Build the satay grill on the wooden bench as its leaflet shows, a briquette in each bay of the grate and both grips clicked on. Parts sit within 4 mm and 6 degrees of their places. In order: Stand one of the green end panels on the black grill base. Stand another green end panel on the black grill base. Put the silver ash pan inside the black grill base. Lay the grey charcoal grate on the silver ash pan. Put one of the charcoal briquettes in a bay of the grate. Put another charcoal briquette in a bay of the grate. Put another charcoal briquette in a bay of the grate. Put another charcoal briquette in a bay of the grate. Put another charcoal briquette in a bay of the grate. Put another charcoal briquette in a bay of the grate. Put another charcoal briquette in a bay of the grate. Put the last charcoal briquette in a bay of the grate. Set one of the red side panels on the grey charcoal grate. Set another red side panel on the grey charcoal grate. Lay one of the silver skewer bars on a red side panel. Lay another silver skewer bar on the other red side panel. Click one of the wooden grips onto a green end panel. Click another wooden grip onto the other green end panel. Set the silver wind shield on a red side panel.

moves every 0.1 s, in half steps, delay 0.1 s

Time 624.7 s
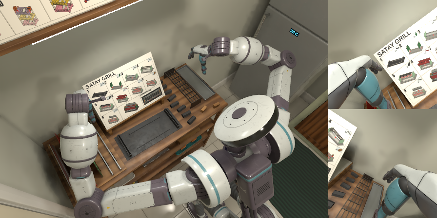C558 R554745480500600500449500586119t521486652i530630654m506630655e675732473 L407737395500600501551500414119t521514652i530370654m506370654e426755284

hold
B498498501
B492491504
B484483509
B476474513
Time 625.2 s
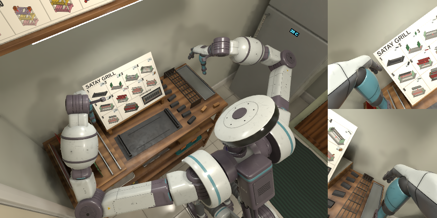C558 R555745479501600499448501585119t521486652i530630654m506630655e677732473 L409738393501600500552500414119t521514652i530370654m506370654e430755282

B471469515
B469467516
B471469516
B475473514
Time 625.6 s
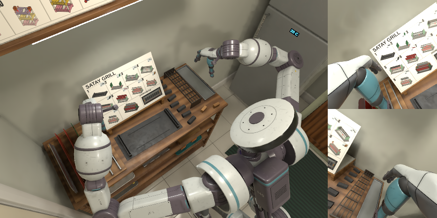C558 R567745472500600500444500583119t521486652i530630654m506630655e687732473 L425736380500600501555501417119t521514652i530370654m506370654e449755270

B481479510
B488487506
hold
hold
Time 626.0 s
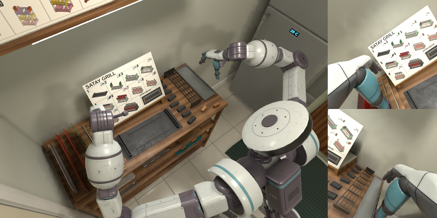C558 R572745470500600500443500582119t521486652i530630654m506630655e692732473 L432736375500600501557501418119t521514652i530370654m506370654e458755265

hold
R498500500 L498500500 B499499500
R504490500e498500500 L504488500e500496502
R506478499e494496501 L506476497e501490506
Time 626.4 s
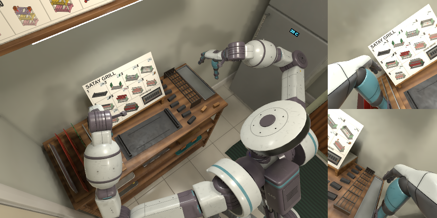C558 R571744470501600500443501582119t521486652i530630654m506630655e692732473 L431737375500600501557500418119t521514652i530370654m506370654e458754266

R502470500e494488499 L502470498e501482506
R496466498e494480499 L496468500500500500500e501476508
R496458498e494472497 L498458500e501470512
R500446500e494464497 L502446500e501464512
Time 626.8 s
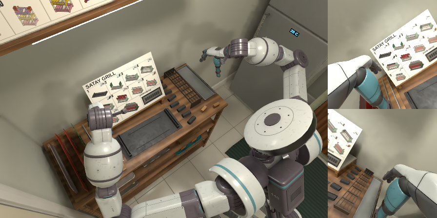C558 R571737470500600500443501582119t521486652i530630654m506630655e690728473 L431729375500600501557501418119t521514652i530370654m506370654e458750268

R504442500e496460496 L504442500e501458512
R502442500502500502500e496458496 L502442500e501456512
R500450500e498458496 L500450500e501458508
R498458500e498462496 L498458500e502464504
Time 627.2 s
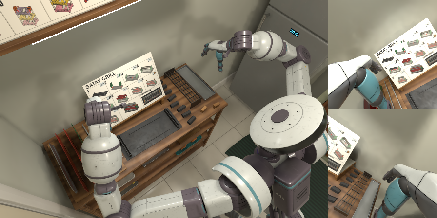C558 R572725470499600501443499582119t521486652i530630654m506630655e690719472 L432718375500600501557501418119t521514652i530370654m506370654e458741270

R500458500e498462496 L498458500e502464504
R500452500e498458496 L500452500502500502500e502460504
R500456500e498458496 L502454500e502460504
R500458498e500460496 L502458500e502462502
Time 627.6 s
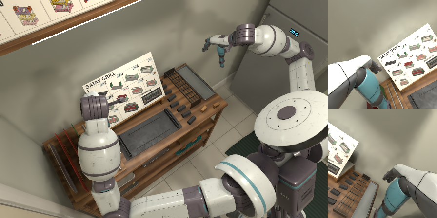C558 R572717470500600500443499582119t521486652i530630654m506630655e689712471 L432709375499600502557502418119t521514652i530370654m506370654e458733271

R500458500e500460496 L500458500e502460504
R500458500e502460496 L500458500e502460504
R500456500e501458494 L500456500e502458504
R502456500e501456494 L500458500e504458500
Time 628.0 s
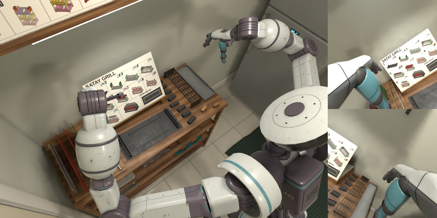C558 R572708470500600500443499582119t521486652i530630654m506630655e689703470 L432700375499600502557502418119t521514652i530370654m506370654e459725272

R502452500e501454494 L500454498e504456502
R500450500e501452494 L500450498e504454502
R500452498e503452492 L500450500e504452502
R500454498e505452491 L500452500e506452499
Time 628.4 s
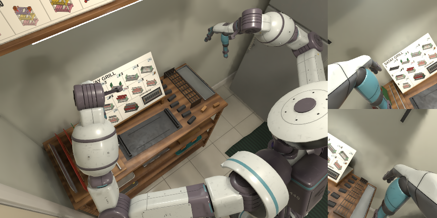C558 R572698470500600500443499582119t521486652i530630654m506630655e689694469 L432690374499600502557502418119t521514652i530370654m506370654e460716272

R502454500e507450489 L502454500e508452497
R502450500e507446487 L502450500e508448495
R500448500e507444487 L502448498e508448497
R500450498502500502500e507446485 L500450498e508450497
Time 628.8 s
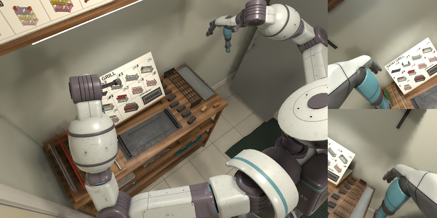C558 R572690469500600500443499582119t521486652i530630654m506630655e690686467 L432682375499600502557502418119t521514652i530370654m506370654e461708272

R500454500e507450485 L500456500e510454497
R500458500e506452483 L500458500e512456497
R500460500e506450481 L500458500e514454497
R500464500e508448479 L500462500e515456494
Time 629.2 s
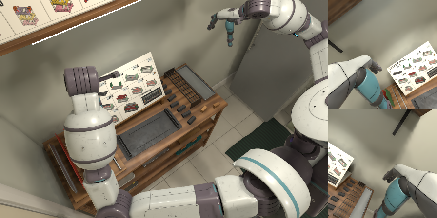C558 R572680470499600501443498582119t521486652i530630654m506630655e692675464 L432672374499600502557502418119t521514652i530370654m506370654e463699272

R500472500498500498500e510452477 L498472502e515460494
R498482502e508462477 L498484502e517468494
Re504480483 L496494504498500500500e512482499
R496506504 L498506504e506496503
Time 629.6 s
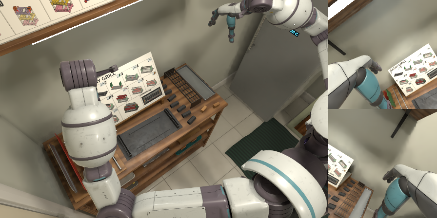C558 R572675470500600500443500582119t521486652i530630654m506630655e693666460 L432667374499600502557502418119t521514652i530370654m506370654e466690271

L498510504498500498500
R498498504500500500500
hold
hold
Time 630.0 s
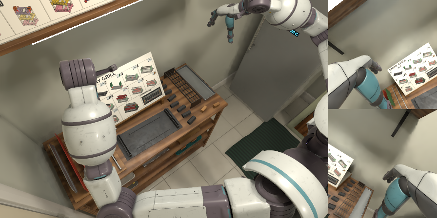C558 R571677471501600500443501582119t521486652i530630654m506630655e693666459 L431669375500600500557500418119t521514652i530370654m506370654e467690272

R504496496
L506502497502500498500
L514512499503502494500
L528530495505502487500
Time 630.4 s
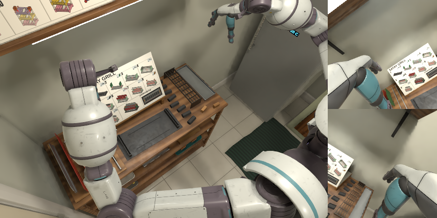C558 R572676470500600500443500582119t521486652i530630654m506630655e693666459 L432669375501600501557500418119t521514652i530370654m506370654e467690271

L548546493508504477500
L567558491509504469500
L580562492510502463500
L586562495510502461500
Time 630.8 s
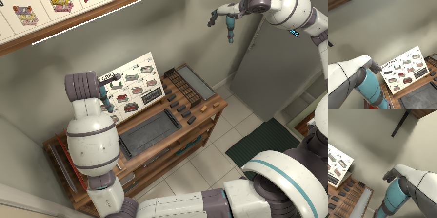C558 R572676470500600500443500582119t521486652i530630654m506630655e693666459 L445680374520598507554494416119t521514652i530370654m506370654e469698263

L588564499508500459500
L591564503506500459500
L591564503504500459500
L591564503504500457500
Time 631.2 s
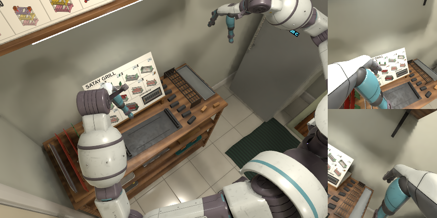C558 R572676470500600500443500582119t521486652i530630654m506630655e693666459 L465693374545588511551484416119t521514652i530370654m506370654e474708255

L589564503502498458500
L589566503500498458500
L591566503500498460500
L591570503500498460500
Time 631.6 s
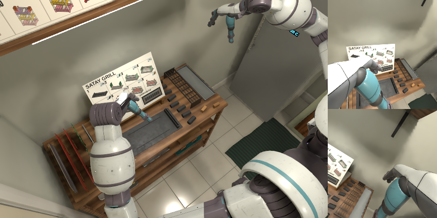C558 R572676470500600500443500582119t521486652i530630654m506630655e693666459 L483706375568572512546471416119t521514652i530370654m506370654e480719250

L591570501498498460500
L588572497498498458500
L588570495498496458500
L590572493498496460500
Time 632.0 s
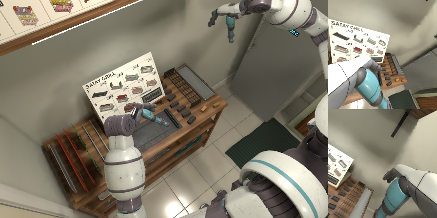C558 R572676470500600500443500582119t521486652i530630654m506630655e693666459 L502719374585551513538458417119t521514652i530370654m506370654e489733244

L590572491500496460500
L589574487500496460500e577578466
L589574485500494460500e587578463
L589572483500492462500
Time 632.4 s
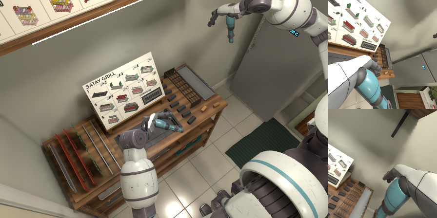C558 R572676470500600500443500582119t521486652i530630654m506630655e693666459 L521733372595525516527448419119t521514652i530370654m506370654e504748237

L590570479500492462500
L592572474500490462500
L594572472502488464500
L591570470502484466500
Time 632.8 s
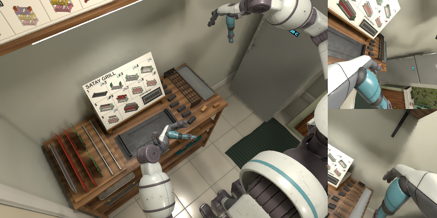C558 R572676470500600500443500582119t521486652i530630654m506630655e693666459 L539746368597500523519443420119t521514652i530370654m506370654e526760227

L593568466502482466500
L593566462503480468500e656528435
L594564458503478470500e668516436
L590560458501476472500
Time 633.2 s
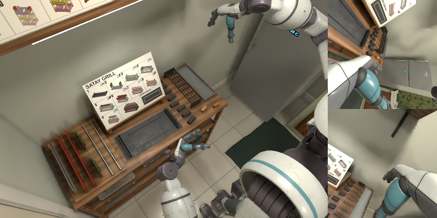C558 R572676470500600500443500582119t521486652i530630654m506630655e693666459 L557758361591477536516441421119t521514652i530370654m506370654e557766214

L580554461499476476500
L567544467498478482500
L550530475499482488500
L530518483499488494500
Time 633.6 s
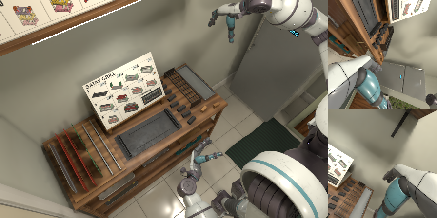C558 R572676470500600500443500582119t521486652i530630654m506630655e693666459 L571767355580466549520438424119t521514652i530370654m506370654e583762204

L513510493
hold
hold
hold
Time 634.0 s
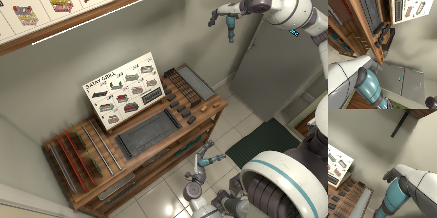C558 R572676470500600500443500582119t521486652i530630654m506630655e693665459 L572768354579465551521438425119t521514652i530370654m506370654e587761203

hold
B500502501
B501505501
B501510501
B500514501
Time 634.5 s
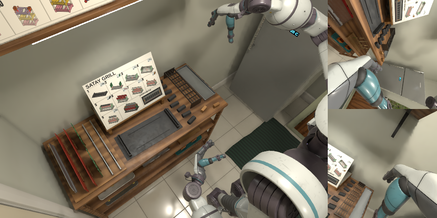C558 R571676470500600500442500582119t521486652i530630654m506630655e691665458 L571768354579465551522438425119t521514652i530370654m506370654e586761202

B500518502
B500522503
B501526504
B501529504
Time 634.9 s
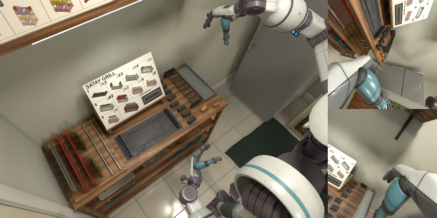C558 R564676466500600500442500581119t521486652i530630654m506630655e686665455 L566768350578465552522438425119t521514652i530370654m506370654e581761199

B501531504
B501534505
B501537505
B501539505
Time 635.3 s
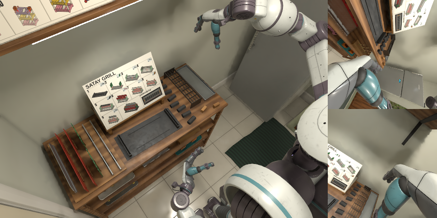C558 R550676457500600500441500581119t521486652i530630654m506630655e670665447 L553768341578465553523438425119t521514652i530370654m506370654e570761189

B500540505
B500541506
B501541506
B501541506
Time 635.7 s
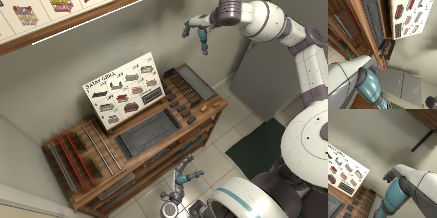C558 R534676446500600500440500580119t521486652i530630654m506630655e654665438 L539768330577465554524438425119t521514652i530370654m506370654e558761179

B501541505
L500500500 B501541505
B501540505
B501538505
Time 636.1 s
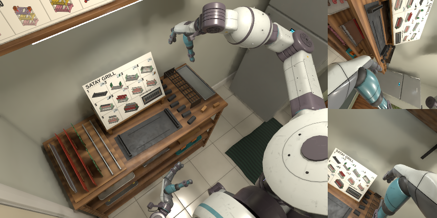C558 R521676437500600500439500579119t521486652i530630654m506630655e643665432 L527768321576465555525438426119t521514652i530370654m506370654e549761171

B500535505
B500533505
B501530504
B501527504
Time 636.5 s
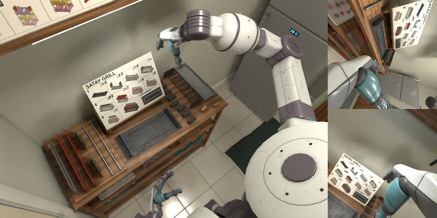C558 R505676426500600500437500578119t521486652i530630654m506630655e626665422 L513768310575465556526438426119t521514652i530370654m506370654e537761160

B501523503
B500520503
B500516502
B500512502
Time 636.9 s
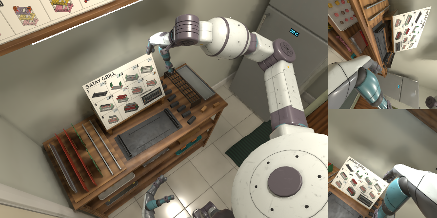C558 R496676420501600500437500577119t521486652i530630654m506630655e618665417 L505768304575465557527438426119t521514652i530370654m506370654e531761154

B500507501
hold
hold
hold
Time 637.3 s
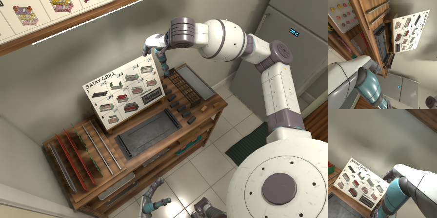C558 R494676418501600500437500577119t521486652i530630654m506630655e616665416 L503768302575465557527438426119t521514652i530370654m506370654e530761153

hold
hold
hold
R502518498490502499500t500503501i500497501m500497500
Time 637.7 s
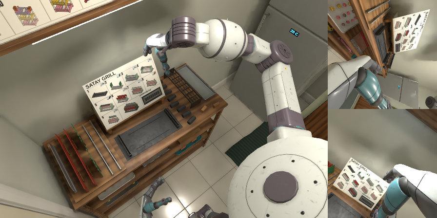C558 R494676419500600500437500577119t521486652i530630654m506630655e617665416 L504768303575465557527438426119t521514652i530370654m506370654e530761153

R506538497480502498500t500506501i500493501m500493500
R508558497468504497500t500510501i500490501m500490500
R510568495460506498500t500511501i500490500m500489500
R513578489452510499500t500511500i500490500m500489500
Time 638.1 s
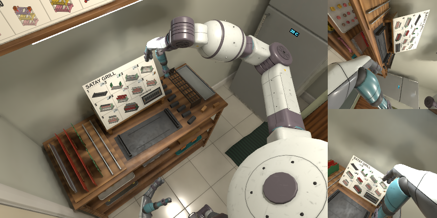C558 R495684417502599484438514578106t522494653i530621655m506622654e618671416 L504768303575465557527438426119t521514652i530370654m506370654e530761153

R514582482445510498500t500511500i500490500m500489500
R518580478443510498500t500510500i500489500m500489500
R518574478443512498500t500510500i500489500m500489500
R520568476444514500500t500511500i500489500m500489500
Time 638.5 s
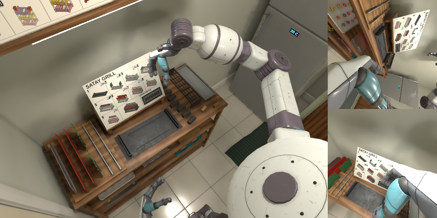C558 R498700412501586449444542571080t522507653i530608655m506609654e623681415 L504768303575465557527438426119t521514652i530370654m506370654e530761153

R520562476444514500500t500510500i500489500m500488500
R519556474444516500500t500509500i500489500m500488500
R520550476444516500500t500509500i500489500m500488500
R518544476444518500500t500509500i500489500m500489500
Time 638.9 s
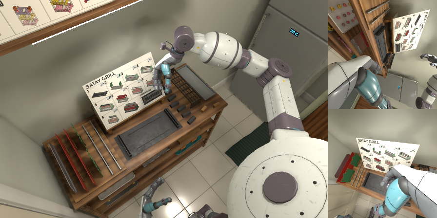C558 R502709406495564424450565558058t522518653i530596655m506596655e627689413 L504768303575465557527438427119t521514652i530370654m506370654e530761153

R520538480444518500500t500509500i500494500m500495500
R520534480446520500500t500509500i500495500m500495500e542534482
R520530482446522500500t500505499i500494499m500497499
R518526484446522500500t500499500i500498500m500499500
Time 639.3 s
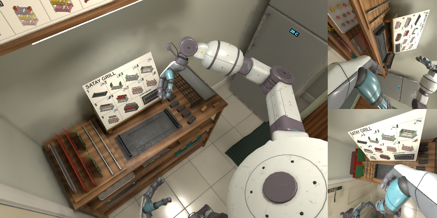C558 R505716401484531406456583535038t522528654i530586655m506586655e635698410 L504768303575465557527438427119t521514652i530370654m506370654e530761153

R519522488446522500500t500501500m500499500
R519518490448524499500t500505499i500498499m500499500
R519516492447526497500t501515497i500491498m500495499
R517516494447526497500t500501500i500501500m500499500
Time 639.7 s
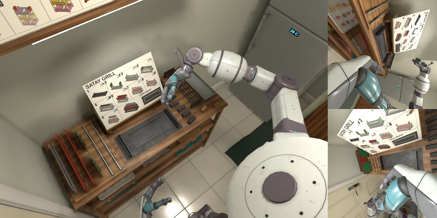C558 R508719398467492406461592506030t522532653i530582654m506584654e646705403 L503768303575465557527438426119t521514652i530370654m506370654e530761153

R515514494447526497500m500501500
R514512497449526495500
R512512495449526493500
R510510497449528493500e545504473
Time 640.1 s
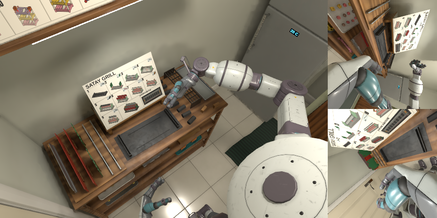C558 R510720397452465419462591483030t522533653i530583654m506583654e653709399 L504768303575465557527438426119t521514652i530370654m506370654e530761153

R507512493449528491500
R503512492451528491500
R499516488451526489500
R494514485450526487500
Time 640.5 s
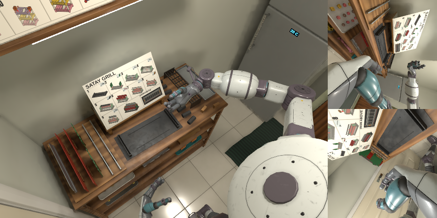C558 R511722397435443450461582457031t521532653i530584655m506584654e664710393 L504768303575465557527438426119t521514652i530370654m506370654e530761153

R490514481450526485500
R485518475450526483500
R481518472452526481500
R477520468452524479500e517500488
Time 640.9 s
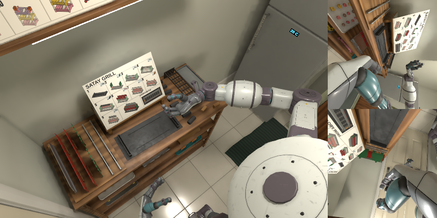C558 R508725395422439484460567438031t522532653i530584655m506584654e669711388 L504768303575465557527438426119t521514652i530370654m506370654e530761153

R470520467452524479500e509504493
R466522465451522477500e499514494
R460524466451522477500e491524495
R456524468453522477500
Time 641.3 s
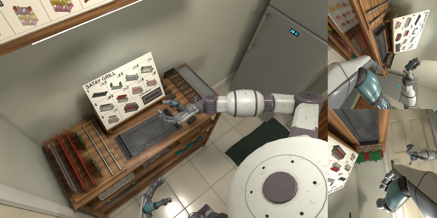C558 R501729390414452517458550424031t522532653i530584655m506584654e670714387 L504768303575465557527438426119t521514652i530370654m506370654e530761153

R452532469453522475500
R447534475453520475500
R444536480451520475500
R438538484451520475500
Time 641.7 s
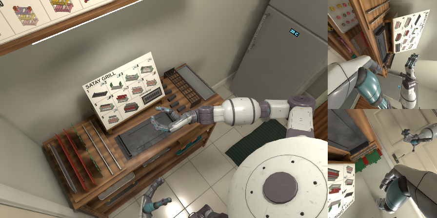C558 R491737385412476542453531418031t522532653i530584655m506584654e662723387 L504768303575465557527438426119t521514652i530370654m506370654e530761153

R432542485451520473500
R424542488453518473500
R420542488453518473500
R414540489451518473500
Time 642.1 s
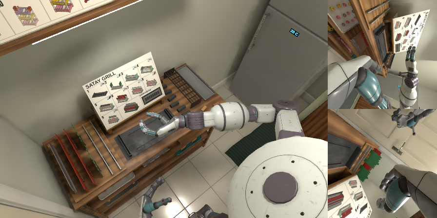C558 R478747383418509556445513417031t522532653i530584655m506584654e646735389 L504768303575465557527438426119t521514652i530370654m506370654e530761153

R410536483451518473500
R405528480451516471500e370546506
R401522474451514471500
R396512467451514471500
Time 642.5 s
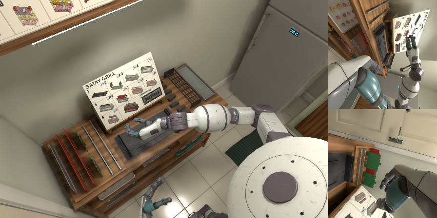C558 R460755380429543556437497423031t522532653i530584655m506584654e620744390 L504768303575465557527438426119t521514652i530370654m506370654e530761153

R395506457452512469500
R396496449454510469500
R397490442454508469500
R403486434456508468500
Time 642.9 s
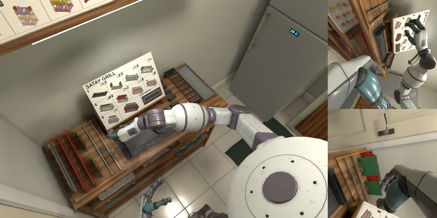C558 R442758372444569545430488430031t522532653i530584655m506584654e597746390 L504768303575465557527438426119t521514652i530370654m506370654e530761153

R408484427459506470500
R413484423463506470500
R419488420465504470500
R430496423469502473500
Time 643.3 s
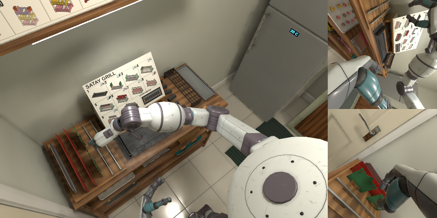C558 R422756355466591521423485438031t522532653i530584655m506584654e561741383 L504768303575465557527438426119t521514652i530370654m506370654e530761153

R444512429473502477500
R460530446480502482500
R474542463487500489500
R488546481493500495500
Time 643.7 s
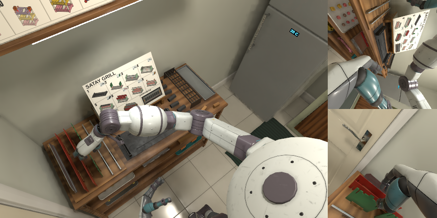C558 R412759341481598505420488441031t522532653i530584655m506584654e547740376 L503768303575465557527438426119t521514652i530370654m506370654e530761153

R495540490
R498522498
R500510500
hold
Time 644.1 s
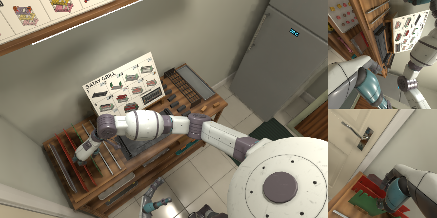C558 R411766339482598503420488441031t522532653i530584655m506584654e547742374 L504768303575465557527438426119t521514652i530370654m506370654e530761153

hold
hold
R505510508t500504500i500497500m500497500
R507522511t500505500i500495500m500496500
R507542511t500505500m500496500
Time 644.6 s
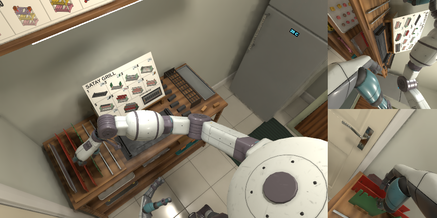C558 R411766339482598503420487441031t522532653i530583655m506584654e547743374 L504768303575465557527438426119t521514652i530370654m506370654e530761153

R504552504t500504500i500495500m500496500
R502554500t500504500i500495500m500496500
R500542498t500504500i500495500m500496500
R498522500t500504500i500495500m500496500
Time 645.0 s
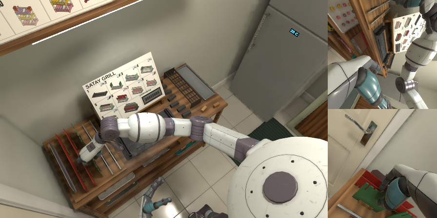C558 R412777341482598503420488441017t522539653i530576655m506578654e550747372 L504768303575465557527438426119t521514652i530370654m506370654e530761153

Rt500504500i500495500m500496500
Rt499504500i500495500m500496500
Rt499504500i500494500m500496500
Rt500504500i500494500m500496500
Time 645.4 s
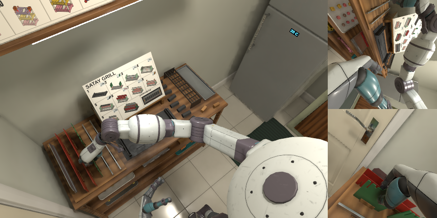C558 R412779341482598503420487441008t522544653i530570655m506573654e550747372 L504768303575465557527438426119t521514652i530370654m506370654e530761153

Rt500504500i500495500m500496500
Rt500505500m500495500
Rt500499500i500499499m500495500
Rt500502499i500497499m500501500
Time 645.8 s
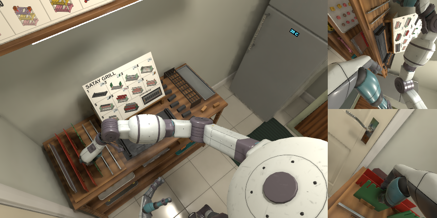C558 R412778341482598503420487441000t521546654i530567655m506568654e550747372 L504768303575465557527438426119t521514652i530370654m506370654e530761153

R500502500t501513495i500490496m500498498
Rt503525491i499483494m500495497
Rt504532486i499478490m501491495
hold
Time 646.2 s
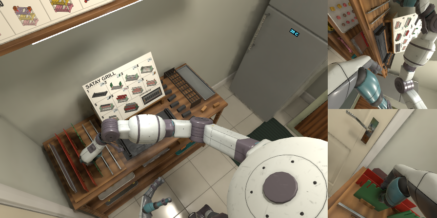C558 R412779341482598503420487441000t521548653i530565655m506567654e551747372 L504768303575465557527438426119t521514652i530370654m506370654e530761153

Rt504530487i500478490
hold
Rt506530487
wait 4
R500498502
hold
hold
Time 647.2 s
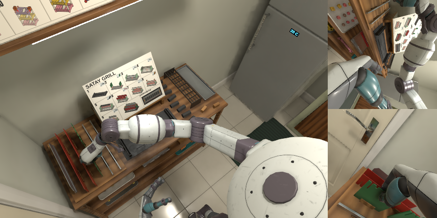C558 R412779341482598503420487441000t520548653i526565655m507566653e551747372 L504768303575465557527438426119t521514652i530370654m506370654e530761153

hold
Rt508530488i503477490
Rt509530488
hold
Rt510529487
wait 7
R502500498
hold
hold
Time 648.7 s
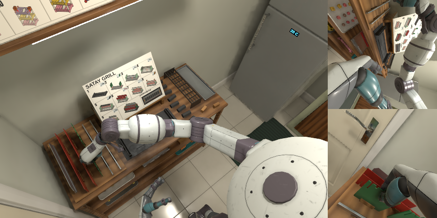C558 R412779341482598503420487441000t521548653i527565655m507566653e551747372 L504768303575465557527438426119t521514652i530370654m506370654e530761153

hold
R502484498502496500500
R504468498502492500500
R504452502
R513448511
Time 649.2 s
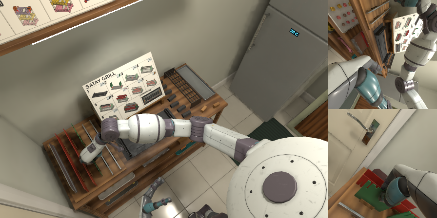C558 R413775340482598503422488439000t521548653i527565655m507566653e550745373 L503768303575465557527438426119t521514652i530370654m506370654e530761153

R542454532
R574468555
R598482572
R605486578
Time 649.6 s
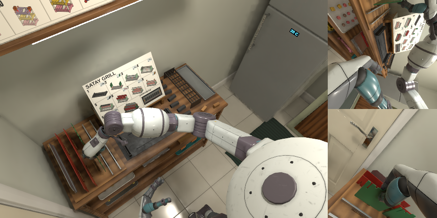C558 R422768348482598504422488438000t521548653i527565655m507566653e561744381 L503768303575465557527438426119t521514652i530370654m506370654e530761153

R607484579
R607486579
R607492579500502498500
R607494579
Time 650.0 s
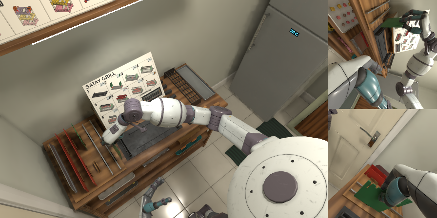C558 R443765363481598504422488438000t521548653i527565655m507566653e582744389 L503768303575465557527438426119t521514652i530370654m506370654e530761153

R609498579500502496500
R609502579
R607506579
R607508579500502498500
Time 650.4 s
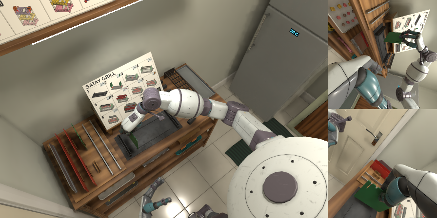C558 R462765377482598504421488439000t521548653i527565655m507566653e598742393 L504768303575465557527438426119t521514652i530370654m506370654e530761153

R607508579
R609508579500502496500
R607506579
R607504579502502498500e597462504
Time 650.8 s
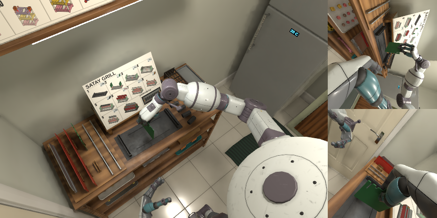C558 R486767395483599504420489440000t521548653i527565655m507566653e624737394 L504768303575465557527438426119t521514652i530370654m506370654e530761153

R607502577e595460500
R607498577e588458499
R600494572
R589496565
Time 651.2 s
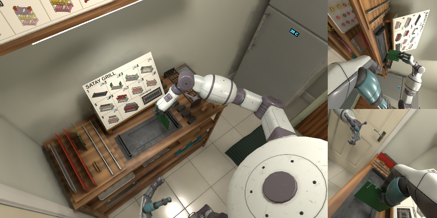C558 R507768410483598505420490441000t521548653i527565655m507566653e643729394 L504768303575465557527438426119t521514652i530370654m506370654e530761153

R559504544500500498500
R531514523
R509512507
hold
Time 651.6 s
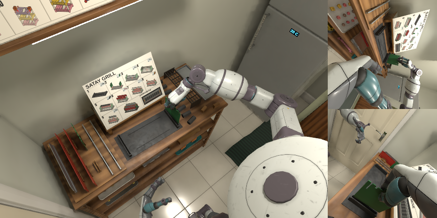C558 R518769418484599505420490441000t521548653i527565655m507566653e648726393 L504768303575465557527438427119t521514652i530370654m506370654e530761153

hold
hold
R500498498498504498500
R498498500494508499500
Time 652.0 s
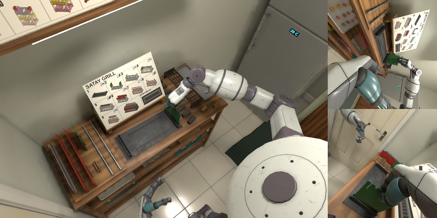C558 R518769418484599505420490441000t521548653i527565655m507566653e648726393 L504768303575465557527438426119t521514652i530370654m506370654e530761153

hold
R498502500496504500500
R500512498
R502522498
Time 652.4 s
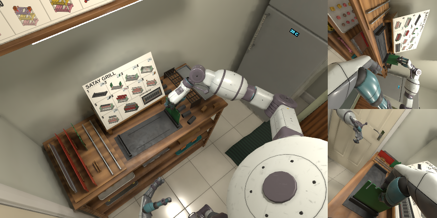C558 R518770418485599502417489445000t521548653i527565655m507566653e648727393 L504768303575465557527438426119t521514652i530370654m506370654e530761153

R502532500
R500536502
R500536500
R500528498
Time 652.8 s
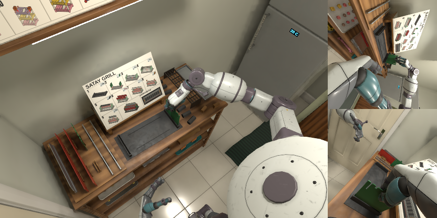C558 R518776418485599502417488445000t521548653i527565655m507566653e648729391 L504768303575465557527438426119t521514652i530370654m506370654e530761153

R500516498
hold
hold
hold
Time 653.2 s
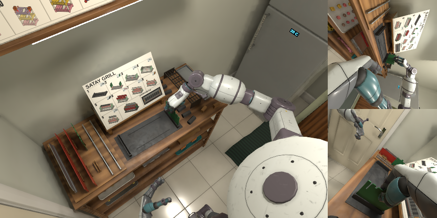C558 R518780418485599502417488445000t521548653i527565655m507566653e647731391 L504768303575465557527438426119t521514652i530370654m506370654e530761153

Rt506522491i501483493m500494497
Rt502508498i500494498m500498499
Rt500499500i501500500m500501500
Ri501501500
Rt501500500m500501500
R500498500t501500500i500501500m500501500
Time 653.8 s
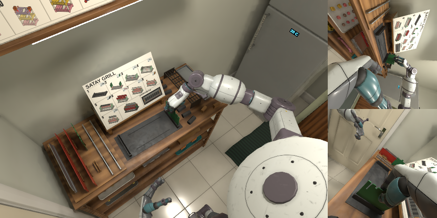C558 R518780418485599502417489445001t520546653i527567655m507568653e648731391 L504768303575465557527438426119t521514652i530370654m506370654e530761153

R500484500t501498500i500503500m500503500
R500466500t501494499i500512500m500507500
R500450500t501490500i501514499m500511501
R498444498t500488500i502514499m499513501
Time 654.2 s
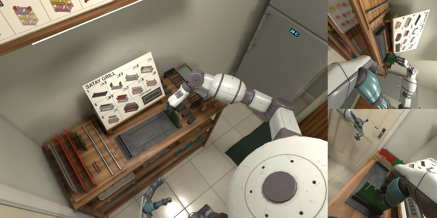C558 R518777418485599502417488445006t521544653i527570655m507571653e648730391 L504768303575465557527438426119t521514652i530370654m506370654e530761153

R477440492m499511501
R450440485502500502500i502504500m499506500
R415452475m500501500e434506523
R390464467504500504500e412514523
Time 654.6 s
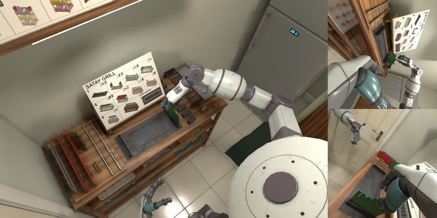C558 R512764416484599503417488445031t521532653i529584654m506584654e641728395 L504768303575465557527438426119t521514652i530370654m506370654e530761153

R375474463504500504500
R373480461504498504500
R373486461504498504500
R375488463504500504500
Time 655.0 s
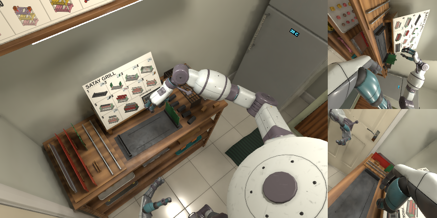C558 R487759409483598505418489444031t521532653i530584654m506583654e619732399 L504768303575465557527438426119t521514652i530370654m506370654e530761153

R375492461505500506500
R373494461505500506500
R373498461504500504500
R373500461504500504500
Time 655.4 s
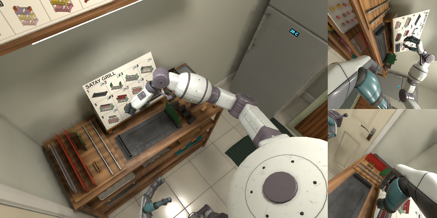C558 R465758402481598507418488443031t521532653i530584654m506583654e601734398 L504768303575465557527438426119t521514652i530370654m506370654e530761153

R373504461507500505500
R373508461509500507500
R373508463509500507500
R373510463509500507500e394490471
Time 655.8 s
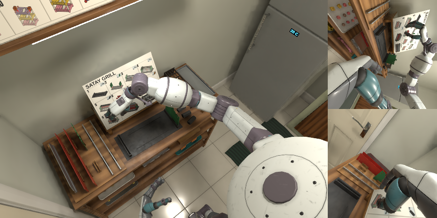C558 R436758394478597511419489443031t521532653i530584654m506583654e572734393 L504768303575465557527438426119t521514652i530370654m506370654e530761153

R373512461509500507500e394486467
R375512461507500507500
R375514461507500507500
R376514465509500507500
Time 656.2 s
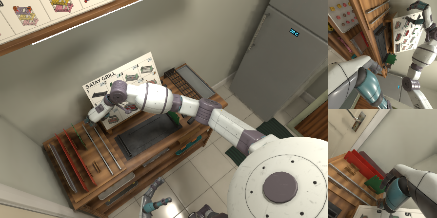C558 R414760387475596515419488442031t521532653i530584654m506583654e555732388 L504768303575465557527438426119t521514652i530370654m506370654e530761153

R384518464
R396520469507500505500
R427524477
R457524488504500504500
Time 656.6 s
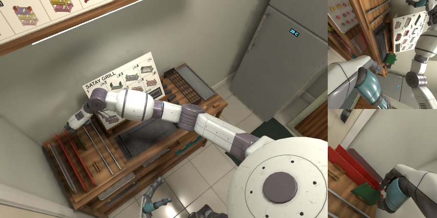C558 R388763379472594519420488441031t521532653i530584654m506583654e531726375 L503768303575465557527438426119t521514652i530370654m506370654e530761153

R484516500
hold
hold
hold
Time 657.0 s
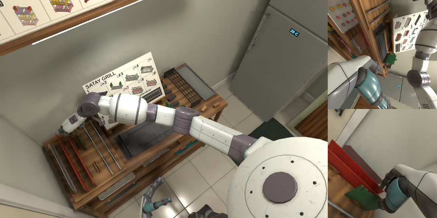C558 R384766379471594520420488441031t521532653i530584654m506583654e529726373 L504768303575465557527438426119t521514652i530370654m506370654e530761153

R500502500
hold
hold
R500502502
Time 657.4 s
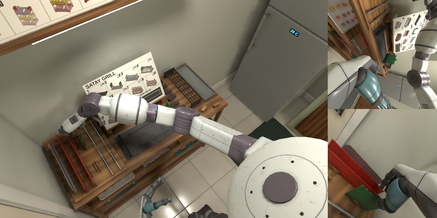C558 R384766378471594520420488441031t521532653i530584654m506583654e530726373 L504768303575465557527438426119t521514652i530370654m506370654e530761153

hold
hold
hold
R498512498t500502500i500499500m500499500
R498526498t500505500i500496500m500496500
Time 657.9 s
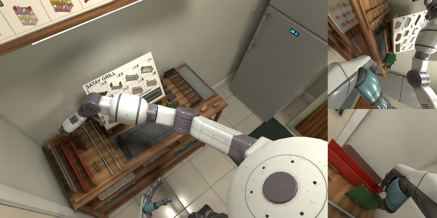C558 R384766379471594520420488441031t521532653i530584654m506583654e529726373 L504768303575465557527438426119t521514652i530370654m506370654e530761153

R498544498
R500550500t500504500i500496500m500496500
R500548500t500504500i500496500m500496500e501512492
R500538500i500496500m500496500e502502502
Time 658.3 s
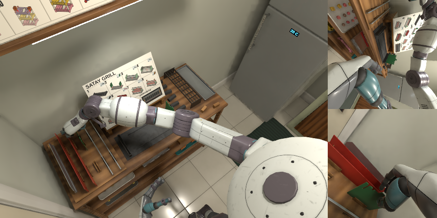C558 R384775378471594520420488441022t521537653i530580654m506579654e529729370 L504768303575465557527438426119t521514652i530370654m506370654e530761153

R500518500t500503500i500496500m500496500e503494506
R500506500t500504500i500496500m500496500
Ri500496500m500496500
Rt500504500i500496500m500496500
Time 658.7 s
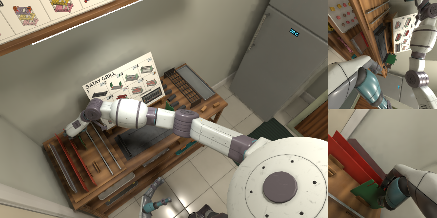C558 R384778379471594520420488441014t521540653i530575654m506575654e529728371 L504768303575465557527438426119t521514652i530370654m506370654e530761153

Rt500504500i500496500m500496500
Rt500504500i500496500m500496500
Rt500504500i500495500m500496500
Rt500504500i500495500m500495500
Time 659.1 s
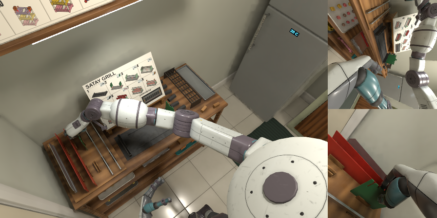C558 R384779379471594520420488441003t521546653i530570655m506569654e529728371 L504768303575465557527438426119t521514652i530370654m506370654e530761153

Rt500502500i500495500m500498500
Rt501510496i500494497m500497498
Rt502522491i499488494m500494496
Rt504531486i499483491m500491495
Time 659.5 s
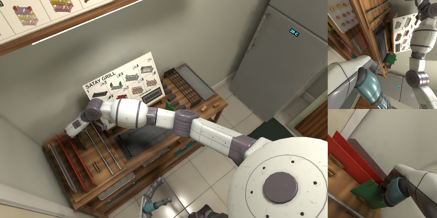C558 R384778379471594520420488441000t521547653i530566655m506567655e529728371 L504768303575465557527438426119t521514652i530370654m506370654e530761153

Rt504529487
Rt504528488m501490495
hold
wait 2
R502496500
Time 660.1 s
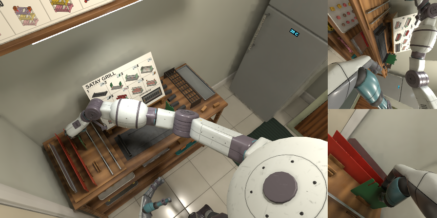C558 R384779379471594520420488441000t521549652i529566654m506567654e529728371 L504768303575465557527438426119t521514652i530370654m506370654e530761153

hold
hold
hold
Rt505527488
Rt506527488
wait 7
R502484498500492500500
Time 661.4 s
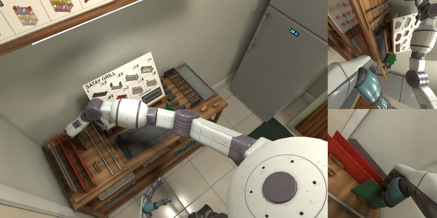C558 R384779379471594520420488441000t522549652i529566654m506567654e530728371 L503768303575465557527438426119t521514652i530370654m506370654e530761153

R504470498500486500500
R502454500500488500500
R506446499
R525440491
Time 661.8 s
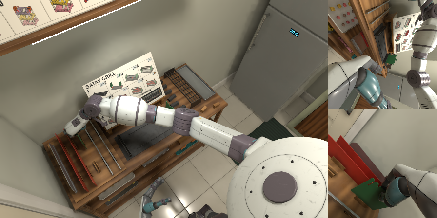C558 R384771378470594518425488435000t522549652i529566654m506567654e529726373 L503768303575465557527438426119t521514652i530370654m506370654e530761153

R554440480500502500500
R585458469500502498500
R603472461502502498500
R612488458502502498500e601536544
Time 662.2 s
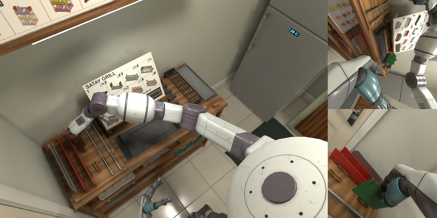C558 R399762373471593520424489436000t522549652i529566654m506567654e543730382 L504768303575465557527438426119t521514652i530370654m506370654e530761153

R614500460500502498500e602536538
R615510470e604534531
R616516478498502496500
R618518494500504496500
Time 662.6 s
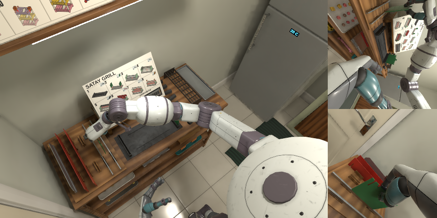C558 R422764367471594521423490437000t522549652i529566654m506567654e565737388 L503768303575465557527438426119t521514652i530370654m506370654e530761153

R617514506
R609510519
R593508526500500496500
R559512522
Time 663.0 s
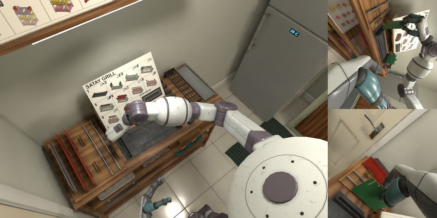C558 R441766368472594522422491438000t522549652i529566654m506567654e581740392 L504768303575465557527438426119t521514652i530370654m506370654e530761153

R528518513
R506516501
hold
hold
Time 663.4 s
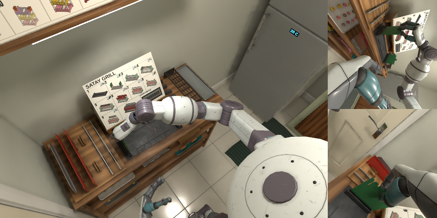C558 R447769371474594522422492438000t522549652i529567654m506567654e589741393 L503768303575465557527438427119t521514652i530370654m506370654e530761153

hold
hold
hold
R500498500
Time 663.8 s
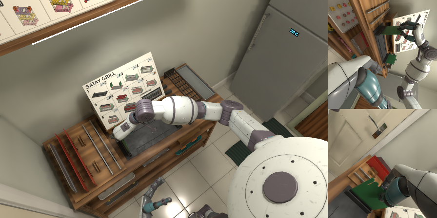C558 R447769371474594521422492438000t522549652i529567654m506567654e589741393 L504768303575465557527438426119t521514652i530370654m506370654e530761153

R500500500
hold
hold
hold
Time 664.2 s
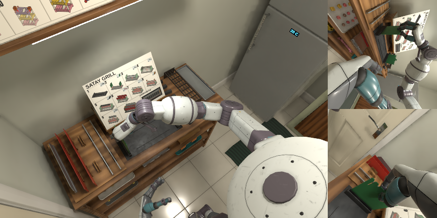C558 R447769371474594521422492438000t522549652i529567654m506567654e589741393 L504768303575465557527438426119t521514652i530370654m506370654e530761153

R500498502498502500500
R502500504
R502512502
R502524500500500502500
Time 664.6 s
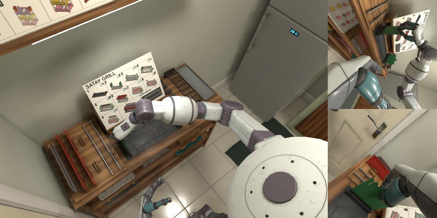C558 R447770372474594521421492439000t522549652i529567654m506567654e590741392 L504768303575465557527438426119t521514652i530370654m506370654e530761153

R500536498
R502538500
R500536500
R502530500
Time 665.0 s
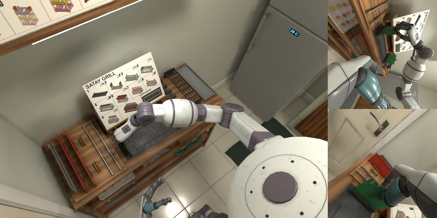C558 R447777371473594521421491439000t522549652i529567654m506567654e591743391 L504768303575465557527438426119t521514652i530370654m506370654e530761153

R500518500
hold
hold
hold
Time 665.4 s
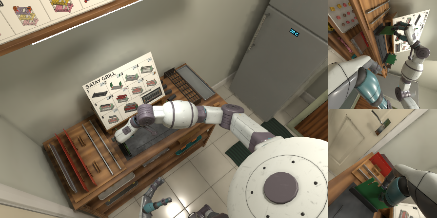C558 R447780371473594521421491439000t522549652i529567654m506567653e591745390 L504768303575465557527438426119t521514652i530370654m506370654e530761153

hold
Rt503514495i500491497m500495498
Rt500499500i500499500m500499500
Ri500501500m500501500
hold
Rt501500500i500501500m500501500
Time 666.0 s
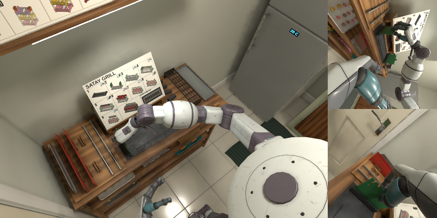C558 R447780371473594521421491439001t522547652i529568654m506568654e591745390 L504768303575465557527438426119t521514652i530370654m506370654e530761153

R500498500i500501500m500501500
R500486500t500495500i500505500m500506500
R500468500t500490500i500510500m500511500
R498446502m500509500
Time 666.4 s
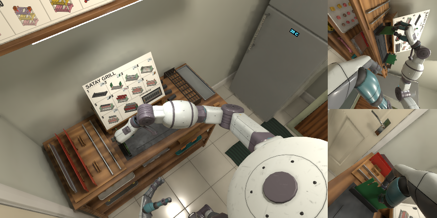C558 R447778371473594521421491439009t522543653i529573654m506573654e591744390 L504768303575465557527438426119t521514652i530370654m506370654e530761153

R498436502t500494501
R498442500m500501501
R500460498i501500500
R500478500
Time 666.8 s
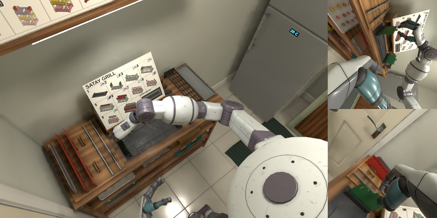C558 R447767371473594521421491439021t522537653i529579654m506578655e589740393 L504768303575465557527438426119t521514652i530370654m506370654e530761153

hold
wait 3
Rt499499500i499503501m500500499
Rt499489502i498515503m501492493
Rt499470503i496532503m502478471
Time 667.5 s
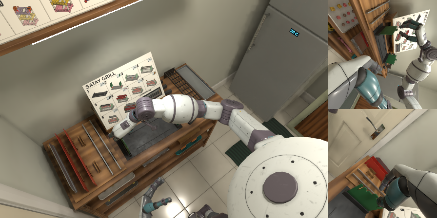C558 R447766372473594521421491439021t522537653i530579654m506578655e589740393 L504768303575465557527438426119t521514652i530370654m506370654e530761153

Rt500461500i493543498m502476452
Rt501461496m502486450
Rt501474495i496521495m501497472
Rm500499489
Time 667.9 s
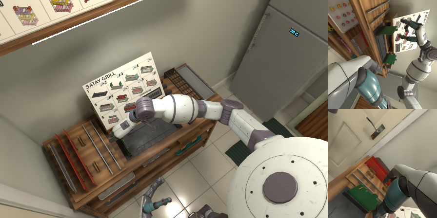C558 R447766372473594521421491439066t521500655i523621655m508553608e589740393 L504768303575465557527438426119t521514652i530370654m506370654e530761153

Ri499504499m500500494
Rm500501495
hold
R505498506t500509502i500491502
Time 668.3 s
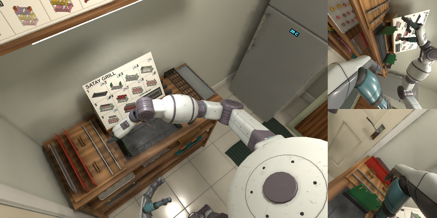C558 R447766372473594521421491439085t522486652i522630653m508554594e589740393 L504768303575465557527438426119t521514652i530370654m506370654e530761153

R514498519t500513503i500493502m500500499
R530496541500500498500t500506501i500501500m501500500
R549494563t500503500i500502500
R563492582500500496500i500498500
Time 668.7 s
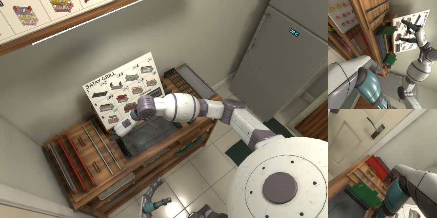C558 R451765377474594521421492439074t522496654i522626654m509555593e595738396 L503768303575465557527438426119t521514652i530370654m506370654e530761153

R574494593t500505501i500489503m500500499
R579496598498500496500t500516502i500481503m499500496
R583500600498500496500t499500500i500499500m499500500
R583504598498500496500t500504500i500498500m500500499
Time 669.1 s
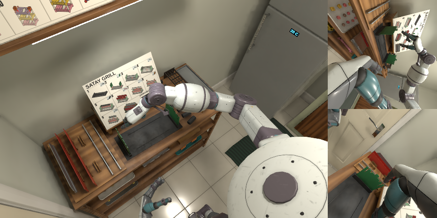C558 R466764395476595520421493439059t522504655i522612657m509555591e610732399 L504768303575465557527438426119t521514652i530370654m506370654e530761153

R585506598500500496500t500490499i500510498m500500502
R584508596499500494500t500494499
R584512596e561470508
R584516594498502496500m500500501
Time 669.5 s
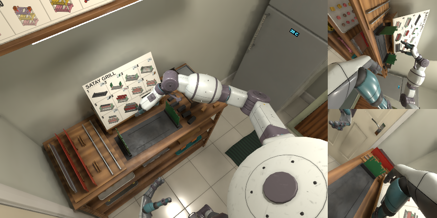C558 R483765415478596519421494439070t521496654i522620655m508555592e623727401 L504768303575465557527438426119t521514652i530370654m506370654e530761153

R586518594498502496500
R588518593500500496500
R588518593499500494500
R588522591
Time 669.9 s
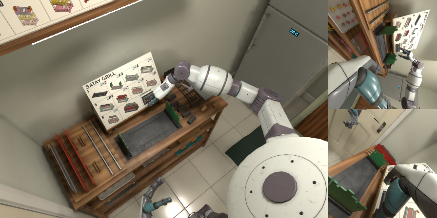C558 R498768431480596519421495439072t521495653i522621655m508554593e631724400 L504768303575465557527438426119t521514652i530370654m506370654e530761153

R586524590500502496500e532480499
R588526589500502496500
R588524589499500494500
R590528589499500494500
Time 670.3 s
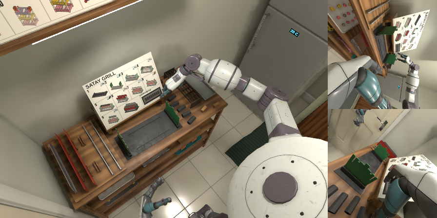C558 R516773450482597518420496440072t521495653i522621655m508554593e638721400 L504768303575465557527438426119t521514652i530370654m506370654e530761153

R588530587
R588528587500502496500
R588530587e495488509
R588530587499502494500
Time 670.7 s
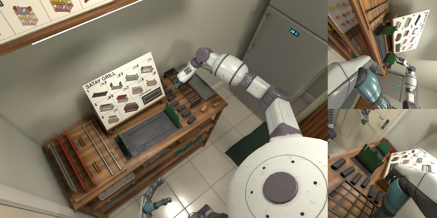C558 R536779470484597517420497440072t521495653i522621655m508554593e639719400 L504768303575465557527438427119t521514652i530370654m506370654e530761153

R589534585
R585534582501500494500
R580532576
R563526560
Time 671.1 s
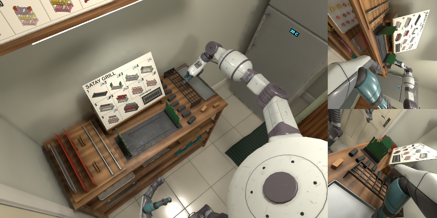C558 R552785485486598516420498440072t521495653i522621655m508554593e635718402 L504768303575465557527438426119t521514652i530370654m506370654e530761153

R540524538500502496500
R520518520
hold
hold
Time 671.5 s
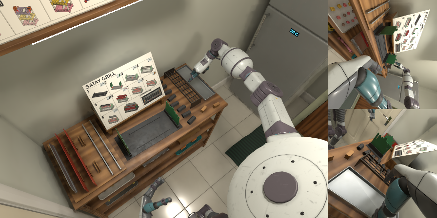C558 R562790494487598516420499441072t521495653i522621655m508554593e628717405 L504768303575465557527438426119t521514652i530370654m506370654e530761153

hold
hold
R498502504
R499504506
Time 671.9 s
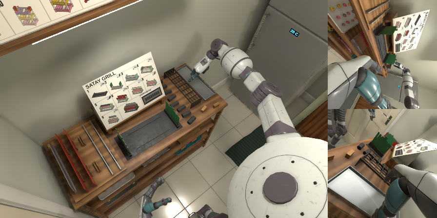C558 R562790494488598516419500441072t521495653i522621655m508554593e628717405 L504768303575465557527438426119t521514652i530370654m506370654e530761153

R498512504
R500522502
R500534500
R500542500
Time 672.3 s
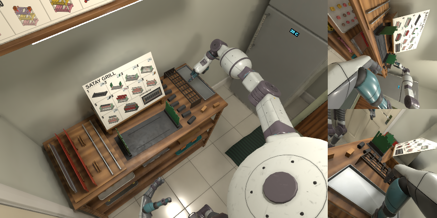C558 R562793495488598516419500441072t521495653i522621655m508554593e625718405 L504768303575465557527438426119t521514652i530370654m506370654e530761153

R500546498
R500544500502500500500
R498538500
R500528500
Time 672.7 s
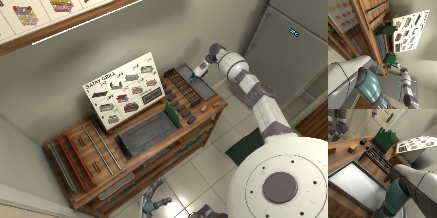C558 R562802495488598516420500441072t521495653i522621655m508554593e621721404 L504768303575465557527438426119t521514652i530370654m506370654e530761153

R500516500
hold
hold
hold
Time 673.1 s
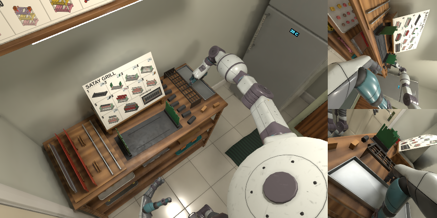C558 R562805495488598517419500441072t521495653i522621655m508554593e619721404 L504768303575465557527438426119t521514652i530370654m506370654e530761153

hold
Rt500503500i500498500
R500502500t500505500i500496500
hold
Rt500504500i500497500
Rt500505501i500496501
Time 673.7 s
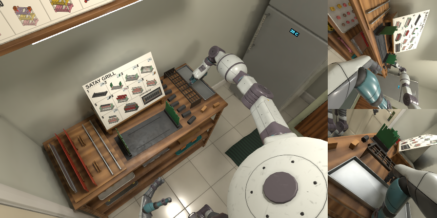C558 R562805495488598517419500441067t522499653i522618655m508554593e619721404 L504768303575465557527438426119t521514652i530370654m506370654e530761153

Rt500517501i500484502m500500497
Rt501530500i502471501m500499496
Rt501533499i502467500
Rt501533499m500500496
Rm500500496
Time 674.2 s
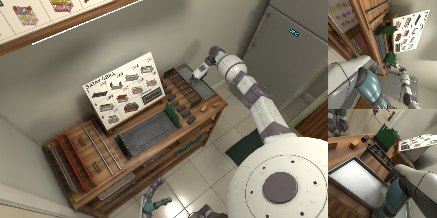C558 R562805495488598517419500441062t521502654i521615655m508554589e619721404 L504768303575465557527438426119t521514652i530370654m506370654e530761153

Rm500500496
Rm500500496
hold
R498492498m500500496e508492503
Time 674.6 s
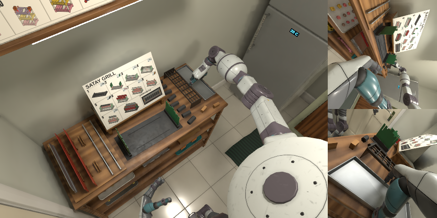C558 R562805495488598517419500441062t521502654i521615655m509554585e619721404 L504768303575465557527438426119t521514652i530370654m506370654e530761153

R498478498e518488502
R500458500m500500497e528486503
R502444500m500501498
R502436498
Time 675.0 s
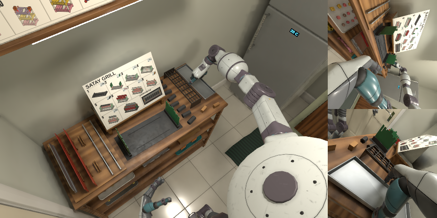C558 R561801495488598517419501441062t521502654i521615655m509554581e622720404 L503768303575465557527438426119t521514652i530370654m506370654e530761153

R498432496m500502498
R488426485500508500500
R470418465500518500500
R454412441500530502500e596482478
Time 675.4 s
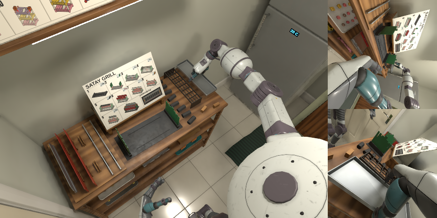C558 R560787493490598518417501444064t521502654i521615655m509556578e635716403 L503768303575465557527438426119t521514652i530370654m506370654e530761153

R440416422498538502500e598476474
R430424409498542502500e588474475
R424438403498544504500e572476478
R420444404500544504500
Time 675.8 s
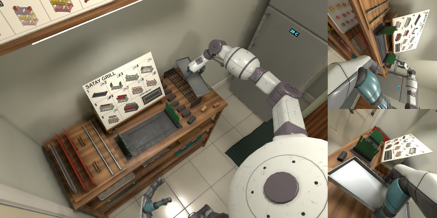C558 R548771477495598520406502467064t521502654i521615655m509556578e652711399 L504768303575465557527438426119t521514652i530370654m506370654e530761153

R419450402500546504500
R417458398500546504500
R417466396498546504500
R415472396500546502500
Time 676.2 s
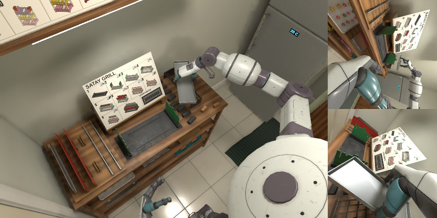C558 R532762458501598521400501499064t521502654i521615655m509556578e657709397 L504768303575465557527438426119t521514652i530370654m506370654e530761153

R415478396500546502500
R413484396500546502500
R415488396500546502500
R413492396500546502500
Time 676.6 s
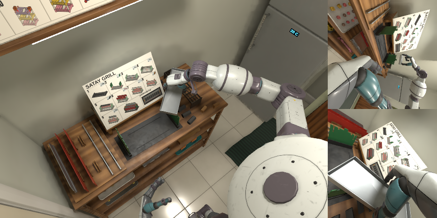C558 R516758437507598520405501531064t521502654i521615655m509556578e646717399 L504768303575465557527438426119t521514652i530370654m506370654e530761153

R413498396500546500500
R413504396500546500500e373568501
R413508395500548500500e361566494
R415510396502548498500
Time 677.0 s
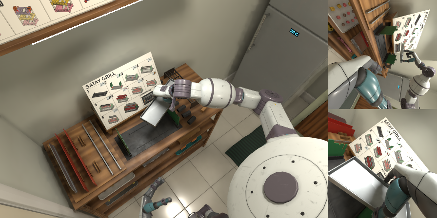C558 R499759416512598516420500560064t521502654i521615655m509556578e623731399 L504768303575465557527438426119t521514652i530370654m506370654e530761153

R415514396502548498500
R428532411502540498500
R449556439500526498500
R477580468500514496500e467536471
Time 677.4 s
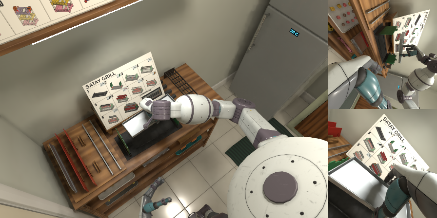C558 R484763398516598512441500581064t521502654i521615655m509556578e598743392 L503768303575465557527438426119t521514652i530370654m506370654e530761153

R493592489e502528478
R500594498e518526480
R502594500e522528478
R502582498e520524480
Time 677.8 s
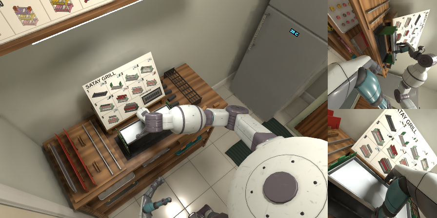C558 R482779395518598511445501583064t521502654i521615655m509556578e598747388 L504768303575465557527438426119t521514652i530370654m506370654e530761153

R500562498e514518484
R500536500e509510491
Re506506497
hold
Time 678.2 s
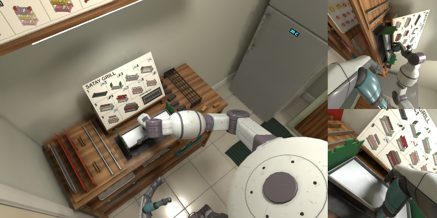C558 R482792395518598511445501583064t521502654i521615655m509556578e601751385 L503768303575465557527438426119t521514652i530370654m506370654e530761153

R500496500
hold
hold
R500500500500500502500
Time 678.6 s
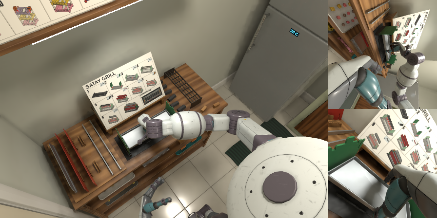C558 R482793395518598511444501583064t521502654i521615655m509556578e601751385 L504768303575465557527438426119t521514652i530370654m506370654e530761153

R500502500
R500510500
R500520500498498500500
R500532500
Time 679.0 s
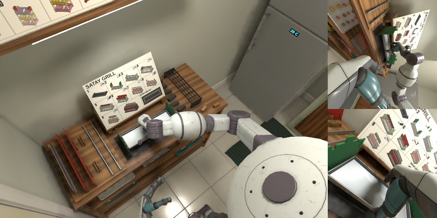C558 R482795395517598511444500583064t521502654i521615655m509556578e602752384 L504768303575465557527438426119t521514652i530370654m506370654e530761153

R500538500
R500536498
R500530498
R500516500
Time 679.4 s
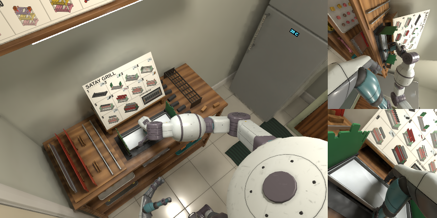C558 R482802395517598510444501583064t521502654i521615655m509556578e602754383 L504768303575465557527438426119t521514652i530370654m506370654e530761153

hold
hold
hold
R500504500t501525500i502476501
R500502500t500508501i500492501
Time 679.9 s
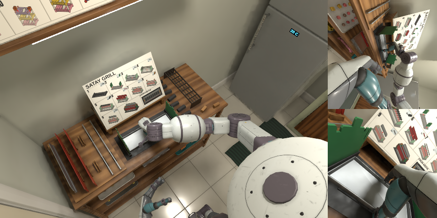C558 R482803395517598511444501583064t521501654i521615655m509556578e603754382 L504768303575465557527438426119t521514652i530370654m506370654e530761153

Rt500499500i500501500e500496504
hold
Rt500499500
R500498500i500500501
R500484500t500498500i500502500
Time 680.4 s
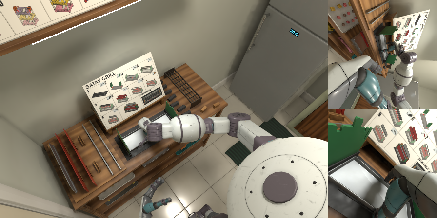C558 R482804395517598511444501583067t521499653i521618655m509556578e603754383 L504768303575465557527438426119t521514652i530370654m506370654e530761153

R500468502
R504452504500496500500
R513444509500490500500t501498500m500499505
R532428521498478500500t501498500i501501500m500498509e550454539
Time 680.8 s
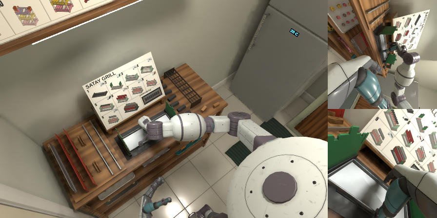C558 R482798395517598511443501582070t521497653i521619655m509556578e603753384 L504768303575465557527438426119t521514652i530370654m506370654e530761153

R552416535498468500500t501498500i501502500m500499510e580434550
R567406547498460502500m500499509e604420551
R576412552498456502500t500499500m500500506e615414544
R577416564496452502500m500500504
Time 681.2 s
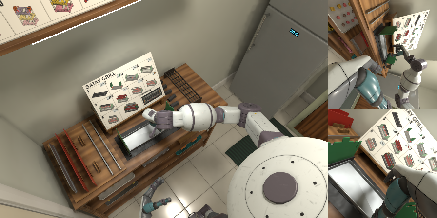C558 R491782401514598514428501569072t522495653i522621655m509554589e616741392 L503768303575465557527438426119t521514652i530370654m506370654e530761153

R578426572496452500500
R579444584496450500500
R578462594496448500500
R575486605494448503500
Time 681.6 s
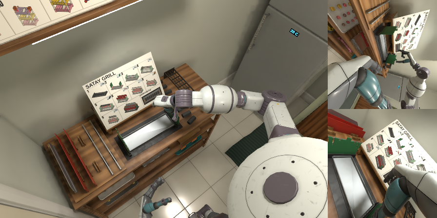C558 R506768415509598517409501542073t521494653i522621655m508554592e640723398 L504768303575465557527438426119t521514652i530370654m506370654e530761153

R570504609494448503500
R562522612496450502500
R556532611496452500500
R552542611496452500500
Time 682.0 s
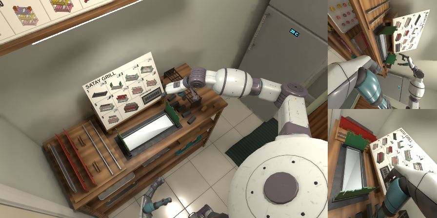C558 R521769438501599516400501502073t521494653i522621655m508554592e654709399 L504768303575465557527438426119t521514652i530370654m506370654e530761153

R548546612498452500500
R544552612498452500500
R544554610498452498500
R539550603498452498500
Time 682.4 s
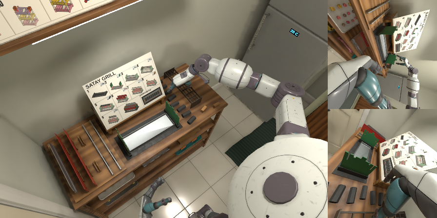C558 R530778460495599514405500469073t521494653i522621655m508554592e645713401 L504768303575465557527438427119t521514652i530370654m506370654e530761153

R534546591500456498500
R523538566500468498500
R514530539502480496500
R508516517
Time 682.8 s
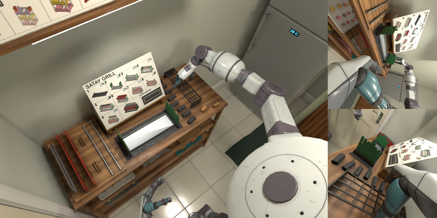C558 R536787477491599510417498445073t521494653i522621655m508554592e628717405 L503768303575465557527438427119t521514652i530370654m506370654e530761153

hold
R502500500
hold
hold
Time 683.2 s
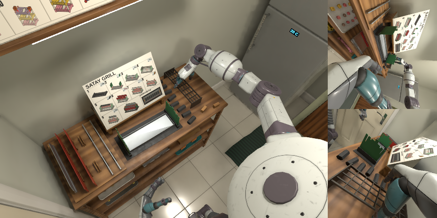C558 R537788478492599511418500443073t521494653i522621655m508554592e627717405 L504768303575465557527438426119t521514652i530370654m506370654e530761153

hold
R500516502t500501500
R500530502t500504500i500496500
R500542500e488510499
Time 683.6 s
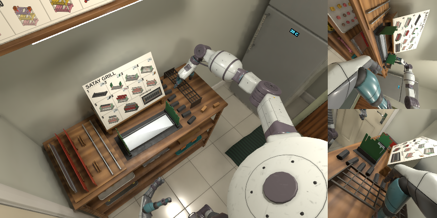C558 R537789478493599511418500443072t521495653i522621655m508554592e626718405 L504768303575465557527438426119t521514652i530370654m506370654e530761153

R500536500t500504500
R500522500t500504500i500497500
R500510500t500504500i500497500
Rt500504500
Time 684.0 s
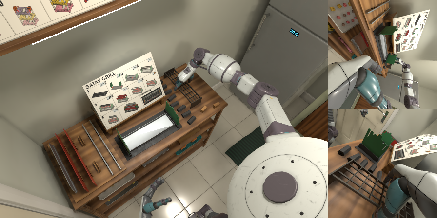C558 R537796478493599511418500443064t522500653i522616655m508554592e625719404 L504768303575465557527438426119t521514652i530370654m506370654e530761153

Rt500504500i500497500
Rt500504500
Rt500504500i500497500
Rt500504500i500497500
Rt500504500
Ri500497500
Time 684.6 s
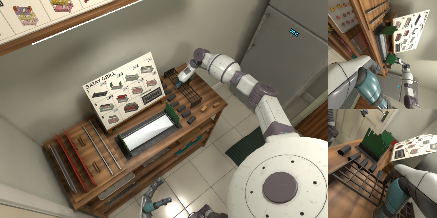C558 R537796478493599511418500443055t522507653i522611655m508554592e625719404 L504768303575465557527438426119t521514652i530370654m506370654e530761153

Rt500503500
Rt500504500i500497500
Rt500499500i500497500
hold
Rt500505500i500497500
Rt500518499i501485500m500500497
Rt501530497i502473498m500499496
Rt502533496i503469497
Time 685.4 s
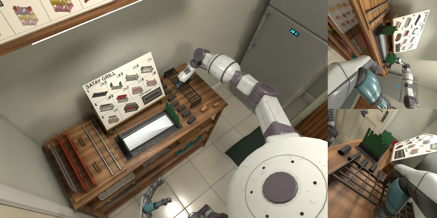C558 R537796478493599511418500443048t522511653i522606655m509554590e625719404 L504768303575465557527438426119t521514652i530370654m506370654e530761153

Rt502533495i503468496m500500496
Rt502533495m500500496
Rm500500496
Rm500500496
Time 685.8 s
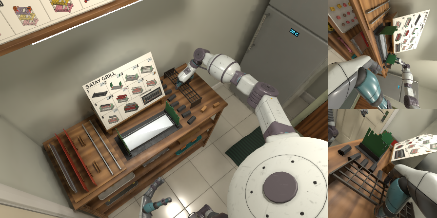C558 R537796478493599511418500443047t522512653i522606655m509554585e625719404 L504768303575465557527438426119t521514652i530370654m506370654e530761153

R498490498
R498476498m500500496
R498458496
R499438492500504502500m500501497
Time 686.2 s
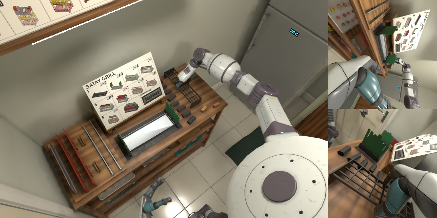C558 R536793478493599511418501443047t522512653i522606655m509554581e626718405 L503768303575465557527438426119t521514652i530370654m506370654e530761153

R497422474500512500500
R497410452500522500500
R489400435500530500500e595458488
R486398425500536502500e593452486
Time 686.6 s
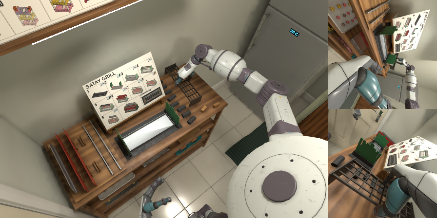C558 R536779472495599512412501452048t522512653i522606655m509555580e635714404 L503768303575465557527438426119t521514652i530370654m506370654e530761153

R477398418498540502500e583452485
R473400414498542502500e569454485
R467410413498542502500e553458488
R459416412498544502500e538464494
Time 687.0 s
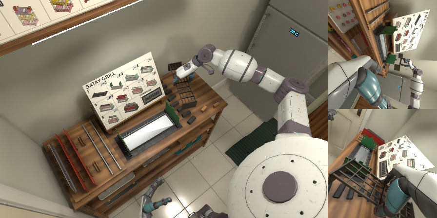C558 R531760456499599514402502478048t522512653i522606655m509555580e652705401 L504768303575465557527438426119t521514652i530370654m506370654e530761153

R450426411498546502500e516474500
R444438409500546502500
R441446414500546502500
R435462414498546502500
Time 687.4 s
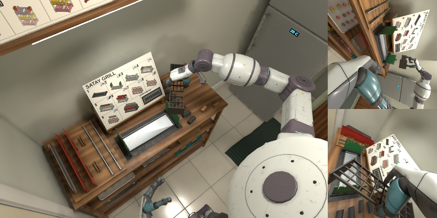C558 R520746436503599514401501514048t522512653i522606655m509555580e655700401 L504768303575465557527438426119t521514652i530370654m506370654e530761153

R431476415498546502500
R425486417500546502500
R423498418500546500500
R421508418500546500500
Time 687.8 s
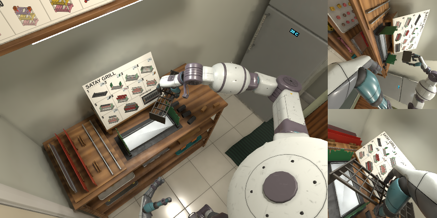C558 R506743420506599512411501545048t522512653i522606655m509555580e640708405 L504768303575465557527438426119t521514652i530370654m506370654e530761153

R419518418500546500500e374556511
R419526420502548500500e364558504
R419532420502548498500e357558495
R421538420500546498500e353560483
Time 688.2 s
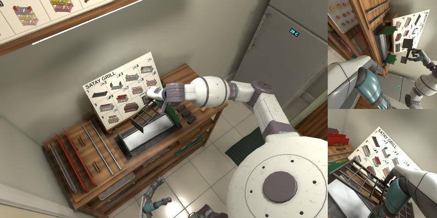C558 R491749404510599509430500572048t522512653i522606655m509555580e614720406 L504768303575465557527438426119t521514652i530370654m506370654e530761153

R437550434500536498500e385554476
R464572460502522498500e439548476
R488588485e488540477
R502592496e510536481
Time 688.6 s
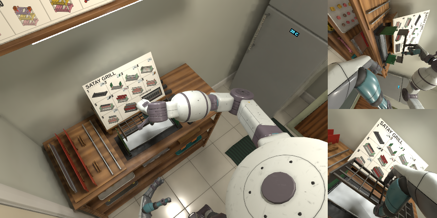C558 R482760395512599507444500583048t523512653i522606655m509555580e600728402 L503768303575465557527438426119t521514652i530370654m506370654e530761153

R504590500e516532480
R502590500e516530482
R500576498e512524483
R500556498e509518487
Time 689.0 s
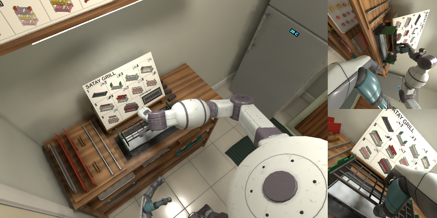C558 R482781395512599507444501583048t522512653i522606655m509555580e603736397 L504768303575465557527438427119t521514652i530370654m506370654e530761153

R500530498e505510491
R502510500e504504498
Re502500500
hold
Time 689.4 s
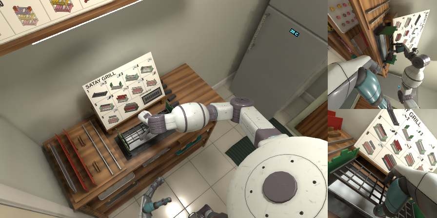C558 R482785395512599508444501583048t522512653i522606655m509555580e604738396 L504768303575465557527438426119t521514652i530370654m506370654e530761153

Rt500533495i504467496m500501499
R500496498
hold
R502496500502498498500
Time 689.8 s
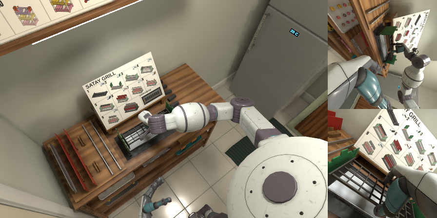C558 R482785395512599507444501583048t521512653i523606655m509556579e604738396 L503768303575465557527438426119t521514652i530370654m506370654e530761153

R502496500
R500498500
R500504498
R500512498
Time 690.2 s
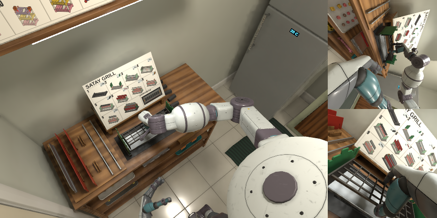C558 R482786395513599508443500582048t521512653i523606655m509556579e603738396 L504768303575465557527438426119t521514652i530370654m506370654e530761153

R500522498
R500526500
R502524498
R502530498500500498500t504533495i502468495
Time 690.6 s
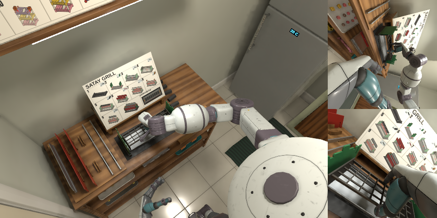C558 R482789395512599508443500582048t520512653i523606655m509556579e603739395 L504768303575465557527438426119t521514652i530370654m506370654e530761153

R502530500
hold
hold
Rt501533494i502479498
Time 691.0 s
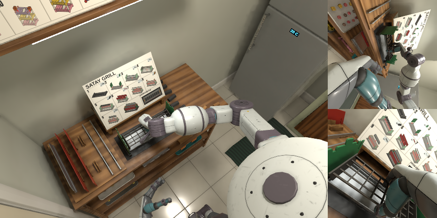C558 R483794394514599508443502582042t522514653i522597653m509556579e604741394 L504769303574465557527438427119t521514652i530370654m506370654e530761153

hold
hold
hold
R502496498
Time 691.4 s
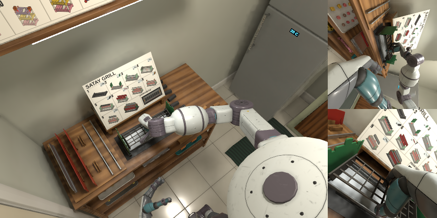C558 R482793395514599508443501582042t520514653i522598654m509556579e604741394 L504768303575465557527438426119t521514652i530370654m506370654e530761153

R502496498e500494504
Re500494504
Rt502531495
hold
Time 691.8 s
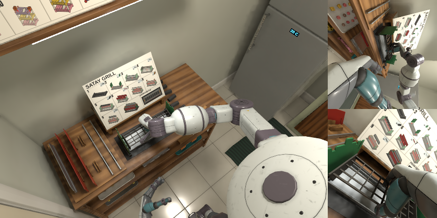C558 R483793394513599508443501582042t520514653i522598654m509556579e604740394 L503768303575465557527438426119t521514652i530370654m506370654e530761153

hold
R500494498498500498500
R500492498496500496500
R498490500494500497500
R498490500494502497500
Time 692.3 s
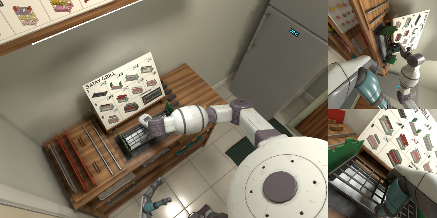C558 R483793394515599506443503582042t520514653i522598654m509556579e603740394 L504768303575465557527438426119t521514652i530370654m506370654e530761153

R498492500493502495500
R500492498495500494500
R500492500493500495500
R498490500494502497500
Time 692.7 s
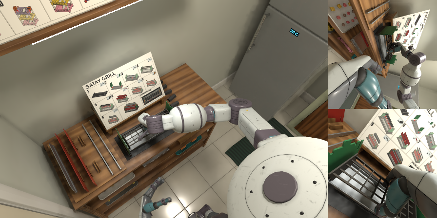C558 R483792394518598502444509582042t520514653i522598654m509556579e601739395 L503768303575465557527438426119t521514652i530370654m506370654e530761153

R498490500494502497500
R498490500493500495500t501532495
R498492500493500495500
R498492500493502495500
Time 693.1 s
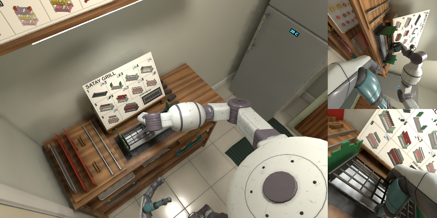C558 R482791394522598497445515582042t520515653i522598654m509556579e599739395 L504768303575465557527438426119t521514652i530370654m506370654e530761153

R500492500495502494500
R500490502495500494500
R498490500494500497500
R498492500494502497500
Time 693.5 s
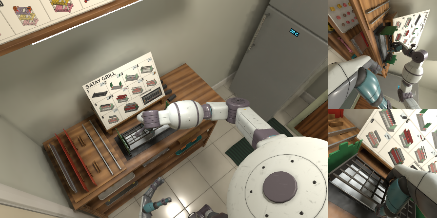C558 R482790394525597493446520582042t519515653i522599654m509556579e597738395 L503768303575465557527438426119t521514652i530370654m506370654e530761153

hold
hold
hold
hold
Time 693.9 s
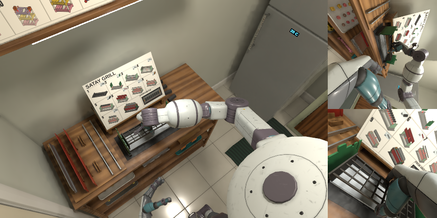C558 R482790394526596491447522582042t519515653i522599654m509556579e596738395 L503768303575465557527438426119t521514652i530370654m506370654e530761153

hold
R500496502
hold
hold
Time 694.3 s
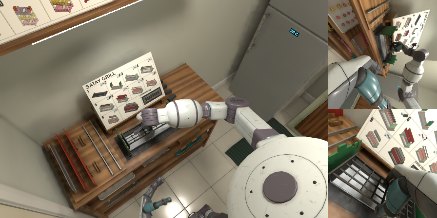C558 R482790394526596491447522582042t519515653i522599654m509556579e597738395 L504768303575465557527438426119t521514652i530370654m506370654e530761153

hold
R500494498502500498500
R498496496504502496500
R498496496504502496500
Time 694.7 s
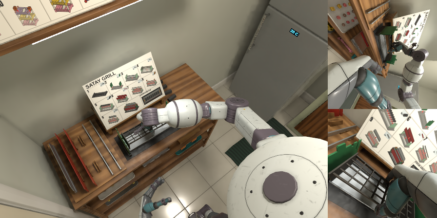C558 R482790395527596491447522582042t519515653i522599654m509556579e596738395 L504768303575465557527438426119t521514652i530370654m506370654e530761153

R500500498
R500506500502500498500
R500516498e500502500
R500522498e502504498
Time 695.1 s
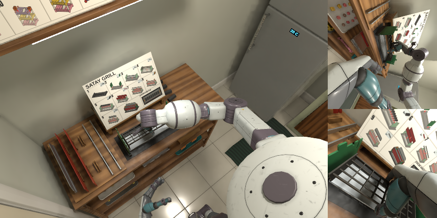C558 R482791394529595493449522583042t519515653i522599654m509556579e595738395 L503768303575465557527438426119t521514652i530370654m506370654e530761153

R502522500e504504498
R500510500
R500502500
hold
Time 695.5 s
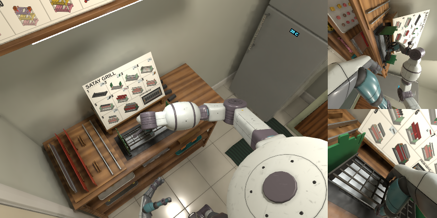C558 R482796394529595493449522583042t519515653i522599654m509556579e595739394 L503768303575465557527438426119t521514652i530370654m506370654e530761153

hold
R500500500t502524497i502482499
Rt501508500i501494500
Rt500499500i500500501
Ri500501500
hold
R500496498t500501500i500499500
R500484500t500498500i500501500
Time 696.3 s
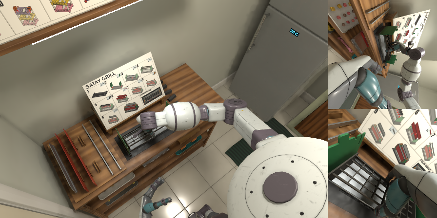C558 R482796394529595493449522583046t519512653i522602654m509556579e595739394 L504768303575465557527438427119t521514652i530370654m506370654e530761153

R502472500t501494500i500505500m500499504
R506458501500494502500t502491500i500509500m500498508
R516452500500488502500t502491500i499510500m500498509
R538452502501472506500t501496500m500499509
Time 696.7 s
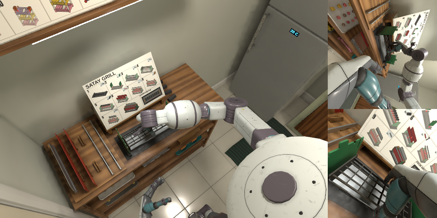C558 R483790394529596493446522581057t521506653i522612654m509554584e595738395 L503768303575465557527438426119t521514652i530370654m506370654e530761153

R559458504501458508500m500500506e593458528
R577460506501448508500t500502500m500501504
R585458505499444508500i500497500m500501502
R591462501497442508500i500496500
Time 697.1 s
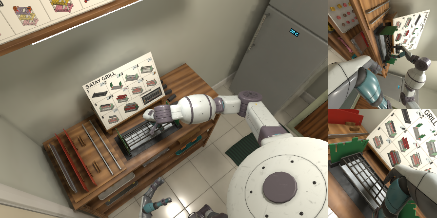C558 R497781395524597504421517558060t521504653i521615654m508554592e618728401 L504768303575465557527438426119t521514652i530370654m506370654e530761153

R595466500495444511500m500500501
R599472500493444511500
R601476504493444509500
R603486503493444507500
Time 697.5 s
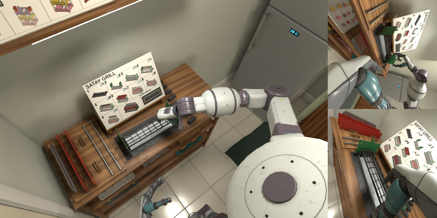C558 R516775396515598509403513523058t521504653i521612654m508554593e646714400 L504768303575465557527438426119t521514652i530370654m506370654e530761153

R601492508493444507500
R600504512491444507500
R594514518488444505500
R585528527488444503500
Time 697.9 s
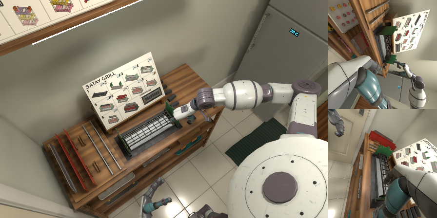C558 R533774397508599510401509488058t521504653i521612654m508554593e664702396 L504768303575465557527438426119t521514652i530370654m506370654e530761153

R576538536488446503500
R561552548488446503500
R550562557488446503500
R533570565490446501500e458536518
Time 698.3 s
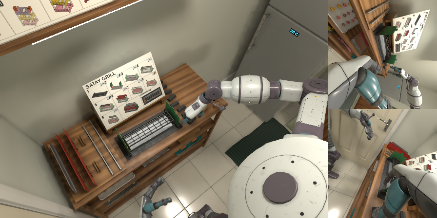C558 R548784405501600504415503448058t521504653i521612654m508554593e671697393 L504768303575465557527438426119t521514652i530370654m506370654e530761153

R519568568492452501500
R506556556494464499500
R500544534496478498500
R498524516
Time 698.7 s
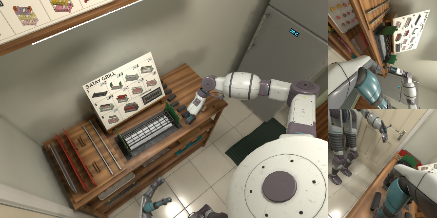C558 R550795416499600499431499427058t521504653i521612654m508554593e661705396 L503768303575465557527438427119t521514652i530370654m506370654e530761153

hold
hold
R500500498500500498500
R500502500
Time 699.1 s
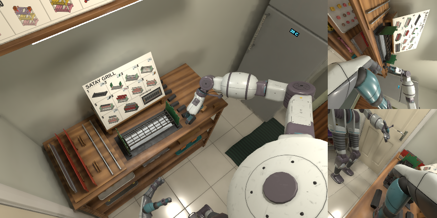C558 R550796417500600500432500427058t521504653i521612654m508554593e660706396 L504768303575465557527438426119t521514652i530370654m506370654e530761153

hold
R500508502t500503500i500496500
R502520502t500505500i500494500
R502534502i500494500
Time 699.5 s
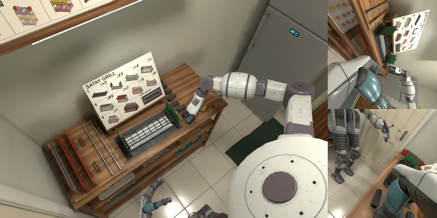C558 R550798417501600499432500426055t521506653i521609654m508554593e660707396 L504768303575465557527438426119t521514652i530370654m506370654e530761153

R500540502t500504500i500494500
R500532500t500504500i500494500
R500518500t500504500i500494500
Rt500504500i500494500
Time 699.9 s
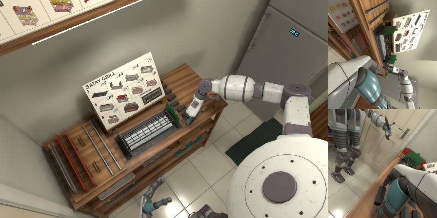C558 R550804417501600499432500426046t521511653i521601654m508554593e658710396 L504768303575465557527438426119t521514652i530370654m506370654e530761153

Rt500504500i500495500
Rt500504500i500495500
Rt500504500i500495500
Rt500504500i500495500
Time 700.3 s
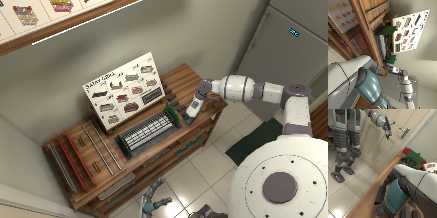C558 R550804417501600499432500426040t521515653i521596654m508554593e658710396 L504768303575465557527438426119t521514652i530370654m506370654e530761153

Rt500504500i501496500
Rt500502500i500498500
Rt501506500i501494500m500500498
Rt501511499i501490499m500499496
Rt501512499i501489499
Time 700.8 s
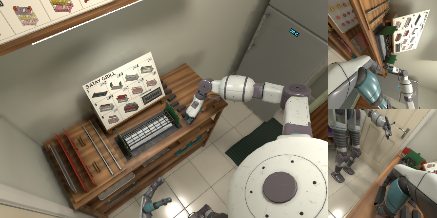C558 R550804417501600499432500426037t522517653i522594655m509554592e658710396 L504768303575465557527438426119t521514652i530370654m506370654e530761153

Rt500514498i501487498m500500496
Rm500500496
Rm500500496
R500498500m500500496
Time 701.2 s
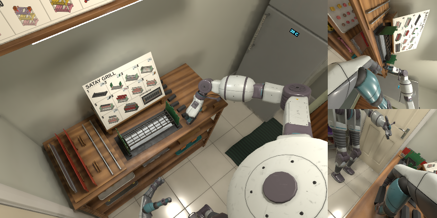C558 R550804417500600499432500426035t521518653i521593655m509554587e658710396 L504768303575465557527438426119t521514652i530370654m506370654e530761153

R500484500
R500468500t501512499m500500496
R500448496
R497436490500504500500m500500497
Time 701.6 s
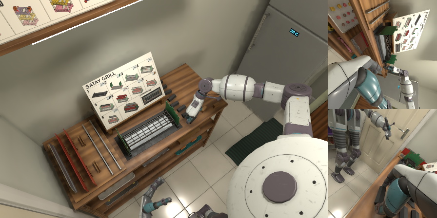C558 R550800417501600499432500427035t521518653i521593655m509554582e660707396 L504768303575465557527438426119t521514652i530370654m506370654e530761153

R489420469500516500500m500501498
R480410448500532500500e545446489
R465410431500546500500
R448418427500554502500m500501499
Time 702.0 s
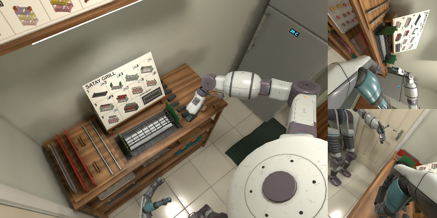C558 R547784410501600500422501437035t521518653i521593655m509555580e667698395 L504768303575465557527438426119t521514652i530370654m506370654e530761153

R428434429498554502500
R413442439498554502500
R398450448498550502500
R387456454500550502500
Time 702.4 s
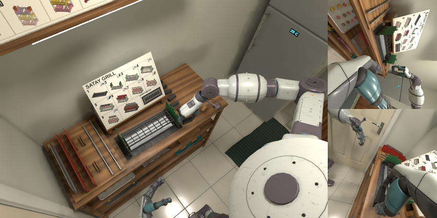C558 R533771397502600499404501471036t521518653i521593655m509556579e665698396 L504768303575465557527438426119t521514652i530370654m506370654e530761153

R375462461500548502500e411546535
R372470467500546502500
R369480474502546502500
R367490476502546502500
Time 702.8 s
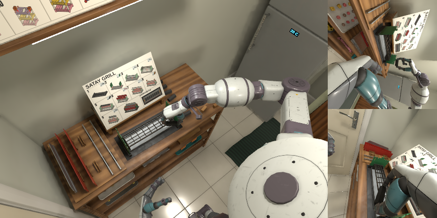C558 R509764389501600498400501503036t521518653i521593655m509556579e644709403 L504768303575465557527438426119t521514652i530370654m506370654e530761153

R365500476502550502500
R367508476502552502500
R371520475502554500500e340572493
R377530475504558500500e341568480
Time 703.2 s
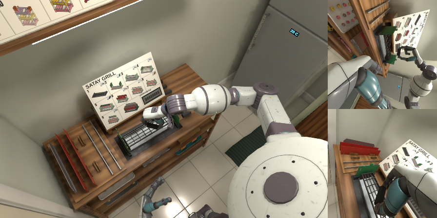C558 R486764385501600498405501532036t521518653i521593655m509556579e622720404 L504768303575465557527438426119t521514652i530370654m506370654e530761153

R389542473504560500500e348566466
R401548472504560500500e360566452
R421554474504554500500e380558448
R439556474504548500500e402552448
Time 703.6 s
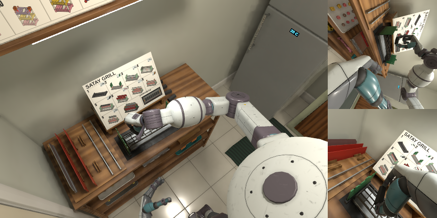C558 R461772379500600498429502571036t521518653i521593655m509556579e587736396 L504768303575465557527438426119t521514652i530370654m506370654e530761153

R464554482502534500500e440540460
R485550490e473526475
R500536498
R502516500502500500500
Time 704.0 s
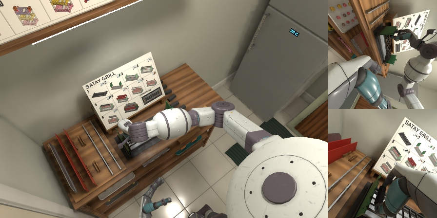C558 R454782376500600498444502583036t521518653i521593655m509556579e579742390 L503768303575465557527438426119t521514652i530370654m506370654e530761153

hold
hold
hold
hold
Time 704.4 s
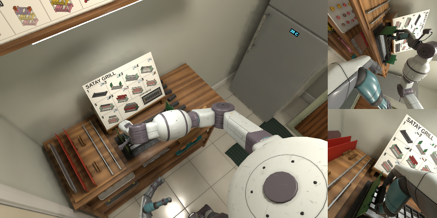C558 R454783376500600499444501583036t521518653i521593655m509556579e579742390 L504768303575465557527438426119t521514652i530370654m506370654e530761153

R500502502500500504500
R503502506499500510500
R503502506499500510500
R502502504499500506500
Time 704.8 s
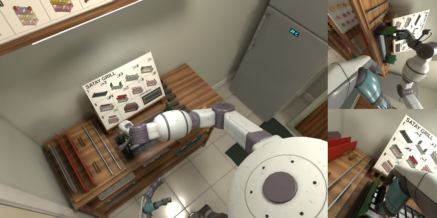C558 R454783377496600499444499583036t521518653i521593655m509556579e582743390 L504768303575465557527438426119t521514652i530370654m506370654e530761153

R498510502
R498520500
R500524500
R502522498500500502500
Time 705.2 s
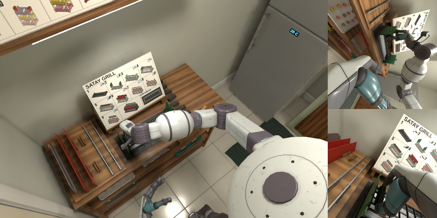C558 R454785377495600498444499583036t521518653i521593655m509556579e583743389 L504768303575465557527438426119t521514652i530370654m506370654e530761153

R502514500
hold
hold
hold
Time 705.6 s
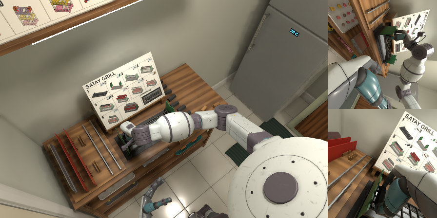C558 R454788377494600498444498583036t522518653i521593655m509556579e584745389 L504768303575465557527438426119t521514652i530370654m506370654e530761153

Rt501509500i501490499
R500502500t500503500i500497500
Rt500499500i500501500
hold
Rt500499500
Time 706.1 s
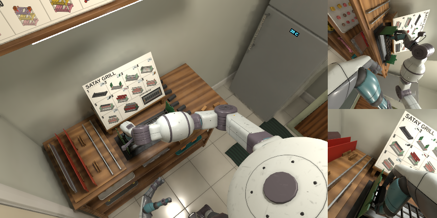C558 R454788377494600498444498583037t522518653i521595655m509556579e584745389 L504768303575465557527438426119t521514652i530370654m506370654e530761153

R500500500t500499500i500501500
R500484500t500497500i500503500
R502470502500498500500t500493500i500509500m500499504
R515460508500492500500t500491500i500511500m500500507e516476522
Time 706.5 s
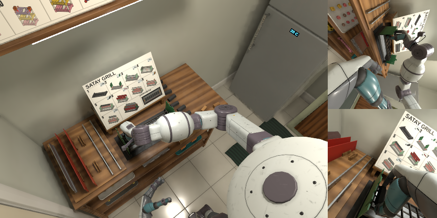C558 R455787377494600498444498583040t522516653i521596655m509556579e584745389 L504768303575465557527438426119t521514652i530370654m506370654e530761153

R532462519500484500500t500492500i500510500m500500507e544468532
R562464538500470500500t500496500m500500508e585456543
R586466553500460498500t500499500m500500507e620444548
R603466562500454498500m500499506e640432548
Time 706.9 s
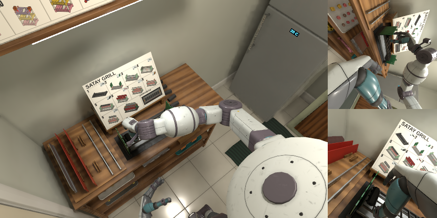C558 R463779382495600498433498574054t522507653i521608655m509555588e598736397 L503768303575465557527438426119t521514652i530370654m506370654e530761153

R605464563498454498500t500501500e643424539
R607464561498456498500e640420530
R605462561498456498500e635416522
R605462561500454498500e628414513
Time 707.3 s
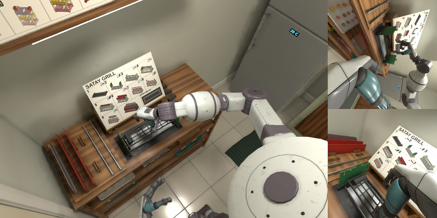C558 R481772393497600498415498553053t521507653i521608655m509554592e619725403 L504768303575465557527438426119t521514652i530370654m506370654e530761153

R605462563500454498500e619414504
R605462563500454498500e610416497
R605468565498452498500
R607476565498450498500
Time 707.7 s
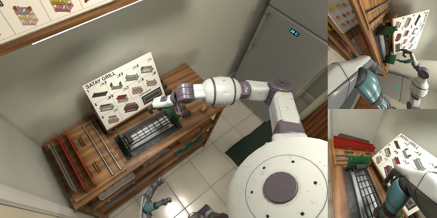C558 R502765405498600498403499524053t521508653i521608655m509554592e643708404 L504768303575465557527438426119t521514652i530370654m506370654e530761153

R605480565500448500500
R605494563500446498500
R603512562500444498500
R595542558500446498500
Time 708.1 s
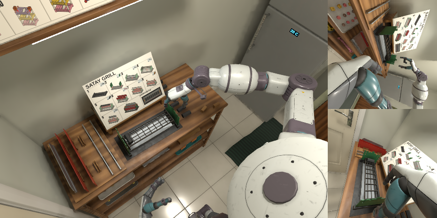C558 R525761419500600499401499483053t521508653i521608655m509554592e661696399 L504768303575465557527438426119t521514652i530370654m506370654e530761153

R584570550500450498500
R562596536500460498500
R540610522500472498500e482532500
R519612508500484498500e476536502
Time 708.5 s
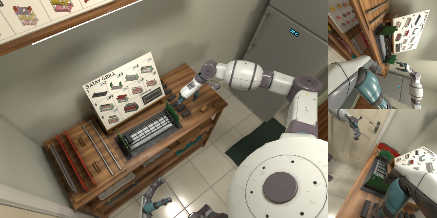C558 R540776428499600500412499453053t521508653i521608655m509554592e661700398 L504768303575465557527438427119t521514652i530370654m506370654e530761153

R508598501500490498500
R502580496
R500554498
R500528500
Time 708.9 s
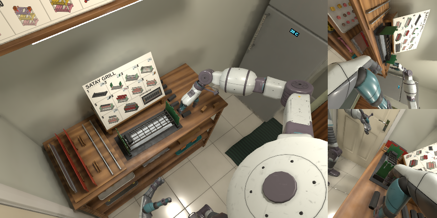C558 R542794428500600499415499448053t521508653i521608655m509554592e657707398 L504768303575465557527438426119t521514652i530370654m506370654e530761153

hold
R500502500
hold
hold
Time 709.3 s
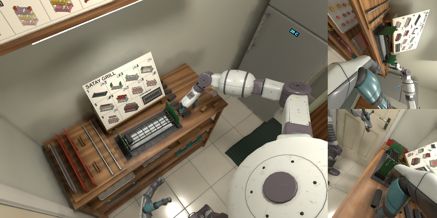C558 R542796428500600499415500448053t521508653i521608655m509554592e657708398 L504768303575465557527438426119t521514652i530370654m506370654e530761153

hold
R502514500t500502500i500499500
R502528502t500505500i500496500
R502540502
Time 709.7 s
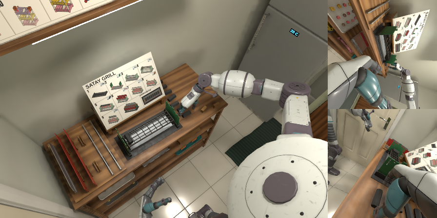C558 R542798428500600499415500448052t521508653i521608655m509554592e657708398 L504768303575465557527438426119t521514652i530370654m506370654e530761153

R498536502t500505500i500496500
R500522500t500504500i500496500
R500508500t500504500i500496500
Rt500504500i500496500
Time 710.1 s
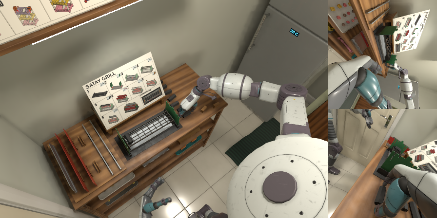C558 R542804428500600499414500448043t522515653i521602655m509554592e655711397 L504768303575465557527438426119t521514652i530370654m506370654e530761153

Rt500504500i500496500
Rt500504500i500495500
Rt500504500i500495500
Rt500504500i500495500
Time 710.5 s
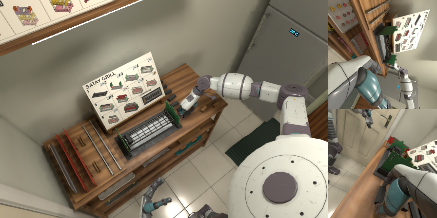C558 R542804428500600499415500448037t522518653i521598655m509554592e655711397 L504768303575465557527438426119t521514652i530370654m506370654e530761153

Rt500501500i500498500
Rt500505499i501494499m500500498
Rt500509499i501490499m500499496
Rt501511499i502488499
R500494500t501513499i501488499m500500496
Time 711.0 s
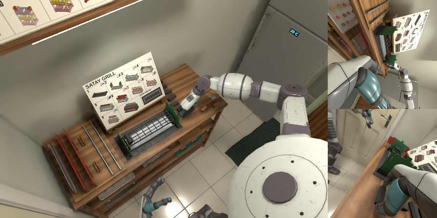C558 R542804428500600499415500448034t521519653i521595655m509553589e655711397 L504768303575465557527438426119t521514652i530370654m506370654e530761153

R500480500m500500496
R500462500i501488498m500500496
R500446498m500500496e513470505
R499428494500502500500
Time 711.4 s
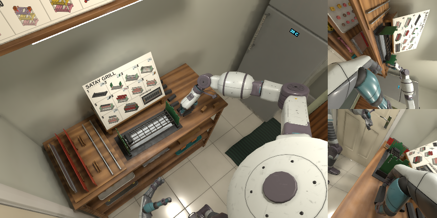C558 R542799428500600499414500448034t521520653i521595655m509554585e656710397 L504768303575465557527438426119t521514652i530370654m506370654e530761153

R499410488500504500500m500500496
R493398475500512500500
R484392461500520500500
R468398447498532500500m500501498
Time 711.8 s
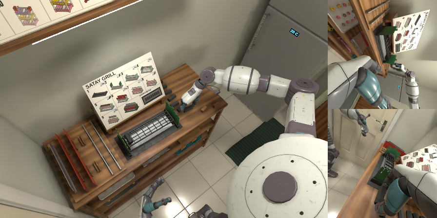C558 R541781425500600500412500453034t522520653i521595655m509554581e661702397 L504768303575465557527438426119t521514652i530370654m506370654e530761153

R453414439498542500500
R437438432498550500500e504478504
R427460433500552500500m500501499e487494509
R415480438500552502500e466514518
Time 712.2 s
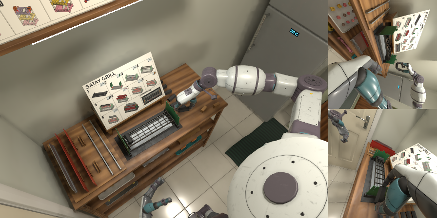C558 R529764411501600500401501486035t522520653i521595655m509555579e664695398 L504768303575465557527438426119t521514652i530370654m506370654e530761153

R406494443500552502500
R396504449498552502500
R387506456500550502500
R383512460502550502500
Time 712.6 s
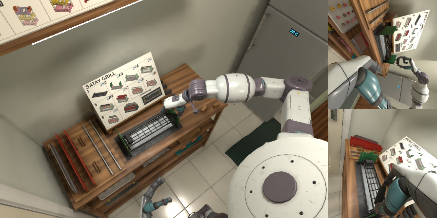C558 R510764400501600499402501521035t522520653i521595655m509555579e649705403 L504768303575465557527438426119t521514652i530370654m506370654e530761153

R379520462502548500500
R380524464502548500500
R381530462502548500500e351578497
R385534460502550500500e348574486
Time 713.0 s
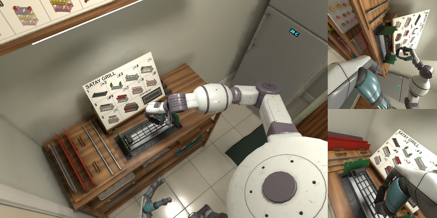C558 R489767394501600498413501549035t522520653i521595655m509555579e629717405 L504768303575465557527438426119t521514652i530370654m506370654e530761153

R389538455502552500500e346572474
R400546452502552500500e353572461
R419548452504546498500e375562457
R444548462504534498500e409550459
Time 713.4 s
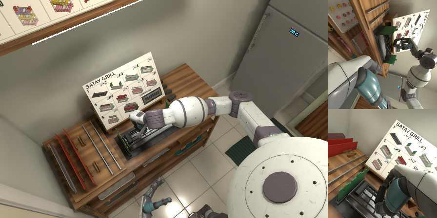C558 R468775385500600498435501576035t522520653i521595655m509555579e600731400 L504768303575465557527438426119t521514652i530370654m506370654e530761153

R474546479502518498500e455532473
R495540494e488520485
R502522500e502508496
hold
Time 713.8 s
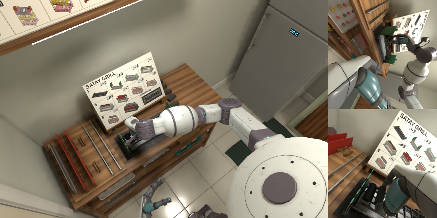C558 R463783382501600499444501583035t522520653i521595655m509555579e588739394 L504768303575465557527438426119t521514652i530370654m506370654e530761153

hold
hold
hold
hold
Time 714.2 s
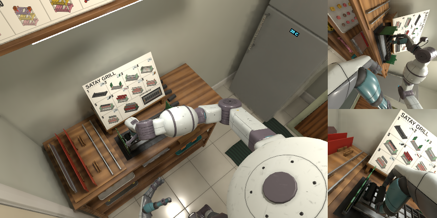C558 R462783381501600499444501583035t522520653i521595655m509555579e588739394 L503768303575465557527438426119t521514652i530370654m506370654e530761153

hold
R500502502
hold
hold
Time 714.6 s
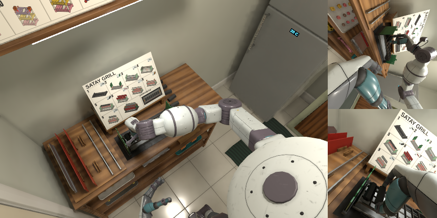C558 R462783382501600499444501583035t522520653i521595655m509555579e588739394 L504768303575465557527438426119t521514652i530370654m506370654e530761153

hold
R500500502498500504500
R500502504497500506500
R502510504497500506500
R500516502
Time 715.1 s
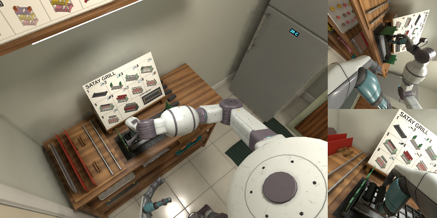C558 R462784382498600497444501583035t522520653i521595655m509555579e590739394 L504768303575465557527438426119t521514652i530370654m506370654e530761153

R500520500
R498518500
R500512500
hold
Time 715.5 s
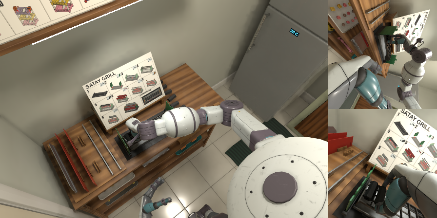C558 R462787382497600497444501583035t522520653i521595654m509555579e591741393 L504768303575465557527438426119t521514652i530370654m506370654e530761153

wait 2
Rt500506499i501494499
R502500500t499500500i500500501
Rt500499500i500501500
Rt500499500
Rt500499500i500500499
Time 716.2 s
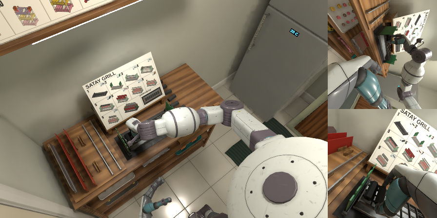C558 R463787382497600497444501583038t522518653i521597655m509555579e591741393 L504768303575465557527438426119t521514652i530370654m506370654e530761153

R500498500t500499500i500501500
R498486500t500495500i500505500m500500501
R498470500500498500500t500492500i500509500m500499506
R503456506500492500500t500490500i500510500m500500507e504474518
R512448517500484500500t500493500m500500507e519462528
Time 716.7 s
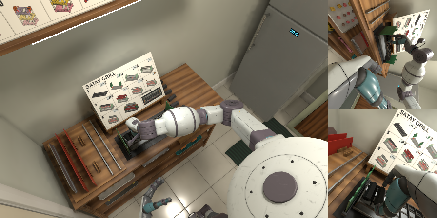C558 R462784382497600497443501582046t521512653i521603654m509555582e591739394 L504768303575465557527438426119t521514652i530370654m506370654e530761153

R526436541502472498500t500497500m500500507
R543432564502460498500m500500506
R555432583502454498500m500499505
R565440588500454498500m500500503e603422540
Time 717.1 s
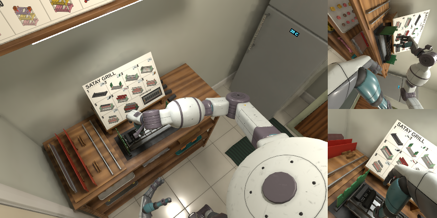C558 R468771391499600499427500568053t521508653i521608655m509555590e603727403 L503768303575465557527438426119t521514652i530370654m506370654e530761153

R572450589500454498500e606422531
R576456591502454500500e607426521
R582466588502452500500
R588472587502450500500
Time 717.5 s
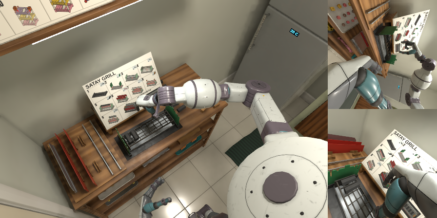C558 R483762409500600501409500541053t521508653i521608655m509555593e624712407 L504768303575465557527438426119t521514652i530370654m506370654e530761153

R593482583502448500500
R597490580502446500500
R596502572502446500500
R595512566502444500500
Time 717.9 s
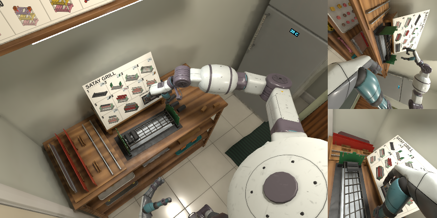C558 R499758423500600503401500511053t521508653i521608655m509555593e637705407 L504768303575465557527438426119t521514652i530370654m506370654e530761153

R595528558502444500500
R594538553502446500500
R593558543502446500500
R586574533502446500500e515512490
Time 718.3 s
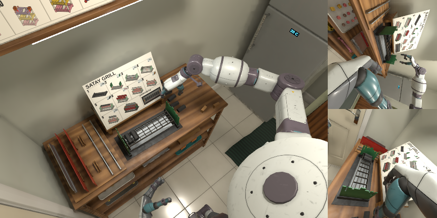C558 R520764436498600506405500469053t521508653i521608655m509555593e649703403 L504768303575465557527438427119t521514652i530370654m506370654e530761153

R573594521502452500500e503520492
R557606510502460498500e495530492
R536608498500472498500e487536491
R519600494500484498500
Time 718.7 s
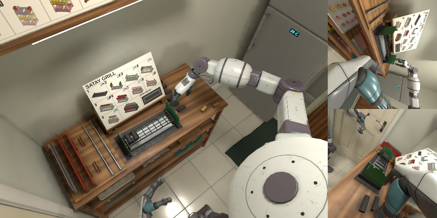C558 R533782440495600506420500441053t521508653i521608655m509555593e649708401 L504768303575465557527438426119t521514652i530370654m506370654e530761153

R505572493502492500500
R501554492
R500528496
hold
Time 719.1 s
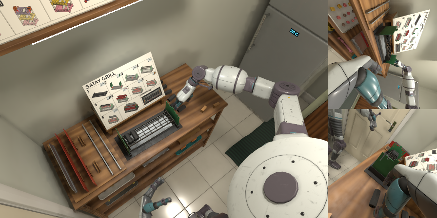C558 R534795439495600506423500436053t521508653i521608655m509555593e647712400 L504768303575465557527438427119t521514652i530370654m506370654e530761153

hold
hold
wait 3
R500498500
hold
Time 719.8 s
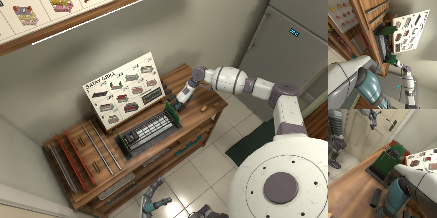C558 R534797438495600506423500437053t521508653i521608655m509555593e647713400 L504768303575465557527438426119t521514652i530370654m506370654e530761153

hold
hold
R500516500t500501500i500498500
R500530502t500505500i500495500
R500540500i500495500
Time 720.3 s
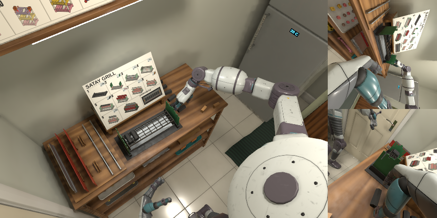C558 R534798438495600506423500437052t521508653i521607655m509555593e646714400 L504768303575465557527438426119t521514652i530370654m506370654e530761153

R500536502i500495500
R502524500t500504500i500495500
Rt500504500i500495500
Rt500504500i500495500
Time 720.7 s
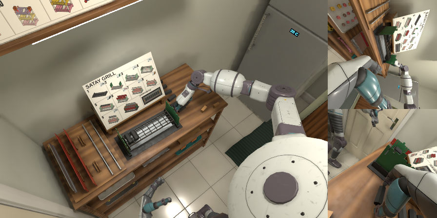C558 R535804438495600506423500437044t522513653i521601655m509555593e645716399 L504768303575465557527438426119t521514652i530370654m506370654e530761153

Rt500504500i500495500
Rt500504500i500495500
Rt500504500i501495500
Rt500499500i500499500
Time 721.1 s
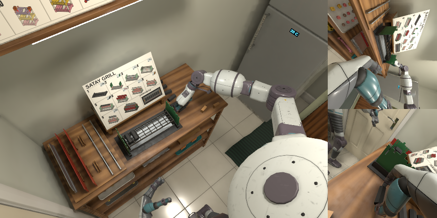C558 R535804438495600506423500437037t522517653i521596655m509555593e645716399 L504768303575465557527438426119t521514652i530370654m506370654e530761153

Rt500504500i501496500m500500499
Rt501509499i501491499m500499496
Rt501512499i501489499
Rm500500496
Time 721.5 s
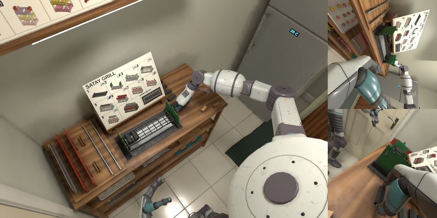C558 R535804438495600506423500437036t522518653i522594655m509554590e645716399 L504768303575465557527438426119t521514652i530370654m506370654e530761153

R500492500t500513498i501487498m500500496
R498480500m500500496
R498460502m500500496
R498446500m500500496e511472509
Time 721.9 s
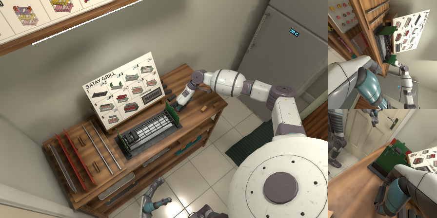C558 R534802439495600506423500437035t521519653i521594655m509554585e646715400 L504768303575465557527438426119t521514652i530370654m506370654e530761153

R498428500500504500500
R492410499500508500500t501513499m500500496
R480396498498518500500
R463390496498530500500
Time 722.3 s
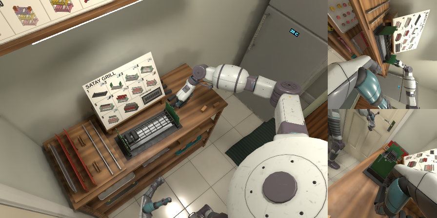C558 R534789439495600507421500439035t521519653i521594655m509554582e649709401 L504768303575465557527438426119t521514652i530370654m506370654e530761153

R448402487498540500500m500502498e509462509
R436418481500548500500
R429442471500554500500
R424462466500556500500
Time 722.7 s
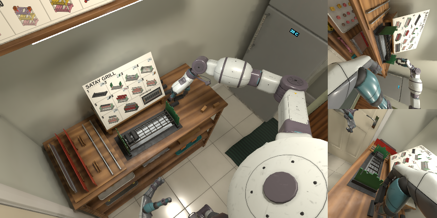C558 R525769437498600507408501461036t521519653i521594655m509556579e650702403 L504768303575465557527438426119t521514652i530370654m506370654e530761153

R423476458500554502500
R421488452500554502500
R420500442502554502500
R417510434502554502500
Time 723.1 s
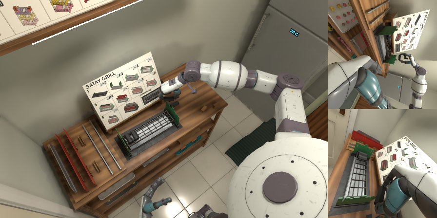C558 R508763427502600507400501503036t521519653i521594655m509556578e643704405 L504768303575465557527438426119t521514652i530370654m506370654e530761153

R416518426502554502500
R417524422502556500500e412560503
R417530416502556500500e397568497
R418534410502554500500e386574490
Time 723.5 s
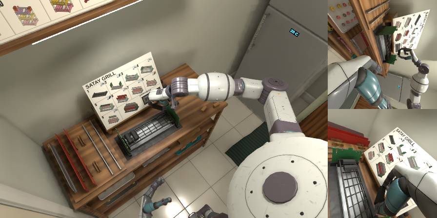C558 R491767413504600506409501540036t521519653i521594655m509556578e626715406 L504768303575465557527438426119t521514652i530370654m506370654e530761153

R422542406502554500500e377580479
R426544405502554500500e370580469
R435542414502552498500e375574463
R446542429502544498500e391562461
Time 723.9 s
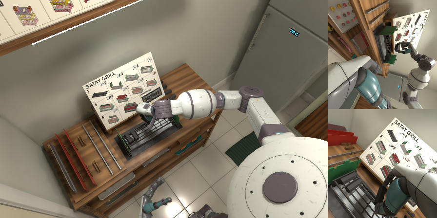C558 R478773397505600504427501568036t521519653i521594655m509556578e608727403 L504768303575465557527438426119t521514652i530370654m506370654e530761153

R465542453504532498500
R486542477
R497532494
hold
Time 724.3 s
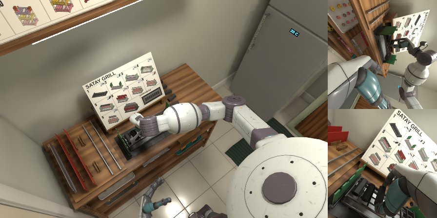C558 R470782387507600504444501583036t521519653i521594655m509556578e592737396 L503768303575465557527438426119t521514652i530370654m506370654e530761153

hold
R500502498
hold
hold
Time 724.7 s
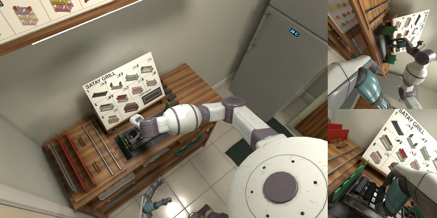C558 R470783387507600504444500583036t521519653i521594655m509556578e592737396 L504768303575465557527438426119t521514652i530370654m506370654e530761153

hold
R502500502498500504500
R500502504497500506500
R501510506
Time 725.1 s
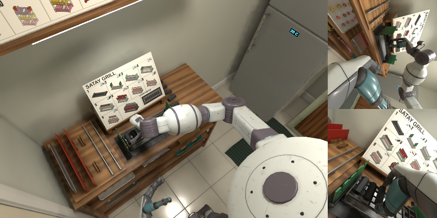C558 R470783387506600504444500583036t521519653i521594655m509556578e594738395 L504768303575465557527438426119t521514652i530370654m506370654e530761153

R500518504
R500522500
R500522500
hold
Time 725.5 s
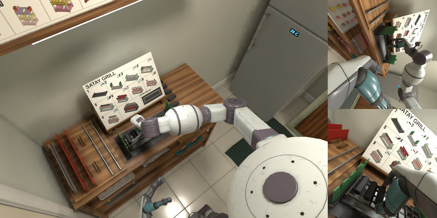C558 R470787387505600503444500583036t521519653i521594655m509556578e595739394 L504768303575465557527438426119t521514652i530370654m506370654e530761153

R502506500
hold
hold
hold
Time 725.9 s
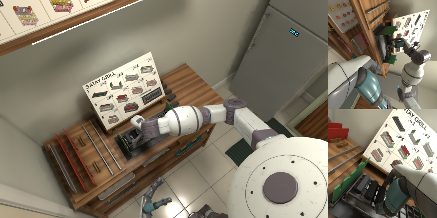C558 R470787387504600503444500583036t522518653i521594654m509556578e595739394 L504768303575465557527438426119t521514652i530370654m506370654e530761153

R500502500t501506499i501494499
R500500500t501500500i500499500
Rt500499500i500501500
hold
Rt500499500i500501500
R500498500t500499500i500501500
R500486500t500495500i500505500m500500501
R502470502500498500500t499492500i500510500m500499506e501484512
R507456509500490500500t499491500i500512500m500500507e514470521
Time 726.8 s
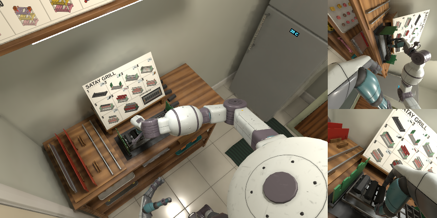C558 R470786387504600503444500583042t522515653i521598655m509556579e595738395 L504768303575465557527438426119t521514652i530370654m506370654e530761153

R516450522500478500500t500494500i500508500m500500507e533460529
R531446547500462500500t500498500m500500507e566444537
R547446569500450500500m500499506e597430542
R562446592500444500500m500499505e615418538
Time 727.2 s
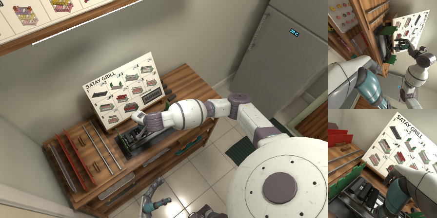C558 R474776394504600505429500571054t521508653i521608655m509555588e606728402 L503768303575465557527438426119t521514652i530370654m506370654e530761153

R571454601498444500500m500499503e620418530
R575466607498448500500e615422518
R576474609498450500500m500500501e602428511
R578484611500452500500e589436503
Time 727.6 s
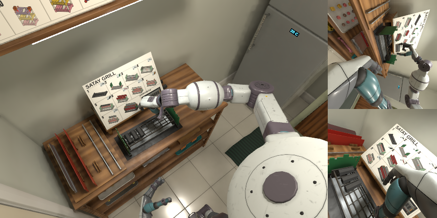C558 R486768411503600506410500544053t521508653i521608655m509554592e623716406 L504768303575465557527438427119t521514652i530370654m506370654e530761153

R580494610500454500500e576446498
R581506606498454502500
R583518600498452502500
R579532586500450500500
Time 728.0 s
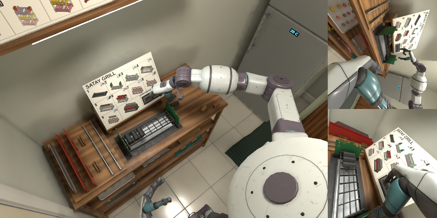C558 R502767432501600507401500512053t521508653i521608655m509554593e639705406 L504768303575465557527438426119t521514652i530370654m506370654e530761153

R574542571500448500500
R565556549500444500500
R558570532500442500500
R543584510502446498500
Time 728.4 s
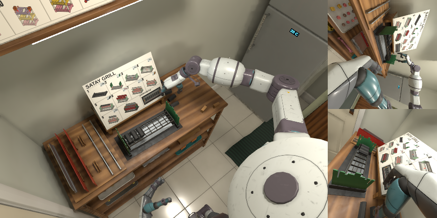C558 R518776447497600507404499471053t521508653i521608655m509554593e642707404 L504768303575465557527438427119t521514652i530370654m506370654e530761153

R529596493502454498500
R513586487500468498500e472534497
R503566490500484498500e478522498
R499536494
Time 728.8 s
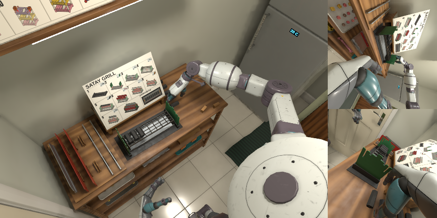C558 R523793447495600506416499445053t521508653i521608655m509554593e637714404 L504768303575465557527438427119t521514652i530370654m506370654e530761153

hold
hold
R500500500
hold
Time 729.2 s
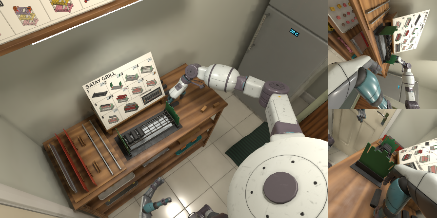C558 R523796446496600507417500445053t521508653i521608655m509554593e637714403 L504768303575465557527438426119t521514652i530370654m506370654e530761153

R500504502t500502500i500498500
R500518502t500505500i500495500
R500532502
R500540500t500505500i500495500
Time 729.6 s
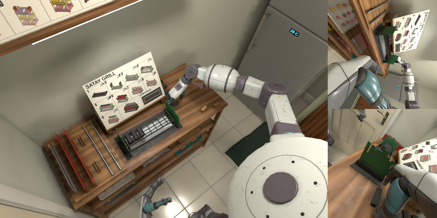C558 R523799446496600507417500445049t521510653i521605655m509554593e636715403 L504768303575465557527438426119t521514652i530370654m506370654e530761153

R500532500t500504500i500495500
R500520500t500504500i500495500
Rt500504500i500495500
Rt500504500i500495500
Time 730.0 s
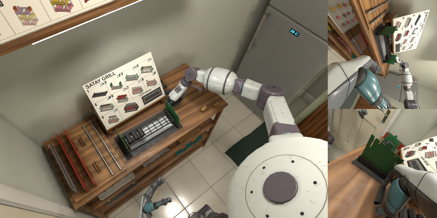C558 R523804446496600507417500445040t521516653i521599655m509554593e634718402 L504768303575465557527438426119t521514652i530370654m506370654e530761153

Rt500504500i500495500
Rt500504500i500495500
Rt500501500i500499500
Rt501505499i501495499m500500499
Rt501509499i502490499m500499496
Rt501511499i502488499
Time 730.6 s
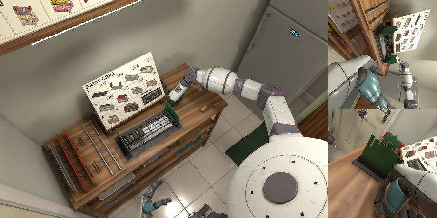C558 R523804446496600507417500445036t522518653i522595654m509554592e634718402 L504768303575465557527438426119t521514652i530370654m506370654e530761153

Rt500512499i501488499m500500496
Rt500513499m500500496
R500490500m500500496
R502476500m500500496
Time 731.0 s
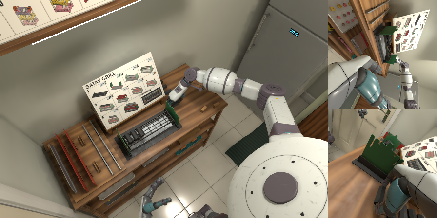C558 R523804446496600507417500445034t521519653i521594655m509554586e635718402 L504768303575465557527438426119t521514652i530370654m506370654e530761153

R502456502
R504444502i502488498m500500496
R498422504500508500500e521462510
R497404508500518500500m500500496e529452511
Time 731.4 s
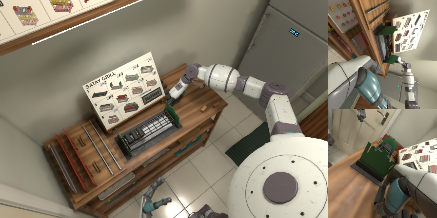C558 R524793447496600507416500446034t521519653i522594655m509554582e638713403 L504768303575465557527438426119t521514652i530370654m506370654e530761153

R481394506500532500500e529452509
R465404496498544500500m500501498e523460506
R446418482500552500500
R439432470500556500500
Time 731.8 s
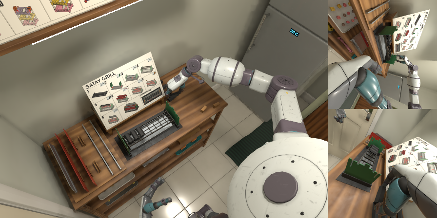C558 R518773446499600508404501472035t521519653i522594654m509555579e643704405 L504768303575465557527438426119t521514652i530370654m506370654e530761153

R431448455500556502500
R430458443500554502500
R426472427500552502500e472520505
R423482416500554502500e456542501
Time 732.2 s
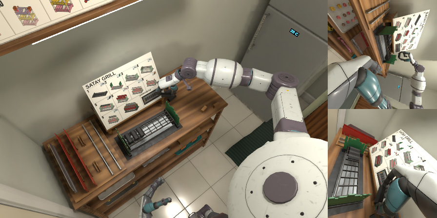C558 R504765436502600508400501509035t521519653i522594654m509555579e639703407 L504768303575465557527438426119t521514652i530370654m506370654e530761153

R424494405500554500500e443554498
R427500399502554500500e430554499
R432516392502552500500e417560497
R438530390502552500500e408570489
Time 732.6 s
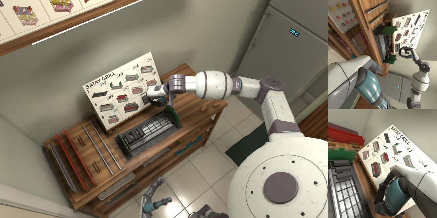C558 R490765416504600506411501545035t521519653i522594654m509555579e626714406 L504768303575465557527438427119t521514652i530370654m506370654e530761153

R445538395502554500500e401574480
R451552401502554498500t502512499m500501500e397578473
R461558418502552498500e406574468
R473560438502544498500e422566466
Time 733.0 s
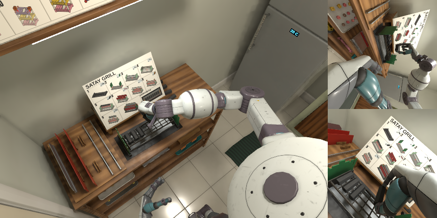C558 R480773397506600505433501574035t522519653i522594654m509556579e607729401 L504768303575465557527438426119t521514652i530370654m506370654e530761153

R486554465502532498500e451548473
R496550484e478530482
R500534496
hold
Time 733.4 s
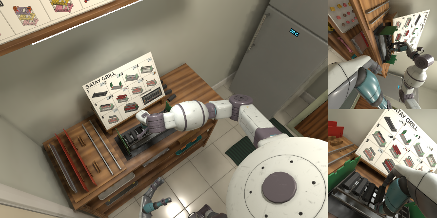C558 R478782392507600504444500583036t522519653i522594654m509556579e601736397 L504768303575465557527438426119t521514652i530370654m506370654e530761153

hold
hold
R500500504496500502500
R503502508495498507500
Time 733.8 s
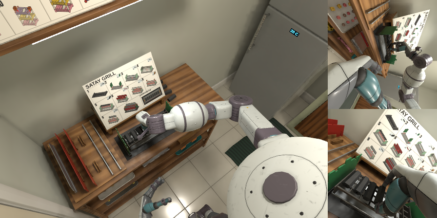C558 R478783392507600504444501583036t522519653i522594654m509556579e602736397 L503768303575465557527438426119t521514652i530370654m506370654e530761153

R503510508
R502520502
R500524498
R500520500
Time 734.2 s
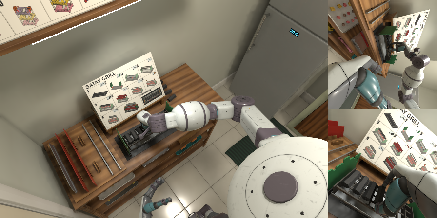C558 R478786393505600502443501582036t522519653i522594654m509556579e604736397 L504768303575465557527438426119t521514652i530370654m506370654e530761153

R500512500
hold
hold
Rt500510499i500491499
R500502500t500503500i500497500
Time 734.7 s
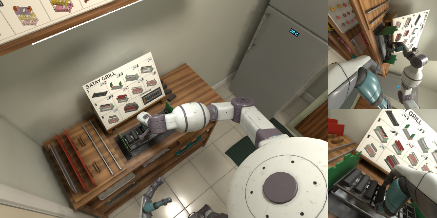C558 R478787393505600502443501582036t522519653i521594654m509556579e604737396 L504768303575465557527438426119t521514652i530370654m506370654e530761153

R500500500t500499500i500501500
hold
Rt500499500i500501500
R500498500t500499500i500501500
R500486500t500497500i500503500
R500470502500498500500t500493500i501508500m500499504
R507458509500492500500t499491500i500510500m500500507
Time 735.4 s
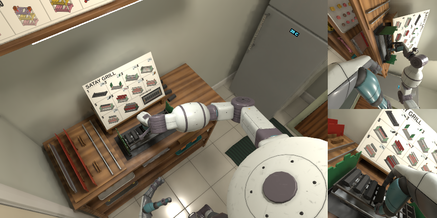C558 R478787393505600502443501582040t522516653i522597655m509556579e604737396 L504768303575465557527438426119t521514652i530370654m506370654e530761153

R516452522502482500500t499490500i500511500m500500507e531460523
R533448545502468500500i499508500m500500508e562440532
R545442562504454500500m500499506e586426535
R558444574504446500500m500499506e606420529
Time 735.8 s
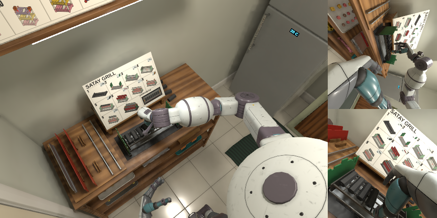C558 R482776399505600505431500572057t521505654i521610655m509555588e615726402 L503768303575465557527438426119t521514652i530370654m506370654e530761153

R564446576502444500500e611418523
R571450579502444502500e612416512
R575460581502444502500
R581470584502444502500
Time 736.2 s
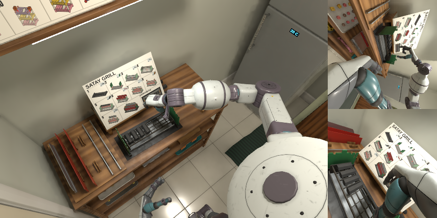C558 R495766414502600509409498540057t521505653i521611655m509554593e636710405 L504768303575465557527438427119t521514652i530370654m506370654e530761153

R585482584502444502500
R583500580502446502500e571442491
R576512576502450502500e551454491
R568526573502450502500e533476492
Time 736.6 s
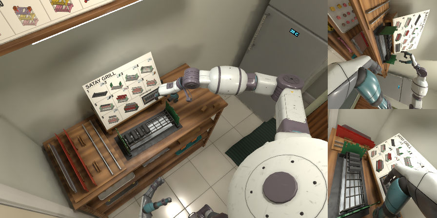C558 R509763428498599512400497508057t521505653i521611655m509554593e648701404 L504768303575465557527438426119t521514652i530370654m506370654e530761153

R560534570500450504500
R551548569500448502500
R543552570502448504500
R530562571502446504500
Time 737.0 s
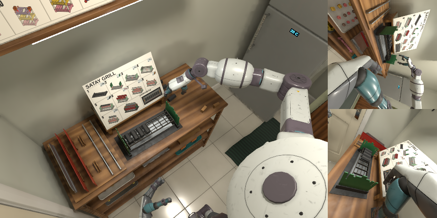C558 R521769442492599512404495473058t521505653i521611655m509554593e652699403 L504768303575465557527438426119t521514652i530370654m506370654e530761153

R519578570502444502500
R500584562502450502500
R483592548502462500500
R475582531502478498500e412538509
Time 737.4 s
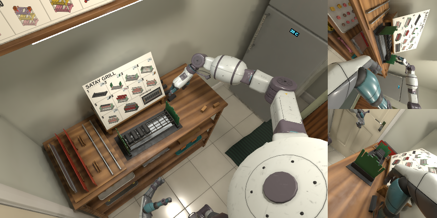C558 R525783456484598509421492440058t521505653i521611655m509554593e639709405 L504768303575465557527438427119t521514652i530370654m506370654e530761153

R479562514502490498500e440522504
R488534505
R498516500
hold
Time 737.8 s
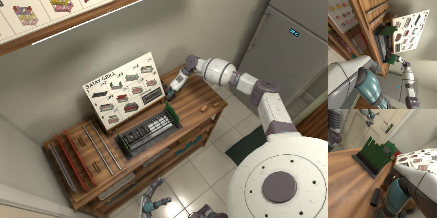C558 R521796460483598507428492431058t521505653i521611655m509554593e626715406 L503768303575465557527438426119t521514652i530370654m506370654e530761153

hold
hold
R496516498t500501500i500498500
R492530497t500504500i500495500
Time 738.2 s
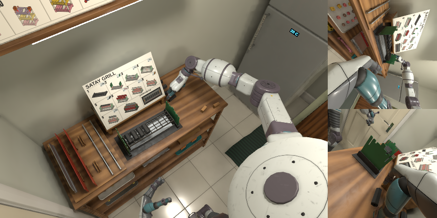C558 R521796460483598508427493432058t521505653i521611655m509554593e626716406 L504768303575465557527438426119t521514652i530370654m506370654e530761153

R494540497
R496536498t500504500i500495500
R498524498t500504500i500495500
Ri500495500
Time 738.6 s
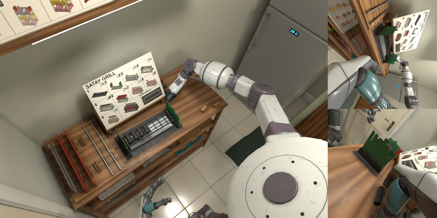C558 R520804459483598507427493432051t521508653i521605655m509554593e623719405 L504768303575465557527438426119t521514652i530370654m506370654e530761153

Rt500504500i500495500
Rt500504500i500495500
Rt500504500i500495500
Rt500504500i500495500
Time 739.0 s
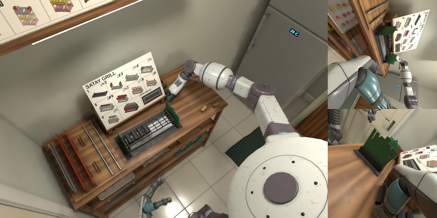C558 R520804459483598508427493432043t521513653i521599655m509554593e623719404 L504768303575465557527438426119t521514652i530370654m506370654e530761153

Rt500504500i500495500
Rt500504500i501495500
Rt500504500i501495500
Rt500502500i500498500
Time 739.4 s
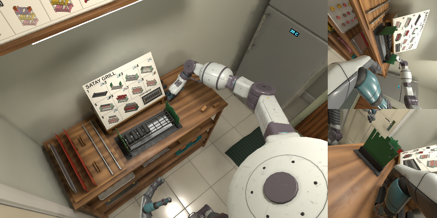C558 R520804459483598508427493432038t521516653i522594655m509554593e623719405 L504768303575465557527438426119t521514652i530370654m506370654e530761153

Rt500506499i500494499m500500498
Rt501511499i501490499m500499496
Rt501512499i501489499
R500492500t501513499i502487498m500500496
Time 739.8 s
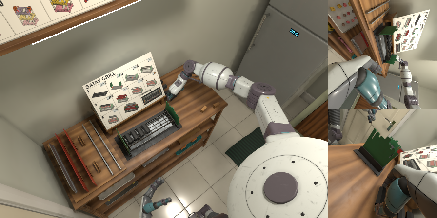C558 R520804459483598508427493432036t521517653i522593655m509554590e623719405 L504768303575465557527438426119t521514652i530370654m506370654e530761153

R502478502t501513499m500500496
R504458502m500500496
R510442499m500500496
R515426490500508500500e553460507
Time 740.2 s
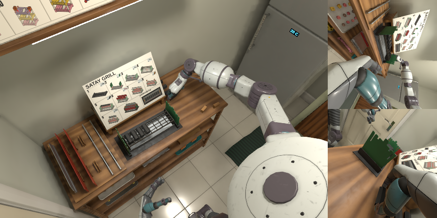C558 R521800460483598508427493432035t522517653i522592655m509554586e625718405 L504768303575465557527438426119t521514652i530370654m506370654e530761153

R522408482500524500500m500500496e585448501
R517404468500540500500e598444492
R501412456500550500500m500501497e591448486
R480432448498554502500e571454489
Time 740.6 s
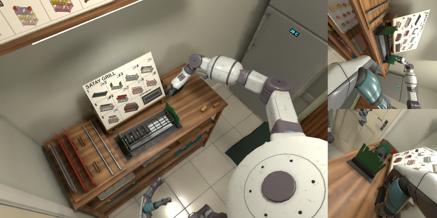C558 R524781455486598512415494447035t522517653i522592655m509554581e643705404 L504768303575465557527438426119t521514652i530370654m506370654e530761153

R466448445498554502500
R456452446500552502500m500501498
R450456443500550502500
R447464435498548502500e500506498
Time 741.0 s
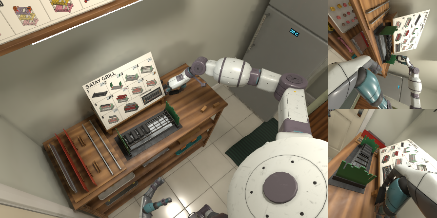C558 R519771446491598515403495477036t522517653i522592655m509555580e650700404 L504768303575465557527438426119t521514652i530370654m506370654e530761153

R443470432500548502500e485542493
R438478426500548502500e469572489
R433488420500550502500e451586489
R433500415500554500500
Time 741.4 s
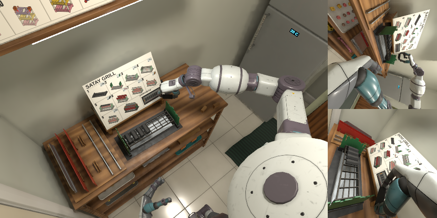C558 R506765431496598517401494515036t522517653i522592655m509556578e645710402 L504768303575465557527438426119t521514652i530370654m506370654e530761153

R434516408502558500500
R438528410502560500500
R444538411502560500500
R451544417502560498500
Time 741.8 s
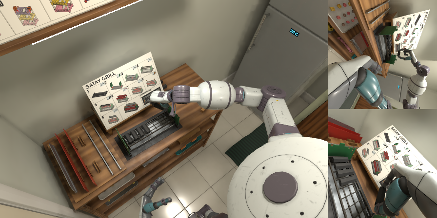C558 R495767415502599517412494547036t522517653i522592655m509556578e633723401 L504768303575465557527438426119t521514652i530370654m506370654e530761153

R456548422502556498500
R463552432502552498500e398572462
R474552448502540496500
R487550473
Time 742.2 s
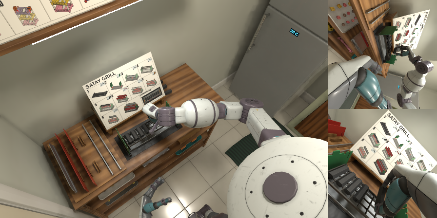C558 R487776400508599515437493577036t522517653i522592655m509556578e612740394 L504768303575465557527438426119t521514652i530370654m506370654e530761153

R497540492502506496500
R502522500
hold
hold
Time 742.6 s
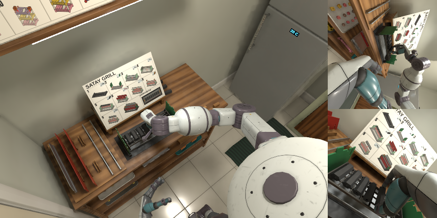C558 R485783397511598515444494583036t522517653i522592655m509556578e607745391 L504768303575465557527438426119t521514652i530370654m506370654e530761153

hold
R498502502
R499502506502502500500
R499502506
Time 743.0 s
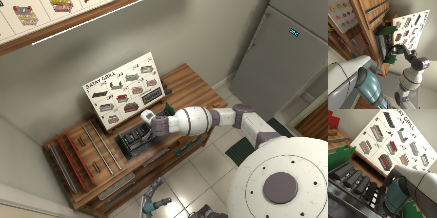C558 R485783397511598515444494583036t522517653i522592655m509556578e607745391 L504768303575465557527438426119t521514652i530370654m506370654e530761153

R498502504502502498500
R498508502
R498516500
R500522500
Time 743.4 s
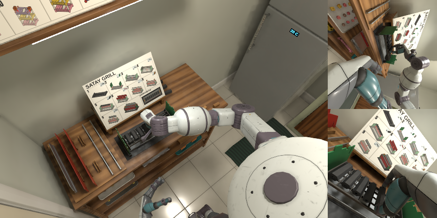C558 R485784398512598516445493583036t522517653i522592655m509556578e606745390 L504768303575465557527438426119t521514652i530370654m506370654e530761153

R500520500
R502514500
hold
R500504500
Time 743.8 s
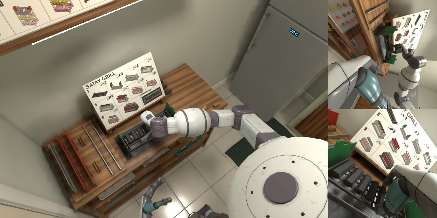C558 R485787398512598516445493583036t522517653i522592655m509556578e606746389 L504768303575465557527438426119t521514652i530370654m506370654e530761153

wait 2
R500502500t501507499i500494499
Rt501500500i500499500
Rt500499500i500501500
Rt500499500
Rt500499500i500501500
R500498500t500499500i500501500
R500486500t500495500i500505500m500500501
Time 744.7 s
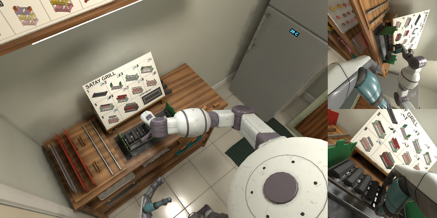C558 R485788398512598516445493583039t521515653i522594655m509556578e606746389 L504768303575465557527438426119t521514652i530370654m506370654e530761153

R502472502t500491500i500512500m500499507e501486512
R509456507500492500500t500490500i500513500m500498509
R520448518500484500500t501490500i500512500m500499510
R542442536500470500500t501491500i500510500m500500507
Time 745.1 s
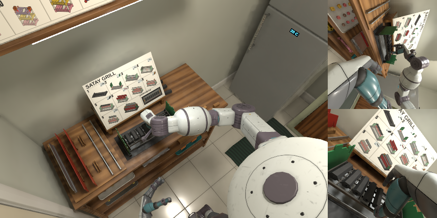C558 R485783398512598516444493582051t521508653i522605655m509554584e607744391 L503768303575465557527438426119t521514652i530370654m506370654e530761153

R564438552498458502500t500490500i500511500m500501505
R583442566498452500500t500492500i500509500m500500503e642406535
R592450573498452500500t500496500m500500502e649398525
R594462577498454500500e646396511
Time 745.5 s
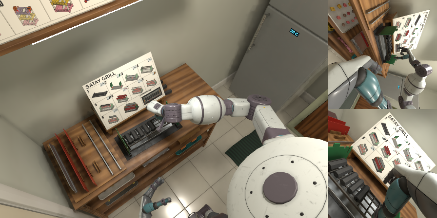C558 R499770409507598519422493562071t521495653i522619655m509554592e633725399 L504768303575465557527438426119t521514652i530370654m506370654e530761153

R593474579498456502500t500501500
R591488585498458502500
R588502589496458500500
R576514595496458500500
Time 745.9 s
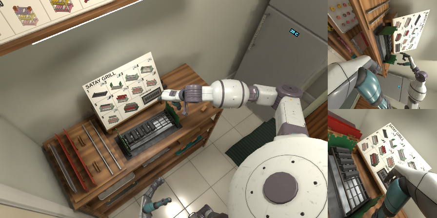C558 R516766425501598521407493536071t522496653i522620655m509554592e657708397 L504768303575465557527438426119t521514652i530370654m506370654e530761153

R565524600498458500500
R544534598498460502500e513464505
R528538598498460502500
R512540593498460500500
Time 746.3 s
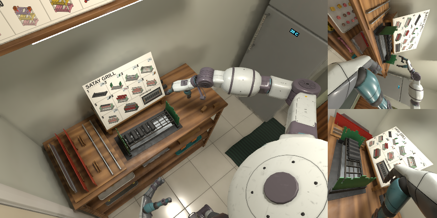C558 R528771444495598519401493508071t522496653i522620655m509554592e661700398 L504768303575465557527438426119t521514652i530370654m506370654e530761153

R497544591498456500500
R485548588500454500500
R469554588500450500500
R456560581500450498500
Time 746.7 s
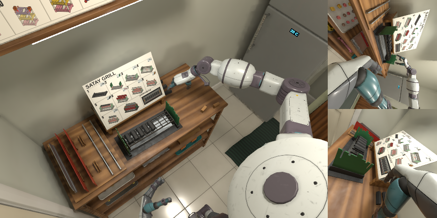C558 R527778460490598516402493481071t522496653i522620655m509554592e651706401 L504768303575465557527438426119t521514652i530370654m506370654e530761153

R448566564500456498500
R450568543502466498500
R466558522504482498500
R483542506504494498500
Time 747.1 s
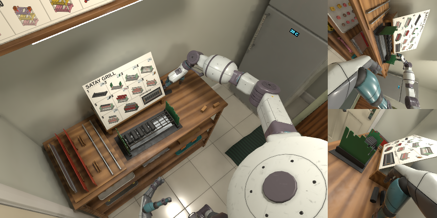C558 R518791473485598511413492452071t522496653i522620655m509554592e623717405 L503768303575465557527438427119t521514652i530370654m506370654e530761153

R498522500
hold
hold
hold
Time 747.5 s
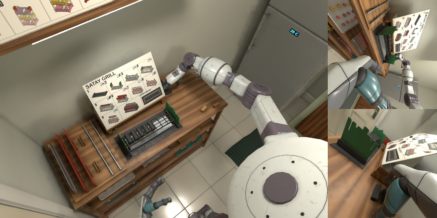C558 R516796474485598512414493450071t522496653i522620655m509554592e618720405 L504768303575465557527438426119t521514652i530370654m506370654e530761153

hold
hold
R496514498500498500500t500502500i500498500e490500501
R490528497t500505500i500495500e482506500
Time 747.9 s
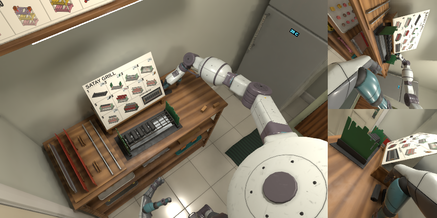C558 R515796474485598512414493450071t522496653i522620655m509554592e618720405 L504768303575465557527438426119t521514652i530370654m506370654e530761153

R487538495
R492536497t500504500i500496500
R498522498t500504500i500496500
Rt500504500i500496500
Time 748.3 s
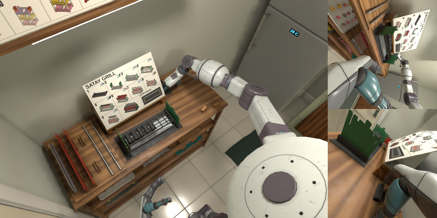C558 R514803473485598512414493449063t522501653i522614655m509554592e614722405 L503768303575465557527438426119t521514652i530370654m506370654e530761153

R500500500t500504500i500496500
Rt500504500i500496500
Rt500504500i500496500
Rt500504500i500496500
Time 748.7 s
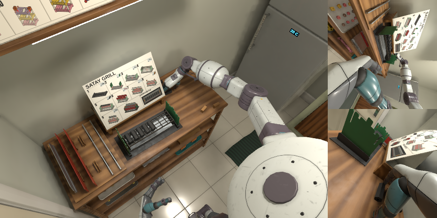C558 R514804473485598512414493449055t522506653i522609655m509554592e614722404 L504768303575465557527438426119t521514652i530370654m506370654e530761153

Rt500504500i500495500
Rt500504500i500495500
Rt500504500i500495500
Rt500504500i500495500
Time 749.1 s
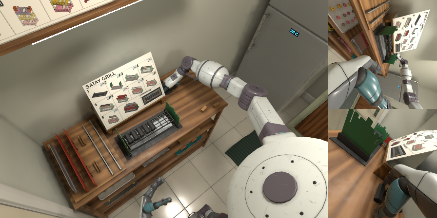C558 R514804473485598512414493449048t522510653i522604655m509554592e614722404 L504768303575465557527438426119t521514652i530370654m506370654e530761153

Rt500504500i500495500
Rt500504500i500495500
Rt500504500i500495500
Rt500504500i500495500
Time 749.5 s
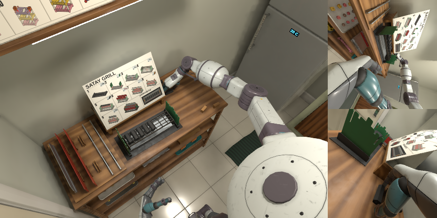C558 R514804473485598512414493449041t522515653i522598655m509554592e614722404 L504768303575465557527438426119t521514652i530370654m506370654e530761153

Rt500504500i500495500
Rt500504500i500499500
Rt500502500i500497500
Rt500507499i501493499m500500497
Rt500511499i501488498m500499496
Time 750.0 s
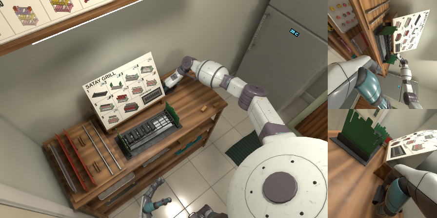C558 R514804473485598512414493449036t522518653i522595655m509554592e614722404 L504768303575465557527438426119t521514652i530370654m506370654e530761153

Ri501488498
Rt500513498i501487498m500500496
Rt501513499m500500496
Rm500500496
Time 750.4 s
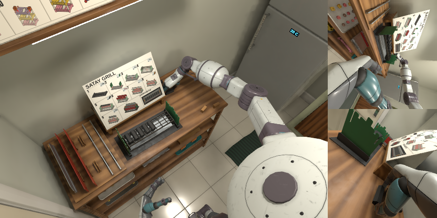C558 R514804473485598512414493449035t521518653i522593654m509554587e614722404 L504768303575465557527438426119t521514652i530370654m506370654e530761153

R500492500m500500496
R500478500
R504462498500502500500m500500496
R512450495500508500500
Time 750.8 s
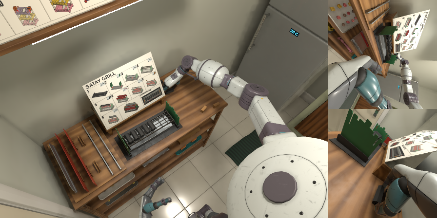C558 R514801473485598512414493449035t522518653i522593654m509554583e615722405 L504768303575465557527438426119t521514652i530370654m506370654e530761153

R527438487500520500500m500501497
R541424472500536500500e618454496
R542414455500546500500
R530406443500552502500
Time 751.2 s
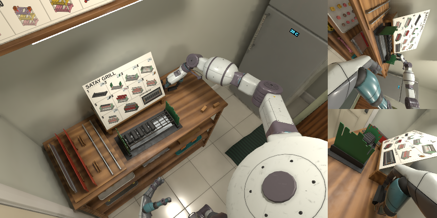C558 R521786468490598516405495469035t522518653i522593654m509555579e636712404 L504768303575465557527438426119t521514652i530370654m506370654e530761153

R509412433498552502500
R489424429498548502500
R474434426498546502500m500501499e541482490
R462448422498546502500e516526484
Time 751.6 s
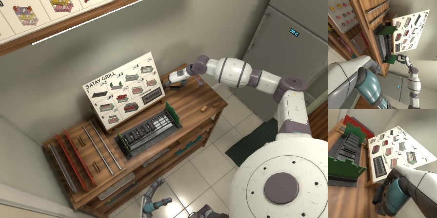C558 R521772456494598518400494499035t522518653i522593654m509555579e650704402 L504768303575465557527438426119t521514652i530370654m506370654e530761153

R451456415498546502500e492560483
R440466410500548500500e467566487
R433480400500552500500e443568496
R429498395500554500500e423572498
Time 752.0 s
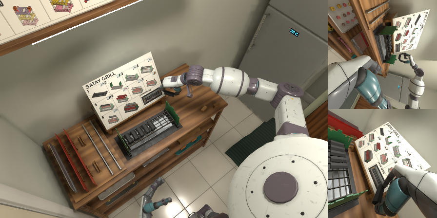C558 R511764439500598518405494532036t522518653i522593654m509556579e650712399 L504768303575465557527438426119t521514652i530370654m506370654e530761153

R430520393500554500500e407584494
R439536394502554498500e396588485
R449552393502554498500e391592475
R462564401500552498500e402588466
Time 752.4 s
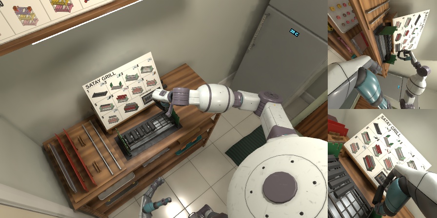C558 R498769415506598517427493568036t522518653i522593654m509556579e628732396 L504768303575465557527438426119t521514652i530370654m506370654e530761153

R477570418500546498500
R490564445502532496500
R497556472
R501538494
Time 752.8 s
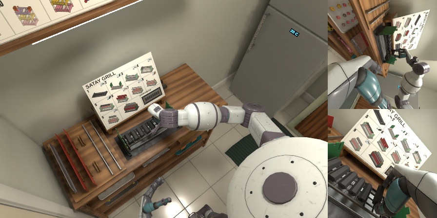C558 R495781403511598515444493583036t522518653i522593654m509556579e618744390 L503768303575465557527438426119t521514652i530370654m506370654e530761153

hold
R500506500
R500502498
hold
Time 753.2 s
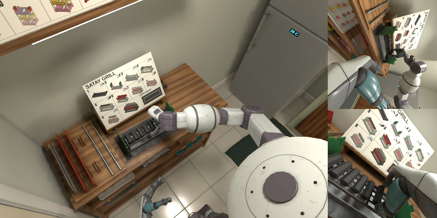C558 R495783403511598515444494583036t522518653i522593654m509556579e618745389 L504768303575465557527438426119t521514652i530370654m506370654e530761153

hold
hold
R500500504498496502500
R501502506496494504500
R501502506498494502500
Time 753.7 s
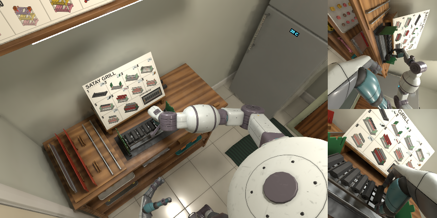C558 R495783403511598515443494582036t522518653i522593654m509556579e619744389 L504768303575465557527438426119t521514652i530370654m506370654e530761153

R500502504498496502500
R498508502
R500516500
R500522498
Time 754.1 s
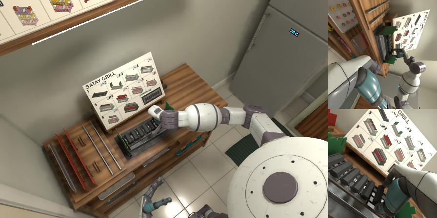C558 R495784404509599514441494580036t522518653i522593654m509556579e620745389 L504768303575465557527438426119t521514652i530370654m506370654e530761153

R500518500
R500512502
hold
hold
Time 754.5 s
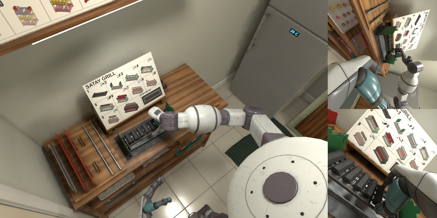C558 R495787404509599514441494580036t522518653i522593654m509556579e621745388 L504768303575465557527438426119t521514652i530370654m506370654e530761153

hold
R500502500t501506499i501494499
R500500500t501500500i500499500
Rt500499500i500501500
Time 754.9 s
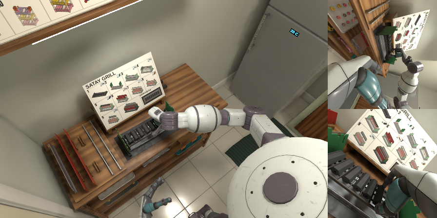C558 R495787404509599514441494580036t522518653i521594654m509556579e621745388 L504768303575465557527438426119t521514652i530370654m506370654e530761153

hold
Rt500499500i500501500
R500498500t500499500i500501500
R500484500t500495500i500505500m500500501e499490508
R502468502500498500500t499493500i500510500m500499506e501484514
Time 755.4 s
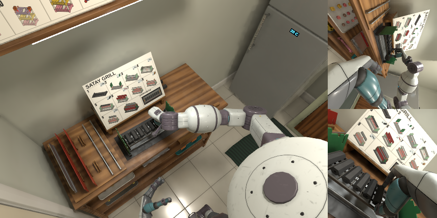C558 R495787404509599514441494580040t522516653i521596654m509556579e621745389 L504768303575465557527438426119t521514652i530370654m506370654e530761153

R507446511500490500500t500491500i500512500m500498509e512470521
R518436520500480498500t500491500i500511500m500498509e531456527
R537418542502468498500t500495500m500500507e564428536
R555416561502456498500m500500505e594408536
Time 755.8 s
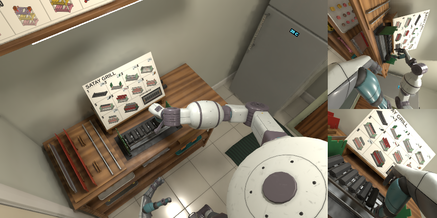C558 R497776407508598515434494575055t522506653i521609654m509554588e626736394 L503768303575465557527438426119t521514652i530370654m506370654e530761153

R567424582500448498500m500501504e614394530
R572440593500446498500
R573460605500446500500
R570478611500446500500
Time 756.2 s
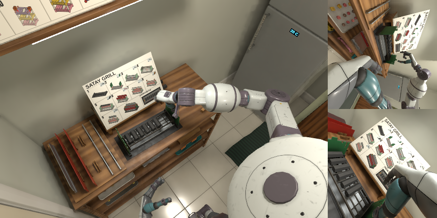C558 R510762423504598519412495547057t521505653i521611654m509555592e648716398 L504768303575465557527438426119t521514652i530370654m506370654e530761153

R560502612500448500500
R550516611502452502500e537444504
R537532607502454502500
R527540604502454502500
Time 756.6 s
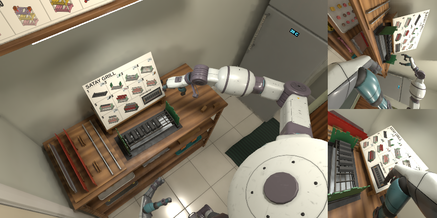C558 R521763445498598521401495514057t521505653i521611654m509555593e656705399 L504768303575465557527438427119t521514652i530370654m506370654e530761153

R512548597502454500500
R500558595502452500500
R490562594504450500500
R477566589504450500500
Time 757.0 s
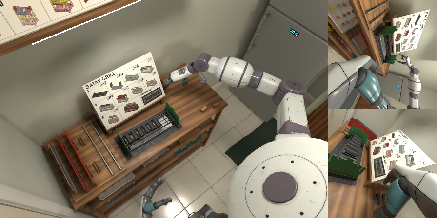C558 R522773464490597520402494480057t521505653i521611654m509555593e644711402 L504768303575465557527438426119t521514652i530370654m506370654e530761153

R466568580504450500500
R457568567504452500500
R455564553506460499500
R456560543506466499500
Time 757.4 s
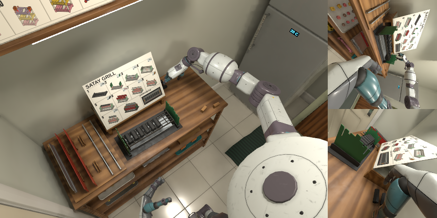C558 R515786479482597517415493448057t521505653i521611654m509555593e615719406 L504768303575465557527438427119t521514652i530370654m506370654e530761153

R469552529504476498500
R482542516
R495526507504496496500
R500510502
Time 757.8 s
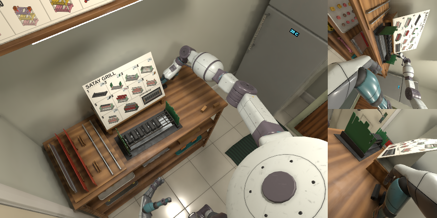C558 R509796485479597516423493437057t521505653i521611654m509555593e597720406 L503768303575465557527438426119t521514652i530370654m506370654e530761153

hold
hold
hold
hold
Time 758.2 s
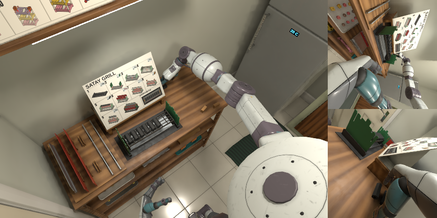C558 R509796485480597517423495436057t521505653i521611654m509555593e597719406 L504768303575465557527438426119t521514652i530370654m506370654e530761153

R498506498496500504500
R496514496495500509500
R491526495493500509500
R491530495493500509500
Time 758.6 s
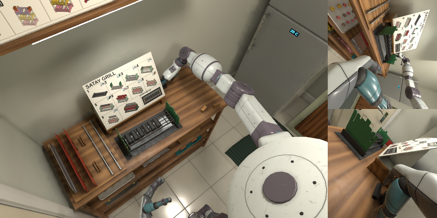C558 R509798484476596514423490437057t521505653i521611654m509555593e594721406 L504768303575465557527438426119t521514652i530370654m506370654e530761153

R494530497
R500524500
R507512505500500500500
R515506512
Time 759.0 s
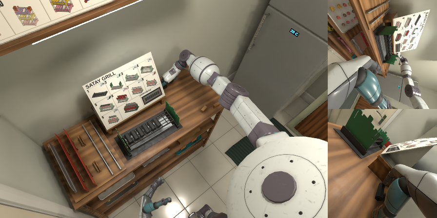C558 R507803484473596511424486437058t521505653i521612654m509555593e589722405 L503768303575465557527438426119t521514652i530370654m506370654e530761153

R520506518
R520502518
R513488511i501497501
R505472506502500496500i501496501
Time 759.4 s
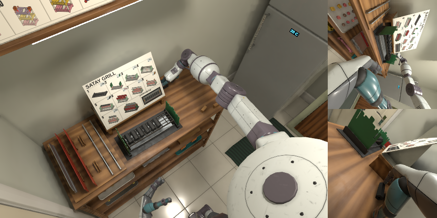C558 R511803486473596511424485437059t521505653i521614654m509555593e586719405 L504768303575465557527438426119t521514652i530370654m506370654e530761153

R491464495507500491500e555496508
R480466486512500485500i499500500
R478482482512500485500i500501500
R482496486511500489500
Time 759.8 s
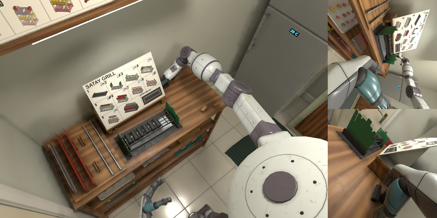C558 R509797485480597517423495436057t521505653i521610655m509555593e596718407 L504768303575465557527438426119t521514652i530370654m506370654e530761153

R491502493505500493500
hold
hold
R500500500
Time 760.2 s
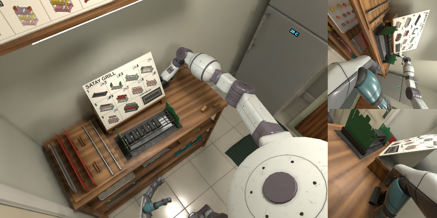C558 R508797484484597520423501436058t521505653i522611655m509555593e597718407 L504768303575465557527438426119t521514652i530370654m506370654e530761153

hold
R498508498t500503500i500498500
R498522496t500504500i500497500
R498534496t500504500i500497500
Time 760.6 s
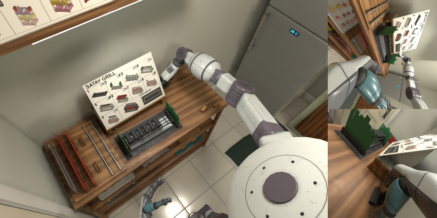C558 R508797484484597520423500436057t521505653i522611655m509555593e597719406 L504768303575465557527438426119t521514652i530370654m506370654e530761153

R498536498t500504500i500497500
R498528500t500504500i500496500
R500516500
Rt500504500i500496500
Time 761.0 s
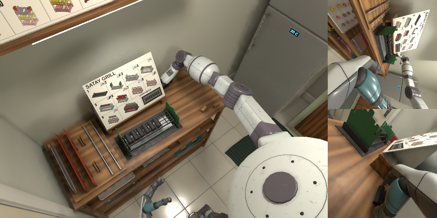C558 R507804483484597519423500436050t521510653i522607655m509555593e594721405 L504768303575465557527438426119t521514652i530370654m506370654e530761153

Ri500496500
Rt500504500i500496500
Rt500504500i500496500
Rt500504500i500496500
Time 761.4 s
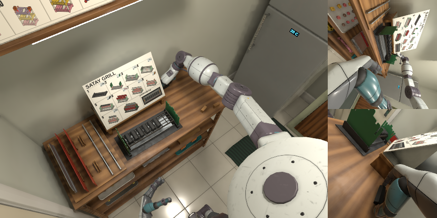C558 R507804483484597520423500436043t521514653i522601655m509555593e593721405 L504768303575465557527438426119t521514652i530370654m506370654e530761153

Rt500504500i500495500
Rt500504500i500495500
Rt500504500i500495500
Rt500499500i500499500
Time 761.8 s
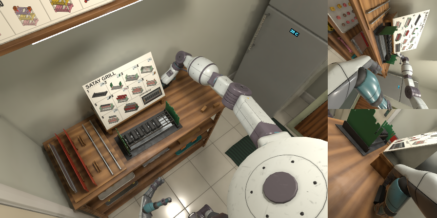C558 R507804483484597520423500436037t521518653i522597655m509555593e593721405 L504768303575465557527438426119t521514652i530370654m506370654e530761153

Rt500504499i500495499m500500499
Rt501509499i501491499m500499496
Rt501512498i501489498
Rm500500496
R500498500t500513499i501488499m500500496
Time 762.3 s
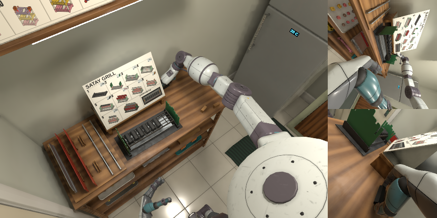C558 R507804483484597520423500436035t522519653i522595654m509554589e593721405 L504768303575465557527438426119t521514652i530370654m506370654e530761153

R500486500m500500496
R502472500m500500496
R508458497500504500500i502487498m500500496
R515452492500510500500
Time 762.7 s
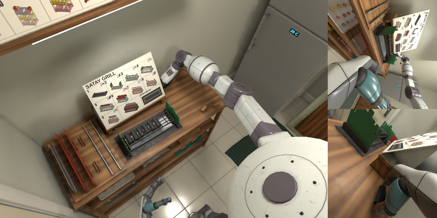C558 R507800483484597520423500436034t521520653i521595655m509554584e597720406 L503768303575465557527438426119t521514652i530370654m506370654e530761153

R532448481500522500500m500500496e611492502
R545446467500532502500e640488497
R551440452500542502500
R548428443498548502500m500501498
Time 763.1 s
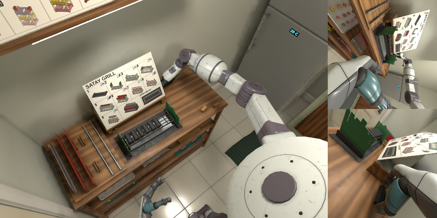C558 R514790479488597523413501451034t521519653i522594655m509554580e623717405 L503768303575465557527438426119t521514652i530370654m506370654e530761153

R537424432498552502500
R522424425498552502500
R508430419498552502500e587464483
R493432416498552502500e558496478
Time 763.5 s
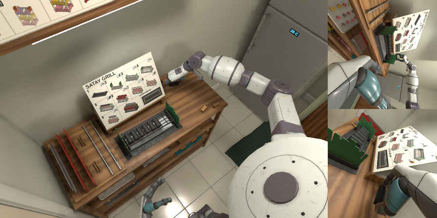C558 R521777467496597526402502480035t521519653i522594655m509555579e642711403 L504768303575465557527438426119t521514652i530370654m506370654e530761153

R480440410498552502500e530522479
R466446405500552500500e503528488
R455460400500554500500
R443476395500556500500
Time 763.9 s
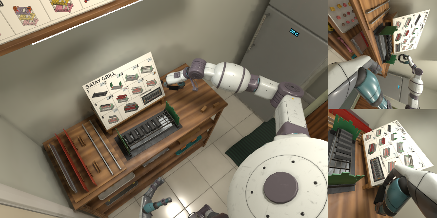C558 R518765450505597525401501516035t521519653i522594655m509555578e649712399 L504768303575465557527438426119t521514652i530370654m506370654e530761153

R439498394500556500500
R439518396500554500500
R447538401500554498500
R458558404500556498500
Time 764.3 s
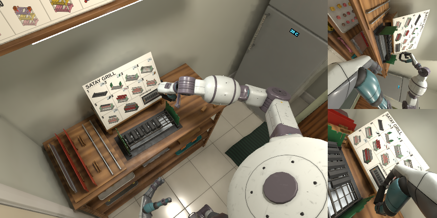C558 R506764426514597521417500556035t521519653i522594655m509555578e633727398 L504768303575465557527438426119t521514652i530370654m506370654e530761153

R471572413500552498500e415578473
R485578429500544498500e436566468
R495572452500532496500e459550472
R499558476
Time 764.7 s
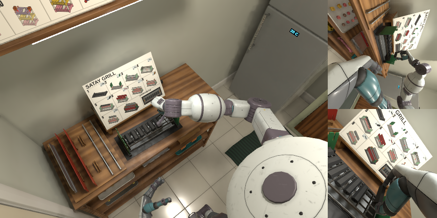C558 R502775411519597515438500578035t521519653i522594655m509555578e622738394 L503768303575465557527438426119t521514652i530370654m506370654e530761153

R501540492
R502520500502500498500
hold
hold
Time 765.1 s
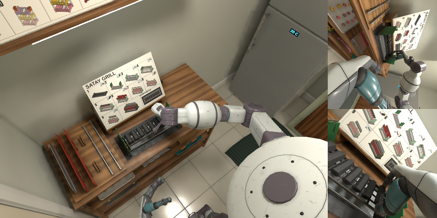C558 R502784408522597514444501583035t521519653i522594655m509555578e620743391 L504768303575465557527438426119t521514652i530370654m506370654e530761153

hold
R498502502498502502500
R498504502496502504500t502512498m500501500
R498510502496502504500
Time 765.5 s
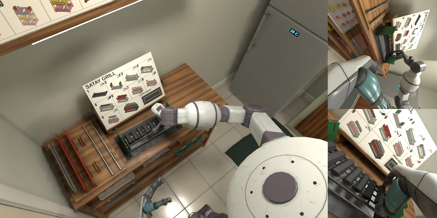C558 R502784408521597513444501583035t521519653i522594655m509555578e620743390 L504768303575465557527438426119t521514652i530370654m506370654e530761153

R500514500
R500518500
R500518500
R500512500
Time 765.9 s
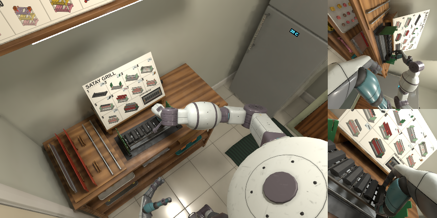C558 R501787408520597512445501583036t522519653i522594655m509556578e621744389 L504768303575465557527438426119t521514652i530370654m506370654e530761153

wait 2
Rt501510499i501492499
R500502500t500503500i500497500
Rt500499500i500501500
hold
Rt500499500
R500498502t500499500i500501500
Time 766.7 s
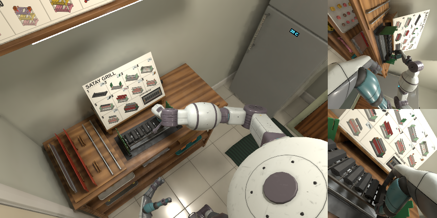C558 R501788408520597512445501583038t522518653i521596655m509556578e621745389 L504768303575465557527438426119t521514652i530370654m506370654e530761153

R500484500t500497500i500503500
R500468500t500493500i500508500m500499504
R504452504500494500500t500491500i500510500m500498509
R515442510500488500500t500490500i500511500m500498509e520466522
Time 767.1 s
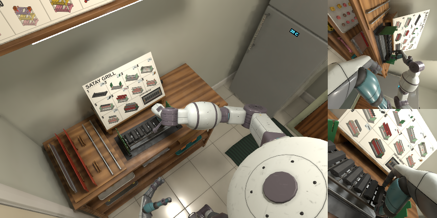C558 R501784408520597512444501583045t522513653i521601655m509555580e621743391 L504768303575465557527438426119t521514652i530370654m506370654e530761153

R533428529502476498500i500508500m500499509e549444531
R549422545502466498500m500500506e576426532
R563430568502460498500e599414526
R569446583502456498500m500501502
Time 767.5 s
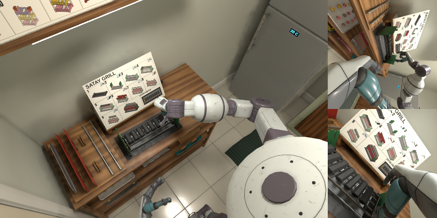C558 R507771414519597517433500574056t522505653i521610655m509554590e629734395 L503768303575465557527438426119t521514652i530370654m506370654e530761153

R566468598502454498500
R559488606502454498500m500500501
R548508612502454498500
R536522615504454500500
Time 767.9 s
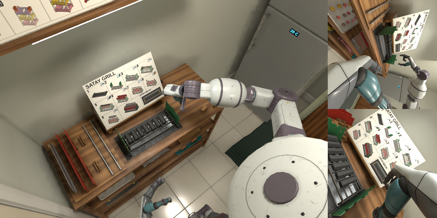C558 R521764435514596525411501546057t522505653i521611655m509554593e651715397 L504768303575465557527438426119t521514652i530370654m506370654e530761153

R522536616504454502500
R512546617504454502500
R498556615504452502500
R485560610504452502500
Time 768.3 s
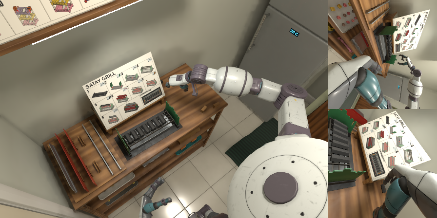C558 R524771458506595530401501516057t522505653i521611655m509554593e651712399 L504768303575465557527438426119t521514652i530370654m506370654e530761153

R471564604504454502500
R460564599506456501500
R449564592506454501500
R443560586506454501500
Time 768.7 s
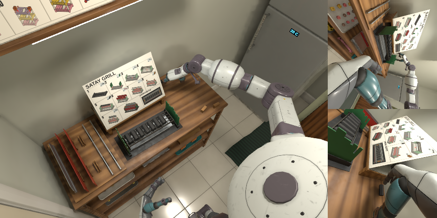C558 R519782476496594533401500487057t522505653i521611655m509554593e638717402 L504768303575465557527438426119t521514652i530370654m506370654e530761153

R439556575506458499500
R440548561506464499500
R452536539504474500500
R470526521504484500500
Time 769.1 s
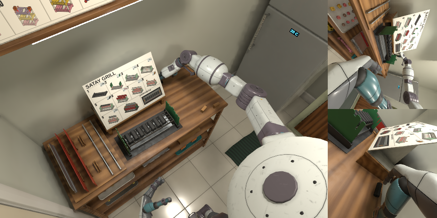C558 R507793492485593532409499459057t522505653i521611655m509554593e608723405 L504768303575465557527438426119t521514652i530370654m506370654e530761153

R489516509
hold
hold
R500500500
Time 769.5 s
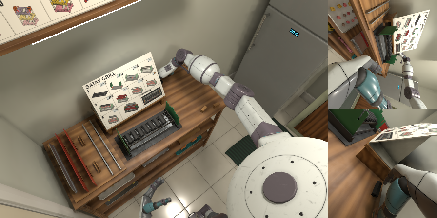C558 R503797494482593532412500452057t522505653i521611655m509554593e597722405 L504768303575465557527438426119t521514652i530370654m506370654e530761153

hold
hold
R498502500498500504500
R498506498497500508500
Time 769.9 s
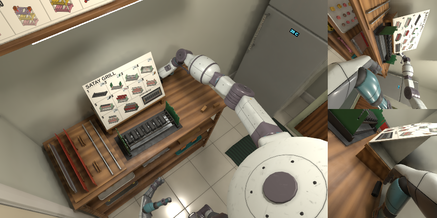C558 R502797494482593533412500452057t522505653i521611655m509554593e597722405 L503768303575465557527438426119t521514652i530370654m506370654e530761153

R495512494493500513500
R491514495492500515500
R491520495491500513500
R493526495493500509500
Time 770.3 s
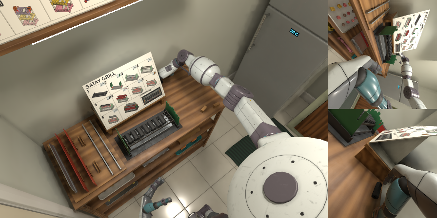C558 R501799494475592529412491453057t522505653i521611655m509554593e595724404 L504768303575465557527438426119t521514652i530370654m506370654e530761153

R498526496496500504500
R498520498
R506512503
R515506508
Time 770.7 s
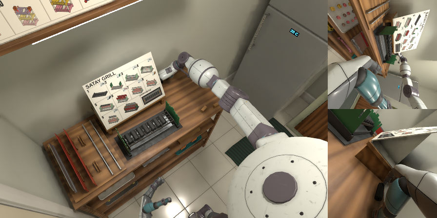C558 R500803493471592526413486453058t522505653i521612655m509554593e590725403 L504768303575465557527438426119t521514652i530370654m506370654e530761153

R519502512
R521498512
R519500510
R517496510
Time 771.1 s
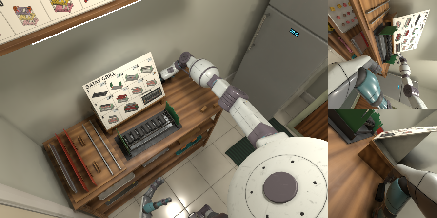C558 R504804495471592526413486453058t522505653i521611655m509554593e590724403 L504768303575465557527438426119t521514652i530370654m506370654e530761153

R511484505
R502468502502500498500e533492509
R490464497505500491500
R479468492508500485500
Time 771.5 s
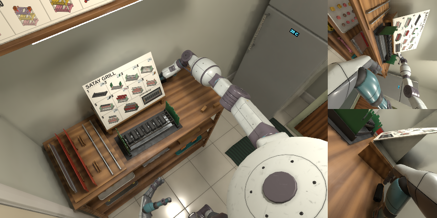C558 R506801496472592527413487453058t522505653i521611655m509554593e593724404 L503768303575465557527438426119t521514652i530370654m506370654e530761153

R475482489508500483500
R479492490508500485500
R487500495
hold
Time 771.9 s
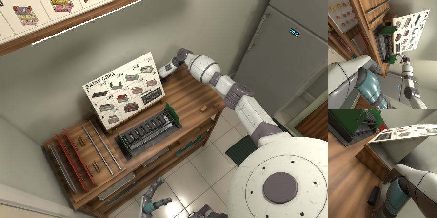C558 R501797494482593533412500452058t522505653i521611655m509554593e596722405 L503768303575465557527438426119t521514652i530370654m506370654e530761153

hold
hold
hold
R502514498t500505500i500496500
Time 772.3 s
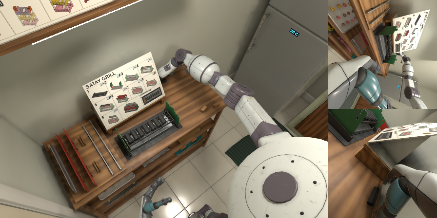C558 R502797494482593533412500453058t522505653i521611655m509554593e596722405 L504768303575465557527438426119t521514652i530370654m506370654e530761153

R506528499t500506500i500495500
R506540499500502500500t500506500i500495500
R502534500t500505500i500495500
R498522498t500505500i500495500
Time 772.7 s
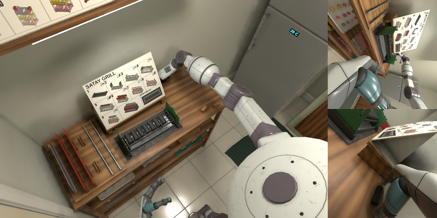C558 R502802494482593533412500453049t522510653i521606655m509554593e594724404 L504768303575465557527438426119t521514652i530370654m506370654e530761153

Rt500505500i500495500
Rt500504500i500495500
Rt500504500i500495500
Rt500504500i500495500
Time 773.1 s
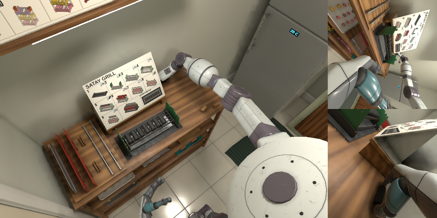C558 R502804494483593533412500453041t522516653i521600655m509554593e594724404 L504768303575465557527438426119t521514652i530370654m506370654e530761153

Rt499504500i500495500
Rt499504500i500495500
Rt500499500i500499500
Rt500504500i500496500m500500499
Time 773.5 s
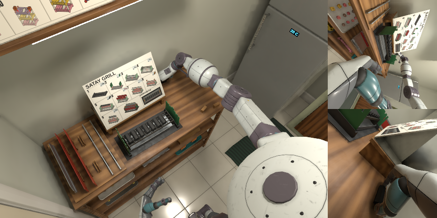C558 R502804494483593533412500453036t521518653i521596655m509554593e594724404 L504768303575465557527438426119t521514652i530370654m506370654e530761153

Rt501509499i501492499m500499496
Rt501512499i501489499
Rm500500496
Rt501513499i502488499m500500496
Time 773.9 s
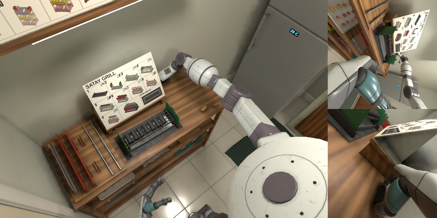C558 R502804494483593533412500453034t522519653i521595655m509553589e594724404 L504768303575465557527438426119t521514652i530370654m506370654e530761153

Rm500500496
Rm500500496
R500492500m500500496
R500480502
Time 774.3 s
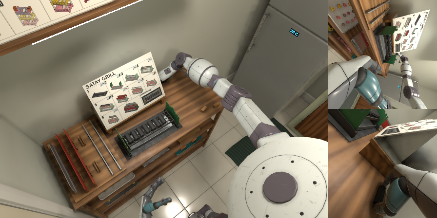C558 R502804494483593533412500453034t522520653i522595655m509554584e594724404 L504768303575465557527438426119t521514652i530370654m506370654e530761153

R504464500500502500500i501487498m500500496
R510456495500504500500
R524452483500512500500e585490505
R545454467500522500500m500502498
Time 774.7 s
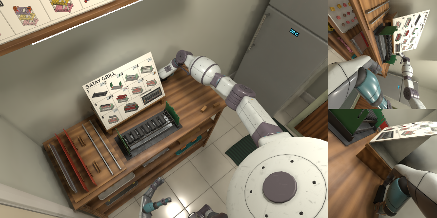C558 R504796493484593534410501457034t522520653i521595655m509554580e603723405 L503768303575465557527438426119t521514652i530370654m506370654e530761153

R559454452500530500500
R562448435500538502500
R556440424498544502500
R545436415498546502500e621494467
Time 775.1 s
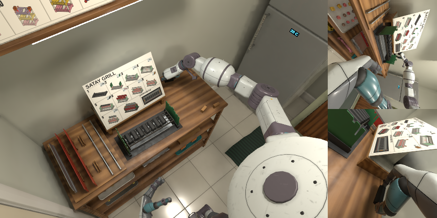C558 R516786481494593537402501481035t522520653i521595655m509556579e633718403 L504768303575465557527438426119t521514652i530370654m506370654e530761153

R533436410498546502500e588528455
R519438408498548500500e560538458
R504432405500550500500e537522474
R483438399500550500500
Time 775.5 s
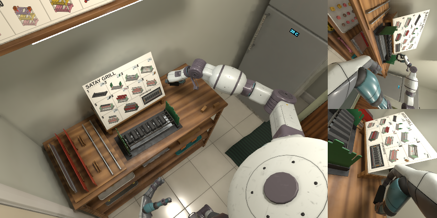C558 R521772463506593537401500514035t522520653i521595655m509556579e647723395 L504768303575465557527438426119t521514652i530370654m506370654e530761153

R467444395500550500500
R451454397500550498500
R441468396500548498500
R436488392500548498500
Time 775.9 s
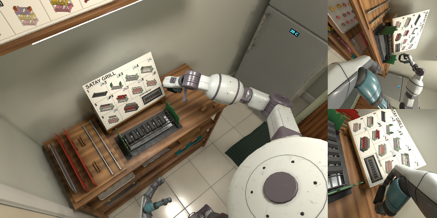C558 R514763441517593533411500546035t522520653i521595655m509556579e639731394 L504768303575465557527438426119t521514652i530370654m506370654e530761153

R440504392500550498500
R459530394500552496500e400556486
R484558401500552496500e425552478
R506576425500544496500e460550468
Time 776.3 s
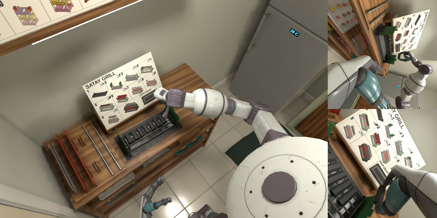C558 R506766423526593526429500571035t522520653i521595655m509556579e625740392 L503768303575465557527438426119t521514652i530370654m506370654e530761153

R521588450500530496500e488548461
R520574476500516498500e503532472
R509558491500508498500e506520481
R502534498500502498500
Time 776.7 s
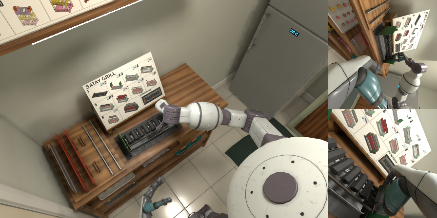C558 R510781413531593521444500583035t522520653i521595655m509556579e621749386 L504768303575465557527438426119t521514652i530370654m506370654e530761153

R498512500
hold
hold
hold
R498502502
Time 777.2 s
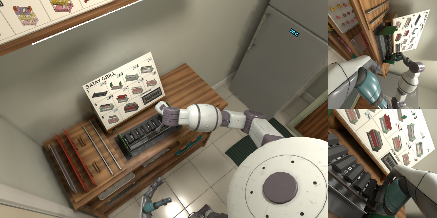C558 R510784413532593521444501583035t522520653i521595655m509556579e621750384 L504768303575465557527438426119t521514652i530370654m506370654e530761153

R496504502498498500500
R498508500
R500514500
R502518500
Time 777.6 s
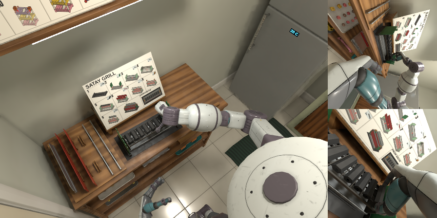C558 R509785414532593520443502582035t522520653i521595655m509556579e621750384 L504768303575465557527438426119t521514652i530370654m506370654e530761153

R500516500
R500510500
hold
hold
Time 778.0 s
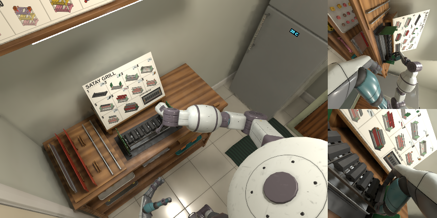C558 R509787413531593520443501582035t522520653i521595655m509556579e622751383 L504768303575465557527438426119t521514652i530370654m506370654e530761153

Rt501506499i501494499
R500500500t501500500i500499500
Rt500499500i500501500
hold
Rt500499500i500501500
R500498500t500499500i500501500
R500492500t500495500i500505500m500500501
R500482502t500492500i501509500m500499506
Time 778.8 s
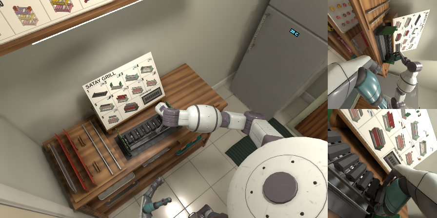C558 R509787413532593520443502582040t522517653i521598655m509556579e622751384 L504768303575465557527438426119t521514652i530370654m506370654e530761153

R500468502i500509500m500498509
R500460500m500498509
R500462498m500500507
R500474500m500501505
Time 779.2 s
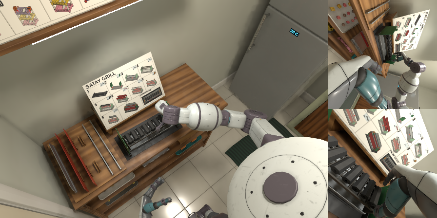C558 R509780413531593520443501582050t522510653i521607655m509554589e621749385 L504768303575465557527438426119t521514652i530370654m506370654e530761153

R500486502m500501504
hold
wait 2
Rt500499500i500501500m500500501
Rt500494501i502507501m499501514
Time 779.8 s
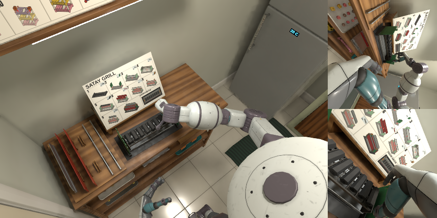C558 R509778414531593520443501582051t522509653i521607655m509555593e620749386 L504768303575465557527438426119t521514652i530370654m506370654e530761153

Rt500486500i505511501m498514539
Rt500482499i507519499m497550556
Rt500483498i507513499m498566547
Ri504510499m499555523
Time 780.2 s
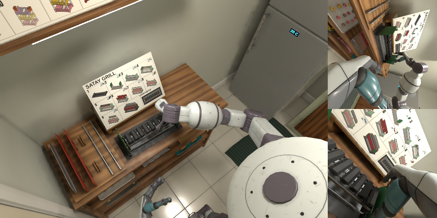C558 R509778414532593520443501582098t522491653i528625655m506595650e620749386 L504768303575465557527438426119t521514652i530370654m506370654e530761153

Ri502505499m500529504
Rm500516499
hold
R494498497500498500500t500503501i500496501m500494500
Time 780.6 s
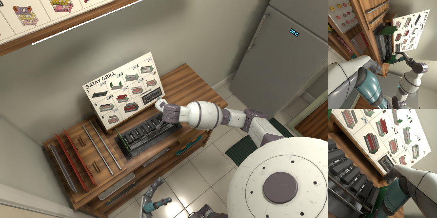C558 R509778414532593520443501582119t522486652i530629654m506627654e620749386 L504768303575465557527438426119t521514652i530370654m506370654e530761153

R479496490500492500500t500506501i500492501m500487500e489496507
R456490480500484502500t500509501i500489501
R433484471500476502500t500511501i500490500m500491500
R409478461500470504500t500511500i500490500m500492500
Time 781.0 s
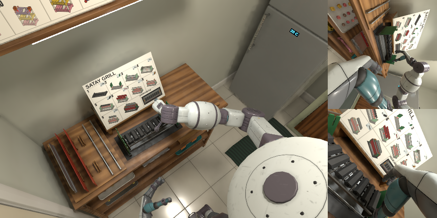C558 R501777410529593523435501576101t522496653i530618655m506615654e615749387 L504768303575465557527438426119t521514652i530370654m506370654e530761153

R397474456500466504500t500511500i500490500m500490500
R391474453499462506500t500511500i500489500m500489500e431494509
R389472453499460506500t500511500i500489500m500488500e431488509
R389474453499460506500t500511500i500490500m500488500e430488507
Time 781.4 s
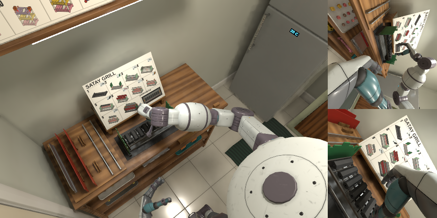C558 R480771402520594529418499558074t522509653i530605655m506603654e601748388 L504768303575465557527438426119t521514652i530370654m506370654e530761153

R388476451497458506500t500510500i500490500m500489500
R390482449496458504500t500509500i500489500m500489500
R388482449497458506500t500509500i500489500m500489500
R388488449497458506500t500509500i500488500m500489500
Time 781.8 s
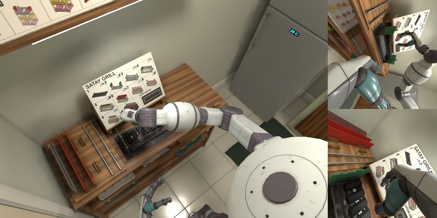C558 R457767392509594532405498532049t522520653i530592655m506589654e586746388 L504768303575465557527438426119t521514652i530370654m506370654e530761153

R390494447497456506500t500510500i500489500m500495500
R392498445497456506500t500510500i500494500m500495500e431482495
R392502445497456506500t500507500m500499500
R392508445494456505500t500502499i500496499m500496500
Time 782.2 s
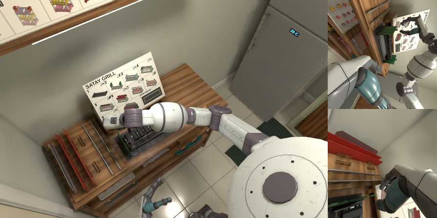C558 R434766381496595531400495503030t522532654i530582655m506581654e571742387 L504768303575465557527438426119t521514652i530370654m506370654e530761153

R391514443494456505500t500501500i500498500m500499500
R393520441494458505500t500503500m500499500
R395524439494458505500t500503500i500499500
R399530438494456505500t500508498i500495498m500497499
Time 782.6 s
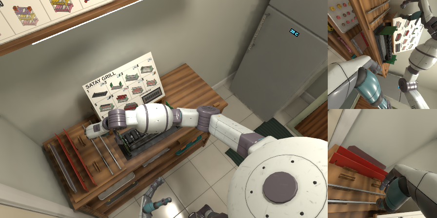C558 R415769370488596526403494477026t522533653i529580655m506580654e558739384 L504768303575465557527438426119t521514652i530370654m506370654e530761153

R401536438494456505500t499502500i501500500m500499500
R405542442494460503500i500501500
R414542443494464503500m500501501
R433540455496472502500m500501500
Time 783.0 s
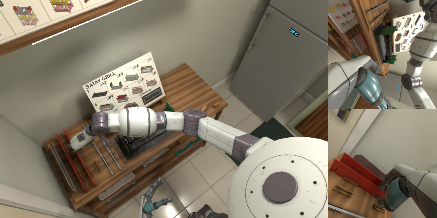C558 R395776358480596519413492451022t521536653i530579654m506579654e541735376 L504768303575465557527438426119t521514652i530370654m506370654e530761153

R459534470498482502500
R481522488498490502500
R496510496
hold
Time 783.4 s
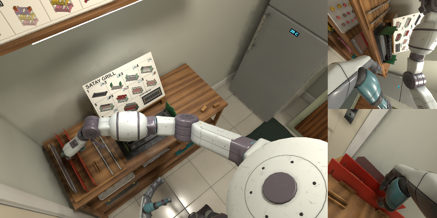C558 R387782352477596515420490441023t521536653i530579654m506580654e531733368 L503768303575465557527438426119t521514652i530370654m506370654e530761153

hold
hold
R500516498t500502500i500499500m500499500
R500530496502502500500t500506500i500496500m500495500e500504496
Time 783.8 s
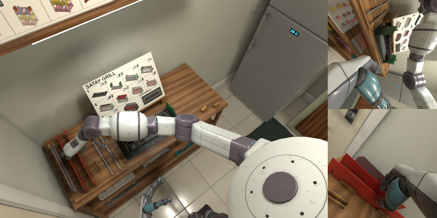C558 R387783352477596514420490441023t521536653i530579654m506579654e531734368 L504768303575465557527438426119t521514652i530370654m506370654e530761153

R500540496e498498502
R500534498502500500500t500505500i500496500m500495500e497488508
R500522502t500505500i500496500m500495500e499490508
R500510502t500505500i500496500m500495500
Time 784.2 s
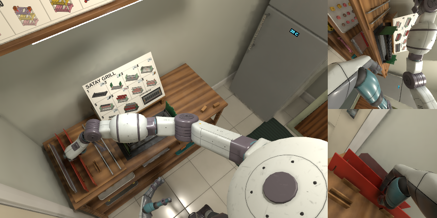C558 R387790352478596516420491441011t521543653i529575654m506573654e531733369 L504768303575465557527438426119t521514652i530370654m506370654e530761153

Rt500505500i500495500m500495500
Rt500505500i500495500m500495500
Rt500505500i500495500m500495500
Rt500500499i500495500m500499500
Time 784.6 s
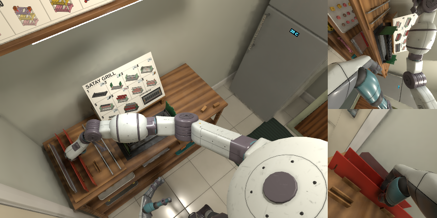C558 R387790352477596516420491441002t521547654i529570655m506569655e531733369 L504768303575465557527438426119t521514652i530370654m506370654e530761153

Rt500502499i500498500m500499499
Rt501513495i500494497m500495497
Rt503526491i500488494m501492496
Rt504533486i499482491m501489495
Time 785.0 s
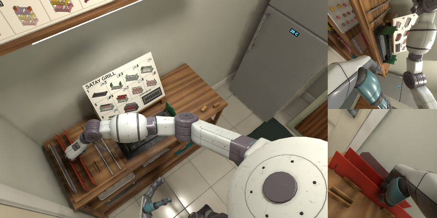C558 R387790352478596516420491441000t521549653i530567654m506568654e531733369 L504768303575465557527438426119t521514652i530370654m506370654e530761153

Ri499482492
Rt504530487
hold
Rt504529487
hold
Rt506529487m501488494
hold
Rt507529488
hold
hold
Rt506529487
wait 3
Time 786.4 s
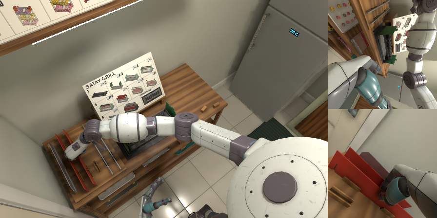C558 R387790352478596516420491441000t522550653i528567654m506568655e531733369 L504768303575465557527438426119t521514652i530370654m506370654e530761153

hold
R502482498500488500500
R504466498498480500500
R502446500498484500500
R506432497
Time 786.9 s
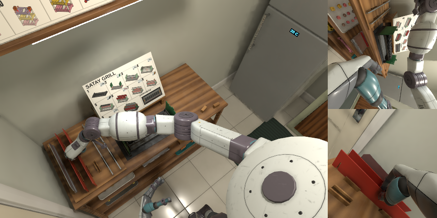C558 R388785351476596513426491434000t522550653i528567654m506567654e530731370 L503768303575465557527438426119t521514652i530370654m506370654e530761153

R523418486500508500500
R544412475500522500500
R567410467500534500500
R579408466500540500500
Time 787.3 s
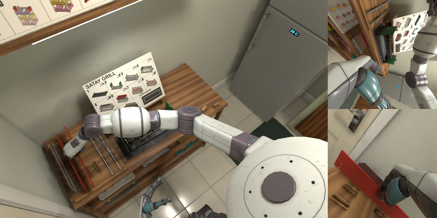C558 R393771348478596515420491441000t522550653i528568654m506567654e534729375 L503768303575465557527438426119t521514652i530370654m506370654e530761153

R587412469500544500500
R590420475500546500500
R591428486500548500500
R592434498500548498500
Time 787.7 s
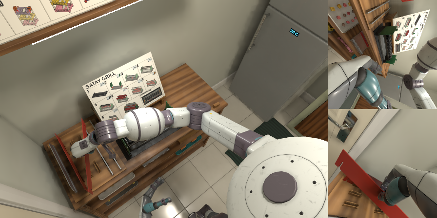C558 R411755343482596522406490468000t523550653i528568654m506566654e546731383 L503768303575465557527438426119t521514652i530370654m506370654e530761153

R592442517500548498500e536502520
R594452534500548498500e540500522
R594464555500548498500e549502523
R592474571500546498500e555504524
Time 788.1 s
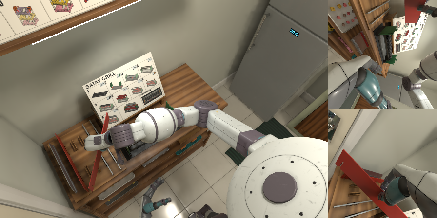C558 R432744349491596526401489505000t523550653i528568654m506566654e557733388 L503768303575465557527438426119t521514652i530370654m506370654e530761153

R588488587502544496500e559504526
R581498598502542496500e563504526
R575506605502540496500e567502523
R570512607500538498500e567502521
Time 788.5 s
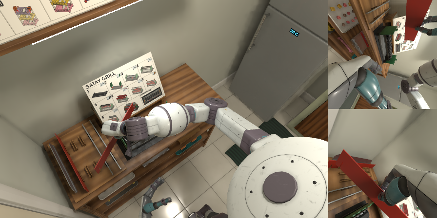C558 R447743365498596527405490530000t523550653i528568654m506566654e567734392 L504768303575465557527438427119t521514652i530370654m506370654e530761153

R568518610500538498500e566502519
R568524610500540496500e562504516
R566522608502542498500e558502512
R565522606502542498500e553502509
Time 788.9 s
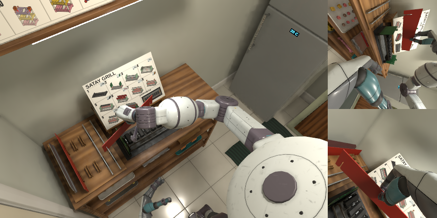C558 R463747389507596525419490557000t523550653i528568654m506566654e584735396 L504768303575465557527438426119t521514652i530370654m506370654e530761153

R562526596502540498500e547504505
R557524581500538498500e536504502
R538522552500526498500
R519522526502514498500
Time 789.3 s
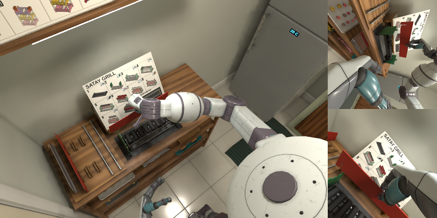C558 R473752405512597523434491575000t523550653i528568654m506566654e591736396 L504768303575465557527438427119t521514652i530370654m506370654e530761153

R505516506
hold
hold
hold
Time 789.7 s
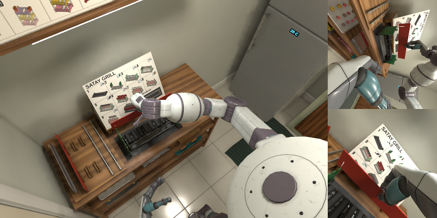C558 R474755406514596523436491577000t523550653i528568654m506566654e592737396 L503768303575465557527438426119t521514652i530370654m506370654e530761153

hold
R502498500496498498500
R502498500494494499500
R502498500494494499500
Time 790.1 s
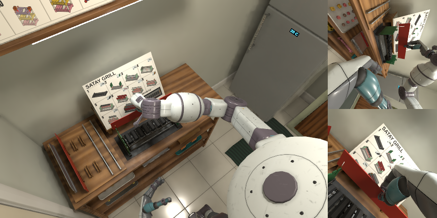C558 R475755406515597521435493576000t523550653i528568654m506566654e593737396 L503768303575465557527438426119t521514652i530370654m506370654e530761153

R500500500
R500510500
R500522500
R502534498
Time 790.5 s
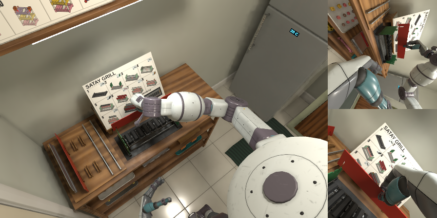C558 R475757406515597520434494575000t523550653i528568654m506566654e594737396 L504768303575465557527438426119t521514652i530370654m506370654e530761153

R502540498
R502540498
R500532500e510508495
R500516500e506502499
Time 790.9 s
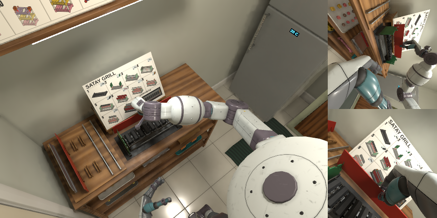C558 R475766406514597520434494575000t523550653i528568654m506566654e596741394 L504768303575465557527438426119t521514652i530370654m506370654e530761153

Re502498502
R500496498
hold
hold
R500496498498500500500
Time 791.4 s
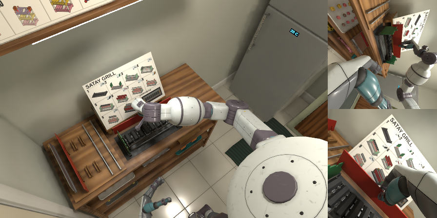C558 R475768406514597520434494575000t523550653i528568654m506566654e596741394 L504768303575465557527438426119t521514652i530370654m506370654e530761153

R500500498
R500510498
R500522500
R500532500
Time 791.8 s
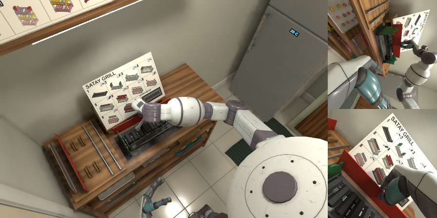C558 R475770406515597519434495575000t523550653i528568654m506566654e597742393 L504768303575465557527438426119t521514652i530370654m506370654e530761153

R500538498
R500538498
R500532498
R500514498
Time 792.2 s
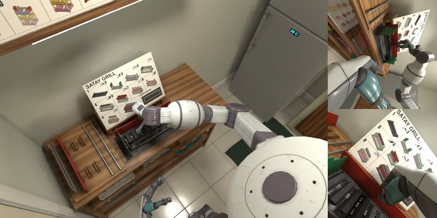C558 R475778406515597519434495575000t523550653i528568654m506566654e598745391 L504768303575465557527438427119t521514652i530370654m506370654e530761153

R502502498
hold
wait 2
R500504500t503515494i500490496m500495497
Rt500499500i500499500m500499500
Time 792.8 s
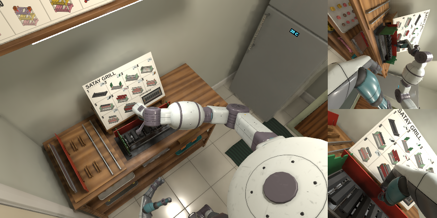C558 R475779406514597519434495575000t523550653i528568654m506566654e598745390 L504768303575465557527438427119t521514652i530370654m506370654e530761153

Ri500501500m500501500
hold
Rt501500500i500501500m500501500
R500498500t500499500m500501500
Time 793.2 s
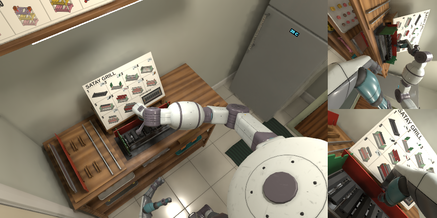C558 R475779406514597519434495575000t522548653i528570655m506568654e598745390 L504768303575465557527438427119t521514652i530370654m506370654e530761153

R500482500t500495500i500505500m500505500
R498466498t499490500i501509500m500510500e495484513
R487458489500492500500t499489500i501512499m500511500
R469460477500484500500i501507500
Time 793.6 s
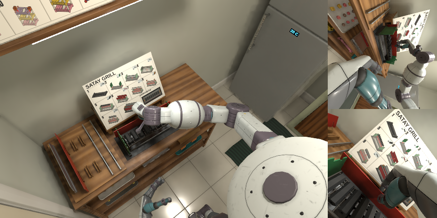C558 R474774406514597520433495574017t522540653i529578654m506576654e597743392 L504768303575465557527438426119t521514652i530370654m506370654e530761153

R439466458502472500500i501502500
R414468445502462502500t500499500
R399474436500456502500e432484501
R397478436500456502500i500499500e430482501
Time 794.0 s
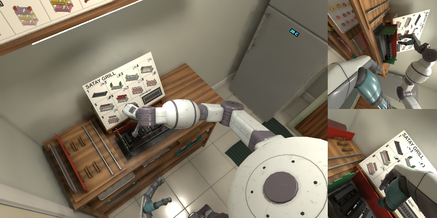C558 R459768396509597523417494556024t522536653i530580654m506580654e586740392 L504768303575465557527438426119t521514652i530370654m506370654e530761153

R395484437500456502500e427482496
R393496437500454502500e427486490
R393502435500454502500e428486487
R393508435500454502500e428488485
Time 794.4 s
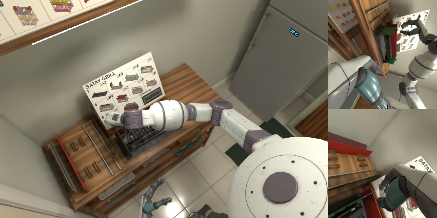C558 R437766383501597526404494528023t521536653i530580654m506580654e571737391 L504768303575465557527438426119t521514652i530370654m506370654e530761153

R395510435500454504500e428488481
R395512435498452504500e427484479
R395514435498452504500e427480475
R395516435498452504500e423478472
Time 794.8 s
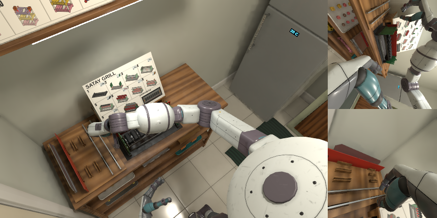C558 R418768371493597525400493500023t521536653i530579654m506580654e559734388 L504768303575465557527438426119t521514652i530370654m506370654e530761153

R396518432498452504500
R396522432498452504500
R397524434498452504500
R399528436498454504500
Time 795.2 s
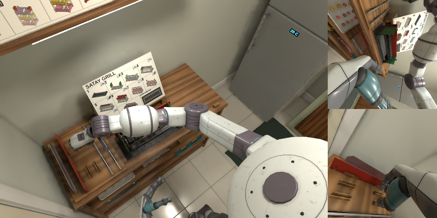C558 R397772357484597521406492468023t521536653i530579654m506580654e542729381 L504768303575465557527438426119t521514652i530370654m506370654e530761153

R409534439498458504500e412464445
R422540446498464502500e419452452
R446538465500476502500e441454470
R472536483500488502500e466472483
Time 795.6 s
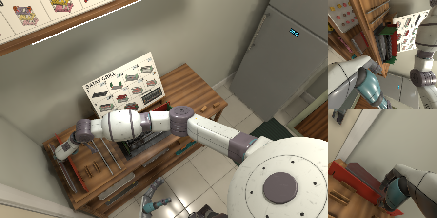C558 R379778346478596515418491443023t521536653i530579654m506580654e524722371 L504768303575465557527438426119t521514652i530370654m506370654e530761153

R492522497e490490497
Re498496500
hold
R500502500
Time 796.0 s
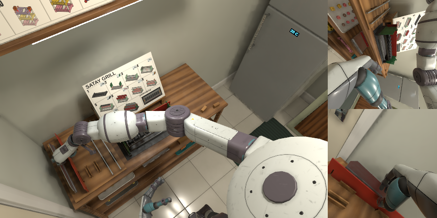C558 R377782345477596515420490441023t521536653i530579654m506580654e520718368 L504768303575465557527438426119t521514652i530370654m506370654e530761153

hold
R500510498t500504500i500497500m499497500e500498500
R500524496t500505500i500495500m499496500e496490500
R500536496502500500500t500505500m500496500e494492497
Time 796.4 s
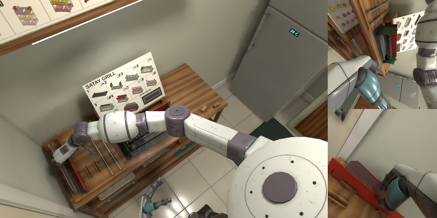C558 R377783344477596515420490441020t522538653i530578655m506579654e520718368 L504768303575465557527438426119t521514652i530370654m506370654e530761153

R500542498t500505500i500495500m500495500e495504490
R500532500t500504500i500495500m500495500
Rt500504500i500495500
Rt500504500i500495500m500495500
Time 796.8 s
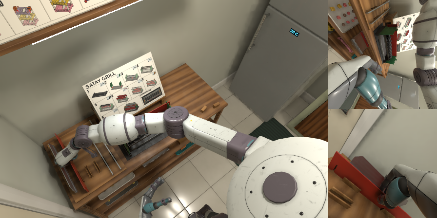C558 R377790344477596515420491441007t522544653i530571655m506572654e518718367 L504768303575465557527438426119t521514652i530370654m506370654e530761153

Rt500505500i500495500m500495500
R502502500t500505500i500495500m500495500
Rt499500500i500496500m500495500
R500502500t501510496i500493497m500497498
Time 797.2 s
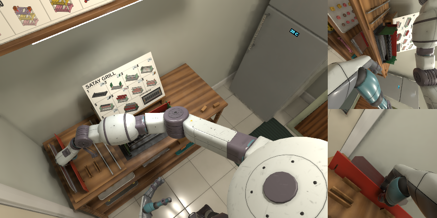C558 R377790344477596515420490441001t522547654i530567655m505568655e519718367 L504768303575465557527438426119t521514652i530370654m506370654e530761153

Rt503522491i499487494m501494496
Rt504533486i499482491m501492495
Rt504530487
Ri500481491
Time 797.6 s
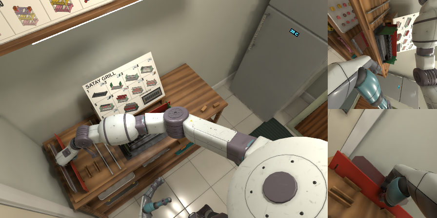C558 R377790344477596515420491441000t521549653i529566654m506567654e519718367 L504768303575465557527438426119t521514652i530370654m506370654e530761153

hold
hold
hold
R502500498500500500500t504529487
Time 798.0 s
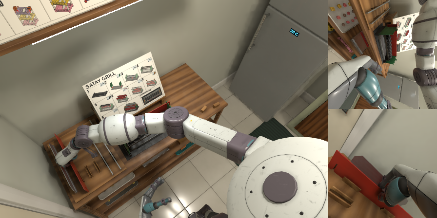C558 R377790344477596516420490441000t523549653i537565654m506567654e519718367 L504768303575465557527438426119t521514652i530370654m506370654e530761153

Rt503529487
Rt502529487
hold
Rt501530487
Rt500530487
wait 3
R502486498500508500500
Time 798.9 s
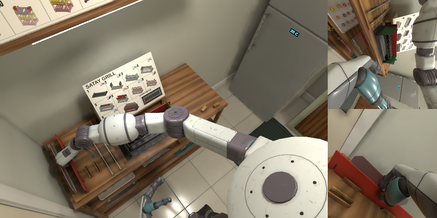C558 R377790344477596516420490441000t523549653i537565654m506567654e519718367 L504768303575465557527438426119t521514652i530370654m506370654e530761153

R502470498500514500500
R502450498500512500500
R506436497500508500500
R531430491500514500500
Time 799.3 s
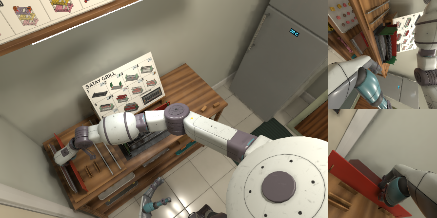C558 R377785344479596517415491447000t522548653i537564654m506568654e520716370 L503768303575465557527438426119t521514652i530370654m506370654e530761153

R558432482500526500500
R582430477500534500500
R594428478500538500500
R601426483500540500500
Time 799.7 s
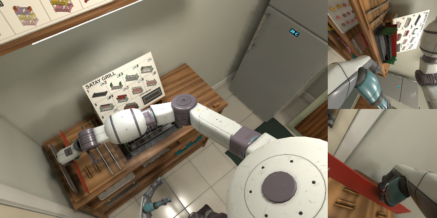C558 R390772341482596521407491464000t522548653i537563653m506569655e527712380 L503768303575465557527438426119t521514652i530370654m506370654e530761153

R601426487500542500500e555500543
R604432497500542500500e552498539
R609440505500542498500e550498535
R612448516500542498500e552500533
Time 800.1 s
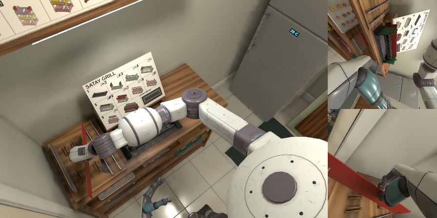C558 R411758339487596525401489491000t522548653i537563653m506569655e539713389 L503768303575465557527438426119t521514652i530370654m506370654e530761153

R613454524500542498500e549500531
R612460535500544498500e551500529
R611468543500546496500e551500527
R610476551502546496500e553502525
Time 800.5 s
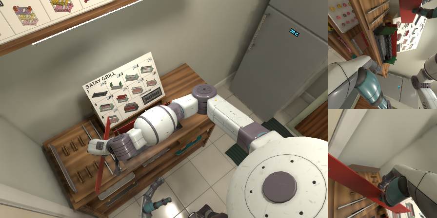C558 R436749346495596527404489524000t522548653i537563653m506569655e554714397 L503768303575465557527438426119t521514652i530370654m506370654e530761153

R610484555502546496500e555504522
R609492561502546496500e559508522
R606494567502544496500e563506522
R602502572500544496500e566508519
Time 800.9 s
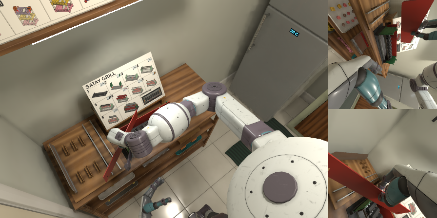C558 R458747358504596527416489553000t522548653i537563653m506569655e567716402 L503768303575465557527438426119t521514652i530370654m506370654e530761153

R600506574500546496500e568508517
R598510576502546496500e570508515
R597512578502544496500e572510513
R588516575500542496500e569510509
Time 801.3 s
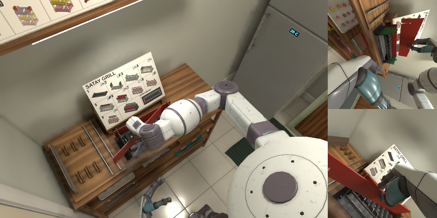C558 R478749373513596524435490576000t522548653i537563653m506569655e582718405 L503768303575465557527438427119t521514652i530370654m506370654e530761153

R578516568500538496500e561508508
R551520547502526496500e541506504
R527524523502514498500e522508500
R507516507e506506499
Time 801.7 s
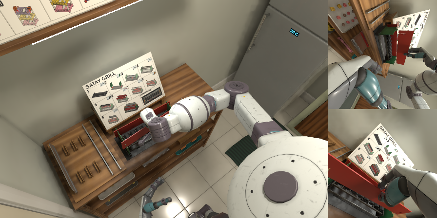C558 R489753383517596521450490586000t522548653i537563653m506569655e591719406 L504768303575465557527438427119t521514652i530370654m506370654e530761153

Re500502500
hold
R502496500500500498500
hold
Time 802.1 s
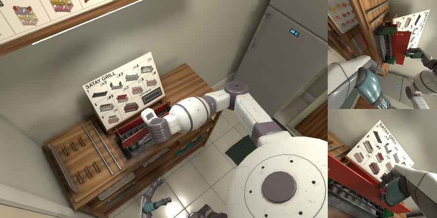C558 R490755384518596521451490587000t522548653i537563653m506569655e592720406 L503768303575465557527438426119t521514652i530370654m506370654e530761153

hold
hold
R496496498502506498500e481474508
R494498497506512495500e460428524
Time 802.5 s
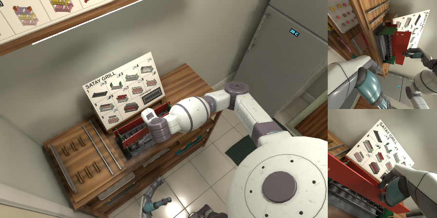C558 R490755384519596521451491587000t522548653i537563653m506569655e592720406 L504768303575465557527438426119t521514652i530370654m506370654e530761153

R494496499506512495500e455412529
R498498500504510496500e468430521
R500510500e481458512
R500518500e490478505
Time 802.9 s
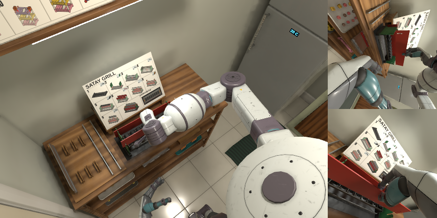C558 R489756384523595523458489590000t522548653i537563653m506569655e584705410 L503768303574465557527438426119t521514652i530370654m506370654e530761153

R502532498
R500540498
R500540498e504516496
R500534500e502512496
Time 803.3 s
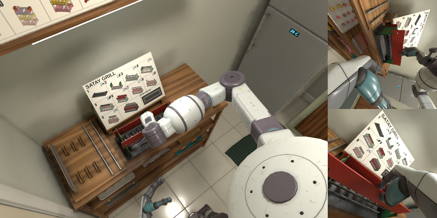C558 R489763384524595522458489590000t522548653i537563653m506569655e585706410 L504768303575465557527438426119t521514652i530370654m506370654e530761153

R500520500e502508498
Re500504498
hold
R500494498
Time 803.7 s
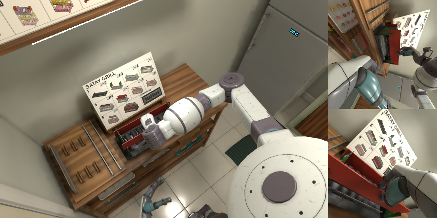C558 R489768384523595522458489590000t522548653i537563653m506569655e585708409 L504768303575465557527438426119t521514652i530370654m506370654e530761153

hold
hold
R502496500
R502500500502500500500
R502512500
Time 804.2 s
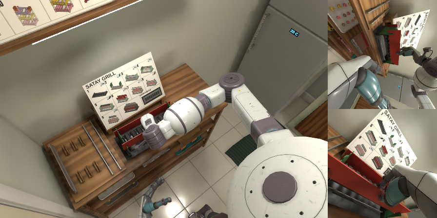C558 R490768384523595522458489590000t522548653i537563653m506569655e585708409 L504768303575465557527438426119t521514652i530370654m506370654e530761153

R500524498
R500534500
R500538500e502514496
R500536500e502512496
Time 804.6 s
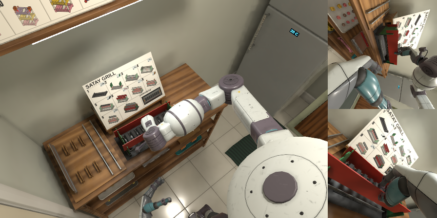C558 R490773384524594523458489590000t522548653i537563653m506569655e585711408 L504768303575465557527438426119t521514652i530370654m506370654e530761153

R500530498e502512496
R500516498e502508498
Re502502500
hold
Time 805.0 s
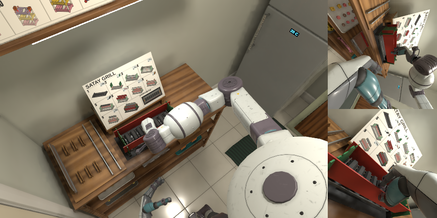C558 R490779384523594523458488590000t521548653i536563653m506569655e585713407 L504768303575465557527438426119t521514652i530370654m506370654e530761153

hold
R502504500t503523491i495488494m500492496
R502502500t501508498i498496498m500497499
Rt500499500i500501500m500501500
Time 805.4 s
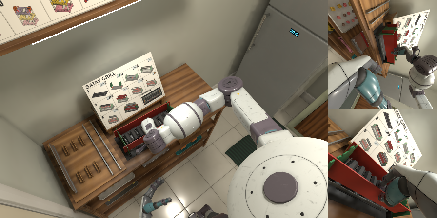C558 R490779384523594523458488590000t521548653i537563653m506569655e585713407 L504768303575465557527438426119t521514652i530370654m506370654e530761153

hold
Rt500499500i500501500m500501500
R500500500m500501500
R500486500t500497500i500505500m500503500
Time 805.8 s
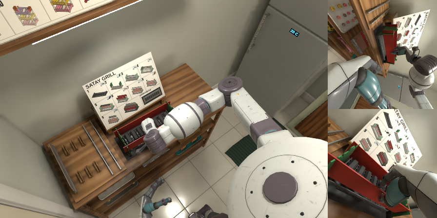C558 R490779384523594523458489590001t521546653i537565654m506571655e585713407 L504768303575465557527438427119t521514652i530370654m506370654e530761153

R498472500500498500500t500493499i498510500m500507499
R488460497500490502500t500489500i496514501m500509500
R475460491498480504500i496512501m500508500e497468512
R452460483496464504500e497460514
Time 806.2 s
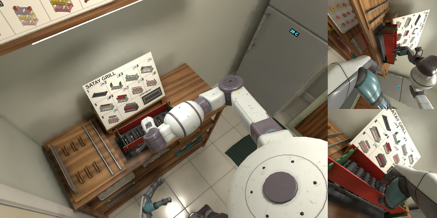C558 R488774383522595524454488588019t521538653i534577654m506579655e585710409 L504768303575465557527438426119t521514652i530370654m506370654e530761153

R431460479492450505500i497503500e497458514
R413456479491444507500i497501500e495458513
R403456480491442507500e493460511
R396462483491442507500e487464507
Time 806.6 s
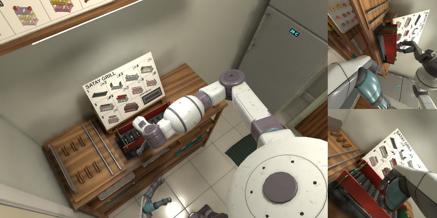C558 R476767380512596525432490572026t521535653i531581654m506582655e584703411 L504768303575465557527438426119t521514652i530370654m506370654e530761153

R392470485489440507500e484468504
R394486489486440505500e484476504
R401494492486440505500e482480502
R407506494488442505500e478482498
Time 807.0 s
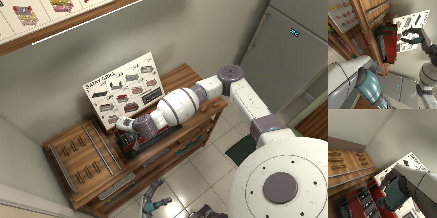C558 R452761376499598520407492536026t521535653i530581654m506582655e578695412 L504768303575465557527438426119t521514652i530370654m506370654e530761153

R413516495488442503500e470482497
R419524496486440501500e461480494
R425532496486442501500e453482491
R434534499488446501500
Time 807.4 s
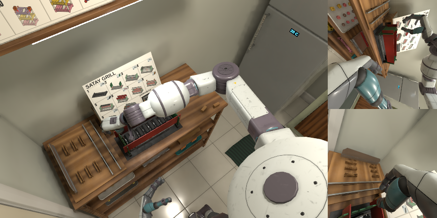C558 R435765374493599510400494496026t521535653i530581654m506582655e569691410 L504768303575465557527438426119t521514652i530370654m506370654e530761153

R442538500490452501500
R448548499490456499500
R452558501492458497500
R456566503492458497500
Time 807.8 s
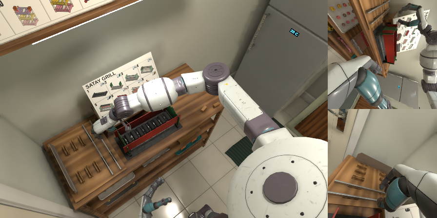C558 R424773374492600502407493464026t521535653i530581654m506582655e557694405 L504768303575465557527438426119t521514652i530370654m506370654e530761153

R466580504494462499500e452608447
R478594504496470498500
R492592505498480498500
R497564506500490500500
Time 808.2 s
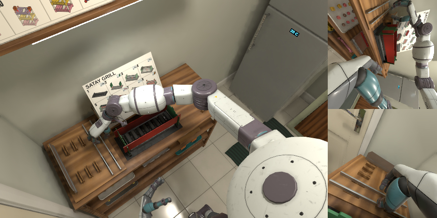C558 R418790374495600495418493443026t521535653i530581654m506582655e548713395 L504768303575465557527438427119t521514652i530370654m506370654e530761153

R500536504
R502516500
hold
R500500500
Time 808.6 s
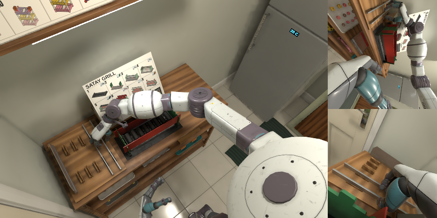C558 R417797374495600495420493441026t521535653i530581654m506582655e548716393 L504768303575465557527438426119t521514652i530370654m506370654e530761153

hold
R500504500t500503500i500498500m500497500
R500514502t500505500i500496500m500494500
R500524502t500505500i500496500
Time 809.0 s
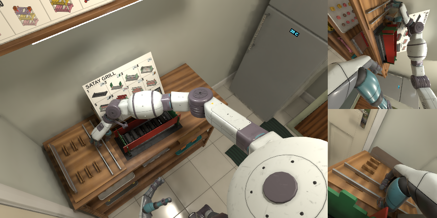C558 R417797374495600495420493441024t521536653i530581654m506580655e548717392 L504768303575465557527438426119t521514652i530370654m506370654e530761153

R500530500t500505500i500495500m500494500
R500524500t500504500i500495500m500494500
R500516500t500504500i500495500m500494500
Rt500504500i500495500m500494500
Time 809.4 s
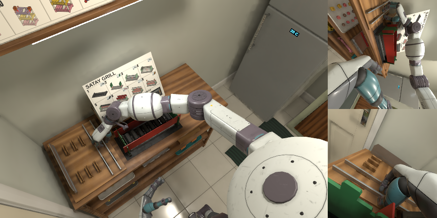C558 R417802374495600495420493441011t521542653i530575655m506573655e547720391 L504768303575465557527438426119t521514652i530370654m506370654e530761153

Rt500504500i500495500m500494500
Rt500504500i500495500m500494499
Rt500502500i500495500m500499499
Rt500500499i500495500
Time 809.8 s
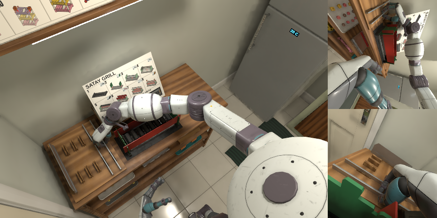C558 R417802375495600495420493441004t521545654i530570655m505568656e547720390 L504768303575465557527438426119t521514652i530370654m506370654e530761153

Rt501510497i500495498m501495498
Rt502521492i499488494m501490496
Rt504532487i499482491m501487495
Rm501488494
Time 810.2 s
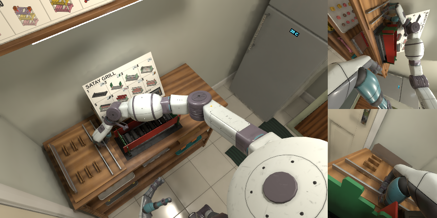C558 R417803375495600495420493441001t521546653i530567655m506567655e547720390 L504768303575465557527438426119t521514652i530370654m506370654e530761153

hold
hold
Rt505529488m500488494
hold
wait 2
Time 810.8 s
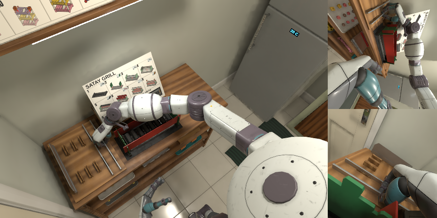C558 R417803375495600496420493441000t522547653i530567654m506567655e547720390 L504768303575465557527438426119t521514652i530370654m506370654e530761153

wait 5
R502482500500492500500e496486504
R504462496500484500500
R504434481
R508418461
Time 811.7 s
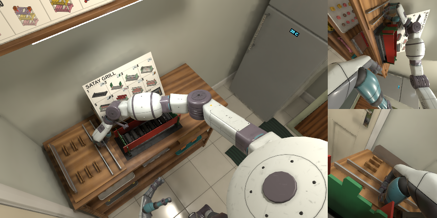C558 R418799374495600495423493437000t522547653i530567654m506567655e546718391 L503768303575465557527438426119t521514652i530370654m506370654e530761153

R513406434500502500500e522446538
R521404415500506500500e524438540
R532412404500512500500e530436539
R542418405498518500500e534436537
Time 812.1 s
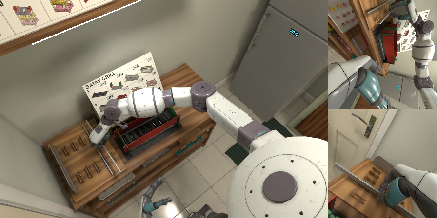C558 R420783363495600496423493437000t522547653i530567654m506567655e550708398 L504768303575465557527438426119t521514652i530370654m506370654e530761153

R560420419498526500500
R574422442498534500500
R584430477498542500500
R583442507496546498500
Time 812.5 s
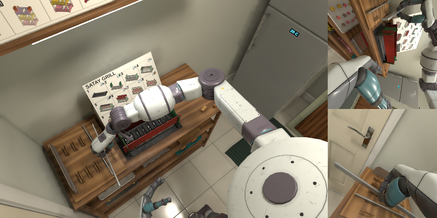C558 R431767347494600498413494451000t522547653i530567654m506567655e560694406 L503768303575465557527438426119t521514652i530370654m506370654e530761153

R578458536496550498500
R572468553498550498500
R567478567500548500500
R562484574500548500500e580504514
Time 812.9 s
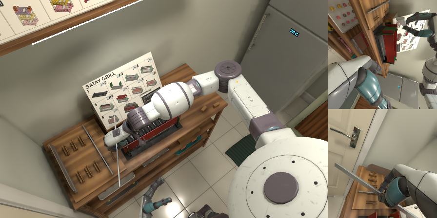C558 R449757354493600499401493486000t522547653i530567654m506567655e582692413 L504768303575465557527438427119t521514652i530370654m506370654e530761153

R558492578500550498500e571506511
R555496581500550498500e565506507
R553502581500548498500e561510504
R551504583500548498500e554510500
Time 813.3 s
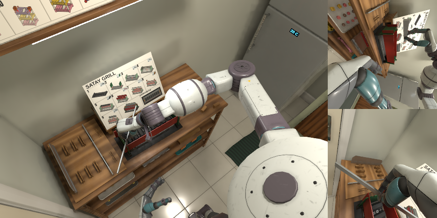C558 R459756368493600500402493516000t522547653i530567654m506567655e593693414 L504768303575465557527438427119t521514652i530370654m506370654e530761153

R547510584500548498500e546510499
R545514584502550498500e538510498
R541518580502550498500e530514497
R538520578502548498500e522514498
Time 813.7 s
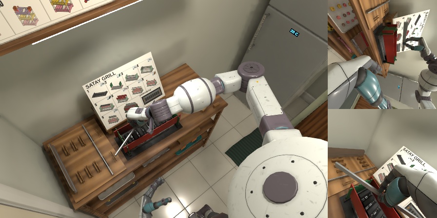C558 R470758386494600503415493552000t522547653i530567654m506567655e605696414 L504768303575465557527438426119t521514652i530370654m506370654e530761153

R534524573500546498500e514516497
R529526563500542498500e508516497
R519522544502530498500e502514496
R511520525502518498500e496510496
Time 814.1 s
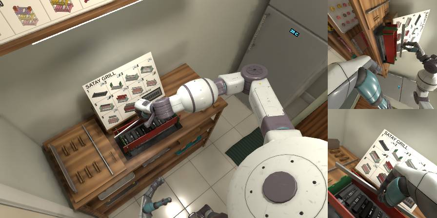C558 R477762400495600504434494575000t522547653i530567654m506567655e608699414 L504768303575465557527438426119t521514652i530370654m506370654e530761153

R503512510e496506498
R502506504e496502500
Re498500500
R500498500
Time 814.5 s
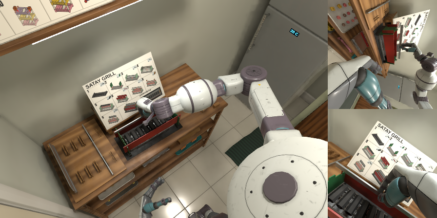C558 R478765402496600505438494578000t522547653i530567654m506567655e607700413 L504768303575465557527438426119t521514652i530370654m506370654e530761153

hold
R500502500498502498500
R498502502496504496500
R498500502495504494500
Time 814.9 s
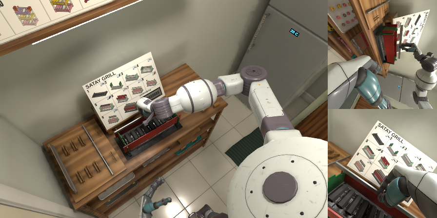C558 R478765402497600504438495579000t522547653i530567654m506567655e607700413 L504768303575465557527438426119t521514652i530370654m506370654e530761153

R498498502498504496500
R498504500
R500514500
R500520500
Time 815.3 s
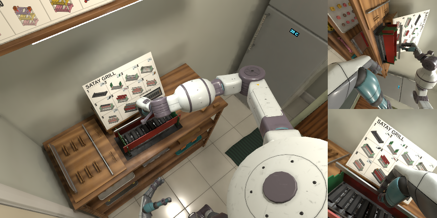C558 R477766403499600502440498580000t522547653i530567654m506567655e605700413 L503768303575465557527438426119t521514652i530370654m506370654e530761153

R502522500
R500516500500500500500
hold
R500500500
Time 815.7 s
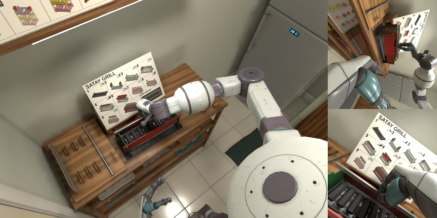C558 R478770403499600502440498580000t522547653i530567654m506567655e605702413 L504768303575465557527438426119t521514652i530370654m506370654e530761153

hold
hold
hold
R500498500498500500500
R502500500
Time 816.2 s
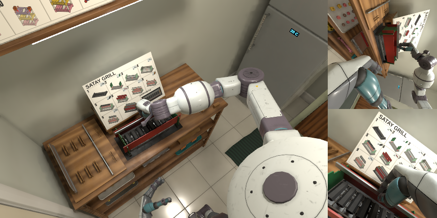C558 R478771403499600502440498580000t522547653i530567654m506567655e605702413 L504768303575465557527438426119t521514652i530370654m506370654e530761153

hold
R502502500
R500506500
R500512500e500500500
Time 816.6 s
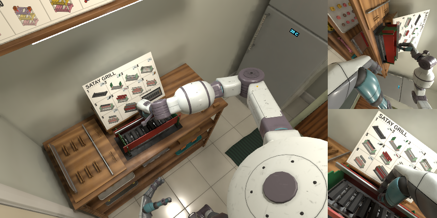C558 R478771403499600501440498580000t522547653i530567654m506567655e606703412 L504768303575465557527438426119t521514652i530370654m506370654e530761153

R500516498e500502500
R500514500e502502500
hold
R502504500t505529488
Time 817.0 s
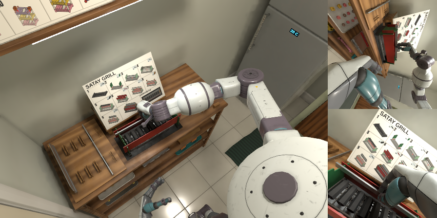C558 R478774403499600502440498580000t522547653i530567654m506566655e605703412 L504768303575465557527438426119t521514652i530370654m506370654e530761153

hold
hold
Rt502515495i500491496m500494497
Rt499500500i500499500m500499500
Rt500499500i500501500m500501500
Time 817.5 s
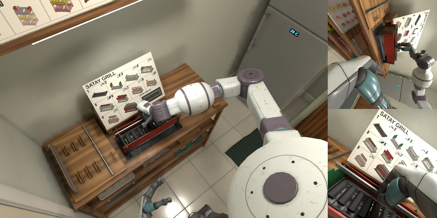C558 R478774403499600502440498580000t522547653i530568654m505566655e605703412 L504768303575465557527438426119t521514652i530370654m506370654e530761153

R500500502
R500488500t500500499i500501500m500502500
R498472498500498500500t500500499i500501500m500502500
R483458492500488502500t500496500i500505500m500506500
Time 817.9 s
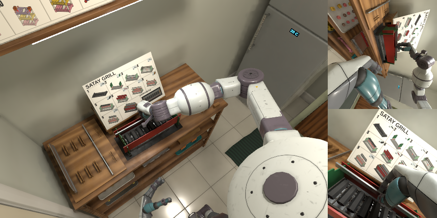C558 R478773403499600501440498580004t522544653i530569655m506568655e605703412 L504768303575465557527438427119t521514652i530370654m506370654e530761153

R462454482500478502500t500492500i500509500m500510500
R432454467500464500500t500490501i500511500m500512500e456472507
R409454457500454500500t500493500e436470507
R395464453500450502500e424474502
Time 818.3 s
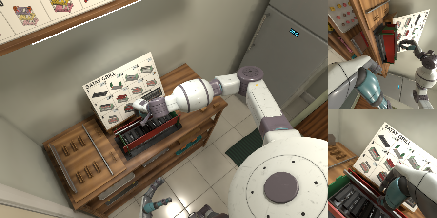C558 R471765399498600502429498571019t522538653i530577654m506577655e602699413 L504768303575465557527438426119t521514652i530370654m506370654e530761153

R390478451500452502500e417484497
R388490451500452502500e413490491
R388502449500450504500e410496485
R390520449500448504500e412504481
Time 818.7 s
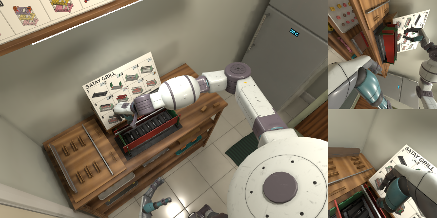C558 R447760388498600501408497539026t522534653i530581655m506581655e580695412 L504768303575465557527438426119t521514652i530370654m506370654e530761153

R394534451500448504500e411508475
R403550454498448502500e413514471
R411558455498446504500e416518467
R421566460498444504500
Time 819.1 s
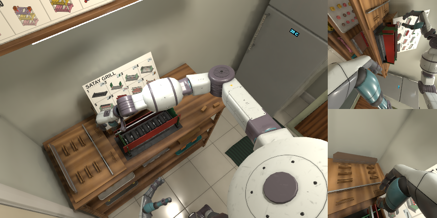C558 R426767378496600500400496504026t522534653i530581655m506581655e562696406 L504768303575465557527438426119t521514652i530370654m506370654e530761153

R434572463498446504500
R444576468498448504500
R455582471498448504500
R463578476498450502500
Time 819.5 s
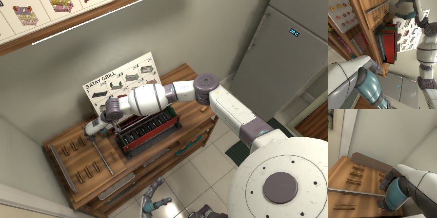C558 R413781371495600498406495466026t522534653i530581655m506581655e547706397 L504768303575465557527438426119t521514652i530370654m506370654e530761153

R472574481500456502500
R482560486500468502500
R493546493500482502500
R498526496500492500500
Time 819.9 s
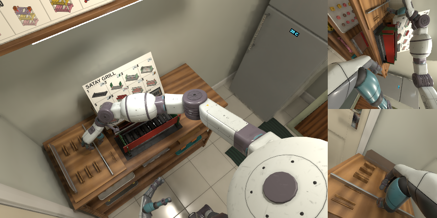C558 R408794367495600495419493442026t522534653i530581655m506581655e539717386 L503768303575465557527438426119t521514652i530370654m506370654e530761153

R500510500
hold
hold
hold
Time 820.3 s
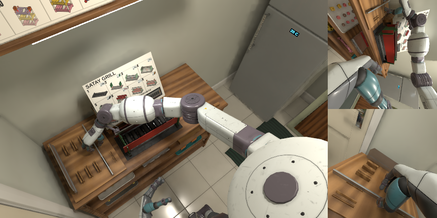C558 R408796367495600495420493441026t522534653i530581655m506581655e538718385 L504768303575465557527438426119t521514652i530370654m506370654e530761153

R498512500502500500500t499502500i500497500m500497500
R498524500t499504500i500495500m500495500
R498532500m500495500e493510491
R500528502t500504500i500495500m500495500
R500516502t500503500i500495500m500495500
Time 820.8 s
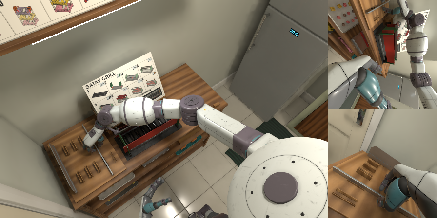C558 R407801367495600496420494441018t521538653i530577655m506577655e537720384 L504768303575465557527438426119t521514652i530370654m506370654e530761153

Rt500503500i500495500m500495500
R500500500t500503500i500495500m500495500
Rt500503500i500495500m500495500
Rt500503500i500495500m500495500
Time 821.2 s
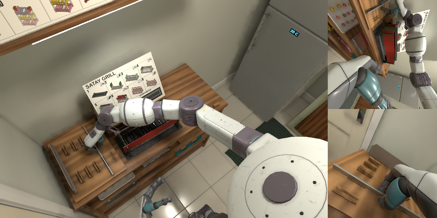C558 R408803367495600496420494441009t521541653i530571655m506571655e537720383 L504768303575465557527438426119t521514652i530370654m506370654e530761153

Rt500504501i500494500m500499500
hold
R500500500t500504499i500496499m500497499
Rt502515494i499489495m501493497
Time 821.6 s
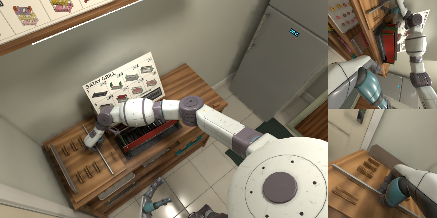C558 R407802367495600496420494441004t521544654i530567656m506569655e537720383 L504768303575465557527438426119t521514652i530370654m506370654e530761153

Rt503526489i499482491m501489495
Rt504529487i499480490m501490495
Rt503529488i499479491m501489495
hold
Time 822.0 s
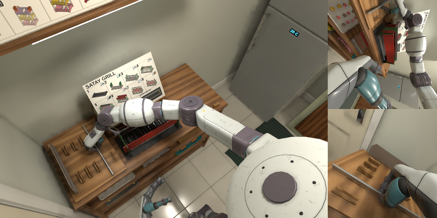C558 R407803367495600496420494441000t522546652i532566654m506567654e537720383 L503768303575465557527438426119t521514652i530370654m506370654e530761153

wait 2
Rt504529488
hold
Rt503529488
Rt502529488
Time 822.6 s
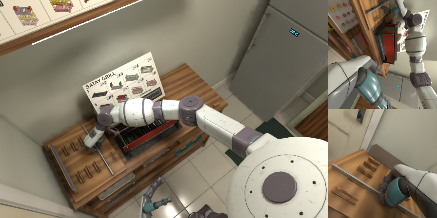C558 R407803367495600496420493441000t523546653i533566655m507566654e537720383 L503768303575465557527438426119t521514652i530370654m506370654e530761153

hold
Rt501529487
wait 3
R502484500500506500500
R504468496500512500500
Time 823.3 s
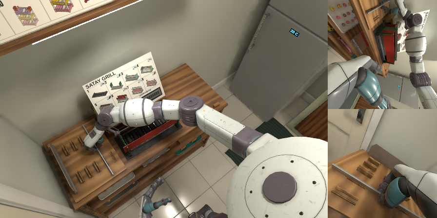C558 R407803367495600496419493441000t523546652i533566655m507566654e537720384 L503768303575465557527438426119t521514652i530370654m506370654e530761153

R513448472500518500500
R526440443500522500500
R536430420500526502500e540436554
R539420415500528502500e533428551
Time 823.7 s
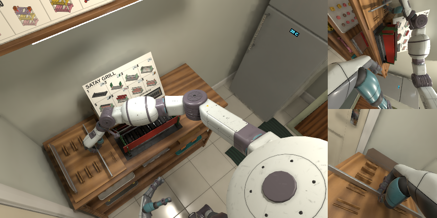C558 R410795362495600497413494451000t522546652i533565655m507567655e542715390 L503768303575465557527438426119t521514652i530370654m506370654e530761153

R546410419498530500500
R555410426496532498500
R565406447498536498500
R573404470498540500500
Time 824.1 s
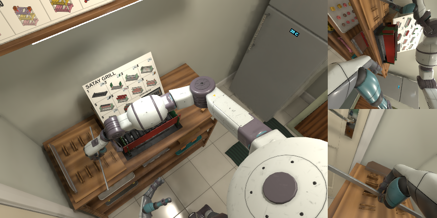C558 R419779346494600498405493469000t522546652i533565655m507567655e550702400 L503768303575465557527438426119t521514652i530370654m506370654e530761153

R583418503498544500500
R587432529498548498500e574492533
R590448549500548498500e578492530
R589462559500548498500e577494526
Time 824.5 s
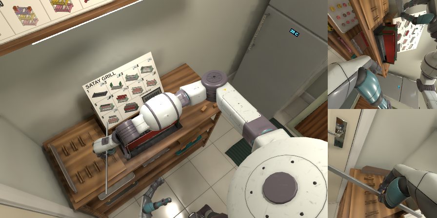C558 R437760346493600500400493503000t522546652i533565655m507567655e567700408 L504768303575465557527438426119t521514652i530370654m506370654e530761153

R587474567500548498500e577498522
R586482571500550496500e574498518
R584488574500548496500e572500515
R582492576500548496500e570500511
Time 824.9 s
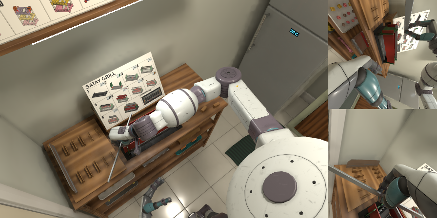C558 R455755359493600502407493536000t522546652i533565655m507567655e583700412 L504768303575465557527438426119t521514652i530370654m506370654e530761153

R582502576500548496500e567504509
R582504576502550498500e563504505
R582510574502550498500e561506504
R580516572502548496500e556506500
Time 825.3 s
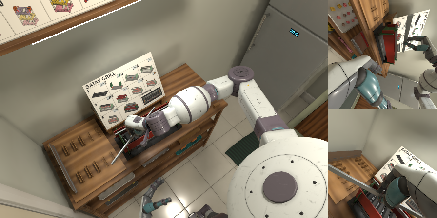C558 R469755372494600503421493561000t522546652i533565655m507567655e594700413 L504768303575465557527438427119t521514652i530370654m506370654e530761153

R575528567500544496500e552510499
R567536561500540496500e544514495
R547542541500530496500e528518495
R525536524
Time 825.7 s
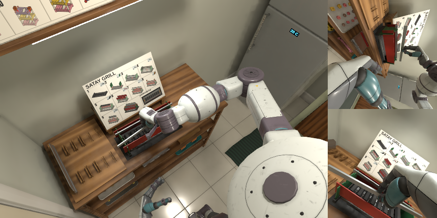C558 R484760385495600505443493582000t522546652i533565655m507567655e606702413 L504768303575465557527438427119t521514652i530370654m506370654e530761153

R507526509502506498500
R502512504
R500500500500502498500
hold
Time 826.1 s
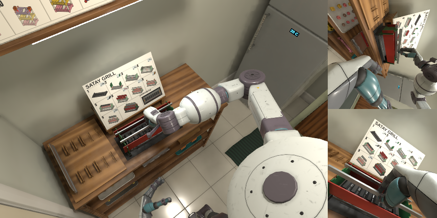C558 R487765388496600506449493586000t522546652i533565655m507567655e608705412 L504768303575465557527438426119t521514652i530370654m506370654e530761153

R500500500
hold
R498500502502502498500
R498500504504504496500
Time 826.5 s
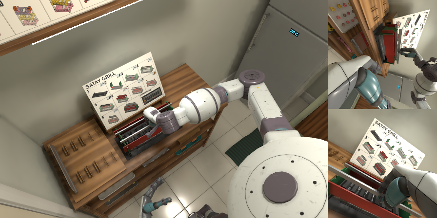C558 R487765388497600505450494586000t522546652i533565655m507567655e607705412 L504768303575465557527438426119t521514652i530370654m506370654e530761153

hold
R498504502
R500514502
R502522500
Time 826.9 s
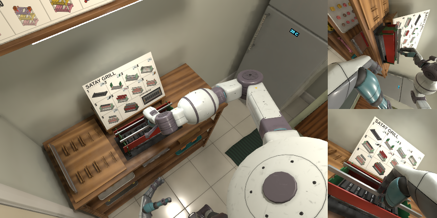C558 R487765389499600507451494587000t522546652i533565655m507567655e605705412 L503768303575465557527438426119t521514652i530370654m506370654e530761153

R502526500
R500518500
R500510500
hold
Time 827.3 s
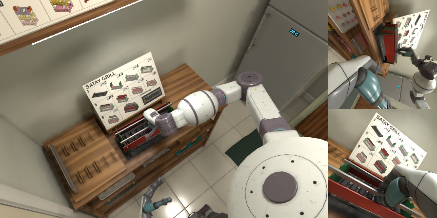C558 R487771389499600507451494587000t522546652i533565655m507567655e606708411 L504768303575465557527438426119t521514652i530370654m506370654e530761153

hold
hold
R500506498
R500514498e498500500
R500518498
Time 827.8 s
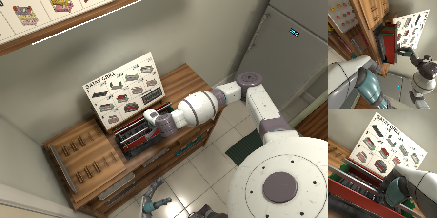C558 R487772389499600507451494587000t522546652i533565655m507567655e606709411 L504768303575465557527438426119t521514652i530370654m506370654e530761153

R500514500
R500510500
hold
hold
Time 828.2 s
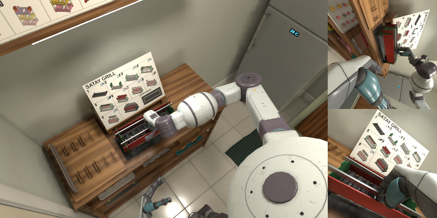C558 R487774389499600507451493587000t522546652i533565655m507567655e605709410 L504768303575465557527438426119t521514652i530370654m506370654e530761153

hold
Rt503522492i497485494m500492496
Rt501508498i499495498m500497499
Rt500499500i500501500m500501500
R502502500
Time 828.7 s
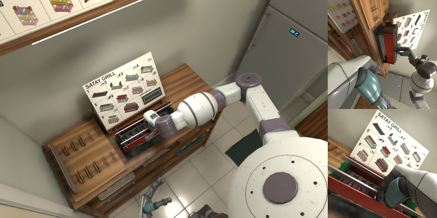C558 R487774389499600507451493587001t522545653i533565655m507567655e605709410 L504768303575465557527438426119t521514652i530370654m506370654e530761153

R502488500t500499500i500501500m500501500
R504472502
R521458512500498500500t500496500i500502499m500502499
R545458527500496500500t500493499i500508499m500508499e559462508
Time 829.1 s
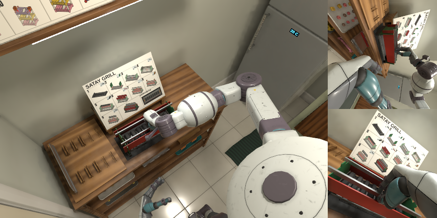C558 R487772389499600507451494587005t522543653i533567655m507569655e606708411 L503768303575465557527438426119t521514652i530370654m506370654e530761153

R573462549500494500500t499490500i499513500m500511499e597452506
R591466561498492500500t499489501i498515501m499512500e624448497
R604476568496490500500t500489501i498513500m499511500e641450485
R606482569496490500500t500491501i498510500m499509500e644450475
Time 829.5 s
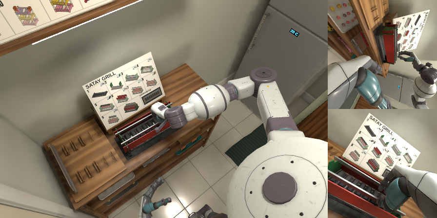C558 R502763399499600507447494584027t521533653i531581655m506581654e630697411 L504768303575465557527438426119t521514652i530370654m506370654e530761153

R608496569498488498500t500495500e639452467
R606506567498488498500t500499500e632456458
R605520565496488498500t500501500e624458453
R605530563496488500500
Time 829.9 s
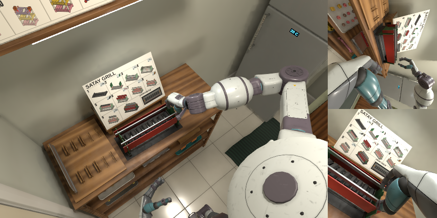C558 R523763412499600505440496580041t521527653i530588655m506588654e657688403 L504768303575465557527438426119t521514652i530370654m506370654e530761153

R603544562496486500500
R601554558496486500500
R598564554498488498500
R594570551498488498500
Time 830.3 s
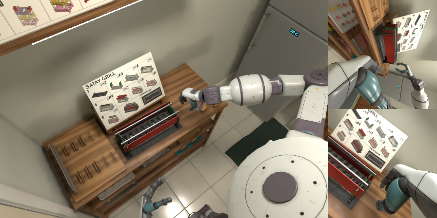C558 R544772424499600502433498574040t521528653i530588655m506588654e674683393 L504768303575465557527438426119t521514652i530370654m506370654e530761153

R591576547498488498500
R587578543498486500500
R582578538498488500500
R572570533498490500500
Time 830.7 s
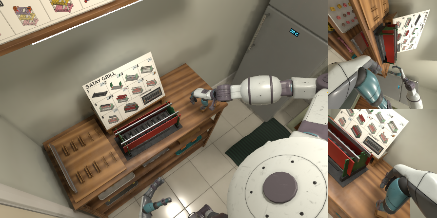C558 R562787433500600501426500567040t521528653i530588655m506588654e682682387 L504768303575465557527438426119t521514652i530370654m506370654e530761153

R549556523498494498500
R528540513
R511520505500498500500
hold
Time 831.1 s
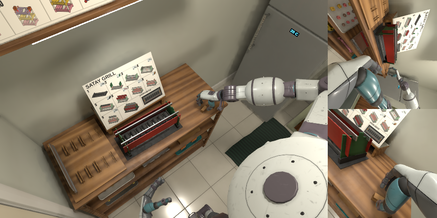C558 R571798437501600499423501564040t521528653i530588655m506588654e682682387 L504768303575465557527438426119t521514652i530370654m506370654e530761153

hold
R502512500t500502500i500498500m500499500
R502526500t500506500i500495500m500495500
R500536500i500495500
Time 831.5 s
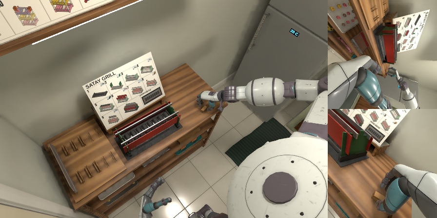C558 R572799437500600500423500564039t521528653i530588655m506588654e682683387 L504768303575465557527438426119t521514652i530370654m506370654e530761153

R498532500t500505500i500495500m500495500
R500520500t500504500i500495500m500495500e491502507
Rt500504500i500495500m500495500
Rt500504500i500495500m500495500
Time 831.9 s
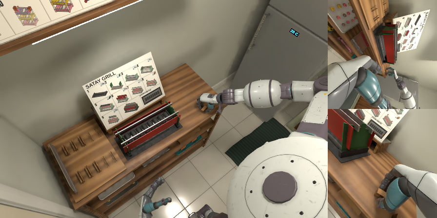C558 R572805437500600499423501564027t522534653i530582655m506582654e680685388 L504768303575465557527438426119t521514652i530370654m506370654e530761153

Rt500505500i500495500m500495500
Rt500505500i500495500m500495500
Rt500505500i500495500m500495500
Rt499500500i500499500m500495500
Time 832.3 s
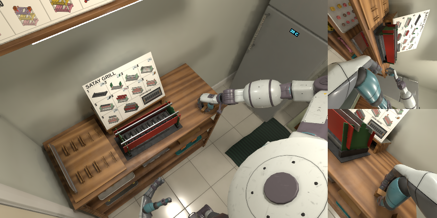C558 R572805437500600500423500564016t522539654i530576655m506576655e680684388 L504768303575465557527438426119t521514652i530370654m506370654e530761153

Rt501511497i500493498m500497499
Rt502523492i499486495m500494497
Rt503533487i499480492m501492495
Rt503531488
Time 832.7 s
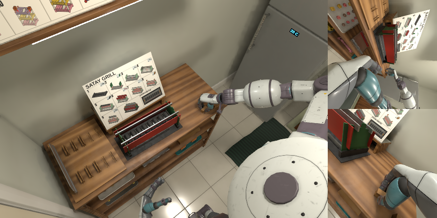C558 R572805437500600500423500564013t522541653i530574655m506574655e680684388 L504768303575465557527438426119t521514652i530370654m506370654e530761153

Ri500479491m501489495
Rt503530488
Ri500479492
hold
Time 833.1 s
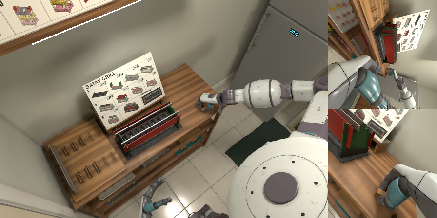C558 R572805437500600500423500564012t522542653i530574654m506574654e680684388 L504768303575465557527438426119t521514652i530370654m506370654e530761153

hold
Rt505530489
hold
hold
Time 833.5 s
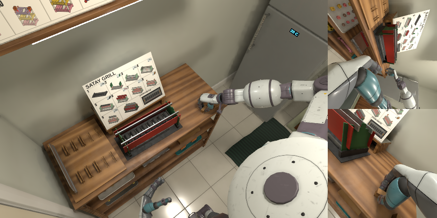C558 R572805437500600500423500564012t522542653i530574655m506574654e680684388 L504768303575465557527438426119t521514652i530370654m506370654e530761153

Rt504530488m500490496
hold
Rt503530488
hold
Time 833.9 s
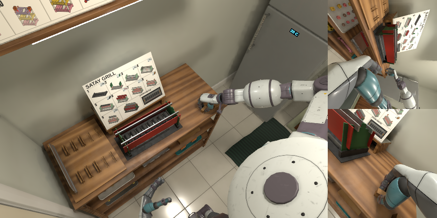C558 R572805437500600500423500564012t522542653i530574655m506574654e680684388 L504768303575465557527438426119t521514652i530370654m506370654e530761153

hold
hold
R500484500
R498466498
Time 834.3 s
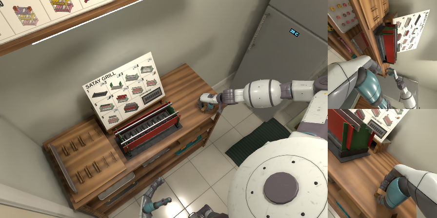C558 R572804437500600500423500564012t522542653i530574655m506574654e680684388 L504768303575465557527438426119t521514652i530370654m506370654e530761153

R485438492500494500500
R470420479500488500500
R448406463500480500500
R433408453500474500500
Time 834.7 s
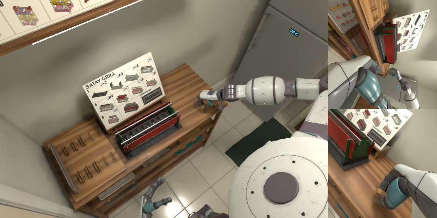C558 R566789433500600500419500558012t522542653i530574655m506574654e683680386 L504768303575465557527438426119t521514652i530370654m506370654e530761153

R416414446498468502500
R408420443498466502500
R403428442498466500500
R399436440498466500500e448504542
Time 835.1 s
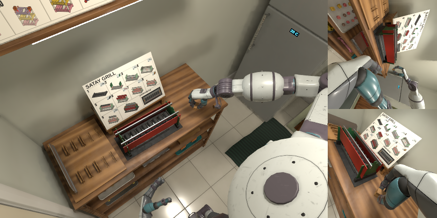C558 R549773422499600500408500539012t522542653i530574655m506574654e679680390 L504768303575465557527438426119t521514652i530370654m506370654e530761153

R395442441498466500500
R391448441500466502500
R387454439500466502500
R387462439498466500500
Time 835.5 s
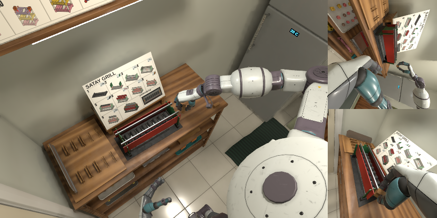C558 R530763412499600500402499519012t522542653i530574655m506574654e669681397 L504768303575465557527438426119t521514652i530370654m506370654e530761153

R385468442498466500500e397510553
R383474442498466502500e389508550
R381480442500468502500e382510544
R381484442500468502500e377514539
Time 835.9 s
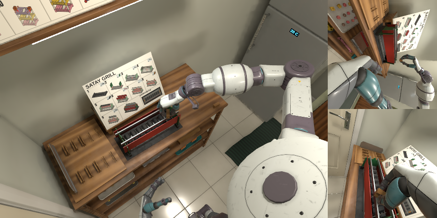C558 R507757400499600499400499495012t522542653i530574655m506574654e649683408 L504768303575465557527438426119t521514652i530370654m506370654e530761153

R381490442500468502500e371514534
R381500442498468500500e368516526
R379504442498468500500e363518518
R378506444500468502500e362520508
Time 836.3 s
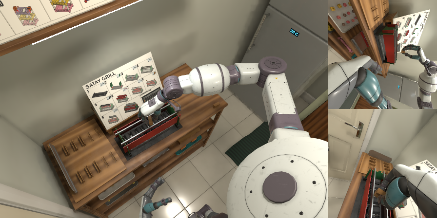C558 R480755387499600498405499470012t522542653i530574655m506574654e616687415 L504768303575465557527438426119t521514652i530370654m506370654e530761153

R380518444500468502500e363526500
R382520446500470502500e364528492
R390524449500472502500e372528485
R403528454500474502500e387528480
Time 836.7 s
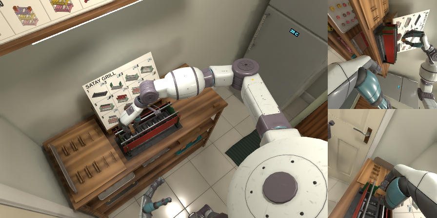C558 R456760376499600498413498450012t522542653i530574655m506574654e588692414 L504768303575465557527438426119t521514652i530370654m506370654e530761153

R433526471500482502500
R466524485
R492518497500498502500
R502508498
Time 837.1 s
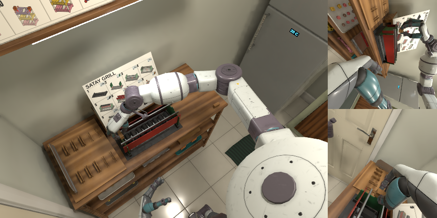C558 R447765371499600498418498443012t522542653i530574655m506574654e577696411 L503768303575465557527438426119t521514652i530370654m506370654e530761153

hold
hold
hold
R500502502
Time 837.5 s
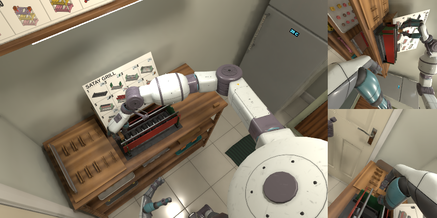C558 R447765371498600498418497443012t522542653i530574655m506574654e577696411 L504768303575465557527438426119t521514652i530370654m506370654e530761153

R502502504
R502506502
R502510500
R500514500
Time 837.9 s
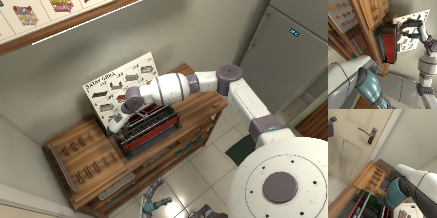C558 R447765372498600498418497443012t522542653i530574655m506574654e578697411 L504768303575465557527438426119t521514652i530370654m506370654e530761153

R500514500
R500512500
R500512502
hold
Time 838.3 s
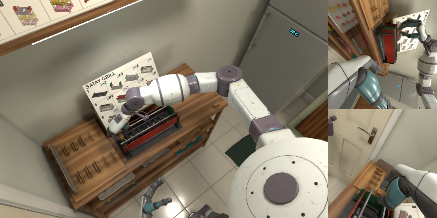C558 R447766372498600498418497443012t522542653i530574655m506574654e578698411 L504768303575465557527438426119t521514652i530370654m506370654e530761153

hold
R500502502
R500494502
R500494502
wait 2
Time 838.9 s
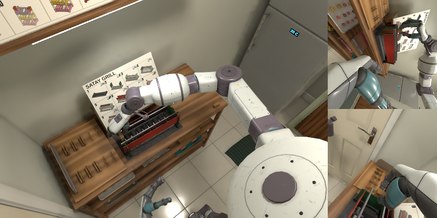C558 R447766372498600498418497443012t522542653i530574655m506574654e578697411 L504768303575465557527438426119t521514652i530370654m506370654e530761153

R500498498
hold
hold
R498502500
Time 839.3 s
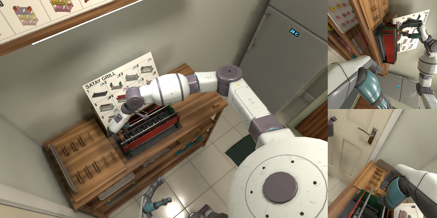C558 R447765372498600498418497443012t522542653i530574655m506574654e578697411 L504768303575465557527438426119t521514652i530370654m506370654e530761153

R498504500498502502500
R500508500
R502510500
R500512500
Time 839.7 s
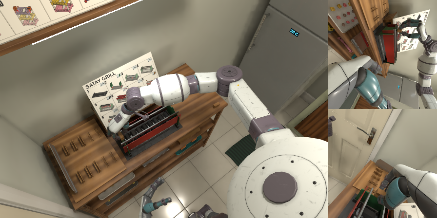C558 R447766372497600497418496444012t522542653i530574655m506574654e578698411 L504768303575465557527438426119t521514652i530370654m506370654e530761153

R500514500
R500516500
hold
hold
hold
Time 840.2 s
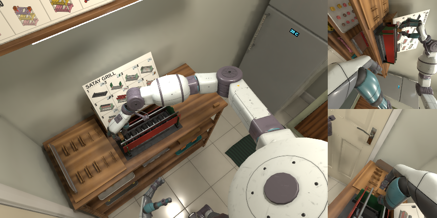C558 R447766372497600497418496444011t522542653i530574655m506574654e578698411 L504768303575465557527438426119t521514652i530370654m506370654e530761153

R502504502
R502494502e500490502
R500494502e500488502
R500494500
hold
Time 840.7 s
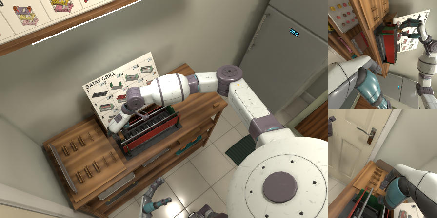C558 R447765372497600497418496444012t522542653i530574655m506574654e578697411 L503768303575465557527438426119t521514652i530370654m506370654e530761153

hold
hold
R500506500
R500512500
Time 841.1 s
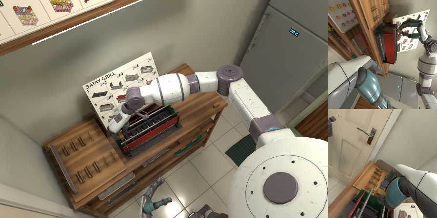C558 R447765372497600497418496444012t522542653i530574655m506574654e578697411 L504768303575465557527438426119t521514652i530370654m506370654e530761153

R500514500
R500512500
hold
hold
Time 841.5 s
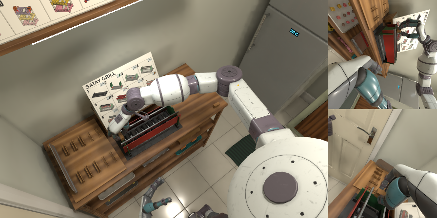C558 R447768372497600497418496443012t522542653i530574655m506574654e578698411 L504768303575465557527438426119t521514652i530370654m506370654e530761153

hold
R500508500
R502516500
R502522500
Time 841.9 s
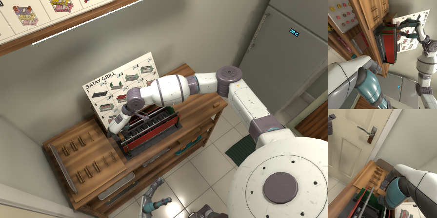C558 R447769372497600497418496444012t522542653i530574655m506574654e578699411 L504768303575465557527438426119t521514652i530370654m506370654e530761153

R500520502
R500522500
R500528500
hold
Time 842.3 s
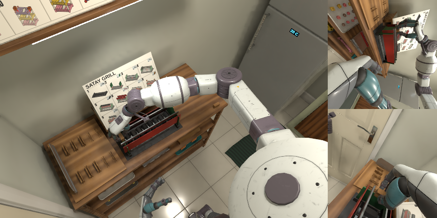C558 R447770372497600497417496444011t522542653i530574655m506574654e578700410 L504768302575465557527438426119t521514652i530370654m506370654e530761153

R502526502
hold
hold
R502510502500500500500
R500498500
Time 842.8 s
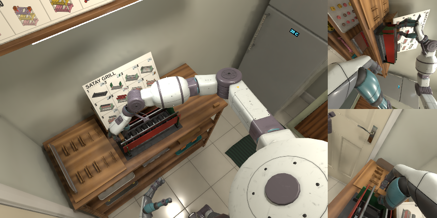C558 R447770372497600497417495444011t522542653i530574655m506574654e578701410 L504768302575465557527438427119t521514652i530370654m506370654e530761153

R500496500
hold
R500496500
hold
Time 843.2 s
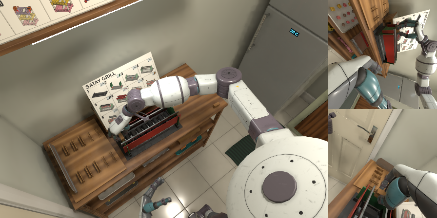C558 R447770372497600497418496444012t522542653i530574655m506574654e578700411 L503768303575465557527438426119t521514652i530370654m506370654e530761153

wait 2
R500498500t502515495i500489496m500495498
R500500500t499500500i500499500m500499500
Rt500499500i500501500m500501500
hold
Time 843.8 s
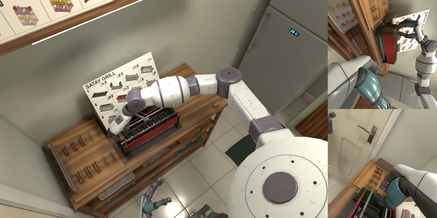C558 R447770372497600497418495444014t522540653i531574655m506575655e578700410 L504768303575465557527438426119t521514652i530370654m506370654e530761153

Rt500501500i500501500m500501500
R500500500t500500499i500501500m500501500
R500486500t500496499i500505499m500505499e500486504
R504470500t500492499i499509499m500509499
R517458508500506500500t500489500i499511500m500511500
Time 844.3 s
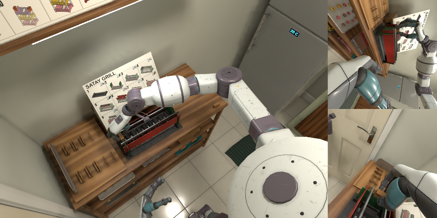C558 R447768372496600497417495444020t522538653i530578654m506578654e578700411 L504768303575465557527438426119t521514652i530370654m506370654e530761153

R536460516500512500500
R566460533500522500500
R591462547500528500500e607462521
R610470555500534498500e626460517
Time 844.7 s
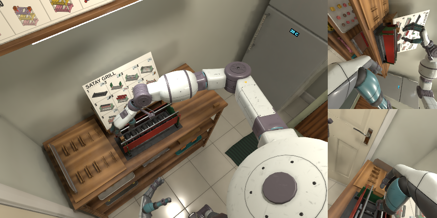C558 R459759378496600498411496455039t522528653i529588655m506588655e593692415 L503768303575465557527438426119t521514652i530370654m506370654e530761153

R614476556500536498500e630466509
R612484557500536498500e631476498
R612490557500534498500e630480490
R613496559500534498500e627484483
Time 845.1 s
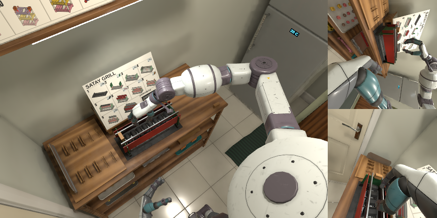C558 R481755389496600499402496479040t522528653i529588655m506588655e620686415 L504768303575465557527438426119t521514652i530370654m506370654e530761153

R615502558500536498500e624486477
R615510558500536498500e619488469
R615514558500534498500e615488464
R613518559500534498500e608488459
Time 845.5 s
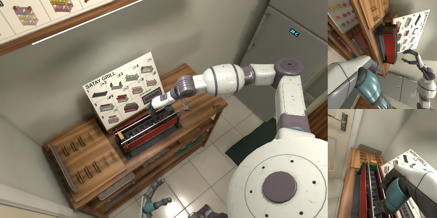C558 R502756400497600500400497501040t522528653i529588655m506588655e639684411 L504768303575465557527438426119t521514652i530370654m506370654e530761153

R610526557500534496500
R610530557500534496500
R610534555500534498500
R610538555500534498500
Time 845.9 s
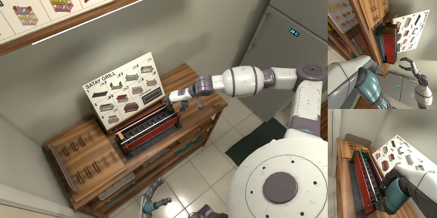C558 R527762413498600500404498527040t522528653i529588655m506588655e665682399 L504768303575465557527438426119t521514652i530370654m506370654e530761153

R608542555502534498500
R608546553500534498500
R606550553500534498500
R606552553500532498500
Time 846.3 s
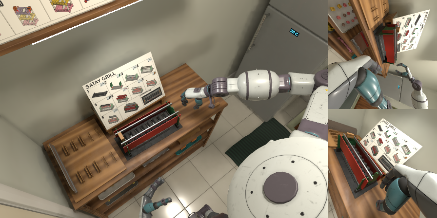C558 R549771423499600500413499550040t522528653i529588655m506588655e679680390 L504768303575465557527438426119t521514652i530370654m506370654e530761153

R604554551500532498500
R604556551500534498500
R602558552502534498500
R602560550502534498500
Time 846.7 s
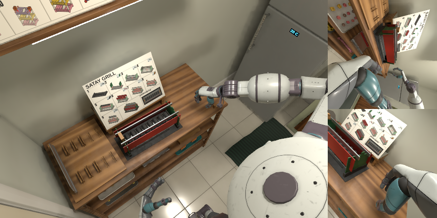C558 R570782434500600500427500568040t522528653i529588655m506588655e687677383 L504768303575465557527438426119t521514652i530370654m506370654e530761153

R600562548500534500500
R593560545500532500500
R583554540500528498500
R559542530502522498500
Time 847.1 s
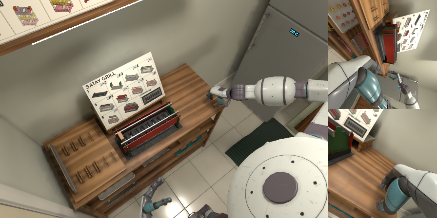C558 R588794443500600499444501583040t522528653i529588655m506588655e690676380 L504768303575465557527438426119t521514652i530370654m506370654e530761153

R536530518502514498500
R513516507
hold
R498500500500500500500
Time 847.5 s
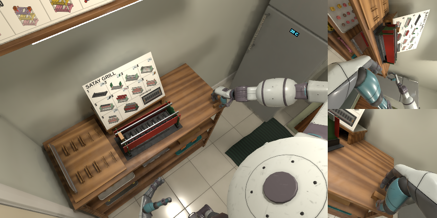C558 R593798445501600500449501586040t522528653i529588655m506588655e690676380 L504768303575465557527438426119t521514652i530370654m506370654e530761153

R500500498
hold
R500508500t500503501i500496500m500496500
R500520500t500505501i500494500m500495500
R498532498t500505500m500495500
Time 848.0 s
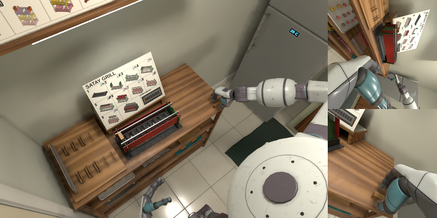C558 R593798445501600499449501586039t522528653i529587655m506587655e690677380 L504768303575465557527438426119t521514652i530370654m506370654e530761153

R498536498t500506500i500494500m500495500
R500528500t500506500i500494500m500495500
R502514502i500494500m500495500
R500502500t499505500i500494500m500495500
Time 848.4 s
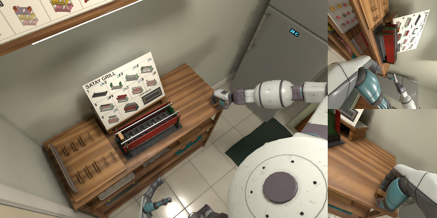C558 R593805445501600499449501586025t522535654i529579655m506581655e688679382 L504768303575465557527438426119t521514652i530370654m506370654e530761153

Rt499505500i500494500m500495500
Rt500506500i500494500m500495500
Rt500501500i500498500m500498500
Rt501512496i500492497m500496498
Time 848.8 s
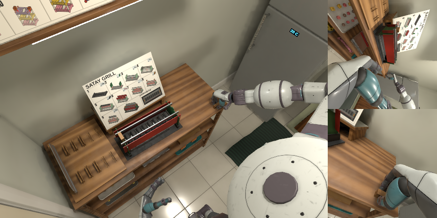C558 R593805445501600499449501586015t521539654i529574655m506575655e688679382 L504768303575465557527438426119t521514652i530370654m506370654e530761153

Rt502524491i500485493m501493496
Rt504533487i500479491m501490495
hold
hold
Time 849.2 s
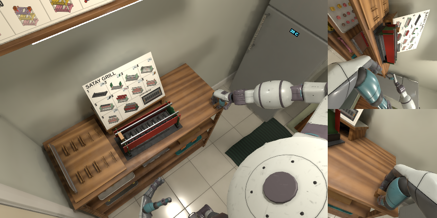C558 R593805445501600499449501586012t522541653i531573655m506575654e688679382 L504768303575465557527438426119t521514652i530370654m506370654e530761153

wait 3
Rt505530488
hold
hold
Ri498479491
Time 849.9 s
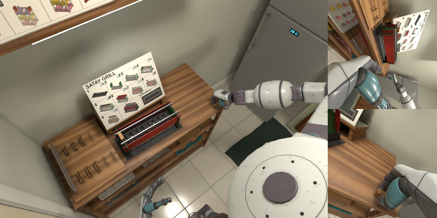C558 R593805445501600499449501586012t522541653i531573655m506575654e688679382 L504768303575465557527438426119t521514652i530370654m506370654e530761153

Rt503530488
hold
hold
hold
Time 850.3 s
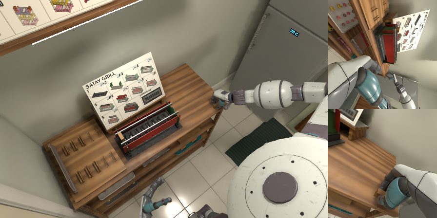C558 R593805445501600499449501586012t522541653i530573655m506575654e688680382 L504768303575465557527438426119t521514652i530370654m506370654e530761153

hold
R500486500
R494470499500496500500
R473456491500482500500
R448454481500466500500
R425446474500452502500
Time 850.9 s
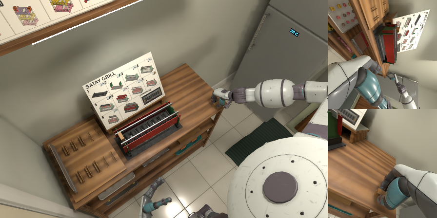C558 R591800445501600500445501584012t522541653i530573655m506575654e689678381 L504768303575465557527438426119t521514652i530370654m506370654e530761153

R413440471500444502500
R410438469500442502500
R408438467500442500500
R406438468498440500500
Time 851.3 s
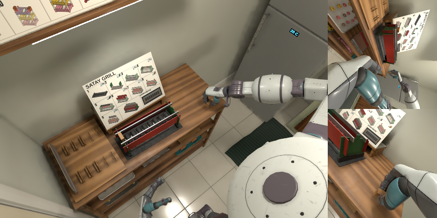C558 R573787438500600501416500555012t522541653i530573655m506575654e686678384 L504768303575465557527438426119t521514652i530370654m506370654e530761153

R404438466498440502500
R404440468498442502500
R402444464498442502500e444516544
R400448464498440500500e431518551
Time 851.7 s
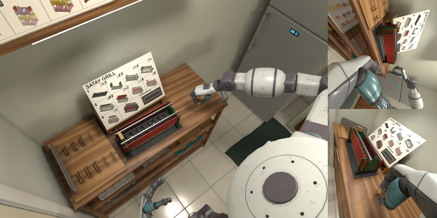C558 R554775432499600501401499517012t522541653i530573655m506575654e678681391 L504768303575465557527438426119t521514652i530370654m506370654e530761153

R398454464498440500500e421522554
R396460465496442500500e409528556
R396464465496442500500e401528555
R400474466498444500500e397526551
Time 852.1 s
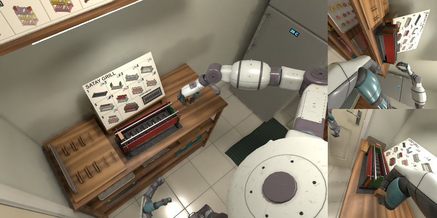C558 R534766424498600499403498476012t522541653i530573655m506575654e661686401 L504768303575465557527438426119t521514652i530370654m506370654e530761153

R408486469498450500500
R437502478498468500500
R467512489500484500500
R492514497
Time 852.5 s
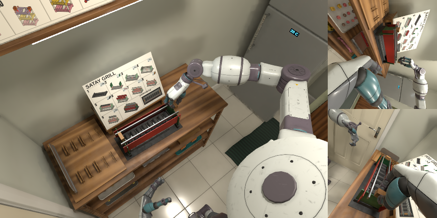C558 R519763419498600498414498450012t522541653i530573655m506575654e647690407 L503768303574465557527438426119t521514652i530370654m506370654e530761153

R500506498
hold
hold
hold
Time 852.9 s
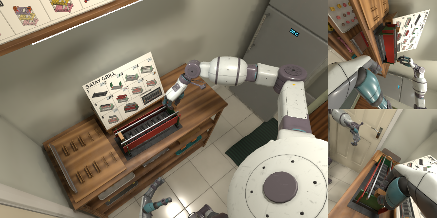C558 R518765419498600498415498448012t522541653i530573655m506575654e645691408 L504768303575465557527438426119t521514652i530370654m506370654e530761153

R502502500500500502500
hold
R504506502500500502500
R500510500
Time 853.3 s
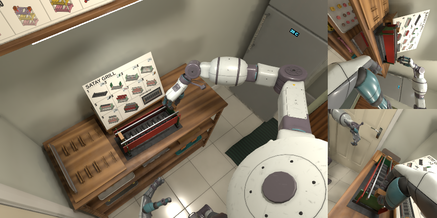C558 R518765419498600498415497448012t522541653i530573655m506575654e646691407 L504768303575465557527438426119t521514652i530370654m506370654e530761153

R500514500
R498512500
hold
hold
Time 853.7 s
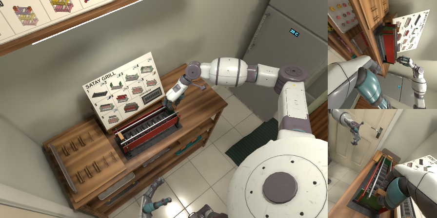C558 R518767419497600498415497448012t522541653i530573655m506574654e646692407 L504768303575465557527438426119t521514652i530370654m506370654e530761153

R500510502
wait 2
R500502502
R500494502
R500492500
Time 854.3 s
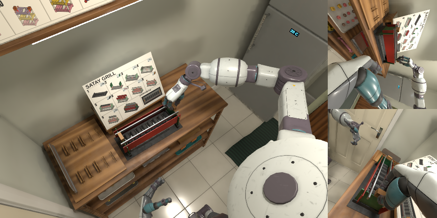C558 R518767419497600498415497448012t522541653i530573654m506574654e646692407 L504768303575465557527438426119t521514652i530370654m506370654e530761153

hold
hold
hold
hold
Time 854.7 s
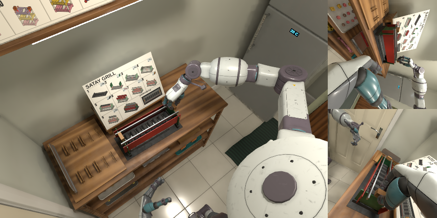C558 R518765419497600499415497448012t522541653i530573655m506574654e646691407 L504768303575465557527438426119t521514652i530370654m506370654e530761153

R498502502
R498504500
R498508500500502498500
R500510500
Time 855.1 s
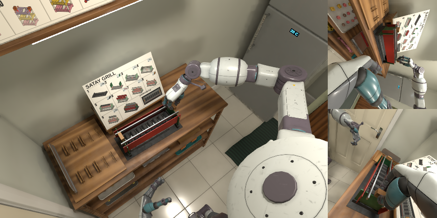C558 R518766419497600498415497448012t522541653i530573655m506574654e646692407 L504768303575465557527438426119t521514652i530370654m506370654e530761153

R500512500
R500512500
hold
hold
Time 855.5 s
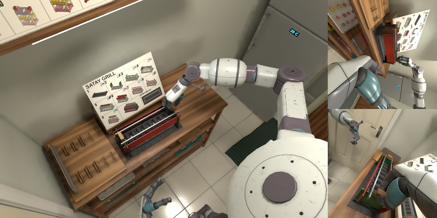C558 R518768419498600498414498449012t522541653i530573655m506574654e645692407 L504768303575465557527438426119t521514652i530370654m506370654e530761153

hold
R500508500
R500514500
R500520500
R500518500
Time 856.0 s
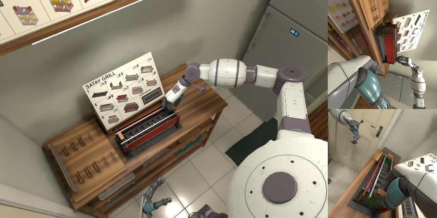C558 R518770419498600498414497449012t522541653i530573655m506574654e645693407 L504768303575465557527438426119t521514652i530370654m506370654e530761153

R500520500e496500500
R502526502
hold
hold
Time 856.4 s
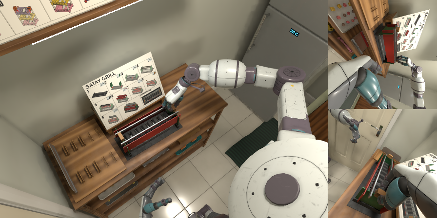C558 R518771418497600499414497449012t522541653i530573654m506574654e644693407 L504768302575465557527438426119t521514652i530370654m506370654e530761153

hold
hold
R500508502500500500500
R500496500
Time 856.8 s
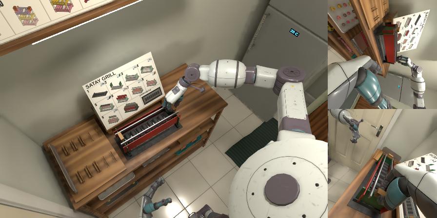C558 R518771418498600499414497449012t522541653i530573654m506574654e644693407 L504768302575465557527438426119t521514652i530370654m506370654e530761153

R500494500
hold
hold
hold
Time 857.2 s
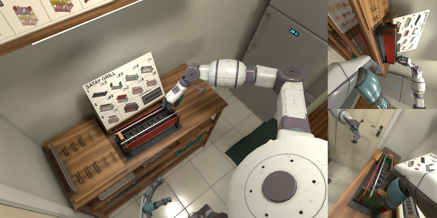C558 R518770419498600499414497449012t522541653i530573654m506574654e645693407 L504768303575465557527438426119t521514652i530370654m506370654e530761153

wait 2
R500498500t504523492i499484494m500493497
Rt501508498i500494498m500498499
Rt500499500i500501500m500501500
hold
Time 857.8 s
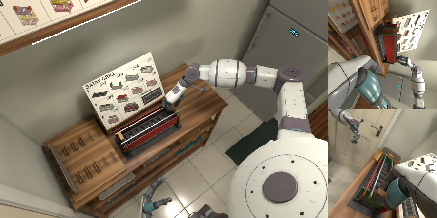C558 R518770419498600499414497449013t522541653i530573655m506575654e645693407 L504768303575465557527438426119t521514652i530370654m506370654e530761153

Ri500501500m500501500
R500500500t500500499m500501500
R500486500t500498500i500503500m500503500
R498470498t500495500i500506500m500505500
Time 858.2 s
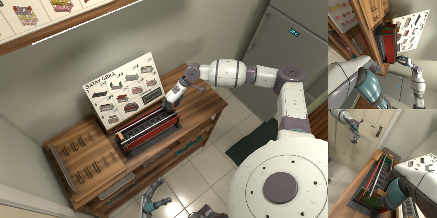C558 R517770419497600499414497449017t522538653i530575655m506577654e645692407 L504768303575465557527438426119t521514652i530370654m506370654e530761153

R483460490t499495500m500504500
R461464478502498502500t499498500
R430468463502498504500e454496517
R406474449502498504500e434498521
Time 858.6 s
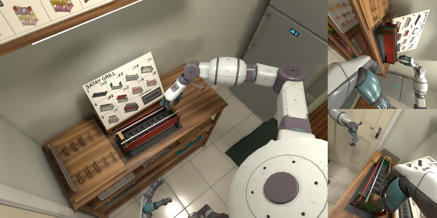C558 R514763417497600499414497449026t521534653i530581655m506581654e643691408 L504768303575465557527438426119t521514652i530370654m506370654e530761153

R389480441502498504500t500501500e416502525
R387484437504498504500
R387490437505498506500
R387488437505498506500e405508512
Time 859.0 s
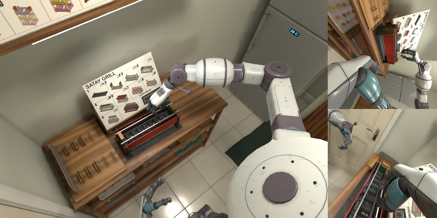C558 R491759404495600502415496447025t521535653i530581655m506581654e623692414 L504768303575465557527438426119t521514652i530370654m506370654e530761153

R387494437505498506500e398506509
R385496438505498506500e396506505
R387504437505498506500e396512501
R387506437505498508500e395512497
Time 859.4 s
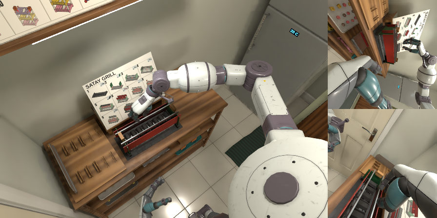C558 R468758392492600504416496446025t521535653i530581655m506581654e601694415 L504768303575465557527438426119t521514652i530370654m506370654e530761153

R387506439e392510491
R387508437503498506500e392512485
R387508437505498508500e391512477
R387512437505498508500e393512473
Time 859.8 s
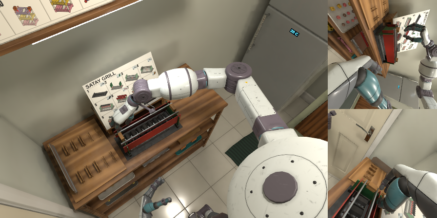C558 R448759381489599506417494445025t521535653i530581655m506581654e585695413 L504768303575465557527438426119t521514652i530370654m506370654e530761153

R387512439505500506500e392512467
R387516439505500506500e391514461
R387518437505498508500e393514455
R387518437505498508500e394514449
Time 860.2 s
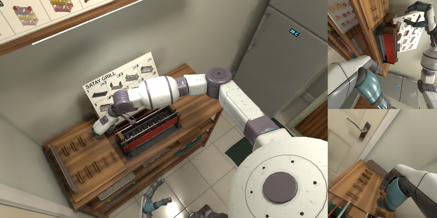C558 R425761369486599509417493444025t521535653i530581655m506581654e562697406 L504768303575465557527438426119t521514652i530370654m506370654e530761153

R389520439505498506500e395516443
R389520439505500506500e397514434
R387522439505500508500e398514428
R387526439505498508500e399514420
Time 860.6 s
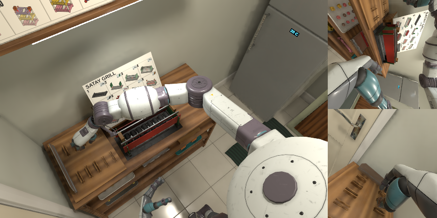C558 R402765356483598511419492443025t521535653i530581655m506581654e540700395 L504768303575465557527438426119t521514652i530370654m506370654e530761153

R389532439505498506500e402518412
R393534441505500506500e405520401
R402540446505500506500e415522398
R417548454e427524401
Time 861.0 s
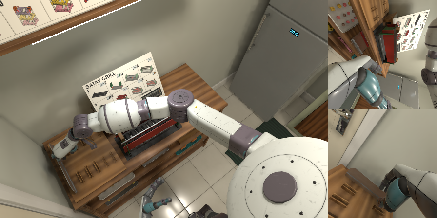C558 R380770344480597513420491441025t521535653i530581655m506581654e520703377 L504768303575465557527438426119t521514652i530370654m506370654e530761153

R445548472502500504500e452524425
R472542487502500504500
R492522501
R500512502
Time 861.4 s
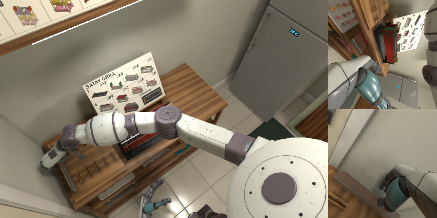C558 R367779337478596514420490441025t521535653i530581655m506581654e509708360 L503768303575465557527438426119t521514652i530370654m506370654e530761153

R500502504
hold
hold
hold
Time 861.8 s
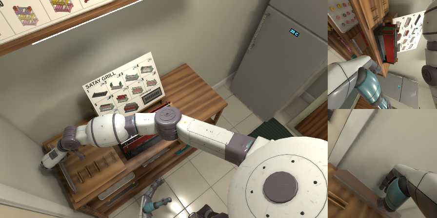C558 R367780337477596514420490441025t521535653i530581655m506581654e509708360 L504768303575465557527438426119t521514652i530370654m506370654e530761153

R502516502t500501500i500497500m500498500
R502532502t500504500i500494500m500495500
R502544500i500494500
R500538498t500504500i500494500m500495500
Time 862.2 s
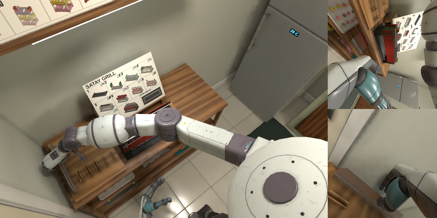C558 R368783337477596514420490441022t521536653i530579655m506579655e509710359 L504768303575465557527438426119t521514652i530370654m506370654e530761153

R500524498t500504500i500494500m500495500
Ri500494500m500495500
Rt500504500i500493499m500495500
R500502500t500504500i500493499m500495500
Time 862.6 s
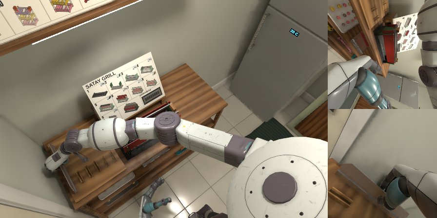C558 R367788337477596514420490441009t522541653i530570655m506572655e509713357 L504768303575465557527438426119t521514652i530370654m506370654e530761153

Rt500504500m500495500
Rt500504500i500497500m500495500
Rt499500500i499500500m499500500
Rt501510497i499493497m500498498
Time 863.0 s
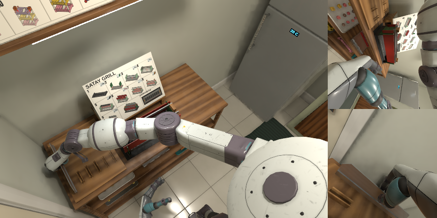C558 R367788337477596514420490441001t522545653i530566655m506567655e509713356 L504768303575465557527438426119t521514652i530370654m506370654e530761153

Rt502522492i499485494m500494496
Rt504530487i499480491m501491495
hold
Ri498480491m501491496
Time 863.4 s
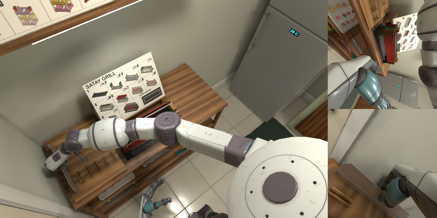C558 R367788337477596514420490441000t522547652i532564654m506566653e509713356 L504768303575465557527438426119t521514652i530370654m506370654e530761153

Rt502528488m500491496
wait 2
Rt503528488
Rt502529488
Rt501529488
Rt500529488
hold
Rt499529487
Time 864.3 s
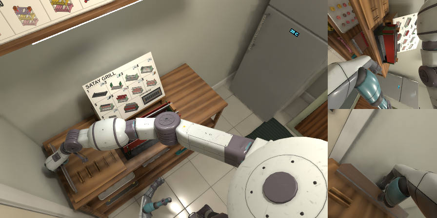C558 R367788337477596514420489441000t523547653i535563654m506565654e509713357 L504768303575465557527438426119t521514652i530370654m506370654e530761153

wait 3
R500484500500504500500
R502468500500508500500
R504450500500508500500e505464532
R512442499500506500500e512462539
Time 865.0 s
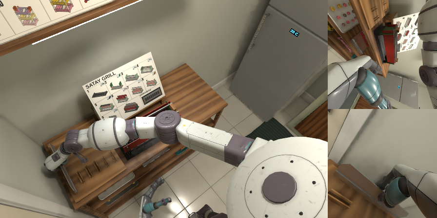C558 R367784337477596515418489444000t523547653i535563654m506565654e510710360 L503768303575465557527438426119t521514652i530370654m506370654e530761153

R536444502500514500500e533470561
R562450502500526500500e553476581
R585450507500534500500
R600440512498540500500
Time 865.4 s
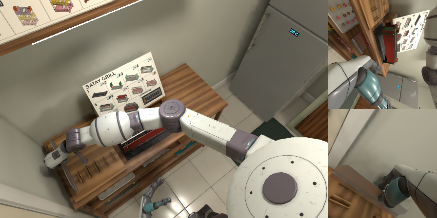C558 R376774338479596519411490455000t522547653i535562654m505566654e519704375 L503768303575465557527438426119t521514652i530370654m506370654e530761153

R609436519498544498500
R609434525500544498500
R608436531500544498500e569488559
R607440539500544498500e564484554
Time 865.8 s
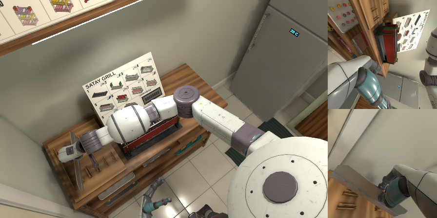C558 R398762342485596523402489483000t522547653i535562654m505566654e535703390 L504768303575465557527438426119t521514652i530370654m506370654e530761153

R605442547500544498500e561482548
R604446555500544496500e561484544
R603452562500542496500e560482540
R602458568500542496500e560484538
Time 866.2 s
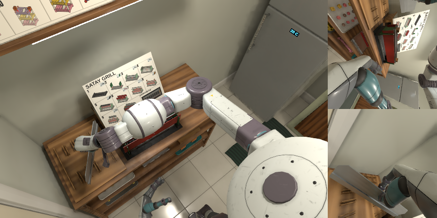C558 R419751352492596526401489513000t522547653i535562654m505566654e548700399 L504768303575465557527438426119t521514652i530370654m506370654e530761153

R598462574502542496500e562484534
R597468580502544496500e562486532
R595472585500544496500e563486530
R594482589500544496500e565490527
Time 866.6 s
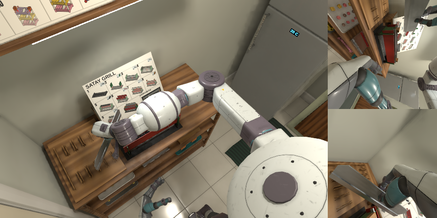C558 R439743367500596527409489541000t522547653i535562654m505566654e562698406 L503768303575465557527438426119t521514652i530370654m506370654e530761153

R590490593500542496500e567492523
R587496598502542496500e567494521
R585506600500542496500e566500517
R583516600500544496500e564506513
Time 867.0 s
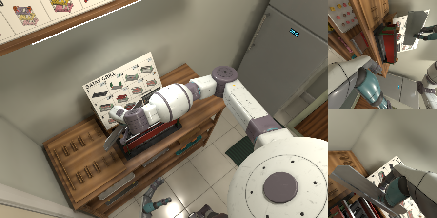C558 R458742385508596525425489565000t522547653i535562654m505566654e577697411 L504768303575465557527438426119t521514652i530370654m506370654e530761153

R576528597500542496500e559510510
R567542587500536496500e551516505
R547550565500526498500e536520500
R526546536502516498500e518518498
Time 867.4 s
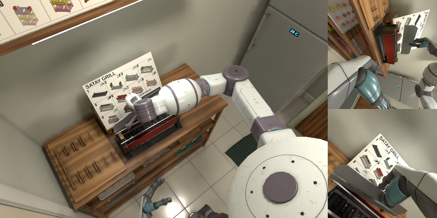C558 R473748404515596521445491583000t522547653i535562654m505566654e588700412 L504768303575465557527438427119t521514652i530370654m506370654e530761153

R507534511
hold
hold
hold
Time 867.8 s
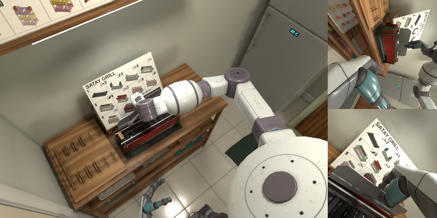C558 R474754406517596521448490585000t522547653i535562654m505566654e588702412 L503768303575465557527438426119t521514652i530370654m506370654e530761153

R502500500
hold
hold
R500500502502506500500
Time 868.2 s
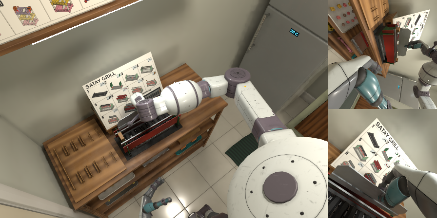C558 R475754406517596521448490585000t522547653i535562654m505566654e588702412 L504768303575465557527438426119t521514652i530370654m506370654e530761153

R500500504504510498500
R498502504504510498500
R498502502
R500506500
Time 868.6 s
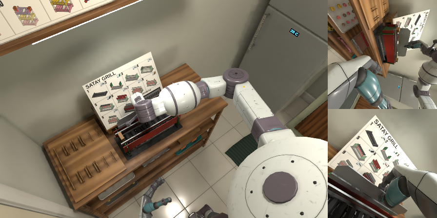C558 R474754407519596522453489588000t522547653i535562654m505566654e586703411 L504768303575465557527438426119t521514652i530370654m506370654e530761153

R502508500
R500510500
R500510500
hold
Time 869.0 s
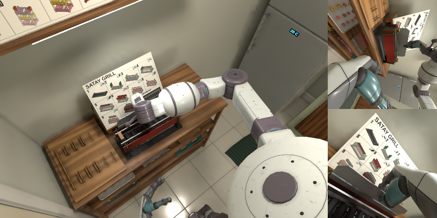C558 R475756407519596522453489588000t522547653i535562654m505566654e586704411 L504768303575465557527438426119t521514652i530370654m506370654e530761153

R500502500
hold
R500498500
hold
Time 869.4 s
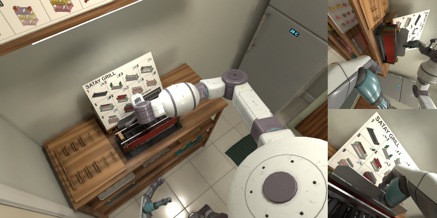C558 R475757407519596522453489588000t522547653i535562654m505566654e586704411 L504768303575465557527438426119t521514652i530370654m506370654e530761153

hold
R500500498500502500500
R500508498
R500520498
R500530500
R500534500e500510496
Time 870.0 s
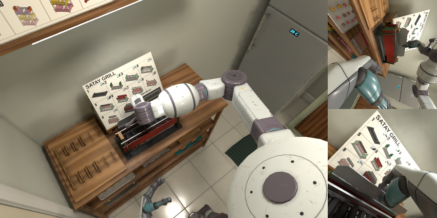C558 R475759407520596522454489588000t522547653i535562654m505566654e586705410 L504768303575465557527438426119t521514652i530370654m506370654e530761153

R500526500
R500512500
hold
hold
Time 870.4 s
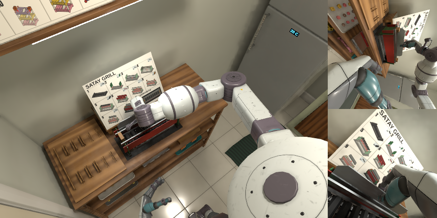C558 R474764407520595522454489588000t522547653i535562654m505566654e585707410 L504768303575465557527438426119t521514652i530370654m506370654e530761153

hold
Rt503522492i495487494m501493497
Rt501508498i498495498m500497499
Rt500499500i501500500m500501500
Ri501501500
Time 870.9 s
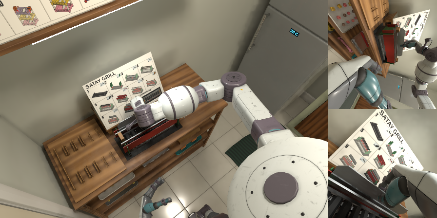C558 R474764407520595522454489588000t522545653i535563654m505567655e585707410 L504768303575465557527438426119t521514652i530370654m506370654e530761153

Rm500501500
R500498500t500500499i500501500m500501500
R500482500t500498500i500504500m500504500
R500464500t500493500i499513501m500509500
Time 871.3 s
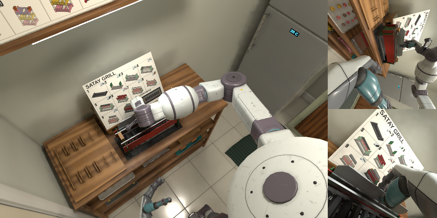C558 R474763407520596522454489588003t521544653i536565654m505569655e586707410 L504768303575465557527438426119t521514652i530370654m506370654e530761153

R502444500t500489500i498515500m500511500
R508436501498500500500t500488500i497515500m500511500e509468511
R533434511492500505500t500489500i498512500m500510500e546466515
R564440519487498511500t500489500i497511500m500511500e590470517
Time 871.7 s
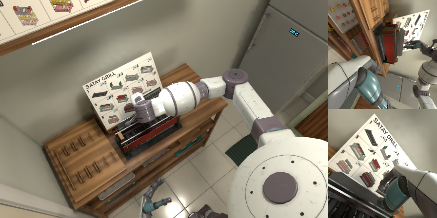C558 R476751408518596521454490588030t521532653i533582655m505582654e589701412 L503768303575465557527438426119t521514652i530370654m506370654e530761153

R593452526482498516500i497509500m500509500e630478515
R606458529478498516500t500496501e647480507
R606464529478500516500e650478496
R595470526480500516500t500501500e641476487
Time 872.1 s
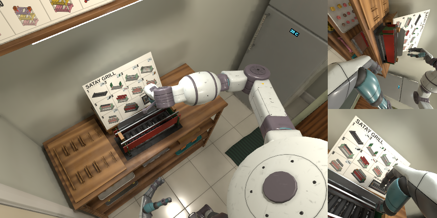C558 R493743412509599510453495588046t521524653i530591655m505591655e609698414 L504768303575465557527438427119t521514652i530370654m506370654e530761153

R572480519483500512500t500501500
R548488513489500507500
R523494506494500505500
hold
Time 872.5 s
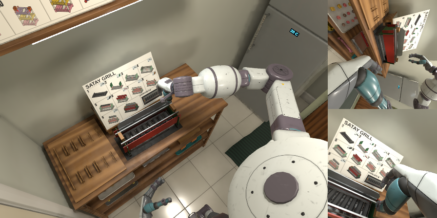C558 R506739415500600500453500588045t521525653i530591655m505591655e633694411 L504768303575465557527438426119t521514652i530370654m506370654e530761153

hold
hold
hold
hold
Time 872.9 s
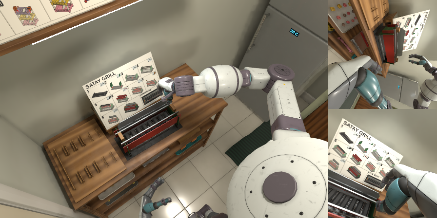C558 R506739415500600500454500589045t521525653i530591655m505591655e633694411 L504768303575465557527438426119t521514652i530370654m506370654e530761153

hold
hold
hold
hold
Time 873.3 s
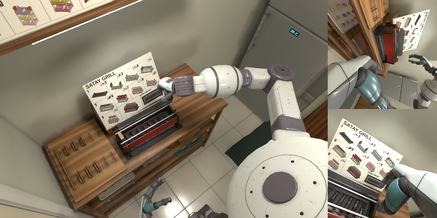C558 R506739415500600500454500589045t521525653i530591655m505591655e633694411 L504768303575465557527438426119t521514652i530370654m506370654e530761153

hold
hold
hold
hold
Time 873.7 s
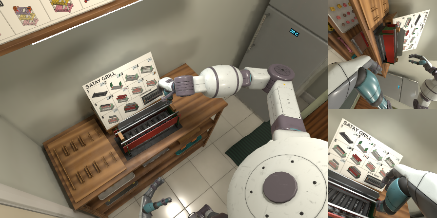C558 R506739415500600500454500589045t521525653i530591655m505591655e633694411 L504768303575465557527438426119t521514652i530370654m506370654e530761153

done
